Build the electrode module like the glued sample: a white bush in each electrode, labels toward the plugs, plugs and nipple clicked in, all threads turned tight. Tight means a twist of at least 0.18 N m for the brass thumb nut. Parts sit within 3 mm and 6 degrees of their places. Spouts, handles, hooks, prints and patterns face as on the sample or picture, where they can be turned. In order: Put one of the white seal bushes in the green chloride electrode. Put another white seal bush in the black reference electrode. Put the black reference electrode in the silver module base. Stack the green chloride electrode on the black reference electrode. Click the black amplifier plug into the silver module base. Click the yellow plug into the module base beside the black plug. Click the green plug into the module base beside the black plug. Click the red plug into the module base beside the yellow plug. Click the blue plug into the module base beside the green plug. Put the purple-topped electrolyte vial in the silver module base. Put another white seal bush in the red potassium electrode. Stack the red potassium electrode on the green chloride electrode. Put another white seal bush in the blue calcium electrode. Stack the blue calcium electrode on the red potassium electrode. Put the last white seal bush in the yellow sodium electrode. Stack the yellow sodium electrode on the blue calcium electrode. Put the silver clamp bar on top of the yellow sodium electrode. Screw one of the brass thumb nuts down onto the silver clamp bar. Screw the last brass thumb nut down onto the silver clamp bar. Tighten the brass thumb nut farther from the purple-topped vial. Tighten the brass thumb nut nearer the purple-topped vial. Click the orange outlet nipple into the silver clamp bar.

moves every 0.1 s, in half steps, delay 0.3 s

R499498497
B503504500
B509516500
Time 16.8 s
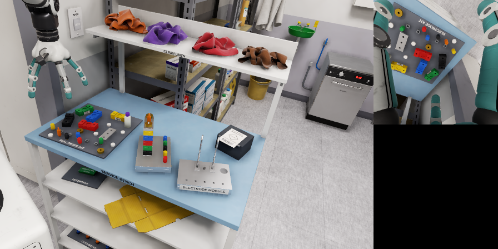C533 R404604452500600500430500572158t500410647i585472647m553573647r447573647l415472647e415492363

B517530500
B523540501
B525544501
B523542500
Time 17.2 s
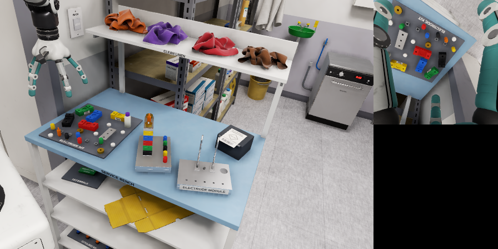C533 R403603456500600500430500572158t500410647i585472647m553573647r447573647l415472647e414492366

B518532500
B511518500
hold
hold
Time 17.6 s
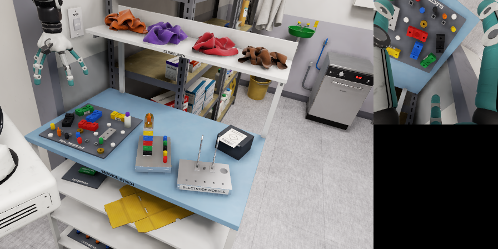C533 R397604478500600499430501571158t500410647i585472647m553573647r447573647l415472647e409492386

hold
hold
hold
R500500500
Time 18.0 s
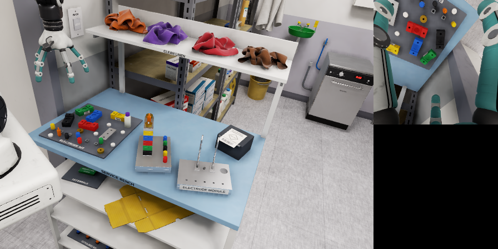C533 R397603479500600500430500572158t500410647i585472647m553573647r447573647l415472647e408491390

hold
hold
hold
hold
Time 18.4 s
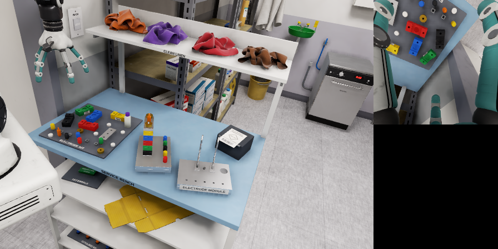C533 R397604480500600499430500571158t500410647i585472647m553573647r447573647l415472647e408492391

Ri502500499l498500499
Ri509497496l491497496
Ri513496493l487496493
Ri516495490l484495490
Ri513496492l487496492
Ri512496491l488496491
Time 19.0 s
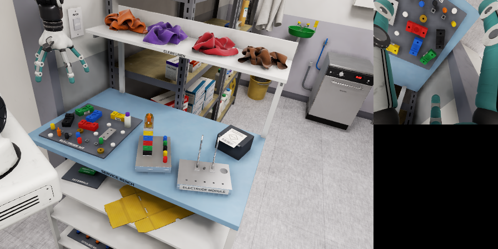C533 R397604480500600500430500572158t500410647i588472646m553573647r447573647l412472646e408492391

Ri509497493l491497493
Ri508497494l492497494
hold
R502496496t500503500m498497500r502497500
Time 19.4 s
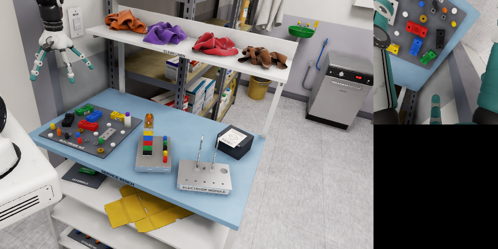C533 R397604480500600500430500572158t500410647i605466635m553573647r447573647l395466635e408492391

R505492496t500507500m496494500r504494500
R508494493500504500500t500510500m494492500r506492500
R511502492500508500500t500510500m494492500r506492500
R515508492500510500500t500509500m494492500r506492500
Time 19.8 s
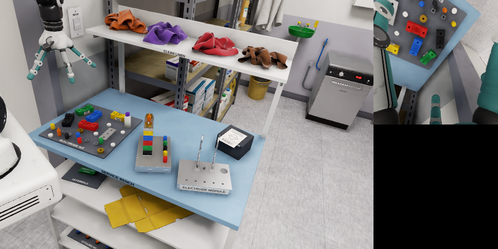C533 R397604480500600500430500572158t500411647i612463630m552572647r448572647l388463630e408492391

R518512491500512500500t500507500m494492500r506492500
R519516490502514501500t500505500m494491500r506491500
R520520488502516501500t500505500m494491500r506491500
R523524487500518500500t500506500m494491500r506491500
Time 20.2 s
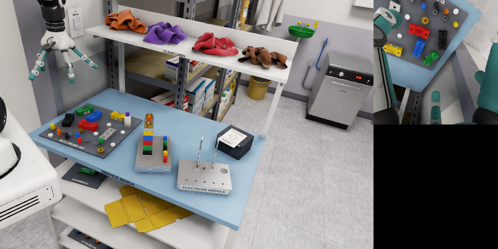C533 R399604479500600499434500575137t500423647i612464630m545562647r455562647l388464630e409491390

R524526488500520500500t500507500m493491500r507491500
R524528488500522500500t500508500m493491500r507491500
R527528487503524499500t500508500m493491500r507491500
R528528485503522499500t500508500m493491500r507491500
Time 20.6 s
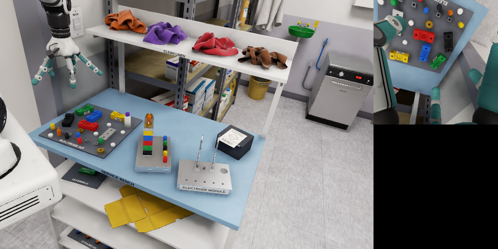C533 R403609477500600500443500582115t500431647i612464630m538551647r462551647l388464630e410491391

R527528487502522501500t500508500m493491500r507491500
R527528487500522500500t500508500m493490500r507490500
R525530486500522500500t500509500m493490500r507490500
R525530486500522500500t500510500m493490500r507490500
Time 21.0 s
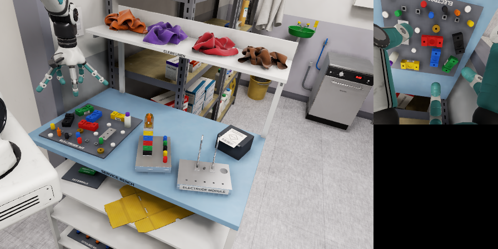C533 R409615475500600501457499590091t500441647i612464630m530541647r470541647l388464630e412492392

R528528485500524500500t500511500m493490500r507490500
R527528487503524499500t500511499m493490499r507490499
R525528486503522499500t500511499m496495499r504495499
R525530486500522500500t500511500m496495500r504495500
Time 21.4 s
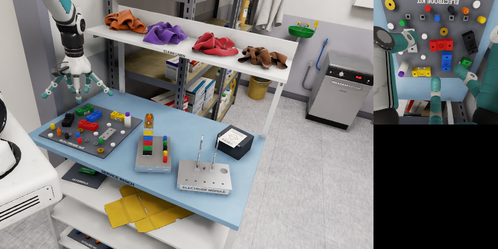C533 R415622472499600501473499596065t500451647i612464630m521529647r479529647l388464630e415493394

R527530487500522500500t500512500m498497500r502497500
R527528487500522500500t500511500
R527528487503522499500t500504498i501500499m497496498r503496498l499500499
R525528486503524499500t500511494i499501501m492489494r508489494l501501501
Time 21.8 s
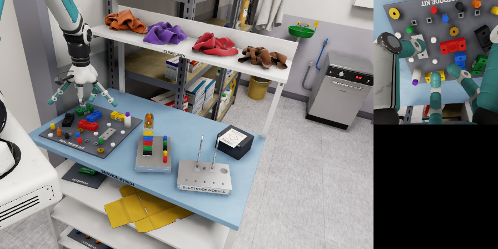C533 R420629470500600501490499599042t500465646i612464630m515521647r485521647l388464630e417495396

R526528484500524500500t500502500i501500499m500500501r500500501l499500499
R527528487500522500500t500503499m499499499r501499499
R527530487502522501500t500508497i499500500m496495497r504495497l501500500
R525530486501522498500t500498502i503499497m502503501r498503501l497499497
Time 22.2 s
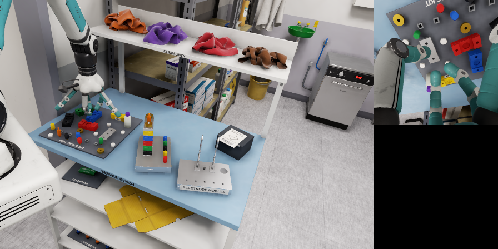C533 R426635468500600502507498600026t500476644i611464631m511516645r489516645l389464631e420497398

R527528487501522498500t500498502i503499497m501501501r499501501l497499497
R525528486500522500500t500494504i505498495m505506503r495506503l495498495
R527528487502522501500
R525528486503522499500t500499501
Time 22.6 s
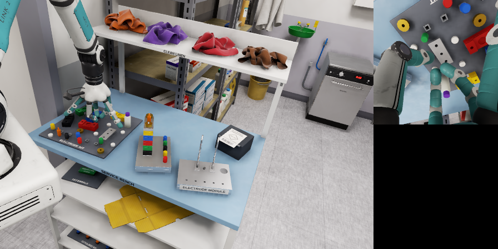C533 R432642466501600502524498597016t500483643i608465634m509512643r491512643l392465634e423500401

R524528488501522498500
R524524488500520500500
R522524489500518500500
R519522490501516498500
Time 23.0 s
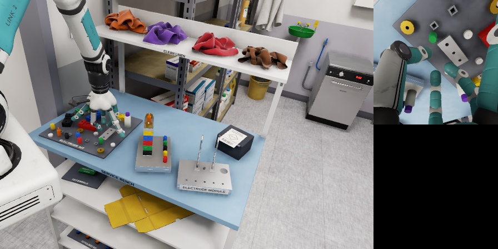C533 R438649463501600503540497592029t500477647i609464633m513518646r487518646l391464633e426503403

R516520491501514498500
R514518491500514500500
R513516493500514500500
R510514494502512501500
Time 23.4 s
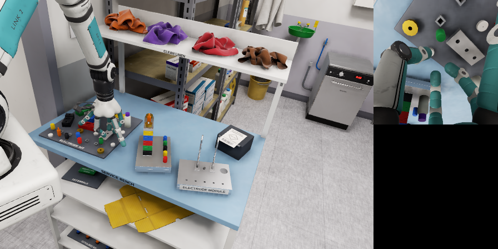C533 R442654461502600502552497585029t500477647i609464633m513518646r487518646l391464633e429506406

R508514493503508499500
R507512495501508498500
R505510496500506500500
R502508496
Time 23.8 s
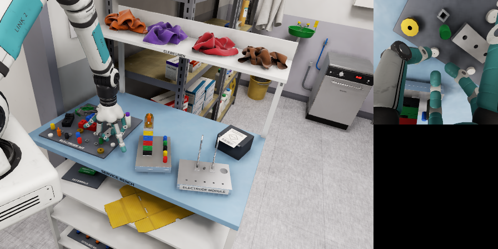C533 R445659460502600502560497580029t500477647i609464633m513518646r487518646l391464633e431508407

R502506496
hold
hold
hold
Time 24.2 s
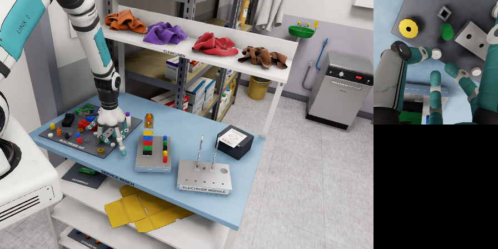C533 R446661460502600503563497577029t500477647i609464633m513518646r487518646l391464633e432510409

hold
hold
R500496496
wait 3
R498508499500502500500
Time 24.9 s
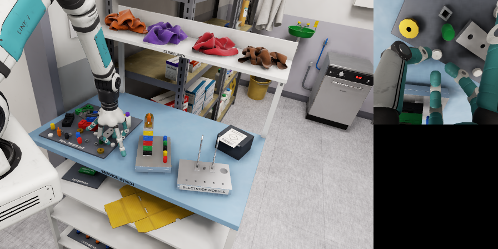C533 R446662460502600503563496577029t500477647i609464633m513518646r487518646l391464633e432510409

R496520500
R496522500
R498516499t500502500m499500500r501500500
R502512496t500502499
R502506496t500505498i502499498m498497499r502497499l498499498
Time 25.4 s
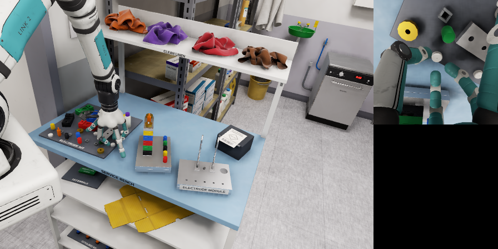C533 R446664460502600503564497577029t500477647i609464633m513518646r487518646l391464633e432512410

Rt500501500i504499497m499498500r501498500l496499497
R499500497t500501500i503499497m500499500r500499500l497499497
Rt500504499i500500499m498497499r502497499l500500499
Rt500506497i494502505m497495497r503495497l506502505
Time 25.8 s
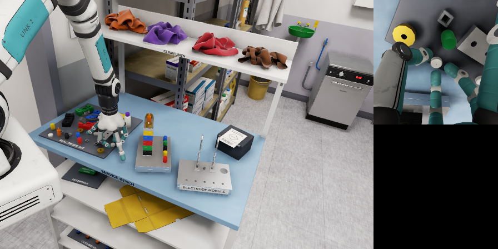C533 R446667460502600503564497577026t500480646i609464633m512518646r488518646l391464633e432514411

Rt500506497m496495497r504495497
Rt500504498i494502505l506502505
Ri494502505l506502505
Ri494502504l506502504
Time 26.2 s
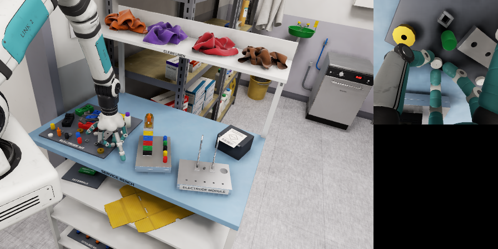C533 R446667460502600503564497577018t500484644i609464632m511514645r489514645l391464632e432514411

Ri494502504l506502504
Rt500499501i495502503m500500501r500501501l505502503
Ri496501502l504501502
R501494498i499501501l501501501
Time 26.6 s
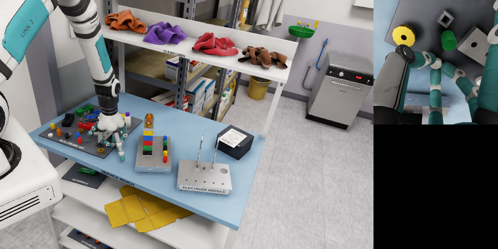C533 R446667460502600503564497577014t500486643i602467638m509513644r491513644l398467638e432514411

R498478499t500501500r501499500
R494460506500504500500t500501500
R481446524500520500500t500502499i498500501m499499499l502500501
R466446543500536500500t500497503i515495488m501502502r498502502l485495488
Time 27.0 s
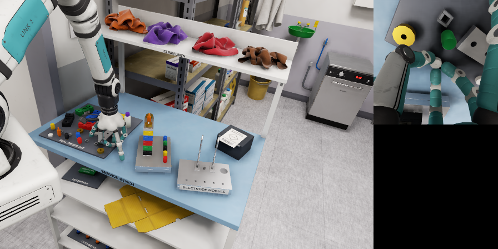C533 R446666460502600503564497577016t500485644i597469641m510513645r490514645l403469641e432514411

R472466532500528500500t500500503m499499502r500499502
R489488512500512500500t500501502r501498502
Rt500505500m497496500r502497500
Ri502499498m497496500r503496500l498499498
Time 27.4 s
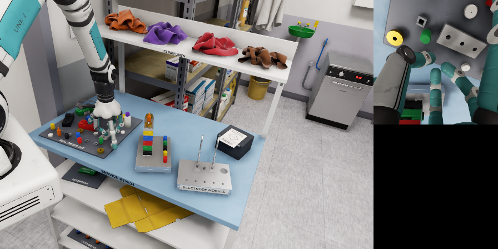C533 R441656467503600502576496565017t500485646i604466637m510514646r490514646l396466637e429509409

Rt500503498i500499500m498497498r502497498l500499500
Rt500498500i501500500m500500499r501500500l499500500
R506500489500494500500t500494501m503504500r498504500
R514506478500486500500t500491501m505507501r496507501
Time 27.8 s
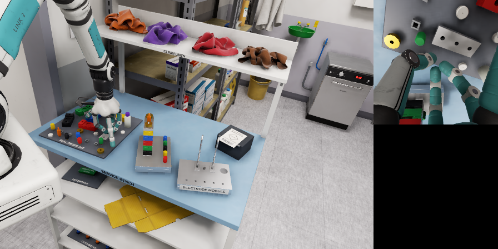C533 R441656467503600502578497563009t500489646i612464629m507510647r492510647l388464629e428509409

R521510468500480500500t500490500m505508501r494508500
R524516463500476500500i501499499l499499499
R519518472502480501500
R510520485500488500500
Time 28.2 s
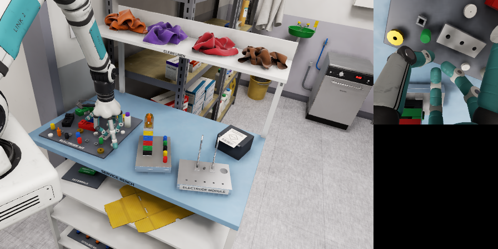C533 R442657464503600502573497568019t500482647i612464630m510514646r490514647l388464630e429509408

R503512495500494500500
R500504496
hold
R501498498
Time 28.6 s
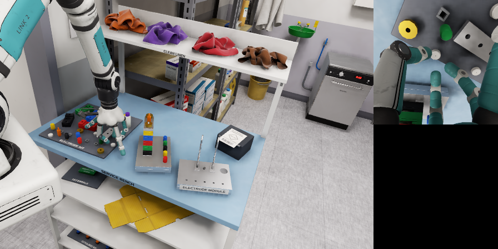C533 R446661460502600502564497577030t500477646i613463629m513518647r487519646l387463629e432510408

hold
R501506498
R501516498
R501520498
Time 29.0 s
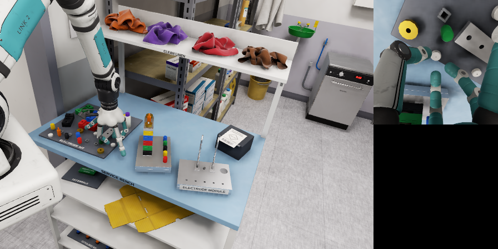C533 R446662460502600503564497577030t500477646i613463629m513518647r486519646l387463629e432510409

R501518498m499499499
R502514496t500501500
R502508496t500503499i499500501m498497499r502498499l501500501
R499504497t500501500i500501500m499499500r501499500l500501500
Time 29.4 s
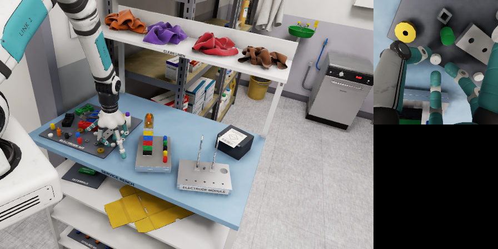C533 R446665460502600502564497577030t500477646i613463629m513518647r486519646l387463629e432513410

Rm500499500
Rt500503499i499500501m499498499r502497499l501500501
Rt500505498i497501503m498496498r503496498l503501503
Rt500507497i494501505m496495497r504495497l506501505
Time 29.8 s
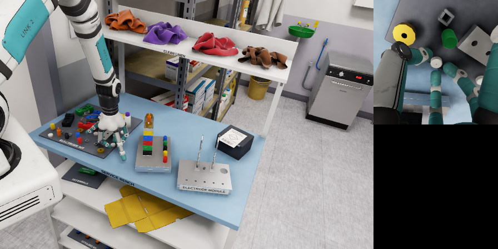C533 R446667460502600502564497577026t500479645i612464630m512516646r487518646l388464630e433514411

Ri493502506m497496498r503496498l507502506
Ri493502505l507502505
Rt500502499i495502504r501498499l505502504
Ri497501502m498498499l503501502
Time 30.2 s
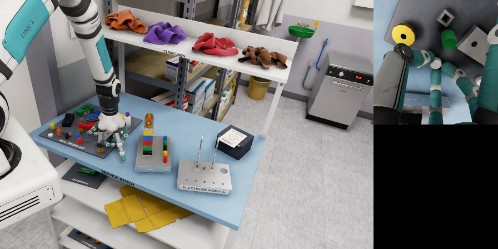C533 R446667460502600502564497577016t500485643i607465634m509513644r490514644l393465634e433515412

Ri496502503l504502503
Ri497501502l503501502
Ri497501502m499498499l503501502
Rr502498499
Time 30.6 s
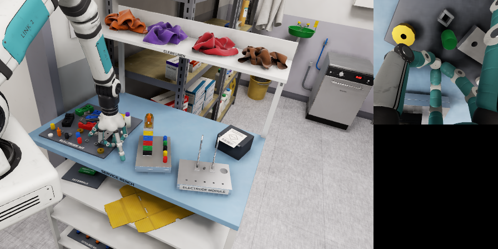C533 R446667460502600502564497577015t500485643i601467639m509512644r491513644l399467639e433515412

hold
R501496498i499500501l501500501
Rt500503499
hold
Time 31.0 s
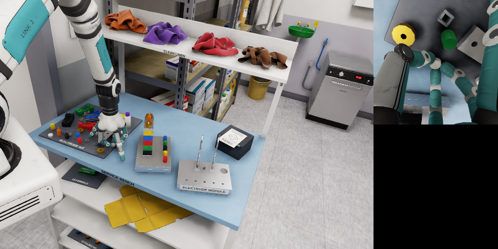C533 R446667460502600502564497577015t500485643i598468641m509512644r491513644l402468641e433515412

Ri502499499l498499499
Rm498497499
hold
hold
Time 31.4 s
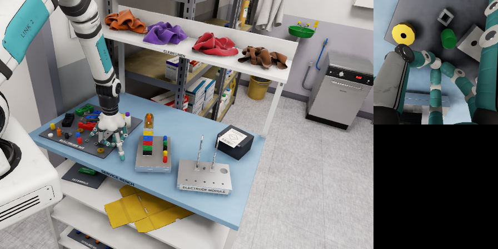C533 R446667460502600503564497577014t500485644i597468642m509512644r491513644l403468642e433514411

Rt500503499
hold
hold
Rt500504498r502497499
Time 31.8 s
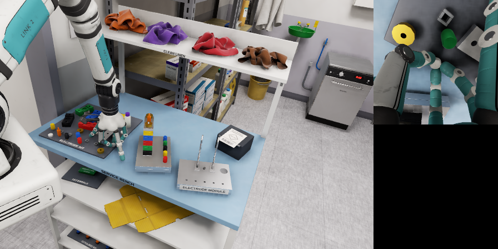C533 R446667460502600502564497577014t500485644i598468641m509512645r491513644l402468641e433514411

hold
hold
R499496497m497496498
Rt500501500i503499498m499499499r500499500l497499498
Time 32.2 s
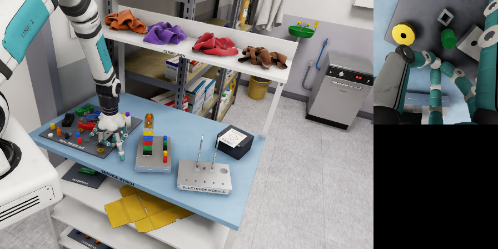C533 R446667460502600502564497577014t500486644i598468641m509512645r491513644l402468641e433514411

Ri505499497l495499497
Ri506498496l495498496
Rr501499499l495499496
Ri504499497m499499500
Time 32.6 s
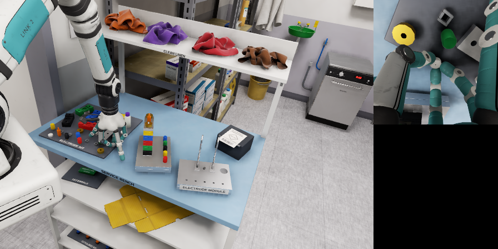C533 R446667460502600503564497577014t500485644i599468641m509512645r491513645l401468641e433514411

hold
Ri501500499
Rr501499500l497499498
Rt500501500m500500499r501500500l499499499
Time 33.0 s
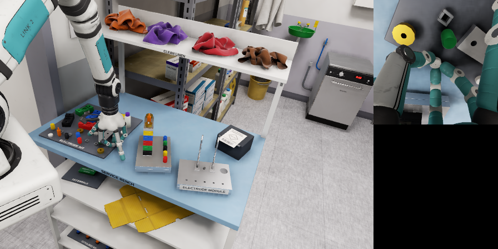C533 R446667460502600502564497577014t500485645i604466637m509512645r491513645l400468640e433514411

Rt500499500m500501500r500501500l499500500
Rm501501500r499501500
Rt500499500m501501500l501500501
Rt500498500i500500501m501501500r499501500
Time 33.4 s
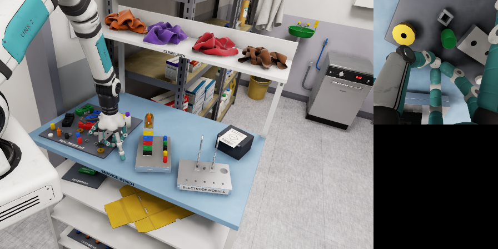C533 R446667460502600503564497577014t500485645i604466637m509512645r491513645l399467639e433514411

Rt500497500m502503500r498502500l499500499
Rt500495501i504499497m503504501r498503501l493498495
Ri505498496r498503501l492497494
Rt500497501i504499496m502503501r498503501l491497493
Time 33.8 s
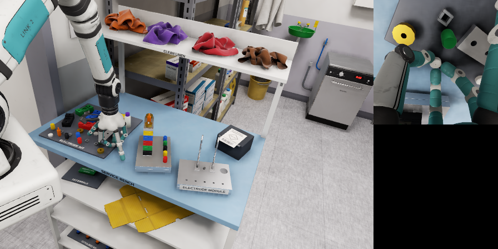C533 R446667460502600502564497577017t500483645i605466636m510513645r490514645l400468640e433514411

Rt500498501i504499496m502502501l494498494
Rt500498501m501502501l496499496
Rl496499496
R499500497
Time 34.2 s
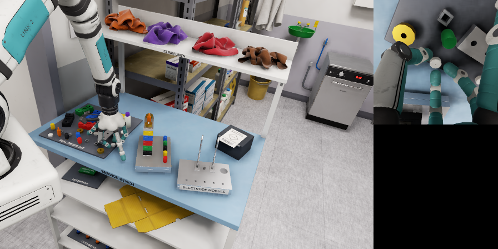C533 R446667460502600502564497577026t500479646i607465635m512517645r487517646l392465634e433514411

R499502497t500501501i506498494m500500501r501499501
Rt500501500m500499500r501500500
R501502498t500504498i505498496m498497498r502497498l502500502
Rt500507497i501499499m495494497r504494497l505501504
Rt500507497i496501503m495494497r504494497l506502505
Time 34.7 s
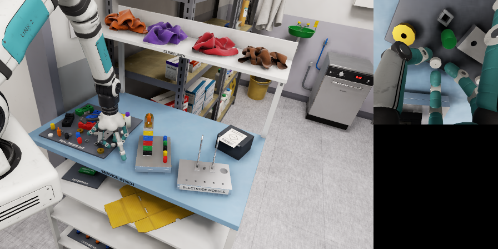C533 R446667460502600502564497577028t500479646i607466635m513518646r487518646l388464629e433514411

Ri493502505l506502505
Ri494502505l506502505
Rt500503499i494502504l506502505
Ri494502504l506502504
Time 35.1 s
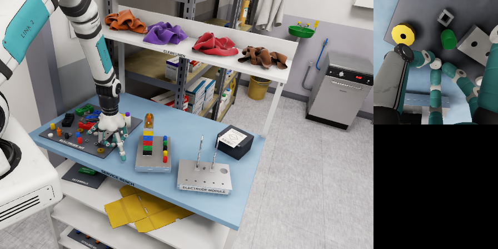C533 R446667460502600502564497577016t500485644i608465634m510513644r490513644l392465633e433515412

Rm499498499l506502504
Ri494502503r502497499l506502504
Ri494502503l507502504
Ri494502503l507502504
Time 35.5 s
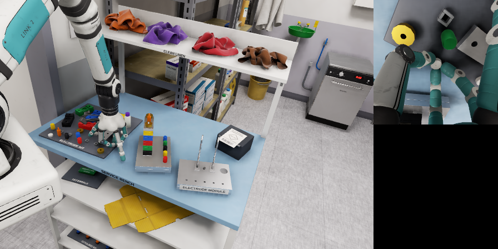C533 R446667460502600502564497577015t500486644i600468640m509513644r491513644l398467638e433515412

Ri494502503m498497499
R499488497l504502502
R498468499t500503499
R492450511500512500500l503501501
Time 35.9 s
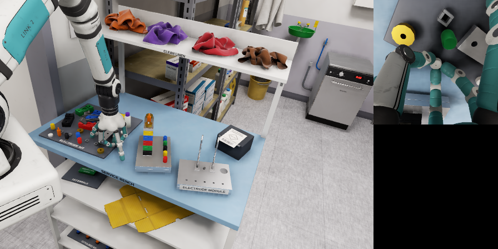C533 R446667460502600502564497577015t500486644i593470643m509513644r491513644l406469643e433515412

R479438532500530500500t500504498
R466446556500548500500m498498499
R453470577500560500500
R443494587500564500500t500504498r502497498
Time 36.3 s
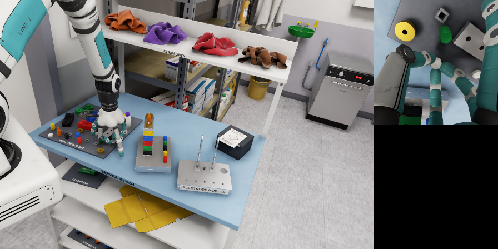C533 R445662461502600502566497575014t500486644i589471645m509512644r491512644l410471645e431511409

R436510586500566500500
R430514581502566501500m498497498
R425512573502566501500
R423506573502566501500m497497498
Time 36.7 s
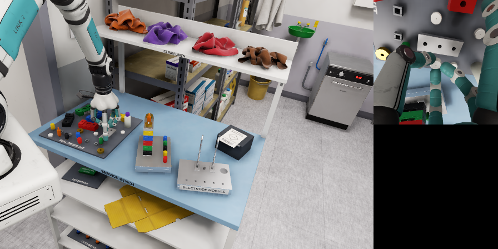C533 R436655477503600501591497542014t500486644i589471645m509513645r491513645l411471645e425513412

R424502575503566499500
R428498577503566499500
R431496575502564501500
R439496568502556501500
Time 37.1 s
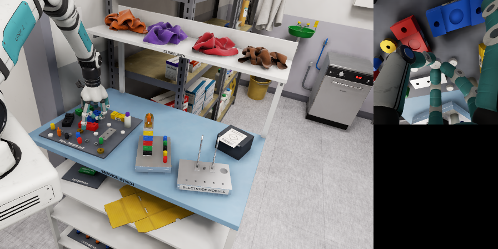C533 R420658494503600499600497494014t500486644i589471645m509512645r491512644l411471645e416525420

R450498555502546501500
R465502540502532501500
R479508523502516501500
R488510510
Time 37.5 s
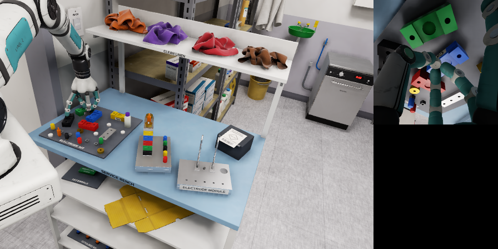C533 R406658511504600498587496451014t500486644i589471645m509512645r491512644l411471645e409540426

hold
hold
Rr503497499
Rm498497499
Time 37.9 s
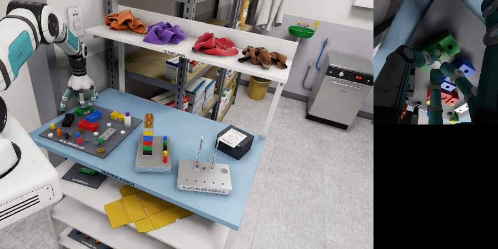C533 R400660517503600498578496438014t500486644i589471645m509512644r491512644l411471645e407550428

R501500498
R502506501t500504498
R501510503t500505498m497496498r503496498
R500508500
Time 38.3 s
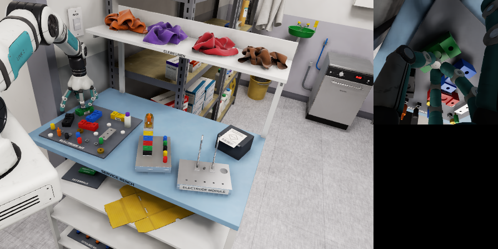C533 R400660517503600498578497438014t500486644i589471645m509512645r491513645l411471645e406550428

R499504497
R500502496t500502500i501500499m498498499r501498499l498499499
Rt500501499i501500500m499499499r501499499l499500500
Rt500500499i501500500m500500499r501500500l501500500
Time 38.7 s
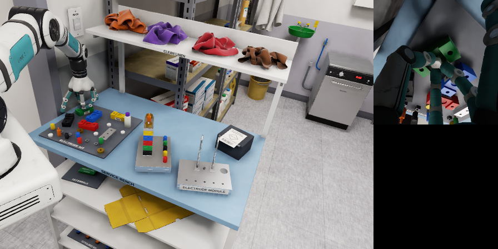C533 R400662518503600498578497438013t500487644i589471645m509512645r491513645l411471645e407552428

Rt500500499i499500500m500501500r500501500l501500500
Ri499500500m501501500
Rt500499500r499501500
Rt500498500m501501500r499501500
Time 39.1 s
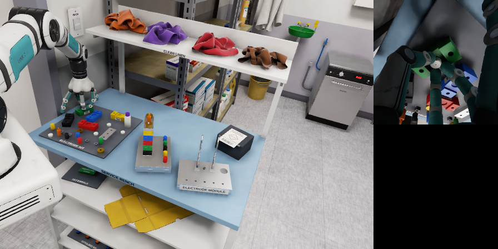C533 R400662518503600498579497438015t500486645i590471645m509513645r491513646l411471645e407553428

Rt500497500m501502500r499502500
Rt500498500
Rm501501500r499501500
hold
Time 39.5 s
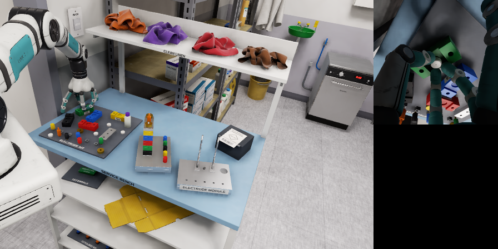C533 R400662518503600498579497438017t500484644i589471645m510514645r490514646l411471645e407553428

Ri502499499l498500500
Rt500499501i509497496m501501501r499501500l491497496
hold
R502490496500496500500
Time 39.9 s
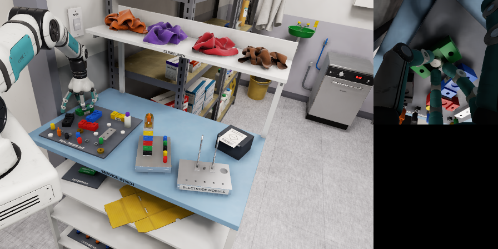C533 R400662518503600498579497438021t500483644i589471645m511515645r489515646l411471645e407553428

R507476495500490500500
R516470491500474500500t500498500i505498496m501502500r499501500l494498496
R526476484500452500500t500497500i509497493m502502500r499502500l490497493
R535486480500440500500t500497501i510497492r499502501l489496491
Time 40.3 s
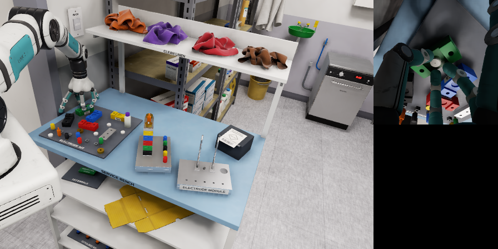C533 R400662518503600498579497439023t500482645i597468641m511516646r488516646l403468641e407552428

R538490479500436500500t500498501i510497492r499501501l490497492
R539488482500436500500i507498494
R536486483500436500500t500499500l496499496
R536486483500436500500t500499500i503499498
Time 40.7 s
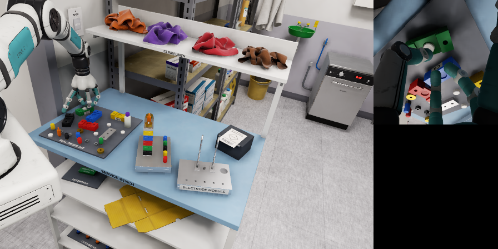C533 R406658516503600499594497466027t500479646i605466636m513517646r488518646l395466635e409545427

R536484483500436500500l498500499
R535480485500434500500
R535478485500434500500l499500500
R534476486500436500500
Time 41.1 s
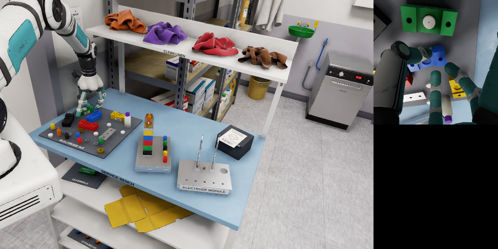C533 R414656512503600501599497513029t500478646i612464630m513518646r487518647l389464630e413538425

R534476486501436498500
R534476486501436498500
R533476486500436500500
R533476486498436499500
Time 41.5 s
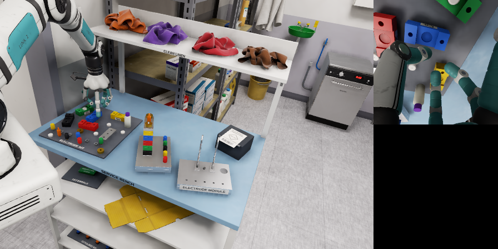C533 R421652510502600502582497558029t500477646i613463629m513518646r487518647l387464629e417532423

R533474484498436499500
R529478479500436500500
R526484473500436500500
R517494468500436500500
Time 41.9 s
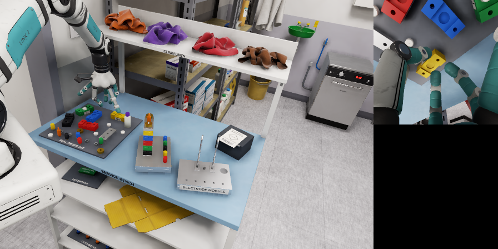C533 R428647507501600503546497589029t500477646i613463629m513518646r487518647l387464629e421527421

R507506465500434500500
R503520465500434500500
R500528470500436500500
R499532477500436500500
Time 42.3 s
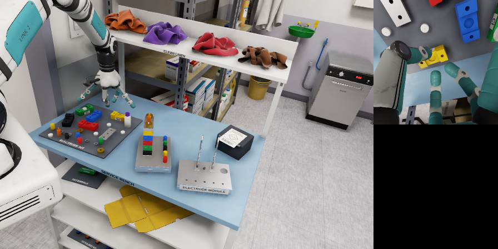C533 R434644502500600503500497600029t500477646i613463629m513518646r487518647l387464629e424521418

R498534483501436498500
R499538486501442498500
R498542490500450500500
R501538494500466500500
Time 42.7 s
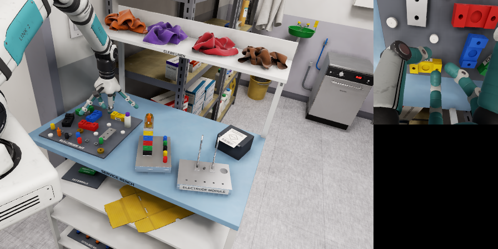C533 R434650497498600503453497588029t500477646i613463629m513518646r487518647l387464629e425521417

R500530496500484500500
R500518496
hold
hold
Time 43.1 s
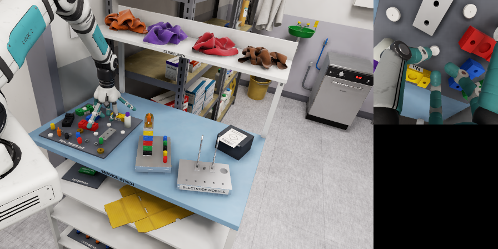C533 R434659495497600502425497566029t500477646i613463629m513518646r487518647l387464629e425526420

hold
R503510499
R502520501502500501500
R503524499
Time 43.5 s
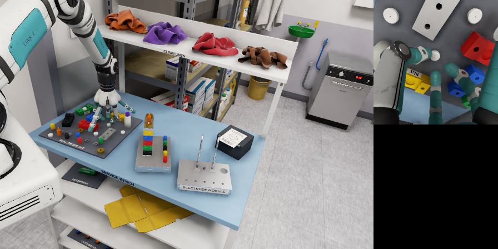C533 R434661495497600502423497564029t500477646i613463629m513518646r487518647l387464629e425527420

R501518498t500501501m499500501r501498500
R499512497t500501500m499500500r501498499
R499506497t500505498i498501502m497497498r503496498l501500501
Rt500501500i500501500m500499500r501500500l500499500
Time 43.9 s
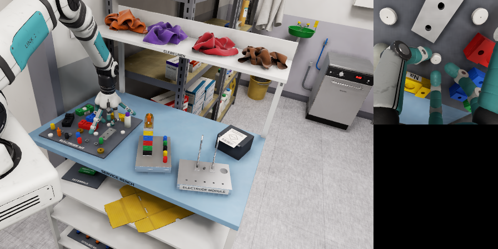C533 R434665495497600502423496564029t500477646i613463629m513518646r487518647l387464629e426530422

Rt500503499i499500501m499497499r502498499l501500500
Rt500504499i496501504m498497499r502497499l503501503
Rt500506497i494502505m496495497r503495497l506502505
Ri494502505r503495498l507502505
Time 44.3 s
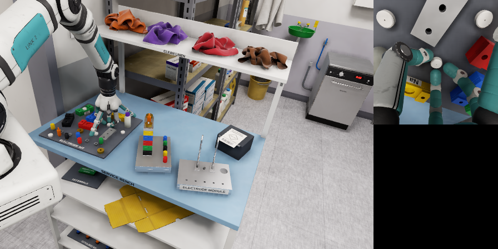C533 R434667495497600502423496564023t500481645i612464630m512516646r489515646l388464630e426532422

Rt500503498i494502505m497496498l507502505
Ri494502505m498497499l506502504
Ri494502505l506502504
Rt500503499l506502504
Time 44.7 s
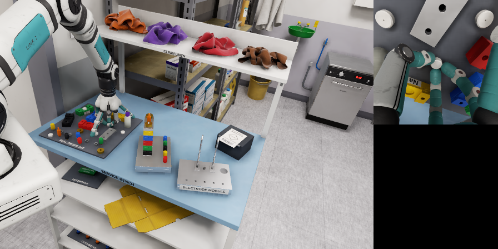C533 R434667495497600502423496564015t500485643i607466635m509513644r491512644l395466636e426532422

Rl507502504
Rr502498499l507502504
R499496497l505502503
R499482497l504502502
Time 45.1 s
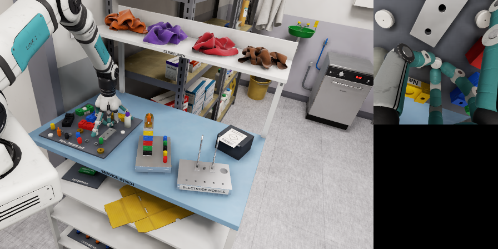C533 R434667495497600503423496564014t500485643i601467639m509512644r491512644l402468640e426532422

R493464496500496500500r503497498l503501501
R475448496500482500500
R454444498500464500500
R428460498500450500500l501500500
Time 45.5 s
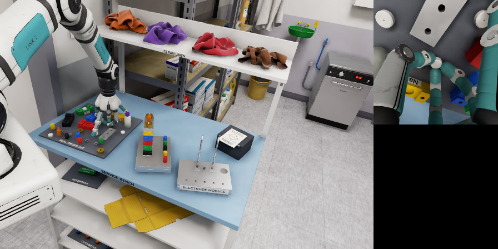C533 R434666495497600502423496564014t500485644i600468640m509513644r491512645l408470644e426531422

R410480495500444500500
R399494494500442500500
R399496494500440500500
R405500495500444500500
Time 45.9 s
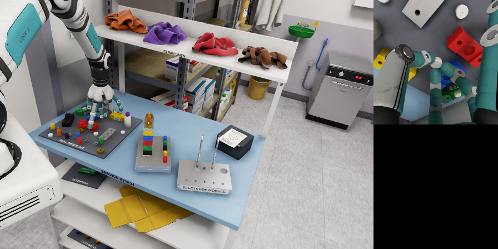C533 R424656495496600502411496544014t500485644i600468640m509512644r491512645l411471645e421524419

R414500495500450500500
R430504495500458500500
R444508495502466501500
R463512497501478503500
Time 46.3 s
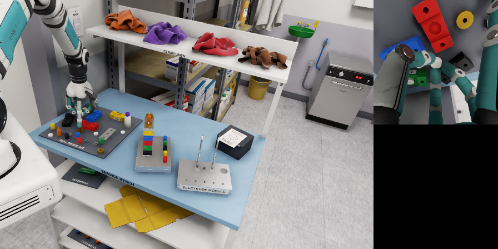C533 R403656494497600500400497503014t500485644i600468640m509512644r491512645l411471645e410524419

R480512499499488502500
R494506499500494500500
R497502496
Rm498497499
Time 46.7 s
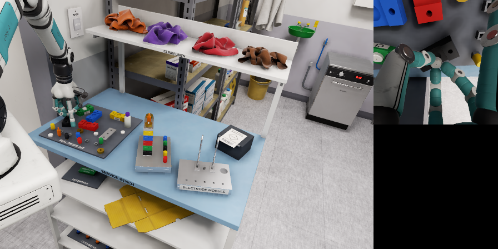C533 R391658494496600499403496477014t500485644i600468640m509512644r491512645l411471645e403526420

hold
hold
R501504498t500504499m498497498
R502512501
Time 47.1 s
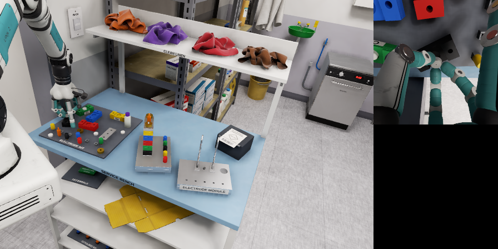C533 R390659494497600499403496474014t500485644i600468640m509512645r491512645l411471645e403527420

R500512500
R501508498m497497498
R499504497t500504498r503497498
Rm498497499r502498499
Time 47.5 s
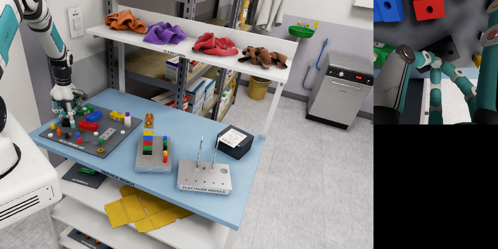C533 R390661494496600499403496474014t500485644i600468640m509512645r491512645l411471645e403528421

R499498497t500501500m499499500r501499500
Rt500499500m501500500r500501500
hold
Rt500499499m501501499r499501499
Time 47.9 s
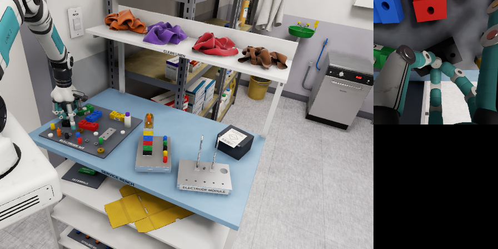C533 R390662495496600499403496475014t500486644i600468640m509512645r491512645l411471645e403529421

Rt500499500
Rt500498500i501500499m501502500r498502500l498500499
Rt500497501i503499498l494498497
Rt500497501i505498496m501503501r498503501l488496494
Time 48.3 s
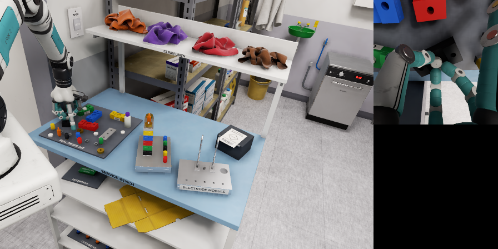C533 R390662495496600499403496475016t500484645i600468640m510513645r491513645l411471645e403529421

Ri508497494m502503501
Ri505498496l492497495
Ri505498496l496499497
Rt500499500m501501501
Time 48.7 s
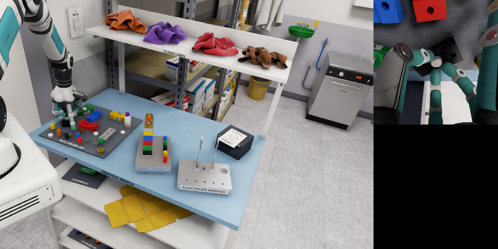C533 R390662495496600499403496475021t500481645i601468640m511514645r489515645l406469642e403529421

hold
R500488491r499501501
R499476484
R499472472i502500498l497499498
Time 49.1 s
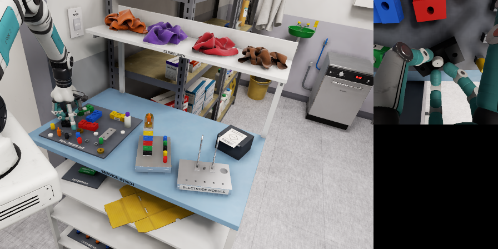C533 R390662495496600499403496475024t500480646i606465635m512516645r489516645l398467637e403529421

R499476463t500499501i504499497l494498495
R498482465l493498494
R500486475t500499501r499501501l493498495
R500492487i504499497m500501500l496499497
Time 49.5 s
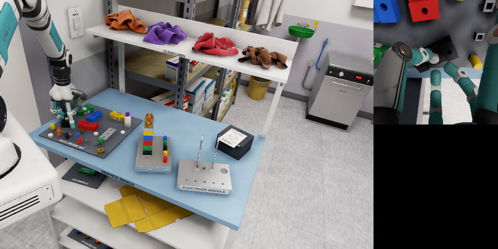C533 R390659492496600499403496475025t500480645i607465634m512517646r488517646l397466637e403525419

Ri504499496l497499498
hold
hold
Rt500496501i501500500m502503502r498503501l501500501
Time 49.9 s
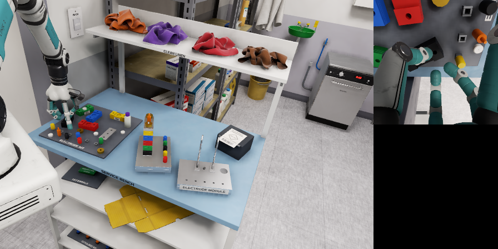C533 R389656487496600499403496475027t500479647i609465633m512517646r487517647l389464630e403520417

Rt500480506i494502506m512516506r488516505l508502506
Rt500459506i483505512m526535506r474536505l517505512
Rt500445500i476507515m534547500r466547500l523508514
Rt500453495i480506511m530540495r471540495l519507511
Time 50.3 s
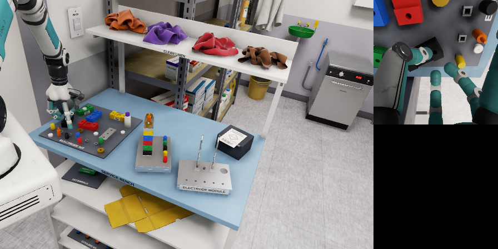C533 R389656487496600499403496475029t500478647i612464629m513518647r487518647l387463629e403520417

Rt500470493
Rt500487496
Rr497504498
hold
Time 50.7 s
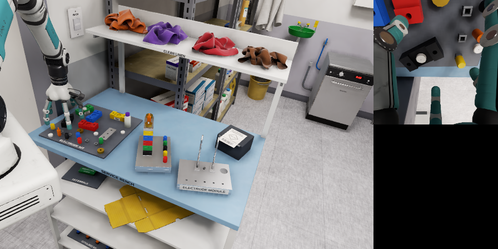C533 R389656487496600499403496475138t500422651i590471645m545562651r455562651l409470644e403520417

Rm500501499
R502490496500510500500t500507500i497501500m498498499r502498500l504501500
R504478497502526501500t500511500i493502500m496495499r504495500l507502500
R507472499502542501500t500512500i491503500m495493500r506492500l509503500
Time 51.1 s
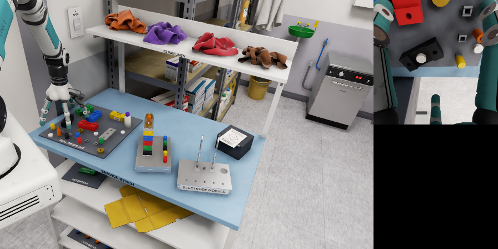C533 R389656487496600499403496475158t500409647i586472647m553572647r447572647l414472646e403520417

R510472498501554503500t500509500i490503500m494492500r506492500l510503500
R513472498503560504500t500506500i490503500m494492500r506492500l510503500
R514472499504564502500t500505500i490503500m493491500r506492500l510503500
R514474499502564501500t500504500i490503500m493491500r506491500l510503500
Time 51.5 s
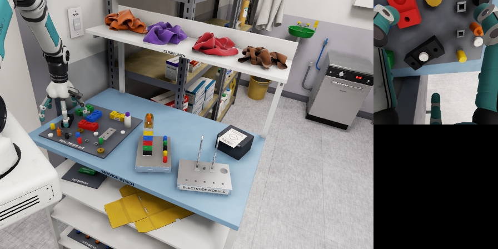C533 R390653487496600500400496492148t500420647i579474647m549567647r451567647l421475647e403518415

R514474499502564501500t500505500i490504500m493491500r506491500l511503500
R513478493502564501500t500506500i490504500m493491500r506491500l511503500
R508486481503564499500t500507500i490504500m493491500r506491500l511504500
R499496477503562499500t500508500i490503500m494492500r506492500l509503500
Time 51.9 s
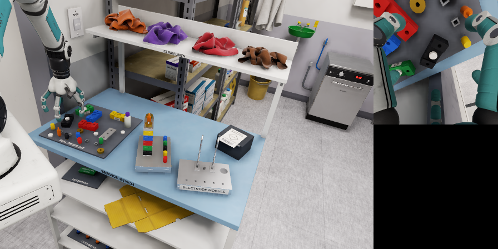C533 R393648487495600504407494537126t500428647i567478647m541557647r459557647l433478647e405513412

R489506483503562499500t500508500i496501500m498496500r503497500l504502500
R485512494503564499500t500509500i496501500m498497500r503497500l503501500
R482514504503564499500t500499500i499500500r501499500
R483514511503564499500t500501500i492503499m495494499r505493499l508502499
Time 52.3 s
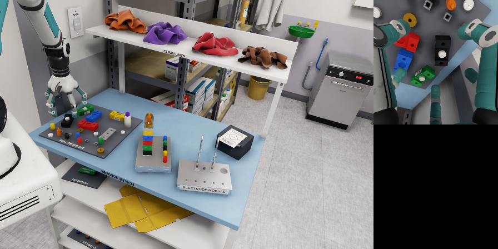C533 R395645485498600508435493575103t500436647i555482647m533546647r466546647l446482647e405509409

R484514514503564499500t500501500i499500500m500499500r501499500l501500500
R483514516503564499500t500504500m501501500
R484514514503564499500t500505500
R485514515502564496500t500502499i498501499m499498499r501498499l502501499
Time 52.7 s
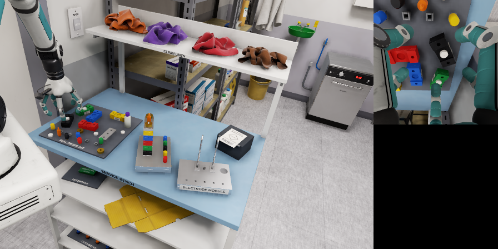C533 R391648486503600509476492597095t500440647i551484647m531543647r469543647l450484647e402511411

R485514515502564496500t500502500i501500500m500501500r499500500l499500500
R485516515501564498500t500501500i501500500m500501500r499501500l499500500
R486518513501564498500
R490520511501556498500
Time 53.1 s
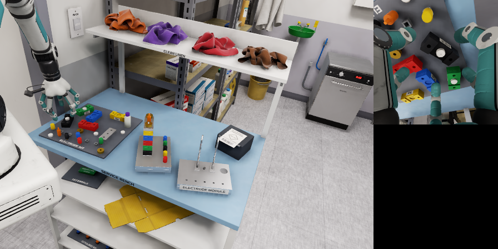C533 R388652489509599507523491597091t500445647i550484647m531543646r469543647l450484647e398517414

R493518505501542498500
R497514501501526498500
hold
R499500497502502501500
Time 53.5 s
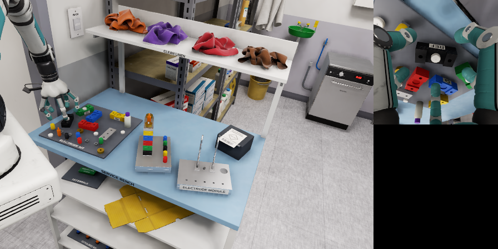C533 R385656493513599503563490577091t500446647i551484647m531543646r469543647l449484647e395525418

hold
hold
R500510496500502500500
R500522496500504500500
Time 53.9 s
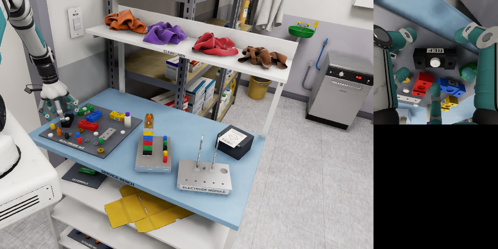C533 R385658493514599502572489569091t500446647i551484647m531543646r469543647l449484647e395527419

R500526496
R501520498t500502500i498501500m499498500r501498500l502500500
R501514498t500503499i496501499m498496499r503496499l504501499
R501506498t500510499i486504498m492489498r508489498l513504498
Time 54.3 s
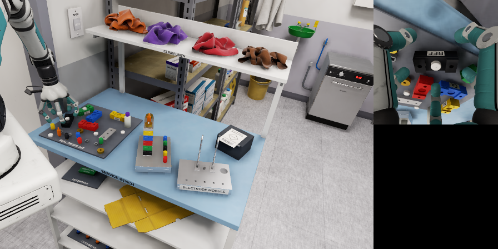C533 R385661493514599501573489567091t500446647i551484647m531543646r469543647l449484647e394529419

R499502497t500501500i498501500m499499500r501499500l502501500
Ri503499501m502502501l497499501
Rt500501501i500500501m501501501r500500501l499500501
Rt500505500i495501500m500500501r503496500l500500501
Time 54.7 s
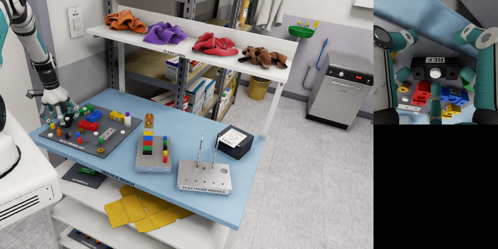C533 R385665493514599501573489567082t500450646i546485646m528539646r472539646l454485646e394531420

Ri495502500m500500501r503496500l500501500
Rt500506500i495502500m500501500r503496500l499500500
Rt500505500i496501500r503496500
Rt500501500i498500500m498498500r501499500l502501500
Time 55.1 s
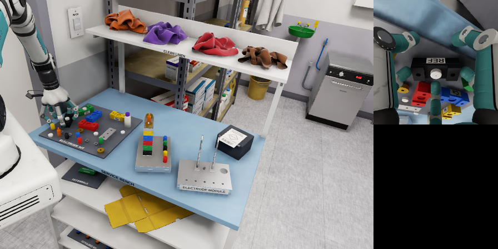C533 R385665493514599501573489567079t500453647i544486647m529540647r473537647l453485647e394532421

Rt500509497i487504496m490486496r508489496l516505496
Rt500519493i473509489m481474490r516478489l530510490
Rt500526488i465512481m476467482r522470481l539513482
Rt500515494i480507490m478475487r514481489l531514487
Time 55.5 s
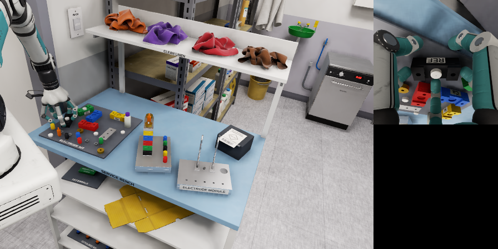C533 R385665493514599501573489567072t500458647i539487647m529540647r476533647l453485647e394531421

Rt500484506i521494508m492502501r491512505l501509501
Rt500478510i528495510m491504502r489516506l501511502
Ri528494509m490503501r488518506l501512501
Ri510497502m490499500r492512503l505509500
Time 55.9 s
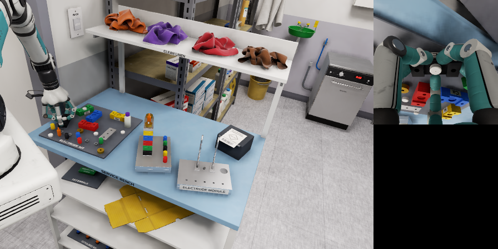C533 R385665493514599501573489567042t500482637i516492638m531529645r484521642l462479645e394532421

Ri499500500m490496499r500501500l508508499
Ri496501499m490494498r503496499l510507498
Rm491492498r504495499l511507498
Rm491491497l512506497
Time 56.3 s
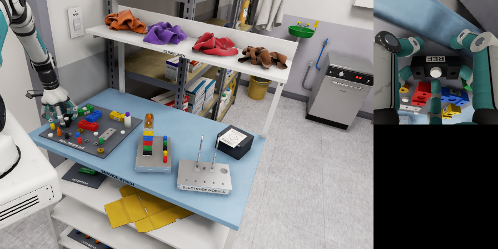C533 R385665493514599501573489567072t500460647i542487648m527537648r473537648l456486648e394531420

R502496496m490489497l514506497
R507480495m490488496l515506496
R516460491m489487496l516507496
R541444483502494501500m488487495l516507495
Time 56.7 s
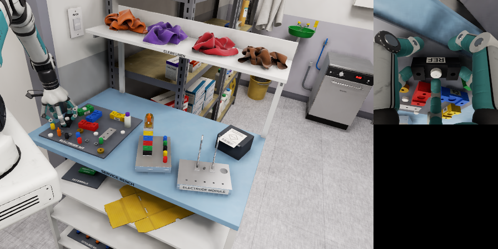C533 R385665493514599501573489567069t500460647i539488647m526539648r476534647l456487648e394531420

R565442471500488500500m487487495l517508495
R585442463500480500500m486486494l517509494
R591446460500474500500m485486494l517510494
R594448459500472500500m485485494l518510494
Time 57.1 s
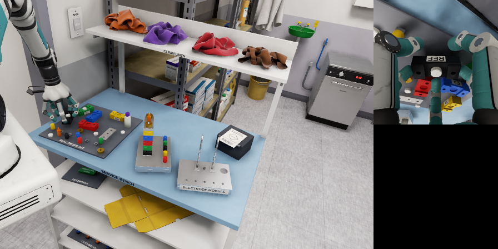C533 R389658491513599502572489568068t500460647i539488647m527537648r476533647l457486648e397524418

R594448459498472499500m484485493l519511493
R595448462499472497500m483484493
R596450460499472497500m482484492l520512492
R596450460500472500500m481484492l521512492
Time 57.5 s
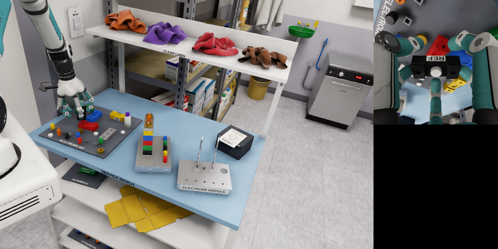C533 R408647484512599505559489580068t500460647i539488647m528536648r476533647l458485648e407510410

R596450460500472500500m481483492l521512492
R596452460499472497500m480483491l522513491
R596454460499472497500m479482491l523513491
R598454459500470500500m479482490l523514490
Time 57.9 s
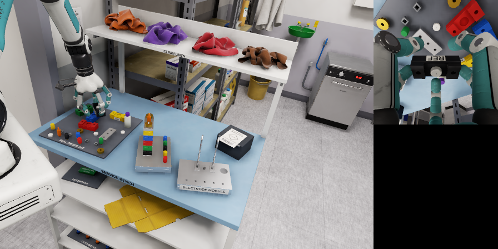C533 R428636475511599507541489591068t500460647i539488647m528535647r477533647l458485647e418499401

R598456459500470500500m478481490l524514490
R598458459498472499500m477481490
R598460459499472497500m477480489l525515489
R600460460501472498500m476480489l526516489
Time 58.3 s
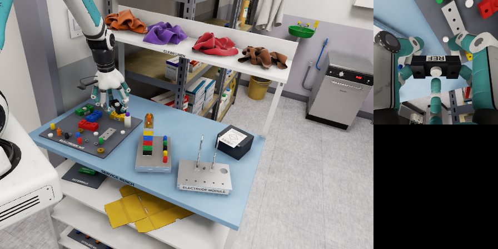C533 R449626467510599510520488597068t500460647i539488647m528535647r477533647l458485647e426492391

R601464458500472500500m476479488
R603468459498470499500m475479488l527516488
R603472459498470499500m474479487l527517488
R604476458501472498500m474478487l528517487
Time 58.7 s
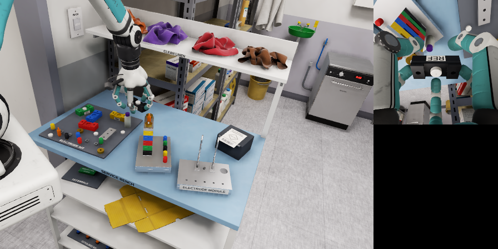C533 R471618459508599512500488599068t500460647i539488647m527535647r477533647l458485647e433488382

R602482452501472498500m474477486l529517487
R601488449499472497500m473477486l529518487
R602492448499470497500m473476485l530518486
R600500444500470500500m472476485
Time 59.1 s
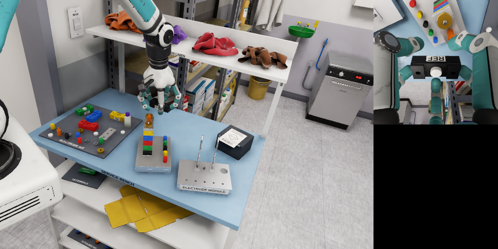C533 R493612450505599513478488597068t500460647i539488647m527536647r477533647l458485647e441488377

R598506443500472500500m472475484l531519485
R591512444500476500500m471475484l532519485
R581516445499480497500m471474483l532520484
R565520455m470474483l533520484
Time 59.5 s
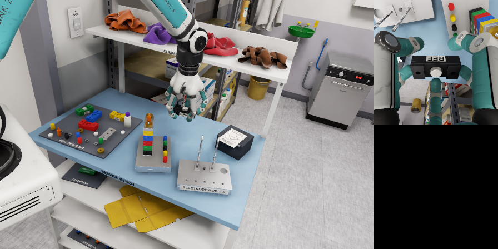C533 R514611439502599514458488590068t500460647i539488647m527536647r477533647l458485647e451491374

R548522464500496500500m470473482l533520483
R528520476500500500500l534521483
R513516489m469473481l535521482
R503508495m469472481
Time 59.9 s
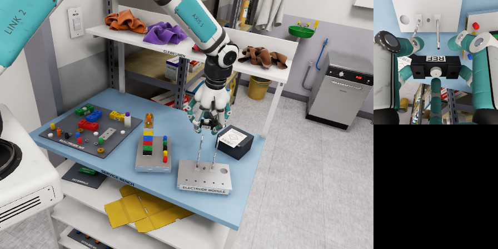C533 R532615429500599514445489583068t500460647i539488647m527536647r477533647l458485647e461496372

R501502498m468472481l536522481
hold
hold
R497504501503498499500
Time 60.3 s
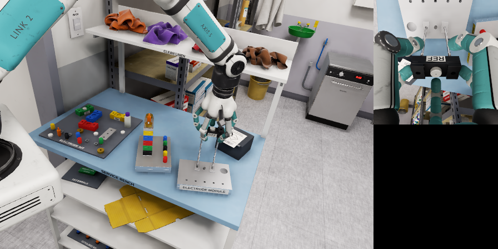C533 R536619426500599514445489583068t500460647i539488647m527535647r477533647l458485647e465499372

R497512505505498498500
R498512504504498500500l536522481
R500508500
R499506497
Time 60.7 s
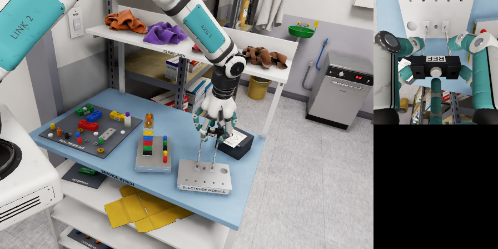C533 R536620426500599515445488582068t500460647i539488647m527536647r477533647l458486647e465499372

R499506497
R498506499m467472481
R498508499l536522481
hold
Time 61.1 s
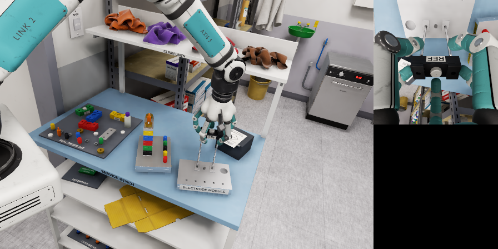C533 R536622427500599516444487582068t500460647i539488647m527536647r477533647l458486647e466500373

R499500497m467472481
hold
hold
R499506497
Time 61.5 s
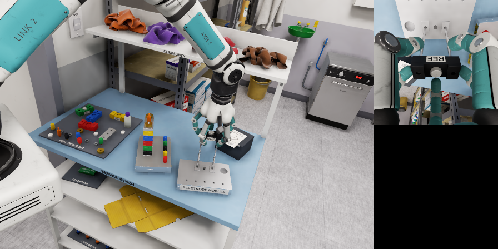C533 R536624427500599516444487582068t500460647i539488647m527536647r477533647l458486647e466501373

R499516497
R499524497l536523481
R499528497503500499500
R499534497510500498500
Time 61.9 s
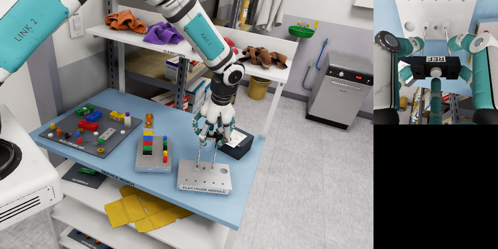C533 R536625427500599516444487582068t500460647i539488647m526536647r477533647l458486647e467501373

R499536497519500499500
R498538495522500500500
R498540495522500500500
R499540497523500499500
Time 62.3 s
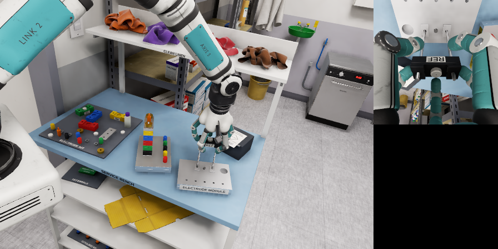C533 R536632427501598521444483581068t500460647i539488647m526536647r477533647l458486647e469503374

R500538496520500497500
R499538497505500498500
R500538500494500499500
R497544501493500501500
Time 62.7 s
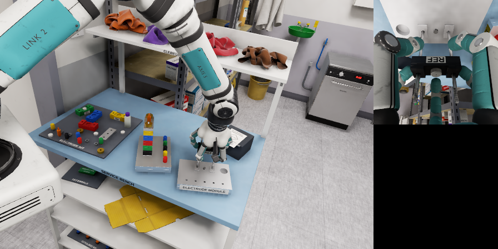C533 R536640427501593537444470577068t500460647i539488647m526536647r477533647l458486647e473506372

R498546499
R498542499
R498536499l537522481
R498526499
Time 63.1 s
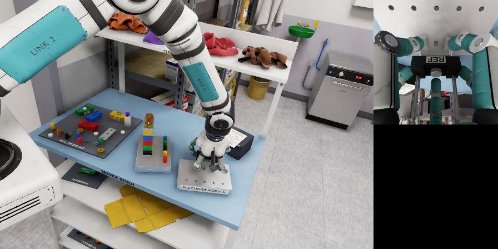C533 R536650426501594534444472578068t500460647i539488647m526537647r477533647l458486647e477512374

R498516499t500498500i502499500m469473482r499501500l535521482
Rt500494500i505498500m471476483r497504500l532521483
Rt500491500i508497500m473479485r495507500l528520485
Rt500490500i510497500m475482487r493508500l524519487
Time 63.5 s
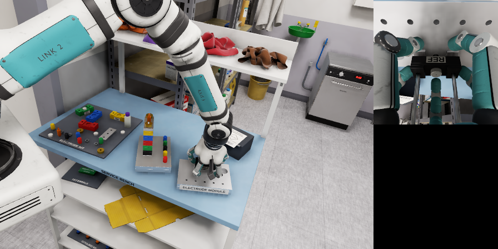C533 R536657426501594535444472578068t500460647i539488647m526537647r476533647l458486647e480517376

R500498500t500489500i511496500m478486489r493509500l520517489
Rt500489500i511496500m481490491r493509500l515515491
Rt500489500i509497500m483491493l513514493
Rt500491500i508497500m484492494l510513494
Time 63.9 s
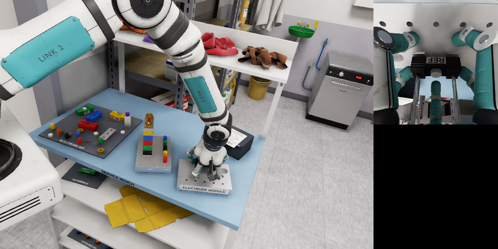C533 R536658426501594535444472578081t500450647i547485647m526538647r471540647l457487646e481517376

Rt500492500i507497500m486494495l509511495
Rt500493500m488495496l507510497
Ri506498500m490497497l505508498
Ri506498500m492498498l503507499
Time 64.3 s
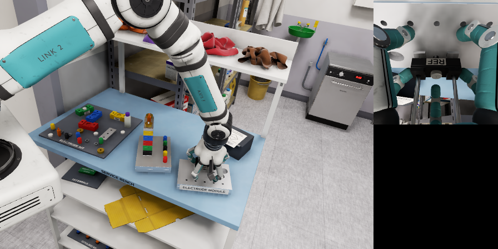C533 R536657426501594534444472578093t500442646i554483646m525539645r466547647l455488645e481517376

Rt500495500m494499499l501506499
Rm496501500l499505500
Ri505497500m498502501l497503501
Rm499504501l495502501
Rm501505501l494501501
Ri503498501m502505501l493500501
Rt500499501m508504501l495493501
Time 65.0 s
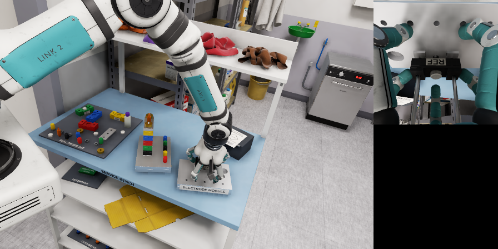C533 R536657426501594534444473578096t500439646i557482646m525541645r465548647l452490645e480517376

Rm509503501l496492501
Rl498493500
Rt500501500i502499500m504501500
Rt500502500i496501500m498496500r503496499l505500500
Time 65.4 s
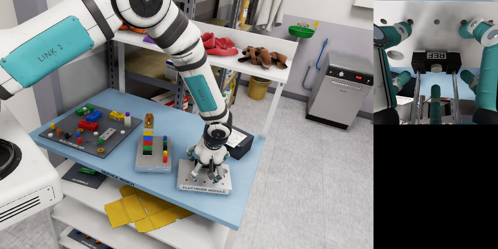C533 R536657427501594534444473578101t500437646i558481646m528547646r465548647l445489646e480517376

R497500496t500509499i487504499m493489499r508490498l513503499
R498478499t500515499i479506498m488483497r512484497l520506497
R500448500501500498500t500499500i502499500m503504500r497504500l495498500
R501420498t500494500
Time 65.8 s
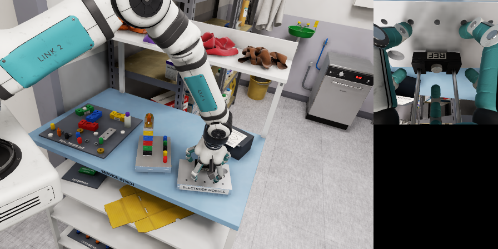C533 R536657427502594534444473578103t500438647i558482647m534548647r466547647l444482647e480517376

R497424496
R499458497
hold
Rr499501500
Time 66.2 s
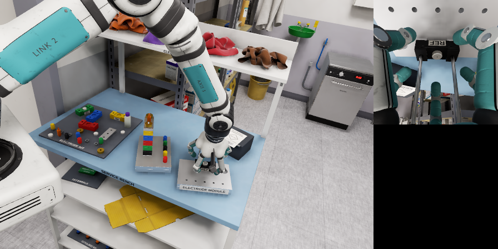C533 R536648427502594534444473578093t500443647i551483647m531543647r469543646l449483646e477511374

hold
hold
R499476497
R499452497
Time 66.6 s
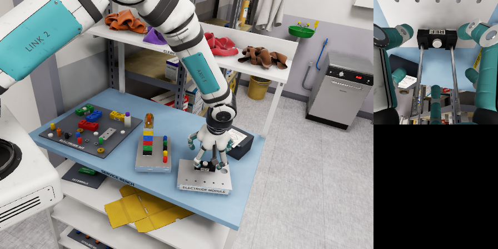C533 R537643427502594534444473578103t500440646i556482647m535548647r466548646l444482647e475508373

R498424499
R497408501
R495396502
R486396509t500502500i498501500m499499500r501498500l502501500
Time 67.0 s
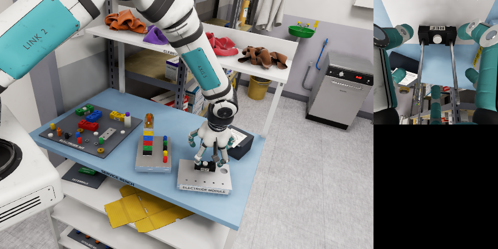C533 R537638426502594534444473578103t500440646i556482647m535548647r465548646l444482647e473505372

R460416529497498501500t500505500i495502500m497496500r503496500l505502500
R431446549496494503500t500505500
R414474563496492503500t500505500i495502500m497496500r503496500l505502500
R411490566496494503500t500501500i498500500m499499500r501499500l502500500
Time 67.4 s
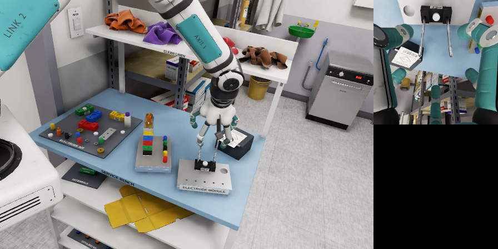C533 R535617428502594534444473578103t500440646i556482647m535548647r465548646l444482647e463495367

R409502565496494503500t500509499i487504498m492489498r508489498l513504498
R411508566496494503500t500501500i499500500m499499500r501499500l501500500
R410512563496494503500t500505500i494502500m496495500r504495500l506502500
R410512563497494501500t500498501i504499501m502503501r498503501l496499501
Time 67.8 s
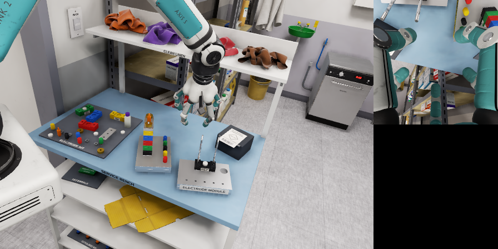C533 R519610440500595531441475577092t500446646i551484647m532544647r468544646l449484647e453490370

R410512563497492501500
R410514563496492503500
R411514562496494503500
R409516561496494503500
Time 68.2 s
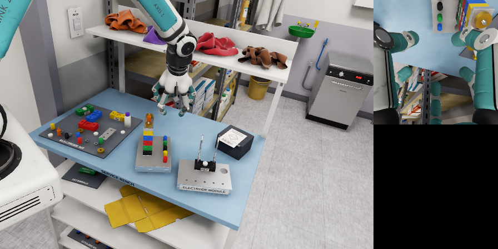C533 R500612455498596528438476575081t500450646i545485646m528539647r472539646l454485646e447490377

R409518561496494503500
R408520558497494501500
R408524555497494501500
R409528552496494503500
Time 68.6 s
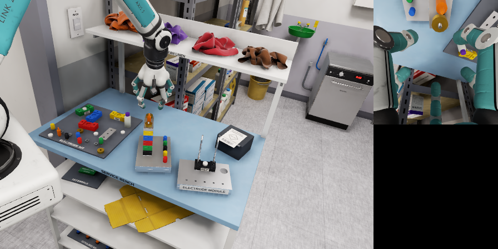C533 R480616469495597525435478573086t500449647i548484647m530541647r470541646l451484647e441492385

R410532550496494503500
R409536549496494503500
R409540549497494501500
R411542548497494501500
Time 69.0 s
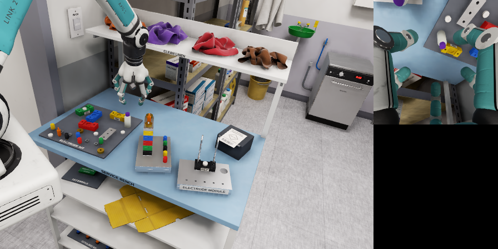C533 R460622482493598521432480570086t500449647i548484647m530541647r470541646l451484647e435497394

R413544549496492503500
R413544549495492502500
R413544549496494500500
R412544551497494501500
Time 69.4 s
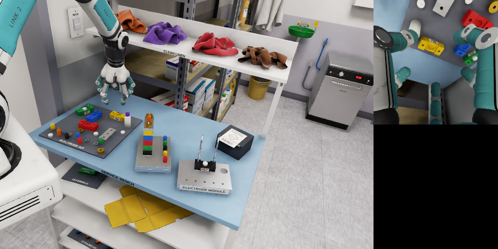C533 R441631493492598518429482568086t500449647i548484647m530541647r470541646l451484647e428504404

R414546552497494501500
R417546551497494501500
R421542547496494503500
R427540543
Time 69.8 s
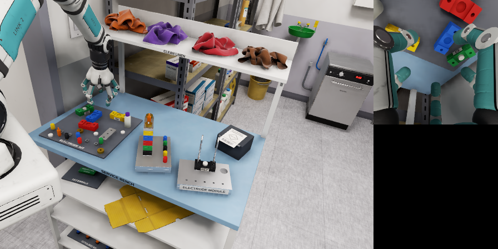C533 R422641504491599513425484565086t500449647i548484647m530541647r470541646l451484647e421517415

R441536534499496502500
R456532524500496500500
R475524514500498500500
R488518505
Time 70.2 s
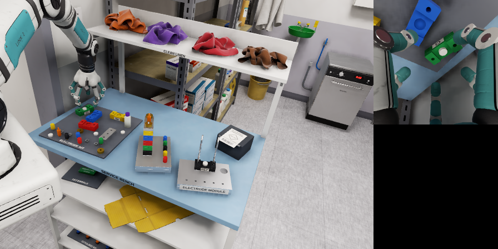C533 R405651515489599509423486562086t500449647i548484647m530541647r470541646l451484647e413533423

hold
R499500497
R499498497500498500500
hold
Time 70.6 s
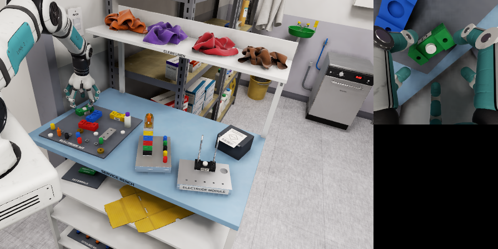C533 R398657519489599508422486561086t500449647i548484647m530541647r470541646l451484647e410542426

hold
R502508496
R503520495502500501500
R503524495
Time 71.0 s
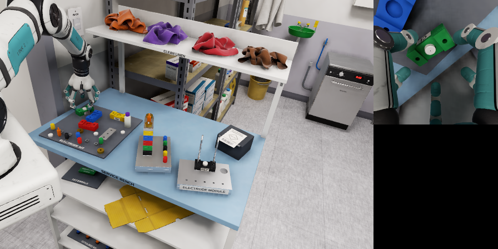C533 R398658519489599508422486561086t500449647i548484647m530541647r470541646l451484647e410543426

R502520496t500502500i498501500m499498500r501499500l502501500
R501514498t500504499i496501499m497496499r502497499l504501499
R499508497t500509498i488504498m493490498r507490498l512504498
Rt500502500i498501500m499498500r501498500l502501500
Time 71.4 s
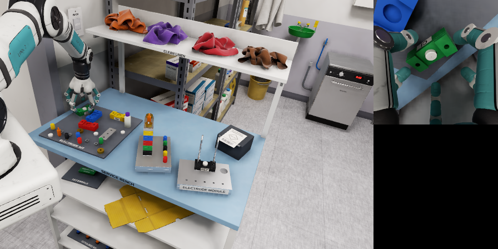C533 R399661519489599509422486560086t500449647i548484647m530541647r470541646l451484647e410545427

Rt500498501i502499501m502502501r499502501l498499501
Rt500500501i501499500m500500501r500501501l499499500
Rt500505500i500499500m497496500r502497500l500499500
Rm497496500r503496500
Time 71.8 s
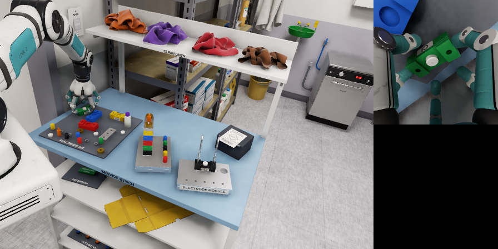C533 R399664519489599509422486560072t500455646i544486646m525535646r474535645l455486646e410546427

Rt500505500m497496500r502496500
Rt500503499i496501499m497496499r502497499l504501499
Rt500513496i480506495m489485494r511485495l520506495
Rt500522491i466511487m481474485r519474486l534511487
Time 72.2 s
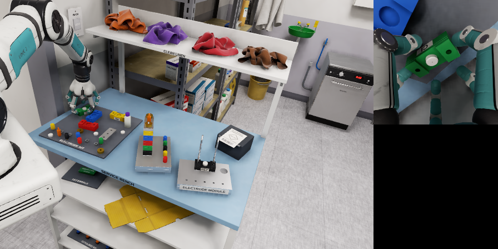C533 R398664519489599509422486560070t500457647i546485646m525534647r474535646l454485646e410546427

Rt500523490i463512483m481474483r519473484l537511483
Rt500490504i495498501m509512505r492511505l506498501
Rt500479508i494494501l505497501
Rt500474509i493493501l507494501
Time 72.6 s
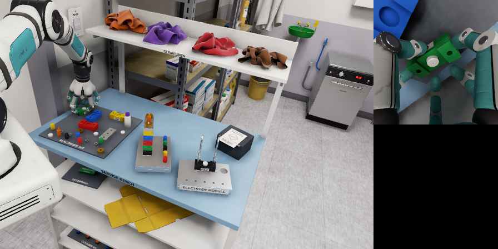C533 R399664519489599509422486560038t500470643i543489646m515520641r484521642l457489646e410546427

Rt500491503i491497500l509497500
Rt500501500i490498499l511497499
Ri489500499l512499499
Ri488500498l513500498
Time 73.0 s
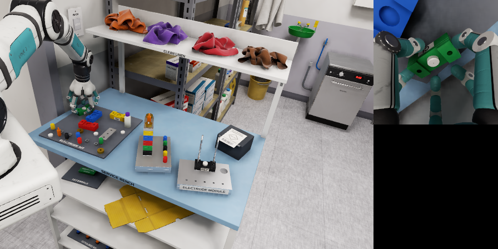C533 R398664519489599509422486560060t500458647i544487647m521529645r479529646l456488647e410546427

Ri487501497l513501497
R502498496i486501496l514501496
R503480495i485502496l515502496
R508456493i484502496l516502496
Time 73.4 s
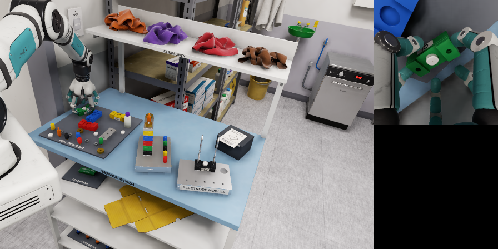C533 R399663519489599509422486560064t500459647i544486648m523532646r477532646l457486648e410546427

R526434484500506500500i483503495l517502495
R548426473500512500500t500501500i482503495l518503495
R570428467500516500500i481503494l519503494
R582436460500518500500i480503494
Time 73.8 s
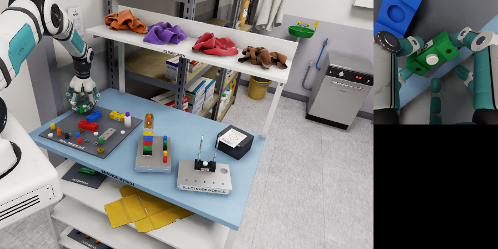C533 R400658519489599509422486561064t500459647i544486648m523532646r477532646l457486648e410543427

R589444456500518500500i479503494l520503494
R591450453500518500500i478502494l521503494
R593456452498518499500i477502493l522503493
R593458452498518499500i476502493l523503493
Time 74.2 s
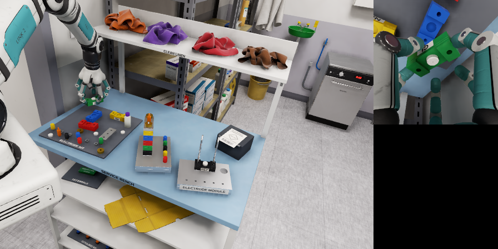C533 R415644511490599511430485570064t500460647i543487647m523532646r477532646l457487648e417526421

R593458452500518500500l524503492
R594460450500518500500i475503492l525503492
R595462448498518499500i474503492
R595464448498518499500i473503491l526503491
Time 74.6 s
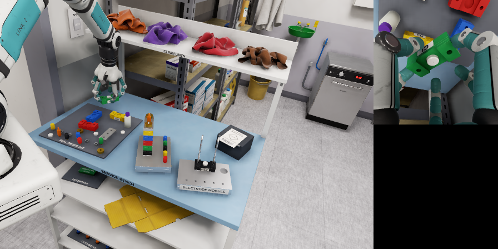C533 R435635501491599512440485579064t500460647i543487647m523532646r477532646l457487647e425514413

R593466447500518500500i472503491l527503491
R594466446500518500500i471503490l528503490
R595470444500518500500i470503490
R594474441498518499500i469503489l529503489
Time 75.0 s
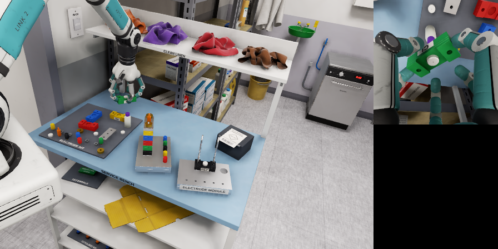C533 R456627491493599513451485586064t500460647i543487647m523532646r477532646l457487647e434506405

R593478440498518499500l530503489
R592482438500518500500i468503488
R591484435500518500500i467503488l531504489
R590486432498518499500i466503487l532504488
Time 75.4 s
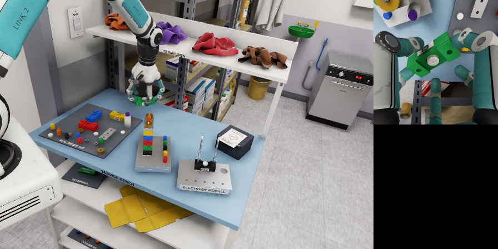C533 R476622479494599513463485592064t500460647i543487647m523532646r477532646l458487647e441501397

R590486432499518497500i465504487
R590486432501518498500l533503487
R588486431500518500500i464504486l534503487
R587486429500518500500i463504485
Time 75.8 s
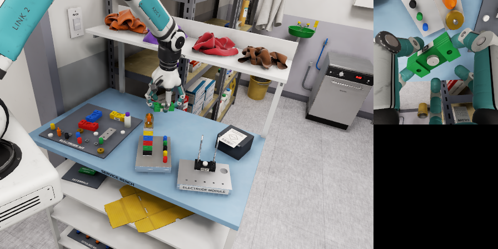C533 R496619465496599514476486596064t500460647i543487647m523532646r477532646l457488647e448499389

R587484429498518499500l535504486
R587482430498518499500i462504484l536504485
R580486434500516500500i461504484l537504486
R574492437501516498500i460504483l537504485
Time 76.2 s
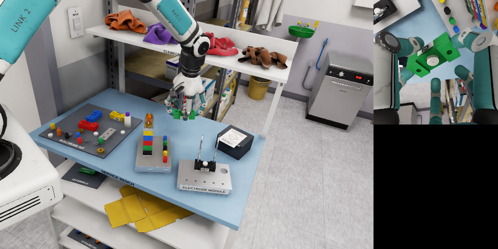C533 R515616451498599515489485598064t500460647i543487647m523532646r477532646l457487647e455497382

R561502449501514498500l538504485
R546512461498510499500i459505482l539504484
R526518476
R510516489500502500500i458505481l540504483
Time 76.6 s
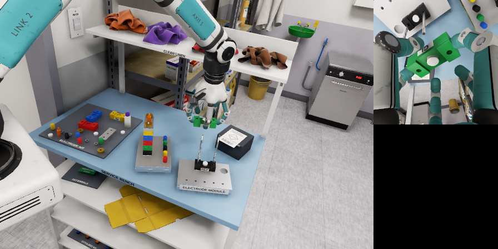C533 R532614437500599515501485599064t500460647i543487647m523532646r477532646l457487647e461498376

R502510496l541504483
Rl542504482
R499498497i458504481
hold
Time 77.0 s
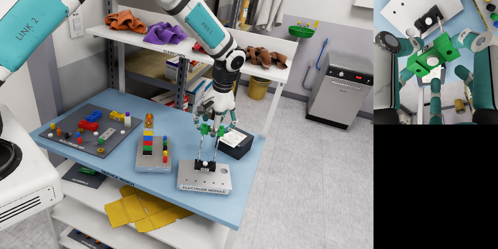C533 R537618433500599514505486599064t500460647i543487647m523532646r477532646l457487647e465501375

hold
R497502494503500499500l542504481
R496508491507500499500l542503481
R496508491
R498504495
R499506497
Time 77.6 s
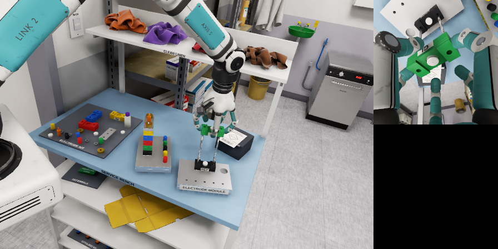C533 R537618433501599515505485599064t500460647i543487647m523532646r477532646l457487647e465501375

R498506499i457503480
R498508499
R498508499
R499506497
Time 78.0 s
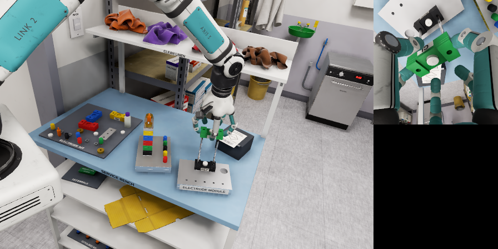C533 R536620432501598518505482598064t500460647i543487647m523532646r477532646l458486647e466501375

hold
R499498497
hold
R499500497
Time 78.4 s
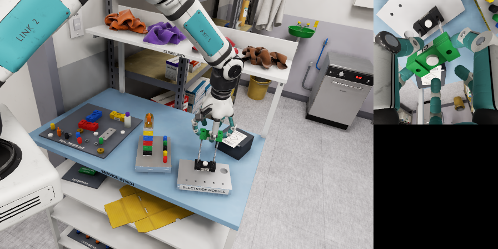C533 R536622432501598517505483598064t500460647i543486647m523532646r477532646l458486647e466501375

R499506497
R499516497
R499524497
R499528497
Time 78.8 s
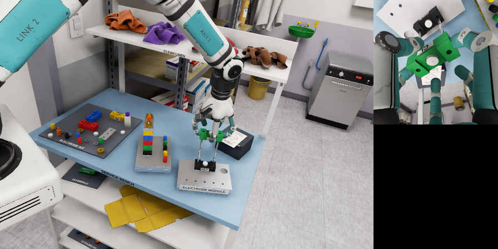C533 R536622432501598518505482598064t500460647i543486647m523532646r477532646l458486647e466501375

R498526499488500501500
R499522502477500501500
R499520502472500501500i457503480
R499520502470500500500
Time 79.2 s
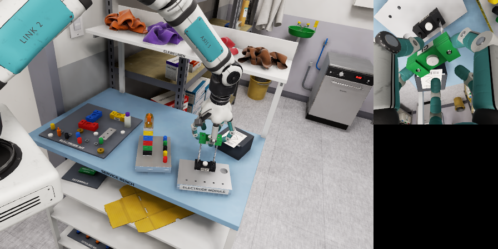C533 R536627432501598517505483598064t500460647i543487647m523532646r477532646l458486647e468504376

R499520502470500500500
R499520502470500500500
R500520500470500500500
R500522500470500500500
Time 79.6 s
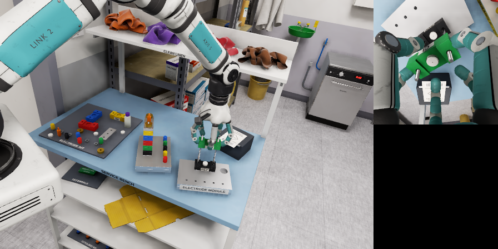C533 R536632432500600499505501600064t500460647i543487647m523532646r477532646l458487647e470510383

R500522500470500502500l543503480
R498522499470500502500
R498524499470500500500i457502480
R498524499473500499500
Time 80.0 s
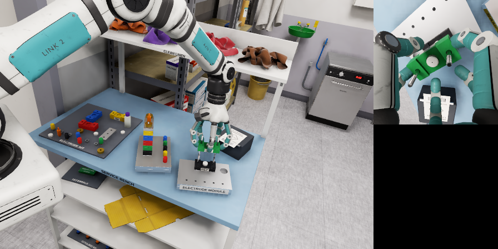C533 R536637433499597477505523597064t500460647i543487647m523532646r477532646l457487647e472520391

R500526496488500501500
R500528496506500501500
R499532493l543502480
R498534495
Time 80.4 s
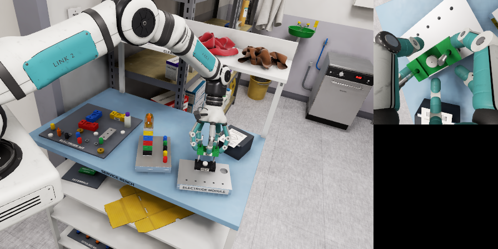C533 R536642433498590457505543590064t500460647i543487647m523532646r477532646l458487647e474534398

R500534496
R500530496
R500520496
R500512496t500498499i459502481m501502500r499502500l541501481
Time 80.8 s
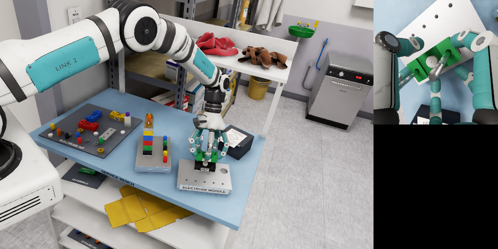C533 R536649433498591459505541591064t500460647i543486647m523532646r477532646l458487647e475537399

Rt500494499i461501482m503505500r497505500l539500482
Rt500491500i465499484m505508500r495507500l535499484
Rt500490500i469498486m506509500r494509500l531498486
Rt500489500i473497489m507509500r493509500l527497489
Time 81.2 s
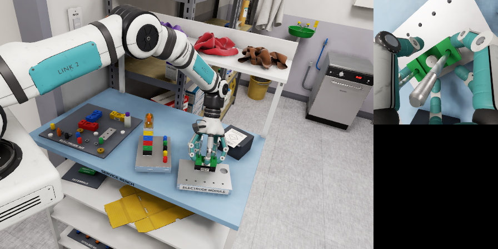C533 R536653433498591459505541591064t500460647i543486647m524532646r476532646l458486647e476540399

Rt500489500i478496491m507509500r493510500l522496492
Ri480496493m505507500l519495493
R498498495i482496494l517495494
Ri485496496l515495496
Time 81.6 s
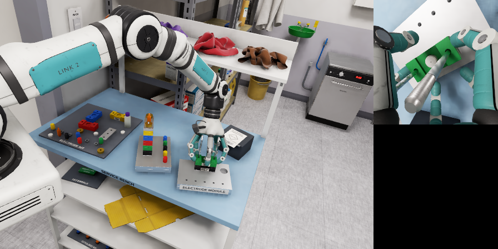C533 R536654433498591459505541591086t500448646i543484646m530541646r470541647l457484645e476540400

Ri487496497l513496497
Ri490496498l511496498
Ri493495499l508495499
Ri495495499l506495499
Ri497495500l503495500
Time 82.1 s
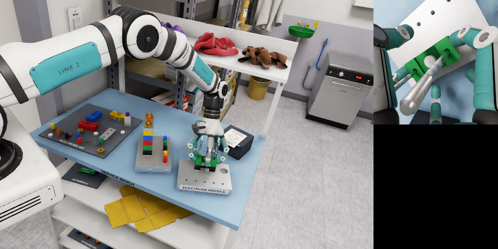C533 R536654433498591459505541591103t500441647i543482645m535548646r465548647l456482645e476540400

Ri500495500l501495500
Ri502495501l499495501
R500498496i503495501l498495501
Ri506499501l495498501
Ri509503501l492502501
Ri509505500l491505500
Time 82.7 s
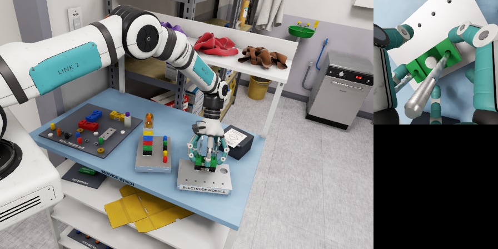C533 R536654433498591459505541591103t500441647i545477646m535548646r465548647l455478646e476540400

Ri507504500l493505500
hold
Rl498501500
hold
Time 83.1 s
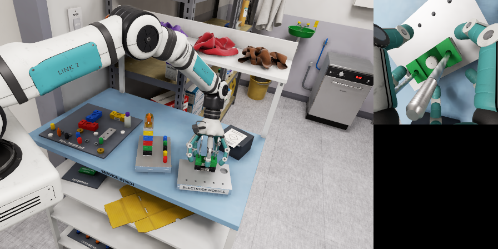C533 R536654433498591459505541591103t500441647i554480647m535548646r465548647l446480647e476540399

hold
R499480497
R499460497
R499436497
R499420497
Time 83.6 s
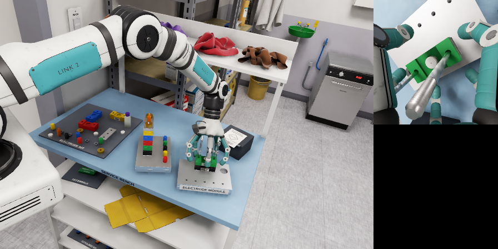C533 R536654433498591459505541591103t500441647i557481647m535548646r465548647l444482647e476540399

R501406498
R499400497
R499394497
R496394498500500500500
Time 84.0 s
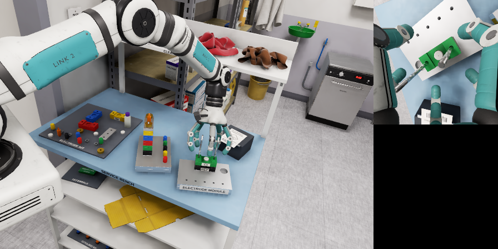C533 R536639433498591459505541591103t500441647i557481647m535548646r465548647l444482647e474532398

R484398501
R477422501501500498500
R485460499
R495490497
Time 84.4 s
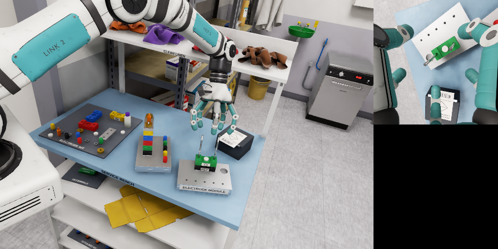C533 R536617433498591459505541591103t500441647i557481647m535548646r465548647l444482647e470520394

hold
hold
Rl499500500
Rt500495501i508498501m503504501r497504501l492497501
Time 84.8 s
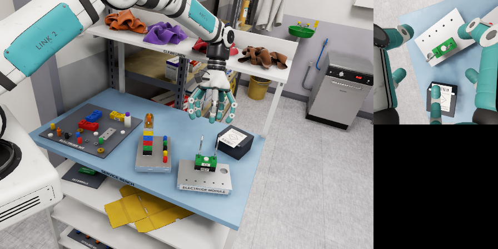C533 R533610433499592460505540591103t500441647i557481647m535548646r465548647l444482647e466514392

Rt500485502i524492499m509512502r491512502l475492499
Rt500477501i540487493m512516502r486519501l455486490
Rt500478500i544486485m515520500r487517500l459487487
Rt500482498i528491488m510514498r490513498l471491486
Rt500492498i514496491m506508498l487495491
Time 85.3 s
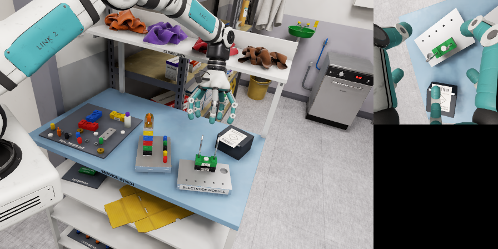C533 R533610433499591460505540591114t500435648i565479648m538552647r462553648l435479648e466514392

Rt500497499i508498493l491497493
Ri504499496
R499498497t500505500i505498495m499499500r501499500
R491494500502500501500t500508500m497496500r503496500
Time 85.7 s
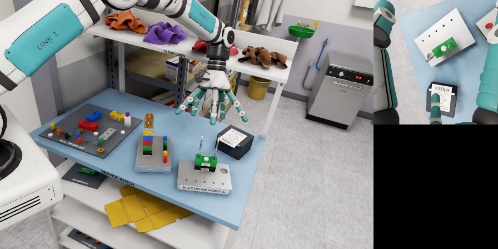C533 R533610433499591460505540591158t500410647i607465634m552572647r448571647l393465634e466514392

R479488500t500511500m495493500r505494500
R466490505502500501500t500510500m494492500r506492500
R456496506504500500500t500508500m494492500r506492500
R443502509504502500500t500506500m494492500r506492500
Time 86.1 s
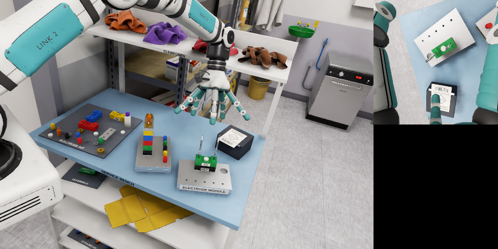C533 R532610433498592460505540591157t500415647i609465633m551571647r449570647l387463629e466514392

R434504510506502501500t500504500m494492500r506492500
R430506513506502501500t500505500m494491500r506492500
R428506512506502501500t500506500m494491500r506492500
R428506512506502501500t500507500m494491500r506492500
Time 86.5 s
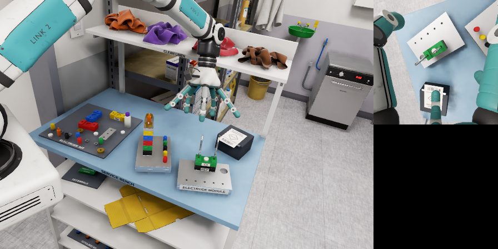C533 R523609435498592462505538592133t500426647i610464632m544561647r456560647l387463629e461508391

R427508514508502502500t500507500m493491500r506491500
R427508514508502502500t500507500m493491500r506491500
R428510512505502503500t500508500m493491500r507491500
R428510512505502503500t500508500m493491500r507491500
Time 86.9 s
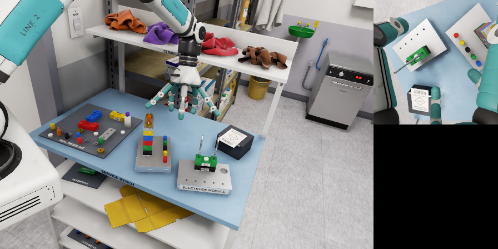C533 R508611439498594466506534594112t500433647i610464632m537550647r463551647l387463629e454502390

R430512513506502501500t500508500m493491500r507491500
R430512513506502501500t500509500m493490500r507490500
R428514512508502502500t500510499m493490499r507490499
R428514512508502502500t500510499m493490499r507490499
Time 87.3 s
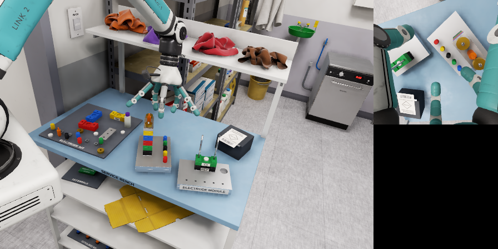C533 R492613443496595471507530595088t500443647i610464632m529540647r471540647l387463629e447498389

R431516511506502501500t500511500m493490500r507490500
R432518514506502501500t500511500m493490500r507490500
R430520513506502501500t500511500m497496500r506492500
R431522511508502502500t500511500m497496500r503496500
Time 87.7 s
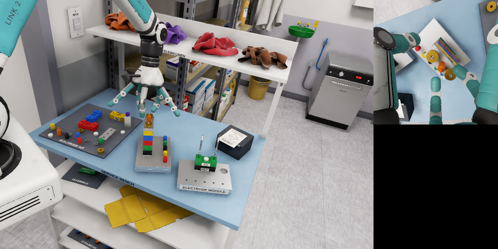C533 R477617446496597475508525596062t500454646i610464632m521528647r479529647l387463629e441495389

R433526512508502502500t500511500m498497500r502497500
R435528511506502501500t500506500m499499499r501499499
R434530513506502501500t500507496i502500498m494492496r506492496l501500501
R435530511508502502500t500501500i503499497m499499500r501499500l500500499
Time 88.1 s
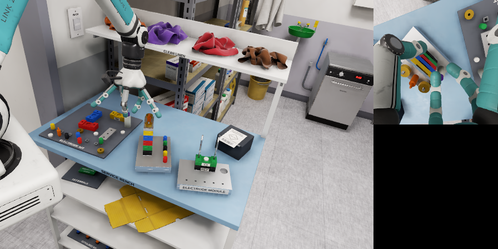C533 R462621450495598480510521597038t500468646i610464632m515521647r486519647l387463629e435494390

R435530511508502502500t500503501
R434528510506502501500t500506498i502499498m498497498r503496498l501500501
R433528512506502501500t500499501i503499497m501501501r499502501l498499498
R433526512508502502500t500499500m501501500r499501500l497499497
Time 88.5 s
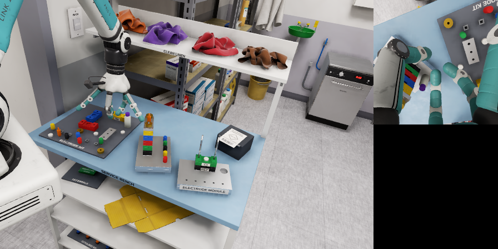C533 R448628453494599485511516598024t500477644i609465633m511515645r489515645l387463629e430495393

R433524512508502502500t500498502i504499496m502503502r497503502
R431518511506502501500l497499497
R428516512506502501500
R428516512508502502500i503499498r500501500
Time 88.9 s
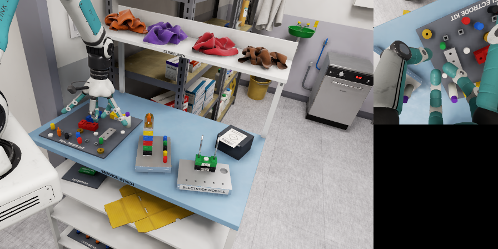C533 R433635457494599489513511599026t500478646i609464632m512516646r489516646l389464631e425496396

R431518511508502502500
R435524508506502501500i503499497
R437532508506502501500i502499498
R446538508507502499500
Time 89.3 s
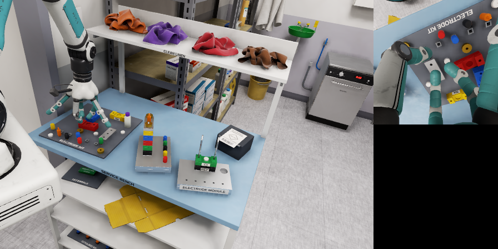C533 R418639460493600494514507599028t500478647i610464632m513518647r487517647l388463630e418498399

R459540505506500501500
R471540503506500501500
R481538501
R489534499
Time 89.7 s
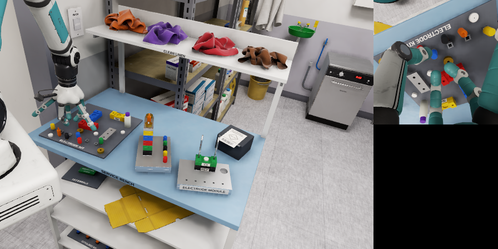C533 R405646462493600499516502599028t500478647i613463629m513518647r487518647l388463630e411501403

R494528499
R497518496
R499510497
hold
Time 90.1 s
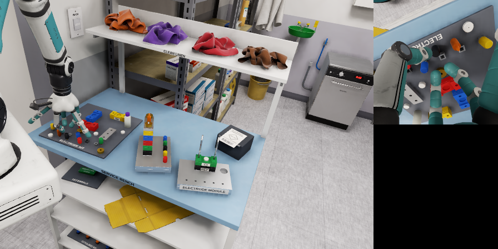C533 R400655464493600501516500599028t500478647i613463629m513518647r487518647l388463630e409506407

hold
R501498498
hold
R499500497
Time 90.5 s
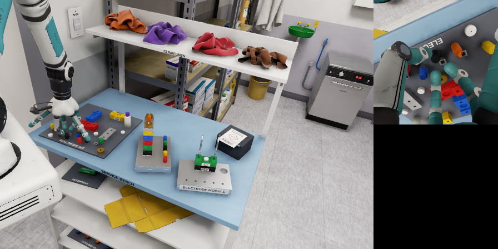C533 R400658464493600501516500599028t500478647i613463629m513518647r487518647l388463630e408508409

R499508497500502500500
R501518498500504500500
R501520498
R501518498t500502500m499498500r501498500l499500499
R501512498t500502499i499500501m498498499r501498499
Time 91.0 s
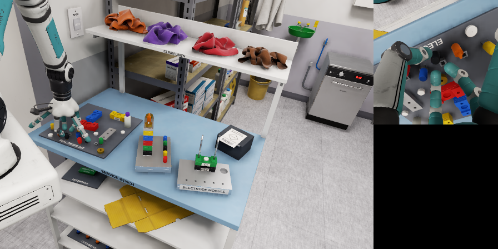C533 R400660464493600501517500599028t500478647i613463629m513518647r487518647l388463630e408509410

R501506498t500508496i496501503m495493496r505493496l501501501
Rt500501500i499500500m499499500r501499500l499500498
Rt500505498i498501502m497496498r503496498l499500499
Rt500497502i503500498m502502502r498502502l497499497
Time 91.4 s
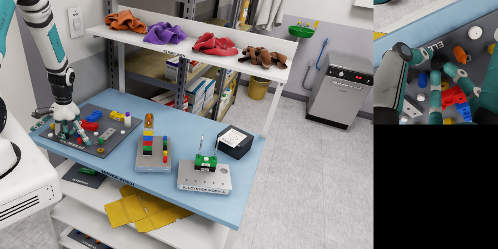C533 R400663464493600501517500598024t500480646i613463629m512516646r488516646l389464631e408512412

Rt500501501i502500499m499499501r501499501
Rt500503502m499498502r501499502
Rt500503501r502497501
Rt500504500m497496500r503496500
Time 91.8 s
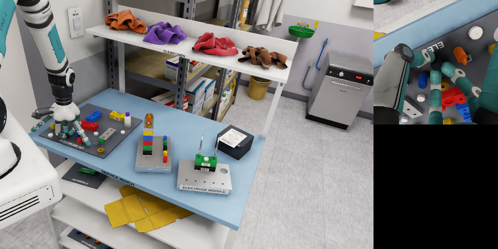C533 R400663464493600501517500598019t500483645i612464630m510514646r490514645l391465633e408512412

Rm498498499r501498499
Rt500514492i498500502m492489492r507490493l499499499
Rt500524483i495501504m487481485r513482485l502500501
Rt500527479i493502506m485479482r515480482l505501504
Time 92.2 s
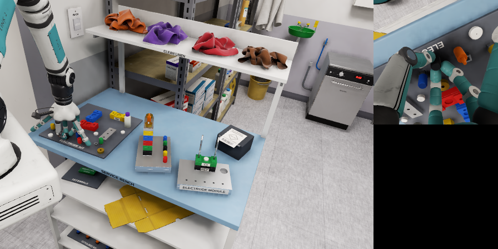C533 R400663464493600501517500598013t500485647i613464629m509512648r492512647l390465632e408512412

Rt500525481i494502505m486480483r514481484l506502505
Rt500526480i494502505m485479482r514480483l506502505
Rt500527479i494502505m484478480r515478481l506502505
Rt500527478i494502504m484477480
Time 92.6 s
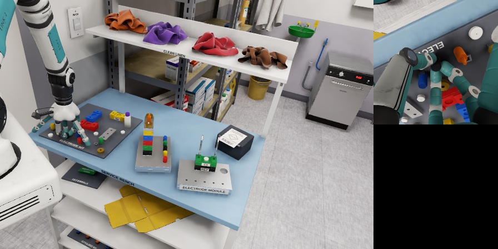C533 R400663464493600501517500598009t500488645i608465634m508511646r493511646l393465635e408512412

R499496497i495502504
R500478496
R504454493t500528478i496501502m484477479r515477480
R521434482i499500500
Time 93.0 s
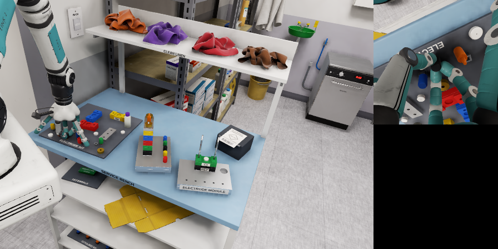C533 R400663464493600501517500598009t500488645i600467639m507511646r493511646l400467640e408512412

R542428468502502501500
R565442453500512500500i497501501
R581462441500524500500
R590484432500532500500i494502503r516477480
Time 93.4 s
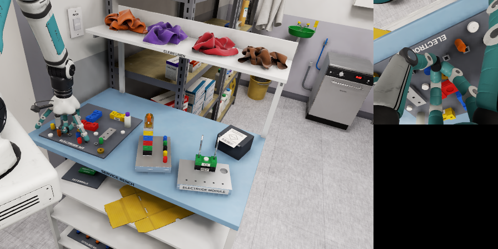C533 R403653461493600502517500598009t500488645i597468641m507511646r493511646l401468641e410506407

R591496430500534500500i494502503
R591506430498532499500
R590510432498532499500
R592514433498532499500
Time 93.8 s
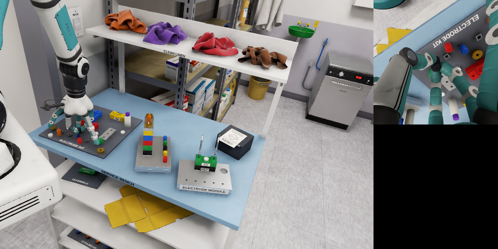C533 R420647449493600503535499594009t500488645i593470643m507511646r493511646l401468641e418496397

R594512437501532498500
R599508441501532498500
R602502448498532499500
R604496453498532499500
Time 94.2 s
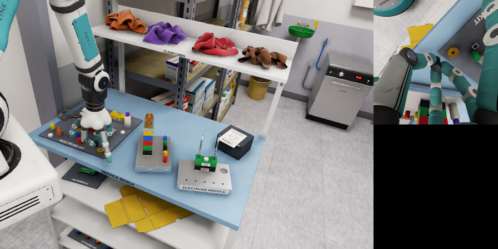C533 R440649435494600504556500583009t500488645i589471645m507511646r493511646l401468641e429494392

R606492459501532498500
R608488462501532498500
R609486465498532499500
R608484467498534499500
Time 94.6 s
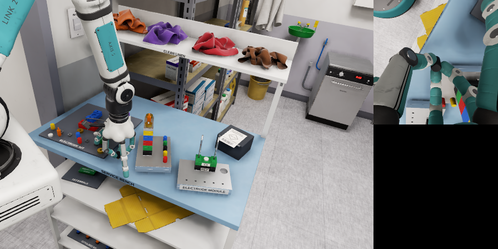C533 R462650424495600506575500567009t500488645i589471645m507511646r493511646l401468641e442494387

R609482469499532497500
R609480474499532497500
R611476479500532500500
R609472487500526500500
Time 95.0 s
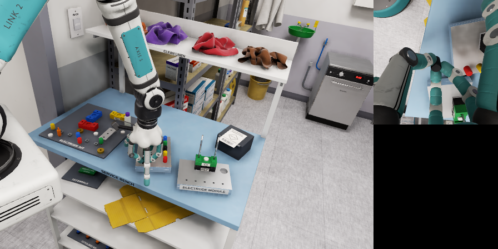C533 R485647417496600507589500546009t500488645i589471645m507511646r493511646l401468641e452494380

R609470494499518497500
R609480499
R609494499
R596522499500500500500
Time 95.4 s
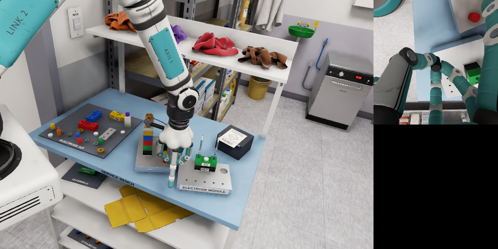C533 R509642413498600507596500527009t500488645i589471645m507511646r493511646l401468641e460496374

R577546500
R547558500m483476478
R523556499
R507542499
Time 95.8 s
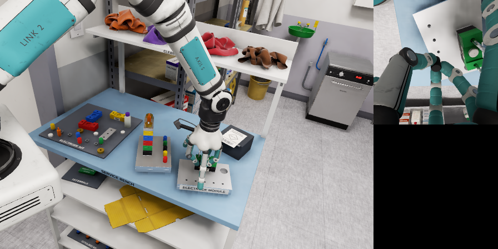C533 R531644413498600507597501525009t500488645i589471645m507511646r493511646l401468641e470504374

R501526498
R498510499
hold
R498498499
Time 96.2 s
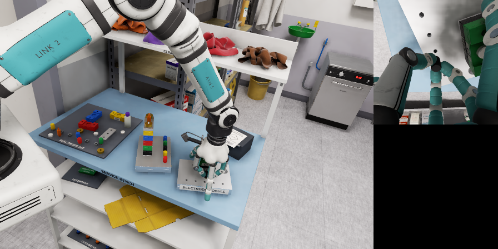C533 R536654413498600507597500525009t500488645i589471645m507511646r493511646l401468641e478514376

hold
R498500499
R497506501500500496500
R494512503499500493500
R495510502
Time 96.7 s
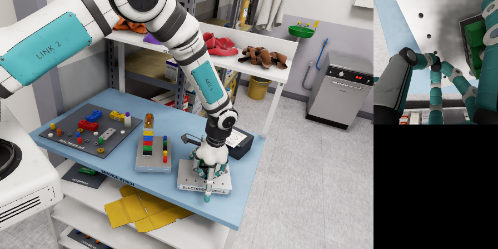C533 R536655413498600507597500525009t500488645i589471645m507511646r493511646l401468641e479515376

R496508498
R499506497
R498508499
R498510499
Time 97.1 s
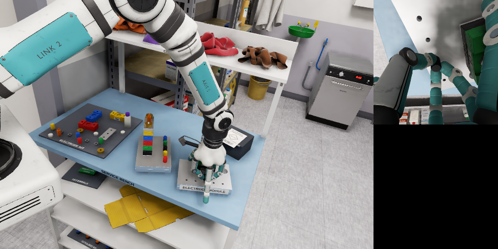C533 R535658414501600507597497525009t500488645i589471645m507511646r493511646l401468641e478516378

R498512499
R499514497
R498516499
R498514499
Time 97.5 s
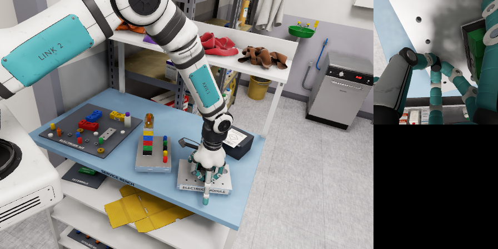C533 R535660414502600507597497525009t500488645i589471645m507511646r493511646l401468641e479517378

R498514499
R498516499
Rt500528477m484477479
hold
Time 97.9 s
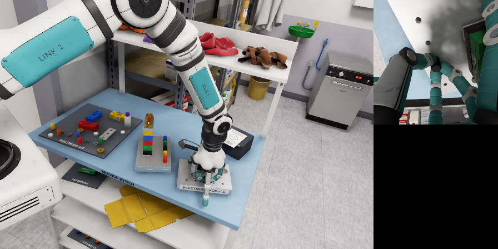C533 R535661414502600507597497525009t500488645i589471645m507510646r493510645l401468641e480518378

hold
R498510499t500516490m491488491r509488491
R498504499t500500501m500500501r500500501
R498502499r500501500
R498500499t500500499m500501500
Rt500500499m500500499r500500499
R498498499t500499499m501501499r500500499
R498480499t500496499i502500499m503504499r497504499
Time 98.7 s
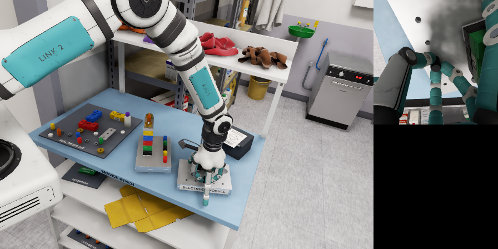C533 R535661414502600507597497525012t500486646i589471645m508512647r492512646l401468641e480518378

R495458497t500497500i508498496m502502500r498502500l495499497
R478436495t500495501i510497494m503504501r497505501l494498495
R457426495i514495491m503503501r498503501l494498495
R434428497t500497501i514495490l492497493
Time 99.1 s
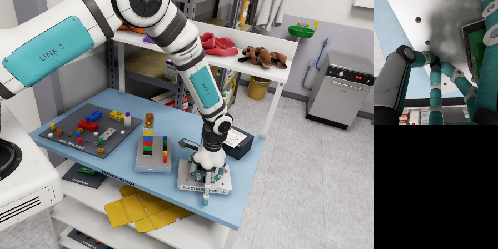C533 R535659414501600507597497525016t500484645i589471645m509513646r491513645l401468641e479517378

R415438494t500498501i512496491r499501501l492497493
R404448493l493498494
R400458492499498502500i505498496
R396466495
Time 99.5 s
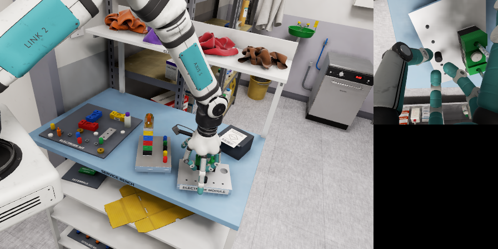C533 R527645414502600507597496525025t500480646i604466636m512517646r488517646l394466635e470504375

R395472497497498501500
R394478503497498501500
R394486512499498502500
R396496526499498502500
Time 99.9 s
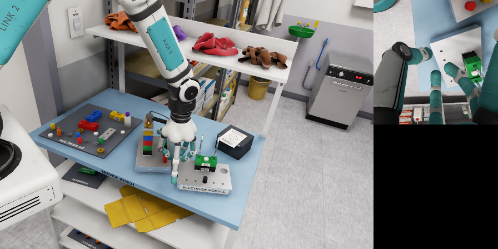C533 R506636413502600506597497526027t500479647i613463629m513517646r487518647l388464630e455492371

R401506538499498502500
R409516549499498502500
R416522557499498502500
R423530565499498502500
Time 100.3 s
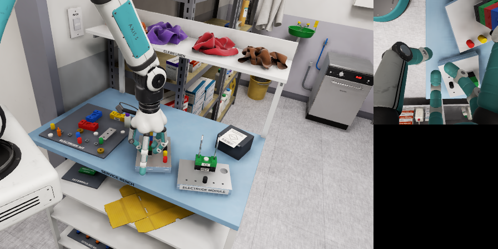C533 R483633416502600505596497527027t500479647i613463629m513517646r487518647l388464630e443486371

R429536571501496503500
R436540575
R437540576499498502500
R436538575
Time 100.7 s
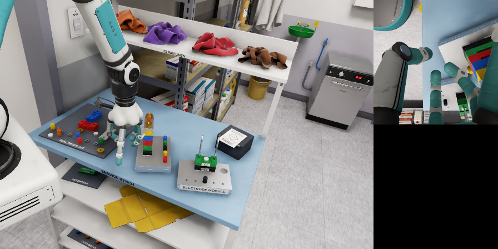C533 R464638428502600503596498529027t500479647i613463629m513517646r487518647l388464630e437488380

R429534574500498500500
R423526568502498501500
R417518563501498503500
R411510557499498502500
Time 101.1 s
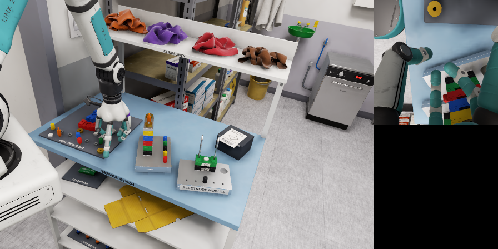C533 R450647445501600502595499530027t500479647i613463629m513517646r487518647l388464630e433496394

R407504553
R402494543502498501500
R400488535501496503500
R398482530499496502500
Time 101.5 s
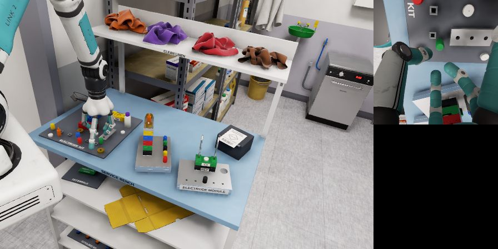C533 R433651460501600501595499532027t500479647i613463629m513517646r487518647l388464630e424503404

R397480527
R397484525
R399492524499498502500
R406506523
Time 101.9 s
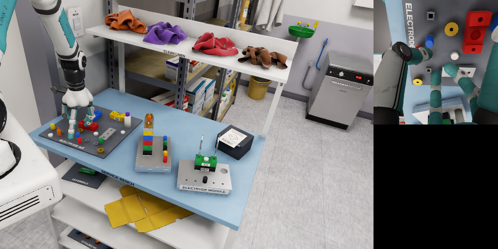C533 R411650469500600501594500534027t500479647i613463629m513517646r487518647l388464630e413505407

R417520520
R442532512
R465538506
R485532503
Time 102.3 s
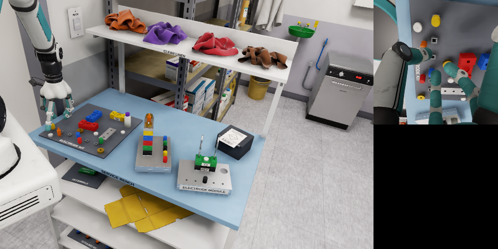C533 R390648475500600500594500534027t500479647i613463629m513517646r487518647l388464630e402509408

R494522499
R498510499
hold
hold
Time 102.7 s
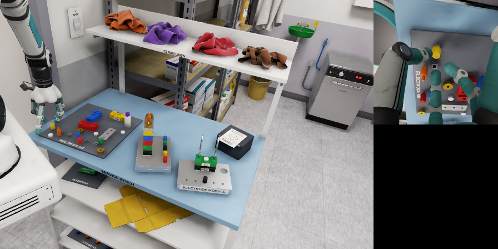C533 R381656477500600500594500534027t500479647i613463629m513517646r487518647l388464630e397515412

hold
R502508496
R502518496
R501520498
R499516497t500502500m499499500r501498500
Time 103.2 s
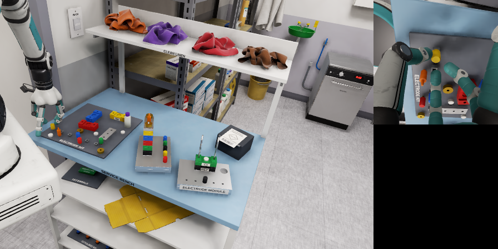C533 R380658477500600500594500535027t500479647i613463629m513517646r487518647l388464630e396517413

R499510497t500502499m499498499r502498499
R499506497t500507496i498501502m496495497r504494496l503501503
R501502498t500501500i500500499m500499500r501499500l499500500
Rt500504499i499501501m498497499r502496499l502501501
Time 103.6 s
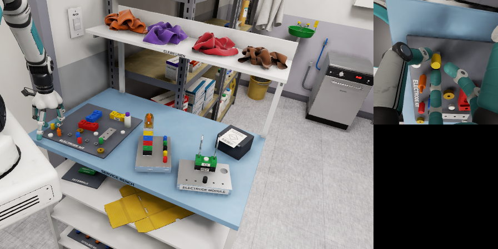C533 R381662477500600500594500535026t500479647i613463629m512517646r488517647l388464630e396519415

Rt500496502i502500498m501502502r498502502l499500499
Rt500501501m499499501r501499501
Rt500502501m498498501r502498501
Rm497497500
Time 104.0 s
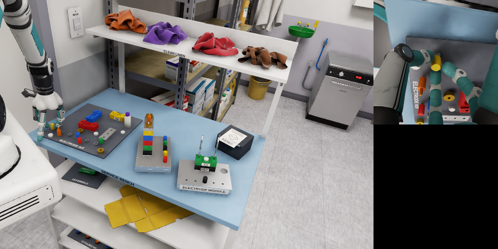C533 R381663477500600500594500535018t500483645i612464630m511514645r490513646l390464632e396520415

Rt500504500m497496500r503496500l497499497
Rt500504501m497496500r503496500
Rt500501499m499498499r501498498
Rt500513491i496501503m493489492r508489491l499500499
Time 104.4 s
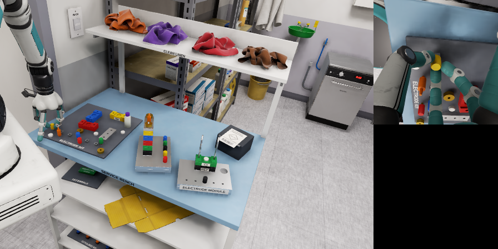C533 R381663477500600500594500535015t500485646i613464629m509513647r491512647l390464632e396520415

Rt500523482i494502505m487482484r513481484l503501502
Rt500525481i494502505m486481484r514481484l506502505
Rt500528478i494502505m485479481r516479481l506502505
Rt500528478i494502505m485478481r516478480l504501503
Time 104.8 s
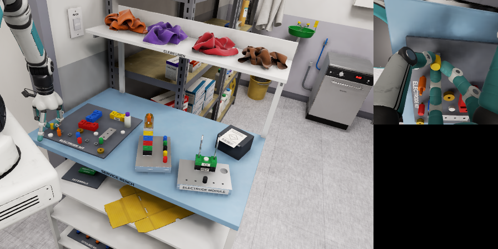C533 R381663477500600500594500535010t500486646i611464630m508511646r493510646l390465632e396520415

Ri494502504m485478480
R499494497i494502504r516477480l502500501
R502478496i493502504l502500501
R505456496i493502504l503501502
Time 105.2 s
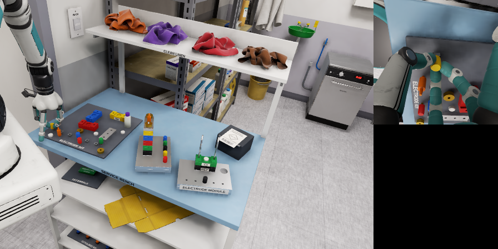C533 R381663477500600500594500535009t500488645i604466636m507510645r493510645l398467639e396520415

R519436485500496500500i494502504l504501502
R536426474500492500500
R559434461500488500500i495501503l503501502
R576450450500486500500i495502503l504502502
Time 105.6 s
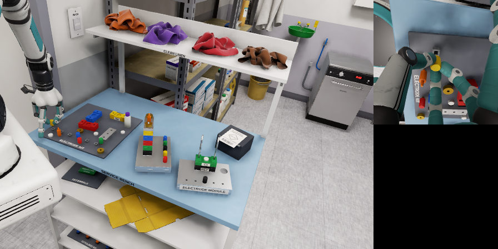C533 R381657477500600500594500535009t500487645i596469641m507510645r493510645l401468641e397517413

R587468442500484500500
R590480441498482499500
R593488440499482497500l503501501
R593494440499482497500
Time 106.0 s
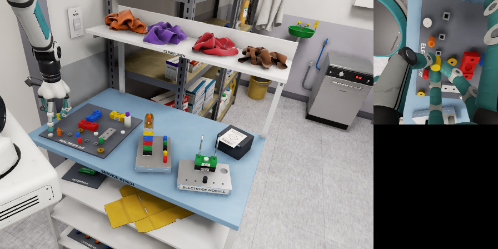C533 R395644468499600501590500544009t500487645i591471644m507510645r493510645l406470643e404504405

R593500440500484500500
R591504439500484500500
R591510439498482499500
R589516438499482497500
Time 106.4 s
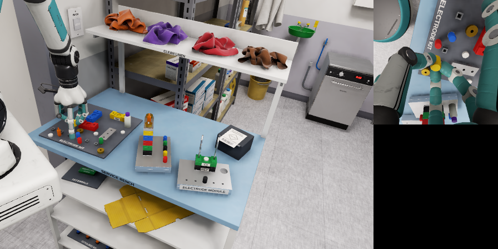C533 R415643455500600500583500555009t500487645i589471645m507510645r493510645l410471645e413497398

R586528439501482498500
R582538439500482500500
R577550444498484499500
R577552448499484497500
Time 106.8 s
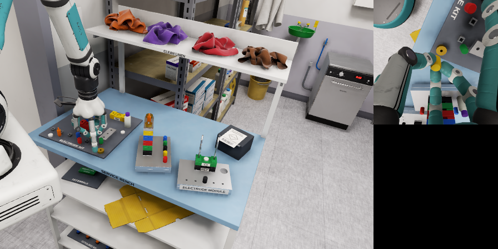C533 R434646443500600500575500566009t500487645i589471645m507510645r493510645l410471645e423494394

R585534454501482498500
R596508460501482498500
R603488468501482498500
R603476473500482500500
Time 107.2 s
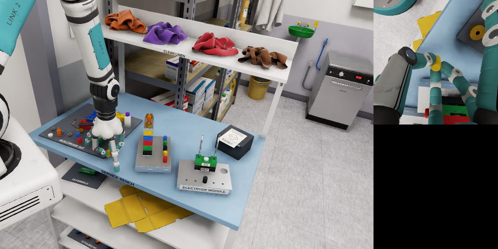C533 R451656431499600500566501575009t500487645i589471645m507510645r493510645l410471645e435498396

R602466477498484499500
R602462479499484497500
R602462479499482497500
R602464479500482500500
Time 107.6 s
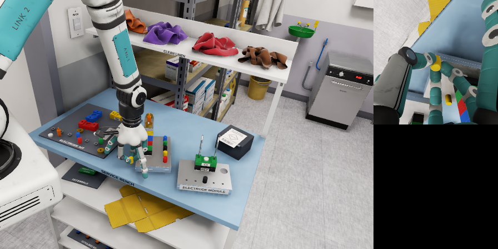C533 R473654425499600500556500583009t500487645i589471645m507510645r493510645l410471645e447499390

R604468478500482500500
R604474478499482497500
R604482478499484497500
R603492480500484500500
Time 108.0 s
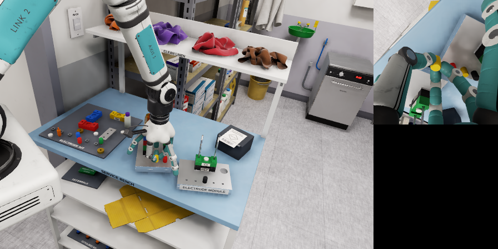C533 R495646421499600500545500590009t500487645i589471645m507510645r493510645l410471645e455498382

R594512480500484500500
R579532483501486498500
R553544490499490497500
R529546493
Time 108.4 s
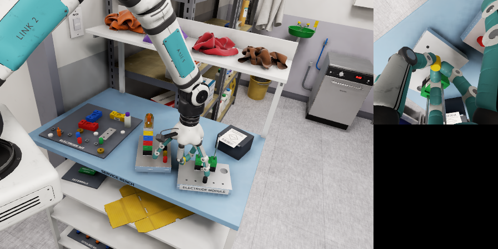C533 R517643416499600500533500594009t500487645i589471645m507510645r493510645l410471645e464501378

R511536497
R503522499
R498510499
hold
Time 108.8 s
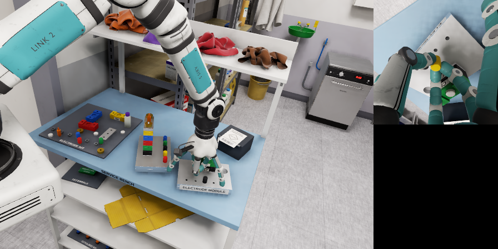C533 R527653414499600500527501596009t500487645i589471645m507510645r493510645l410471645e473510379

hold
hold
R499506497502500501500
R498512499504500502500
R498512499
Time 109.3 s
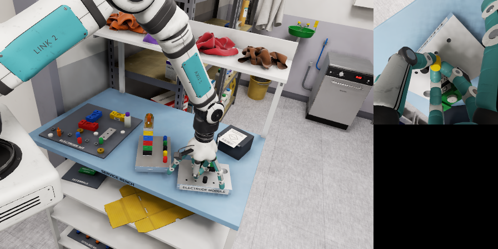C533 R528655414500600500527500596009t500487645i589471645m507510645r493510645l410471645e474512380

R499506497503500499500
R499506497
R499508497
R498510499m485477479r517478480l501500500
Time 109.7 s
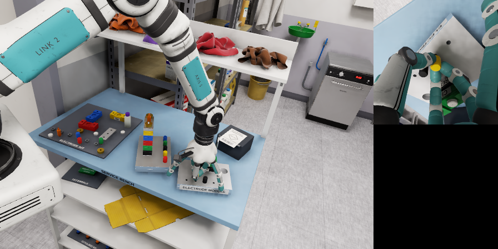C533 R527658414499600501527499596009t500487645i589471645m507510645r493510645l410471645e475514380

R498512499
R499514497
R499516497
R498514499
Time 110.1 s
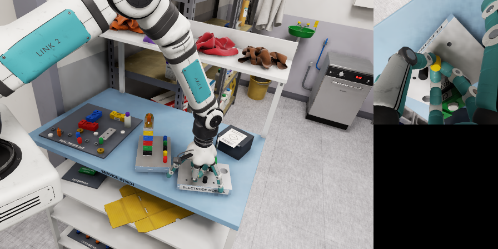C533 R527659414500600502527498596009t500487645i589471645m507510645r493510645l411471645e476515380

R496514498
hold
Rt500528478m484478481r516477480
hold
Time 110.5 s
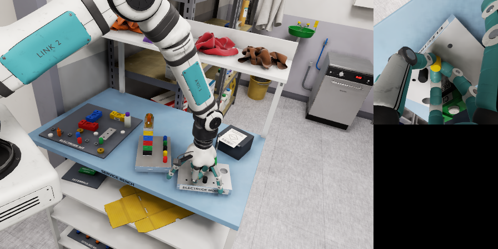C533 R528661414500600502527498596009t500488644i589471645m507510645r493510645l411471645e477516381

hold
R499508497t500515490m492488491r509488491
R499504497t500499500m500499500r501500500
R498502499502500501500m501500500r500501500
R499500497
Rt500500499m500501500r500501500
R499496497t500499500i502499499m501501500r499501500l498499499
R498478499t500496500i503499499m503504500r497504500l497499499
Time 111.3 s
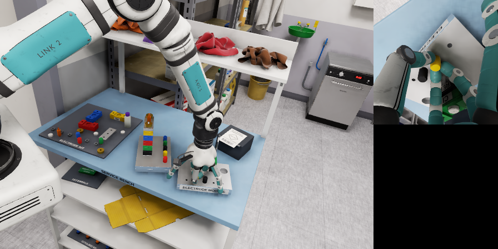C533 R528661415499600503527498596012t500485645i589471645m508511646r492511646l411471645e477516380

R496454498t500498500m501502499r498502499
R489428499t500496500i505498497m502503500r497504500l495498497
R479412500t500497501i510496493m502503501r497503501l488496493
R459408505500496500500i512496492r497503501l484495490
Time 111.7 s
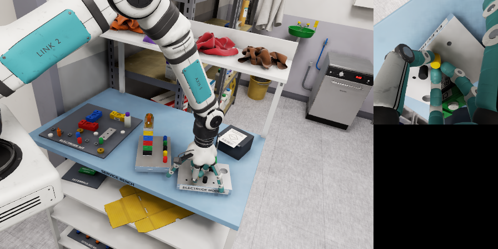C533 R528658415499600503527498596018t500483645i592471644m510514645r491513646l409470644e476515380

R435416511498492499500t500498501i513496491m502502501l486496490
R415436516498492499500i511496492l490497492
R400458517499492502500t500499501i508497493l494498495
R393480518499490502500
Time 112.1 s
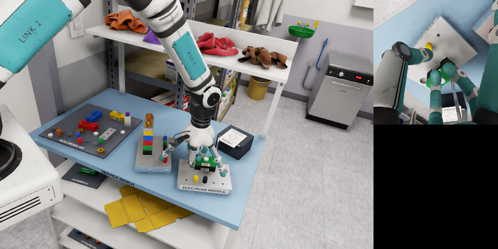C533 R521640415500600503525497597025t500480646i602467638m512516646r488517646l396466636e467503376

R390490519499490502500i503499497l498499498
R394484521499492502500
R400474526500492500500
R405474543502492501500
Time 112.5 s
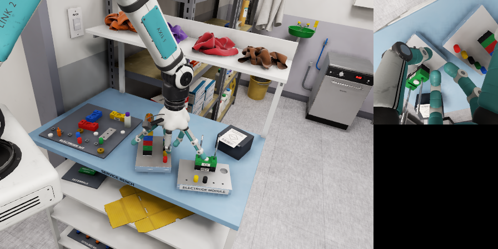C533 R500632420500600502519498598027t500478647i611464630m513517646r487517646l388464630e453492374

R408480555501492503500
R410486563499490502500
R410490563499490502500
R410498563501492503500
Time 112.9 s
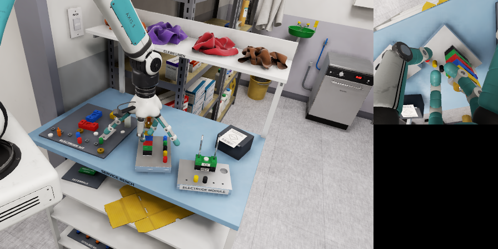C533 R478628428500600502513498599027t500478647i612463629m513517646r487517646l387463629e440487374

R410506563502492501500
R411518562500492500500
R414530561499492502500
R421550556501490503500
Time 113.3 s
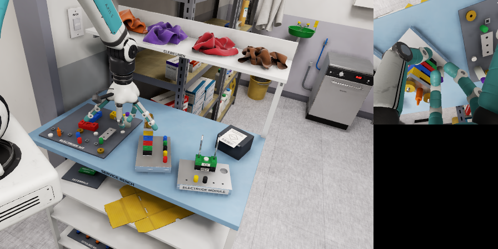C533 R459627442500600501506499600027t500478647i612463629m513517646r487517646l387463629e433487379

R432566548502490501500
R448578534502492501500
R466584522502494501500
R480576512
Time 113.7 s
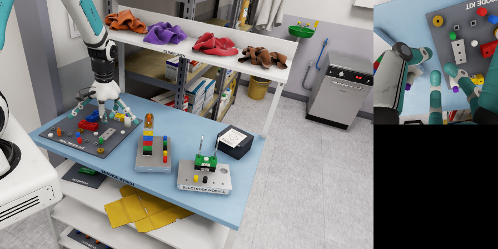C533 R441635455500600500499500600027t500478647i612463629m513517646r487517646l387463629e427492391

R491562504
R496544500
R498526499
R499512497
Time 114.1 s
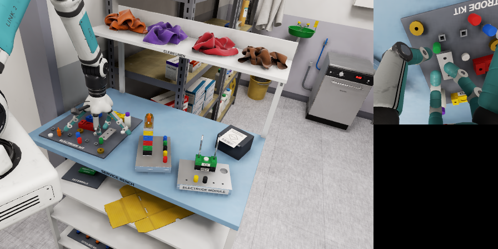C533 R434652460500600500496500600027t500478647i612463629m513517646r487517646l387463629e425503404

hold
hold
hold
R502508496
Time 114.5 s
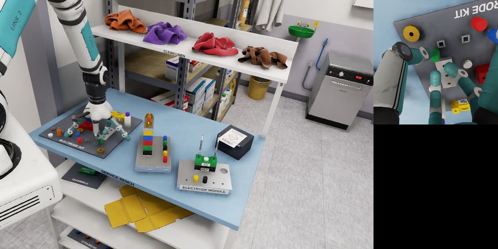C533 R434658461500600500496500600027t500478647i612463629m513517646r487517646l387463629e425508408

R502518496
R502522496
R501518498500500500500t500502500m499499500r501499500
R501512498t500503499
R499506497t500508496i497501503m496495497r504495497l504501503
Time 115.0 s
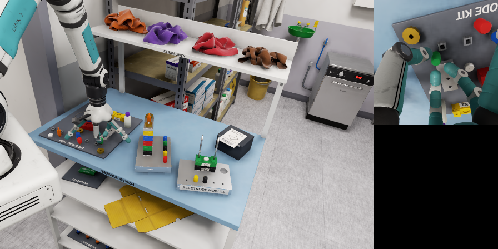C533 R434661460500600500496500600027t500478647i612463629m513517646r487517646l387463629e426509409

R499502497t500501500i501500500m499500500r500501500l500500501
Rt500504498i498501501m498497498r502497498l501501501
Rt500507497i496501503m496494497r504495497l504501503
Rt500498501i501500499m501501501r499501501l498500499
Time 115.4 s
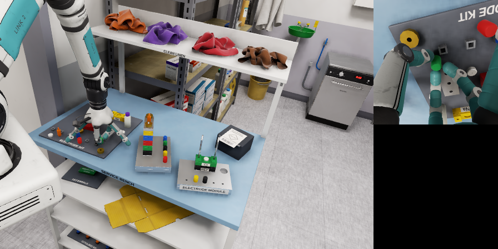C533 R434663460500600500496500600019t500484645i612464630m511515645r489515645l389464631e426511411

Rt500497503m500500503r500500503
Rt500506497i505499496m497496498r503496498l499500500
Rt500521486i500500499m489484488r511484488l504501503
Rt500530477i496501503m483477480r516477480l507502506
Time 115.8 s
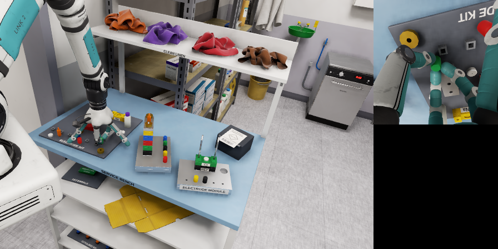C533 R434663460500600500496500600017t500485645i607465634m510513645r490514645l389464631e426512411

Rt500526480i494502505m485479482r515480483l506502505
Rt500525481i494502505l506502505
Ri494502505l506502505
Ri494502504l506502504
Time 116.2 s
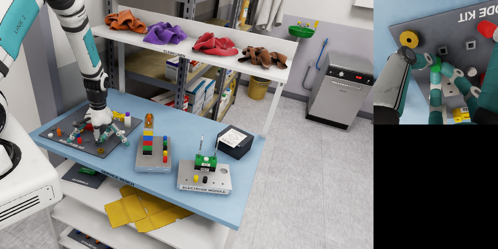C533 R434663460500600500496500600010t500489643i607465634m507511644r492511644l392465634e426512411

Ri494502504l506502504
hold
R501494498i495501503l505501503
R501478498
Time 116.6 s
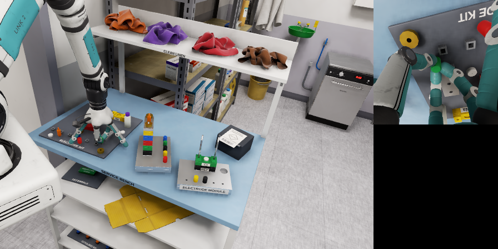C533 R434663460500600500496500600010t500489643i600468640m507511644r492512644l400468639e426512411

R502456496
R505430491
R510412485i499501501l502501501
R520404475
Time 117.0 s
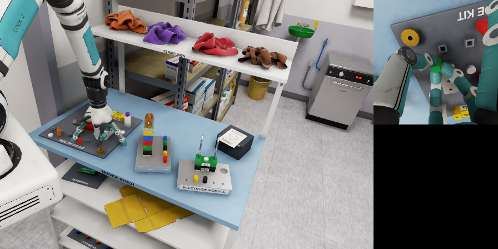C533 R434661461500600500496500600010t500489643i595469643m507511644r492512644l405469642e426511410

R532406460
R546418447i501500499l502501501
R556430437
R563448427
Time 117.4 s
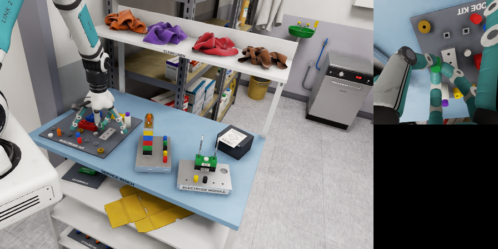C533 R437642457500600501496499600010t500489643i594470644m507511644r492512644l407470644e426499399

R568462423i498500501l502500500
R572474420
R574484419498500499500l502501501
R577500423
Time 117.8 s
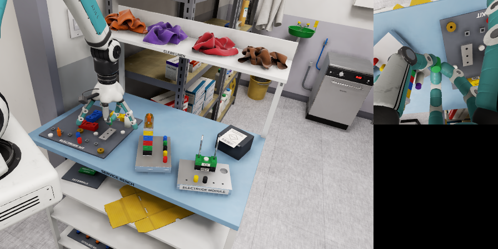C533 R450629443499600501496499600010t500489643i595469643m507511644r492512644l408470644e428488383

R579516428
R581536441
R585550454
R592550467
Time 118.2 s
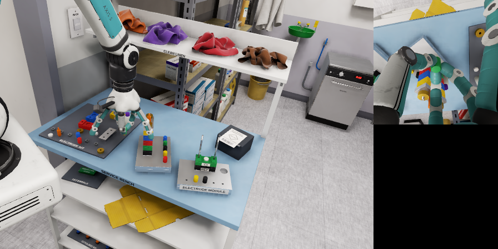C533 R466627427499600500496500600010t500489643i593470644m507511644r492512644l410471645e433484373

R597540474
R602518482
R607498486
R608486492
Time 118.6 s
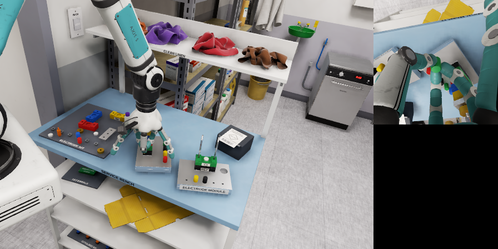C533 R484637418499600500496500600010t500489643i592470644m507511644r492512644l411471645e445489375

R608484492
R608488493
R608496493
R608510493
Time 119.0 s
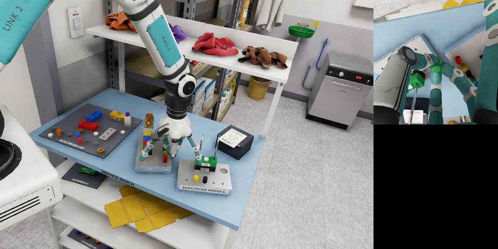C533 R507637415499600500496500600010t500489643i592470644m507511644r492512644l411471645e456494375

R603526493
R584546495
R562560494
R538562497
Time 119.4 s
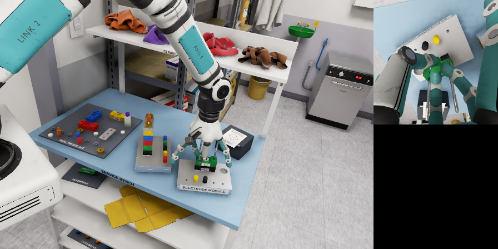C533 R531638414499600500496500600010t500489643i592470644m507511644r492512644l411471645e467502375

R519554499
R505540498
R499526497
R500510500
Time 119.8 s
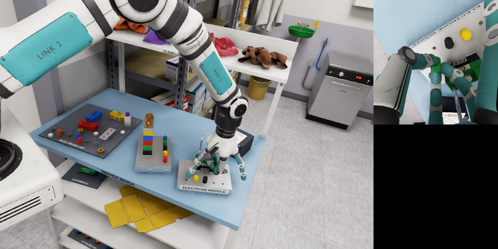C533 R543650413499600500496500600010t500489643i592470644m507511644r492512644l411471645e479515377

R498502499
hold
hold
R499506497503500499500
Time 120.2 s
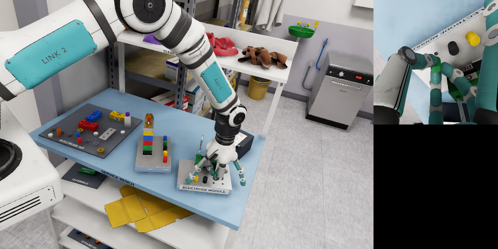C533 R544655413499600500496500600010t500489643i592470644m507511644r492512644l411471645e481520378

R497514496506500501500
R497514496
R499508497503500499500
R498506499
R498508499
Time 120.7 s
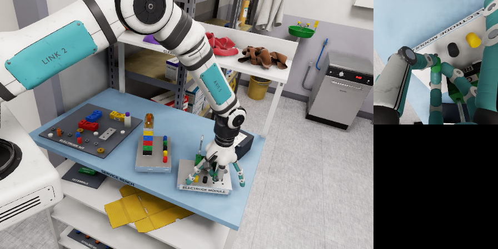C533 R543657413499600502496498600010t500489643i592470644m507511644r492512644l411471645e482520378

R498510499
R499512497
R499514497
R499514497
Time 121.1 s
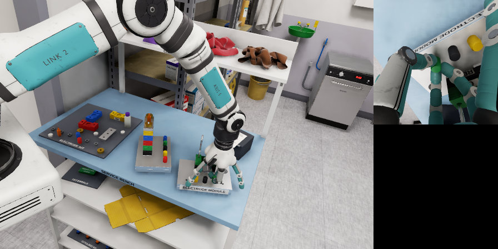C533 R543659413500600503496497600010t500489643i592470644m507511644r492512644l411471645e482522378

R497512496
R497514496t500524482m486478482r515480483
hold
R496514498
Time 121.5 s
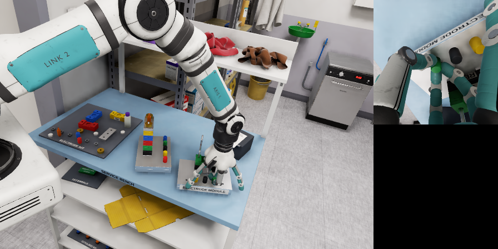C533 R543661413500600503496497600010t500489643i592470644m507511644r492512644l411471645e483523378

Rt500525481m486479483r514480484
hold
Rt500519486m489484488r511484488
R499508497t500507496m496494497r504494497
R499504497500500500500t500499500m500500501r501500500
R499502497m500501500r500501500
R499500497
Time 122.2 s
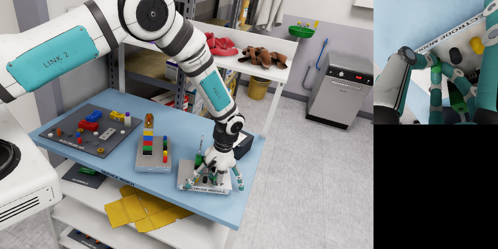C533 R543661413500600503496497600010t500489643i592470644m508511644r492512644l411471645e483523378

Rt500500499m500501499r499501499
R498494499t500499499m501501499
R498478499t500499500
R496456498t500499500
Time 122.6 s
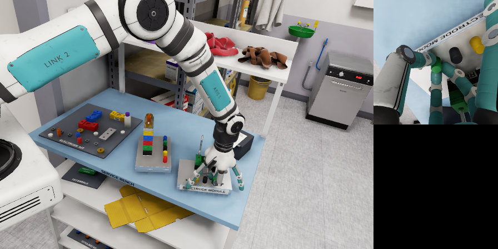C533 R543661413500600503496497600014t500487643i592470644m509513645r492513644l411471645e483523378

R485434494500498500500
R467420489500496500500t500497501i508497495m501502501r498501501l490497495
R446420483500494500500t500495502i512496492m502503502r497503502l487496492
R425428479500492500500t500495503i512496492m503503502r497503503l484494489
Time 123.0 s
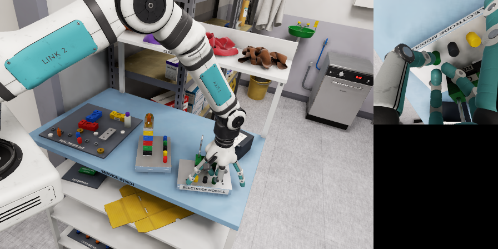C533 R543655413500600503496497600016t500486643i592470644m509514644r491514643l411471645e481520377

R411442476499492502500t500496502i511497492r498503502l486495489
R405456479497492501500i510497492m502502501l489496492
R400478492497492501500t500498501l493498494
R394500507499492502500i504499496
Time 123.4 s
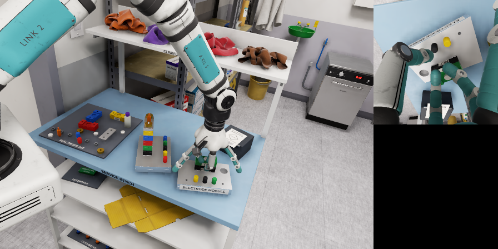C533 R530639410500600503491497600024t500481645i604466637m512516646r488516646l397467637e471504373

R395514519499492502500
R397520525499492502500r499500500
R397524527500492500500i504499496
R400526531500490500500i504499496
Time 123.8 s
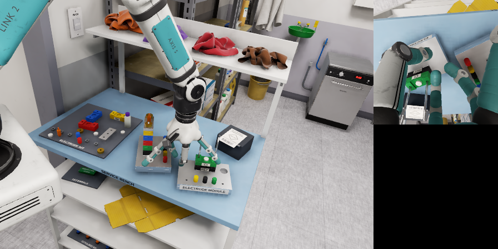C533 R508636409500600502485498599027t500478646i611464631m513518646r488517646l388464630e458494371

R401526534499490502500l499500500
R401526534501492503500
R401522534502492501500
R400518535500492500500
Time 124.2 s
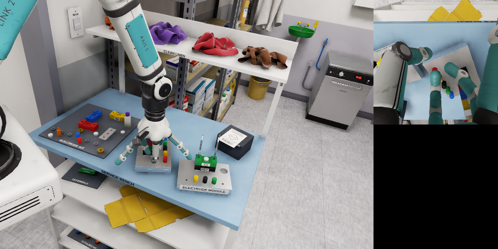C533 R487641416500600501478499598028t500478647i610464632m513518646r487517646l388464629e450492376

R400512540500492500500
R402506543501492503500
R406492545501492503500
R409478549499492502500
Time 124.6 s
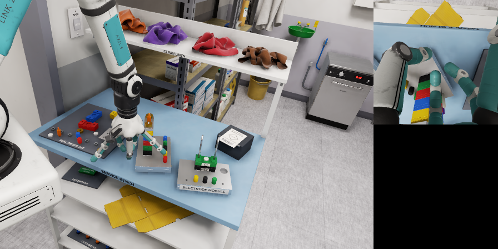C533 R465646425501600501473500596028t500478647i610465632m513518646r487517646l387464629e442492384

R413466554500490500500
R416462557502490501500
R417468558501492503500
R416478560499492502500
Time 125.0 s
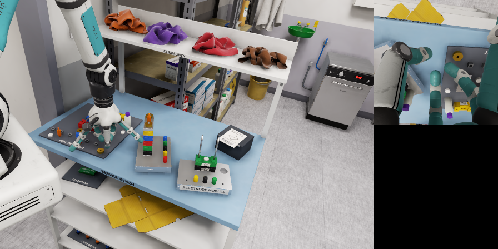C533 R445644435500600500467500594028t500478647i610465632m513518646r487517646l387464629e431492389

R416500557499492502500
R419522555500492500500
R438548544502492501500
R457566529502494501500
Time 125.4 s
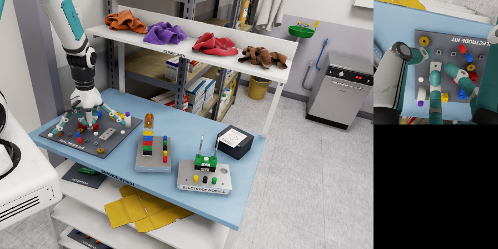C533 R427638449500600500461500592028t500478647i610465632m513518646r487517646l387464629e421491390

R479566514
R491556504502498501500
R498538499
R499524497
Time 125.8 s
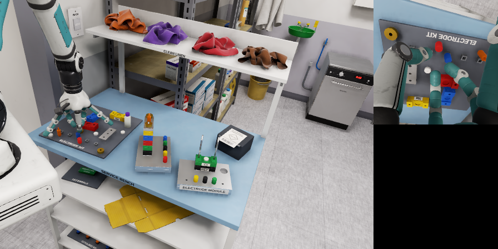C533 R415650458501600499456501590028t500478647i610465632m513518646r487517646l387464629e415500401

R499510497
hold
hold
hold
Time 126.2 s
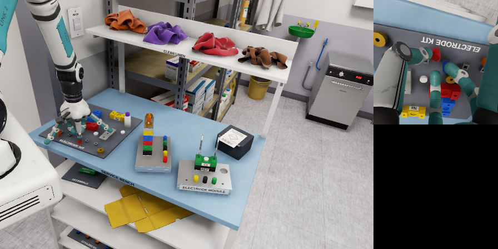C533 R414658458500600500456500590028t500478647i610465632m513518646r487517646l387464629e414506407

R502510496
R502520496499500502500
R501522498
R501518498t500502500i503499497m499499500r501500500
R499512497t500502499r501499500
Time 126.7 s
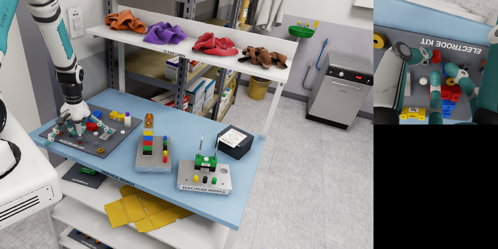C533 R414659458500600500456500590028t500478647i610465632m513518646r487517646l387464629e414507408

R499506497t500509496i501499499m496494497r505494497l502500502
Rt500501500i503499497m499499500r501499500l500499500
Rt500504498i502499498m498497498r502497498l501500501
Rt500497502i503499497m501502502r499502502l499500499
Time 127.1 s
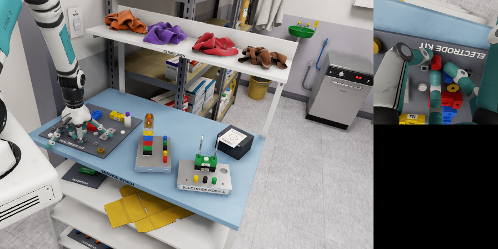C533 R414663458499600499456500590025t500480646i610465632m512517646r488517646l387464629e414510411

Rt500501501m499499501r501499501
Rt500501502m497496502r503496502
Rt500503501m498497501r502497501
Rt500504500m497496500r503496500
Rt500505500m497496499r503496499
Rt500508495i501500499m495493495r505493495l499500499
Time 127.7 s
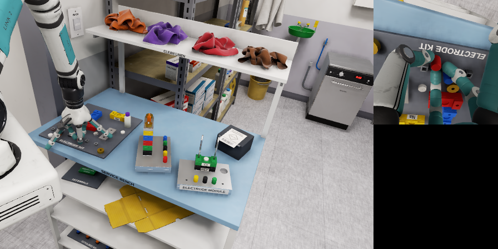C533 R414663458499600500456500590018t500483646i611464631m510514647r490514647l388464630e414510411

Rt500519487i499500501m489484488r511484488l502500502
Rt500525480i495501504m485479482r515480482l505501504
Rt500523483i493502505m486482485r514482485l507502506
Rt500524482i493502506m486480483r515481483l506502505
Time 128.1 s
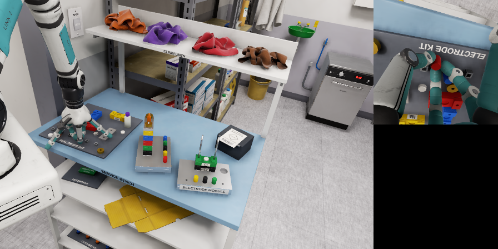C533 R414663458499600500456500590012t500486647i611464631m508512647r492511647l389464631e414510411

Rt500525481i494502505m485479482r516479482l506502505
Rt500526480i494502504m484478481r516479481
R501496498i496502503l504501503
R503478495
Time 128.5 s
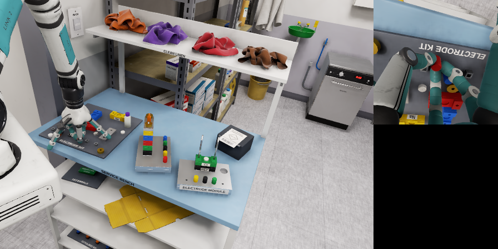C533 R414663458499600500456500590010t500488645i604466637m508511646r492510646l395466636e414510411

R510458489i497501502m484478480
R533450472
R557452453500502500500
R576462438500506500500
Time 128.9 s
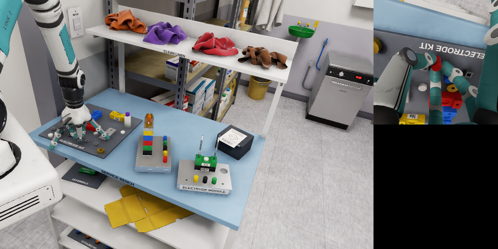C533 R414662458499600499456500590009t500488645i599468640m508511646r492510646l400467640e415509410

R585472429500512500500
R589480430500518500500
R590482432500520500500
R594484434498522499500t500527479r517479480
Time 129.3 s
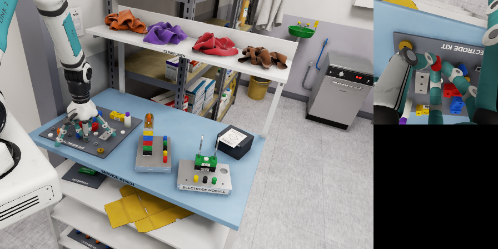C533 R425652449499600500457500590009t500488645i596469642m508511646r492510646l400467640e421500401

R596484438499522497500
R600488444499522497500
R602492448501522498500
R606496454500522500500
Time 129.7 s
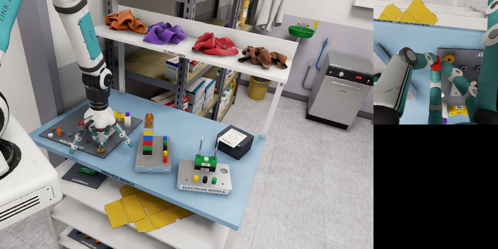C533 R445649435499600500471500596009t500488645i596469642m508511646r492510646l400467640e431494392

R608500462498522499500
R611506475498522499500
R612512485499522497500
R614514490499522497500
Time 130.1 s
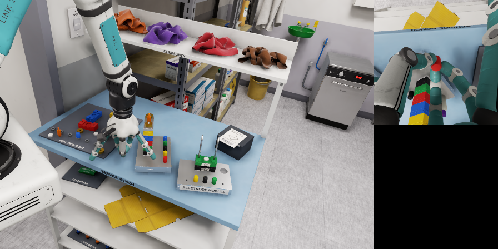C533 R466647424499600501487499599009t500488645i596469642m508511646r493510646l400467640e443493385

R613510492499522497500
R609496490501522498500
R605482485500522500500m483477479
R594478477500522500500
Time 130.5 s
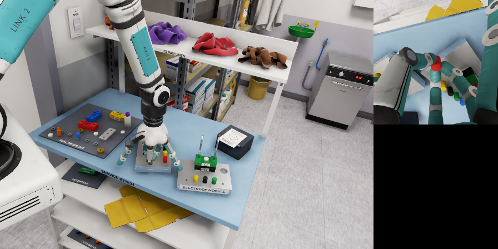C533 R490649420499600500503500600009t500488645i596469642m508511646r493510646l400467640e455498383

R576486472501520498500
R547514480501514498500
R521542491498510499500
R505544498
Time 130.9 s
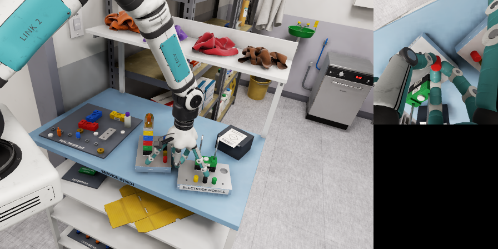C533 R513647417499600500520500598009t500488645i596469642m508511646r493510646l400467640e465503379

R501528498
R497512496
hold
R498500499
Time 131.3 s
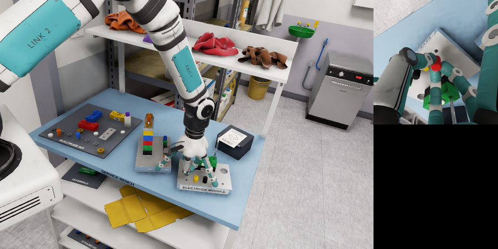C533 R520654414499600500528501596009t500488645i596469642m508511646r493510646l400467640e471509380

hold
hold
R501504498504500500500
R500510500506500501500
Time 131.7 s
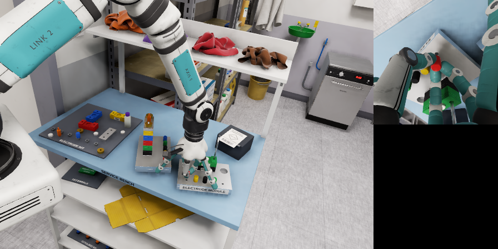C533 R519655414499600500527500596009t500488645i596469642m508511646r493510646l400467640e471510380

R501512498
R501508498502500501500
R499506497502500501500
R498508499t500526480r518479480
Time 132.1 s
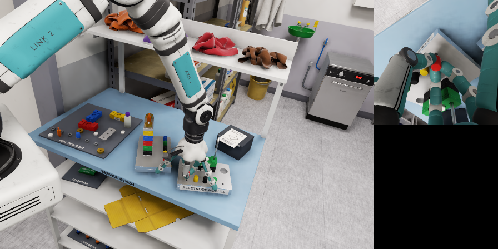C533 R519657415499600502527498596009t500488645i596469642m508511646r493510646l400467640e472510380

R498510499
R498512499
R499514497
R499514497
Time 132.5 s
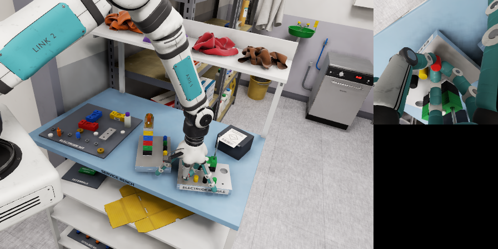C533 R520659415498600503527498596009t500488645i596469642m508511646r493510646l400467640e473512381

R498514499
R498516499m482477479
Rt500528477m483477479r516477479
hold
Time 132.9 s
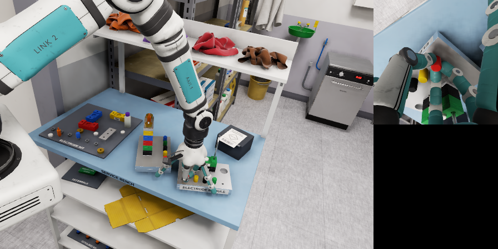C533 R520661415499600503527497596009t500488645i596469642m508510646r493510646l400467640e474513381

hold
R498510499t500516490m491487491r509488491
R498504499t500500501m500500501r501500500
R498502499r500501500
R499500497t500500499m500501500
Rt500500499m500501499r500501500
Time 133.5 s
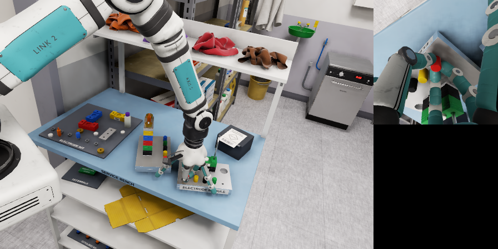C533 R520661415499600503527497596009t500487644i596469642m508510646r492509645l400467640e474513381

R498498499t500500499m500501499
R498480499t500496499i501500499m503504499r497504499l499500499
R496460500t500498500i505498496m502503500r498503500l496499497
R479438500501502498500t500494500i507498495m503504500r497505500l494498496
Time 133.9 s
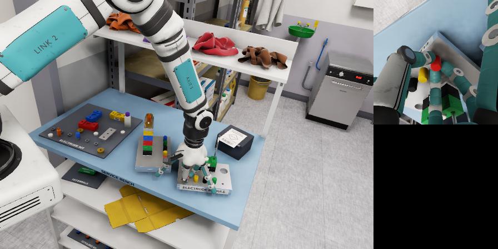C533 R520661415498600503527498596013t500485645i596469642m509512646r491511646l400467640e474513381

R458428503t500496501i511497492m502503501l492498494
R435432508500504500500i510497492r498503501l495499496
R417442512499506502500t500499501i509497493l494498495
R407452514499508502500i506498495m501501500l493498494
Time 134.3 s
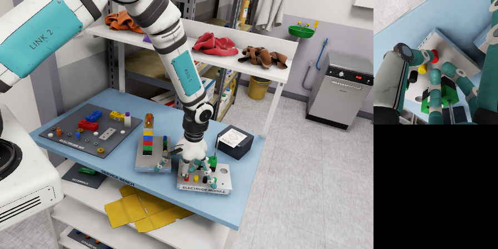C533 R518653415499600503528497596021t500482645i600468640m511515646r489515646l399467639e470507379

R400460513500508500500l494498494
R398468514500508500500i501499499l496499496
R398476518499506502500i502499498
R400486526499506502500
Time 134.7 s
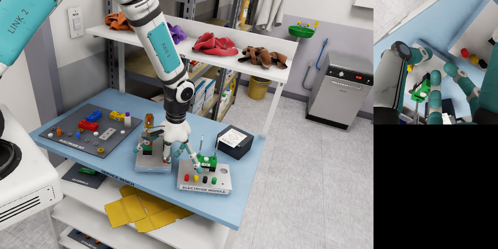C533 R501640418499600503532497595027t500478646i612464631m512517646r488517646l391465633e456495377

R402496536500506500500
R404506544500508500500
R407516548499508502500
R413524554501506503500
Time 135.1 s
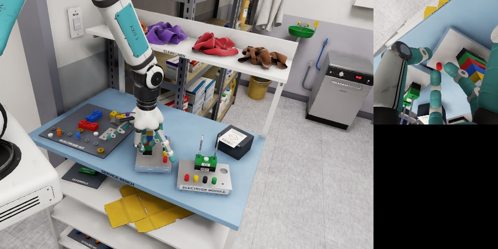C533 R480635423500600502537498593027t500478646i612463630m513517646r487517647l388464629e443489376

R417528558501506503500
R423532561502506501500
R424536562500506500500
R425538565500508500500
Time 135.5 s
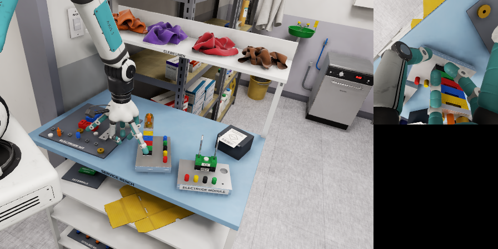C533 R460638434500600502542498591027t500478646i613463629m513517646r487517647l388464629e435490383

R425536565501508503500
R422532563501506503500
R421522560502506501500
R417500551500508500500
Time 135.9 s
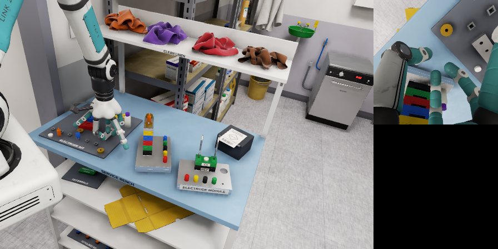C533 R443646448501600501547499588027t500478646i613463629m513517646r487517647l388464629e429497396

R416480539500508500500
R418482527502506501500
R427500518502504501500
R452524509499504502500
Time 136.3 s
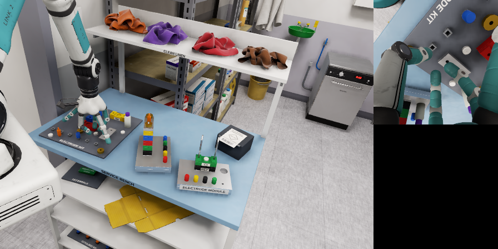C533 R426651461501600500552500586027t500478646i613463629m513517646r487517647l388464629e420503404

R478542504
R494538499
R499524497502500501500
R499510497
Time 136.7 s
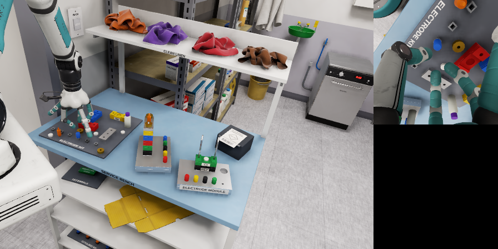C533 R411651466501600500555500584027t500478646i613463629m513517646r487517647l388464629e412505407

R499502497
hold
hold
R502508496
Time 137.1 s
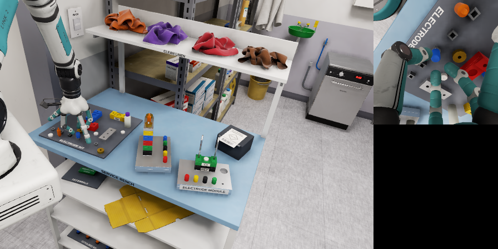C533 R410658466500600500555500583027t500478646i613463629m513517646r487517647l388464629e412509410

R502518496500502500500
R500520496
R499516497t500501500m499499500r501499500
R499510497r501498499
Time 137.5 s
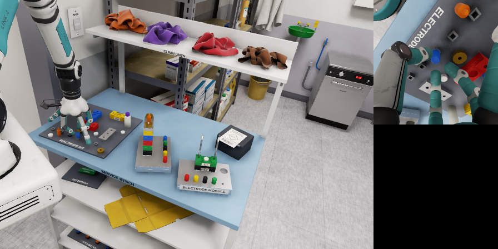C533 R410659466500600500555500583027t500478646i613463629m513517646r487517647l388464629e412510410

R499506497t500508496i498501502m495494496r505493496l503501503
Rt500501500i499500500m499499500r501499500l499500500
Rt500505498i499500501m497496498r503497498l502500501
Rt500496502i501500499m502502502r498502502l499499499
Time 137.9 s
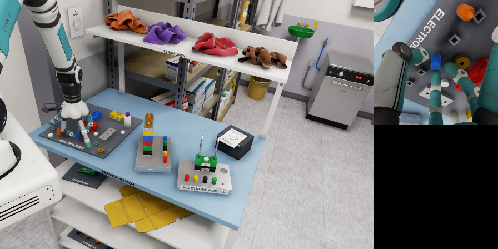C533 R410663466500600500556500583025t500479646i613463629m512517646r488516646l388464629e412512412

R502498496t500501502m500499502r500499502
Rt500503502m498497502r501499502l497499497
Rt500504501m498497501r502497501
R499498497t500505500m496495500r503496500
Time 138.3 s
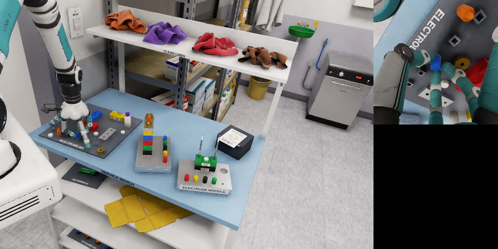C533 R410663466500600500556500583019t500482645i612463630m510514645r490514645l390464632e412513413

Rt500502499m498498499r502498499
Rt500514491i501500499m492489492r508489492l500501500
Rt500524482i498501502m487481484r513482484l503501502
Rt500525481i495501504m486480483r514481484l505502505
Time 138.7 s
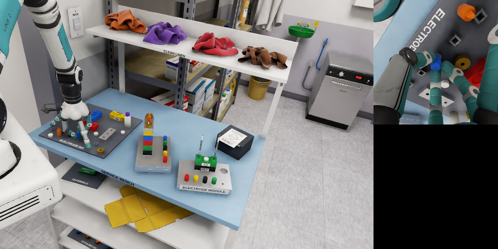C533 R410663466500600500556500583013t500486647i610464632m509512648r491512647l389464631e412513413

Rt500525481i494502505m486480483r514481484l505501504
Rt500527479i494502505m484478480r515480482l504501503
Rt500528478i495502504m484477479r516479481l504501503
hold
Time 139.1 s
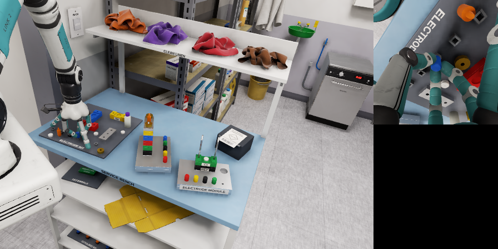C533 R410663466500600500556500583010t500488645i606466635m508511646r492510646l395466636e412513413

R501494498
R501476498
R503456495
R511432488
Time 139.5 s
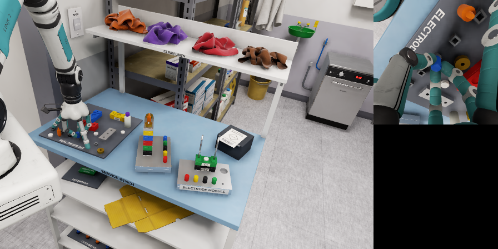C533 R410663466500600500556500583009t500488645i601468639m508511646r492510646l399467639e412513413

R525418479
R544418464
R560428450
R572444441
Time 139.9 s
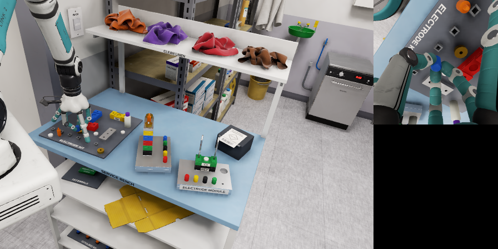C533 R412652465500600500556500583009t500488645i600468640m508511646r492510646l399467640e413507408

R579460436
R584472431
R587480430
R587488430
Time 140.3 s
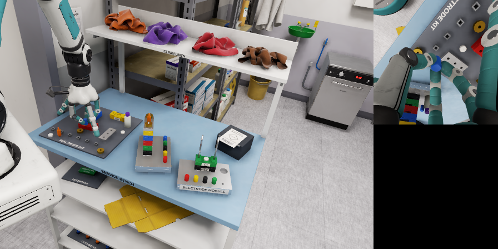C533 R425638454500600501556500583009t500488645i600468640m508511646r492510646l399467640e418494395

R587494430
R590496437
R595498444
R600498451
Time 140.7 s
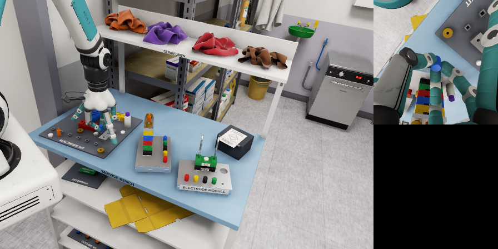C533 R443635439499600501556500583009t500488645i600468640m508511646r492510646l399467640e426488385

R605498460i499500500m483476478r517480480l501500501
R607496468
R608496471
R609496474i496501502r517480481
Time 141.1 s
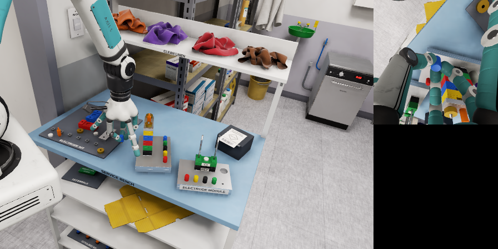C533 R464635428499600500556500583009t500488645i600468640m508511646r492510645l399467640e435487379

R610496476i494502503
R609494478
R608494480i495502503
R608492480i495502502
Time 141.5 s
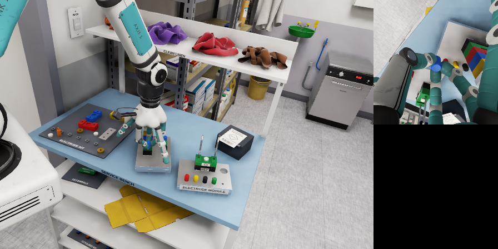C533 R487634422499600500556500583009t500488645i597468641m508511646r493510645l401467640e445490377

R610492481
R609490483
R607488482
R608486484
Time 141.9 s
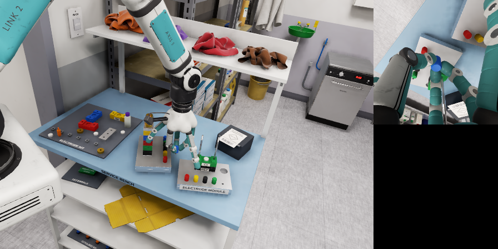C533 R511633418499600500556500583009t500488645i590471644m508511646r493510645l401467640e456494375

R607490486
R597518488
R582550491
R557574494
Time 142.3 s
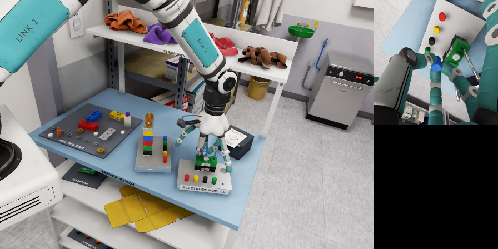C533 R534631415499600500556500583009t500488645i589471645m508511646r493510645l401467640e467501374

R534582495501498498500
R515574497
R505560498
R501540498
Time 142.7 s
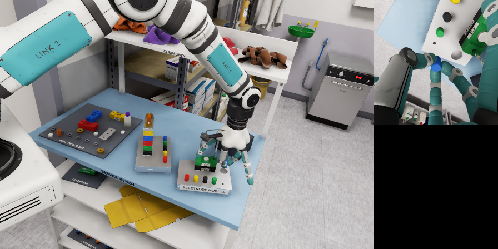C533 R550643413499600500556500583009t500488645i589471645m508511646r493510645l401467640e479515375

R498524499
R498510499
Rm483475477
hold
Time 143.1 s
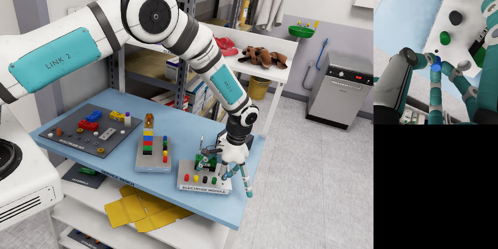C533 R552654413500600500555500584009t500488645i589471645m508511646r493510645l401467640e484524377

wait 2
R498504499502500501500
R498512499504500502500
R498512499
R498508499
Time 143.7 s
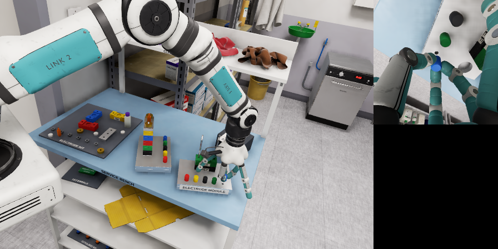C533 R552655413500600500555500583009t500488645i589471645m508510646r493510645l401467640e484525377

R498506499
R498508499
R499510497
R497512496
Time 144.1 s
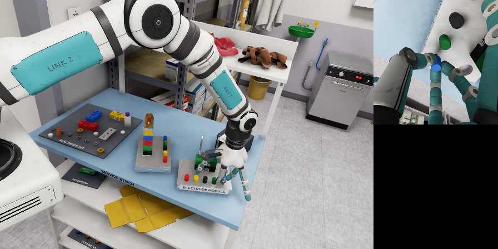C533 R552658413499600502555499584009t500488645i589471645m508510646r493510645l401467640e485526377

R498514499
R498514499
R498512499
R498514499m482476476r516481482
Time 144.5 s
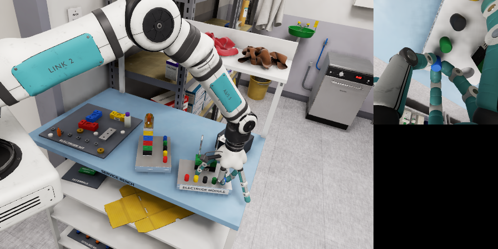C533 R552660413499600502555499584009t500488645i589471645m508510646r493510645l401467640e486527378

hold
R498514499
Rt500529477m483477480r516478481
hold
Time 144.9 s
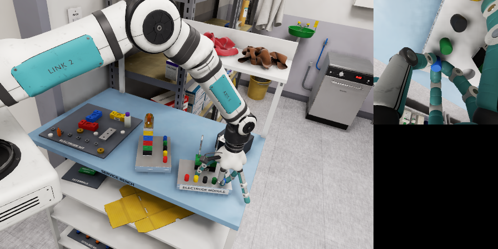C533 R552661413499600502555499583009t500488645i589471645m508510645r493510645l401467640e486528378

Rt500522484m487482486r512483487
R498508499t500508495m495493496r505494496
R498504499t500499500m500500499r500501500
R498502499m500501500
R498500499m500501500r500501500
Rt500500499m500501500r500501500
R498496499t500498500i503499499m502503500r498503500l498499499
R498478499t500495500i510497495m503505500r496505500l495498496
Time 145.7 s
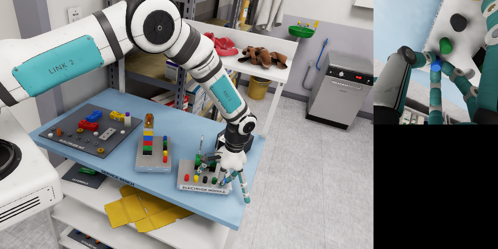C533 R552661413499600502555499583012t500486645i589471645m509511646r492511645l401467640e486528378

R496454498t500496501i512496494m502503501r498503501l494498495
R496428498t500495501i512496492m503504501r497504501l496499497
R493412501t500496501i512496492m502504501r497504501l490497492
R486400504i510496492m502503500
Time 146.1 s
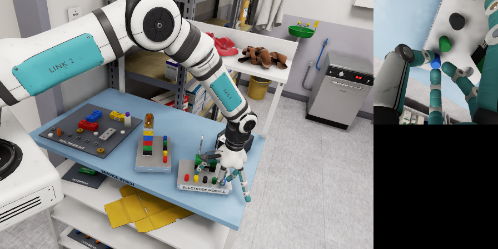C533 R552658413499600502555499583020t500482645i595470642m511515646r489514645l399467639e486527378

R481394510t500498500i508497494l493498494
R471394516i504499496l496499496
R459400521499504502500t500499500l497499497
R447410528497520501500i504499496
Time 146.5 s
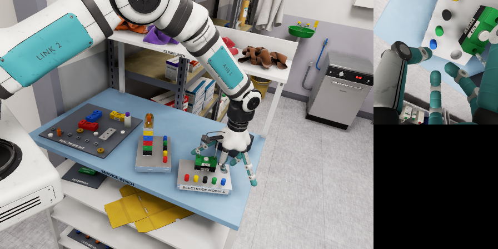C533 R550639414499600502555499583029t500478646i609465633m513518646r487518646l391464633e480516375

R436422536496534503500i502499498
R423438543495540504500
R416454548495542504500
R409472552498542504500i504499496
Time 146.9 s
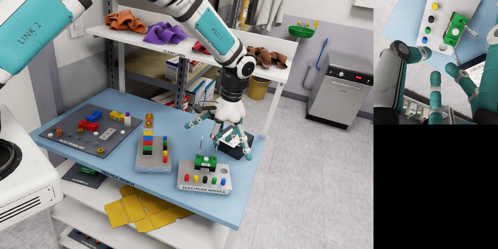C533 R540618420499600501563500578031t500477646i609465633m514519646r486519646l388463630e469503373

R407486553498540504500
R404498553497540505500
R406506554497542505500
R408510555499542506500
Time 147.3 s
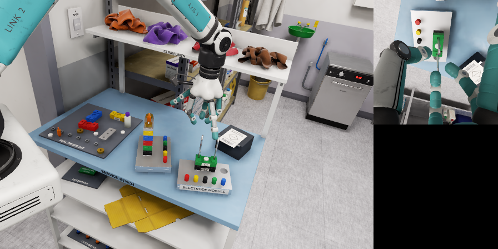C533 R522610431497600499584503555031t500477646i609465633m514519646r486519646l388463629e458495375

R411510557500542504500
R411514557500542504500
R412516560500542504500
R417524563501542507500
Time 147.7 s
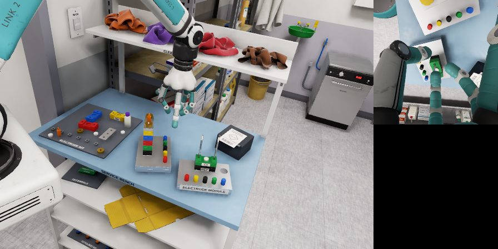C533 R502612443493600498596507527031t500477646i609465632m514519646r486519646l388463629e450493379

R424532566501540507500
R432542568502540505500
R436546570502540505500
R439550569502538505500
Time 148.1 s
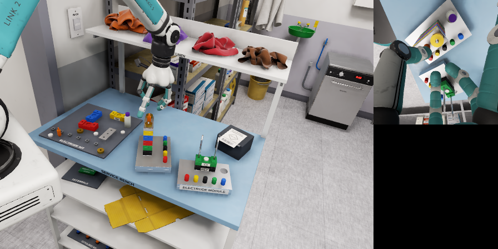C533 R483616457490599500599510496031t500477646i609465632m514519646r486519646l388463629e445495386

R442554571503532504500
R445556570504518502500
R447558570502506501500
R451556567
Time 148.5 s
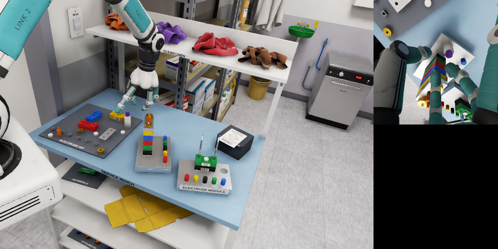C533 R470627473487599503594513468031t500477646i609465632m514519646r486519646l388463629e442502396

R457552561
R468544548
R477536535
R484526521
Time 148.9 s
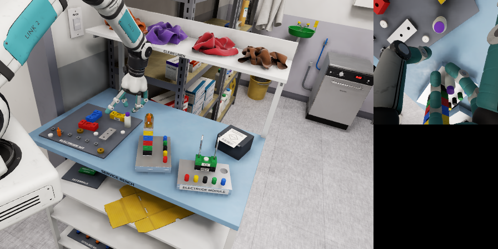C533 R459640489487599504592514463031t500477646i609465632m514519646r486519646l388463629e440513409

R493518510
R497508501
hold
R499498497
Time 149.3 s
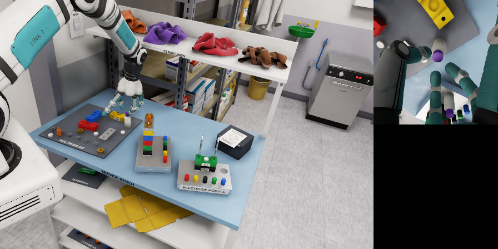C533 R454647496487599504592514463031t500477646i609465632m514519646r486519646l388463629e438523415

hold
hold
R502506496
R502514496
R502518496
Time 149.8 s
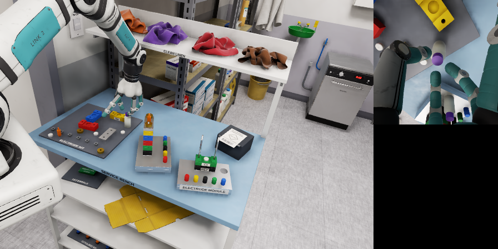C533 R454648496487599505592514463031t500477646i609465632m514519646r486519646l388463629e438524416

R501514498t500501500m499499500r501499500
R501508498t500502499m499499499r501498499
R499504497t500509496i501499499m495494497r505494497l503501503
Rt500501500i503498497m500501500r501500500l499500500
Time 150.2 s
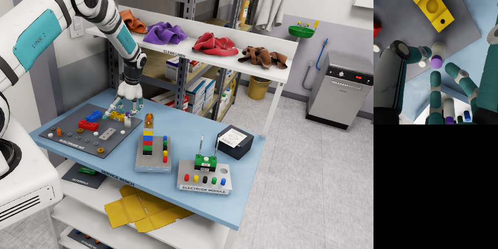C533 R454652496487599505592514463031t500477646i609465632m514519646r486519646l388463629e438526417

Rt500505498i502499498m497496498r503496498l502501502
Rt500496503i503499497m502502502r499502502l499500499
Rt500501502m499498502r501499502
Rt500501502m498496502r501499502
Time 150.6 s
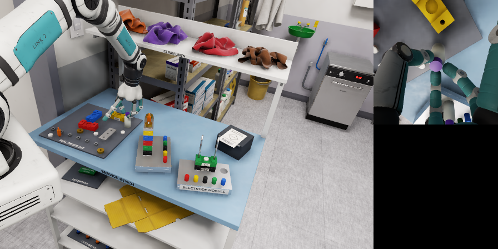C533 R454653497487599505592514463023t500481645i610464631m511516645r489516645l388463630e438527417

Rt500505500m498497500r502496500
Rt500505500m496495500r503495500
Rm498497499r502497499
Rt500512492i501500499m492490493r507490493l499500499
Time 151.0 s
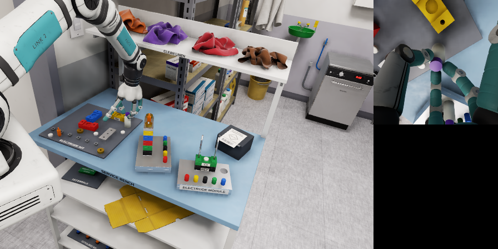C533 R454653497487599505592514463020t500482647i610464631m510514647r490515647l390464631e438527417

Rt500523483i498501502m487482485r513482485l502501502
Rt500524482i495502505m486481485r513482485l505502505
Ri493502505m487482485r513482485l507502505
Rt500525481i493502505m485480483r514480483l507502505
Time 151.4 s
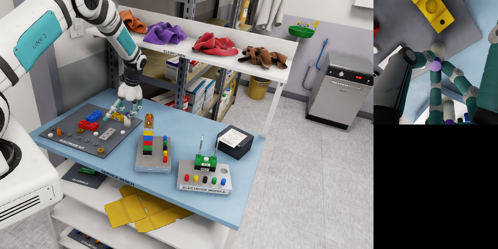C533 R454653496487599505592514463014t500485646i610464632m509512646r491512646l390464632e438527417

Rt500526481i494502505m484479482r515479482l506502505
Rt500526480i494502504m484479481l506502504
R502496496i494502504m484478481r516478481l507502504
R507480490i496501502l504501502
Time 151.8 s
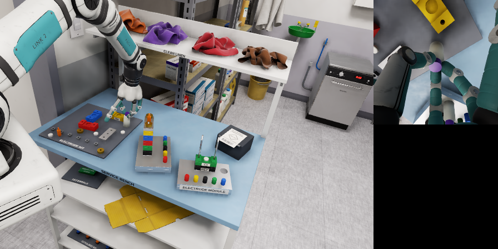C533 R454653497487599505592514463012t500486645i602467638m508511646r492512646l398467638e438527417

R517464482i496501502l504501502
R532450465t500527480i497501502l505502502
R548444448i496501502m484478480
R560438439500490500500l504501502
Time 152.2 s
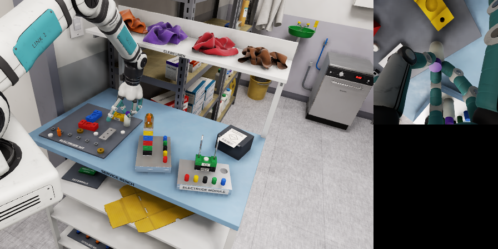C533 R455651496487599505592514463012t500487645i596469642m508511646r492512646l404469642e439526417

R568438436500482500500
R572440436500478500500t500526480i498501501l502500501
R574442437500476500500
R576446438500476500500
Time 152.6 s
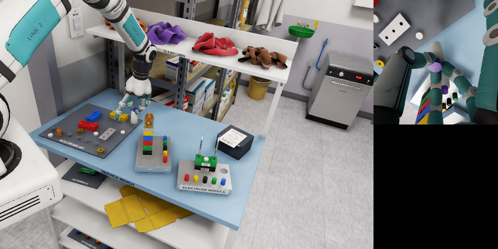C533 R466639485487599505594514468012t500487645i592470644m508511646r492512646l409471644e442515409

R579450440498476499500
R586456444498476499500
R592464449498476499500
R598480459500476500500
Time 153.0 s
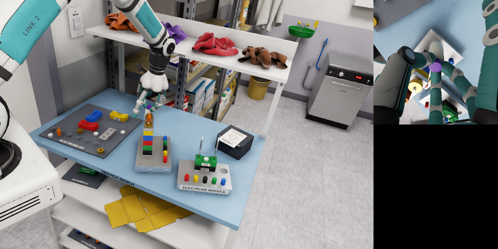C533 R482627472486599503598515484012t500487645i591470645m508511646r492512646l411471645e448507399

R604492467500476500500i499500500m483478480r516477480
R606500470498476499500
R606500470498476499500
R602492461500476500500
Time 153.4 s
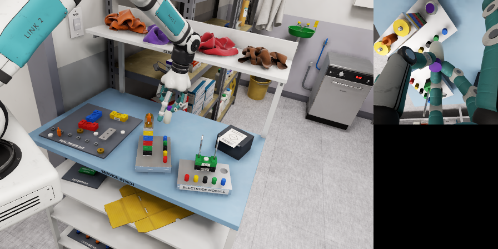C533 R502621462485599500599515502012t500487645i590471645m508511646r492512646l411471645e455506393

R598482452501478498500
R588474440501478498500
R581472432501476498500
R581484428500476500500
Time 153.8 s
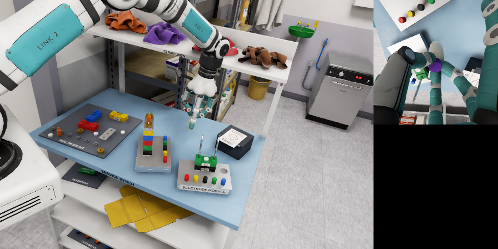C533 R525620455485599497597515520012t500487645i589471645m508511646r491512646l411471645e466515392

R579506428500476500500
R569540437500476500500
R557566448498478499500
R537584463499480497500
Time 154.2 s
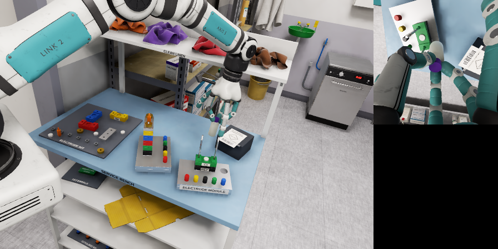C533 R543617440486599495592515537012t500487645i589471645m508511646r491512646l411471645e474518387

R521586477501484498500
R509574487
R506560494
R501542498
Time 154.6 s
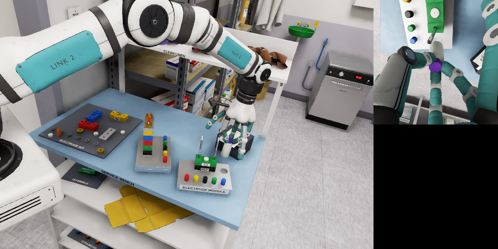C533 R554632431487599493585515551012t500487645i589471645m508511646r491512646l411471645e482528384

R498526499
R498510499
hold
R499498497500498500500
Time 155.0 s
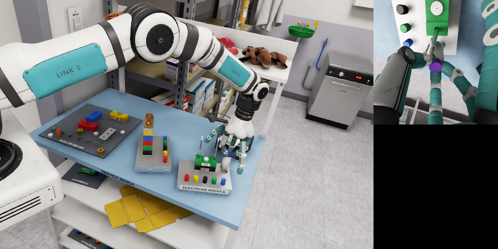C533 R555644430487599493584515553012t500487645i589471645m508511646r491512646l411471645e485536385

hold
hold
R496504500506500489500
R492510498509500482500
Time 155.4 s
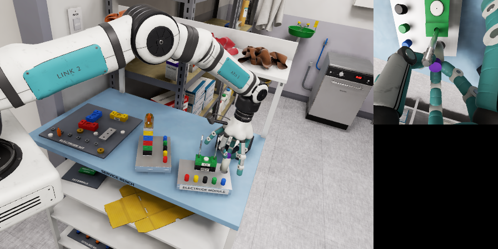C533 R555645430488599493583514553012t500487645i589471645m508511646r491512646l411471645e485537386

R492506498507500486500
R496504498
R500506500
R501510498
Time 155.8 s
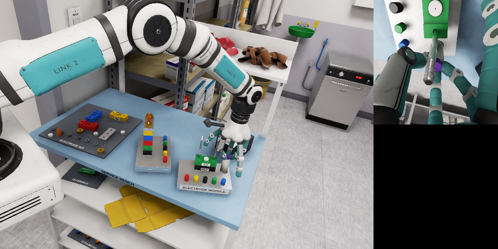C533 R554647430495600496584506554012t500487645i589471645m508511646r491512646l411471645e484532385

R499510497t500526481m483478479r517477479
R499510497
R498508499
R498506499
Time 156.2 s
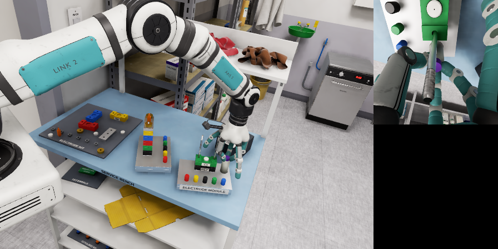C533 R554649430496600497584505554012t500487645i589471645m508511646r492512646l411471645e483531385

hold
R499500497
hold
hold
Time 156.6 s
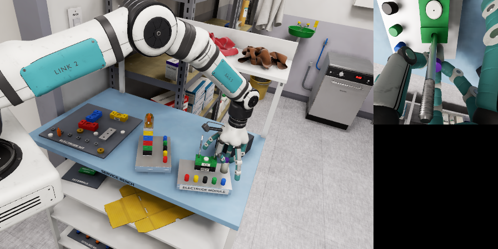C533 R554651430496600497584505554012t500486645i589471645m508511646r492512646l411471645e484533385

Rt500520486m486482485r513482485
Rt500507496m495494496r505493496
Rt500499500m500501500r500501500
Rr500501500
Rm500501500r500501500
Rt500500499m500500499r500500499
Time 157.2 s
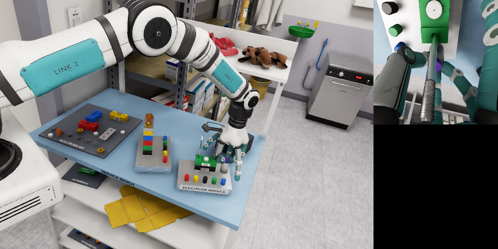C533 R554651430496600497584505554015t500485645i589471645m509512646r491513646l411471645e484533385

Rt500498499m501502499r499502499
Rt500493500i508498496m504505499r496505499l492498496
Rt500492501i513496492m505506500r495506500l485495491
Rt500495502i513496492m503504501r497504501l484495490
R498494499i513496491l485495490
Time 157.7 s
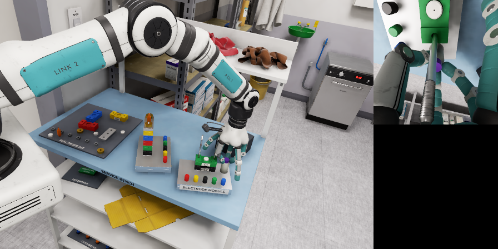C533 R554651430496600497584505554019t500483645i590471645m510514646r490515646l411471645e484533385

R498478499i510497493l490497493
R498456499t500501500i510497492r500499500l493498494
R498430499i506498495
R496410500l498499498
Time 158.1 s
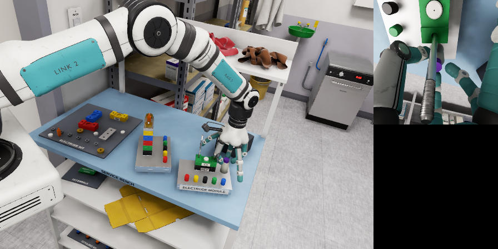C533 R554650430496600497584505554031t500477647i605466635m514519646r486519646l393465634e484533385

R490398502l496499496
R485394508l496499496
R474396516
R461406522
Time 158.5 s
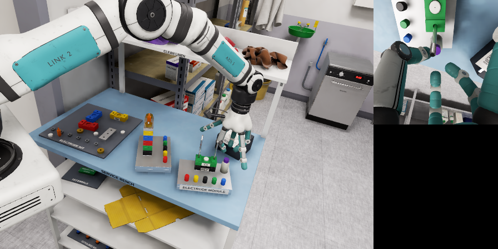C533 R554635430497600497584504554030t500477647i613463629m514519646r486519646l390464632e481525383

R442434537500498500500l497499497
R423470547
R410502550500498500500
R406520545502498501500
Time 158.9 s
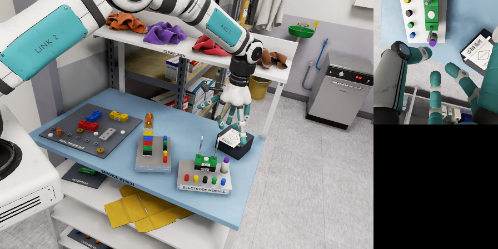C533 R547614434497600497584504554030t500477647i613463629m514519646r486519646l389464631e473513382

R401518534502496501500
R397508525
R393500523501498498500
R394500525503498499500
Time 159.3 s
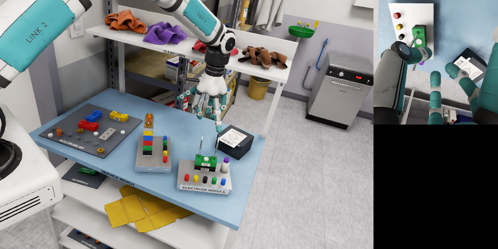C533 R528615445497600497583504555030t500477647i613463629m514519646r486519646l389464630e464506385

R397502532502498501500
R401506538502498501500
R404510544500496500500
R406512550
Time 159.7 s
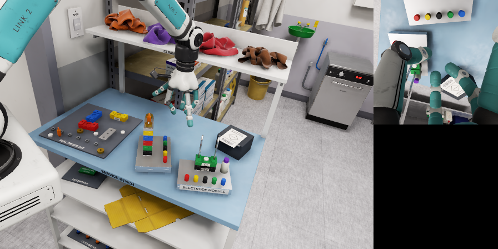C533 R505616451498600498582502557030t500477647i613463629m514519646r486519646l388464630e453499386

R409518552502498501500
R411526553502498501500
R413534549502498501500
R416544548503496499500
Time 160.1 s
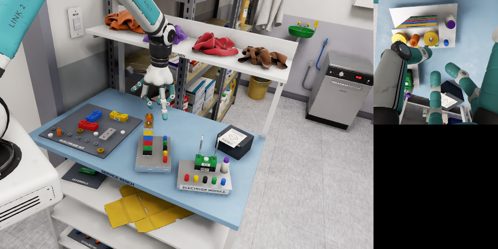C533 R485618462499600498581502559030t500477647i613463629m514519646r486519646l388464630e444497390

R422554545
R428564541
R438576535502498501500
R449586528
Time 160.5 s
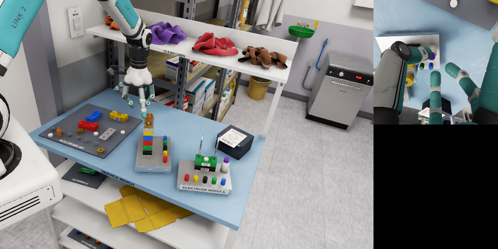C533 R466627473500600499580501560030t500477647i613463629m514519646r486519646l388464630e438501398

R465588520503498499500
R476584512
R486572504
R493558501
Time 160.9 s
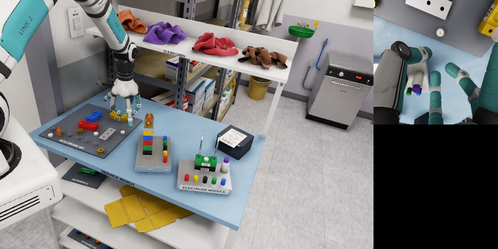C533 R454645481500600499579501561030t500477647i613463629m514519646r486519646l388464630e434511408

R498538499
R499524497
R501510498
hold
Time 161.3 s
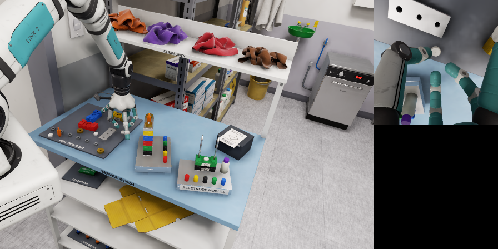C533 R451660483500600500579500562030t500477647i613463629m514519646r486519646l388464630e434521415

hold
hold
R499508497
R499518497499498502500
R499520497
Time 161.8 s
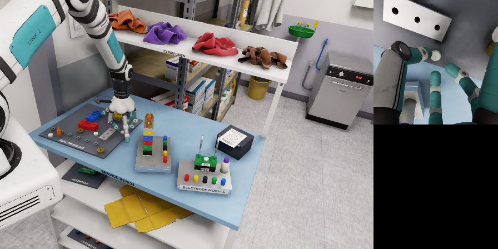C533 R451662483500600500579500562030t500477647i613463629m514519646r486519646l388464630e434523417

R500516496t500502500m499499500r501499500l499500499
R499510497m500499500r501500500
R499506497t500505498i499500501m498497499r502497499l500500499
Rt500501500i499500500m499498500r501498500l498499498
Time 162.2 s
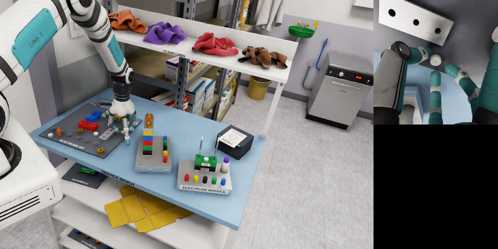C533 R451666483499600499578501562030t500477647i613463629m514519646r486519646l388464630e435526418

Rt500502499m499499499r501499499
Rt500504498i498501502m498497498r502497498l499500499
R500500496t500508496i496501503m496495497r504495497l504501503
Ri495502504l507502506
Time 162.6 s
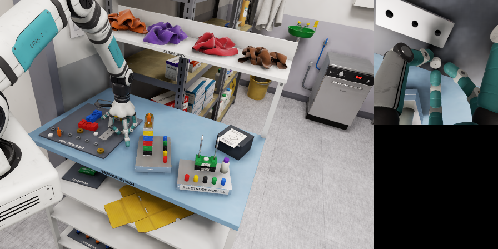C533 R451667483499600500578501562024t500481646i611464631m512517646r488517646l390464632e435527418

Ri494502505l506502505
Rt500502499i497501502l504501503
Ri499500501l503501502
hold
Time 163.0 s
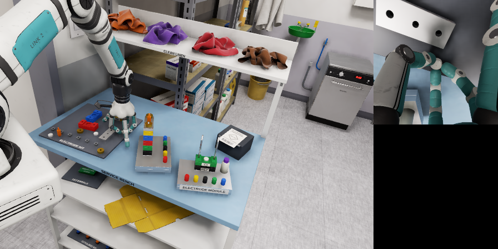C533 R451667483499600499578501562015t500486643i603467638m510513644r490513644l396466637e435527418

Ri497501502l501501501
Ri498501501l503501502
hold
R499496497i498501501l501500501
R496482498500498500500i496501502l501500500
R487466500500494500500i495502503
R461460502501480498500i495501502
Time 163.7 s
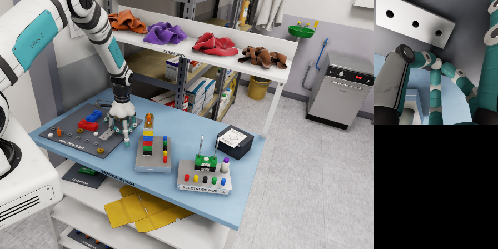C533 R451667483499600499578501562015t500486643i598468641m510513644r490513644l402468641e435527418

R435464504500466500500i496501502l504501502
R412474508500456500500i497501502l505502503
R402484509500454500500i497501502
R405488509500454500500i498501501l504501502
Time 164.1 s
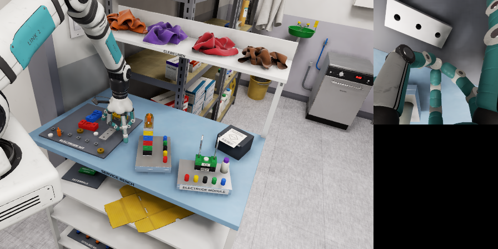C533 R448662483500600500574500567015t500486643i594470643m510513644r490513644l403468641e432523417

R412490508502458501500i499500500
R425494505501464503500
R439500504499470502500i499500500l502501500
R461508502500480500500
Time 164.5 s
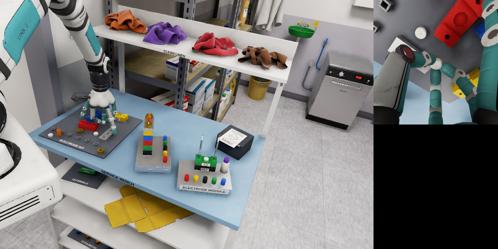C533 R428658486500600499548500588015t500486643i590471645m510513644r490513644l408470644e421520417

R479512500500490500500l501501500
R492506498
hold
R499498497502500501500
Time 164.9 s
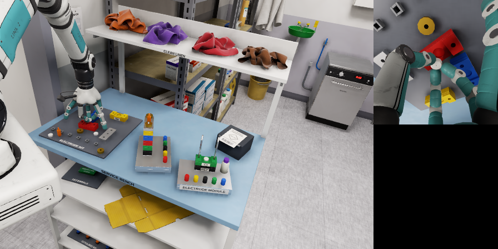C533 R415659487500600499527501596015t500486643i589471645m510513644r490513644l411471645e415521418

hold
hold
R502504496
R502510496
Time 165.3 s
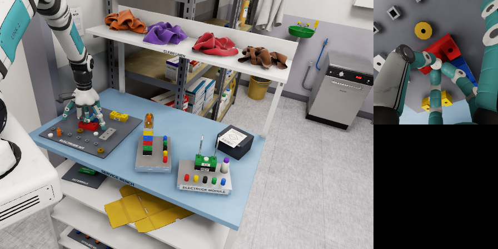C533 R414660488500600500525500597015t500486643i589471645m510513644r490513644l411471645e414522418

R500512496
R499508497
hold
R501500498m499498500
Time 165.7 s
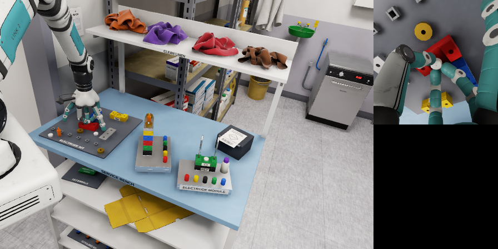C533 R414661487499600500525500597015t500486643i589471645m510513644r490513644l411471645e414522419

Rt500501500m500499500r500499500
Rt500499500m500501500r500501500
hold
Rt500499500m501501500r499501500
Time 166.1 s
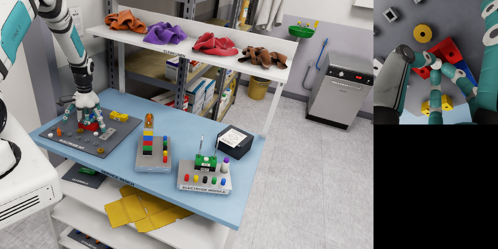C533 R414663487500600500525500597015t500486643i589471645m510513644r490513644l411471645e414523419

Rt500499500m501501500r499501500
Rt500498500i502500499m501501500r499501500l498499499
Rt500495501i512496493m502502501r498502501l489496494
Rt500495502i513496492r498502502l488496493
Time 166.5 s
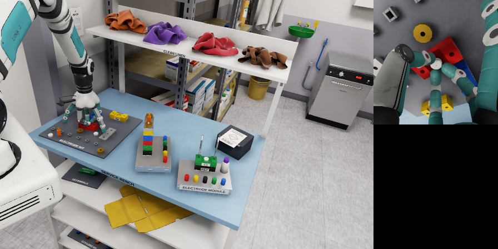C533 R414663487500600500525500597017t500485643i589471645m510514644r490514644l411471645e414524419

Ri511496493l489497494
Ri507498496m502502501r498502501l493498496
R499496497r498502501
R499482497500496500500m502502502
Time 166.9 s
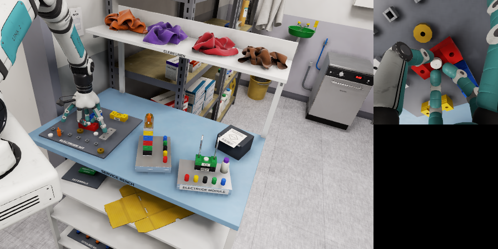C533 R414663487500600500525500597022t500481644i597468641m511515644r489515644l403469641e414524419

R499468497500490500500t500498500m504503502r497503501
R502470496503470499500t500494500i502499499m507507501r494506501l498499498
R500484496503448499500t500490501i505498496m510511502r490511502l495498496
R499490497503438499500t500490501i506498495m509510501r491510501l494498495
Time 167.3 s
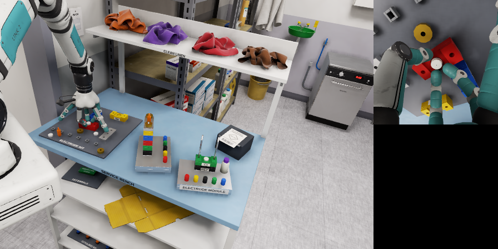C533 R414662487499600500524500597024t500480645i604466636m511517645r489517645l396467637e414523419

R501490498504436500500t500493501i505498495m504505501r496505501l494498495
R502492496504436502500i504499496m500501500r499501500
R500492496504436502500l497499497
R499492497504436502500
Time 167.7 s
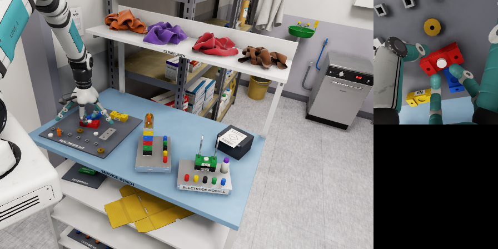C533 R414657487500600501492499600047t500470646i608465633m519526647r481526647l392465633e414519417

R501492498504436502500i501500499
R501494498504436502500
R501494498504436502500
R502492496504436502500
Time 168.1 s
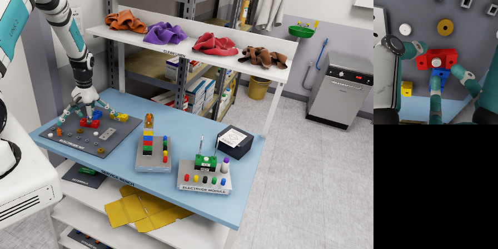C533 R414656487497600503447496585051t500467647i612464630m520527647r480527647l388464630e415518416

R502492496501436503500
R502496496501434503500
R504500497501434503500
R505500496500436504500
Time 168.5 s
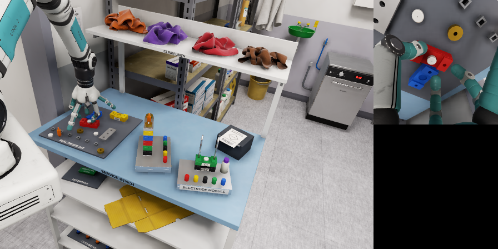C533 R414655487494600504414493551051t500467647i612464629m519527647r480527647l387464629e416517416

R505500496500436504500
R504500497501436503500
R502502496501436503500
R499504497500436504500
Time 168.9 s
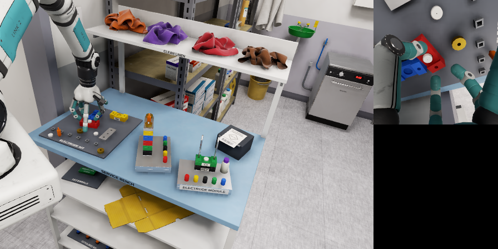C533 R414655487491600500401491505051t500467647i612464629m519527647r480527647l387464629e417519417

R501502498498436504500
R501502498498436504500
R501502498498436504500
R499504497499436502500
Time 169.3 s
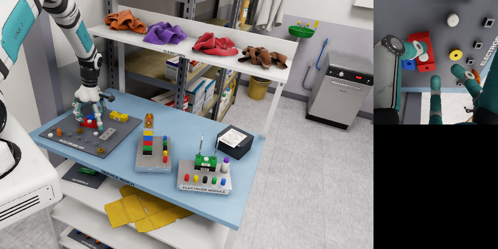C533 R415656487489599495410488458051t500467647i612464629m519527647r480527647l387464629e418521418

R499506497497436501500
R499508497497436501500
R501506498497440501500
R501502498497464501500
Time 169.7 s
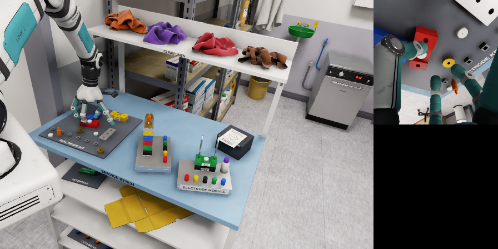C533 R415657487491599488440485422051t500467647i612464629m519527647r480527647l387464629e418525420

R499500497500488500500
hold
hold
R505496507505504498500t500498500m501501500r500501500
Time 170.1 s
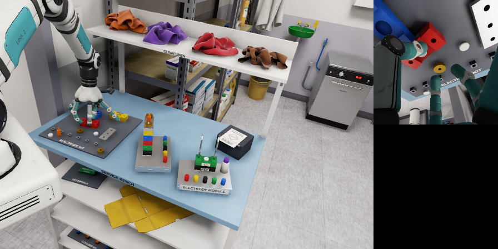C533 R415659487496598483475483405051t500467647i612464629m519527647r480527647l387464629e416528422

R510496515510510498500t500496500m503503500r498503500
R510496515512510499500t500496500
R508498511510508498500
R504498505
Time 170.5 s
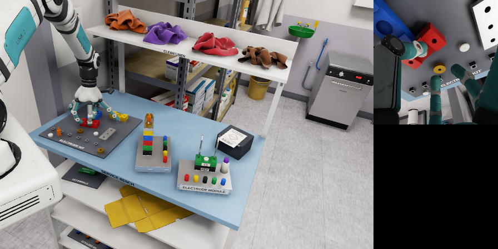C533 R415659487496599485475484405051t500467647i612464629m520527647r480527647l387464629e416528421

R500498500503502499500
R499498497
hold
R501500498
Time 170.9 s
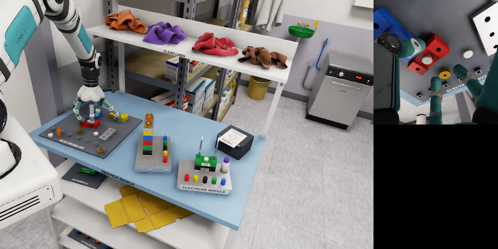C533 R417659491497600491469491405058t500463647i612464629m522530647r478530647l387464629e417527421

R501510498
R499522497
R500526496
R501522498501500498500t500502500m498498500r501498500
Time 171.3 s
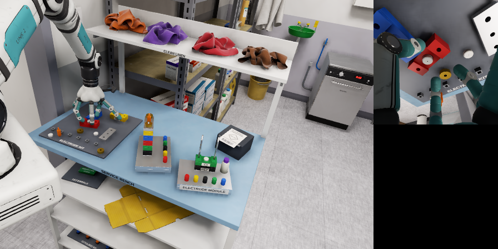C533 R417659491497600492469491405059t500463647i612464629m522530647r478530647l387464629e417527421

R501514498t500503499i500500501m498497499r502497499l501500501
R499508497t500508498i497501503m495494498r505494498l504501504
Rt500501500i500499500m499499500r501499500l500499500
Ri501500499l499500499
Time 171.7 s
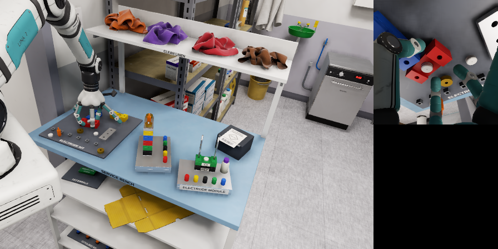C533 R417664491497600492469491405058t500463647i612464629m522530647r478530647l387464629e417530422

Rt500499501m500500501r500500501
Rt500504500m497497500r502497500
Rt500508500m495493500r505494500
Rt500510500m494492500r506492500
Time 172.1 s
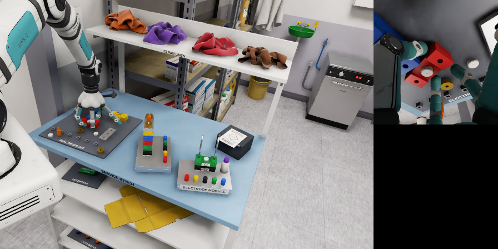C533 R417666491497600492469491405051t500467646i612463630m520527646r481527646l388463630e417531423

Rt500508500r505493500
Rt500510495i497501503m495493495r505491495l503501502
Rt500521486i495501505m490485489r512482487l506502505
Rt500530478i494502505m486480483r516475480l506502505
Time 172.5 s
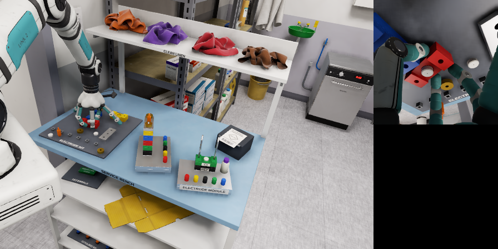C533 R417665491497600492469491405039t500472647i613464629m516522647r484524647l387464629e417531423

Rt500529480i494502505m488481486r514477484l506502505
Rt500530480i494502505m490479487r512477486l506502505
Ri494502505m492478488l506502504
Ri494502504r511476486l506502504
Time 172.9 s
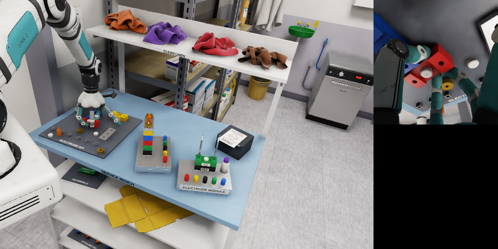C533 R417666491497600492469491405030t500475645i609465633m510518644r488521644l392465633e417531423

Ri494502504l507502504
R499494497i495501503r510476485l507502504
R503476495i494502504m493477487r510475485l506502504
R507454490500504500500
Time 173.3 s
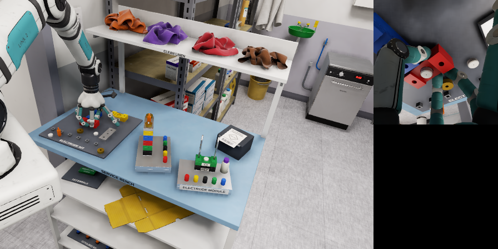C533 R417666491497600492469491405030t500476645i602467638m509519644r489521644l399467638e417531423

R524434481500522500500r509475485l505501503
R540424467500544500500m494477487l505502503
R556422455500556500500
R567428445500560500500
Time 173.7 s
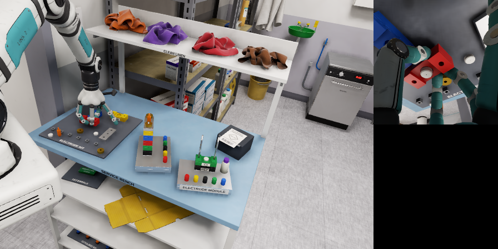C533 R418661490497600492468491406030t500476645i595469643m510518644r489520645l406470642e417527421

R574434442499562502500
R577438439499564502500
R578442437498562499500t500530479m495476487r508475485
R578444437498562499500
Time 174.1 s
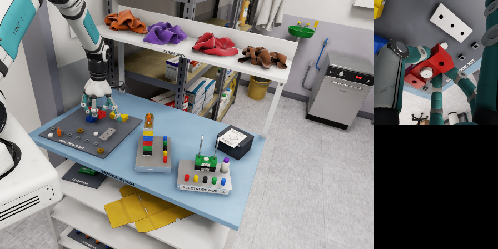C533 R429646482495600494435492424030t500476645i594470644m510518644r488520644l410471645e423512412

R579444440498562499500
R581444441500562500500m496477488r507474486
R584446440500562500500
R584448440498562499500
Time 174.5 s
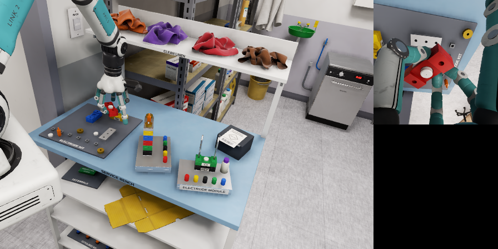C533 R445633469492600497408491462030t500475645i594470644m510518644r488520644l411471645e431500399

R584450443498562499500
R588452445498562499500
R593456447500562500500m497477488r506474485
R596462451500562500500
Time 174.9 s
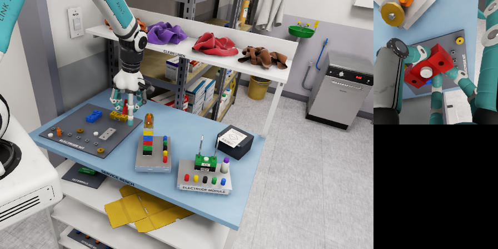C533 R463622456491600501401491508030t500475645i594470644m511518644r488520645l411471645e436492386

R600470460498562499500
R604478467498562499500
R606484470500562500500t500531479m498477489r505474486
R609486469500562500500
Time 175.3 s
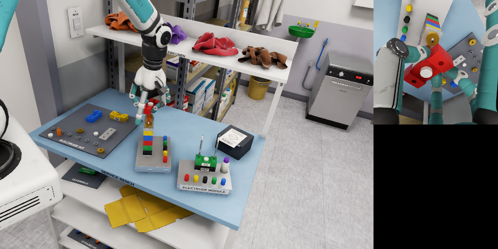C533 R483613445492600505415491552030t500475645i594470644m511517644r488520645l411471645e440488377

R609486469498562499500
R605492467498562499500
R598506468501560498500
R587522469501554498500
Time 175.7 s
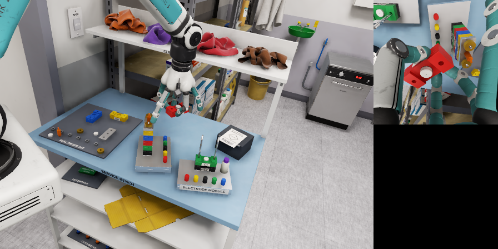C533 R506609439495600507448491585030t500475645i594470644m511517644r488520645l411471645e449490375

R562536476501542498500m499477489r504474486
R537544486499530497500
R514538494499516497500
R504526497500506500500
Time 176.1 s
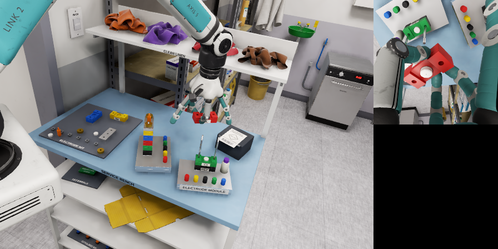C533 R527611433498600508490491599030t500475645i594470644m511517644r488520645l411471645e459496374

R499512497
Rm499477489r503474486
hold
hold
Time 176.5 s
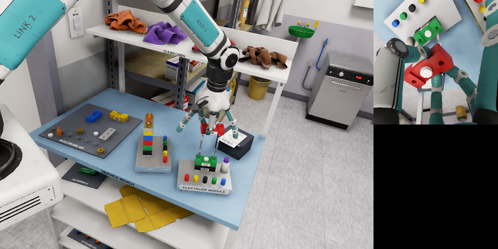C533 R532619431500600508504492600030t500475645i594470644m512517645r488520645l411471645e463500376

R499506502498510499500
R498514504496518498500
R499514502498514499500
R499508497500506500500t500531478m500477489r502474486
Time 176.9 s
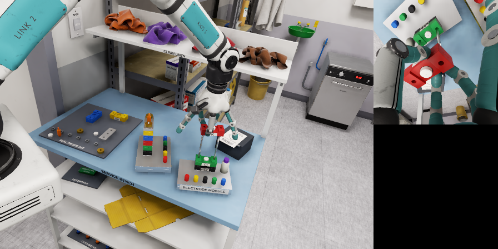C533 R532620431500600508505492600030t500475645i594470644m512517645r487519645l411471645e464500376

R499506497
R499506497
R499508497
R499508497
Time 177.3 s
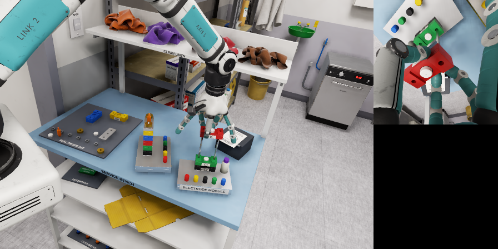C533 R532623432501600507514493599030t500475645i594470644m512517645r487519645l411471645e464501378

R499504497t500532478m501477489
hold
R499498497
Rm501477490r501474487
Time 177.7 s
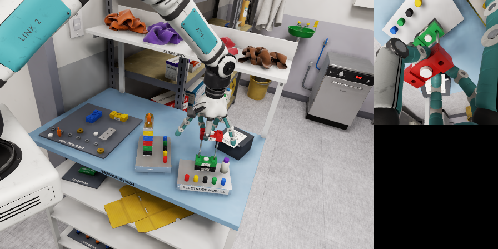C533 R532625432501600507514493599030t500475645i594470644m512517645r487519645l411471645e465502378

R499500497
R499514497
R499530497
R499550497
R499564497
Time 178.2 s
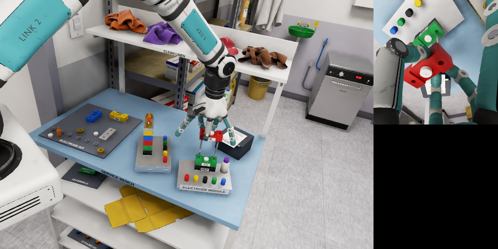C533 R532625431501600507514493599030t500475645i594470644m512517645r487519645l411471645e465502378

R499568497
R499564497
R499554497
R499544497
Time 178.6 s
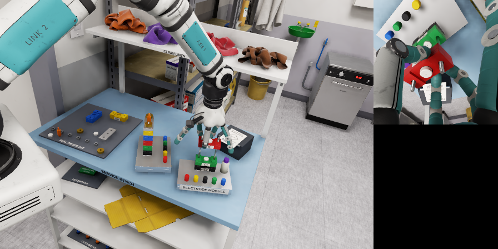C533 R532635432500600507514493599031t500475645i594470644m512517645r487519645l411471645e469507381

R499530497
R499518497t500532477m502477489r500474487
hold
R499514497
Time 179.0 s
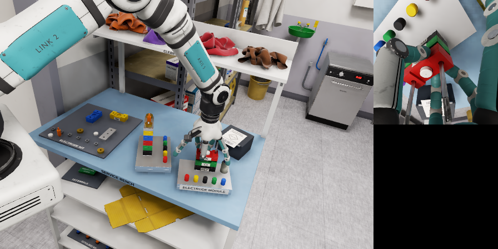C533 R532648432500600507514493599031t500475645i594470644m512517645r487519645l411471645e473514384

hold
Rt500530481m485479484r515478484
Rt500523487m489484489r512483489
R497508496t500508496m497494497r504494497
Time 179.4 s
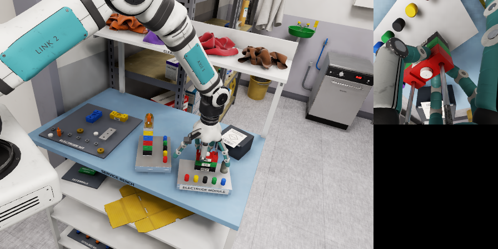C533 R532648432501600507514493599031t500475644i594470644m512517645r487519645l411471645e473515384

R498504499500500500500t500499500m502499500r498499500
R498502499t500499500m502500500r498500500
R499500497t500499500m502500500r498500500
R499498497m502500500r498500500
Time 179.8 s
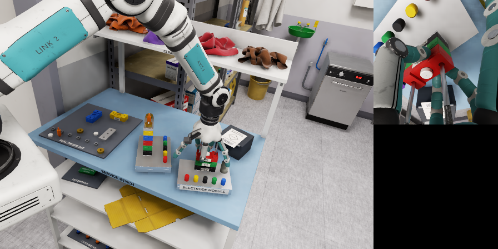C533 R532648432501600507514493599031t500475644i594470644m511519644r488521645l411471645e473515384

R497494496r498500500
R497478496m502500500r498500500
R499454497r498500500
R501428498
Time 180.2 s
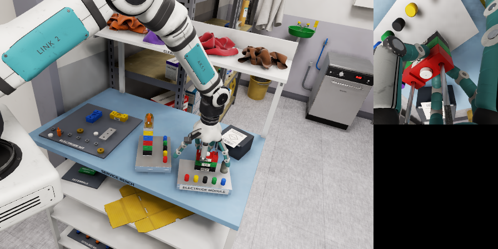C533 R533648432501600506514494599035t500472645i594470644m513520645r487522645l411471645e473515384

R498410499
R496398498t500498501i509497494m503504501r498502501l489496493
R491394504t500497502i519494485m501502502r499501502l477492484
R466412521500496500500t500500502m499499502r501499502
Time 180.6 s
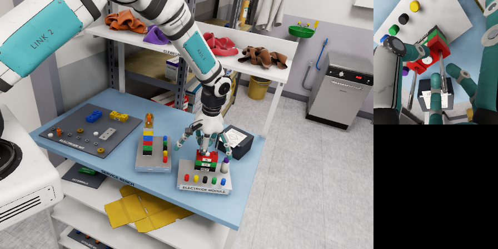C533 R532637432501600507514493599036t500473644i594470644m514520645r485522645l411471645e470509382

R436438541500492500500t500502501r502497501
R416468553499492502500t500504500m498497500r503496500
R409488556499490502500t500504501i502499499
R408498558500490500500t500502501r500499500
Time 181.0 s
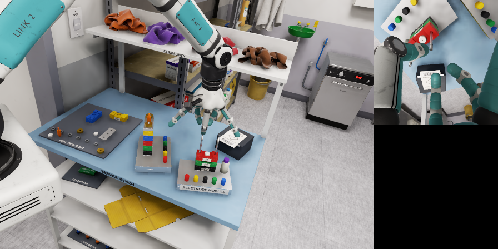C533 R527618435501600507512493599039t500471646i610464631m515521647r484522647l390464632e462499377

R408502558500490500500t500505498i498500502m496495498r503495498l501500501
R408506558500490500500t500502500i499500501m500499500r500499500l499500499
R410508559499492502500t500501500
R411508562499492502500l499500499
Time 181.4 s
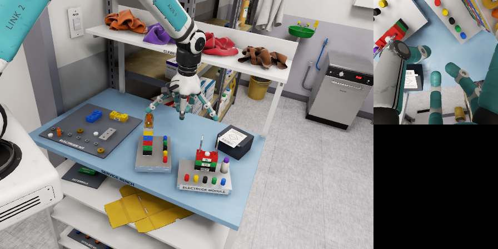C533 R508615448501600506505494600032t500475647i613463629m514519647r486519647l388464630e452495381

R411512562500490500500
R415522562500490500500m500501500
R420532557501490503500
R419546543501490503500
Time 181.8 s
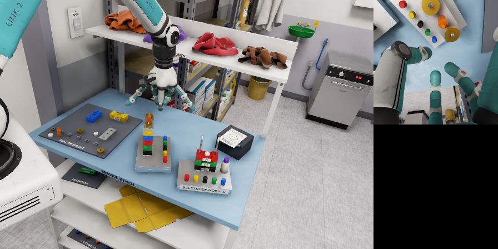C533 R489617461501600505498495600029t500477647i613463629m513518646r487518647l387464629e445495387

R416556526500490500500
R412560512500492500500
R412562508502492501500
R411562505502490501500
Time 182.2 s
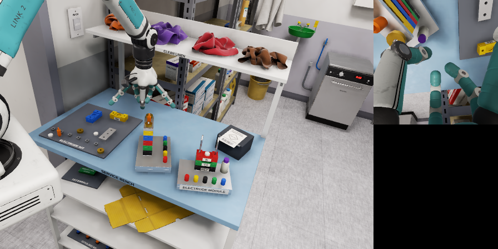C533 R471626473500600504491496599029t500477647i613463629m513518646r487518647l387464629e439499395

R411562505500490500500
R410562502500490500500
R411560501500490500500
R417556499499492502500
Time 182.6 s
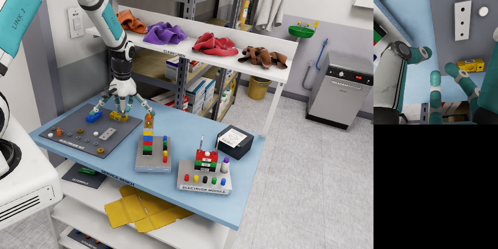C533 R452640475500600504484496599029t500477647i613463629m513518646r487518647l387464629e433504402

R423552500499492502500
R439546500
R454538498502496501500
R472530497
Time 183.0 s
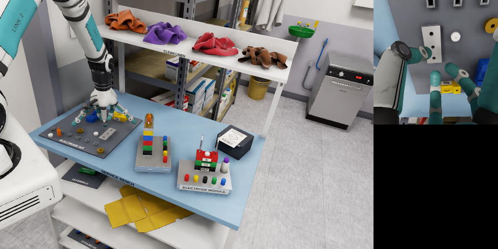C533 R433653476499600503478497597029t500477647i613463629m513518646r487518647l387464629e425510410

R486520497
R496510498
hold
hold
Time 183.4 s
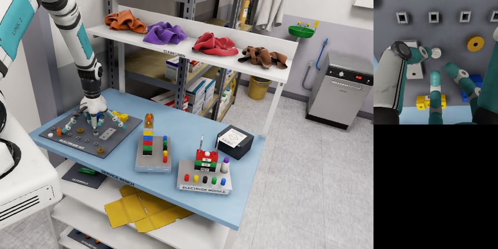C533 R425661477499600503475497597029t500477647i613463629m513518646r487518647l387464629e420515414

hold
R500508496
R501518494
R502520496
R501516498t500502500m499499500r501499500
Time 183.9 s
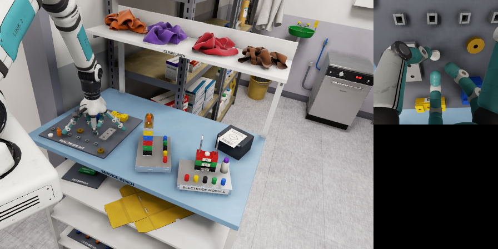C533 R424662477499600503475496597029t500477647i613463629m513518646r487518647l387464629e420516415

R501510498t500502499r501499499
R499506497t500505498i498501502m497496498r503496498l503501503
R499504497t500499500i500500499m501500500r501500500l500499500
Rt500502499i499500500m499498499r501499499l501500501
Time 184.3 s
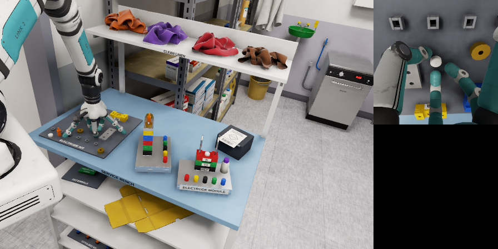C533 R425667476499600503475497597028t500478647i613463629m513518646r487518647l387464629e421519417

Rt500503499i496501504m498497499r502497499l505502504
Rt500505498i495502505m496496498r503495498l506502505
Rt500505498i494502505m497496498r503496498l506502505
Ri493503506m498497498r502497498l506502505
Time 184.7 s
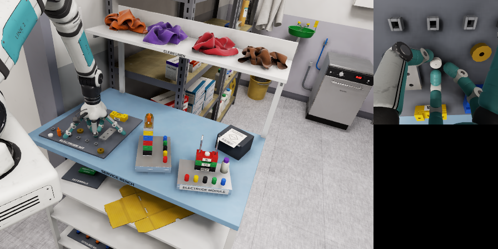C533 R425667476499600503475497597023t500481645i611464630m512516646r489516645l388463630e421520417

Rt500503499i495502504l506502505
Ri497501502l506502504
Rl506502504
Rl506502504
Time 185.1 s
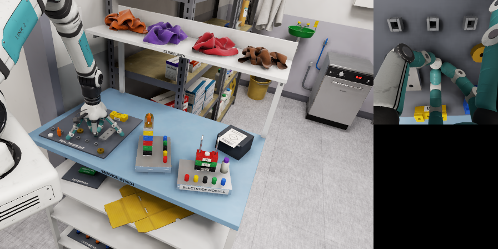C533 R425667476499600503475497597015t500485643i602467638m509513644r491512644l396466636e421520417

Rm498498499l507502504
R501494498
R499480502500496500500i503499498
R497466510500488500500l504501502
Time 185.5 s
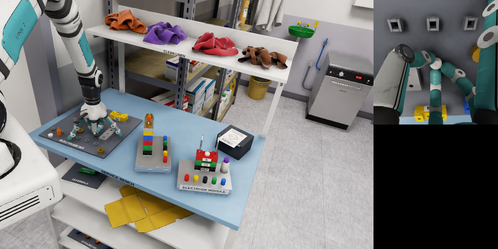C533 R425667476499600503475497597015t500485643i597469642m509513644r491512644l403468641e421520417

R490460528500468500500t500503499
R481464549500448500500l503501501
R477476560500438500500l502501501
R477486565500436500500
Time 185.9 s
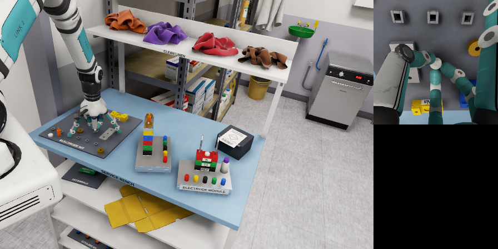C533 R424663478499600503469497595015t500485644i598468642m509513644r491512644l408470644e420518416

R477490565500438500500t500503498r502498499
R477490565502438501500
R479492561502442501500
R481498553503448499500
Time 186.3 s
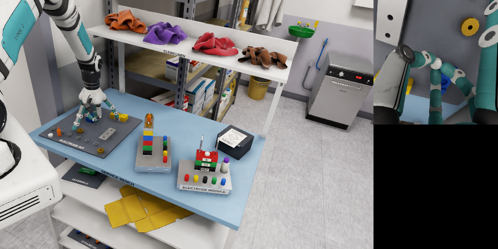C533 R419659492498600502430497571014t500486644i598468641m509513644r491512644l411471645e418522418

R486506535503462499500
R492510519500478500500
R496506507
R499500502502498501500
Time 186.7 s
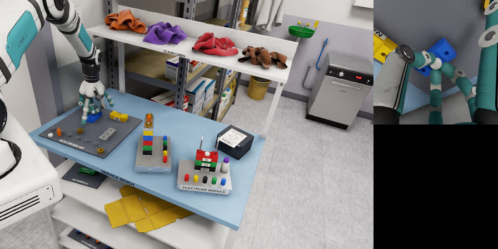C533 R415658505497600501407497538014t500486643i598468641m509513644r491513644l411471645e416531423

hold
hold
R502506496
R501512498
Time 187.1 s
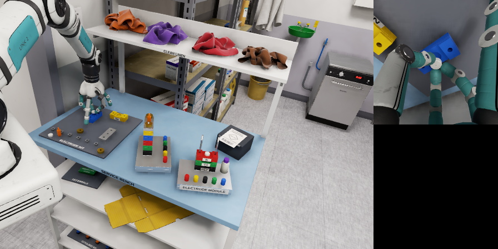C533 R414660507496600501405496531014t500486643i598468641m509513644r491513644l411471645e415535424

R501510498
R501504498
R499502497r501498499
R499502497
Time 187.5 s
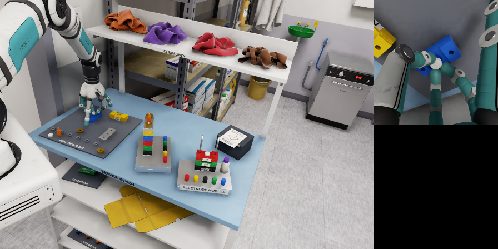C533 R415662507496600501405496532014t500486643i598468641m509513644r491513644l411471645e416536425

Rt500501500i501500500m500499500r500499500
Rt500499500m500501500r500501500
hold
Rt500499500m501501500r499501500
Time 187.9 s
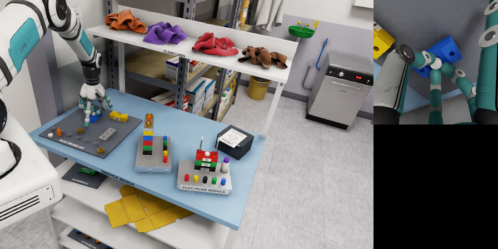C533 R415663507496600501405496532014t500486644i598468641m509513644r491512644l411471645e416537425

Rt500499500i499500501m501501500r499501500
hold
Rt500497501i504498497m501502501r499502501l492497496
Rt500496502i507497494m502502502r498503502l487496492
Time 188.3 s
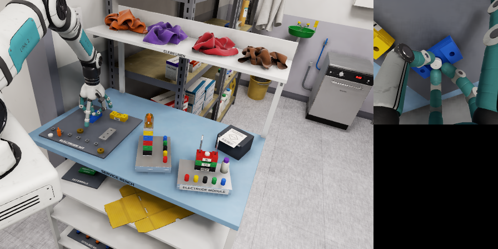C533 R415663507496600501405496532017t500484644i599468641m510514644r490514644l411471645e416537425

Rt500495502i509497493m503503502r498503502l486495491
Ri507498495m502502501r498503501l488496491
Rm502502501r497502501l491497493
Ri505499496r497502501
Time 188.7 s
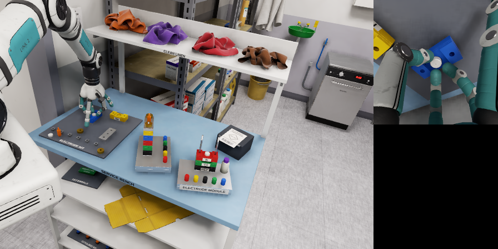C533 R415663507496600501405496532022t500481645i601467639m511516646r489515645l402468641e416537425

Ri505499496m503502501r497502501
Rr497502501
R500494496m504502501r496502501
R499490497
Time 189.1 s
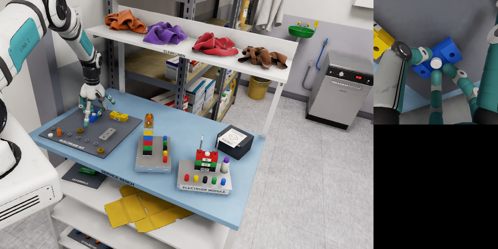C533 R415662507496600501405496532026t500478646i608465634m511517646r489517646l392465633e416537425

R499486497m505501501r496501502
R499484497499500497500t500498500m506502501r494502502
R498486499t500494500i501499499m509506501r491506502l498500499
R496488500498498495500t500491501i502499498m510509501r490509501l497499498
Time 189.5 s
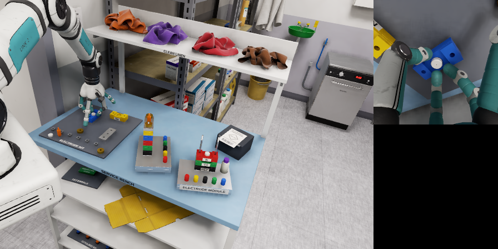C533 R415662507496600501405496532027t500478646i610464632m511518646r489518646l391465632e416536425

R494492499t500491500m505508500r495507499l497499498
R494494499499498497500t500494500m501504500r499504499
hold
Ri501500499l499500499
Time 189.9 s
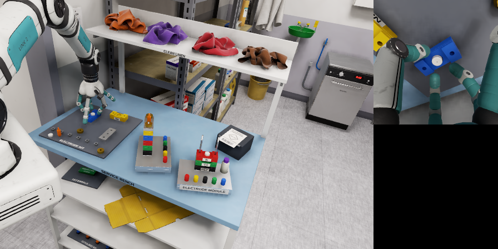C533 R414659507499600500405499531045t500471647i611464631m520524647r480524647l389464630e415535424

R502496496
hold
Ri502499498l498499498
R499498497
R496504498500504500500i502499498
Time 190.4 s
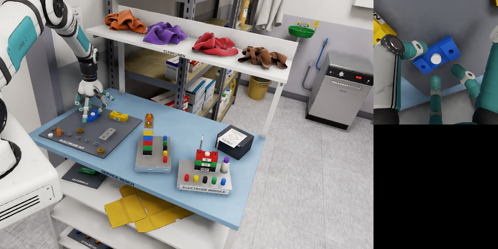C533 R414659507500600500405500530050t500467646i612464630m520527647r480527646l389464631e414536425

R493516501500508500500
R492522503
R496522500
R499516497
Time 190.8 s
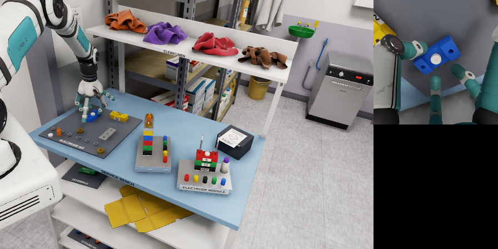C533 R413660507500600500405500532050t500467646i613463629m520527647r480527646l387463629e414536425

R499512497t500505498i499500501m497496498r503496498l501501501
Rt500501500i499500500m499499500r501499500
R499500497t500502499m498498499r502498499
Rt500509497i498501502m495493497r505494497l503501503
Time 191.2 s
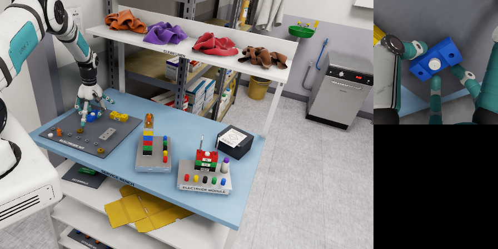C533 R412665508500600499406500534050t500467646i613463629m520527646r480527646l387463629e413540426

Rt500501501i503499498m499499501r501499501l499499499
Rt500502502m498498502r501498502
Rt500501500i503499497m500499500r500500501
R501496498500502500500t500517492i497501502m491487493r509487493l502501502
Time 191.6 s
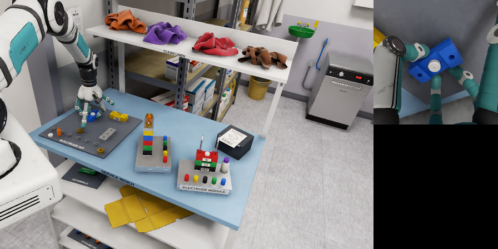C533 R412665508500600500406500534038t500474644i609464633m516522645r484522644l389464631e413541426

Rt500529482i494502505m484478485r516478485l505502505
Rt500530481m483477484r516477484l507503506
Rt500529481i494502505m486477485l507502506
Ri494502505m490478486r510478487l506502505
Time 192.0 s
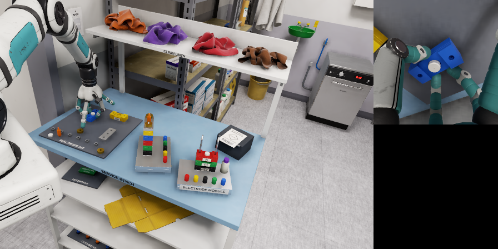C533 R412665508500600499406500534034t500476645i610464631m514520645r486521645l388464630e413541426

Rt500529480i494502504m492477486r509478487l506502505
Ri494502504r508478487
R500494496i494502504m493477487
R504478488501508498500i493502504r508477487
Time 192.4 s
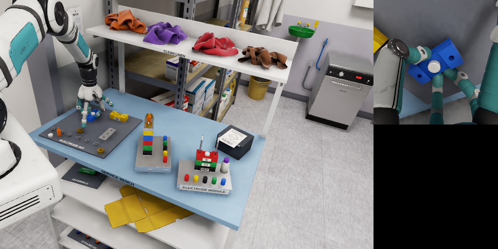C533 R412665508500600499406500535029t500476645i603466637m509520644r490520644l396466637e413541426

R509462480501520498500i493502504m493476486r507477487
R521452461502540501500i494502503m494476486
R530448443500556500500i495502503
R536448435500564500500
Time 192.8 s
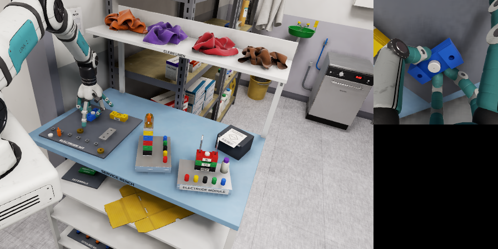C533 R413663507501600500408501538030t500476645i595469642m510519644r489520644l400468640e413539426

R539450435499566502500t500530480r506476487
R542452434499568502500m495475487
R543450435498568499500
R546450438498566499500
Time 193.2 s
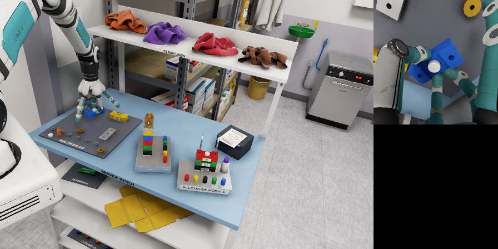C533 R419652495500600501431500572030t500476645i590471645m511519644r489520644l400468640e416524419

R549450442500566500500m495475486r505476487
R553452447500566500500
R557452448498566499500
R562452456497566501500m496475486r504476487
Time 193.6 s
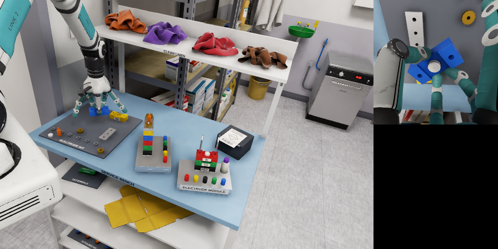C533 R429642482500600500475500597030t500476645i589471645m511519645r489519644l400468640e421510410

R567452463500566500500
R571454472500566500500r503476488
R576458481500566500500
R580462495500566500500m497475487r502476488
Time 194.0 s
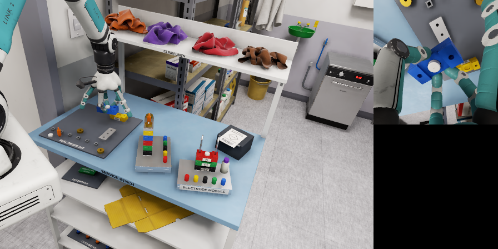C533 R441632472500600500524500597030t500476645i589471645m511519645r489519644l400468640e426500401

R581466504498566499500
R583470505498566499500
R583472501500566500500
R583472492501566498500m498474487r502476488
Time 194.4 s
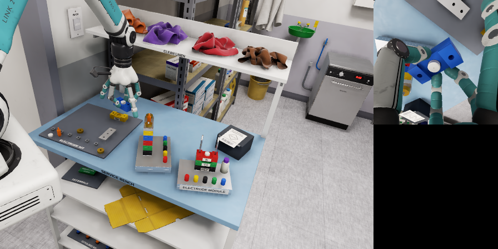C533 R458624470500600500567500574030t500476645i589471645m511519645r488519644l400468640e432496395

R584474483501566498500
R581476475500566500500
R579476470500566500500t500530479m499474487r501476488
R579478462500566500500
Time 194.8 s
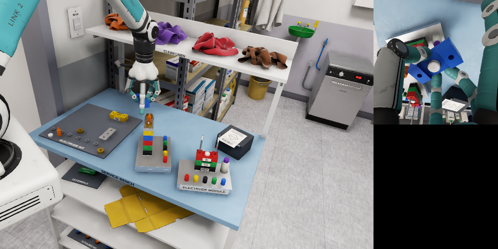C533 R476618470500600500594500533030t500476645i589471645m512519645r488519644l400468640e439498394

R577478457501566498500
R574480453501566498500
R572480450500566500500m499475487r500476489
R569482446500566500500
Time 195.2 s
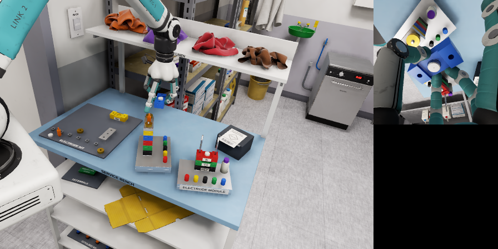C533 R493614463499600500599501484030t500476645i589471645m512518645r488519644l400468640e445498390

R568484443500566500500
R568486443498566499500
R568488443498566499500m500475487r499476488
R567494442501566498500
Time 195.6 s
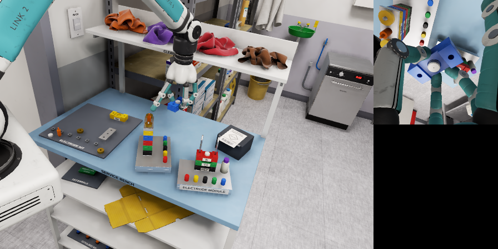C533 R509610452499600500579501439030t500476645i589471645m512519645r487519645l400468640e451497385

R567500442501566498500
R567510442500566500500t500531479m501475488r499476489
R562522447500562500500
R547536459498550499500
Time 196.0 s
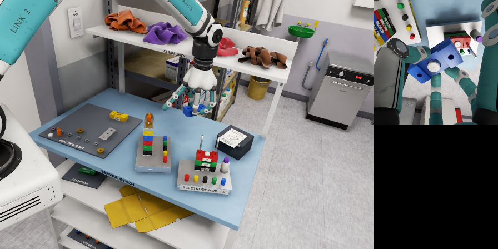C533 R523609440500600500540500408030t500475645i589471645m512518645r487519644l400468640e456497380

R530540473498534499500
R514534487500518500500
R504524493501506498500m502474488r498476489
R499510497
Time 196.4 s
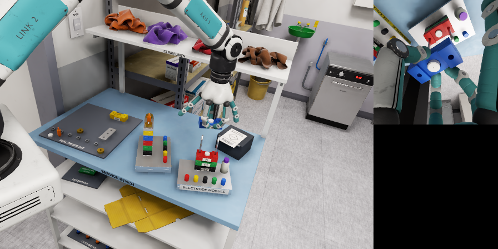C533 R535615431499600500499500400030t500475645i589471645m512518645r487519645l400468640e463501378

R497502496
hold
hold
R500506500
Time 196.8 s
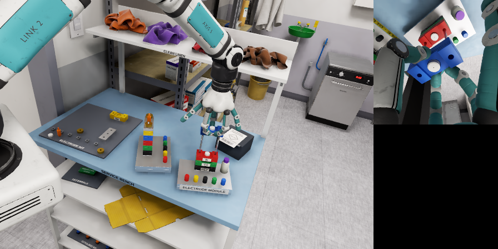C533 R536619430500600500494500400031t500475645i589471645m513518645r487519645l400468640e466503378

R502512501t500531478m503474487r497476489
R500512500
R499508497
R499506497
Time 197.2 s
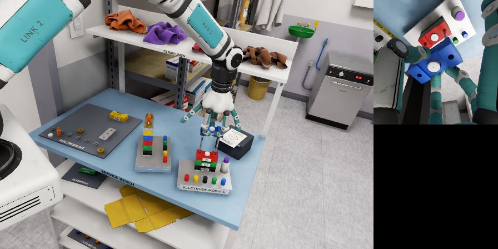C533 R536621430500600500495500400031t500475645i589471645m513518645r487519645l400468640e466503379

R499506497
R499506497
R499508497m503475488r496476490
hold
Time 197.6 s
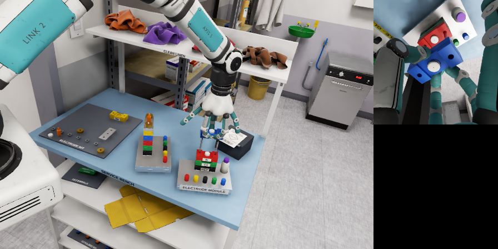C533 R536623430500600500495500400031t500475645i589471645m513518645r487518645l400468640e467505379

hold
hold
R499516497
R499536497
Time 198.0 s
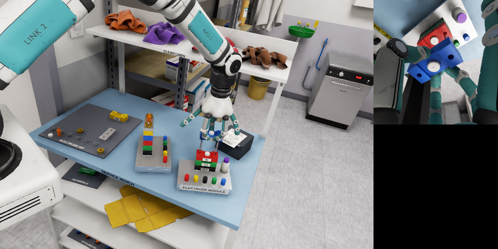C533 R536624430500600500495500400031t500475645i589471645m513518645r486518645l400468640e468505380

R499554497
R498562499m504475488r496476489
R499560497
R499548497
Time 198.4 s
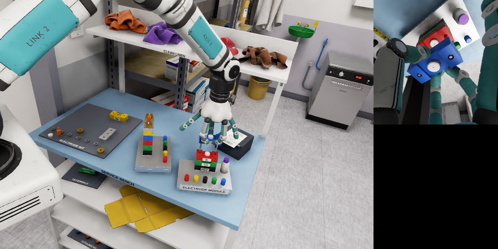C533 R536630430500600500495500400031t500475645i589471645m513518645r486518645l400468640e469507381

R499534497
R498522499
hold
Rm505474489r495476490
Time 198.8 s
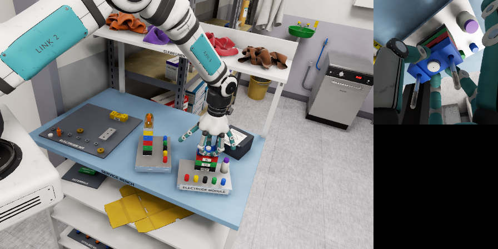C533 R536642430500600500495500400031t500475645i589471645m513518645r486518645l400468640e473513383

R499512497500500500500
hold
hold
R499508497500500500500t500525485m502481492r499482493
R499504497501500498500t500509496m500494498r500495498
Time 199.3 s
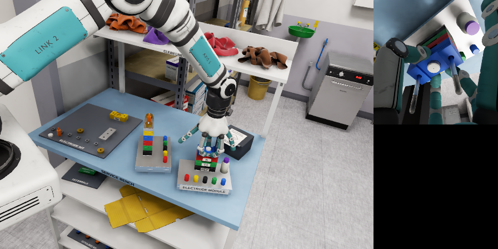C533 R537642430501600500495500400031t500475644i589471645m513518644r486518644l400468640e473514384

R499502497t500499500m501500500r499500500
R499500497m501500500r499500500
Rt500499500m502500500r499500500
R499496497m502500500r498500500
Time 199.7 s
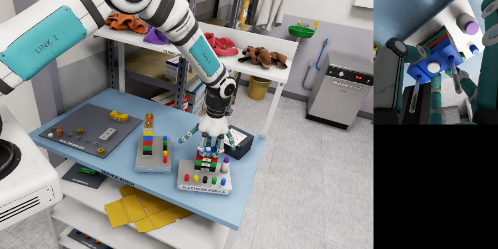C533 R537642430502600501495501400032t500475645i589471645m512519645r487519644l400468640e473514384

R499476497m502500500
R499452497
R499426497m502499500
R494408499500498500500t500501499
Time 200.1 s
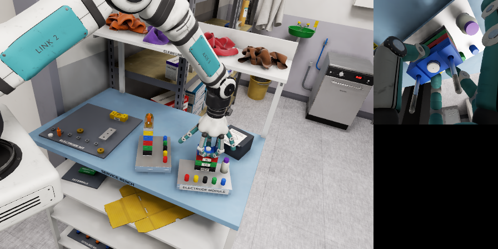C533 R537642430501600500495501400036t500472645i589471645m513520645r486521645l400468640e473513383

R474406502500486500500
R450418505499470502500t500497502i523492484m503503502r498502502l487496489
R420444510499454502500t500496502m502503502r501499502
R399472515499444502500i519494486
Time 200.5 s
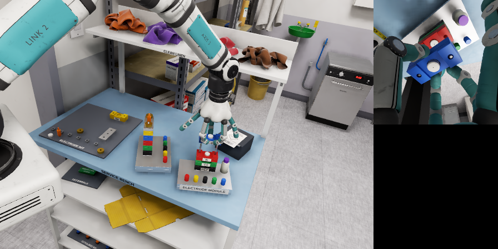C533 R536626430502600501496501400037t500472645i589471645m515521645r485521645l400468640e468506380

R390492516499438502500m500501500r503497500l496498496
R390500516499436502500t500513495i500501500m493491495r506492495l501500501
R388504515499436502500t500501500i501500499m498499500r501499500l500500499
R390506516499438502500t500502501m498498501
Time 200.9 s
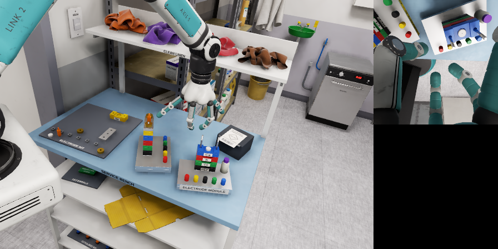C533 R518616433501600501532500405041t500469646i611464630m517523647r485520647l388464630e456495377

R391508517499438502500t500500502m500500502
R392512520499438502500t500503501
R392516524500438500500t500503499m498497499r502497499
R394518525500438500500t500515492i496501504m491488493r509488493l499499499
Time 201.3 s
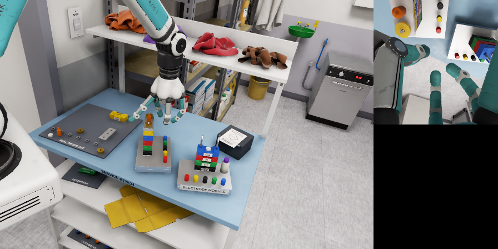C533 R494617437501600500572500430033t500473646i612464629m515520646r487518646l390464632e445489376

R398522530499438502500t500501500i500499500m500500501r500501500l496498496
R401528534497438501500t500502499i499500501m499499499r501499499l496499497
R404538540500438500500t500494504i501500498m504506503r495506503
R408544542500438500500i501500499r497504502l497499497
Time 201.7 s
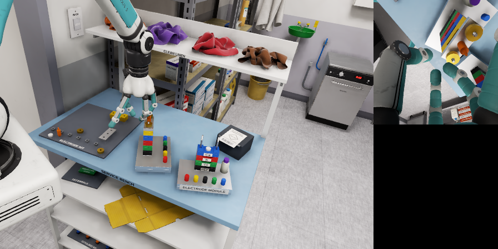C533 R471621443501600499596499470016t500483642i612464630m510513643r491512643l392465633e436487378

R411546541500438500500t500497502
R410546538500438500500
R406546532500436500500i503499497
R402544527500436500500
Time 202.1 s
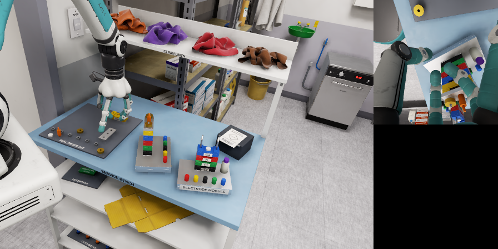C533 R451630452502600499599498517027t500478646i610464631m513518646r487517646l388464630e430490387

R399542524502438501500
R399542519502438501500
R399540517500438500500
R399538515500438500500
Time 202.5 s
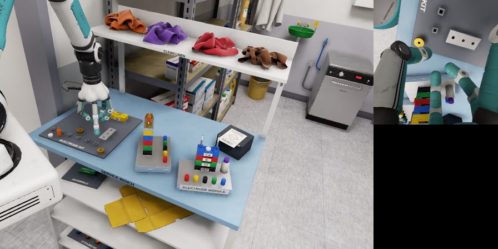C533 R430640460503600499580498560029t500477646i611464631m513518646r487518646l387463629e422496397

R397538511502438501500
R398536509502438501500
R403534508500442500500
R410532507500448500500
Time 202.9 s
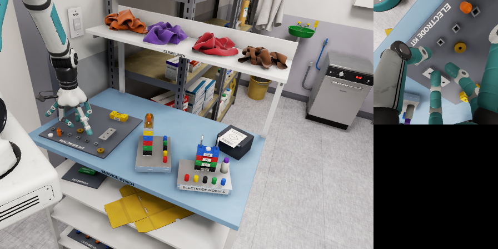C533 R408649464504600501544498590029t500477646i611464631m513518646r487518646l387463629e411502404

R427530505502460501500
R447528502502474501500
R470524500502488501500
R485518499
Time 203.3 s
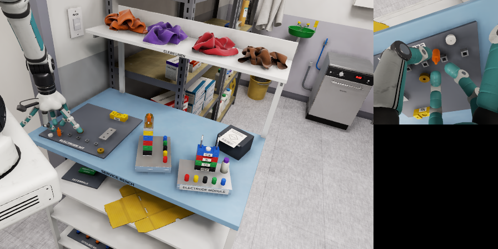C533 R388657467504600502504498600029t500477646i611464631m513518646r487518646l387463629e400509408

hold
R499500497
R501498498
hold
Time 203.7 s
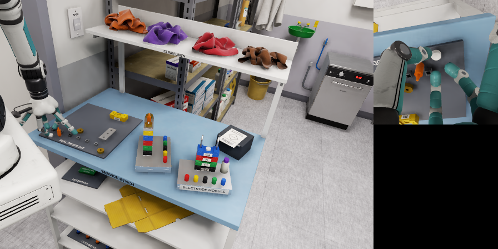C533 R382662467503600503495497600029t500477646i611464631m513518646r487518646l387463629e395513411

R501500498
R503510499
R503518499
R504522497
R502518496t500501500i502499498m500499500r501499500
R501512498r500499500
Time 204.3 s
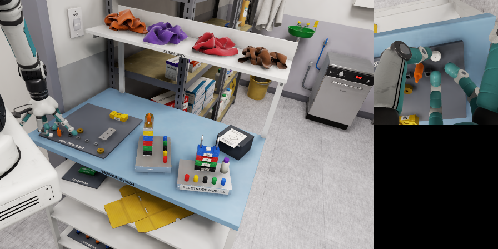C533 R382663467503600503496497600029t500477646i611464631m513518646r487518646l387463629e395514411

R499506497t500504498i500500499m498497498r502497498l503501503
R499502497t500502500i501500499m499499500r501499500l500501500
Rt500502499m499499500r501499499l501500501
Rt500504498i499500500m498498499r502497498l503501502
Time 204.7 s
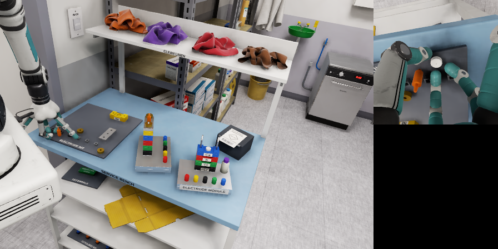C533 R382667467503600503496497600028t500478646i612463630m513518646r487518646l387463629e394517413

Rt500507497i496501504m497496498r504495497l506502505
Ri494502505l506502505
Ri494502504r502497499l506502505
Ri495502504l506502505
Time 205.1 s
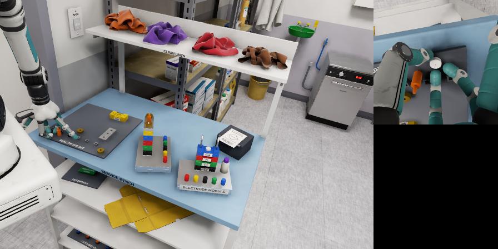C533 R382667467503600503496497600023t500481645i610464632m511516645r489516645l389464631e394518413

Rt500502499i494502504m499499500r500499500l506502504
Ri494502504r501499500l506502504
Rt500503499i497501502l506502504
R501494498i497501502m499498500l507502504
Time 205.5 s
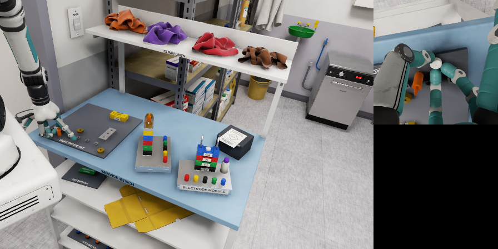C533 R382667467503600503496497600016t500484644i602467638m509513644r491512643l396466637e394518413

R503478499i497501502m499498499r501498499
R507458504t500502499i498501501m499498499l504501502
R520440517500506500500t500501500r501499500l503501502
R539430534500510500500m499499500l503501501
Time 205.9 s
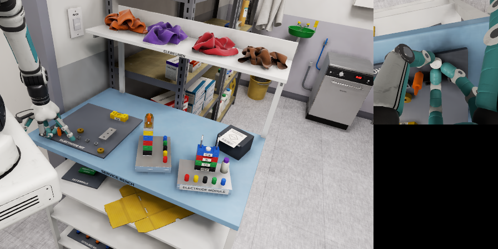C533 R382667467503600503496497600015t500485644i598468641m509513644r491512644l404469642e394518413

R558440553500512500500i499500500
R573460568500512500500t500502499i498500501r502498499
R582484572500514500500i498501501m499498499
R586498573500514500500i497501501
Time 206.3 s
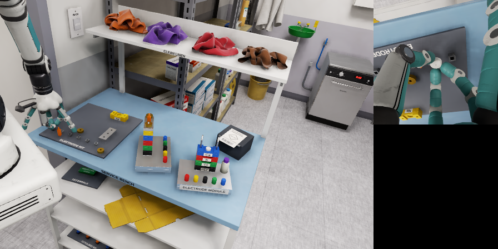C533 R386656472503600503500497600015t500485645i595469643m509513644r491512644l408470644e398511410

R589510567500514500500t500502499i498501501m498498499
R592514562501514498500i498501501
R594516558503514499500m498498499
R594514557503514499500t500503498i498500501m498497498r502497498
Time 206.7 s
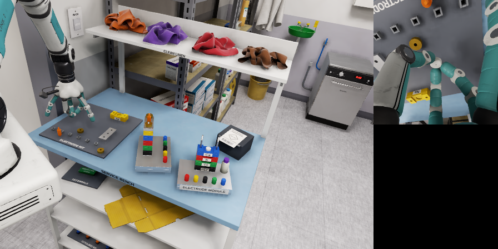C533 R403651487503600502509497600015t500485645i593470644m509513645r491512644l410471644e408515414

R592514553500514500500t500503499i498500501r502498499l501500501
R585514549501512498500t500502499i499500500
R573512541503510499500m499498499l500500501
R558510531503510499500
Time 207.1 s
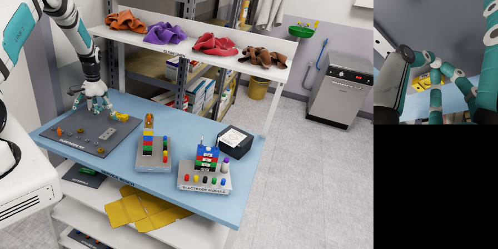C533 R423655500503600502520497598014t500485645i591471644m509513645r491512644l410471644e418526420

R540512519
R522514509500504500500i501500500l499500499
R510506503l498499498
R503500499501500498500l498500499
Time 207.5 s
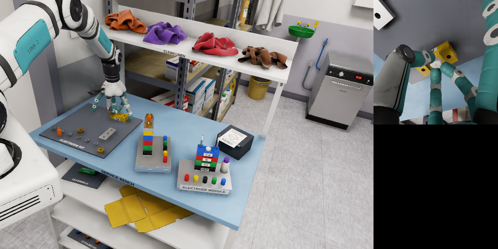C533 R440658510503600502528497596014t500485645i590471645m509512645r492512645l409470645e426537424

Rl500500499
Rl501501500
R499498497
R496504498
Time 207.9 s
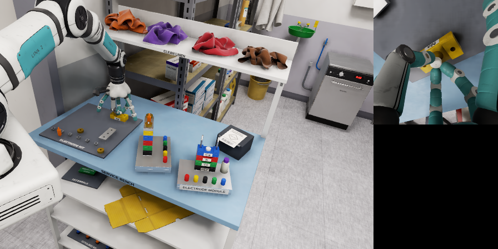C533 R443660511504600502530497595014t500485645i591470645m509512645r492512645l408470644e427541425

R496508500
R496508498r501498499
R499504497
R499502497t500502500
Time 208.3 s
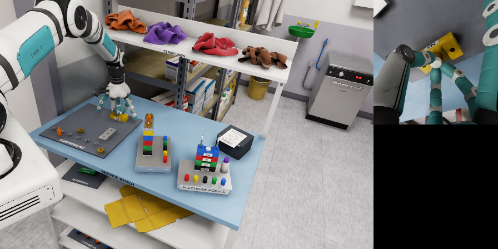C533 R442661511504600502529497596014t500485645i591470645m509512645r492512645l409471644e427542425

Rt500501500
Rm500499500r500499500
Rt500500499m500501500r500501500
Rt500499499r500501500
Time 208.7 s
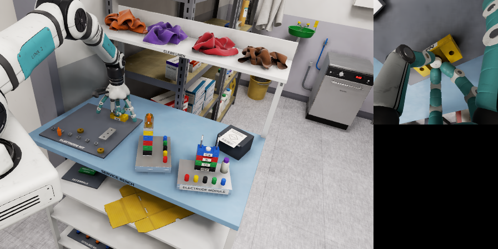C533 R442662512504600502529497596014t500485645i591470645m509512645r491512645l409471644e427543426

Rm501501500r499501500
Rt500499500m501501500r499501500
Rt500499500i503499499l497499499
Rt500497501i512496493m502502501r498503501l489496494
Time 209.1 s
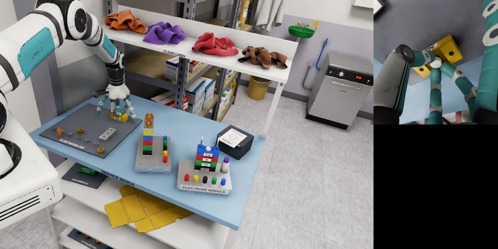C533 R442662512504600502529497596016t500484645i591470645m509513645r491513645l409471644e427543426

Ri516495490m502502501l487495492
Rt500497501i514495489m502502501r498503501l487496491
Rt500498501m501502501l489496491
Ri504499496l491497493
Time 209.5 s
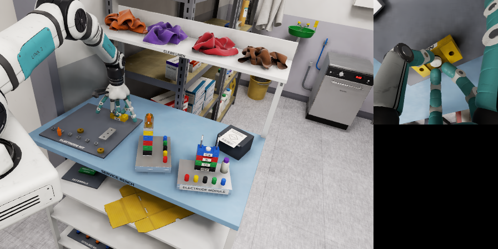C533 R442662512504600502529497596019t500482645i595469643m510514645r490514645l406470642e427543426

R500494496t500499501i506498495
R500492496
R501488498l499500499
R501486498t500498500m502502500r498502500
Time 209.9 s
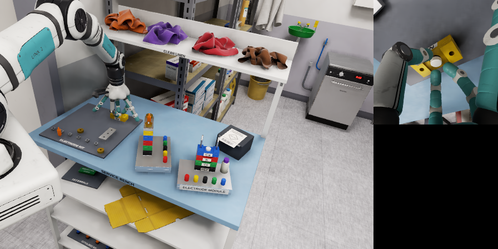C533 R442662512504600502529497596025t500480646i605465636m512516646r488516646l391465632e427543426

R501486498498502504500t500495500i503499497m504505500r496505500
R499490497496502507500t500491500m505507500r495507501
R501492498496502507500t500490500m506509500r494509501
R501492498500502504500
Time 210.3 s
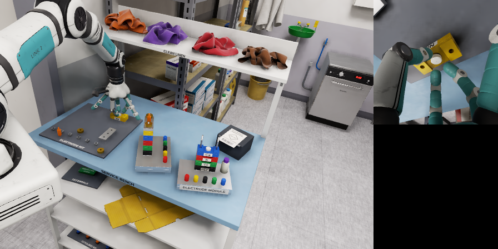C533 R442661512504600502529497596026t500479647i611464631m512517646r488517646l388464630e427542425

R499494497501502503500t500496500r497504500
R499496497
hold
hold
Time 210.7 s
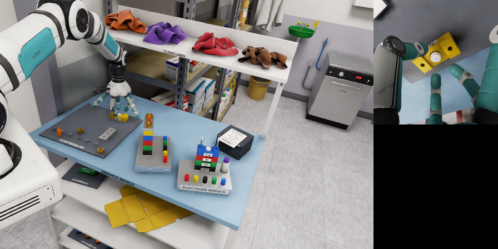C533 R442659512500600500531500595047t500468647i611464631m518525646r482525647l388464629e428543425

R501510498498500499500
R501520498
R499524497
R499520497t500502500m499499500r501498500
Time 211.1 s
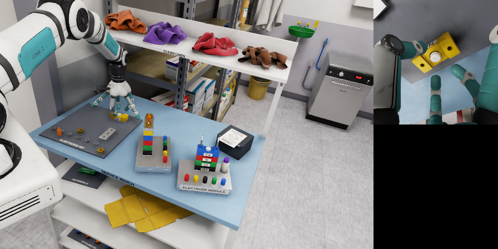C533 R442659512499600500531500595051t500467647i611464631m519527646r480527647l388464629e428543425

R499514497t500503499i501500499r501498499
R501506498t500509497i499500500m496494498r505493497l503501503
Rt500501500i502500498m501500500r501500500l499500500
Rt500504499i501500499m497496499r503496499l501500501
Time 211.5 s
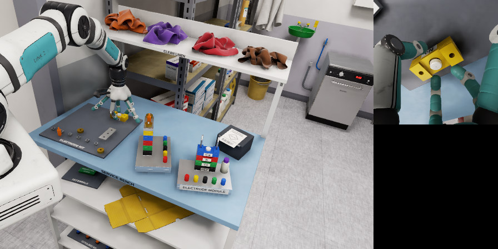C533 R442665512500600499531501595049t500468647i611464631m519527646r481526647l388464629e428547426

R500498496t500497502i504499496m501501501r499502502l499499499
Rt500502501m498498501r501498501
Rt500505501m497496501r503496501
Rt500504500m494492500r503496500
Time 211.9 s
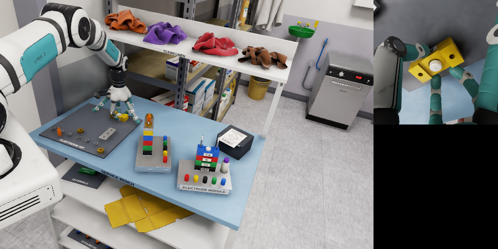C533 R442665512500600499531501595041t500472645i609465633m517524646r484523645l389464631e428548427

Rm497496500r503495500l499500499
Rt500508496i503499497m496495497r504494497
Rt500522488i501500499m490486490r510485490l503501502
Rt500532479i498501502m485478483r516478483l505502505
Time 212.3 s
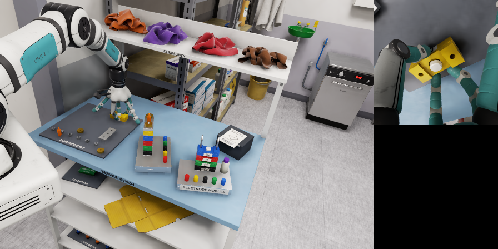C533 R442665512500600500531501595036t500474647i609465633m515521648r485521647l388463630e428548427

Rt500533477i496501504m485476482r516476482l507502506
Ri495501504m486477484r514476484l506502505
Rt500532478i495501504m487476484r513476484l505502504
Ri495501503l504502503
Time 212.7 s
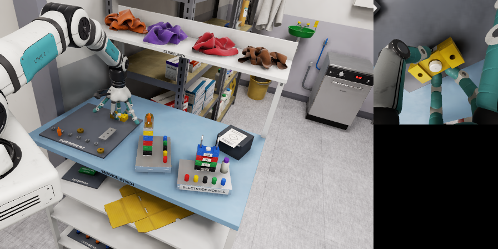C533 R442666512500600499531501595031t500476646i606466635m512520645r488519645l393465634e428548427

Rt500531479i497501502m488476484l503501502
R500494496i498501502r512475484
R504480488i496502503m488475484l502501501
R509462478i497501502m489475484l503501502
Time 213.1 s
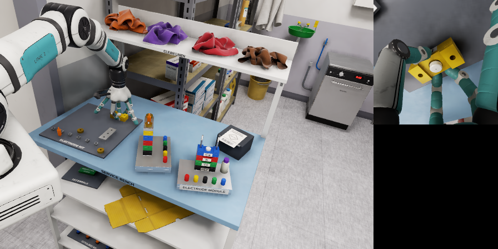C533 R442665512500600499531501595031t500476645i600467640m512520645r488520645l399467639e428548427

R521450457i500500499l503501502
R531446437500498500500r511475484l504501502
R542440425500496500500
R548438421500494500500
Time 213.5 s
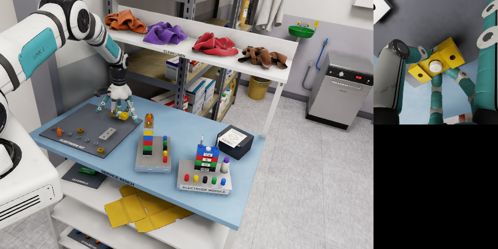C533 R444661509500600500531500595031t500476645i595469643m512520645r488520645l402468641e429543425

R554436424500492500500m490475484r511474484l503501501
R558436429498492499500
R564436434498494499500r510474484l504501502
R570436440498494499500
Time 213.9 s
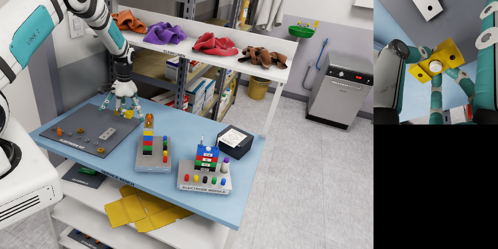C533 R453648493500600500528500596031t500476645i595469643m512520645r488519645l406469643e433524417

R578436451500492500500
R585438463500492500500
R590440471498492499500m491474484l501501500
R591442473498492499500
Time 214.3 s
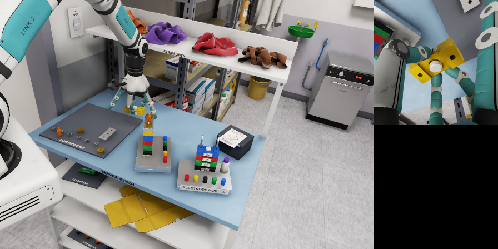C533 R467635480500600500523500597031t500476645i595469643m512519645r488519645l410471645e438510406

R591446469500494500500
R590448462500494500500r509473484
R587450451498492499500
R583454442498492499500
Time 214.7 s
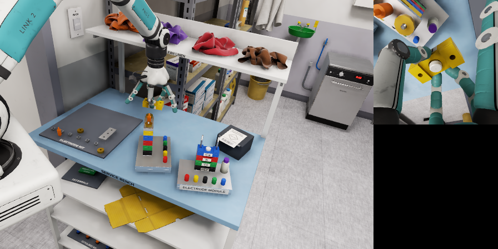C533 R486623474500600500517500599031t500476645i595469643m513519645r488519645l411471645e444505399

R578458433500492500500
R575462427500494500500m492474485r508473484
R575468422500494500500
R575474422500492500500
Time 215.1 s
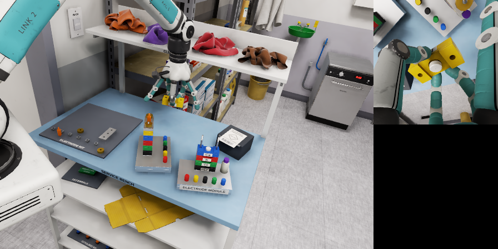C533 R505613463500600500511500599031t500476646i595469643m513519645r487519645l411472645e451502392

R576484420
R577494423499496497500
R570514428
R557534440
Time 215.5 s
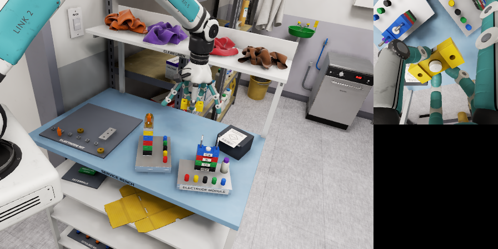C533 R521607447499600500506500600031t500476646i595469643m513519645r487519645l411472645e456499383

R538546459500500500500t500532478m493474485r507473484
R521548477
R508538489
R503526495
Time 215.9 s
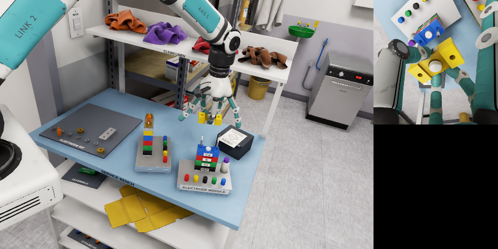C533 R534612433500600500505500600031t500476646i595469643m513519645r487519645l411472645e462500378

R499510497
Rm494474485
R498498499
hold
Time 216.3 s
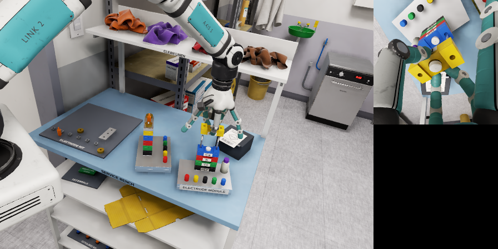C533 R537619431500600500505500600031t500476646i595469643m513519645r487519645l411472645e466504379

hold
Rm495474485r506473485
R499502497
R499510497498498499500
R499512497
R501510498
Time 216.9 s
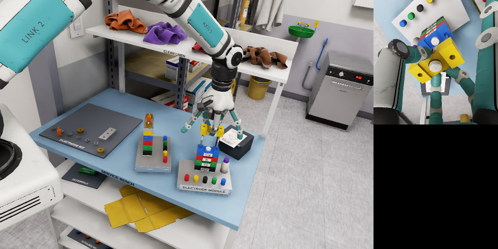C533 R536620431500600500505500600031t500476646i595469643m513519645r487519645l411472645e466504379

R501506498
R499506497
R499506497
R499508497m496474486r505473485
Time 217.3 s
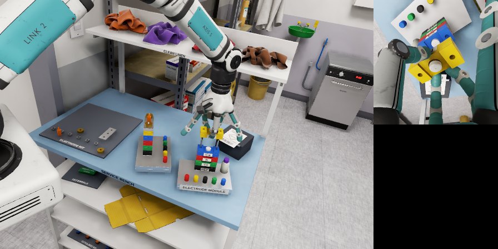C533 R537622431500600499504501600031t500476646i595469643m513519645r487519645l411472645e467505380

R499506497
hold
hold
hold
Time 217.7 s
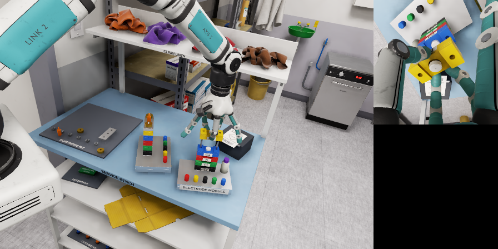C533 R537624431500600499504501600031t500476646i595469643m513519645r487519645l411472645e468506380

R499518497
R499538497
R498552499
R499554497
R499542497m497474486r504473485
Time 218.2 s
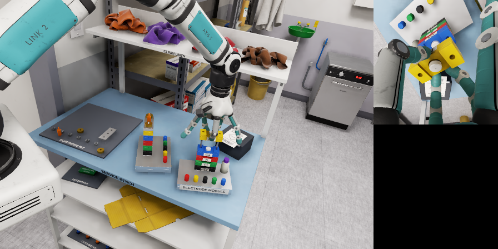C533 R536626431500600499504501600031t500476646i595469643m513519645r487519645l411472645e468507381

R499524497
R499514497
R499514497
hold
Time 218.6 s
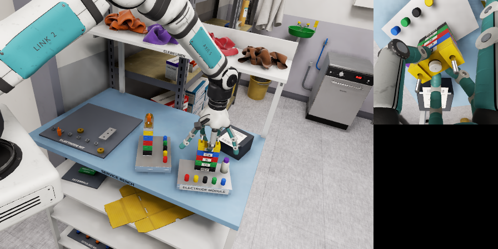C533 R537636431500600499504501600031t500476646i595469643m513519645r487518645l411472645e471512383

hold
R499508497t500518490i502499499m496488494r504487494
R499504497500500500500t500501500i501500500m499500500r500500501
R499502497t500499500m501500500r499500500
R499500497m501500500r499500500
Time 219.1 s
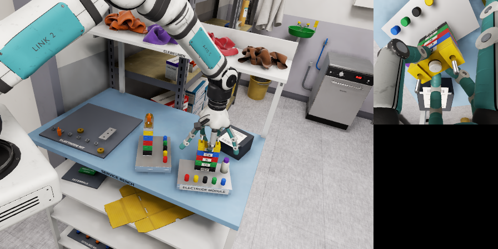C533 R537636431501600499504501600031t500475646i595469643m514518645r487518645l411472645e472512384

Rt500500499m501500500r499500500
R497496496i502499499m501501500r498501500l498499499
R497476496t500498500i504498497m503503500r496504500l496499498
R496454498t500498500m503503500r496504500
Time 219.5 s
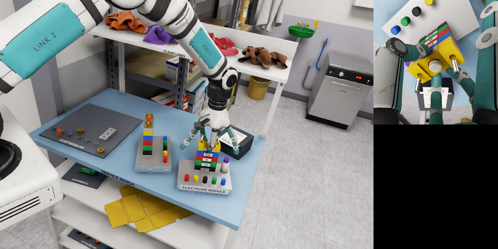C533 R537636432501600499504501600034t500472646i594470644m514520645r487520645l411472645e471512383

R491430504501504498500t500498500i503499498
R477424510500512500500t500498500i509497494m502502500l490496494
R447442531500526500500t500497501i511497492m502504501r497503501l485495491
R419472550500542500500i511497491m502503501l485495490
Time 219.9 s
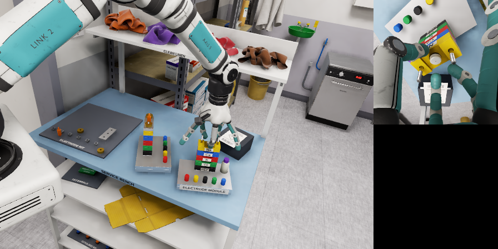C533 R536630432501600499504501600041t500471646i597468642m517523645r484523646l408471643e470509382

R405488561500548500500m502503501l490496492
R403490560501550503500t500499500i506498495l493498494
R405490561501550503500t500499500
R408490562502550501500r500501500
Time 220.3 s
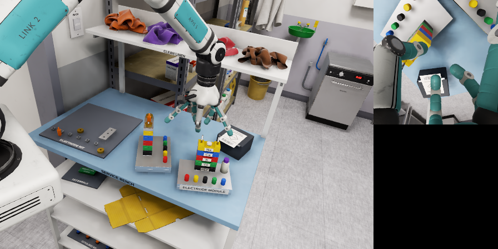C533 R524620440501600499527501596048t500468647i608465634m519526646r481526646l393466634e461502382

R413496567502548501500l499499499
R418500570502548501500
R412510560502550501500
R401516543502550501500
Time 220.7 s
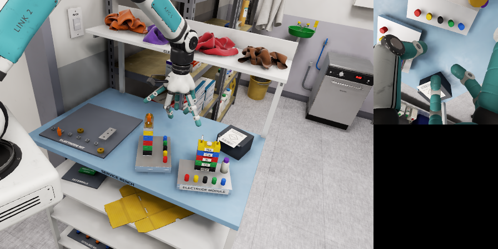C533 R503619454501600499560501580050t500467647i612464630m519527646r481527646l388464630e452499387

R393520527502550501500
R391520522502550501500
R392526520502550501500
R395534519502550501500
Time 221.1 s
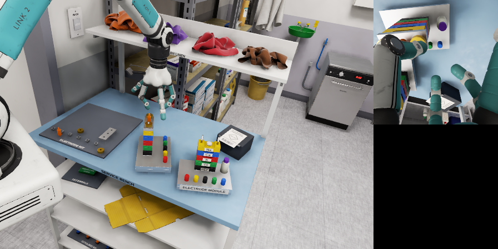C533 R484621466500600499585500553051t500467647i612464630m520527646r481527646l387463629e444500393

R400544517502550501500
R405552518502548501500
R413564515502548501500
R423574513502550501500
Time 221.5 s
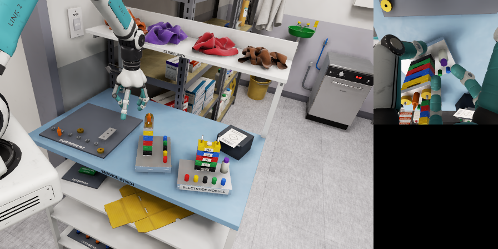C533 R460628471500600500598500518051t500467647i612464630m520527646r481527646l387463629e435499397

R439584508499548502500
R456586506500540500500
R474578502502524501500
R487562500
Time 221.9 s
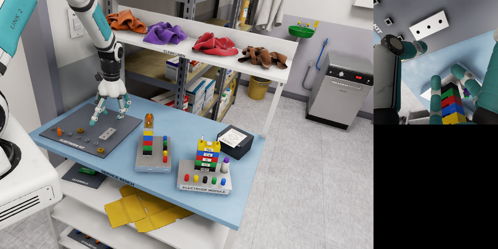C533 R443643475500600500598500482051t500467647i612464630m520527646r481527646l387463629e429505405

R494542499502502501500
R498526499
R499512497
hold
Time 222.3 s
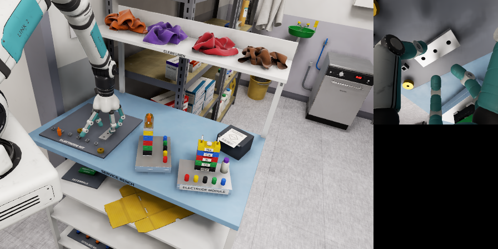C533 R438659476500600499595500467051t500467647i612464630m520527646r481527646l387463629e427515413

hold
hold
R503508499
R503516499
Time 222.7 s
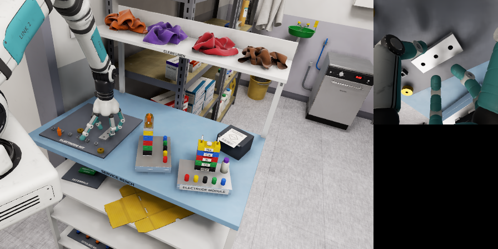C533 R437662476500600500594500467051t500467647i612464630m520527646r481527646l387463629e427518415

R501520498
R501516498t500502500m499499500r501499500
R501510498t500503499m499498499r501498499
R501504498t500509497i498501502m496494498r504494498l502501502
R499502497t500501500i500500499m500500501r499500500l500501500
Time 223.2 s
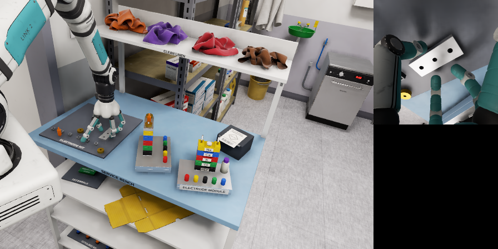C533 R438665477500600500594500467051t500467647i612464630m520527646r481527646l387463629e427520416

Rt500504499i499500501m498497499r502497499l501501501
Rt500496501i502499498m501501501r499501501l499500499
Rt500499501m500500501l499499499
Rt500502501m498498501r501498501
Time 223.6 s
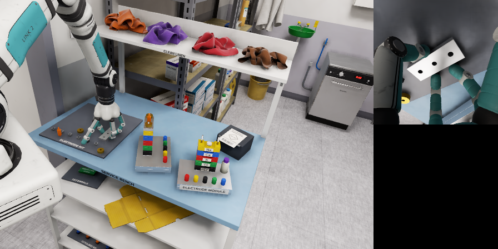C533 R438667477500600500594500467041t500473645i611464631m517524646r483524645l388464630e428522417

Rt500508501m496495501r504495501
Rr506492500
Rt500500499m499498500r503496500
Rt500507496i501500499m496494497r503495497l501501501
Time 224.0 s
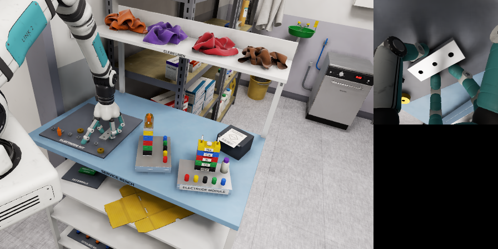C533 R438667477500600500594500467042t500471646i612464630m517523646r482524646l387463629e427522417

Rt500521488i498501501m489485490r509486491l503501503
Rt500532480i496501504m484478484r515479484l506502505
Rt500533477i494502505m484476482r516477482l506502505
Rt500532478i495502504m486475483r515476483l506502505
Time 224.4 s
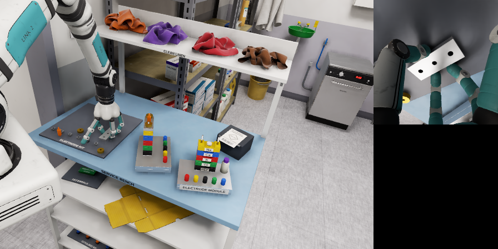C533 R438667477500600500594500467035t500474647i611464631m515521647r485521647l388463629e427521417

Ri495502504l506502505
Ri494502504r513475484l506502505
Rm487475483l506502504
R499494497
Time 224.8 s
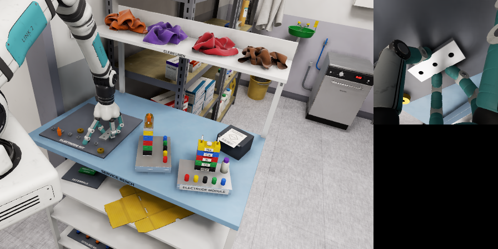C533 R438667477500600500594500467031t500477645i605466636m512520645r488520645l394466635e427522417

R501476498i496501502r512475484
R502454496i495501503m487474483l504501503
R507430495500496500500i495501503m488474483l506502503
R515412490500488500500i496501502l504501502
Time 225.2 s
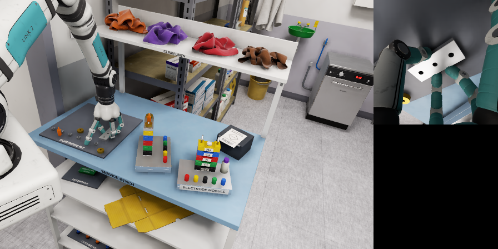C533 R438667477500600500594500467031t500477645i599468640m512520646r488520645l401468640e427521417

R527400487500474500500l500500499
R538400479500462500500r511474483l502501501
R552404475500454500500i498501501l504501502
R561412471500452500500
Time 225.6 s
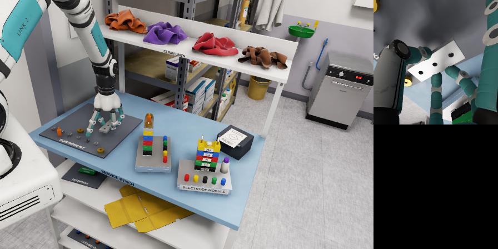C533 R439654476500600500596500471031t500477646i593469643m513520646r487520645l406470643e427512411

R570420467500454500500
R578428464498454499500t500531479i498501501m489473483l502501501
R586438462498454499500
R589446464500454500500
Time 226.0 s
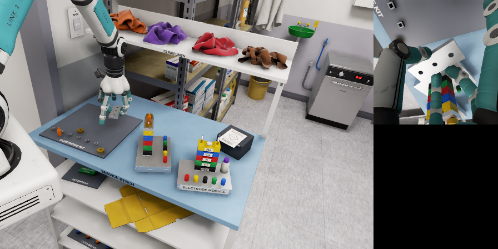C533 R449633471500600501600500503031t500477646i591470644m512520645r487520645l409470644e430500399

R595454471500454500500
R602462479498452499500m490473483r510474483
R607470486499452497500
R607478486501454498500
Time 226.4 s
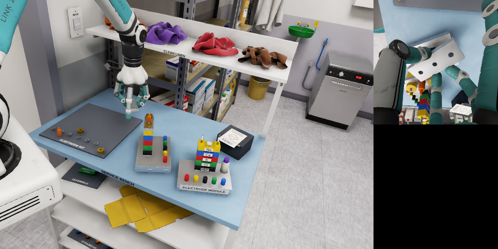C533 R467620464499600501593500536031t500477646i590471645m513520645r487520645l410471645e436494390

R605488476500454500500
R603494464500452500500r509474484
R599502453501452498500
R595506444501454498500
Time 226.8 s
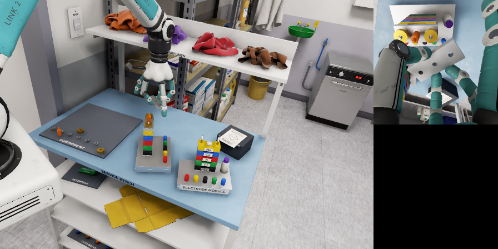C533 R490614460499600500575500566031t500477646i590471645m513520645r487520645l410471645e444495388

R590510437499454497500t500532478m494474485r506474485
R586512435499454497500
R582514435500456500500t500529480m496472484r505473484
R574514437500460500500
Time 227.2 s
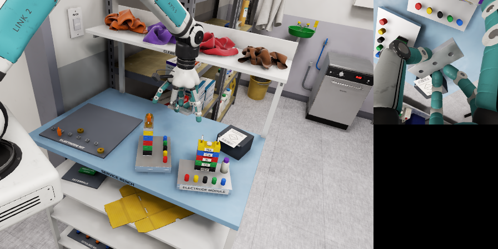C533 R511614451499600500548500588028t500478645i590471645m510520645r489519645l410471645e454499385

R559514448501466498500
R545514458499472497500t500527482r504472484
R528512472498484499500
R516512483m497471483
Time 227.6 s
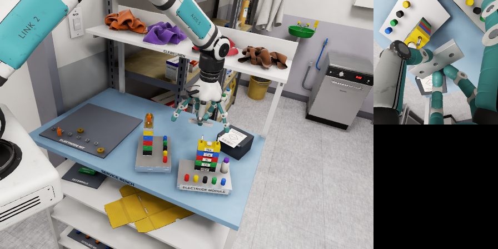C533 R529617438499600500518500598028t500480644i590471645m510521646r489520646l410471645e462502381

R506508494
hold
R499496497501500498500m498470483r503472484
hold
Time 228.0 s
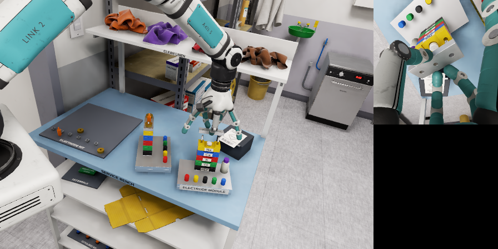C533 R536621431499600500504500600028t500480644i590471645m510521646r489520646l410471645e467504380

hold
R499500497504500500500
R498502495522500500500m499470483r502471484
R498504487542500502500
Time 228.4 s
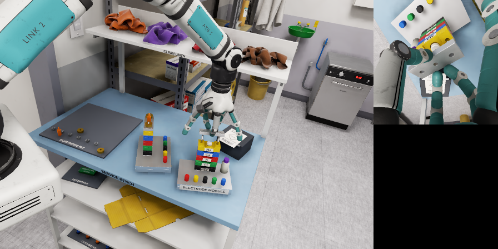C533 R536621431500600500504500600028t500480644i590471645m510520646r489520646l410471645e467504379

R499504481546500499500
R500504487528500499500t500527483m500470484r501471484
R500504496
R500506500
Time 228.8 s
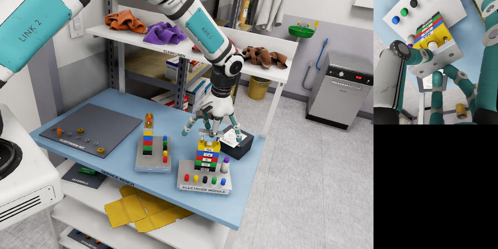C533 R536622431499599515504485599028t500480644i590471645m510520646r489520646l410471645e466501375

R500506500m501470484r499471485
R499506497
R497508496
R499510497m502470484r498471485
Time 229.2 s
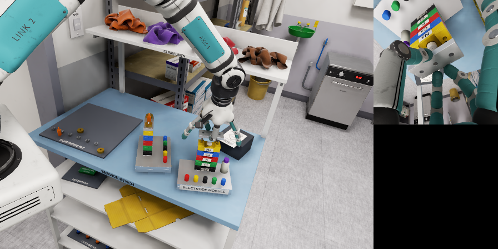C533 R536623430500596527504473596028t500479644i590471645m510520646r489520646l410471645e467500372

R499510497
R499508497
R499504497m503470484r497471485
hold
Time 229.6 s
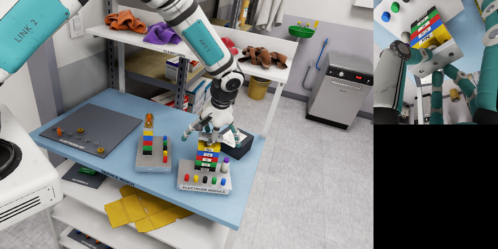C533 R536626430500596527504473596028t500479645i590471645m510520646r489520646l410471645e468501372

Rm504469484
hold
R497498496
hold
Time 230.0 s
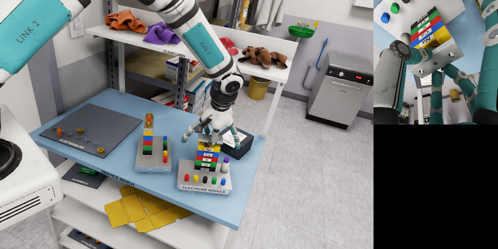C533 R536627430500596527504473596029t500478645i590471645m512519646r487519646l410471645e468502373

R496500498
R497502496
R497506496
R499510497
R499510497
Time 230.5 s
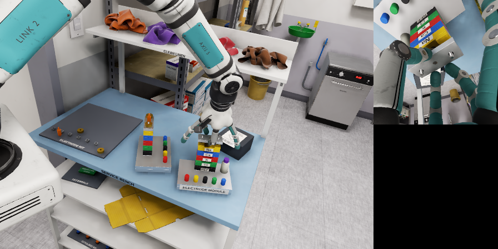C533 R536627430500596527504473596030t500478645i590471645m513519646r486519646l410471645e468502373

R499514497
R499518497500500500500
R501498498
R498494499t500527481m482475481r518486486
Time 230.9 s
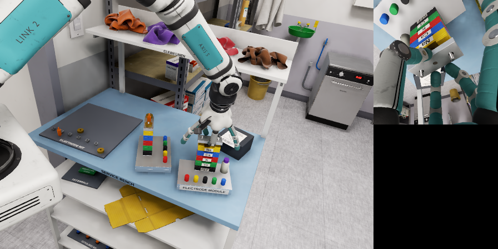C533 R536628430500596528504473596030t500478645i590471645m513519646r486519646l410471645e469502373

Rt500523484m480473479r515503498
R496494503m480472478r511506502
Rt500521486m483468477r505502501
Rm487466477
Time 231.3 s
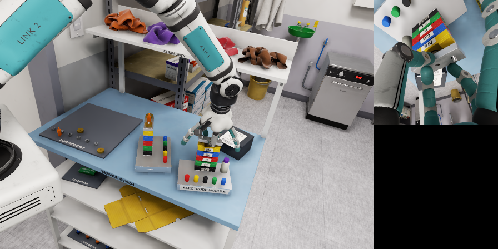C533 R536629429500596527505473596017t500486641i590471645m515524648r493496632l410471645e469503373

Rm490466478
Rt500519488m492466480r501500500
Rt500517490m493467482r500501501
Rt499515491m494468483r499502502
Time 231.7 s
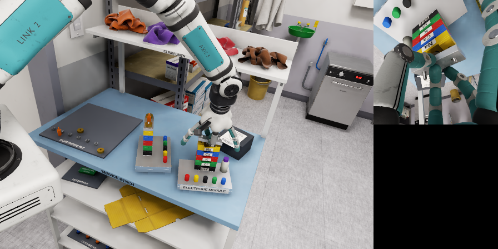C533 R536629429500596527505473596011t500487641i590471645m508525647r499500634l410471645e469502373

Rt499513492m496470484r498503502
R497500501t499512493m498471485r497504503l501500500
R497502501t499510495m499472487r497504503
R497504501t499509495m499473487
Rt499509495m500473487r498502502
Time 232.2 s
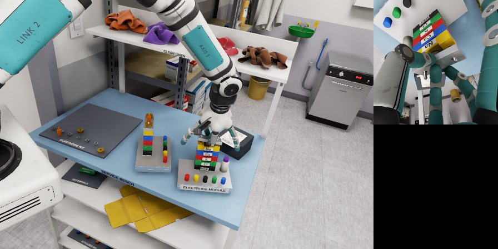C533 R536629430500596527505473596012t500486642i590471645m509525648r499502636l410471645e469502373

Rt499509495m500473488r498502502
Rt499509495m500474488
Rt499509496
Rt499509495m500474488
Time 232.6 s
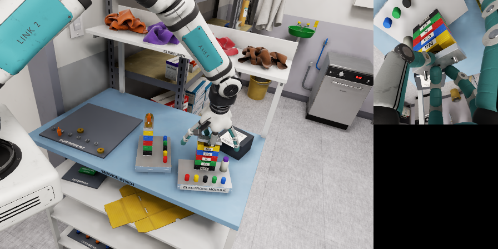C533 R536629430501596527505473596016t500485643i590471645m510524648r496506639l411471645e469503373

R498504499t499509495
R498506499t498509495m501475489r500501500
R496508498t498509495
R496510498t498510495
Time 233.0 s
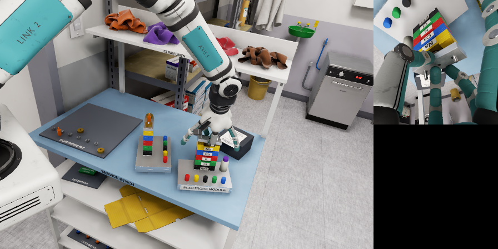C533 R536629430501596528505472596018t500484644i590471645m511523648r495507640l411471645e469503373

R496512498t498511494m500474488r500499499
Rt498511494m500473487r501498499
Rt498512493m499472487
Rt498513492m498471486r502498498
Rt498513493r501499499
Rt498513492m499470485
R498514499t498514492m498469485r501498499
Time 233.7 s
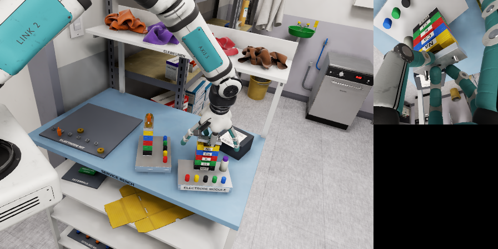C533 R536629430501596528505472596017t500485643i590471645m512523647r495506639l411471645e469503373

R498516499t498514492
R496518498t500515491m488477487r501498499
R496520498
hold
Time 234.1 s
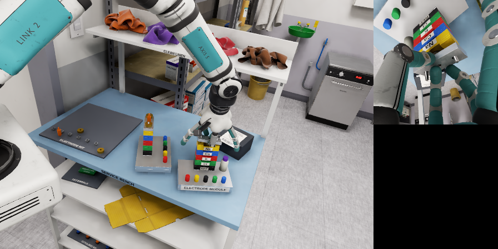C533 R536629430500596528505472596016t500485643i590471645m513523647r496505638l411471645e469503373

hold
R499502502t500512493m490480490
R498498504501498498500t500505497m496491496
R498496504t500499500m501500500r500501500
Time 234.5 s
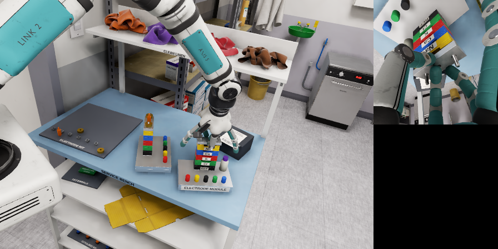C533 R536631430500596528505472596014t500486642i590471645m511525647r497504637l411471645e470504373

R499494502r499501500
Rm502501500r499502500
Rt500500499m502502500
Rt500499499m502503500r498503501
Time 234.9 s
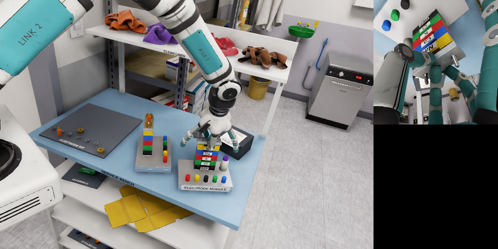C533 R536631430500596529504471596015t500485643i590471645m510525647r497504637l411471645e470503373

Rt500493501i505498497m504504500r494508504l494498497
Rt500485502i513496492m507504500r489515507l487496493
Rt500483503i518494489m507503499r487518507l487496492
R498496499t500489502i515495490m505501499r489515505l487496492
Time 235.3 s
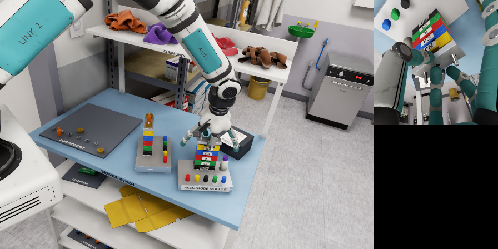C533 R536630430500596529504471596019t500483643i590471645m512526647r496506637l411471645e469503373

R498494499i511496492m503500499r493510503l487496491
R499488497i506498494r496505502l490497492
R499480497m501499500
R498472499493500501500i503499497r499502501l496499497
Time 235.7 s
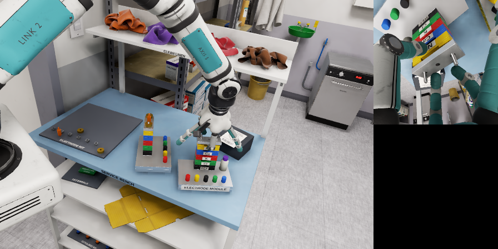C533 R536630431501596529504471596049t500466646i606466635m519529647r484523644l398467638e469503373

R498470499484500501500i502499498
R499472502478500500500
R499476502475500500500i504499496
R500484500484502501500i504499496
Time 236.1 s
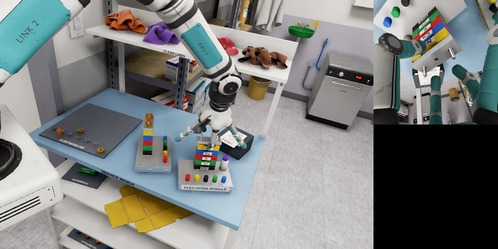C533 R536627431500596527504473596054t500465646i609465633m521529646r480527646l390464632e468501373

hold
hold
hold
R499498497
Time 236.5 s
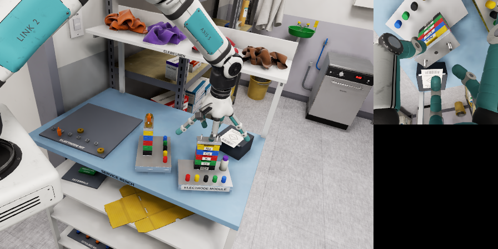C533 R536622431500599512504488599054t500465646i609464632m521528646r480528646l387464629e466502376

R499494497
R499486497
R499486497
hold
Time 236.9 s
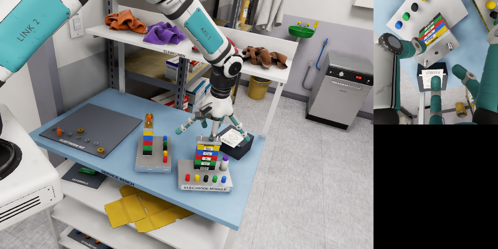C533 R536622431500599512504488599054t500465646i609464632m521528646r480528646l387464629e466502376

R498496499
hold
hold
Rt500497501i503499497m502502501r498502501l502500501
Rt500484505i496501503m509513504r490513504l508502507
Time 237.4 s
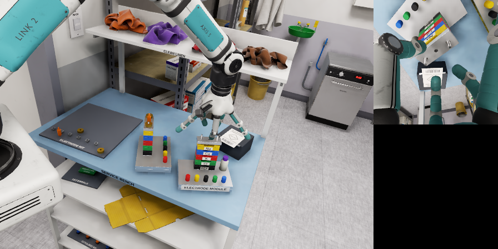C533 R536620431500599512504488599054t500465646i609464632m521528646r480528646l387464629e465501375

Rt500465505i486504510m521529505r479529505l517505513
Rt500456500i480507512m527538500r472538500l523507515
Rt500462496i483506509m523532496r477532496l520507512
hold
Rt500490497
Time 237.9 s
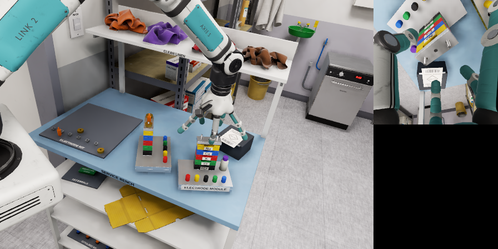C533 R536620431500599512504488599102t500440652i599468641m534547652r466547652l398467638e465501375

hold
Rt500499499r499501499
R496494498500498500500t500509500i497501500m499498500r501498500l504501500
R488488501500494500500t500512500i494502500m496495500r504495500l507502500
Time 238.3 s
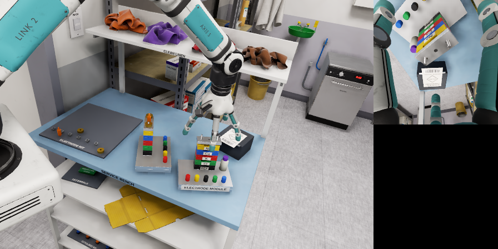C533 R536620431500599512504488599158t500410647i585472647m552572647r448572647l413472646e465501375

R478486504498488499500t500512500i491503500m495492500r505492500l510503500
R466488509498482499500t500508499i490503499m494492499r506492499l510503499
R455492512498476499500t500506499i491503499m494492499r506492499l510503499
R444494516500470500500t500504500i491503500m494492500r506492500l510503500
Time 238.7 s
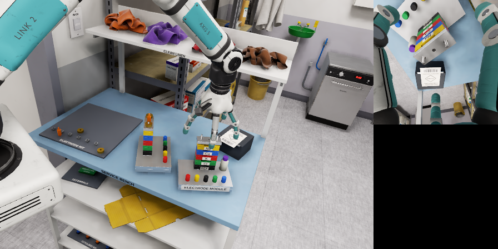C533 R534618431500599512501488599150t500420647i580474647m550568647r450569647l419474647e464500375

R437494516499468502500t500504500i491503500m494492500r506492500l510503500
R434494517497466501500t500505500i490503500m494491500r506491500l511503500
R433494519498464499500t500506500i490503500m493491500r507491500l511504500
R433492519498464499500t500507500i489503500m493491500r507491500l511504500
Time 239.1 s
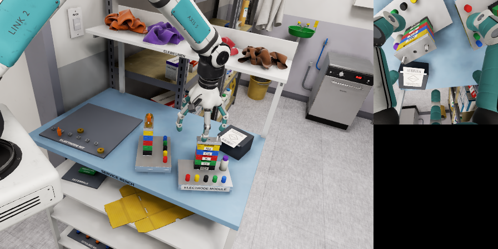C533 R524617434498599510482489598128t500428646i569478647m542558647r458558647l432478646e460497376

R433492519498466499500t500508500i489504500m493491500r507491500l511504500
R433492519498466499500t500508500i489504500m493491500r507490500l511504500
R433490519498464499500t500508500i489504500m493490500r507490500l511504500
R435486520497464501500t500508500i489503500m493490500r507490500l511504500
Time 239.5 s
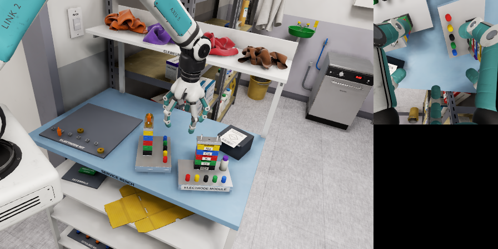C533 R510616439497600508457491590105t500435646i556481647m534548647r466548647l445482646e453493377

R436488518497464501500t500509500i489503500m493490500r507490500l511503500
R433498512498464499500t500510500i489504500m493490500r507490500l511503500
R431508507501466498500t500511500i489504500m493490500r507490500l511503500
R431512502500466500500t500511500i489504500m493490500r507490500l511504500
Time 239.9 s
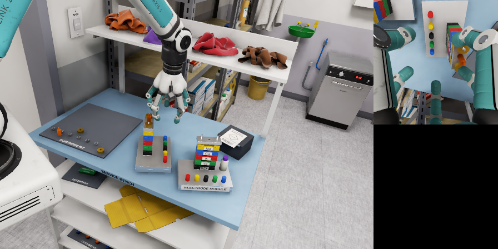C533 R495614444495600505435493576080t500445646i544486647m526536647r474536647l458487647e446491378

R432514500498464499500t500511500i494502500m497495500r503495500l505502500
R434516501498464499500t500511500i494502500m497495500r503496500l505502500
R434518501500464500500t500511500i496501500l503501500
R434522501501464498500t500503499i494502498m496495498r504495498l506502498
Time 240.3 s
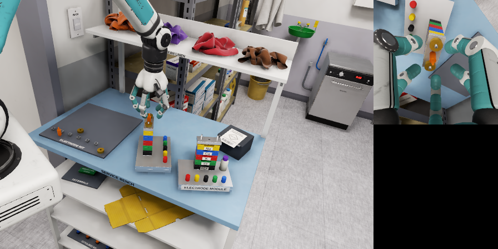C533 R481616446496600503417495556053t500459646i531490647m518525647r482525647l470490647e440489378

R435524499501466498500t500512495i479507490m488483490r512483490l520506490
R436526500501466498500t500502500i499500500m500501500r500499500l501500500
R439530500498464499500t500501501m503505502r497504502l495498502
R439536500498464499500t500498501i504498502m503504502r497504502l496499502
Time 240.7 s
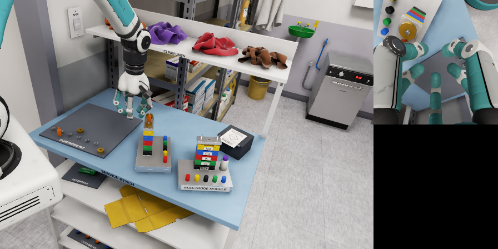C533 R466621447497600501405496532038t500469646i525492646m515520646r485520646l476492646e435488380

R443540501501466498500t500500501i505498502m503504502r497504502l495499502
R445542501501466498500t500501501i503499501
R451546499501464498500
R455552499501464498500
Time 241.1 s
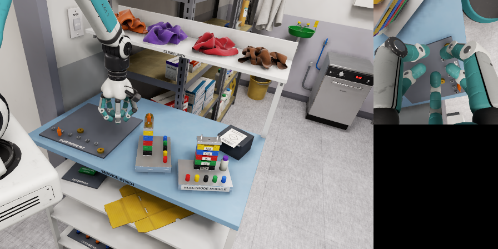C533 R453628447498600499400498506034t500472645i522493645m514519645r486519645l478493645e431489384

R462556500501464498500
R469558499503466499500r500501500
R476558499503474499500
R481554497
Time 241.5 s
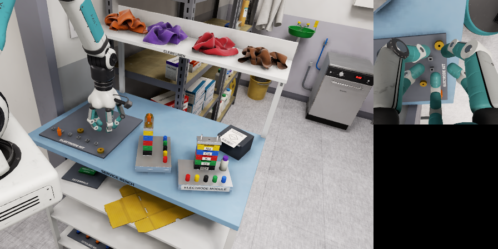C533 R443639448500600499402500480037t500473647i525492647m516522647r484521647l475492646e428492390

R488548498
R492542498500500500500
R495536497
R497530496
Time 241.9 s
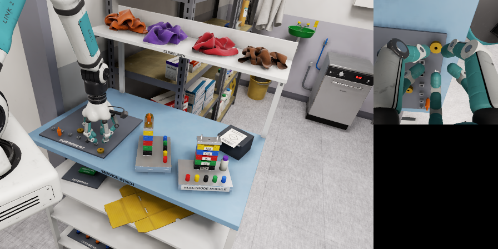C533 R438652448500600500406500465038t500473647i525492647m516522647r484522647l475492646e427499399

R499522497
R501514498
R501506498
hold
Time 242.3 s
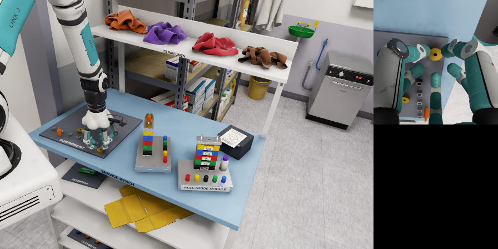C533 R437659448500600499406500465038t500473647i525492647m516522647r484522647l475492646e428504404

hold
R499498497
hold
R499504497
R501514498502500501500
R501520498
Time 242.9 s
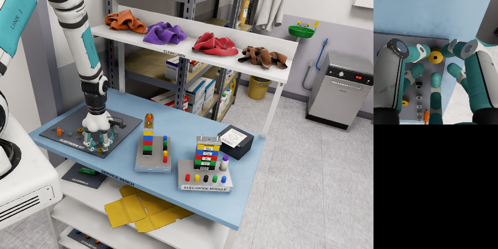C533 R437661448500600500406500465038t500473647i525492647m516522647r484522647l475492646e428506406

R501518498
R499514497t500501500i499501500m499499500r501499500l501500500
R499508497t500504499i494502498m496495498r503495498l505501498
R501504498t500501500i499501500m499499500r501499500l501500500
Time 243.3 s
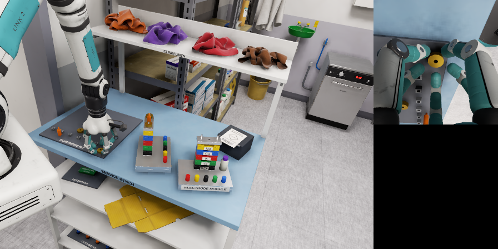C533 R437664448500600500406500465038t500473647i525492647m516522647r484522647l475492646e428508407

Rt500502499i498501499m498498499r501498499l502500499
Rt500505498i494502497m496494497r504494497l506502497
R499498497t500502501i499500501m500499501r501499501l501500501
Rt500502501i498500501m499498501r501498501l503501501
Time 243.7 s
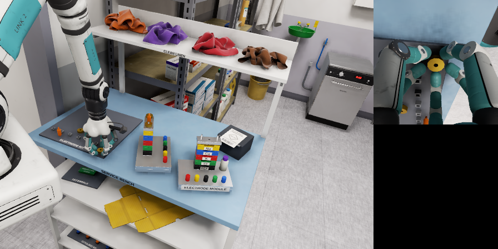C533 R437666448500600500406500465032t500475646i522493646m514519646r486519646l477493646e429510409

Rt500502501i499500502m499499502r501499502l500500502
Rt500505500i496501500m497497500r502497500l503501500
Rt500505500i496502500m497496500r503496500l504501500
Rt500499500m500499500
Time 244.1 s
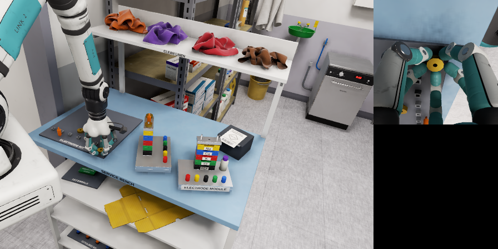C533 R437666448500600500406500465027t500478647i520493646m513517646r488517646l480493646e429510409

Rt500502499i497501499m498496498r502497499l502501499
Rt500506497i492502496m494492495r505493496l507503496
Rt500511494i488504492m491489492r507490492l511504493
Ri487504492m491488492r508489492l512504493
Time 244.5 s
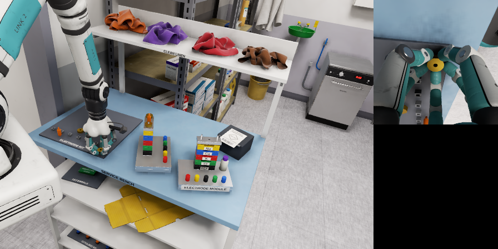C533 R437666448500600500406500465023t500480647i518494647m512516647r489515647l481494647e429510409

Ri488504493
Rt500509496
Ri489503494l511505494
hold
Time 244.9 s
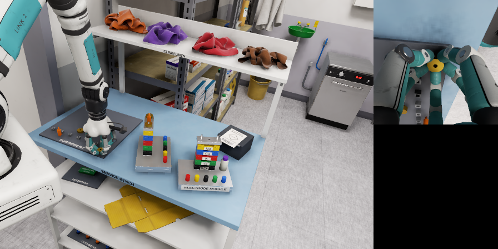C533 R437667448500600500406500465020t500482646i516495646m511515646r489514646l483494646e429510409

hold
R501478498
R502454496
R508428493
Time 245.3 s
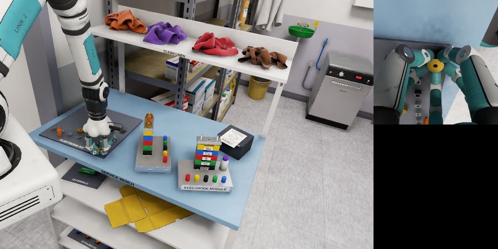C533 R437667448500600500406500465020t500482646i516495646m511515646r490514646l482494646e429510409

R519412490
R535402485
R551404481499498502500
R568418475499496502500
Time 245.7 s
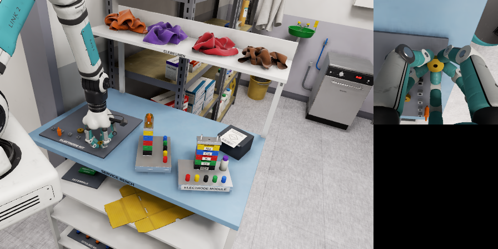C533 R438656448500600501406500465020t500482646i516495646m511515646r490514646l482494646e428504404

R581432470
R591446464498498499500i488502494m491489493l511506494
R597456463
R598458464501498498500
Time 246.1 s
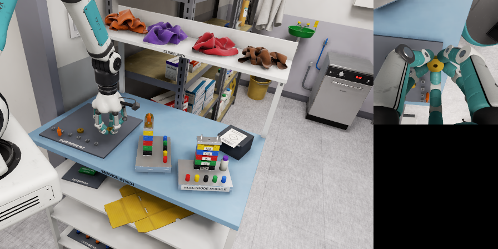C533 R450637444499600501407499463020t500482646i516495646m511515646r490514646l482494646e430492389

R600456469501496498500
R600458474
R603462480498498499500
R607466486498498499500
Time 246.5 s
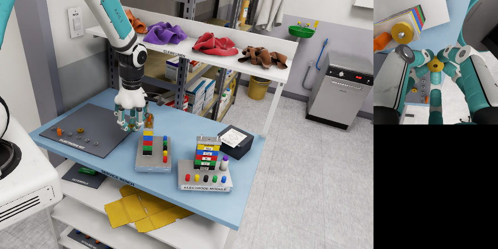C533 R471627436499600501407500462020t500482646i516494646m511515646r490514646l482494646e436488379

R607470491
R608472493500498500500i489502494m489491493
R608474493501496498500
R605476494
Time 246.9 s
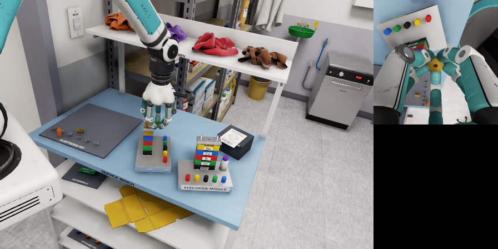C533 R494620433499600500408499460020t500483646i516494646m512513646r489515646l482494646e443488375

R595480496
R581490497500498500500
R563500497
R540510496m488492493
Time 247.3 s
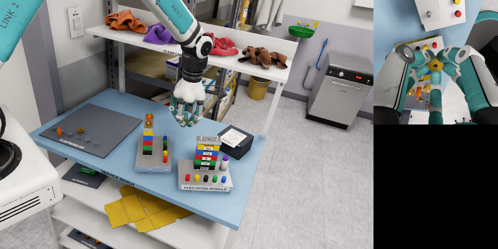C533 R516614432499600501409500459020t500483646i516494646m511514646r489515646l482494646e453493376

R520514497
R505510498
hold
hold
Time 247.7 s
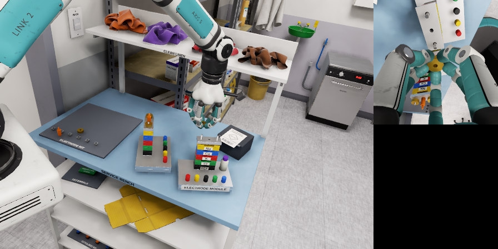C533 R528616432499600500409499458020t500483646i516495646m511514646r489515646l482494646e460498377

hold
R499510497
R499522497
R499526497
R501522498
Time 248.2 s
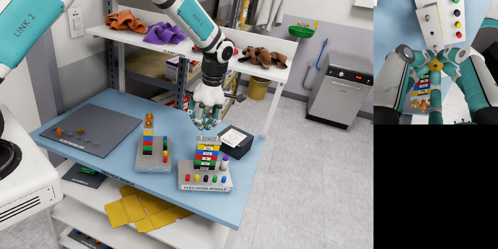C533 R529616432499600500409499458020t500483646i516495645m511514646r489515646l482494646e461499378

R499516497502500501500i490502495m488492492l511507493
R499510497
R500508496
R499506497
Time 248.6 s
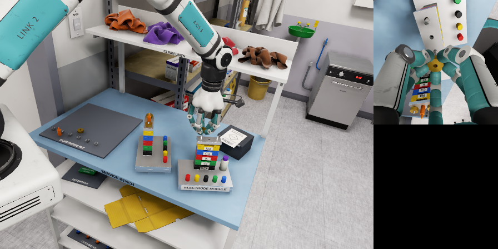C533 R529622432499600500409499458020t500483646i516495645m511514646r489515646l482494646e463501379

R499508497
R499508497
R499510497
R498510499
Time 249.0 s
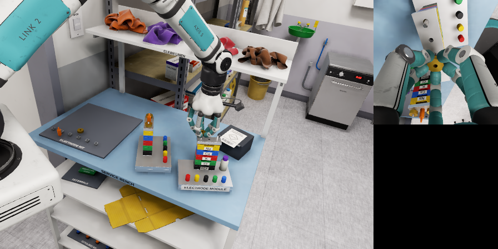C533 R529624432499600501409499458020t500483646i516495645m510514646r489515646l482494646e464502380

R498510499498500499500i491501495m488492493r509488492
R498508499497500496500
hold
R497500501
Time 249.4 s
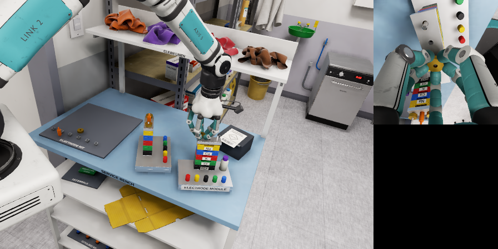C533 R529626432499600501409499458020t500483646i516495645m511514646r489515646l482494646e465503380

hold
hold
R498500499500544500500
R498500499500588500500
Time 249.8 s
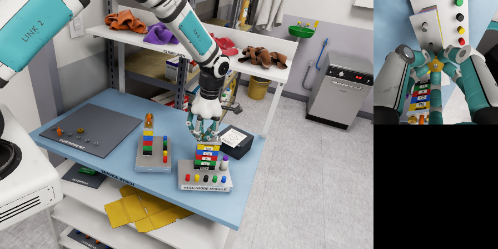C533 R529628432500600500409500458020t500483646i516495645m511514646r489515646l483494645e465504381

R498500499500604500500
R498500499501606498500
R498500499501608498500
R497500501500608500500
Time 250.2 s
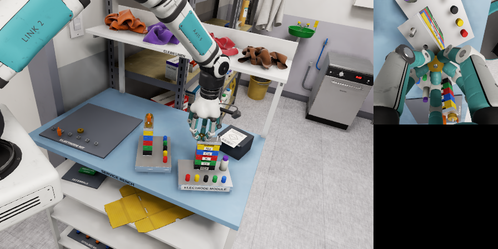C533 R529628432500600499400500497020t500483646i516495645m511514646r489515646l483494645e465504381

R500500500502606501500t500508496i491501496m487493493r509488492l510508494
R500500500502606501500
R500500500500608500500
R500500500500608500500
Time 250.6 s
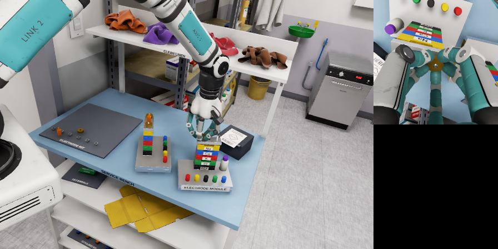C533 R529628432500600499427501568020t500483646i516495645m511514646r489515646l483494645e465504381

R500500500500606500500
R500500500500606500500
R500500500500608500500
R500500500501608498500
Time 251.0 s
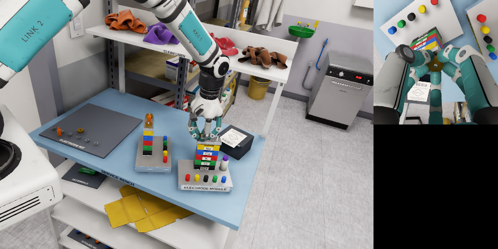C533 R528628432500600500496500600020t500483646i516494646m511514646r490515646l483494645e465504381

R501500498501608498500
R501500498502606501500
R501500498502606501500
R501500498500606500500
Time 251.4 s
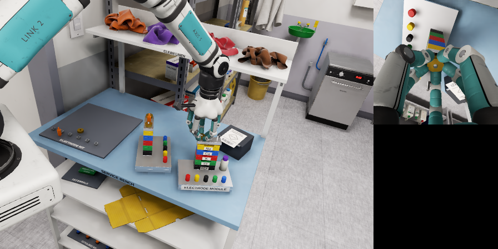C533 R528628432500600500568500573020t500483646i516494646m511514646r489515646l482494646e465504381

R501500498500608500500
R501500498500608500500
R499500497500606500500
R499500497501606498500
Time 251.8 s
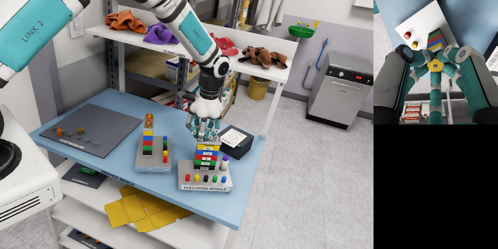C533 R528628432500600500600500504020t500483646i516494646m511514646r489515646l482494646e465504381

R499500497501606498500
R499500497502606501500
R499500497502606501500
R499500497500606500500
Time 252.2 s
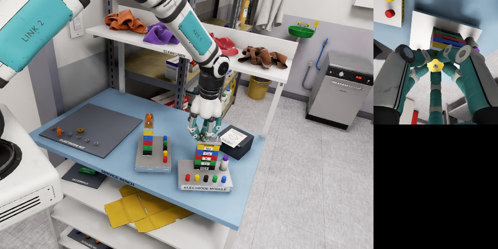C533 R529628432500600500573500432020t500483646i516495646m511514646r489515646l482494646e465504381

R499498497500604500500
R499498497500606500500
R499500497500606500500
R496500498500598500500t500506497i494501497m491493495r507490494l508506495
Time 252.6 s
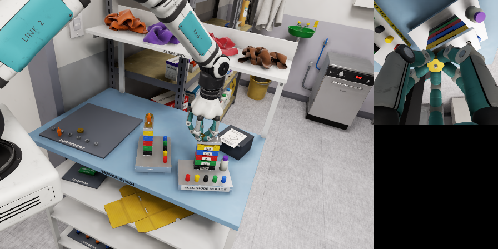C533 R529628432500600500504500400020t500483646i516495646m511514646r489515646l482494646e465504381

R496498498500566500500t500502499i498500499m496498498r502497498l503502498
R498500499500528500500t500499500i501500500m500501500r499500500l499500500
R498500499500500500500r499501500
R498500499500478500500t500499500m500501500l499500500
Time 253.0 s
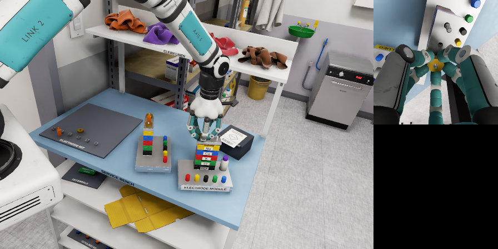C533 R529628432500600500436500423020t500483646i517494646m511514646r490515646l482494646e465504381

R498500499500442500500t500499500i501499500m500501500r499501500l499500500
R499498497500410500500t500497500i502498500m501503500r498502500l497499500
R499498497500396500500t500494500i505497500m503505499r497504500l494499500
R499498497502394501500i506497500m503504500
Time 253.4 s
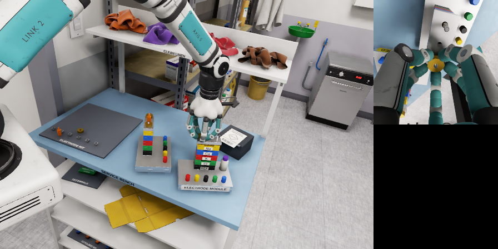C533 R529628432500600500441500419024t500481646i518495646m512516647r488516646l481493646e465504381

R499498497502394501500i504499500m502503500l497499501
R499498497501394498500
R499498497501394498500
R499498497500394500500
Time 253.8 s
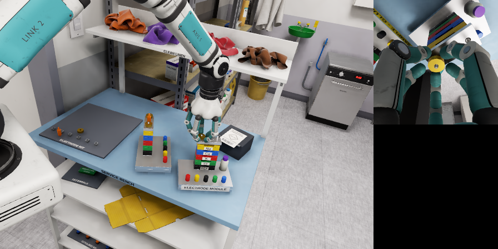C533 R528628432500600500513500401033t500475646i523492646m515520646r486520646l476493646e465504381

R501498498499394502500
R501498498500394500500
R499498497500394500500
R499498497500394500500
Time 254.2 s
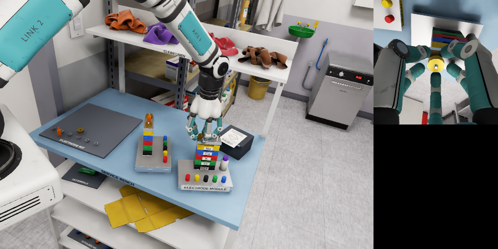C533 R529628432500600500579500439035t500475646i524492646m515521646r485520646l475492647e465504381

R499498497500394500500
R499498497500394500500
R499498497500394500500
R501498498500394500500
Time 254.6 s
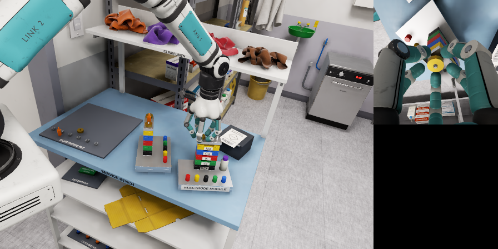C533 R529628432500600500599500513035t500475646i524492646m515521646r485520646l475492647e465504381

R501498498500392500500
R499498497500392500500
R498498499500394500500
R498498499500394500500
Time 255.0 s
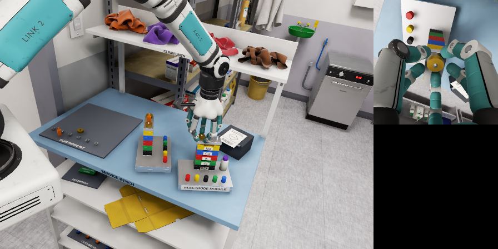C533 R529628432500600500561500579035t500475646i524492646m515521646r485520646l475492647e465504381

R499498497500394500500
R499498497500394500500
R499498497500394500500
R499498497500394500500
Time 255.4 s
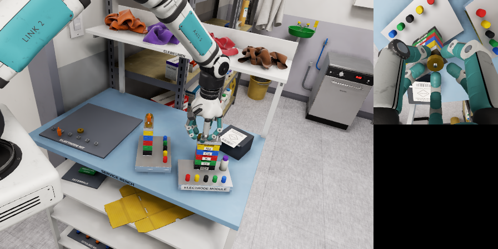C533 R529628432500600500486500599035t500475646i524492646m515521646r485520646l475492647e465504381

R499498497500394500500
R499498497501394498500
R499498497501394498500
R499498497500394500500
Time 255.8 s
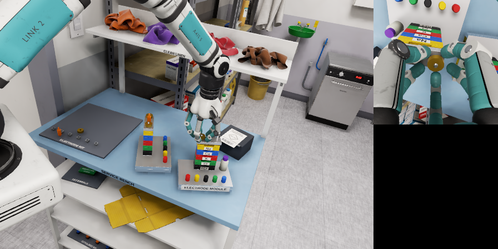C533 R529628432500600499420500560035t500475646i524492646m515521646r485520646l475492647e465504381

R499500497500394500500i501500500
R499500497500414500500t500504500i498501500m498497500r502497500l504501500
R499498497500444500500t500505500i494502500m497496500l505502500
R501498498500472500500t500505500i491503500r503496500l505502500
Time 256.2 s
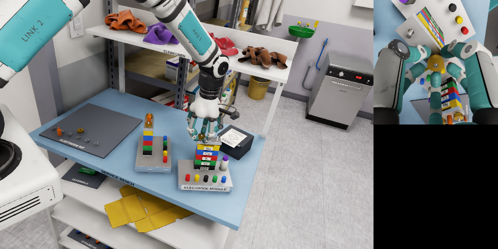C533 R529628432500600500401500486035t500475646i524492646m515521646r485520646l475492647e465504381

Rt500505500i496501500m497496500r503496500l505502500
R499498497t500504500i496501500m497496500r503496500l505502500
Rt500501500i499500500m499500500r500499500l501500500
Rt500503498i494502497m497496497r503495497l505502497
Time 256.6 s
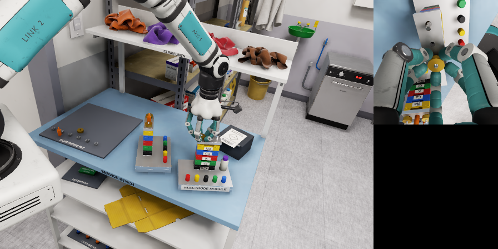C533 R529628432500600500413500451026t500480646i519494647m513517647r488517646l480494647e465504381

Rt500507496i489504494m494492494r507491494l510503494
Rt500509495i486505492m492490493r508489492l513504492
R499498497500526500500
R499496497500570500500m494491494
R498496499500598500500i488505493l511503494
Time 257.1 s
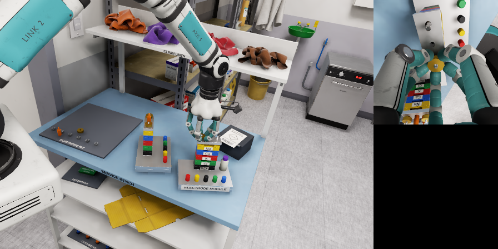C533 R529628432500600500412500452021t500482646i517494646m511515646r489515646l483495646e465504381

R498496499500606500500r508491494
R499496497500606500500
R499496497501608498500
R498496499501608498500
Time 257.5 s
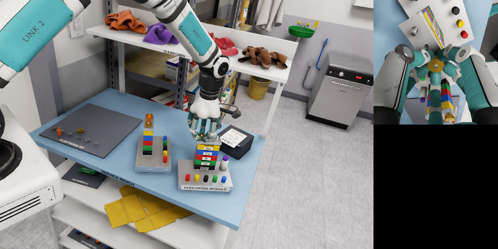C533 R529628432500600499400500492020t500482646i517494646m511514645r489515646l483495646e465504381

R498496499502606501500
R498496499502606501500
R498496499500608500500
R498496499500608500500i488507493m493492495r507490494l511501494
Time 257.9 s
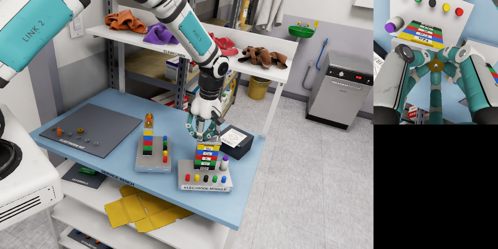C533 R529628432501600499425501566020t500482646i517493646m511514645r489515646l483495646e465504381

R498496499500606500500
R498496499502606501500
R500496500502608501500
R500496500500608500500
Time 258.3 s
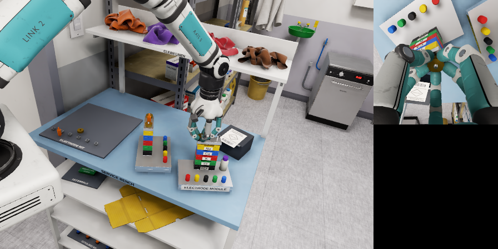C533 R529628432500600499494501600020t500482646i517494646m511514645r489515646l483495646e465504381

R500496500500608500500
R500496500501606498500
R501496498501606498500
R501496498500608500500
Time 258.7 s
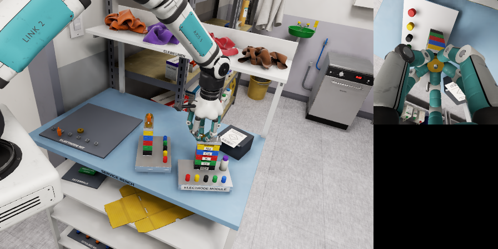C533 R529628432499600500567501574020t500482646i517494646m510515645r488515646l483494646e465504381

R501496498502608501500
R499496497500606500500
R499496497500606500500
R499496497501608498500
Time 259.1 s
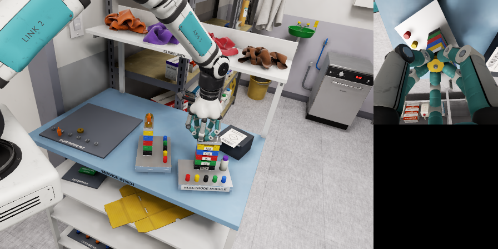C533 R529628432500600500600500505020t500482646i517494646m510515645r488515646l483494646e465504381

R499496497501608498500
R499496497500606500500i488505493m495491495r509491493l511503494
R499496497500606500500
R499496497500608500500
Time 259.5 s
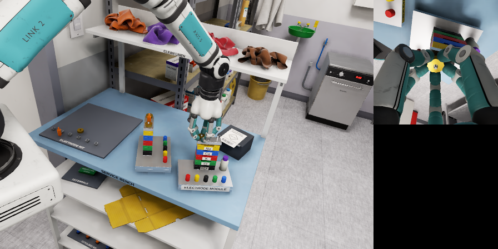C533 R529628432500600500573500432020t500482646i517494646m510515646r488515646l483494646e465504381

R499494497500608500500
R499496497500608500500
R499496497501606498500m495492495r508491494
R499494497501582498500t500504498i494503497m497496498r504496497l505501498
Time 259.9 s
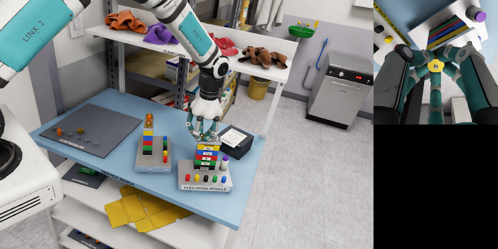C533 R529628432500600500503500400020t500482646i517494646m511514646r489515646l483495646e465504381

R499494497500542500500t500499500i500500501m500500501r500500501l500499500
R499496497500508500500i501500500m500501500r500501500l499500500
R499496497500488500500t500499500r500500499
R498498499500458500500i501500499m501501499r500500499l499500500
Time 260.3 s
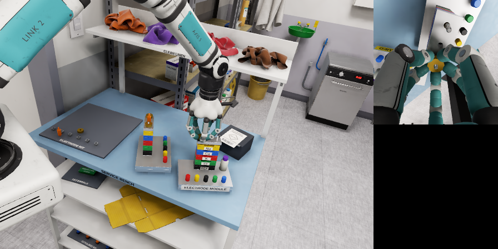C533 R529628432501600500436500423021t500482646i517494646m511514646r489515646l483495646e465504381

R498498499500422500500t500499499i501500499r499501499
R499498497500400500500t500495500i505498500m503504500r497504500l496498500
R499498497500394500500t500494500m504504500l495498500
R499498497500394500500m503504500
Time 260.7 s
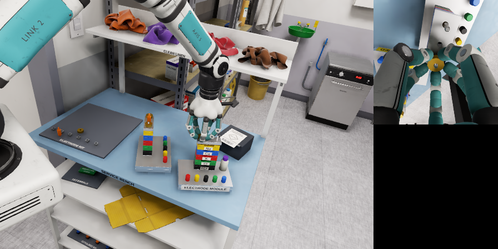C533 R529628432501600500443500418024t500480646i519493646m512516646r488517646l481494646e465504381

R499498497500394500500i502500500m501502500
R499498497500394500500
R499500497499394502500i501500500
R499498497499394502500
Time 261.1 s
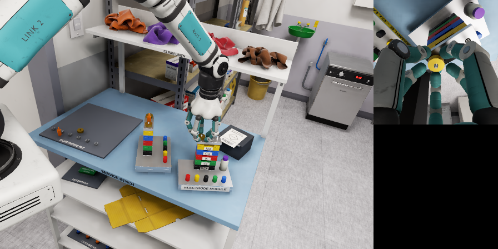C533 R529628432501600500515500401034t500475646i523492646m515520646r485520646l477493646e464504381

R501498498500394500500
R501498498500394500500
R499498497500394500500
R499498497500394500500
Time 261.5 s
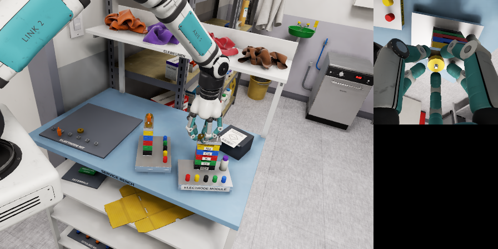C533 R528628432500600500581500441036t500474646i524492646m515521646r485521646l476492646e465504381

R499498497500394500500
R499498497500394500500
R499498497500394500500
R499498497500392500500
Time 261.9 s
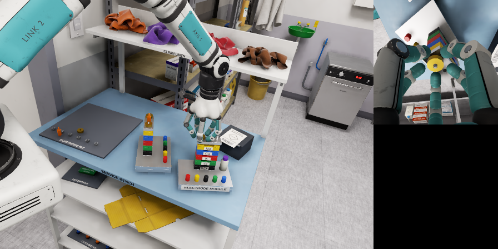C533 R529628432500600500599500515036t500474646i524492646m515521646r485521646l476492646e465504381

R499498497500392500500
R501498498500394500500
R501498498500394500500
R499498497500394500500
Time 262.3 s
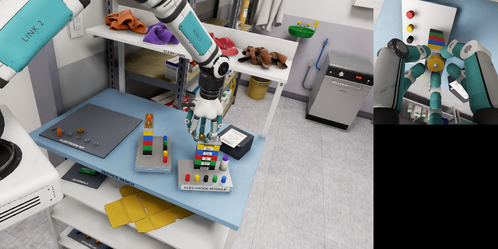C533 R529628432500600500559500581036t500474646i524492646m515521646r485521646l476492646e465504381

R498498499500394500500
R498498499500394500500
R499498497500394500500
R499498497500394500500
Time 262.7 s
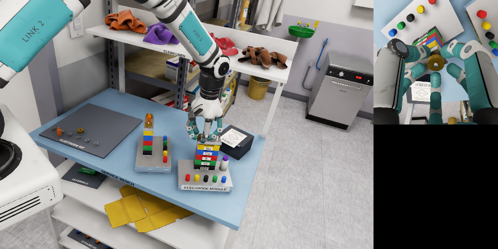C533 R529628432500600500484500599036t500474646i524492646m515521646r485521646l476492646e465504381

R499498497500394500500
R499498497500394500500
R499498497501394498500
R499498497501394498500
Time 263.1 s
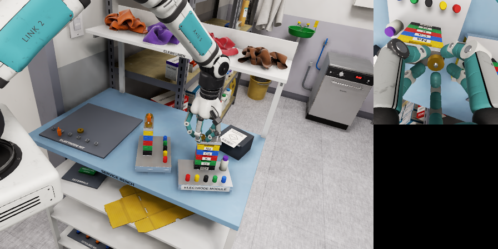C533 R529628432500600500419500558036t500474646i524492646m515521646r485521646l476492646e465504381

R499498497500402500500t500501500i498501500m499499500r501499500l502501500
R499498497500432500500t500505500i496502500m497496500r503496500l504501500
R499500497500462500500t500508500m495494500r505493500l504501500
Rt500504500i496501500m498497500r502497500l504501500
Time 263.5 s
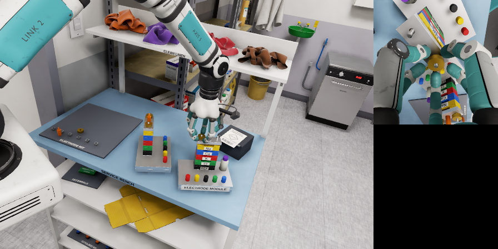C533 R529628432501600500401501484036t500474646i524492646m515521646r485521646l476492646e465504381

R499498497500496500500t500504500i496501500m498496500r503496500l504501500
Rt500499500i496501500m498496500l504502500
Rt500501499i499500499m499499499r501499499l501501499
Rt500504497i494502496m496495496r504495496l506502496
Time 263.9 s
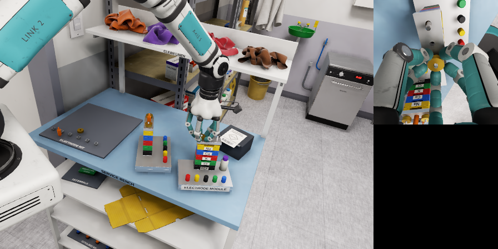C533 R529628432500600500413500451024t500480646i520494646m512517646r488516646l480493646e465504381

Rt500508496i489504493m493491493r507491493l511504493
R501498498500514500500t500509496i488504493m492489493r507490493l513504493
R501496498500552500500m493490494l512504494
R499496497500588500500t500507497
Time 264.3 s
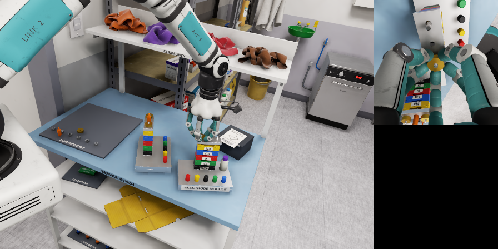C533 R529628432500600500413500451021t500481645i518494646m511515646r490514646l482494646e465504381

R499496497501604498500l511504494
R499496497500608500500
R499496497500608500500
R499496497500608500500
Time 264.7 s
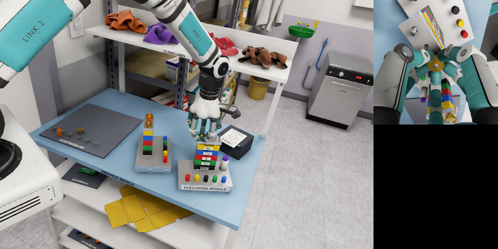C533 R529628432500600499400500494020t500482645i517494645m511515645r490514645l483494646e465504381

R499496497500608500500
R499496497502606501500
R499496497500606500500
R499496497500608500500
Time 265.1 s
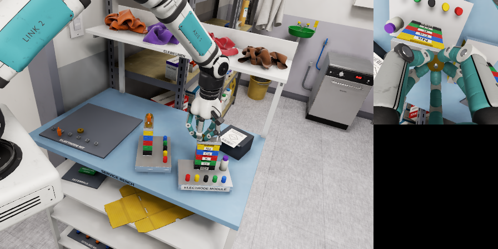C533 R529628432500600499426501567020t500482646i517494645m511515645r490514645l483494646e465504381

R498496499500608500500
R498496499500608500500
R498498499500606500500
R498496499501606498500
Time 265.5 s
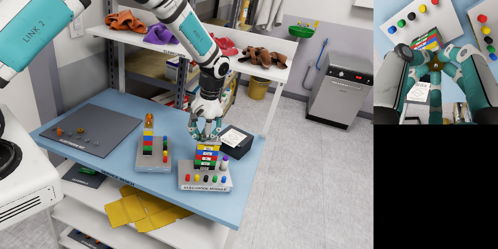C533 R529628432500600499496501600020t500482646i517494645m511515646r490514645l483494646e465504381

R498496499503608499500
R498498499502608501500t500508496i490504495m492491494r506491495l511505494
R498496499500608500500
R498496499500606500500
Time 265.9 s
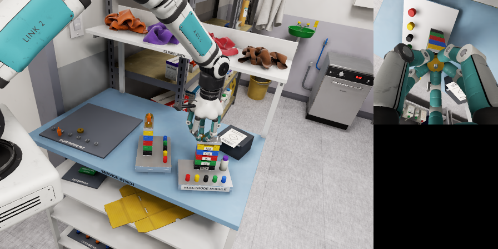C533 R529628432500600499568500573020t500482646i517494645m511515645r490514645l483494646e465504381

R498498499500606500500
R501498498502608501500i490502495r507490494
R501498498501608498500
R499498497501608498500
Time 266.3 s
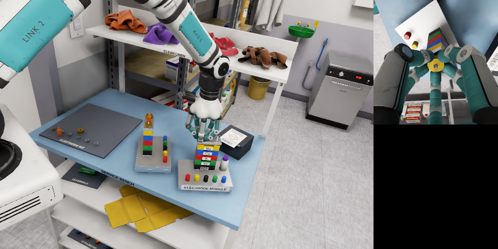C533 R529628432500600500600500503020t500482645i517495645m511515646r489514646l482495646e465504381

R498498499500606500500
R500498500502606501500
R500498500500608500500
R499498497500608500500
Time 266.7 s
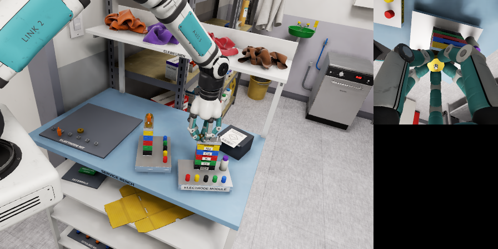C533 R529628432500600500572500430020t500482645i517495645m511515646r490514646l483495646e465504381

R499498497501606498500
R499498497501606498500
R499498497500608500500
R499498497500596500500t500505497i494502497m495494496r505493496l508503496
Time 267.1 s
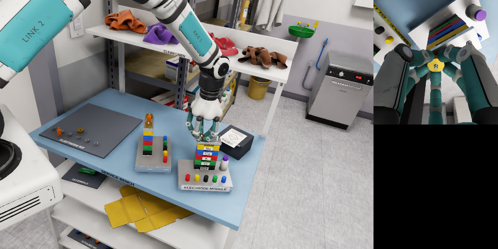C533 R529628432500600500501500400020t500482645i517495645m511515646r490514646l482495646e465504381

R499498497500560500500t500501499i498501499m499499499r501498499l502501499
Rt500499500i501500500m500501500r500501500l499500500
R501498498500494500500r499501500
R499498497500472500500t500499500m500501500l499500500
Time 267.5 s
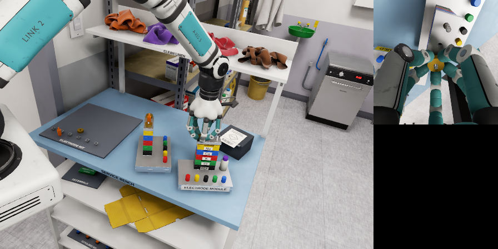C533 R529628432500600500435500424021t500482645i517495646m511516646r490514646l482495646e465504381

R499498497500436500500t500499500i501499500r499501500l499500500
R499498497500408500500t500496500i503498500m503503500r498503500l496499500
R499498497500396500500i504498500m502502500
R499498497500394500500i503499500
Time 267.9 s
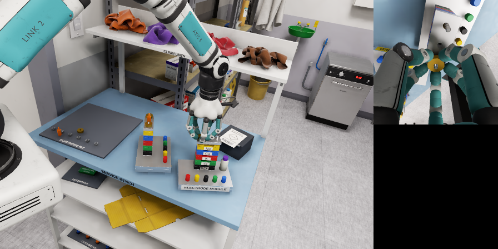C533 R529628432500600500443500418024t500480646i519495646m512517646r488516646l481494646e465504381

R499498497500394500500t500498500m501501500r498502500l498499500
R499498497502394501500i501500500m501501500
R501498498502392501500t500498500i501499500r499502500l499499500
R501498498500392500500t500498501i501499501
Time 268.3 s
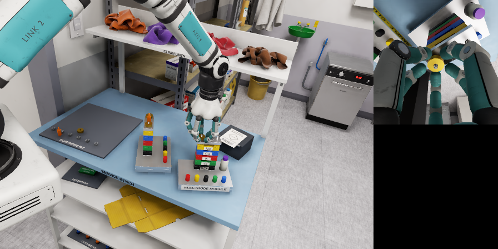C533 R529628432500600500516500401030t500477646i523493646m513519646r487519646l477493646e465504381

R499500497500394500500t500499501m501501501
R498498499500394500500
R499498497500394500500
R499498497500394500500
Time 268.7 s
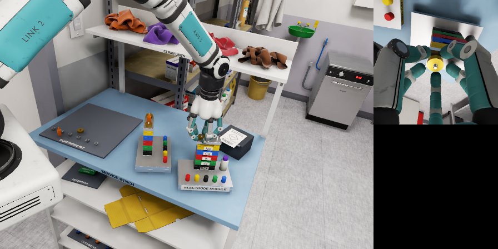C533 R529628432500600500582500443034t500475646i524492646m514520646r485520646l476492646e465504381

R499498497500394500500
R501498498500394500500
R501498498500394500500
R499498497500394500500
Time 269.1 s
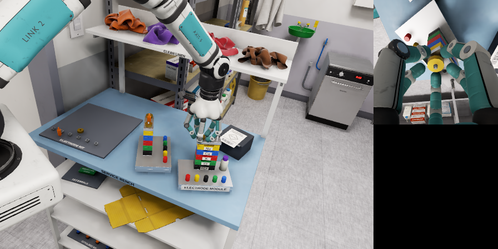C533 R529628432499600500599501517035t500475647i524492647m515521647r485521646l476492646e465504381

R499498497500394500500
R498498499500394500500
R498498499500394500500
R499498497500394500500
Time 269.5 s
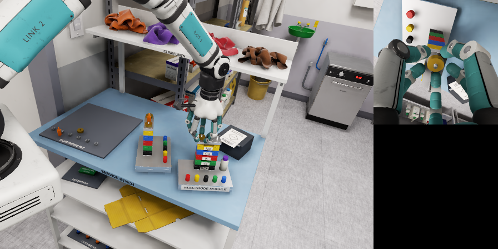C533 R529628432499600500557501582035t500475647i524492647m515521647r485521646l476492646e465504381

R499498497500394500500
R499498497500394500500
R499498497500392500500
R499498497500392500500
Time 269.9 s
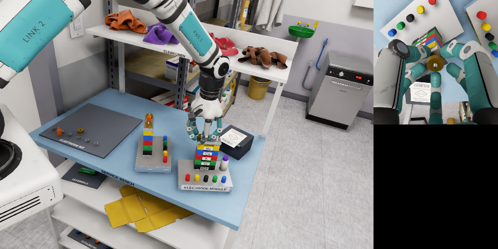C533 R529628432500600499483501598035t500475647i524492647m515521647r485521646l476492646e465504381

R499498497500394500500
R499498497500394500500
R499498497500394500500
R499498497502394501500
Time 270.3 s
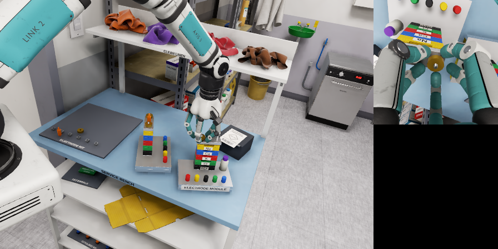C533 R529628432500600499418500557035t500475647i524492647m515521647r485521646l476492646e465504381

R501498498502396501500t500501500i499501500m499498500
R501498498501420498500t500505500i495502500m497496500r502497501l504501501
R499498497501452498500m497495500r504494501
R499498497500476500500t500505500i494502499m496495499r502496500l505502500
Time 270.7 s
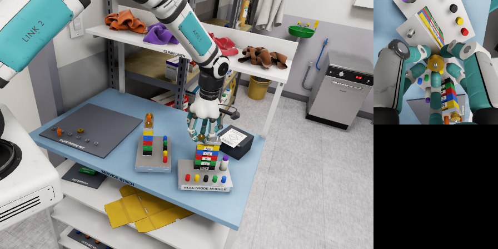C533 R529628432500600500402500482035t500475647i524492647m515521647r485521646l476492646e465504381

Rt500505500i495502500m497495500r503495500l506502500
Rt500502499i496501498m498497498r502497498l504502498
R498498499t500504497i493502496m495493496r505493496l507502496
Rt500506496i491503494m494492494r507491494l509503494
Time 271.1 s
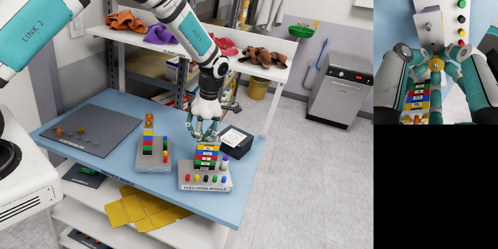C533 R529628432500600500413500451024t500480647i519494647m512516647r488517647l480494647e465504381

Rr506492495l507502496
R499496497500504500500i492503496
R499496497500536500500
R498496499500578500500i492504496m495493496
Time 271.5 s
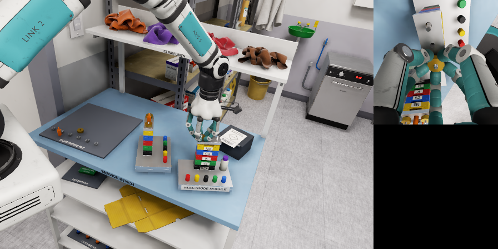C533 R529628432500600500413500451021t500481646i517494646m511515646r489515646l483494646e465504381

R498496499501600498500l507502496
R499496497501606498500t500507497i490505495m494492495r507491495l509503496
R499496497502608501500i489506494m492491494r507490494l510503495
R501496498502608501500t500508496i488506493m492490493r508489493
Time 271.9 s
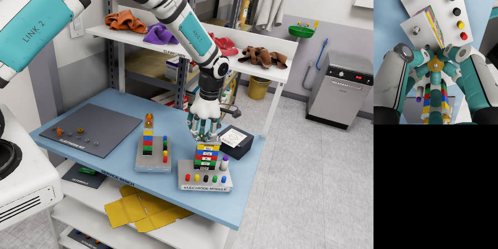C533 R529628432500600499401500487021t500481646i517493646m511514646r489515646l483494646e465504381

R500496500500606500500
R498496499500606500500l510503494
R498496499500608500500
R499496497500608500500
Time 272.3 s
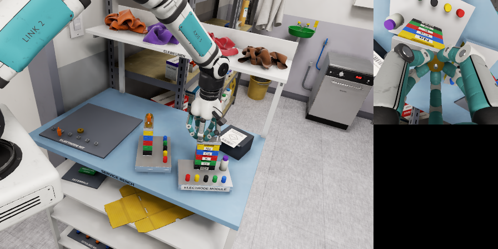C533 R529628432500600500421500561020t500482646i517494646m511514646r489515646l483495646e465504381

R499496497500606500500
R499496497500606500500
R499496497502608501500
R498496499502608501500
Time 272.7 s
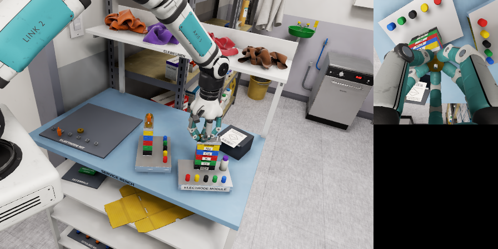C533 R529629432500600499488501599020t500482646i517494646m510514646r489515646l483494646e465504381

R498496499500608500500
R498496499500606500500
R499496497500606500500
R499496497500608500500
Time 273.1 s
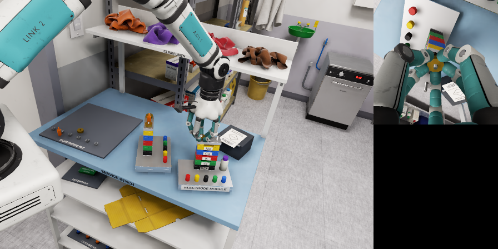C533 R529629432499600500562500578020t500482646i517494646m510514646r489515646l483494646e465504381

R499496497500608500500
R499496497500608500500
R499496497501608498500
R498496499501606498500i489507494m493490494l510502495
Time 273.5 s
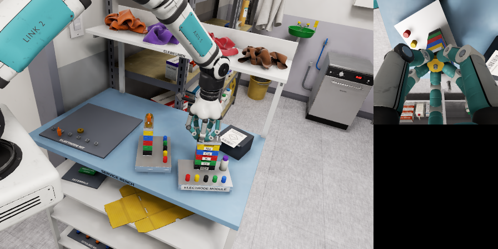C533 R529629432499600500599501510020t500482646i516494646m510514646r489515646l483494646e465504381

R498496499500606500500
R499496497502608501500
R499496497502608501500
R498496499500606500500
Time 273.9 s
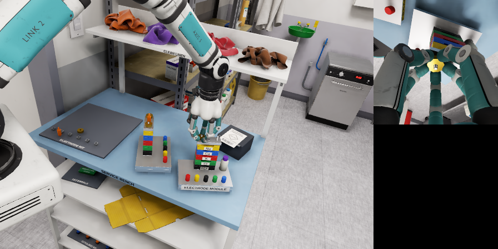C533 R529629432500600500577500437020t500482646i517494646m510514646r489515646l483494646e465504381

R498496499500606500500
R498496499500608500500
R499496497500608500500
R499496497500604500500t500506497i490506494m494491495r507490494l508502496
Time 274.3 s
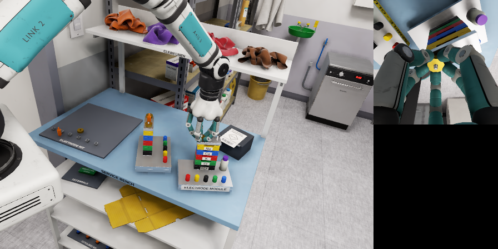C533 R529629432500600500509500400020t500482646i517494646m510514646r489515646l483494646e465504381

R498496499500574500500t500503499i496502498m497496498r503496498l503501499
R498496499500536500500t500499500i501500500m500501500r500501500l499500500
R498496499500504500500
R499496497500486500500m500501500r499500500
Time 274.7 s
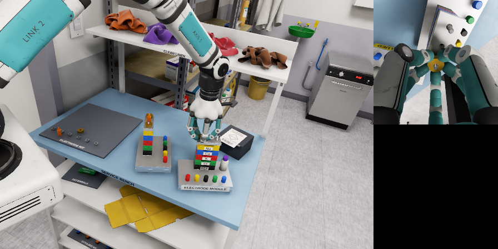C533 R529629432500600500438500422021t500482646i517494646m511514646r489515646l483494646e465504381

R499496497500474500500t500499499i500500499r499500499l499499499
R499498497501466498500t500498499i502500499m501501499r498501499l498499499
R499498497501464498500t500495500i506498500m503504499r497504500l495498500
R499498497500464500500m504505499
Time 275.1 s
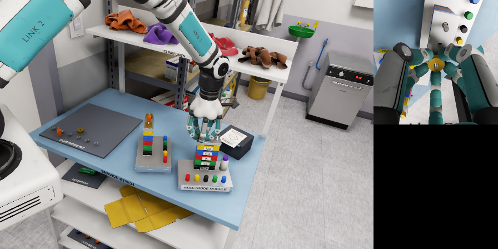C533 R529628432500600500437500422024t500480646i519494647m512516647r488517647l482494646e465504381

R499498497499466502500t500497501m503504500l496499501
R499500497500466500500m502502501
R499500497500450500500
R499498497500420500500l499500501
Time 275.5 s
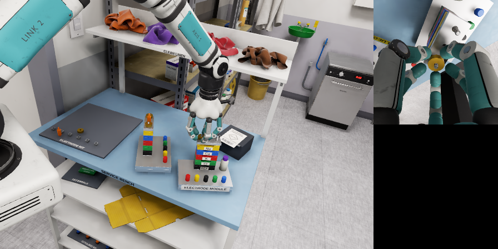C533 R529628432500600500459500409033t500476646i524492646m514520646r485520647l478492646e465504381

R499498497500402500500
R501498498500396500500
R499498497500394500500
R499498497500392500500
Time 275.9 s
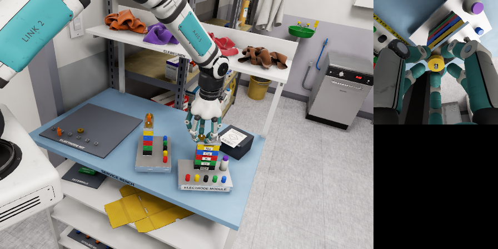C533 R529628432500600500505500400035t500475646i525492646m516521647r485520647l476492646e465504381

R499498497500394500500
R501498498500394500500
R499498497500394500500
R499498497500394500500
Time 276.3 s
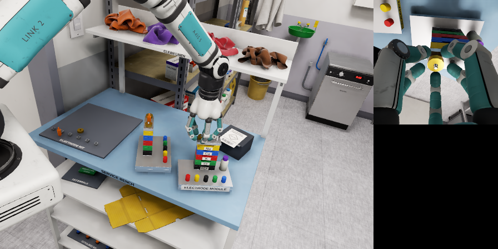C533 R529628432500600500574500433035t500475646i525492646m516521647r485520647l476492647e465504381

R499498497500394500500
R499498497499394502500
R499498497500394500500
R501498498500394500500
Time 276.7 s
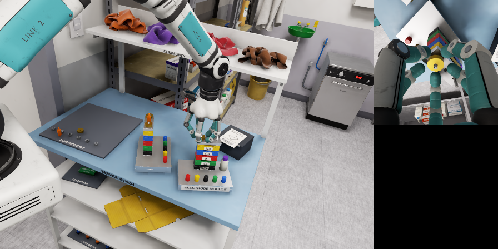C533 R529628432500600500600500505035t500475646i525492646m516521647r485520647l476492647e465504381

R501498498500394500500
R498498499500392500500
R498498499500392500500
R499498497500394500500
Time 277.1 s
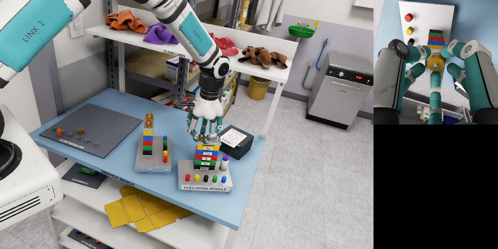C533 R529628432500600500567500574035t500475646i525492646m516521647r485520647l476492647e465504381

R499498497500394500500
R499498497500394500500
R499498497500394500500
R499498497500394500500
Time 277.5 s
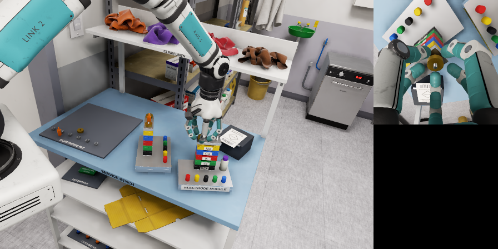C533 R529628432500600500494500600035t500475646i525492646m516521647r485520647l476492647e465504381

R501498498500394500500
R501498498501394498500
R499498497501394498500
R499498497500394500500
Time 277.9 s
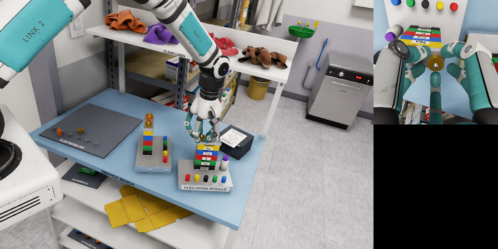C533 R529628432500600499425500566035t500475646i525492646m516521647r485520647l476492647e465504381

R498498499500394500500
R499498497500404500500t500502500i498501500m498498500r502498500l503501500
R499498497500432500500t500505500i495502500m496495500r504495500l506502500
R499498497500462500500t500509500i492503500m495493500r506492500l509503500
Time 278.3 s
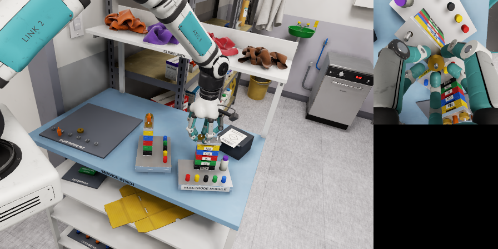C533 R529628432500600500400500494035t500475646i525492646m516521647r485520647l476492647e465504381

R499498497500484500500t500510500i490503500m494491500r507491500l511503500
Rt500510500i489504500m494491500r504495500l506502500
Rt500501498i497501498m498497497r503496497l504501497
Rt500505495i492502494m494492493r506492493l510503493
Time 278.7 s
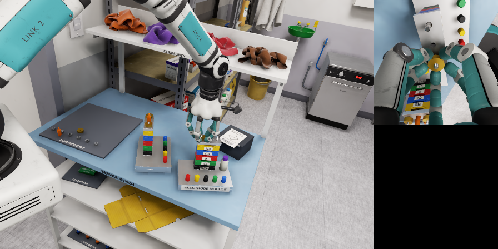C533 R529628432500600500412500452023t500481647i519494647m512517647r489515647l481494647e465504381

Rt500508494i488503491m492489491r509488491l514505491
Rt500507496i491503494m494492494r507491494l511504494
R499498497500504500500t500509496i488504493m492490493r509489493l513505493
R499502497500516500500t500513493i481506489m488484489r513484488l520507488
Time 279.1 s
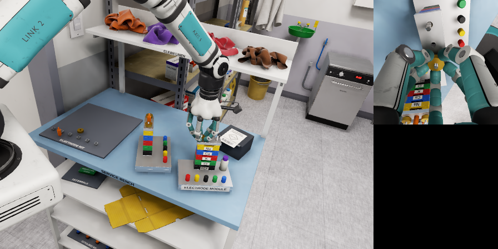C533 R529628432500600500413500451020t500482646i518494647m511515647r489514647l483494647e465504381

R499506497500536500500t500514492i480506488m487484488r513483487l521507487
R499504497500568500500t500514492i480506487m486483487r513482486l521507486
R499504497500594500500t500516490i477507485m484481484r514480484l523508484
R499504497500606500500t500518489i474508483m482479482r516478482l526509482
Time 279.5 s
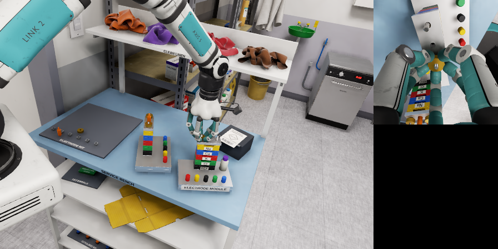C533 R529629432500600500409500459019t500483646i518494646m512514646r490514647l484495647e465504381

R499504497500608500500t500519488i473508481m481478481r516476480l527510480
R499504497500608500500
R499504497500606500500
R497502496500606500500m480479481l526511481
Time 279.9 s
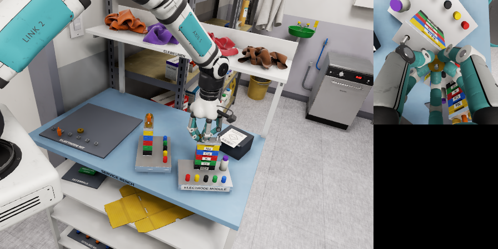C533 R529629432500600499403500525018t500484646i517495646m512514646r491514646l484494646e465504381

R496502498500608500500
R498502499500608500500
R498502499502608501500
R498502499502608501500
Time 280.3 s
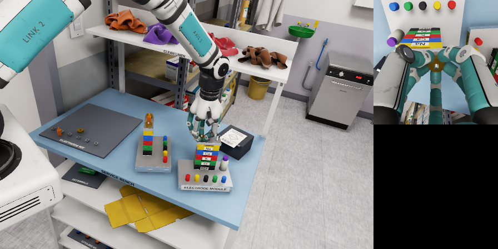C533 R529629432500600499449501586018t500484646i517495646m512514646r490513646l485494646e465505381

R498502499500608500500
R498502499500606500500
R498502499500600500500
R498502499500584500500
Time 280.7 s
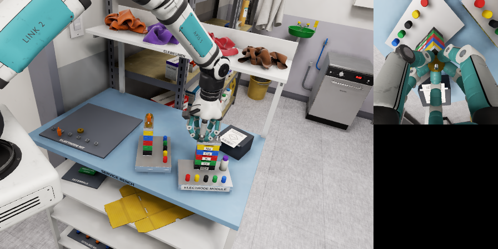C533 R529629432500600500525500597018t500484646i517494646m512514646r491514646l484494646e465505381

R497502501500568500500m478481481
R499502502500560500500
R499502502502558501500
R500502500503556499500i474510482m477481481r514475481l527508481
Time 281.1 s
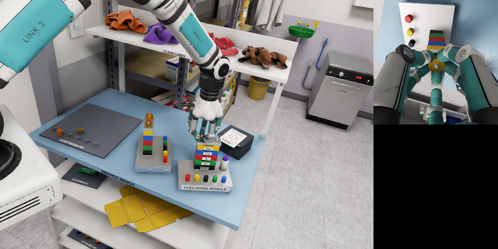C533 R529629432500600500579501561018t500484646i517493646m513513646r492514646l484496646e465505381

R500502500501558498500
R499502502500558500500
R500502500500558500500i475511482m476482481r513474480
R500502500500558500500
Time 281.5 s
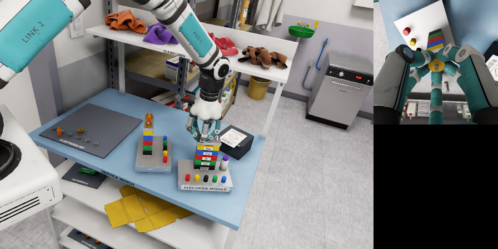C533 R529629432500600500597500524018t500483646i517493646m513513646r492514646l484495646e465504381

R500502500500558500500
R500502500502558501500
R500502500503554499500t501519488m475482480l527506481
R500502500501542498500
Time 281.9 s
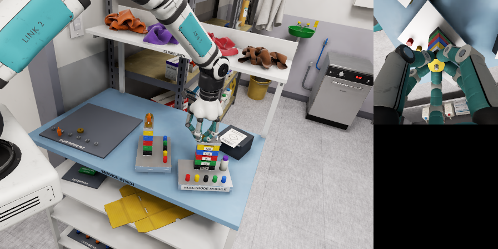C533 R528629432500600500599500483019t500483646i516493645m513513646r491514646l484496646e465504381

R502502501500528500500i476513482m475482480r511472480l527504481
R502502501500522500500t501519488i476515482m480479481r508472481l526503483
R501498498500498500500
hold
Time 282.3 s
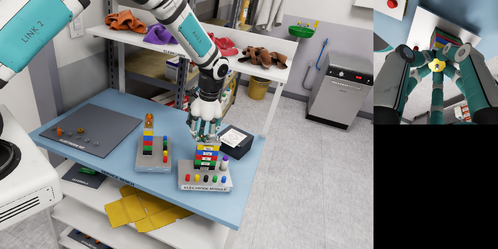C533 R528629432500600500588500452018t500483646i516492646m508516646r494515646l485497645e465504381

Rt501519488i475515481m482478481r507471481l526503483
hold
Rt501519488i475516481m484477481
R498498499501500498500t501515491i480512487m488482487r510479486l520503488
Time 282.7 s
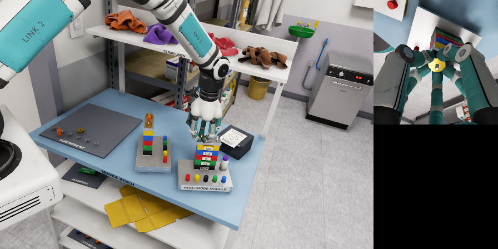C533 R528629432499600500588500453018t500483646i517493646m508516646r493514646l485496645e465504381

R498498499501486498500t500505497i493504496m495494496r502492496l507501496
R500498500500474500500t500499500i500499500m499500500r499500500l499500500
R500496500500476500500m500501500r499500500
R499494497500484500500t500499500i500500499r500500499
R499496497500492500500i500500499m501500499r500500499l500500499
Rt500497499i502499499m502501499r499502499l499500499
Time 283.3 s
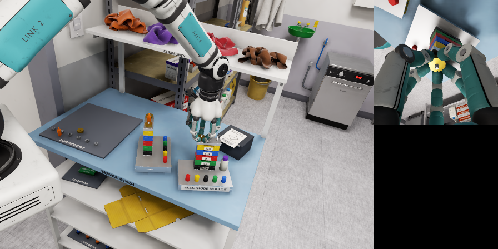C533 R528629432500600500593500462020t500482646i518493646m508517646r492515646l484495646e465504381

Rt500494500i505498500m505503500r496505500l494498500
Ri506499500m506503500r495505500l493497499
Ri504500501m505502501r496503501l494498501
R499494497i501501501m503500501l497499501
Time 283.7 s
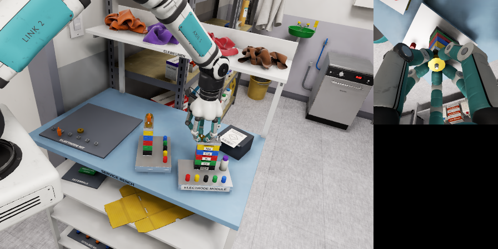C533 R528629432500600500595500469024t500480646i520492646m509519646r490517646l482495646e465504381

R498478499
R493462501500498500500t500498500i501500500m501500500r498501500l499499500
R468456513500486500500i501500500
R440460527500474500500
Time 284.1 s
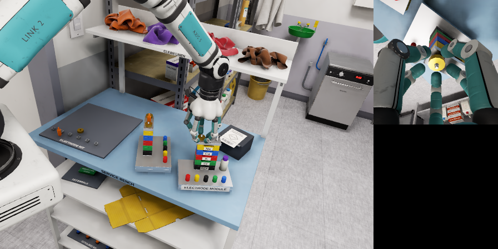C533 R528628432500600500595500469035t500475646i525492646m515521647r486521646l475492646e465504381

R418472540500468500500
R406484545500464500500
R403492546500462500500
R405492547500462500500
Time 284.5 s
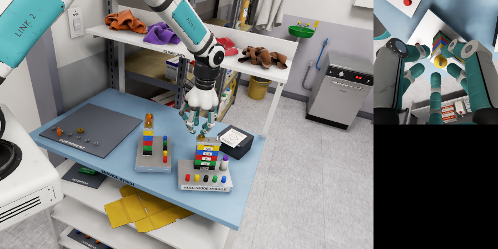C533 R522620435500600500598500479037t500473646i525492647m515521647r484522647l475492646e459499380

R405492547499462502500
R403492546501462503500
R404496544502462501500
R405498543502462501500
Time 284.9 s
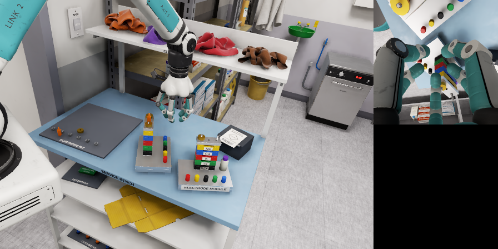C533 R502618446501600500600499506038t500473646i525492647m515521647r484522647l474492646e449494382

R406508541500462500500
R409522536500462500500
R413542528501462503500
R416554521501462503500
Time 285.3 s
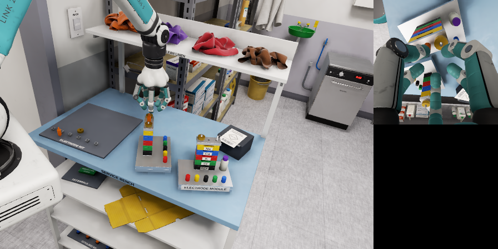C533 R481617456500600500594500534038t500473646i525492647m515521647r484522647l474492646e440493386

R415558516502462501500
R412556517502462501500
R411552519500462500500
R410550520500462500500
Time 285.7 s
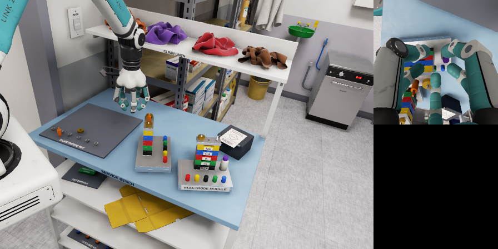C533 R462625463500600500581500559038t500473646i525492647m515521647r484522647l474492646e434495392

R409550522502462501500
R410550520502462501500
R408550519502462501500
R408548519501464503500
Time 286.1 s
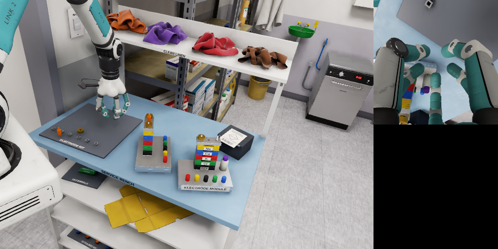C533 R443638468501600499560500580038t500473646i525492647m515521647r484522647l474492646e427500400

R415546520501472503500
R424542516500480500500
R439538513500488500500
R457536509502496501500
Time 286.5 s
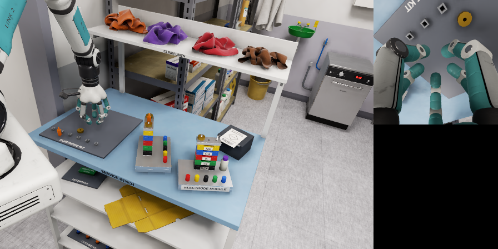C533 R423649473500600500536500593038t500473646i525492647m515521647r484522647l474492646e419507408

R476530503
R488520501
R496508498
hold
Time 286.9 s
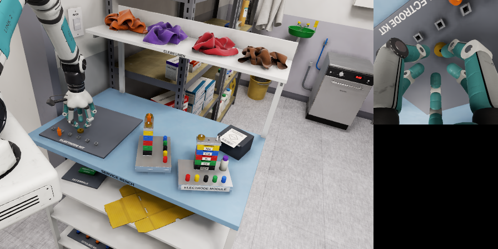C533 R410658477500600499526500596038t500473646i525492647m515521647r484522647l474492646e412515414

hold
R500508500
R500520500
R500524500
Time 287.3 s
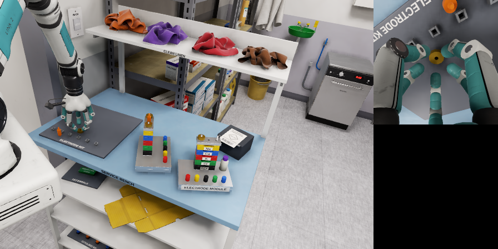C533 R408661477500600500527500596038t500473646i525492647m515521647r484522647l474492646e411517415

R500518500i498500500m499499500r501499500l501500500
R502512496i498501499m499498499r501499499
R500506496t500504498i493502497m496495497r504495497l506502497
Rt500502500i499500500m499499500r501498500l502501500
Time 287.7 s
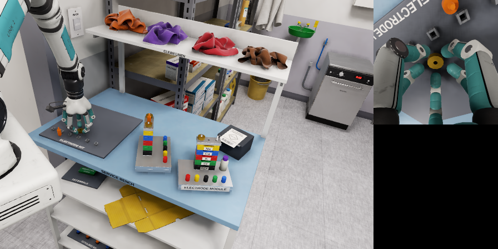C533 R408665478500600500527500596038t500473646i525492647m515521647r484522647l474492646e411519417

Rt500501500i498501499m499498499r501498499l502501499
Rt500503499i495502498m497495498r503496498l505502498
Rt500500501i500500501m500500501r500500501l500500501
Rt500503501i499500502m499499502r501498502l501500502
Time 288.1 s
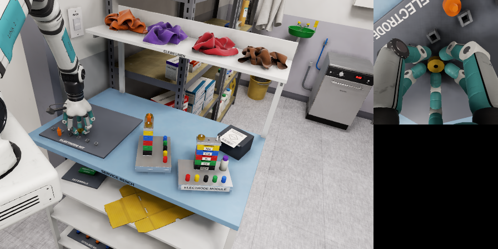C533 R408667478500600500527500596031t500475645i522493645m513519645r486519645l478493645e411521418

Rt500506501i499500502r500500502l501500502
Rt500504501i497501501m498497501r502497501l504501501
Rt500504500i495502500m497496500r503496500l505502500
Ri498501500m499498500r502498500l502501500
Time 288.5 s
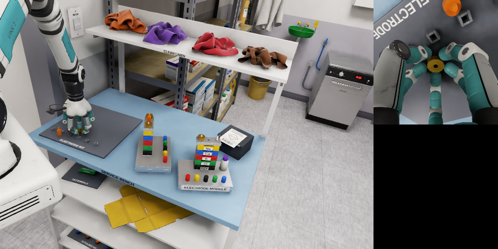C533 R408667478500600500527500596028t500477646i520493646m513517646r487518646l479493646e411521418

Rt500504498i495502497m497496497r503496497l505502497
Rt500507496i490503494m493491494r506492494l510504494
Rt500509495i486504492m491489492r508489492l514505492
hold
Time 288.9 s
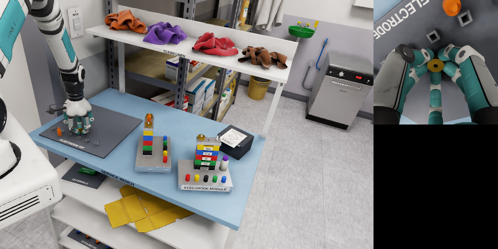C533 R408666478500600500527500596022t500481647i518494647m511515647r488516647l481494648e411521418

Ri488504493m492490493r507491494l513503493
hold
hold
R504478497
R508456497500498500500
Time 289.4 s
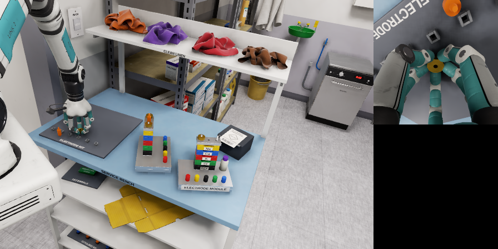C533 R408667478500600500527500596020t500483646i517494646m511514646r489515646l482494646e411521418

R525436495500486500500
R544426489500472500500
R566426487500462500500
R580432486500456500500
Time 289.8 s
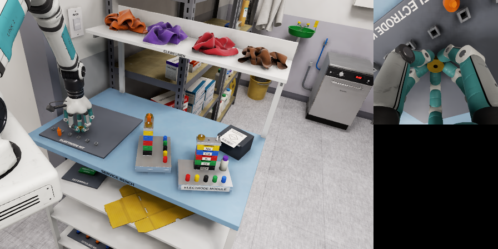C533 R409662478500600500526500597020t500483646i517495646m511514646r489515646l482494646e411518416

R590440484500454500500
R593444483500452500500
R595450482498452499500
R597454483499452497500
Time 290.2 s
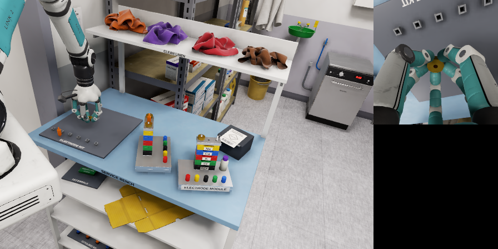C533 R422648475500600500501500600020t500483646i517495646m511514646r489515646l482494646e418507408

R598456482501452498500
R598456482500452500500
R601456481500452500500
R601458481499452497500
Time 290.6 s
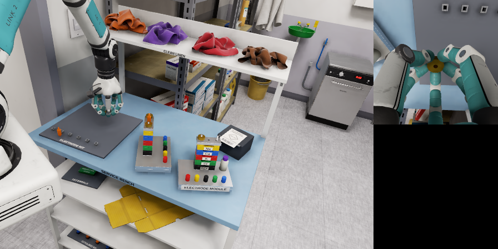C533 R442637472499600500466500594020t500483646i517495646m511514646r489515646l482494646e427502402

R597458479499454497500
R597456479500454500500
R598456477500452500500
R598460473501452498500
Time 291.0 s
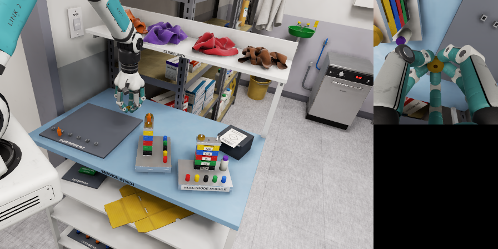C533 R464628468499600500435500576020t500483646i517495646m511514646r489515646l482494646e436499396

R597466465501452498500
R597474458498452499500r508492494
R597482454498452499500
R596488451501452498500
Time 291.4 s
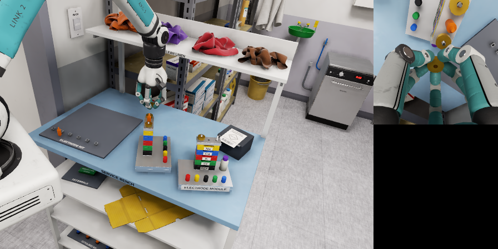C533 R485619464499600500413499549020t500483646i517495646m511514646r489515646l482494646e443498391

R596490447501454498500
R594492446500454500500
R592494445500452500500
R591496444501452498500
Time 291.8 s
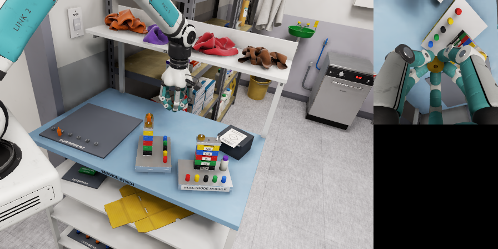C533 R506616455500600500401500516020t500483646i517495646m511514646r489515646l482494646e452499387

R588496445501456498500
R579498449498462499500
R565500458498476499500
R551504468501490498500
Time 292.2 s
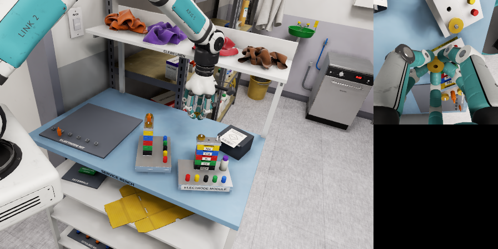C533 R526614443500600500402500481020t500483646i517495646m511514646r489515646l482494646e460502383

R533508477
R516508486
R506506494
R501500498
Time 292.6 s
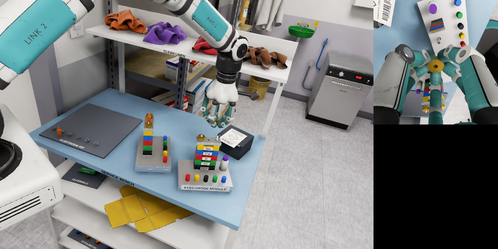C533 R541615434500600500407500463020t500483646i517495646m511514646r489515646l482494646e468506380

hold
hold
hold
hold
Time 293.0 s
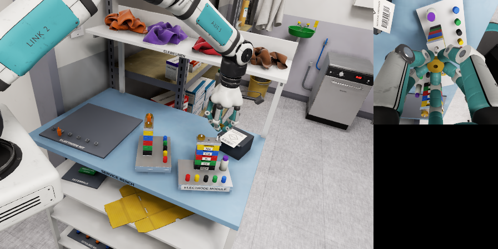C533 R543617433500600500407500463020t500483646i517495646m511514646r489515646l482494646e469507380

R497510496
R497522496m492491494l513504493
R497528496
R497524496
R497518496
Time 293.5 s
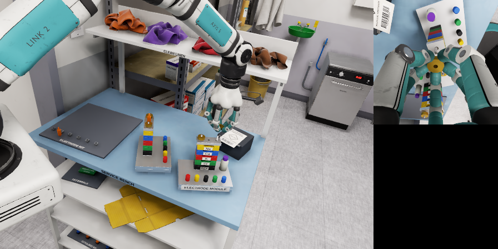C533 R543618432500600500407500463020t500483646i517495646m511514646r489515646l482494646e469507380

R498510499501500498500
R500506500
R499506497
R499508497
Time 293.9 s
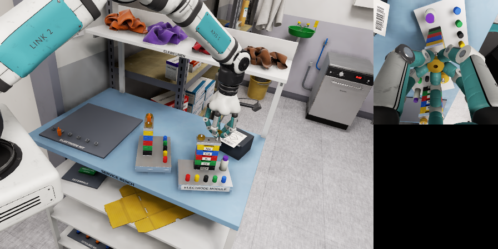C533 R543623432500600500407500463020t500483646i517495646m511514646r489515646l482494646e470509381

R499510497
R498510499
R499510497
R499508497499500502500
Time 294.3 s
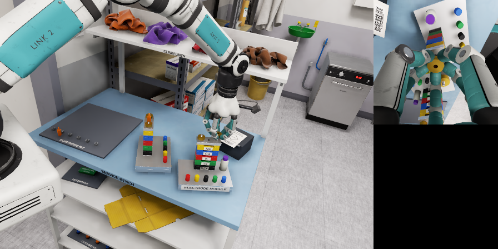C533 R543625432501600500407501463020t500483646i517495646m511514646r489515646l482494646e471510381

R499508497
hold
R498500499
hold
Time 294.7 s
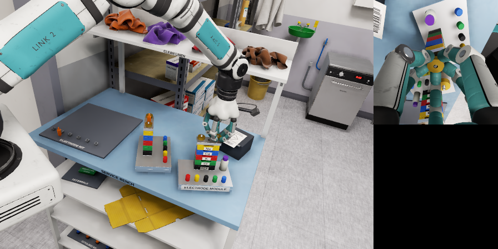C533 R543628432500600500407500463020t500483646i517494646m511514646r489515646l482494646e472511382

hold
R498500499500544500500r508493495
R498500499500588500500
R499500497502604501500
R499498497502604501500
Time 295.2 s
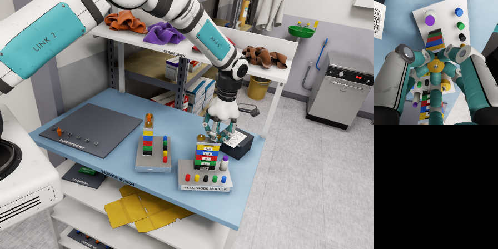C533 R543628432500600500406500466020t500483646i517494646m511514646r489515646l482494646e472511382

R498498499500606500500m491492494r507492495
R498498499500606500500
R498498499500606500500
R498498499500606500500
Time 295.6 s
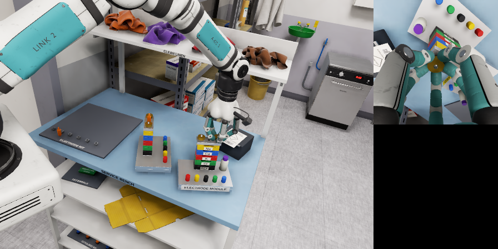C533 R543628432500600500408500540020t500483646i517494646m511514646r490515646l482495646e472511382

R498498499500606500500
R498498499500606500500
R500498500500606500500
R500498500502606501500
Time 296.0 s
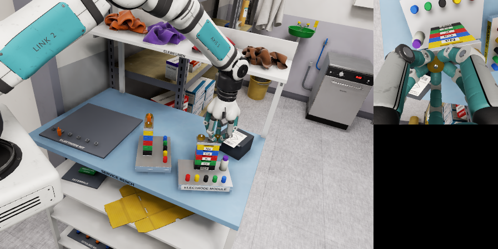C533 R543628432500600500464500593020t500483646i517494646m511514646r489515646l482495646e472511382

R500498500503606499500
R501498498501606498500t500509495m491492493r506492495l513502492
R501498498500606500500
R501498498500606500500
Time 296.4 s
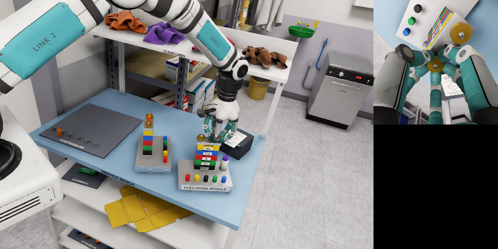C533 R543628432500600500540500591020t500483646i517494646m511514646r489515646l482495646e472511382

R501496498500606500500
R501496498500604500500
R501496498501606498500
R499496497501606498500
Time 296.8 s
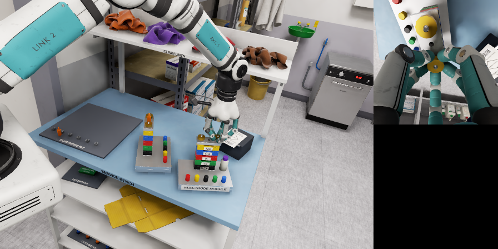C533 R542628433500600500593500536020t500483646i517495646m510514646r489515646l482494646e472511382

R499496497502606501500
R499496497502606501500m492491494r508492495l513504494
R499496497500606500500
R499496497500606500500
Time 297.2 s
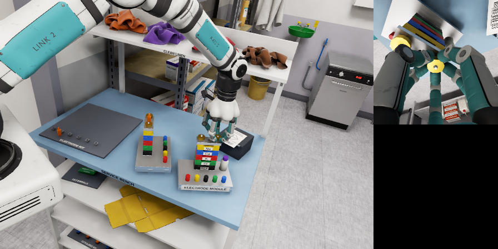C533 R542628433501600500592499460020t500483645i517495646m510515646r489515646l482494646e472511382

R499496497500606500500
R500496496500606500500
R499496497500604500500
R499496497500606500500
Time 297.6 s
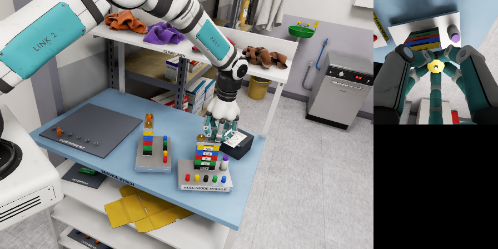C533 R543628433500600500537500407020t500483645i517495646m511515646r489515646l482494646e472511382

R499496497500606500500
R497496496500600500500t500506497i491503496m493493496r505493496l510502495
R497496496500566500500t500502499i497501499m498498499r502498499l503501499
R497496496500528500500t500499500i500500499m500501500r500501500l499500500
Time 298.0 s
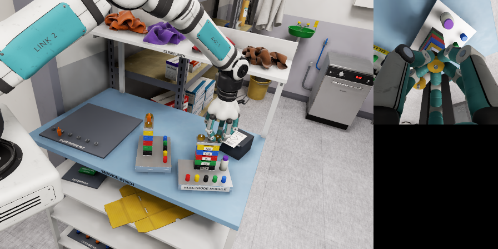C533 R543628433500600500460499408020t500483645i517495646m511515646r489515646l482494646e472512382

R499496497500498500500i500500499r500501500
R498498499500478500500t500500499i501500499m500501499
R498498499501444498500t500500499m501501499r499501499l499500499
R499498497501412498500t500497500i503499500m502502500r498503500l497499500
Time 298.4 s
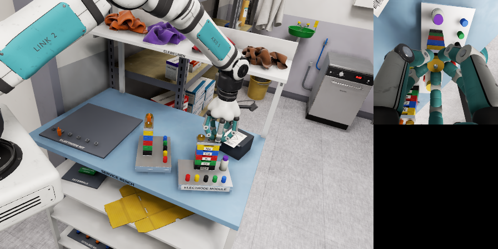C533 R543628432499600500428499431023t500481646i518494646m512515647r489516647l481494647e472512382

R499496497500396500500t500494500i505498500m503504500r497505500l495498500
R499498497500394500500t500493500
R498498499500394500500t500496500r498502500
R499498497500394500500t500499501i501499501
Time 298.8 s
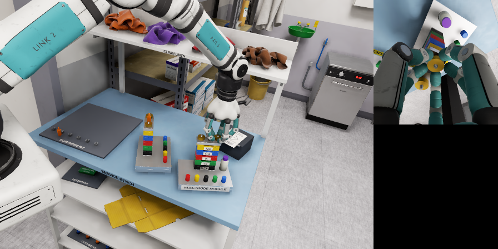C533 R543628432500600500468500405027t500479646i520494646m513517646r487518646l479494646e472511382

R499498497500392500500m501501501
R499498497500392500500
R499498497500394500500
R499498497500394500500
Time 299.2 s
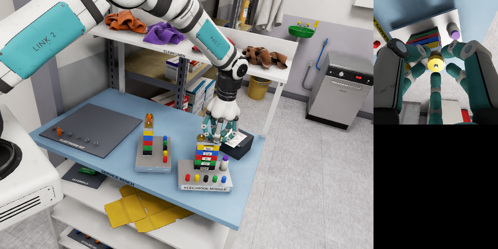C533 R543628432500600500545500411035t500474646i524492646m515520646r485521646l476492646e472511382

R499498497500394500500
R501498498500394500500
R501498498500394500500
R498498499500394500500
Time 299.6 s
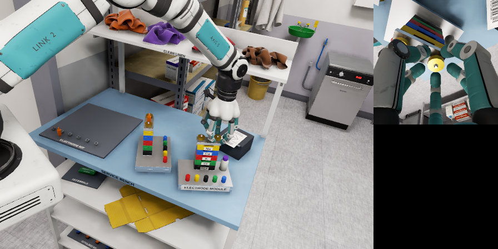C533 R543628432500600500595500469035t500475647i524492647m515521647r485521646l476492646e472511382

R498498499500394500500
R499498497500394500500
R499498497500394500500
R499498497500394500500
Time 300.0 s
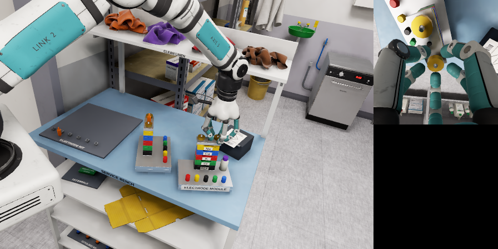C533 R543628433500600500589500546035t500475647i524492647m515521647r485521646l476492646e472511382

R498498499500394500500
R499498497500394500500
R499498497500394500500
R499498497500394500500
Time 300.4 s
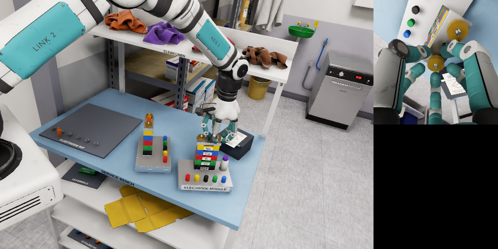C533 R543628432500600500531500595035t500475647i524492647m515521647r485521646l476492646e472511382

R498498499500394500500
R498498499500392500500
R499498497500392500500
R499498497500394500500
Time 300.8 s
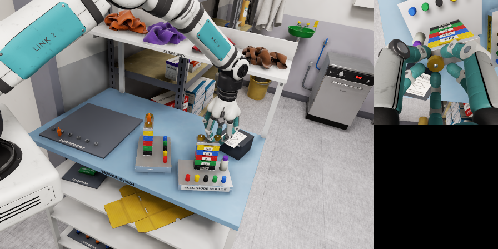C533 R543628432499600500454500589035t500475647i524492647m515521647r485521646l476492646e472511382

R499498497500394500500
R499498497500394500500
R499498497500394500500i499501500m499499500
R499498497500414500500t500504500i496502500m497497500r502498500l503501500
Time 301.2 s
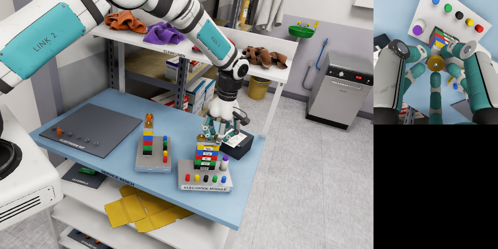C533 R543628432499600500405499530035t500475647i524492647m515521647r485521646l476492646e472512382

R498498499500446500500t500505500i495502500m497496500r504495500l504501500
R499498497502472501500t500505500i494502500m497495500r503497500l504501500
Rt500505500i494502500m497495500r503496500l504501500
Rt500505500m497496500r503496500l504502500
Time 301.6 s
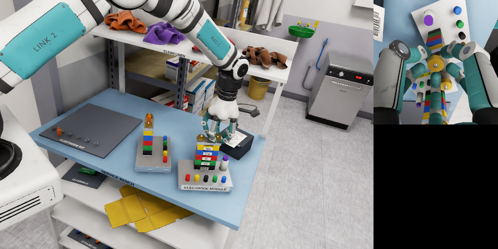C533 R543628432500600499407499463032t500477647i522493647m514519647r485520646l477493646e472512382

Rt500500499l504502500
R498500499t500503498i495502497m497495497r502497498l503501498
Rt500507496i490503494m494491494r505493495l507502495
Rt500508496i489503494r505493495l508502495
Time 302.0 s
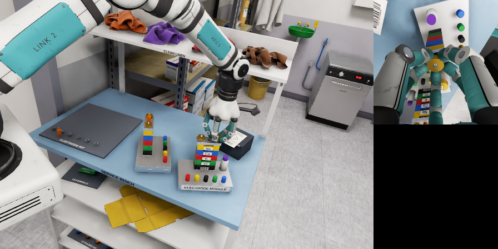C533 R543628432499600500410499456023t500481647i517494648m511516648r489516647l481494647e472512382

R498498499501528498500
R498498499501570498500t500507497l507502497
R498498499500598500500
R498498499500606500500t500508496i489505494m494491494r504492495l508503496
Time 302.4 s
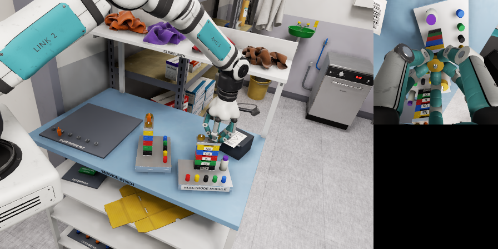C533 R543628432499600500409499458021t500481646i516494647m511515647r489515646l482494646e472512382

R500498500500608500500t500509495i488505493m493490493r505491494l510503495
R500498500500608500500t500510495i487506492m492489493r506490494l511503494
R501498498500608500500
R500498500500606500500
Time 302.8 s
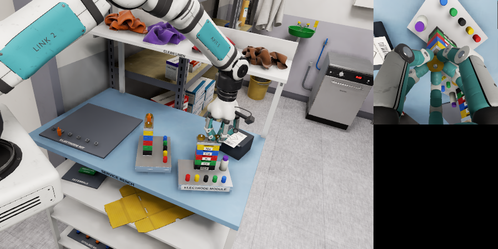C533 R543628432500600500404500527021t500481646i516494647m511514646r490515646l482494646e472511382

R500498500500606500500
R501498498501608498500
R501498498501608498500
R501498498502608501500
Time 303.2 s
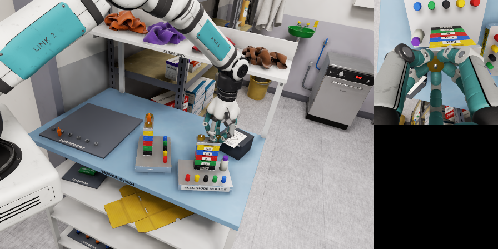C533 R543628432499600500452500588020t500482646i516495646m510514646r490515646l483494645e472512382

R501498498502608501500
R501498498500606500500
R501498498500606500500
R499498497500608500500m493488493r505490494
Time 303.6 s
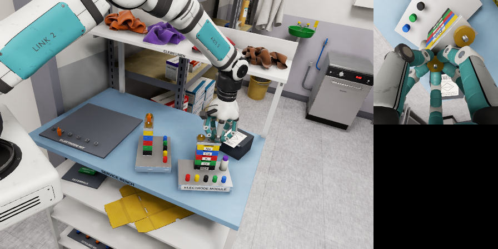C533 R542628432499600500529500596020t500482646i516495646m510514646r490515646l483494645e472511382

R499498497501608498500
R499498497500606500500
R499498497500606500500
R499498497500608500500
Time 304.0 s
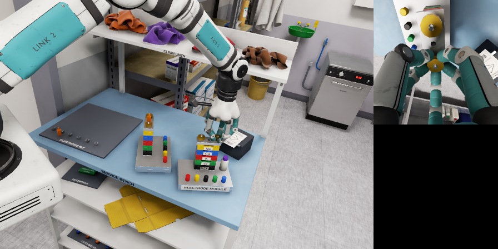C533 R543628433500600500589500546020t500482646i516495646m510514646r489515646l483494645e472511382

R499498497500608500500
R499498497500608500500
R499498497500608500500
R499498497501608498500
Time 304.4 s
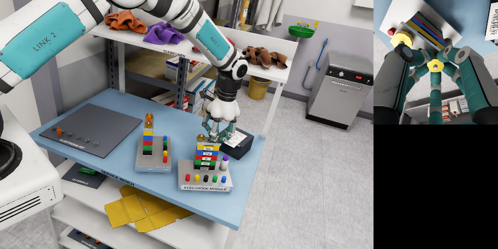C533 R543628433500600500595500469020t500482646i516495646m510514646r489515646l483494645e472511382

R499498497501606498500
R499498497500606500500
R499498497500608500500
R499498497500608500500
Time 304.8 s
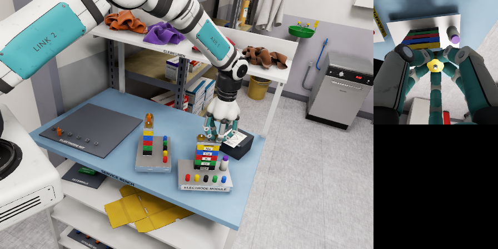C533 R543628433501600500545499410020t500482646i516495646m510514646r489515646l483494645e472511382

R497498496500606500500
R498498499500606500500i488505493m494488493l510502495
R498498499500582500500t500504498i494502497m497494497r502495498l505501498
R499498497502544501500t500499500i499500500m499500500r500500501l500500501
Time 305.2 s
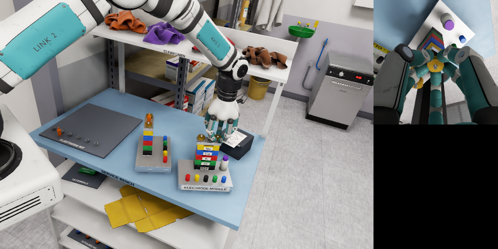C533 R543628432500600499468499405020t500482646i516495646m510514646r489515646l483494645e472512382

R498498499500510500500i501500500m500501500r500501500l499500500
R498498499500488500500m500501500r500501500
R498500499500456500500t500500499i501500499m501501499r499501499l499500499
R499500497501422498500t500498499i501499499l498499499
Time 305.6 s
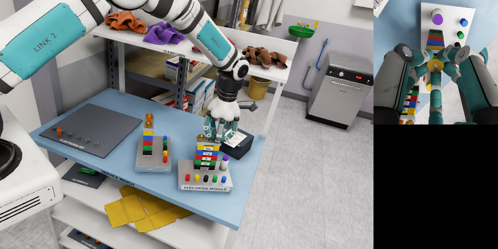C533 R543628432499600500427499432023t500480646i517494647m511515647r489516646l482494646e472512382

R498498499501400498500t500495500i505498500m504504500r497504500l495498500
R499496497500394500500i507497500m504505500l494498501
R499498497500394500500i505498500m503504500l496499501
R499498497500394500500
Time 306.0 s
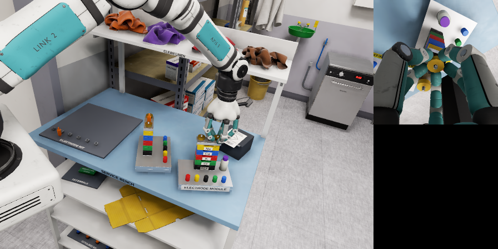C533 R543628432500600500460500408026t500479646i519494646m512517646r488517646l480493645e472512382

R499498497500394500500t500499500
R499498497500394500500r499500500
R499498497500394500500
R499498497500394500500
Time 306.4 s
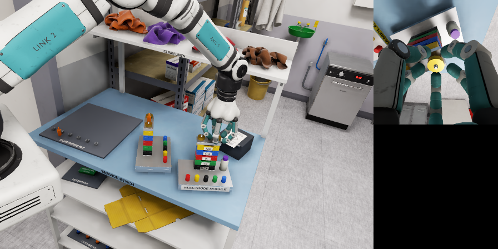C533 R543628432500600500537500407035t500475646i524492646m515521646r486521646l476492646e472511382

R499498497500394500500
R499498497500394500500
R500498500500394500500
R498498499500394500500
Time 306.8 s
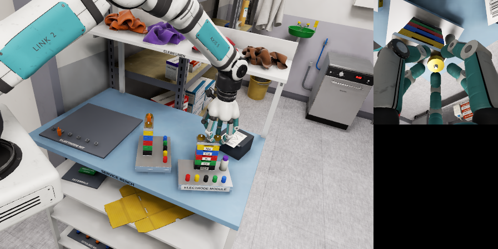C533 R543628432500600500592500461035t500474646i525492646m515521646r485520646l476492646e472511382

R499498497500394500500
R499498497500394500500
R499498497500394500500
R499498497500394500500
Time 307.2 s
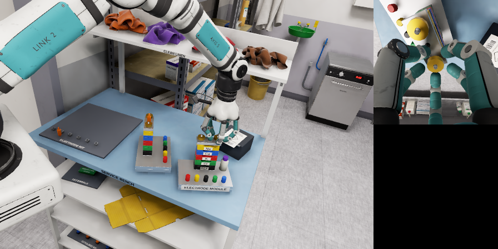C533 R543628433500600500593500538035t500474646i525492646m515521646r485520646l476492646e472511382

R499498497500394500500
R498498499500392500500
R498498499500392500500
R501498498500394500500
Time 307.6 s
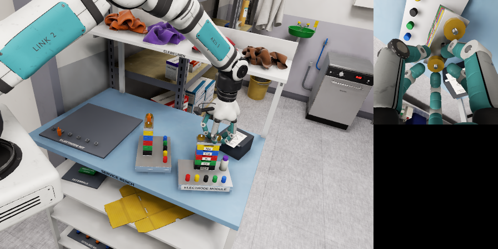C533 R543628432500600500539500592036t500474646i525492646m515521646r485520646l476492646e472511382

R501498498500394500500
R499498497500394500500
R499498497501394498500
R499498497501394498500
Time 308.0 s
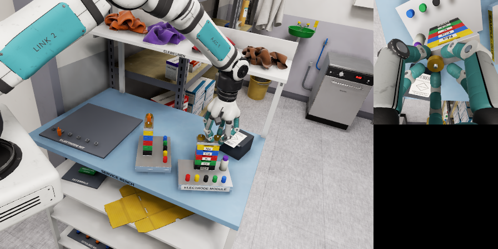C533 R543628433499600500462500592036t500474646i525492646m515521646r485520646l476492646e472512382

R499498497500394500500
R498498499500394500500
R498498499500394500500
R499498497500404500500t500502500i498501500m499499500r501499500l501501500
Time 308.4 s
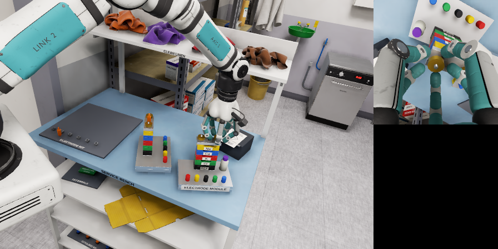C533 R543628432500600500408500538036t500474646i525492646m515521646r485520646l476492646e472512382

R499498497500432500500t500505500i495502500m497496500r503496500l505502500
R499498497500462500500i492503500m495493500r505493500l508503500
R499498497500484500500t500504500i496501500m497496500r503497500l504501500
Rt500504500i495501500m497496500r503496500l505501500
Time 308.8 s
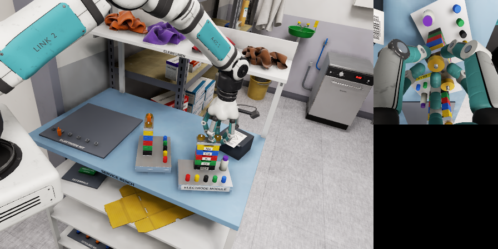C533 R543628433499600500406499467034t500475646i524492646m515521646r485520646l476492646e472512382

Rt500504500i499500500m498497500r501500500l500499500
Rt500501499i496501498m498497498r502497498l504501498
Rt500504497i491503495m495493495r505493495l509503495
Rt500506496i489504494m494491494r507491494l512504494
R498498499501512498500t500505498i491503496m495493496r505493496l510503496
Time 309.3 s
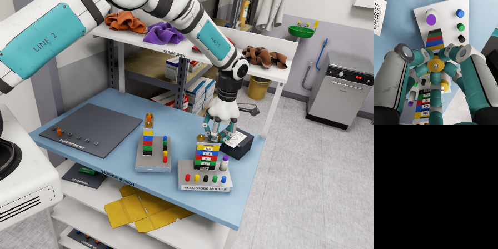C533 R543628432499600499410499457022t500481647i519494647m511516647r489516647l481494647e472512382

R498498499501552498500t500504498m495494496l509503496
R499498497500590500500
R499498497500604500500i490503495m493493496r505493496l510503495
R499498497500606500500t500506497i489503494m493492495r506492495l511503494
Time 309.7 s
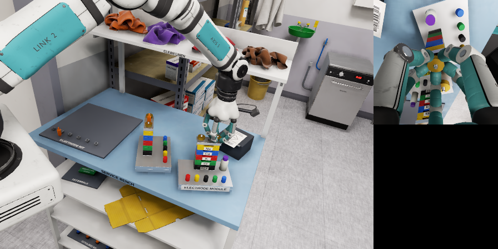C533 R543628432500600500407500464020t500482646i518494646m511514646r490514646l482494646e472512382

R499498497502608501500t500507496i488504493m492491494r507490494l513503493
R499498497502608501500
R499496497500606500500i488504493
R499496497500598500500
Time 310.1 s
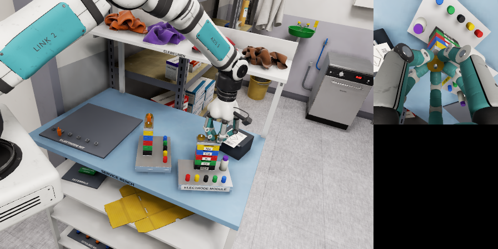C533 R543628432500600500408500539020t500482646i517494646m511514646r490514646l482494646e472512382

R499496497500572500500
R499496497500548500500
R499496497500538500500
R499496497500536500500
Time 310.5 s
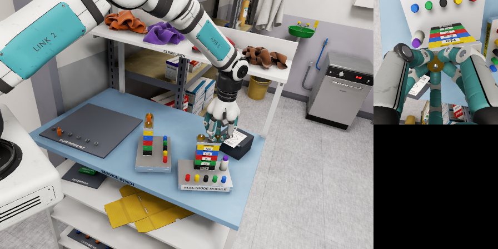C533 R543628432500600500458499591020t500482645i517495646m511514646r489514646l482494646e472511382

R499496497500534500500
R499496497500534500500
R499496497500534500500
R499496497500534500500i488502493m491491493r507491494l513504492
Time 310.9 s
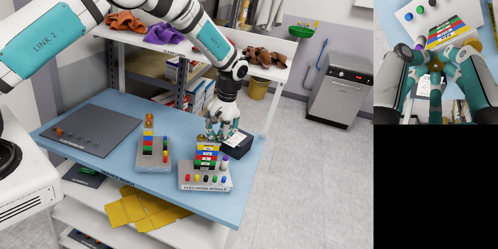C533 R543628432500600500486500599020t500482645i517495646m511514646r489514646l482494646e472511382

R499496497500534500500
R499496497500536500500
R499496497500536500500t500506497i488502494m492492494l513503493
R499496497500540500500t500503498i492501496m494495496r505494496l509502495
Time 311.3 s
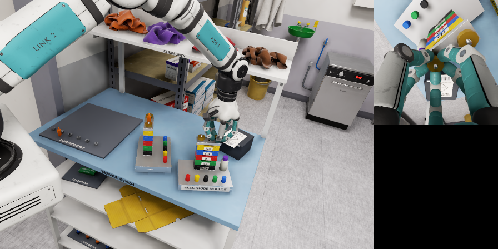C533 R543628432500600500511500599020t500482645i517494646m511514646r489514646l482494646e472511382

R499496497500566500500
R499496497500586500500
R499496497500572500500t500505498i491502495m493494495l510502495
R499496497500548500500i489503495m492493495r505492496l512502495
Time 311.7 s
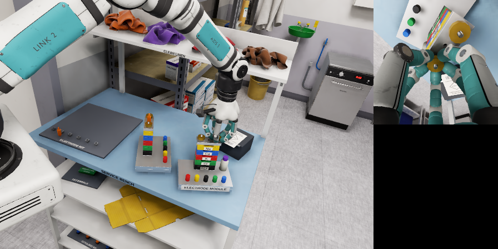C533 R543628432500600500541500591020t500482645i517494646m511514646r490514646l482494646e472511382

R499496497500538500500i491502495m493495495r504493496l510502495
R499496497500536500500t500504498i491502496m493495496r504494497
R499496497501534498500m494495496
R499496497503538499500
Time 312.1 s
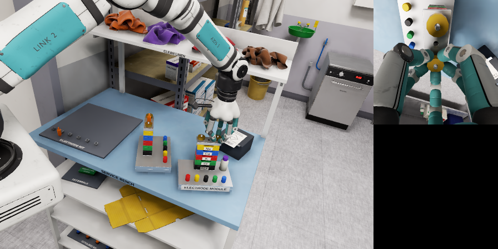C533 R543628433500600500578500562020t500482645i517494646m511514646r489514646l482494646e472511382

R499496497502564501500
R499496497500590500500
R499496497500604500500
R498496499500606500500t500506497i489503494m493493495r506493495l512503494
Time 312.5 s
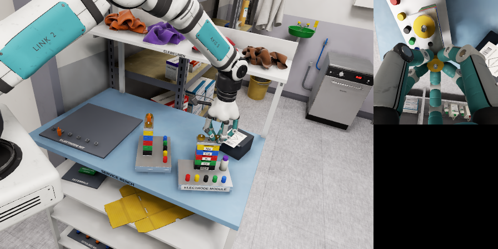C533 R543628432500600501593499536020t500482646i518494646m511514646r489514646l482494646e472511382

R499496497500608500500i488503493m492492494r507491494l513504493
R499496497500602500500t500507497i487503493l514504493
R498496499500578500500
R498496499501550498500
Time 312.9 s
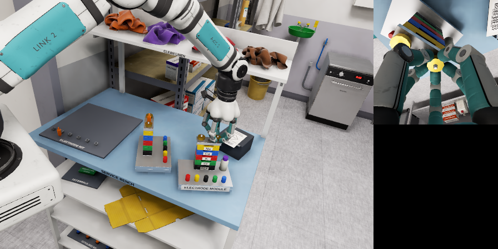C533 R543628432500600500593500462020t500482645i517494646m511514646r489514646l482494646e472511382

R499496497501538498500
R499496497500534500500l514503492
R499496497500534500500
R498496499500534500500
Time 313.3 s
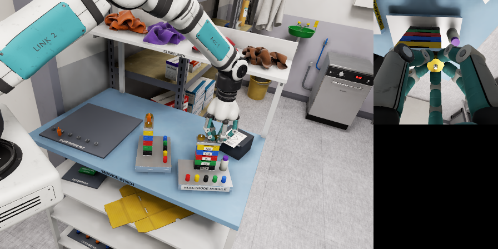C533 R543628432501600500562499421020t500482646i517494646m511514646r489514646l482494646e472511382

R498496499500534500500
R499496497502534501500
R499496497503536499500
R498496499501536498500
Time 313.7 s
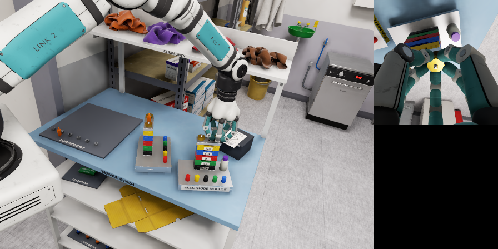C533 R543628432500600499539499408020t500482646i517494646m511514646r490514646l483494646e472512382

R498496499500534500500
R498496499500536500500
R499496497500558500500t500505497i489502495m492494496r506492495l512503494
R499496497500584500500r505492495
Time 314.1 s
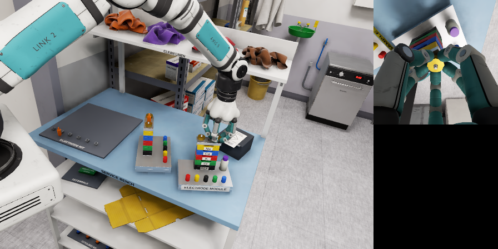C533 R543629432500600500514500401020t500482646i517494646m511514646r490514646l483494646e472511382

R499496497500578500500t500506497i488502494m492493495r506492495
R498496499500556500500t500507496i487502493m491492494r507491494l514504492
R498496499500540500500
R500496500500536500500
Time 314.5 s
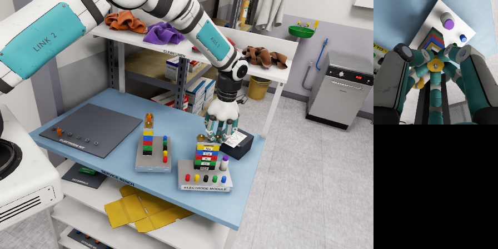C533 R543628432500600500467500406020t500482646i517494646m511514646r489514646l482494646e472512382

R499496497500534500500t500504498i491501495m494495496r504494496l510502495
R499496497500534500500t500503499i492501497m495496497r504495497l508502496
R499496497500524500500t500501500i497501499m498498499r502498499l504501499
R499496497501512498500t500501500i500501500m500501500r501500500l501500500
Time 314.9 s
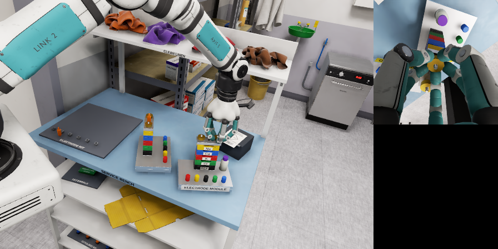C533 R543629432500600499439499420020t500482645i517494646m511514646r490514646l483494646e472512382

Rt500500499i500500499r500501500l500500499
R499498497500502500500t500500499i501500499m500501499r500500499l500500499
Rt500499499r499501499l499500499
R501498498500502500500t500498500i502499500m501502500r498502500l498499500
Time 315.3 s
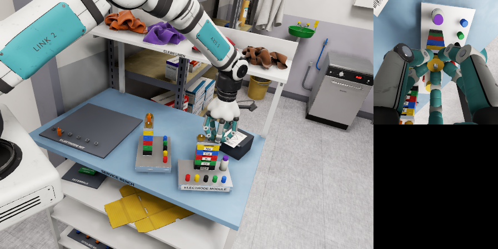C533 R543628432500600500428500430022t500481646i518494647m512515647r489515646l481494647e472511382

R498496499500496500500t500496500i503499500m502503500r497503500l496498500
R498498499500482500500t500497500r498502500l497499500
R499498497500450500500t500498500i503499500m502503500r498503500l497499500
R499498497500416500500t500498500i503499500
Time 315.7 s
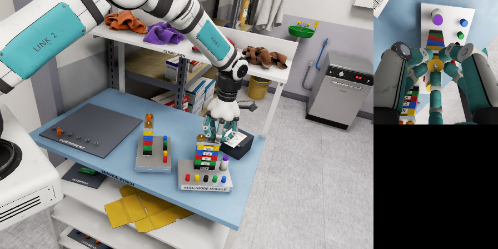C533 R543628432500600499428500431026t500479645i520493646m512517646r488517646l480493646e472512382

R499498497500398500500t500498501
R499498497500394500500
R499498497500394500500m501501501
R499498497500394500500
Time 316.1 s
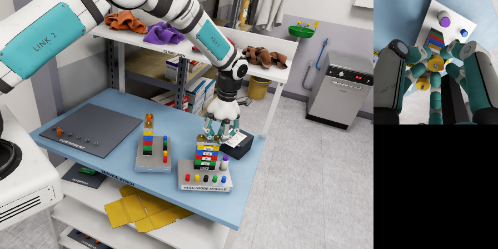C533 R543628432500600499465499406033t500476646i523492646m514520646r485520646l476492646e472512382

R499498497500394500500
R499498497500394500500
R499498497500394500500
R498498499500394500500
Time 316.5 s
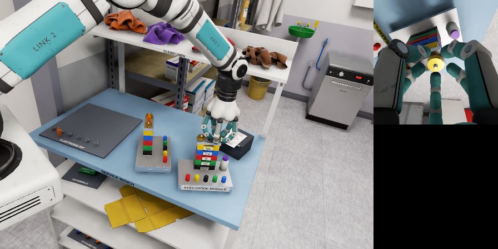C533 R543628432501600499541499409035t500475646i524492646m515521647r485520646l476492646e472511382

R498498499500394500500
R499498497500394500500
R499498497500394500500
R499498497500394500500
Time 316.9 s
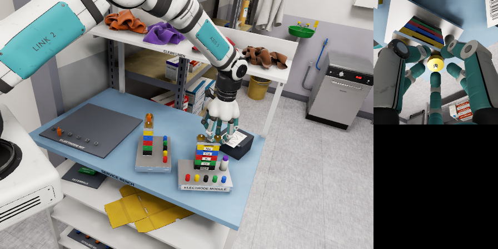C533 R543628433501600500594499465035t500475646i524492646m515521647r485520646l476492646e472511382

R499498497500394500500
R499498497500394500500
R499498497500394500500
R498498499500394500500
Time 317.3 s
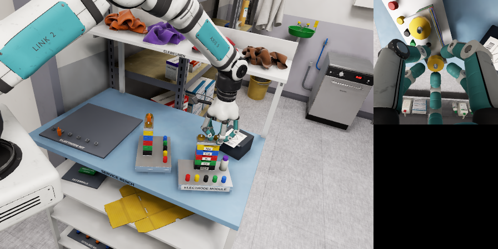C533 R543628432501600501591499542035t500475646i524492646m515521647r485520646l476492646e472511382

R498498499498394499500
R499498497498392499500
R501498498500392500500
R501498498500394500500
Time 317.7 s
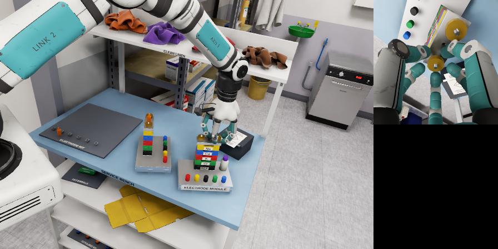C533 R543628432500600501535499594035t500475646i524492646m515521647r485520646l476492646e472511382

R499498497500394500500
R498498499500394500500
R498498499500394500500
R499498497500394500500
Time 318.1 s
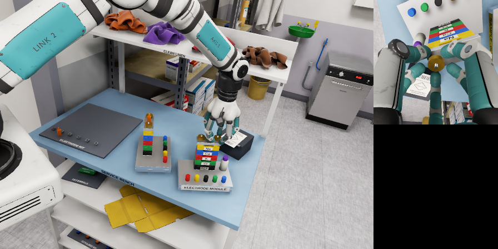C533 R543628432500600500458500591035t500475646i524492646m515521647r485520646l476492646e472512382

R499498497500394500500
R499498497500394500500
R499498497500394500500
R499498497500408500500t500503500i498501500m498497499r501499500l502501500
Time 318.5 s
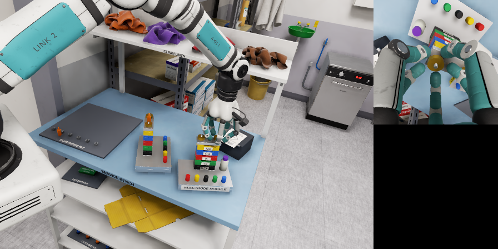C533 R543628432499600500406500534035t500475646i524492646m515521647r485520646l476492646e472512382

R499498497500438500500t500505500i495502500m496495499r502497500l504502500
R498498499500468500500i492503501m497496500
R498498499500488500500t500505500i496501500m497496500r502497500l505501500
Rt500505500i495501500m497496500r503497500l505501500
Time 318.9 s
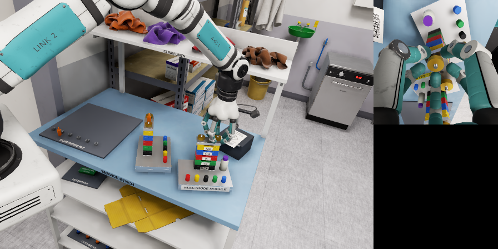C533 R543628432500600499406499465033t500476646i523492646m515520647r485520646l477492646e472512382

Rt500502500i499500499r503497500l505501500
Rt500499500i499500500m500500499r503497501
R499500497t500504498i495502498m497496497r502497498l504501498
Rt500508496i490503495m494491495r504494496l508503495
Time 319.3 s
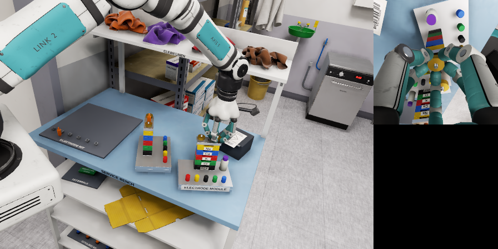C533 R543628433500600499410499456023t500481647i518494647m512516647r488516646l482494647e472512382

Rt500509496i489504495m493491495r504494495l509503495
R499498497503504499500m494491495
R499498497503540499500i491503495
R499498497500582500500r504493496
R499498497500602500500i491503495l509503495
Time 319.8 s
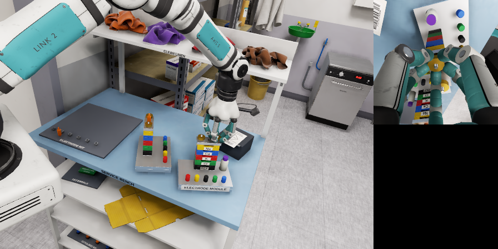C533 R543628433500600499410499456021t500482646i517494646m511515646r489515646l483494646e472512382

R498498499500606500500t500509496i489503494m494489494r506491495l511503494
R498498499500606500500t500510495i488504493m493488493r506490494l512504493
R498498499500606500500i487504493
R499498497500608500500r506490494
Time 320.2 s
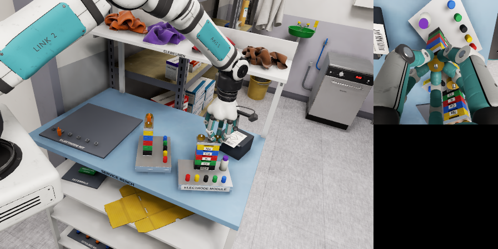C533 R543628432500600500400500504021t500482646i517494646m511515646r489515646l483494646e472512382

R499498497502608501500
R498498499502608501500i488505493
R498498499500606500500
R498498499500606500500
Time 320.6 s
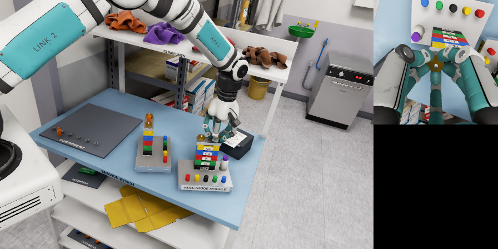C533 R543628432500600500433500574021t500482647i517494646m511515646r489515646l484495646e472512382

R498498499500606500500
R498498499500608500500
R498498499500608500500
R499498497500608500500
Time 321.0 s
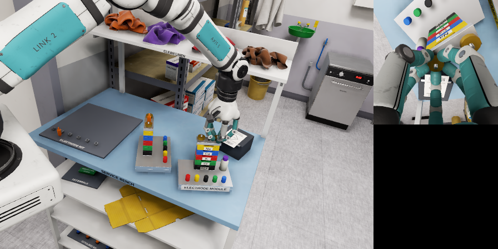C533 R543628432500600500505500600021t500482647i517494646m511515646r489515646l484495646e472512382

R499498497501606498500
R501498498501606498500
R500498500502608501500
R501498498502608501500
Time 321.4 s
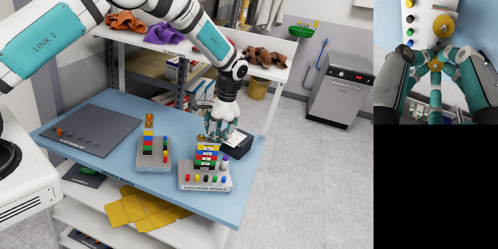C533 R543628432500600500575500566021t500482646i517494646m511515646r489515646l484495646e472512382

R499498497500606500500
R499498497500606500500
R499498497500608500500
R499498497500608500500
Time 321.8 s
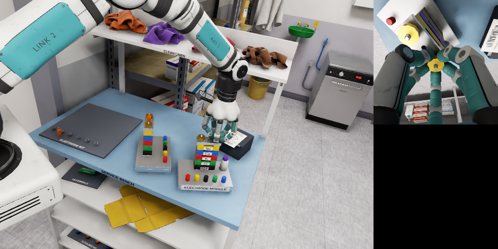C533 R543628432500600500600500493021t500482647i517494646m510515646r489515646l483494646e472512382

R499498497500606500500
R499498497500606500500
R499498497500608500500
R499498497500608500500
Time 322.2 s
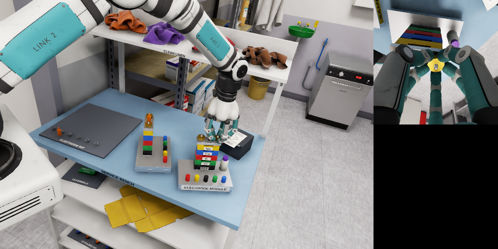C533 R543628433500600500565500424021t500482646i517495646m510515646r489515646l483495646e472512382

R499498497500606500500m494487493r505489494l513503493
R499498497500606500500
R499498497500602500500t500508496i490504495m495490495r504491495l510503495
R499498497500572500500t500503498i496501498m498496498r502497498l504501498
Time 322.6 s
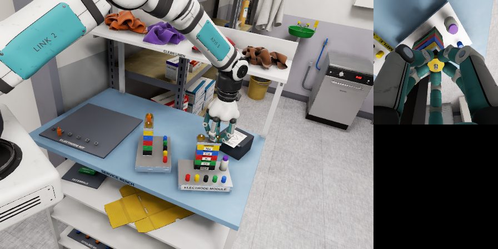C533 R543629433500600500491500400021t500482647i517494646m510515646r489515646l483495646e472512382

R499498497500532500500t500499500i501500500m500501500r500501500l500501500
R499498497500502500500l499500500
R499500497500480500500m500501500r500501500
R499500497500446500500t500499500i501500500m501501500r499501500l499500500
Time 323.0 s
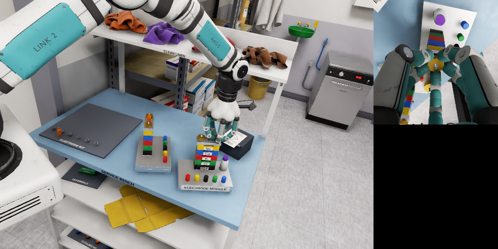C533 R543628432500600500430500428021t500481647i517494646m511515646r489515646l483494646e472512382

R499500497500414500500t500497500i502499500m502502500r498502500l498500500
R498498499500398500500t500494500i506498500m504504500r497504500l494499500
R498498499500394500500l493499499
R499498497501394498500l495499500
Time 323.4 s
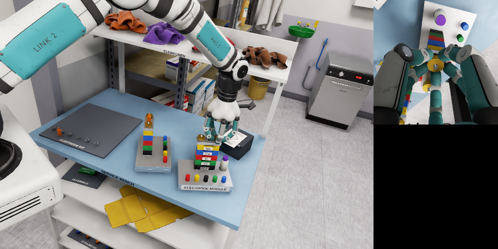C533 R543629432500600500442500418025t500480647i518494647m511517647r488517646l482493647e472512382

R499498497501394498500l498499500
R499496497500394500500
R499498497500394500500
R499498497500394500500
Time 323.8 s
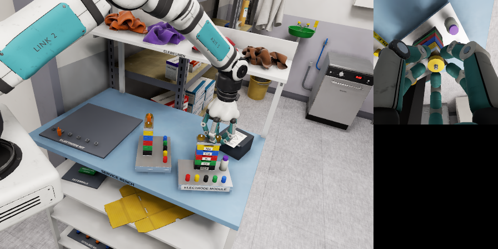C533 R543629433500600500515500401034t500474647i524492646m515520647r486520646l476492646e472512382

R499498497500394500500
R499498497500392500500
R499498497500392500500
R499498497500394500500
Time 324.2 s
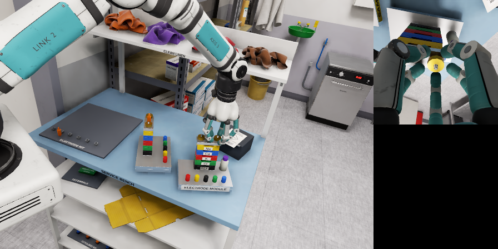C533 R543629432501600500581500441035t500474647i524492647m515521647r485520646l475492646e472511382

R498498499500394500500
R500498500500394500500
R501498498500394500500
R499498497500394500500
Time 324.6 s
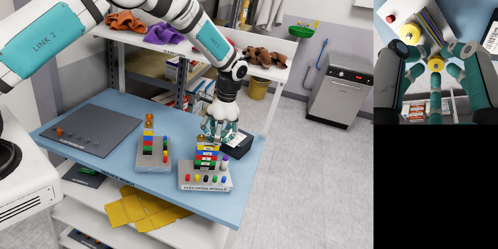C533 R543629432500600500599500516035t500474647i524492647m515521647r485520646l475492646e472511382

R499498497500394500500
R499498497500394500500
R499498497500394500500
R498498499501394498500
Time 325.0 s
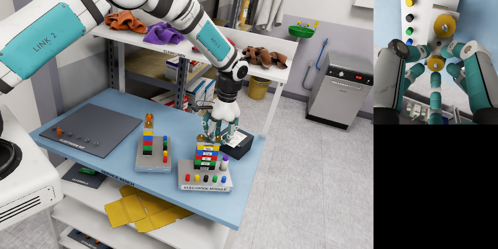C533 R543629432500600501558500581035t500474647i524492647m515521647r485520646l475492646e472512382

R498498499501394498500
R499498497498394499500
R499498497498394499500
R498498499500394500500
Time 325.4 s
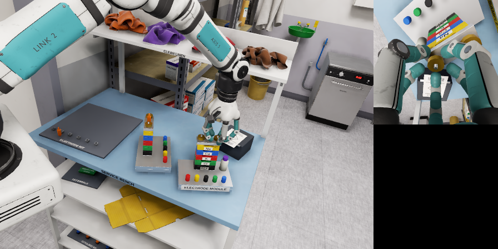C533 R543629432500600501484499599035t500474647i524492647m515521647r485520646l475492646e472512382

R499498497500394500500
R499498497500394500500
R499498497500394500500
R499498497500392500500
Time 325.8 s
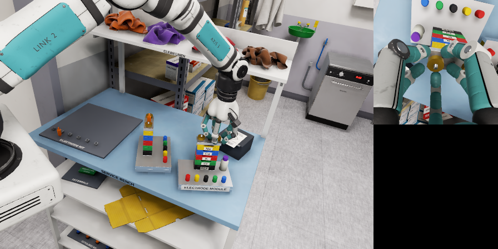C533 R543629433500600500419500558035t500474647i524492647m515521647r485520646l475492646e472512382

R501498498500410500500t500504500i497501500m498497500r501498501l503501500
R498498499500442500500t500508500i493502500m496494500r503495501l506502500
R498498499500470500500t500510500i490503500m494491500r505492500l509503500
R499498497t500511500i489504500m493490500r507491500l511504500
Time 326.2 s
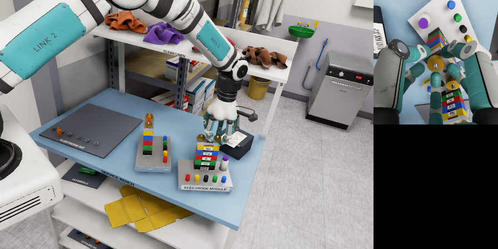C533 R543629432500600499401500483035t500474647i524492647m515521647r485520646l475492646e472512382

Rt500501500i499500500m498497500r504495500l510503500
Rt500504498i495501497m497496497r503497498l503501498
Rt500508495i490503494m494491493r506492494l508502494
Rt500512494i484505491m490487491r508489491l512504491
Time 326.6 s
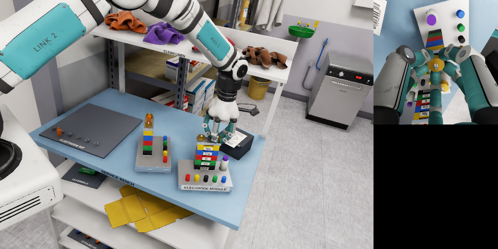C533 R543628433500600499410500456021t500482648i518494648m511515648r489515648l482494647e472512382

Rt500509495i488503494m493490494r506492494l510503494
R499500497502508501500t500512493i483504490m490486490r510488490l515504491
R499504497502520501500t500516490i478506486m487482486r513483487l520505487
R499506497500546500500t500516491
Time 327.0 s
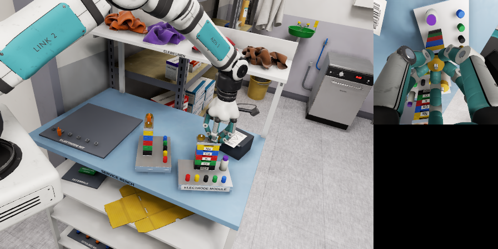C533 R543629433500600499410499456020t500483647i518495647m511515647r489514647l483495647e472512382

R499504497500578500500t500517490i477506486m486481485r514482486l521506486
R499504497500600500500t500519489i475506484m484479483r516480484l524506484
R499504497500610500500t500520487i472507481m483477481r517478481l527506482
R498504499500610500500t500521487i471507480m482476480r518477480l528506481
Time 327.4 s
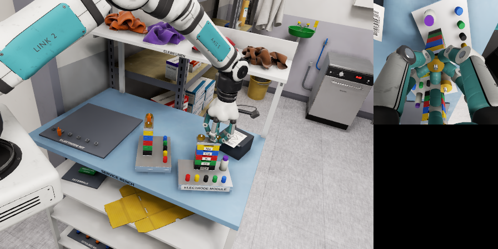C533 R543629432500600500404500472018t500483647i517496646m510514647r489514646l483495646e472512382

R498504499500610500500
R499504497500610500500r518478481
R499504497502610501500
R499504497502610501500
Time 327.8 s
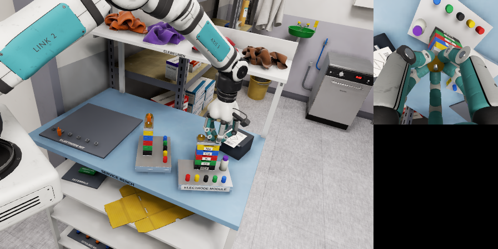C533 R543629432500600500411500546018t500483646i517496646m511514646r489513646l483496646e472512382

R499504497500610500500
R498504499500610500500m481477480l528505481
R498504499502608501500
R499504497502606501500
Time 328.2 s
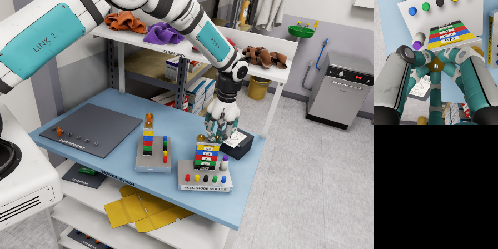C533 R543629432500600500472500596018t500484646i517496646m511514646r490513646l483496646e472512382

R499504497500604500500
R498504499500604500500
R498504499500606500500i471506480m480478480l528504481
R498504499501606498500
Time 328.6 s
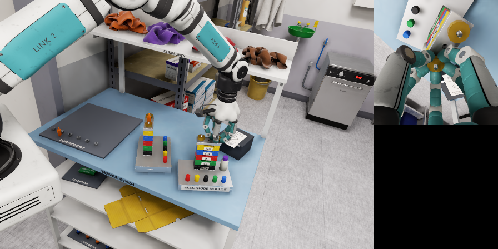C533 R543629432500600500548500588018t500483646i517495646m511513646r490513646l483496646e472512382

R498504499501604498500
R499504497500600500500
R499504497500584500500
R499504497501566498500
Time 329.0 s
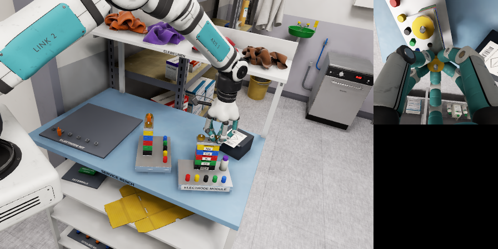C533 R543629432500600500595500530018t500483646i517495646m511513646r490513646l483495646e472512382

R498504499501558498500
R500504500500556500500
R501504498500556500500
R499504497500556500500m479478480l528503481
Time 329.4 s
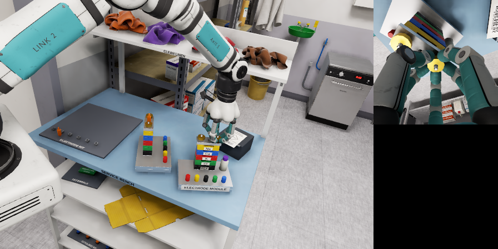C533 R543629432500600500595500470018t500483646i517495646m511513646r490514646l483495646e472512382

R499504497500556500500
R501504498500556500500
R499502497500554500500
R499502497498554499500
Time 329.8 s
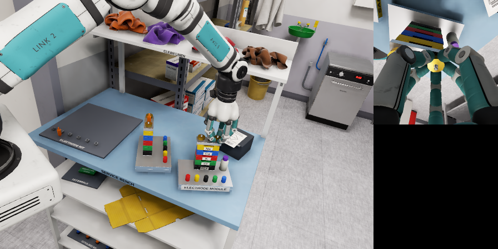C533 R543629432500600500576500435018t500483646i517495646m511513646r490514646l483495646e472512382

R499504497498556499500m477479479l527506481
R499504497500554500500i472509480r515476481l525509482
R501504498500540500500m473481479l525508483
R501504498500528500500m471483479r513475481
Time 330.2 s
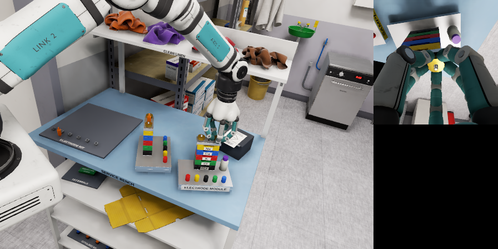C533 R543629432500600500545500411018t500483646i516493646m513512647r491515646l485492645e472512382

R499502497502522501500
R500502496501520503500t501521487i473511481m469485479r513474481l526506483
R500502496499520502500
R499502497500520500500t501521486r512473480
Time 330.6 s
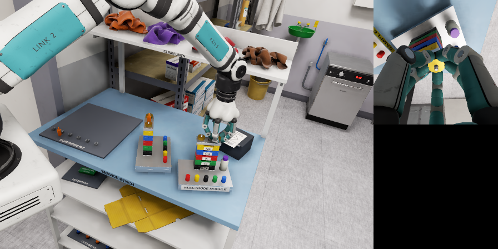C533 R543629433501600499517499402019t500484646i515493646m516510646r492516646l485494645e472512382

R499502497500520500500
R497502496500520500500t501521487r514474480l525509482
R497502496500520500500
R497502496502520501500t501521487i474506482r517475480l525513482
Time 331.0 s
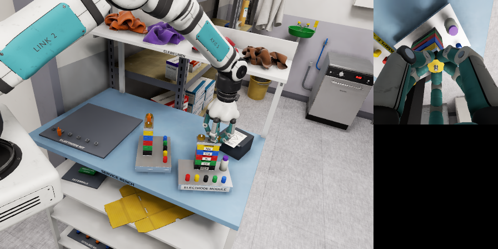C533 R543629433501600500504500400018t500484646i516495646m512512646r490515646l485492645e472512382

R497502496502520501500
R496502498500522500500
R496502498500534500500t501520487l525514481
R496502498500544500500
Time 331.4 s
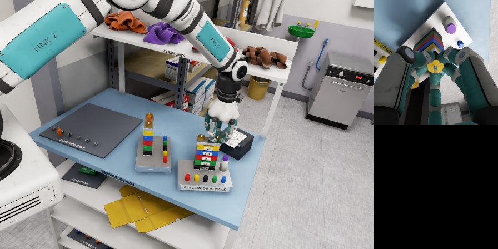C533 R543629433501600500490500400018t500484646i515496646m510513646r488514646l485491646e472512382

R496502498500538500500
R496502498500528500500t501520488i474505483r517475480l524514482
R496502498502522501500t501520487l525514481
R496502498502520501500t501520488m473483479
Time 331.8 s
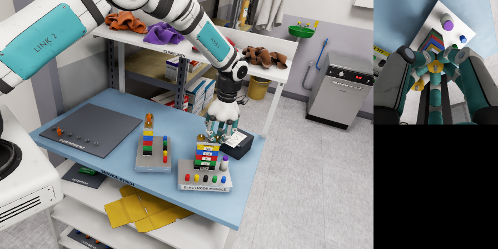C533 R543629433500600499468500405018t500484646i515496646m511513646r489514646l485492646e472512382

R496502498500520500500t501520488
R496502498500522500500t501520488
R496502498500534500500t501520488i475507483m472484479r515473480
R496502498500544500500t501520487m471484478r515473479
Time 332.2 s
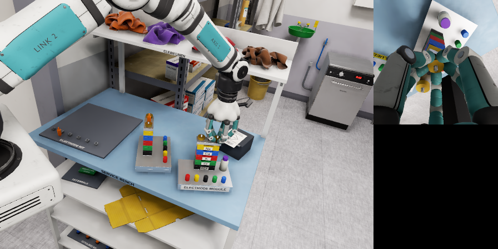C533 R543629433500600500452500412018t500484646i515495646m512512646r490515646l484494646e472512382

R496502498500530500500t502520487
R496502498500512500500t502520487
Rt502520487l525513481
Rt502519488m471484478
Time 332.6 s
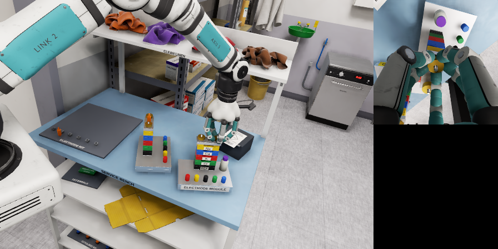C533 R543629432500600499434499425018t500484646i515495646m512512646r490515646l484494646e472512382

R499498497500500500500t502519488i476506484r515473479l525514481
Rt502519488m471484478
Rt502519488
R498498499t502519488
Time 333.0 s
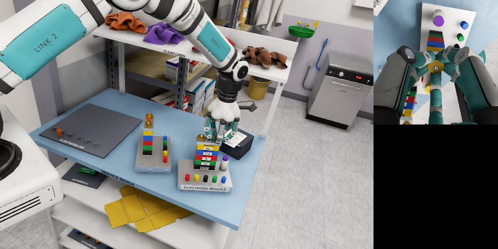C533 R543629432500600499430499429018t500484646i515495646m511513646r490515646l484493646e473512382

Rt501516491i480504488m476484483r513478484l521511486
Rt500506497i492502496m491494495r506491495l508505495
Rt500499500i500499500m500499500r501500500l500501500
Rm500501500r500501500l499500500
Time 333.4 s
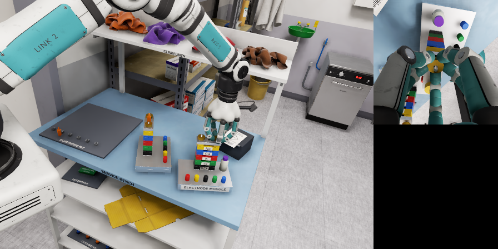C533 R543629432500600499430499428018t500484646i515496646m511513646r489515646l484493646e473512382

Rt500499500i500500499
Ri500500499m499501499r499500499l499500499
Rt500498499i502499499m500502499r498501499l498500499
Rt500493499i506497499m502506499r496505499l493499500
Rt500492500i507497500m503508499r495506500l492499501
Ri505498501m502505500r498503501l495500501
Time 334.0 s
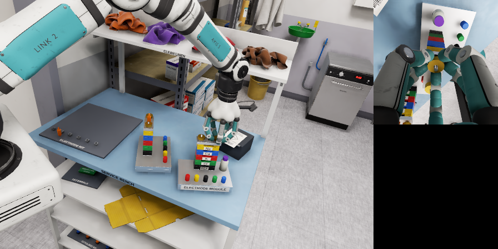C533 R543629432500600499430499428023t500482647i518495646m513515647r488517647l482492646e473512382

R499498497t500498501
R497500496500496500500r501499500
R496502498500490500500r501499500
hold
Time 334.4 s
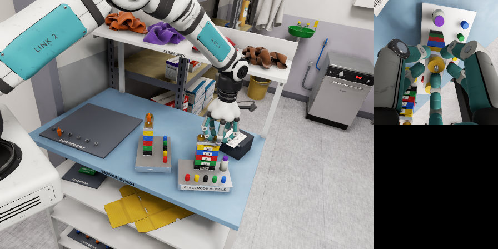C533 R543629433500600499430499429036t500474646i524492646m515521646r484522647l475492646e473512382

R499502497
hold
Rr500501501
hold
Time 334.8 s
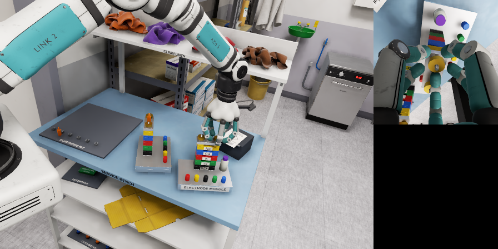C533 R543629433500600499433499426035t500474647i524492647m516521646r485520646l475492647e472512382

R499502497501498498500
R499500497501490498500r500502501
R499500497500478500500
R499500497500448500500
R500500496500416500500r500503501
R500500496500398500500
R500500496500392500500r500503501
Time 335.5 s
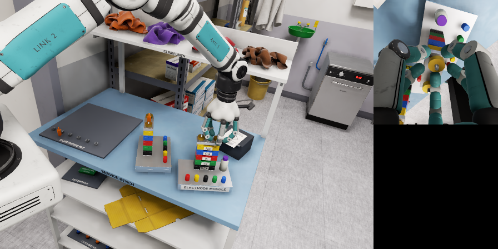C533 R542629433500600499439499420035t500474647i524492647m516521646r485519646l475492647e472512382

R498500495500392500500l502505499
R497500492500392500500l501509499
R497500489500392500500l499513500
R500500491500392500500l498509501
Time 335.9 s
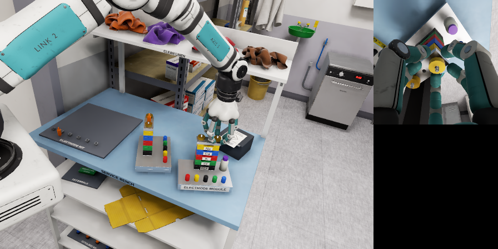C533 R543629433500600500503500400036t500474647i524492647m516521646r485520646l476483647e472512382

R501498498500394500500r500499500l497508500
R499500497500394500500t500502499l497506500
R496500491497408501500i497501500m498498500r502496499l500500501
R496502486497436501500i493502500m496495500r503496498l501499500
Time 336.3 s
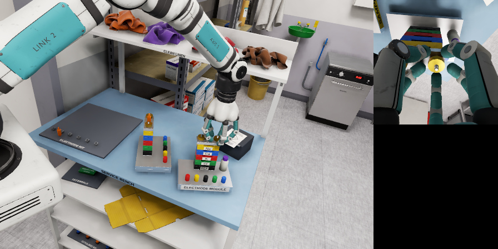C533 R543629432501600500573500432038t500473648i524492647m516521646r485522647l477492646e472512382

R499506486499464502500i490503500m495493500l502499500
R499508486499484502500i489503500m494491500l504500499
Ri494502500m494491500l503500499
R500510487498496499500i494502499m497496500
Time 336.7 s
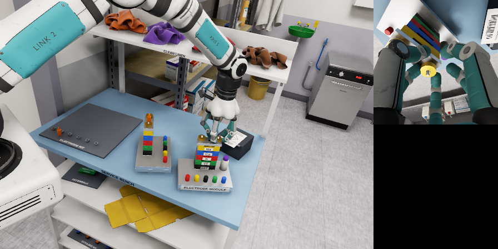C533 R543628434501600501599499488035t500474647i522493647m514520647r485522647l469491648e472511382

Ri498501499m498497499
Rt500508497i489504494m494492494r507491495l514504495
Rt500515493i480507486m488484486r513482488l525508489
R500512487498504499500t500522488i474509479m485479480r517476482l533510482
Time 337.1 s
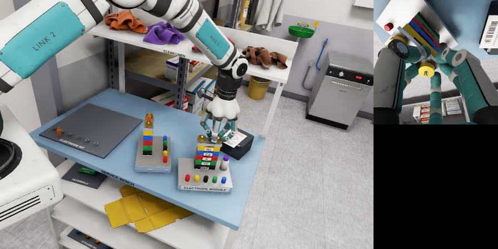C533 R543627434500600501600500494027t500474646i513496647m508511647r485521647l467489647e472511382

R500514487498516499500i480509483m490481484
R501516485498530499500t500519489i488509488m493483486r511478485
R503514486498542499500i492510492m491487487r506482488l530507484
R500512487498550499500t500513492r504483489
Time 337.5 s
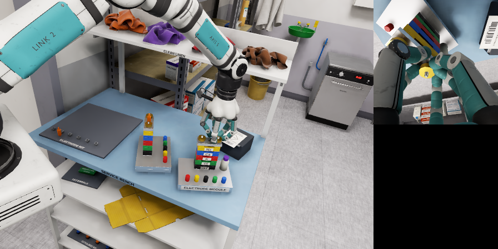C533 R542628434500600501600500493017t500477646i498495639m499506641r492518644l469491646e472511382

R500512487500554500500l530505485
R499510486500546500500m488488487
R498510487500526500500
Rr499483491l522507487
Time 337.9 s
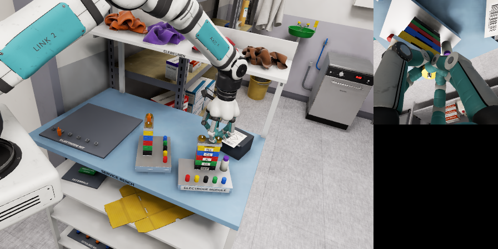C533 R543628434501600500594499466009t500482643i496494636m505501640r501515640l470496645e472512382

R496508486l516509490
Rt500509495i496508497m488493491r497486495l511507493
R499498497500500500500t500503498i503506502m494499497r492492500l503504498
Rt500496501i510503507m499506502r486499504l495502502
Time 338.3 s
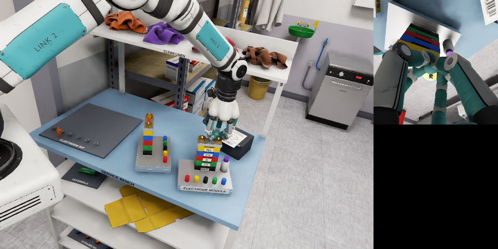C533 R543629434501600500585499447009t500484643i494495636m506500640r503514639l483491642e472512382

Rt500494503i513502509m501508504r485502505l492501503
Rt500496503i511502508m499505503r487501505l494502503
Rt500499501i507501505l496502501
Rt500502499i502502501m495498498r490499503l499503500
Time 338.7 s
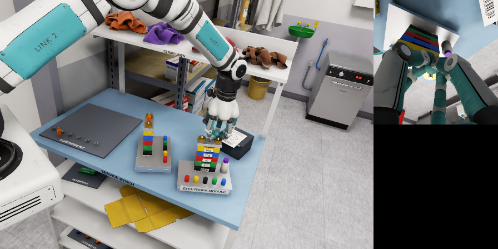C533 R543629435502600500585499448010t500483643i495496636m507502642r501514640l482491643e472512383

Rt500510495i490505493m488487490r497490497l511506494
Rt500517491i481508484m483480481r503482490l521510487
R497502492t500516491i482508484m483479479r505481488l522510486
Rt500510494i491505492m485484484r503486492l513508491
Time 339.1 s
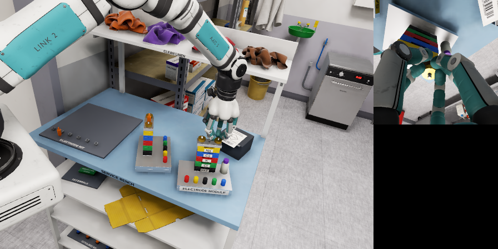C533 R543628435502600501586499448016t500480645i503497643m509508646r498515641l478490645e472512383

Rt500503499i499502499m490492492r498494499l504505498
Rt500491505i515496510m501507504r488507508l489500506
Rt500495505r490505508l492501507
Rt500500504i515496509r492502507l497502505
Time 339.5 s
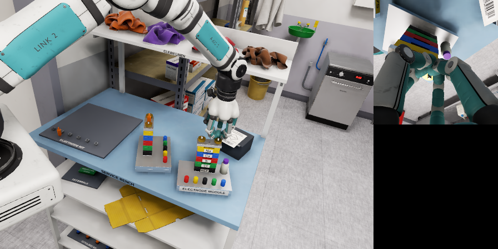C533 R543629434501600500585499448004t500488641i494500637m507502643r499510639l487492640e472512383

Rt500503501m498502500r492502506l504503502
Rt500506500i505500502m497500499r494501505l508505500
Rt500506499r494500504l505504499
Rr495500504l506504499
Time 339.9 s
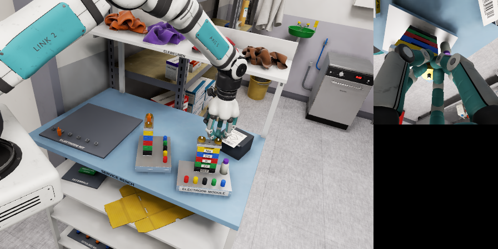C533 R543628434502600500585499448012t500482647i505496644m510509647r497511642l480492646e472512383

Rt500498499i508497501m500503499r492505504l501503499
R497502494t500494499i511496501m502506499r488510504l497502499
R497496494t500491499i514495501m503508499r484514503l492501498
R498488495t500490500i512496501m504508500r481517504l488500498
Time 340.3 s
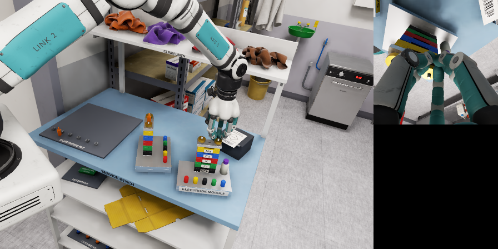C533 R543628434502600500585499448010t500487648i508497645m511510648r498510644l485493648e472512383

R498480490m503506500r481516504l489499499
R498476487498502504500r482513504
R497478485500502504500r486506502l499499501
R497488480r499497500l502499501
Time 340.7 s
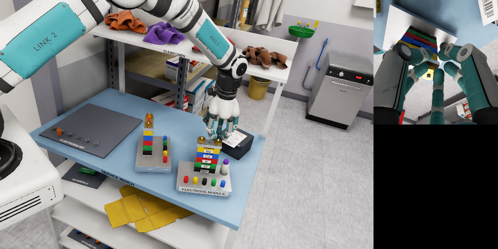C533 R543627435501600500585499448026t500478647i520493646m514517647r494518644l479494646e472511382

R497498476i500501500r506493499
R497500476r509492499
R497500480
R499498488
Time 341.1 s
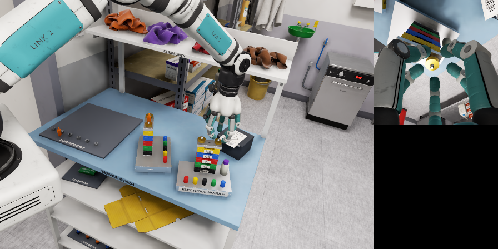C533 R543624431499600500585501448044t500474647i525491647m515521647r476529648l474492646e471509380

hold
hold
hold
R499508497
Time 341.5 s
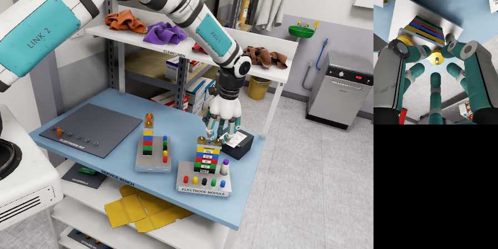C533 R542624428499600500585501447036t500474647i524492647m515521647r484521647l475492646e471508379

R501516498498500499500
R500518500
R500512500
R499508497
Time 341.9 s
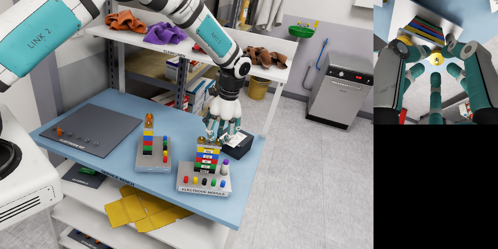C533 R542625428499600500585501447036t500474647i524492647m515521647r485521647l475492646e471508379

R499504497
R499502497
Rt500502500i498500500m498498500r501499500l501500500
Rt500506500i495501500m496496500r503496500l505502500
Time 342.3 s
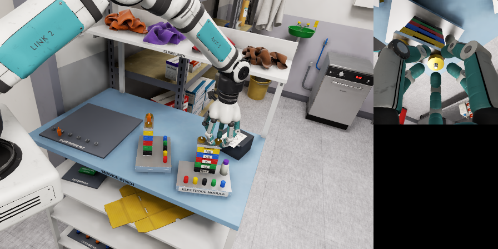C533 R543628428500600499585500447036t500474647i524492647m515521647r485521647l475492646e472510380

Rt500509500i492502500m495493500r505493500l508503500
Rt500510500i490503500m494491500r506491500l510503500
Rt500506500i489504500r507491500l511504500
Rt500500499i500500499m499499499r501499499l503501500
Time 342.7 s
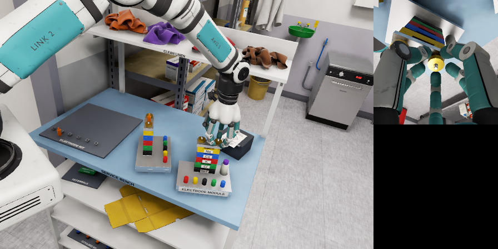C533 R543628428500600499585500447030t500478647i522493647m513519647r486519647l477493647e472510380

Rt500510494i488504492m492489492r508489492l511503493
Rt500518489i477508483m485480484r514480483l521507484
Rt500523486i470510478m481474478r519475478l528509479
hold
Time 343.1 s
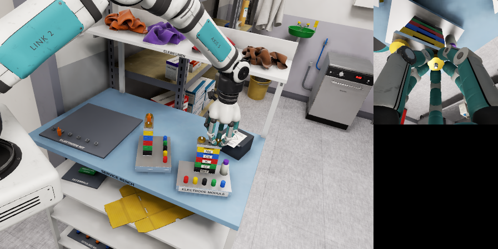C533 R543628428500600499585500447022t500481648i518494648m511515648r489516648l483494648e472510380

Ri472510480l527508481
hold
Rl527507481
R499496497500502500500
R499500497500514500500
R499502497500526500500i473511481r520477480
R499502497500532500500
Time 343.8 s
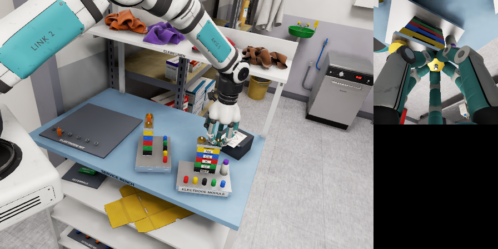C533 R543629428500600499585500447018t500483647i516494646m510514647r489514647l484495646e472510380

R498502499500532500500i474513480m481476479r518477480l527505481
R500502500500532500500i474515480m479477479l528503481
R501502498500534500500i474516480m478478479r515475480l528501482
R501502498500534500500
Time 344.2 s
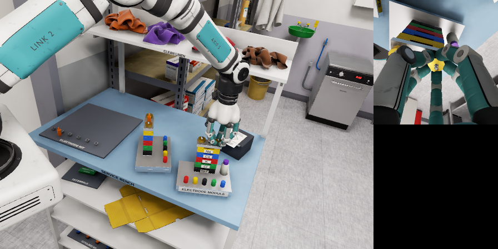C533 R543629428500600499574500432018t500484646i515491646m512512647r491515646l484497646e472510380

R501500498501532498500i475519480m475480479r512474481l528497482
R499498497500498500500i476521480r511473481l528495482
Ri476523479m473482478r509472481l529493482
hold
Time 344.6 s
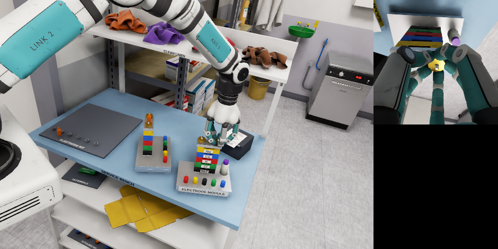C533 R542629428500600499556500417018t500484646i514489646m515510647r494516646l484500645e472510380

Ri476524479m473482478l529493482
Ri477524479m472482478l529492481
Rt501521487i477525479r509472481l530491481
R499500497500512500500
R499502497500522500500
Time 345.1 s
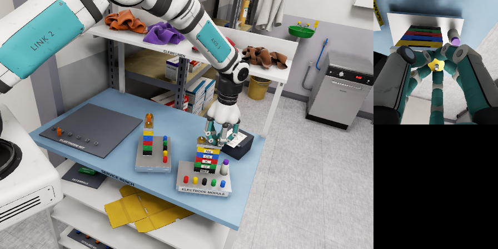C533 R542629428500600499560500420018t500484646i515490646m514511647r493515646l484499646e472510380

R499502497500520500500t501521487i473513480m471483478r509472481l527499482
Rt501521487r509471480l523509484
R499498497500498500500t501521487i474512481l523510484
Rt501521487i474512481l523510484
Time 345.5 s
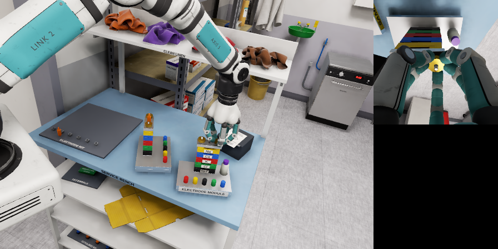C533 R543629428500600499553500415018t500484646i517499646m513511646r493516646l488488645e472510380

Rt502521487i474511481r509470480l523511483
Rt502521487i474510481m471483478r509470480l523512483
Rt502521487
R499498497500502500500t501516491i480507487m478483483r510477485l518510488
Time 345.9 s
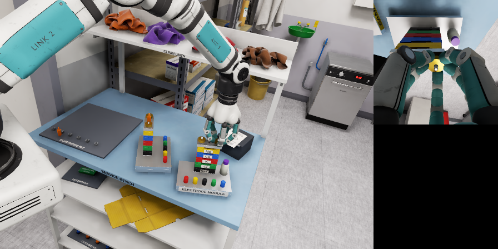C533 R543629428500600499554500416018t500484646i517498646m513512646r492516646l487490645e472510380

R499498497500488500500t500506497i493503496m492495496r502491496l507503496
R499496497500476500500t500499500i500501500m500501500r499500500l500499500
R499496497500476500500i501500500
R499494497500484500500t500499500m500500499r500500499l499501500
R499494497500492500500i500499499m500500499r500500499
Rt500498499i502499499m501502499r499502499l497500499
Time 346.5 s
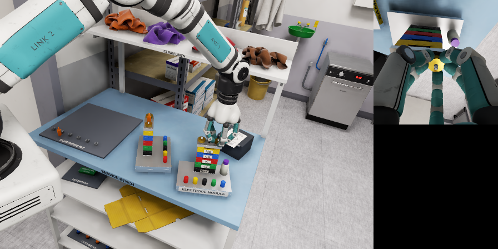C533 R543629428500600499564499423022t500482647i518498647m514513647r491517647l486488646e472510380

Rt500493499i506496499m503506500r496505500l492500500
Ri506495500m502507500r495504500l490502500
Ri504496500m501505500r496502500l493503501
R499496497i501498501m499503500r497500500
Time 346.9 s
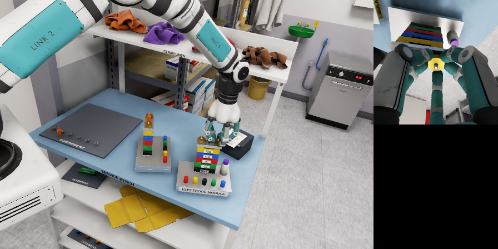C533 R543628428500600499568499427025t500480647i520497646m515514646r490519646l485488645e472510380

R499482497l499502501
R495466497500498500500i500499500
R473464499502486501500i500499500
R449470502502474501500
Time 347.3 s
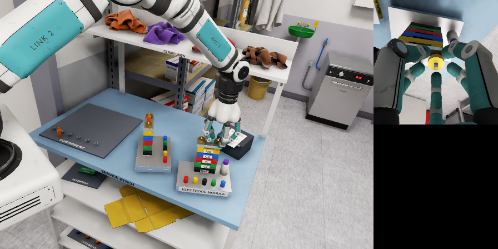C533 R543628428500600499568499427035t500474646i525493646m516520646r486521646l476491646e472510380

R440484502503472499500
R443498501500474500500
R462510500500482500500
R482514500500488500500
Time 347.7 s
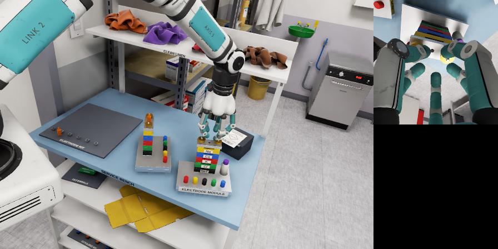C533 R536621428500600500577500436036t500474646i524492646m515521646r485521646l476492646e467504378

R494510499
hold
hold
hold
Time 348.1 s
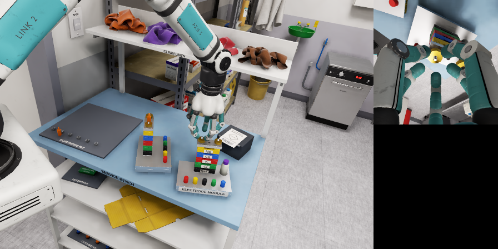C533 R529623429500600500584500446036t500474646i524492646m515521646r485521646l476492646e463501378

R500508496
R499516497
R499518497501500503500
R499514497
R499510497
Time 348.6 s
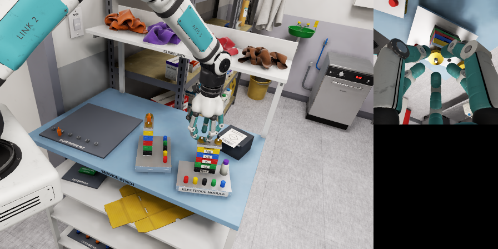C533 R529625429500600500584500446036t500474646i524492646m515521646r485521646l476492646e463501378

R499506497
hold
hold
Rt500501500i499500500m499499500r500499500l501501500
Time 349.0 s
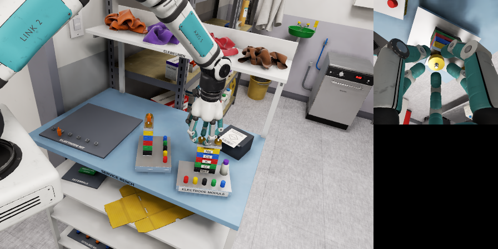C533 R528628429499600500584501446036t500474646i525492646m515521646r485521646l476492646e465503379

Rt500504500i495501500m497496500r503496500l505502500
Rt500508500i492503500m495493500r505493500l508503500
Rt500510500i490504500m494492500r506491500l510503500
Rt500511500i489504500m493491500r507491500l510503500
Rt500502498i495502496m496495496r503495496l505502496
Rt500510492i485505488m490486488r510486488l515505488
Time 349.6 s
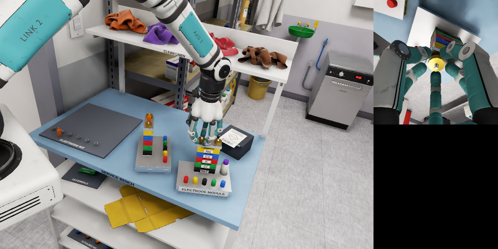C533 R528628429499600500584501446028t500478646i521493647m513518647r487518647l480493647e465503379

Rt500517487i475508480m484477479r516478479l525508480
Rt500518488i474509481m484477480r516478481l525508481
Rt500512493i482507489m489484488r510484489l517506489
Ri483506490m490484489r509485490l516506490
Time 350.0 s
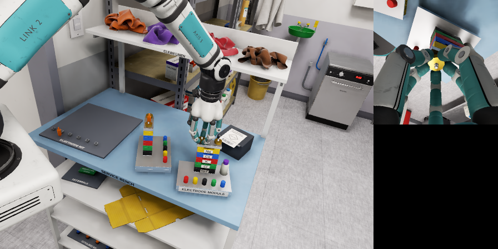C533 R529628429499600500584501446021t500482646i517494646m511515647r489515647l484495646e465503379

Ri483506489
hold
R498496499500502500500
R498498499500514500500
R498500499500526500500
R498500499500534500500t500514492i481508487m488482487r511482487l519507488
R498500499500536500500t500515490i479510485m486480484r512479484l522506485
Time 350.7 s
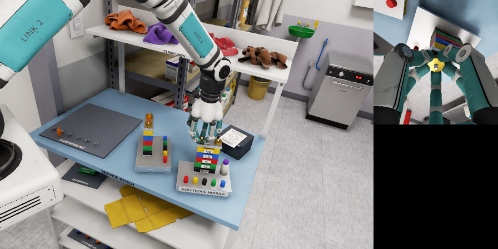C533 R529629429499600500584501445020t500482645i517494645m510515646r490515646l484495645e465503379

R498500499500538500500t500517489i477512483m483479482r512476482l525505483
R498500499501538498500i477513483m482480482l525504483
R498500499501536498500t500516490i478515483m481481482l525502484
R499498497500486500500m480482482r510476482l525500484
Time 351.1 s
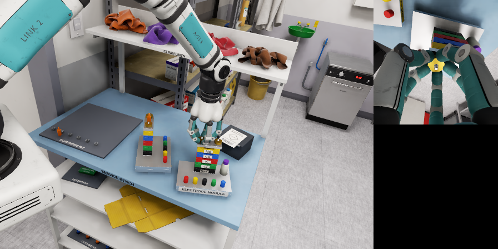C533 R529629429499600500569501428019t500483645i516492645m512513646r492516645l484497645e465503380

Ri478517483m479482482l525499485
hold
hold
hold
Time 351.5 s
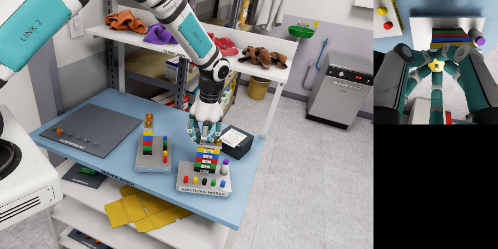C533 R528629429500600500559500419019t500483644i515491645m513512645r491515645l484498645e465503380

R499498497500514500500i478517482m480481482r513477483l526501483
R498498499500528500500
R498498499500534500500m480482482l526500483
R499498497502534501500
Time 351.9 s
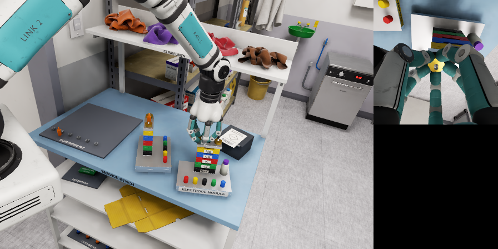C533 R529629429500600500564500423019t500483644i516492645m512513645r490514645l484496645e465503380

R499498497502526501500
R499498497500518500500i478518482m479482482r513478483l526498483
R499498497500514500500
R499498497500514500500
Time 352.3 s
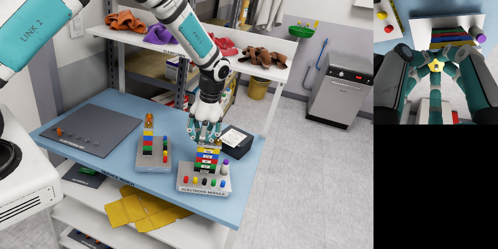C533 R529629429499600501545501411019t500483644i516493645m512513645r489514645l484496645e465503379

R499498497500514500500
R499498497500496500500i479519482l526498483
hold
hold
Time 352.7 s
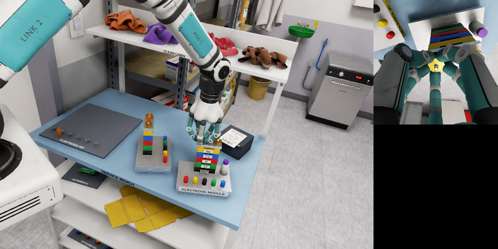C533 R529629429499600501535501406019t500483644i516493645m511513645r489513645l484496645e465503379

Rr515479483
hold
R499498497500506500500
R499498497500518500500
R499498497500530500500
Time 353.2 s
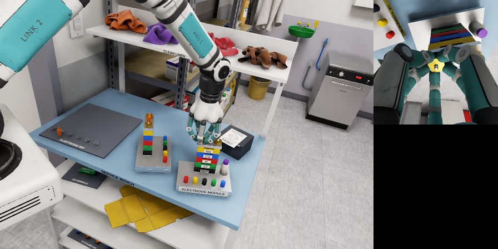C533 R529629429500600501537501407019t500483644i516494645m511514645r488513645l484495645e465503379

R499498497500536500500r516480483l527498483
R499498497500536500500
R499498497502536501500
R499498497502532501500
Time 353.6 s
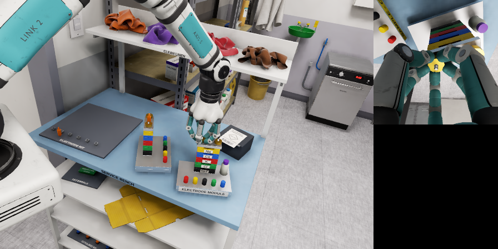C533 R529629429500600500523500403019t500483644i516494645m511514645r489513645l484495645e465503380

R499498497500524500500m479482481l526497483
R499498497500516500500
R499498497500512500500
R499498497500512500500i479520481m478482481
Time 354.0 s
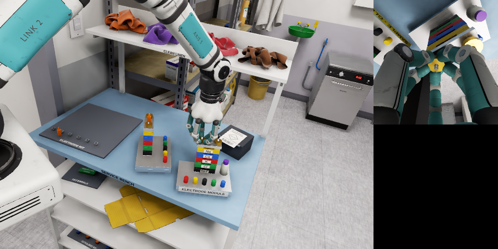C533 R529629429499600501500501400019t500483644i516493645m511514645r489514645l484495645e465503379

R499498497500514500500
R499498497500518500500
R499498497500526500500
R499498497500532500500t500515491r516480483l527496484
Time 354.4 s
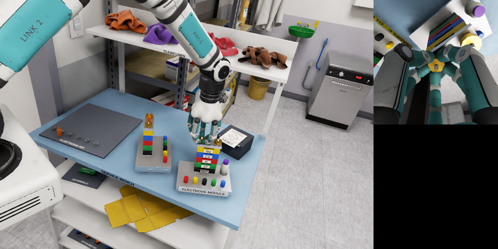C533 R529629429500600501491501400019t500483644i516494645m511514645r489514645l484495645e465503379

R499498497501534498500
R499498497501536498500
R499498497500536500500
R499498497502536501500
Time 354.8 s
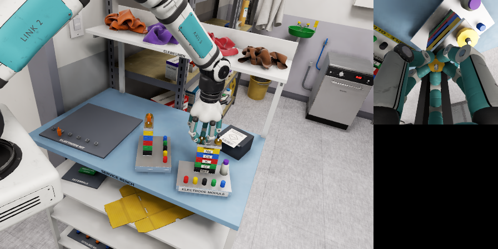C533 R529629429500600501473500404019t500483644i516494645m511514645r489514645l484495645e465503380

R499498497502536501500
R497498496500538500500
R499498497500538500500i479522481m476483481r514478483l527495483
R499498497500490500500
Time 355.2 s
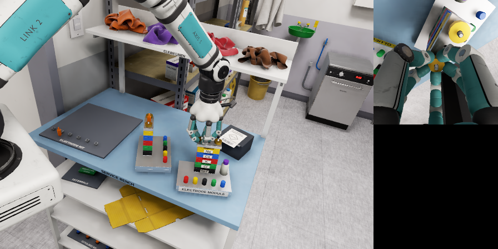C533 R529629429500600501450501413019t500483644i516493645m512513645r490514645l484495645e465503379

Ri480525480m473485481r511477483l527492483
hold
hold
hold
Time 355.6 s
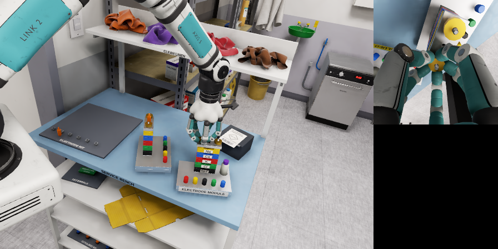C533 R529629429500600501445501416018t500483644i516492645m513513645r491514645l484496645e465503379

R499498497502488501500t500510494i485516488m484487488r509485490l519498489
R499496497502474501500t500502499i496504498m496497498r502496498l505499498
R499494497500476500500t500499500i500499500m501500500r501500500l499500500
R498494499500484500500i501500500m501500500r501501500
R498494499500492500500t500500499m500500499r501501499
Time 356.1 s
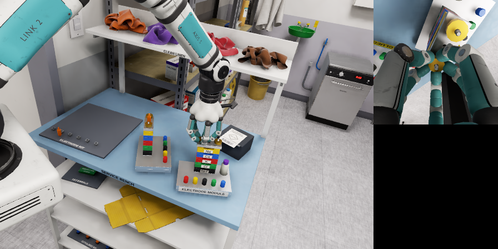C533 R529629429500600501450501414019t500483644i516493645m512513645r490514645l484495645e465503379

Rt500500499i500500499m500500499l500500499
Rt500497499i502499499m501502499r499502499l497499499
Ri503499499r499502499l497499500
R501494498t500498500
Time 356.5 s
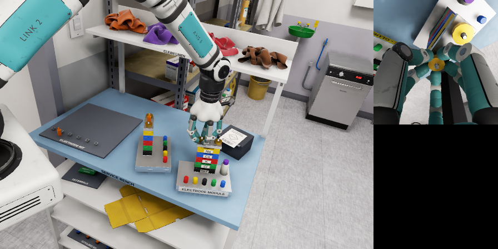C533 R529628429500600501462501408024t500481645i518492646m514515646r489516646l483495646e465503379

R501480498t500499501i502500501m501502501r499502501l497499501
R502466496500496500500t500498501i503501501m501503501r498502501l497499501
R507464495500474500500t500498502r498502502l497499501
R515474497500450500500t500497502i502501501m500503501l497499501
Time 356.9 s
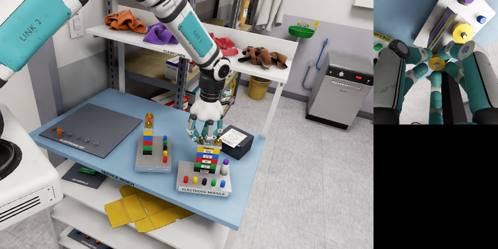C533 R529628429500600501462501408028t500478644i520491645m514517645r488518644l480494645e465503379

R522486498500438500500t500498501r499501501
R524494497500436500500r499501500
R525496495500436500500i501500500
R525496495501436498500
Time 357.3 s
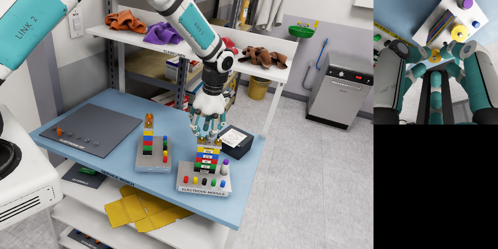C533 R530621429500600501480501402033t500476646i523492646m515519646r486520646l477493646e464501378

R527496496501436498500
R525496495498436499500
R524500497498436499500
R523504499500438500500
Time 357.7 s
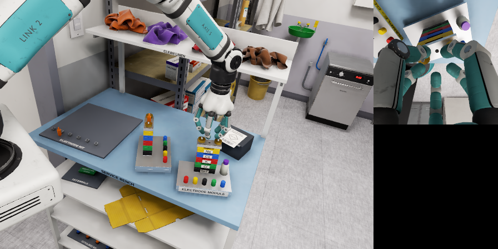C533 R536621429499600501527501404035t500475646i524492646m515520647r485521646l476492646e466503378

R517510498500448500500
R511514497501460498500
R505510496501478498500
hold
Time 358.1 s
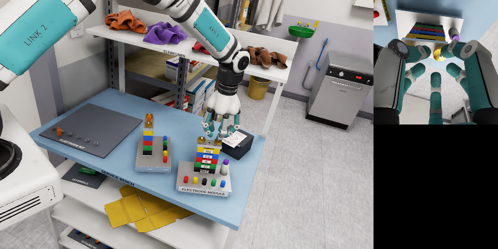C533 R541621428499600500568500427035t500475646i525492646m515520647r485521646l476492646e469506378

hold
hold
R497506501
R496516500
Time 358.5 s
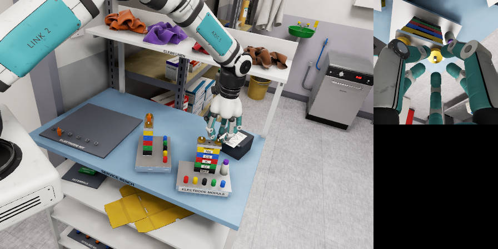C533 R543623428500600500581500441035t500475646i525492646m515520647r485521646l476492646e471508379

R496520498
R499516497
R499510497
R499504497
hold
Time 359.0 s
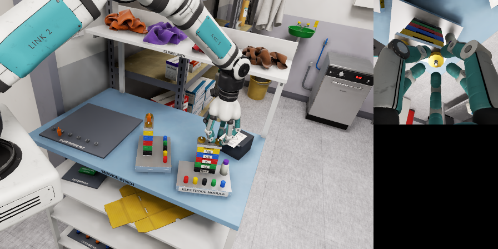C533 R543626428500600500580500441035t500475646i525492646m515520647r485521646l476492646e471509379

R498500499t500501500i499501500m499498500r500499500l501500500
Rt500505500i495502500m497496500r503496500l505501500
Rt500508500i492503500m495493500r505493500l508502500
Rt500510500i490503500m494491500r506491500l510503500
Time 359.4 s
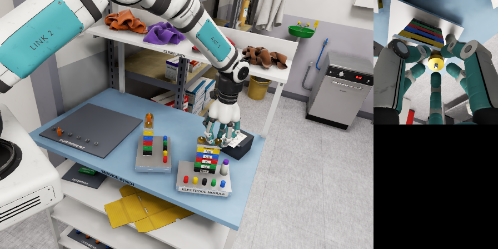C533 R543628428500600500580500441035t500475646i525492646m515520647r485521646l476492646e472509380

Rt500510500i489504500m495493500r507491500l510504500
Rt500501500i499500500m498498499r501498499l502501499
Rt500507495i489504493m491489492r508489492l513504492
Rt500515489i478507484m484479483r515480483l523507483
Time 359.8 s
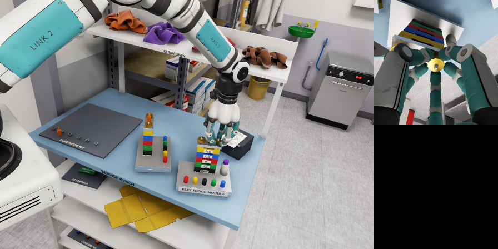C533 R543628428500600500580500440023t500482647i518494647m512516648r488516647l482494647e472510380

Rt500520486i471510478m481474477r519475478l530510478
Ri473510480l529509479
Rt500519488i474511480
Rm481476479r519477480
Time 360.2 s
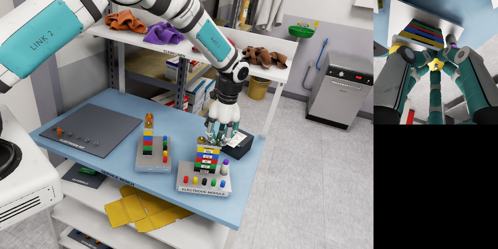C533 R543628428500600500580500440019t500484646i516494647m511514647r488515647l483495647e472510380

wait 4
R498496499
Ri475512481l529507480
hold
hold
R498498499502514501500
R498502499502528501500
R498502499500534500500
R498502499500534500500t500518489i476514481m479477479l530505480
R498502499500528500500
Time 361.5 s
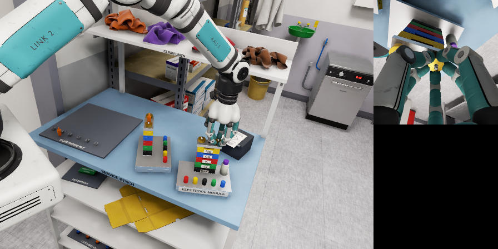C533 R542628428500600500578500438018t500484645i515494646m511514647r489514647l483495647e472510380

R498502499502520501500i476517481m476479478r515474480l529503480
R499498497500496500500
Ri477518480m474480478r513473480l526506481
hold
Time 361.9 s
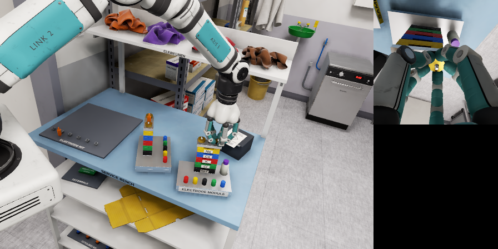C533 R542628428500600500562500422019t500485645i515491646m514512647r492517646l484496646e472510380

hold
Ri477519481r513473480l525509482
R499498497500504500500
R499498497500516500500
R499498497502528501500
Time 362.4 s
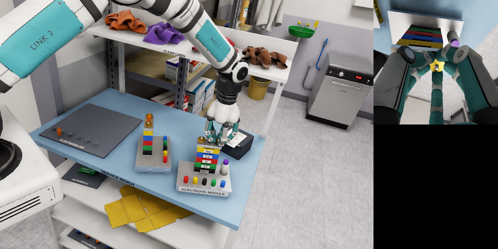C533 R542628428500600500564500423019t500485645i515492646m513513647r491516646l486493646e472510380

R499500497502536501500t500516489i477520480m474479477r512472479
R499500497500538500500
R499498497500538500500m472481477r509470479l526505481
R499498497500538500500t501516490i477517481m470482477l527504481
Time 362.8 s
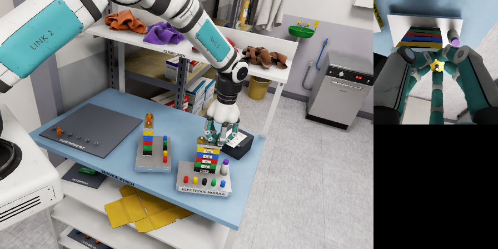C533 R542628428500600500556500417019t500485645i515493646m514512647r492517646l486494646e472509380

R499498497500490500500t501516490m469483477r507468479l527502481
Rt501517490i479518482m469484478r506467480l528500481
Rt501517490m469485477r506467479l529501480
Rt501517490l529503480
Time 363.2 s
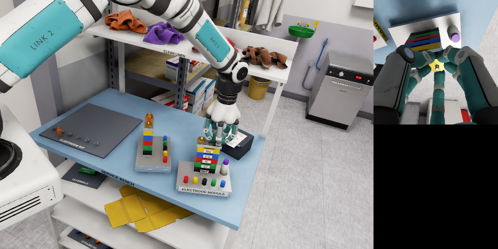C533 R542629428501600500533500405019t500485645i515495646m516510646r495518646l484497646e472510380

Rt501517489m469484477r507468479
R497498496500506500500t501517490l528503481
R497498496500520500500t502517490i479516483m468485478r507468479
R496498498500526500500t502517489m468485477
Rt502517489i480516483m468486477r506467478l529502480
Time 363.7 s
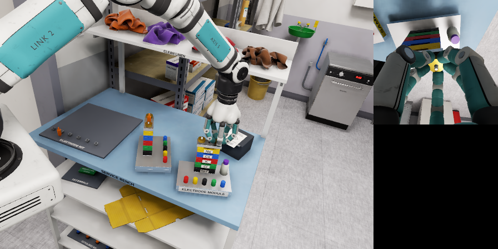C533 R543628428501600500544500410019t500484645i515496646m514511646r492517646l484495646e472510380

R495498497500508500500t502517489m467487477r505466478l530501480
Rt502517490i481517484m467487478
Rt502517490r504466478
R498498499500500500500t502517490m468488478r504465478l531500480
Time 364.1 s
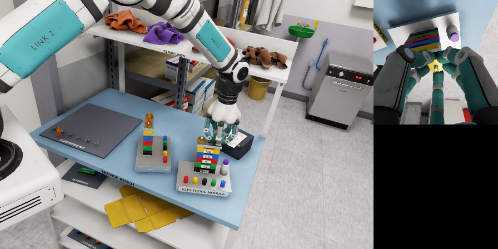C533 R543628428501600500534499406018t500484645i514496645m513510646r493517646l483496646e472510380

Rt502517490
Rt502517490m468488479
R496498498t502517489
Rt502517489
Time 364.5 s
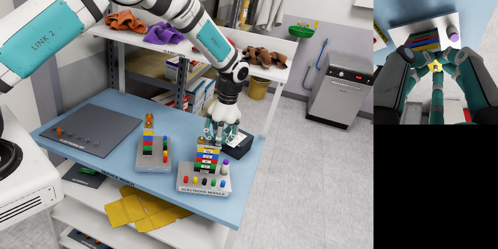C533 R543628428501600500534499406018t500484645i514496645m513510646r492517646l483495646e472510380

R496498498500496500500t501510494i489508492m482490489r506479488l518502490
R496496498500482500500t500501499i499501499m498499499r500498499l502500499
R496494498501474498500t500499500i501500500m500501500r499500500l499500500
R496494498501478498500m500501500
R496494498500486500500t500500499i500500499r500500499
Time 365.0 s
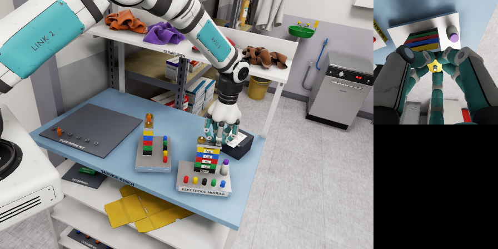C533 R543628428500600499536499407018t500484645i514496645m513510646r492517647l482495647e472510380

Rt500500499i500500499m500500499r500500499l499500499
R499496497t500496500i503499500m501503499r497503500l496499500
Rt500492501i507497500m502508499r495503500l495498500
Rt500494501i507497501m501509499r495502500
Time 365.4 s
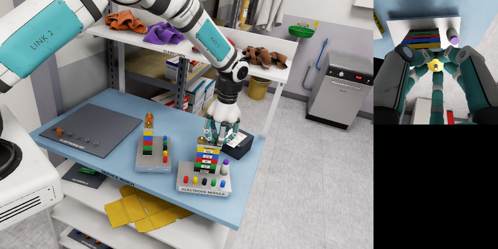C533 R543628428501600500550499414023t500482646i517495646m515512647r491519647l481494647e471509380

Rt500496501m500506501r497500500
hold
R501500498
hold
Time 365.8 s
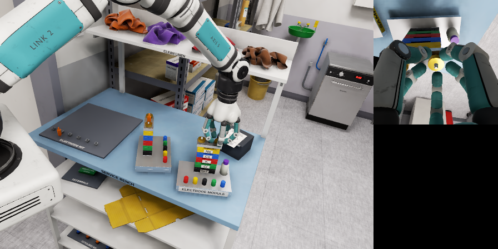C533 R543628428501600500551499414033t500476646i522493646m516518646r487522647l477493647e471509380

hold
hold
R499486497
R496476498
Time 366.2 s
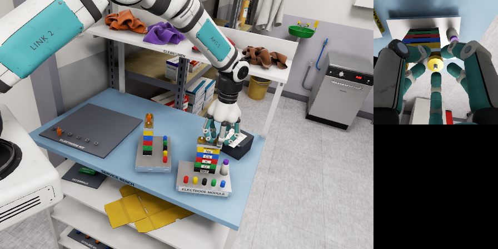C533 R543628428501600500551499414036t500475647i524492646m516521647r485521647l476493647e472510380

R489472499
R483476502
R480484503
R485488503
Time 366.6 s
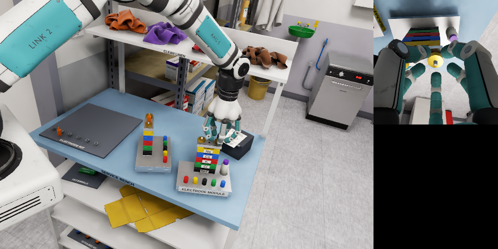C533 R543625428501600500551499414036t500475647i524492646m516521647r485521647l476493647e471508380

R491494500
hold
hold
hold
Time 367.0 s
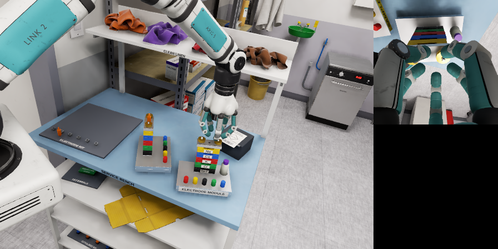C533 R539622429501600500551499414036t500475647i524492646m516521647r485521647l476493647e468505379

Rt500497501i505498502m501502501r498502501l495498502
Rt500481505i520493505m510515505r489514505l474491506
Rt500460506i559481501m524533505r475533505l450483503
Rt500448500i577475486m532544499r469541500l432478490
Rt500454495i565479479m528538495r472538495l443481483
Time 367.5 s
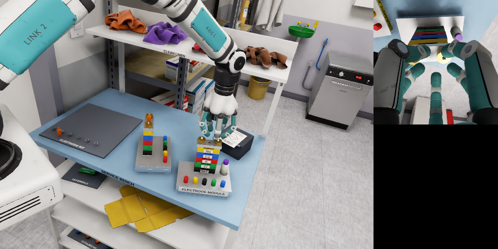C533 R539622429501600500551499414039t500473647i527491647m516522648r484522647l473492648e468505379

Rt500473494l464488484
Ri514495489l485495491
Ri506498494l488496490
Rl491497492
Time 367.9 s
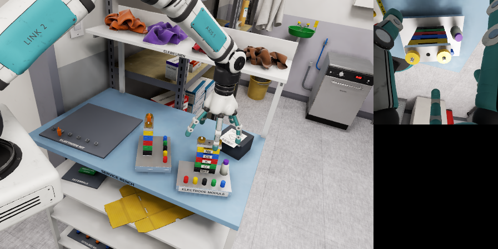C533 R539622429501600500551499414149t500416649i603466637m549567649r452566649l404469642e468505379

R496492500t500508500m498498500r502498500
R490482502t500512500m496495500r504495500
R478476504t500511500m494493500r506493500
R461478509t500508499m494492499r506492499
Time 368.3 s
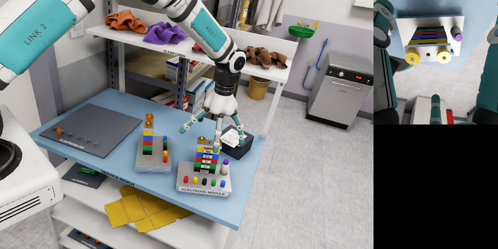C533 R539622429501600500551499414158t500410647i609464632m553572647r447572647l389464631e468505379

R445484514t500506499m494492499r506492499
R434490517500502500500t500505499m494492499r506491499
R427496518t500505500m494492500r506491500
R423498521t500505500m494492500r506491500
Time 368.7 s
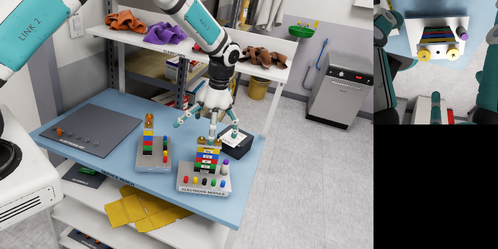C533 R533618431501600500551499414138t500424647i609465633m546563647r455563647l388463629e464502378

R423498521t500506500m494491500r506491500
R423500521502502501500t500507500m493491500r507491500
R422500520t500508500m493490500r507491500
R423500518t500508500m493490500r507490500
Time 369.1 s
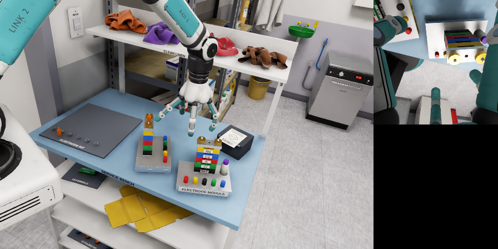C533 R517617436501600499550499413117t500431646i609465633m538553647r462552646l388463629e456497379

R423500518t500508500m493490500r507490500
R424502519t500508500m493490500r507490500
R423500521t500509500m493490500r507491500
R423500518499502502500t500510500m493490500r507491500
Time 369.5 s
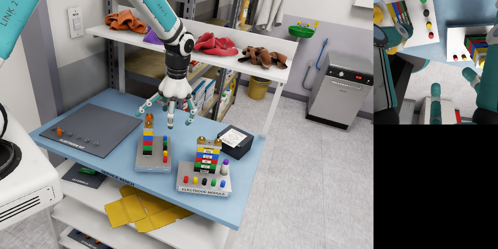C533 R501618441501600500549499413092t500440646i609465633m530542647r470541646l388463629e449493380

R423502518t500510500m493491500r507491500
R423504518502502501500t500511500m493491500r507490500
R424504516t500511500m493491500r507490500
R424504516t500511500m493490500r507491500
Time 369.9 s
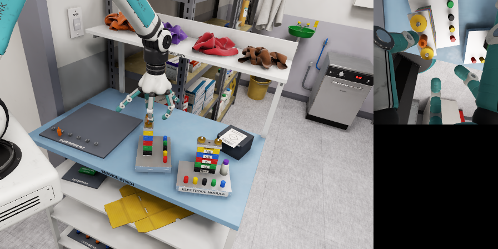C533 R484618446501600499548499412066t500452646i609465633m522530647r478531647l388463629e441490381

R425506514t500511500m497495500r503496500
R424510512t500511500m497496499r503496499
R426518508502502501500t500511500r501498500
R428528503t500501499i504499496m497496499r502497499
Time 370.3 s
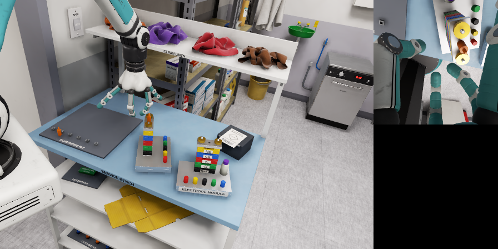C533 R468620450501600500548500412040t500466646i609465633m514520647r486520647l388463629e435489382

R431534502t500507496i502500498m494492496r505492496l503501503
R431536507t500502500i504499496m500500501r500499500l499500500
R431532511499502502500t500503499m499499499r501499499l500500501
R430532513t500508497i502499498m496495497r504495497l504501503
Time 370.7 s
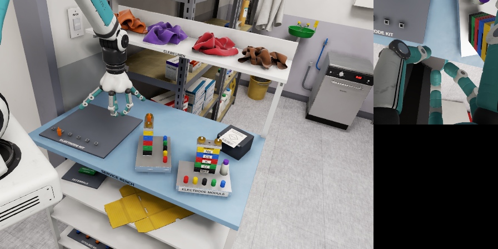C533 R452625452501600500547500412028t500475646i608465633m512516646r488517646l388463629e429489384

R430530513t500499501i505498495m502502501r498503501l500500499
R429530515502500501500t500498501m501501501r499501501l499500499
R429528515t500503499i503499497m499498499r502498499l497499498
R429528515502502501500t500500502i505499496m502503502r498503502l495499496
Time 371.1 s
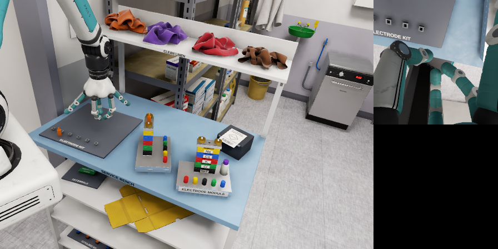C533 R437632455501600499546499411016t500482643i608465634m508512644r491512644l391464633e425491390

R430528517t500502499i503499497m499499499r501499499l497499497
R429530515t500497502i503499498m503504502r497504502l498499497
R428528516i504499496l498499498
R430526517t500498502
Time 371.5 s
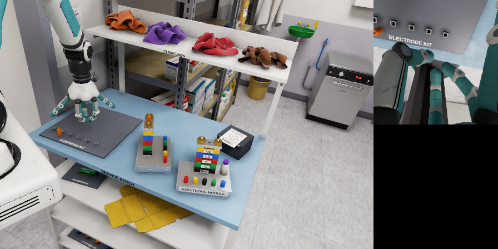C533 R421639459501600500545500411020t500481645i609465633m510514645r490514645l389464631e418495396

R433526516
R436526514501502503500i501499499l499500499
R441524514
R449522511
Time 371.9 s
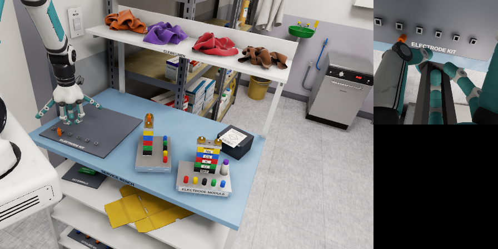C533 R406645464501600500545500411025t500479646i612464630m512516646r488517646l388463630e411500402

R460520508500500500500
R472518506
R483516502
R490512502
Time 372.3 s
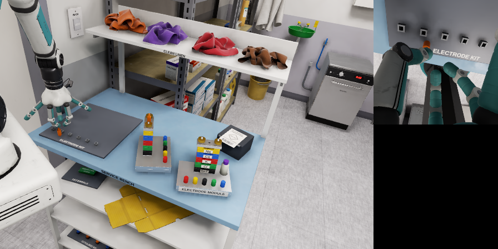C533 R394651467500600500545500410026t500479647i613463629m512517647r488517646l388464630e404506406

R496508498
hold
hold
hold
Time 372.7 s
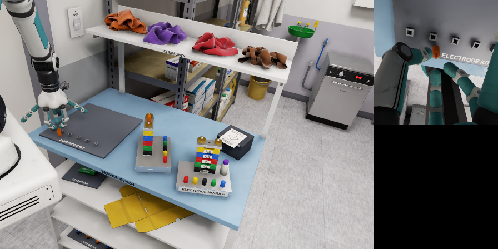C533 R391655468500600500545500410026t500479647i613463629m512517647r488517646l388464630e402509409

hold
R501512498
R502528501500502500500
R502532501
R500526500t500502500m499499500r501499500
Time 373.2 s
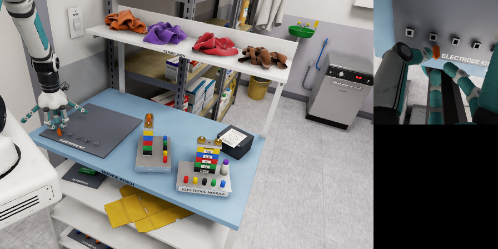C533 R391655468500600500545500410026t500479647i613463629m512517647r488517646l388464630e402509409

R500518496t500503499m499498499
R500510496t500508496i497501503m496494497r504495497l503501503
Rt500501500i500501500m500499500r499500500l500500499
Rt500504498i499501501m498497498r502497498l501500501
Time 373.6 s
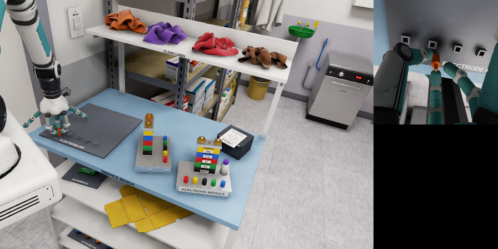C533 R391662468500600500544500410025t500480647i613463629m512516647r488517646l388464630e401514412

Rt500497502i501500499m501502502r499501502l499500499
Rt500501501m499499501r501498501
Rt500501502m499499502r501498502
Rt500504500m497497500r503497500
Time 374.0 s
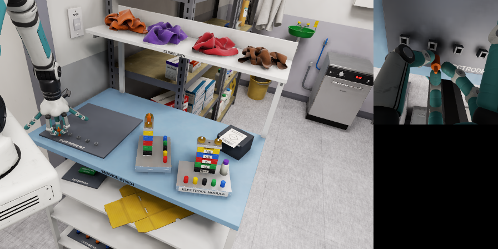C533 R391663468500600500544500410017t500484645i610465632m510513645r490514645l390464632e401515413

Rt500505500m497496500r503496500
Rt500505500m497495500r504496500
Rt500505497m497495497r503495497
Rt500517488i499500501m490487489r510487489l501500500
Rt500525480i496501504m485480482r514480482l504501503
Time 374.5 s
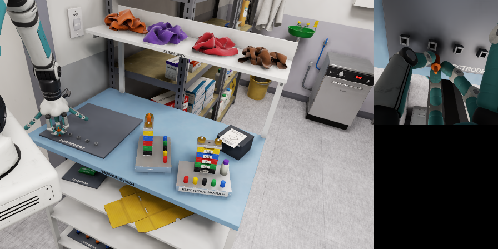C533 R391663468500600500544500410012t500486646i611464631m508512647r491512647l389464631e401515413

Rt500523483i493502505m487483485r512483486l506502505
Rt500525480i493502506m486481483r514481483l505501504
Rt500527479i494502505m485479481r515479482l503501502
Rt500527478i494502504m485478480r516479480
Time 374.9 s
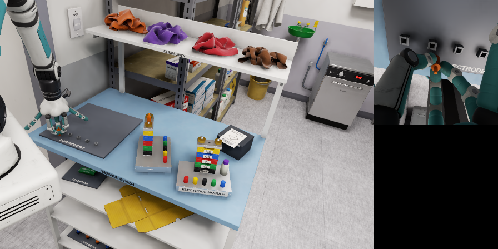C533 R391663468500600500544500410008t500489645i610465632m507510646r493510646l393465634e401515413

R501494498m484478480r516478480l501501501
R501478498l504501502
R502456496t500528477i495501503m484478479
R513434493i494502503l502501501
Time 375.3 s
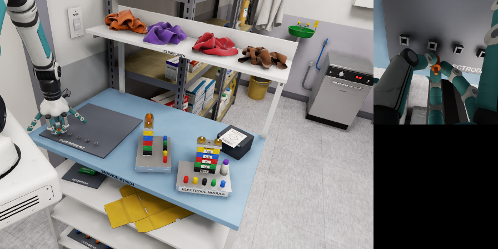C533 R391663468500600500544500410007t500489645i601467639m507510646r493510646l399467639e401515413

R527418487500502500500l504501502
R546414477500506500500i496501502l505502503
R563420470500510500500t500527478i496501502
R576430468500512500500
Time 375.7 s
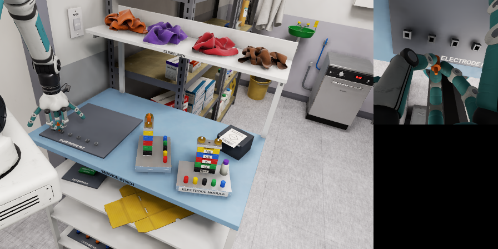C533 R392655468500600500544500410007t500489645i595469642m507510646r493510646l403468641e402509409

R584440465498510499500
R589448461498510499500
R591454460500510500500
R594458459500512500500
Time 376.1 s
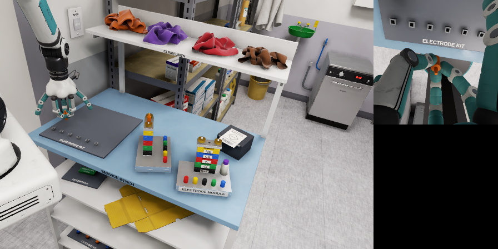C533 R404638463500600501538501407007t500489645i590470645m507510645r493510646l408470644e410496397

R594464459498512499500
R597470461498510499500
R600474465499510497500
R603476468499510497500
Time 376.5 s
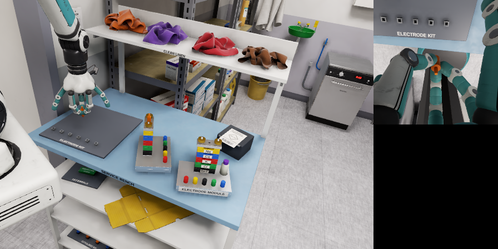C533 R424628455499600501530501405007t500489645i589471645m507510645r493510646l408470644e418489386

R604480471500510500500
R603482475500510500500
R604484478499510497500
R606486479499510497500
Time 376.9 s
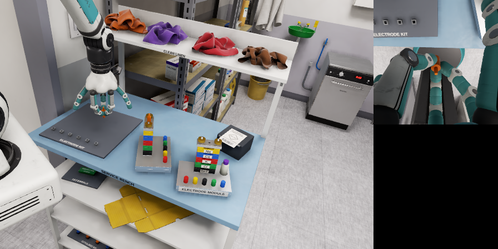C533 R445622447500600500523500403007t500489645i589471645m507510645r493510646l408470644e426485379

R606488479500510500500
R608488480500512500500
R608488480499512497500
R605488481499510497500
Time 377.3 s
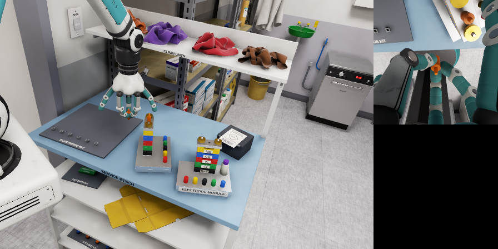C533 R468619442500600500515500401007t500489645i589471645m507510645r493510646l408470644e434486377

R605486481501510498500
R606488479501510498500
R605490476501510498500
R604490474500510500500
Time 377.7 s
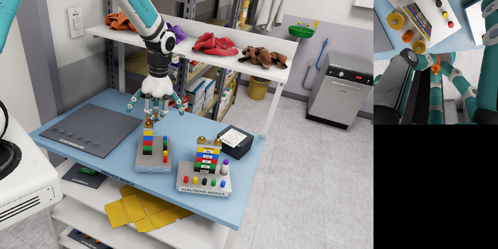C533 R491617439500600500507500400007t500489645i589471645m507510645r493510646l408470644e443489377

R603492473500510500500
R598502473499510497500
R587510476499508497500
R567522481
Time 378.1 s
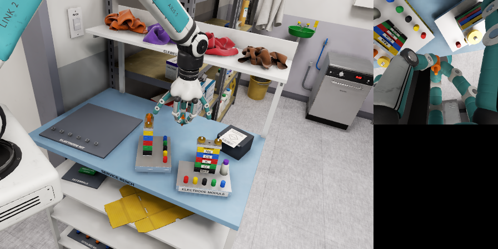C533 R514615434499600501500501400007t500489645i589471645m507510645r493510646l408470644e453493377

R544528485
R523528492
R509520496
R501510498
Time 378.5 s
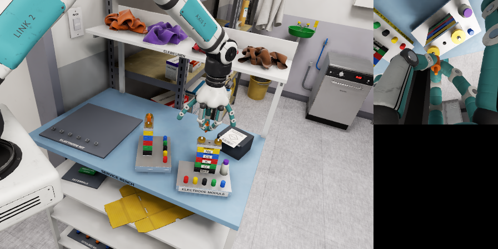C533 R533617429500600500494500400007t500489645i589471645m507510645r493510646l408470644e463500377

hold
hold
hold
R497508496498500499500
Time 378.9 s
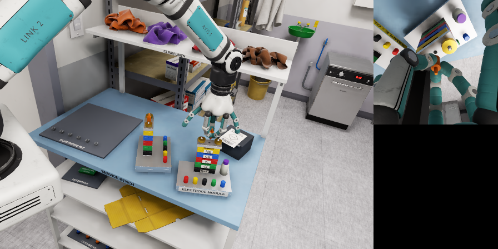C533 R536622428500600500494500400007t500489645i589471645m507510645r493510646l408470644e466503378

R496516498496500500500
R496516498
R499510497
R499508497
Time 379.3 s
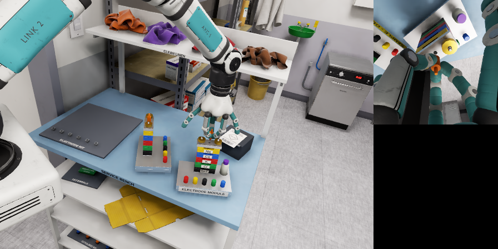C533 R536623428500600499494499400007t500489645i589471645m507510645r493510646l408470644e466504378

R499508497
R499510497
R499512497
R499512497
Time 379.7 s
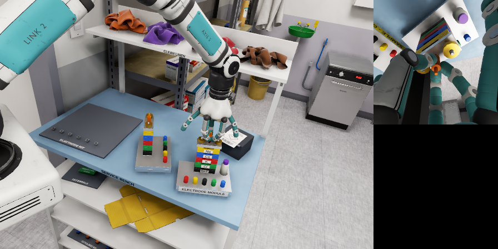C533 R535626428500600498494498400007t500489645i589471645m507510645r493510646l408470644e467505380

R499516497
R499518497
R499520497
hold
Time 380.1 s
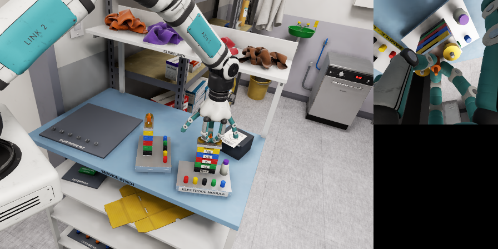C533 R536627428500600498494498400007t500489645i589471645m507510645r493510645l408470644e468506380

hold
R497522496
R497526496
R497526496
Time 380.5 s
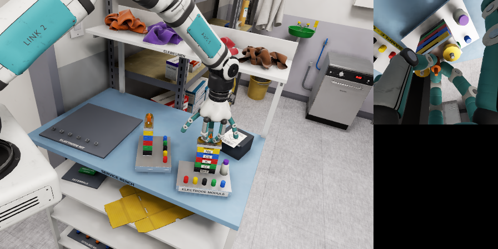C533 R536628428501600498494498400007t500490644i589471645m507510645r493510645l408470644e468506380

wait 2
R497516496t500515490m492488491r509488491
R497508496t500500501m500499500r500499500
R499504497500500500500t500499500m500501500r499500500
R499502497
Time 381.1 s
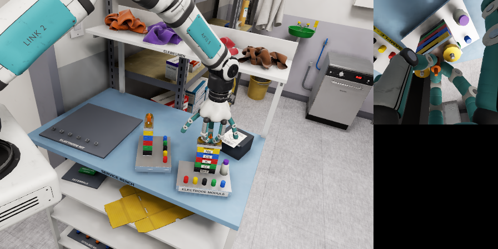C533 R536628428501600498494498400007t500490644i589471645m507510645r493510645l408470644e468507380

Rt500500499m500500499r500500499
R497498496t500499499r500501499
R497488496t500497500m502502500r499502500
R499478497m502503500r498503500
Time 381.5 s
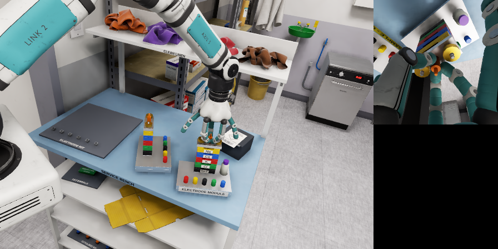C533 R536628428501600498494498400011t500487645i589471645m507512645r492511646l408470644e468506380

R499464497t500498500m502502500r499502500
R496454495t500498501i510497495m502502501r498502501l491497495
R486448488t500493501i515495491m504505501r496505501l488496492
R475446480502500501500t500490501i514496491m506508501r494508501l486495490
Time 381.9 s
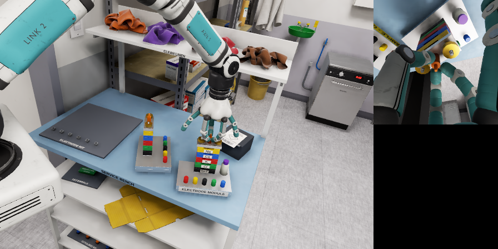C533 R536625428501600498494498400016t500485645i589471645m509514645r491514645l408470644e467505380

R467444473t500487501i511497492m507510501r493510501l489496491
R462444469t500487501i510497492m508510501r492510501l491497492
R461448471t500488501i508497493m508510501r493510501l494498495
R465454472502500501500t500489500m507509500r493509500
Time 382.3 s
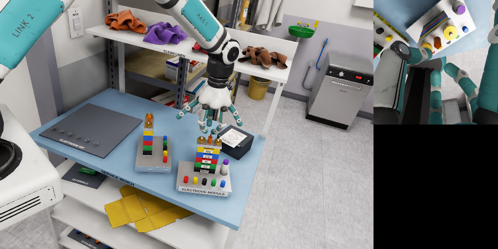C533 R532614426501600499494499400031t500476646i603467637m514519646r486519646l395466636e462499376

R468460474t500493500
R472464476
R476472481
R479482484
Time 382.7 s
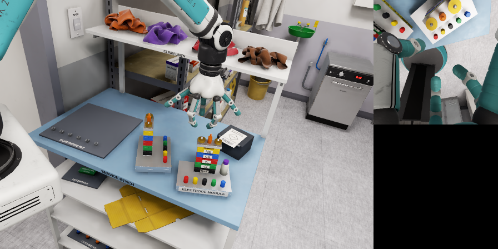C533 R524603420501600500494500400060t500461646i612464630m522531647r478530647l387463629e453490369

R484494487l500500499
R491502491
Rl499500499
hold
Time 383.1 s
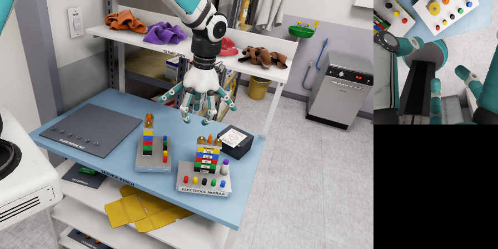C533 R519599417501600500494500400065t500459647i612463629m524533646r476533646l388463630e447486365

Rl498499498
Rl496499496
Rl497499497
hold
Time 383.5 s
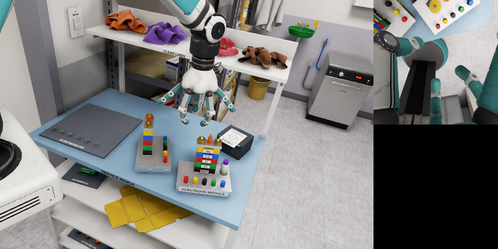C533 R518599416500600500494500400065t500459647i612463629m524533646r476533646l390464632e447485364

Rl497499497
hold
hold
hold
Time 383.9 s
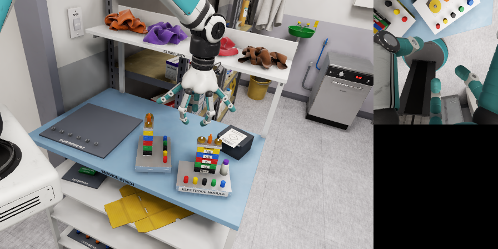C533 R518599416500600500494500400065t500459647i612463629m524533646r476533646l389464631e447485364

hold
hold
hold
hold
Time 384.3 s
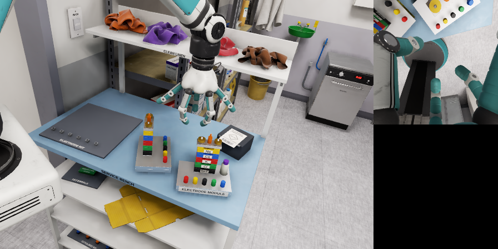C533 R518599416500600500494500400065t500459647i612463629m524533646r476533646l389464631e447485364

done
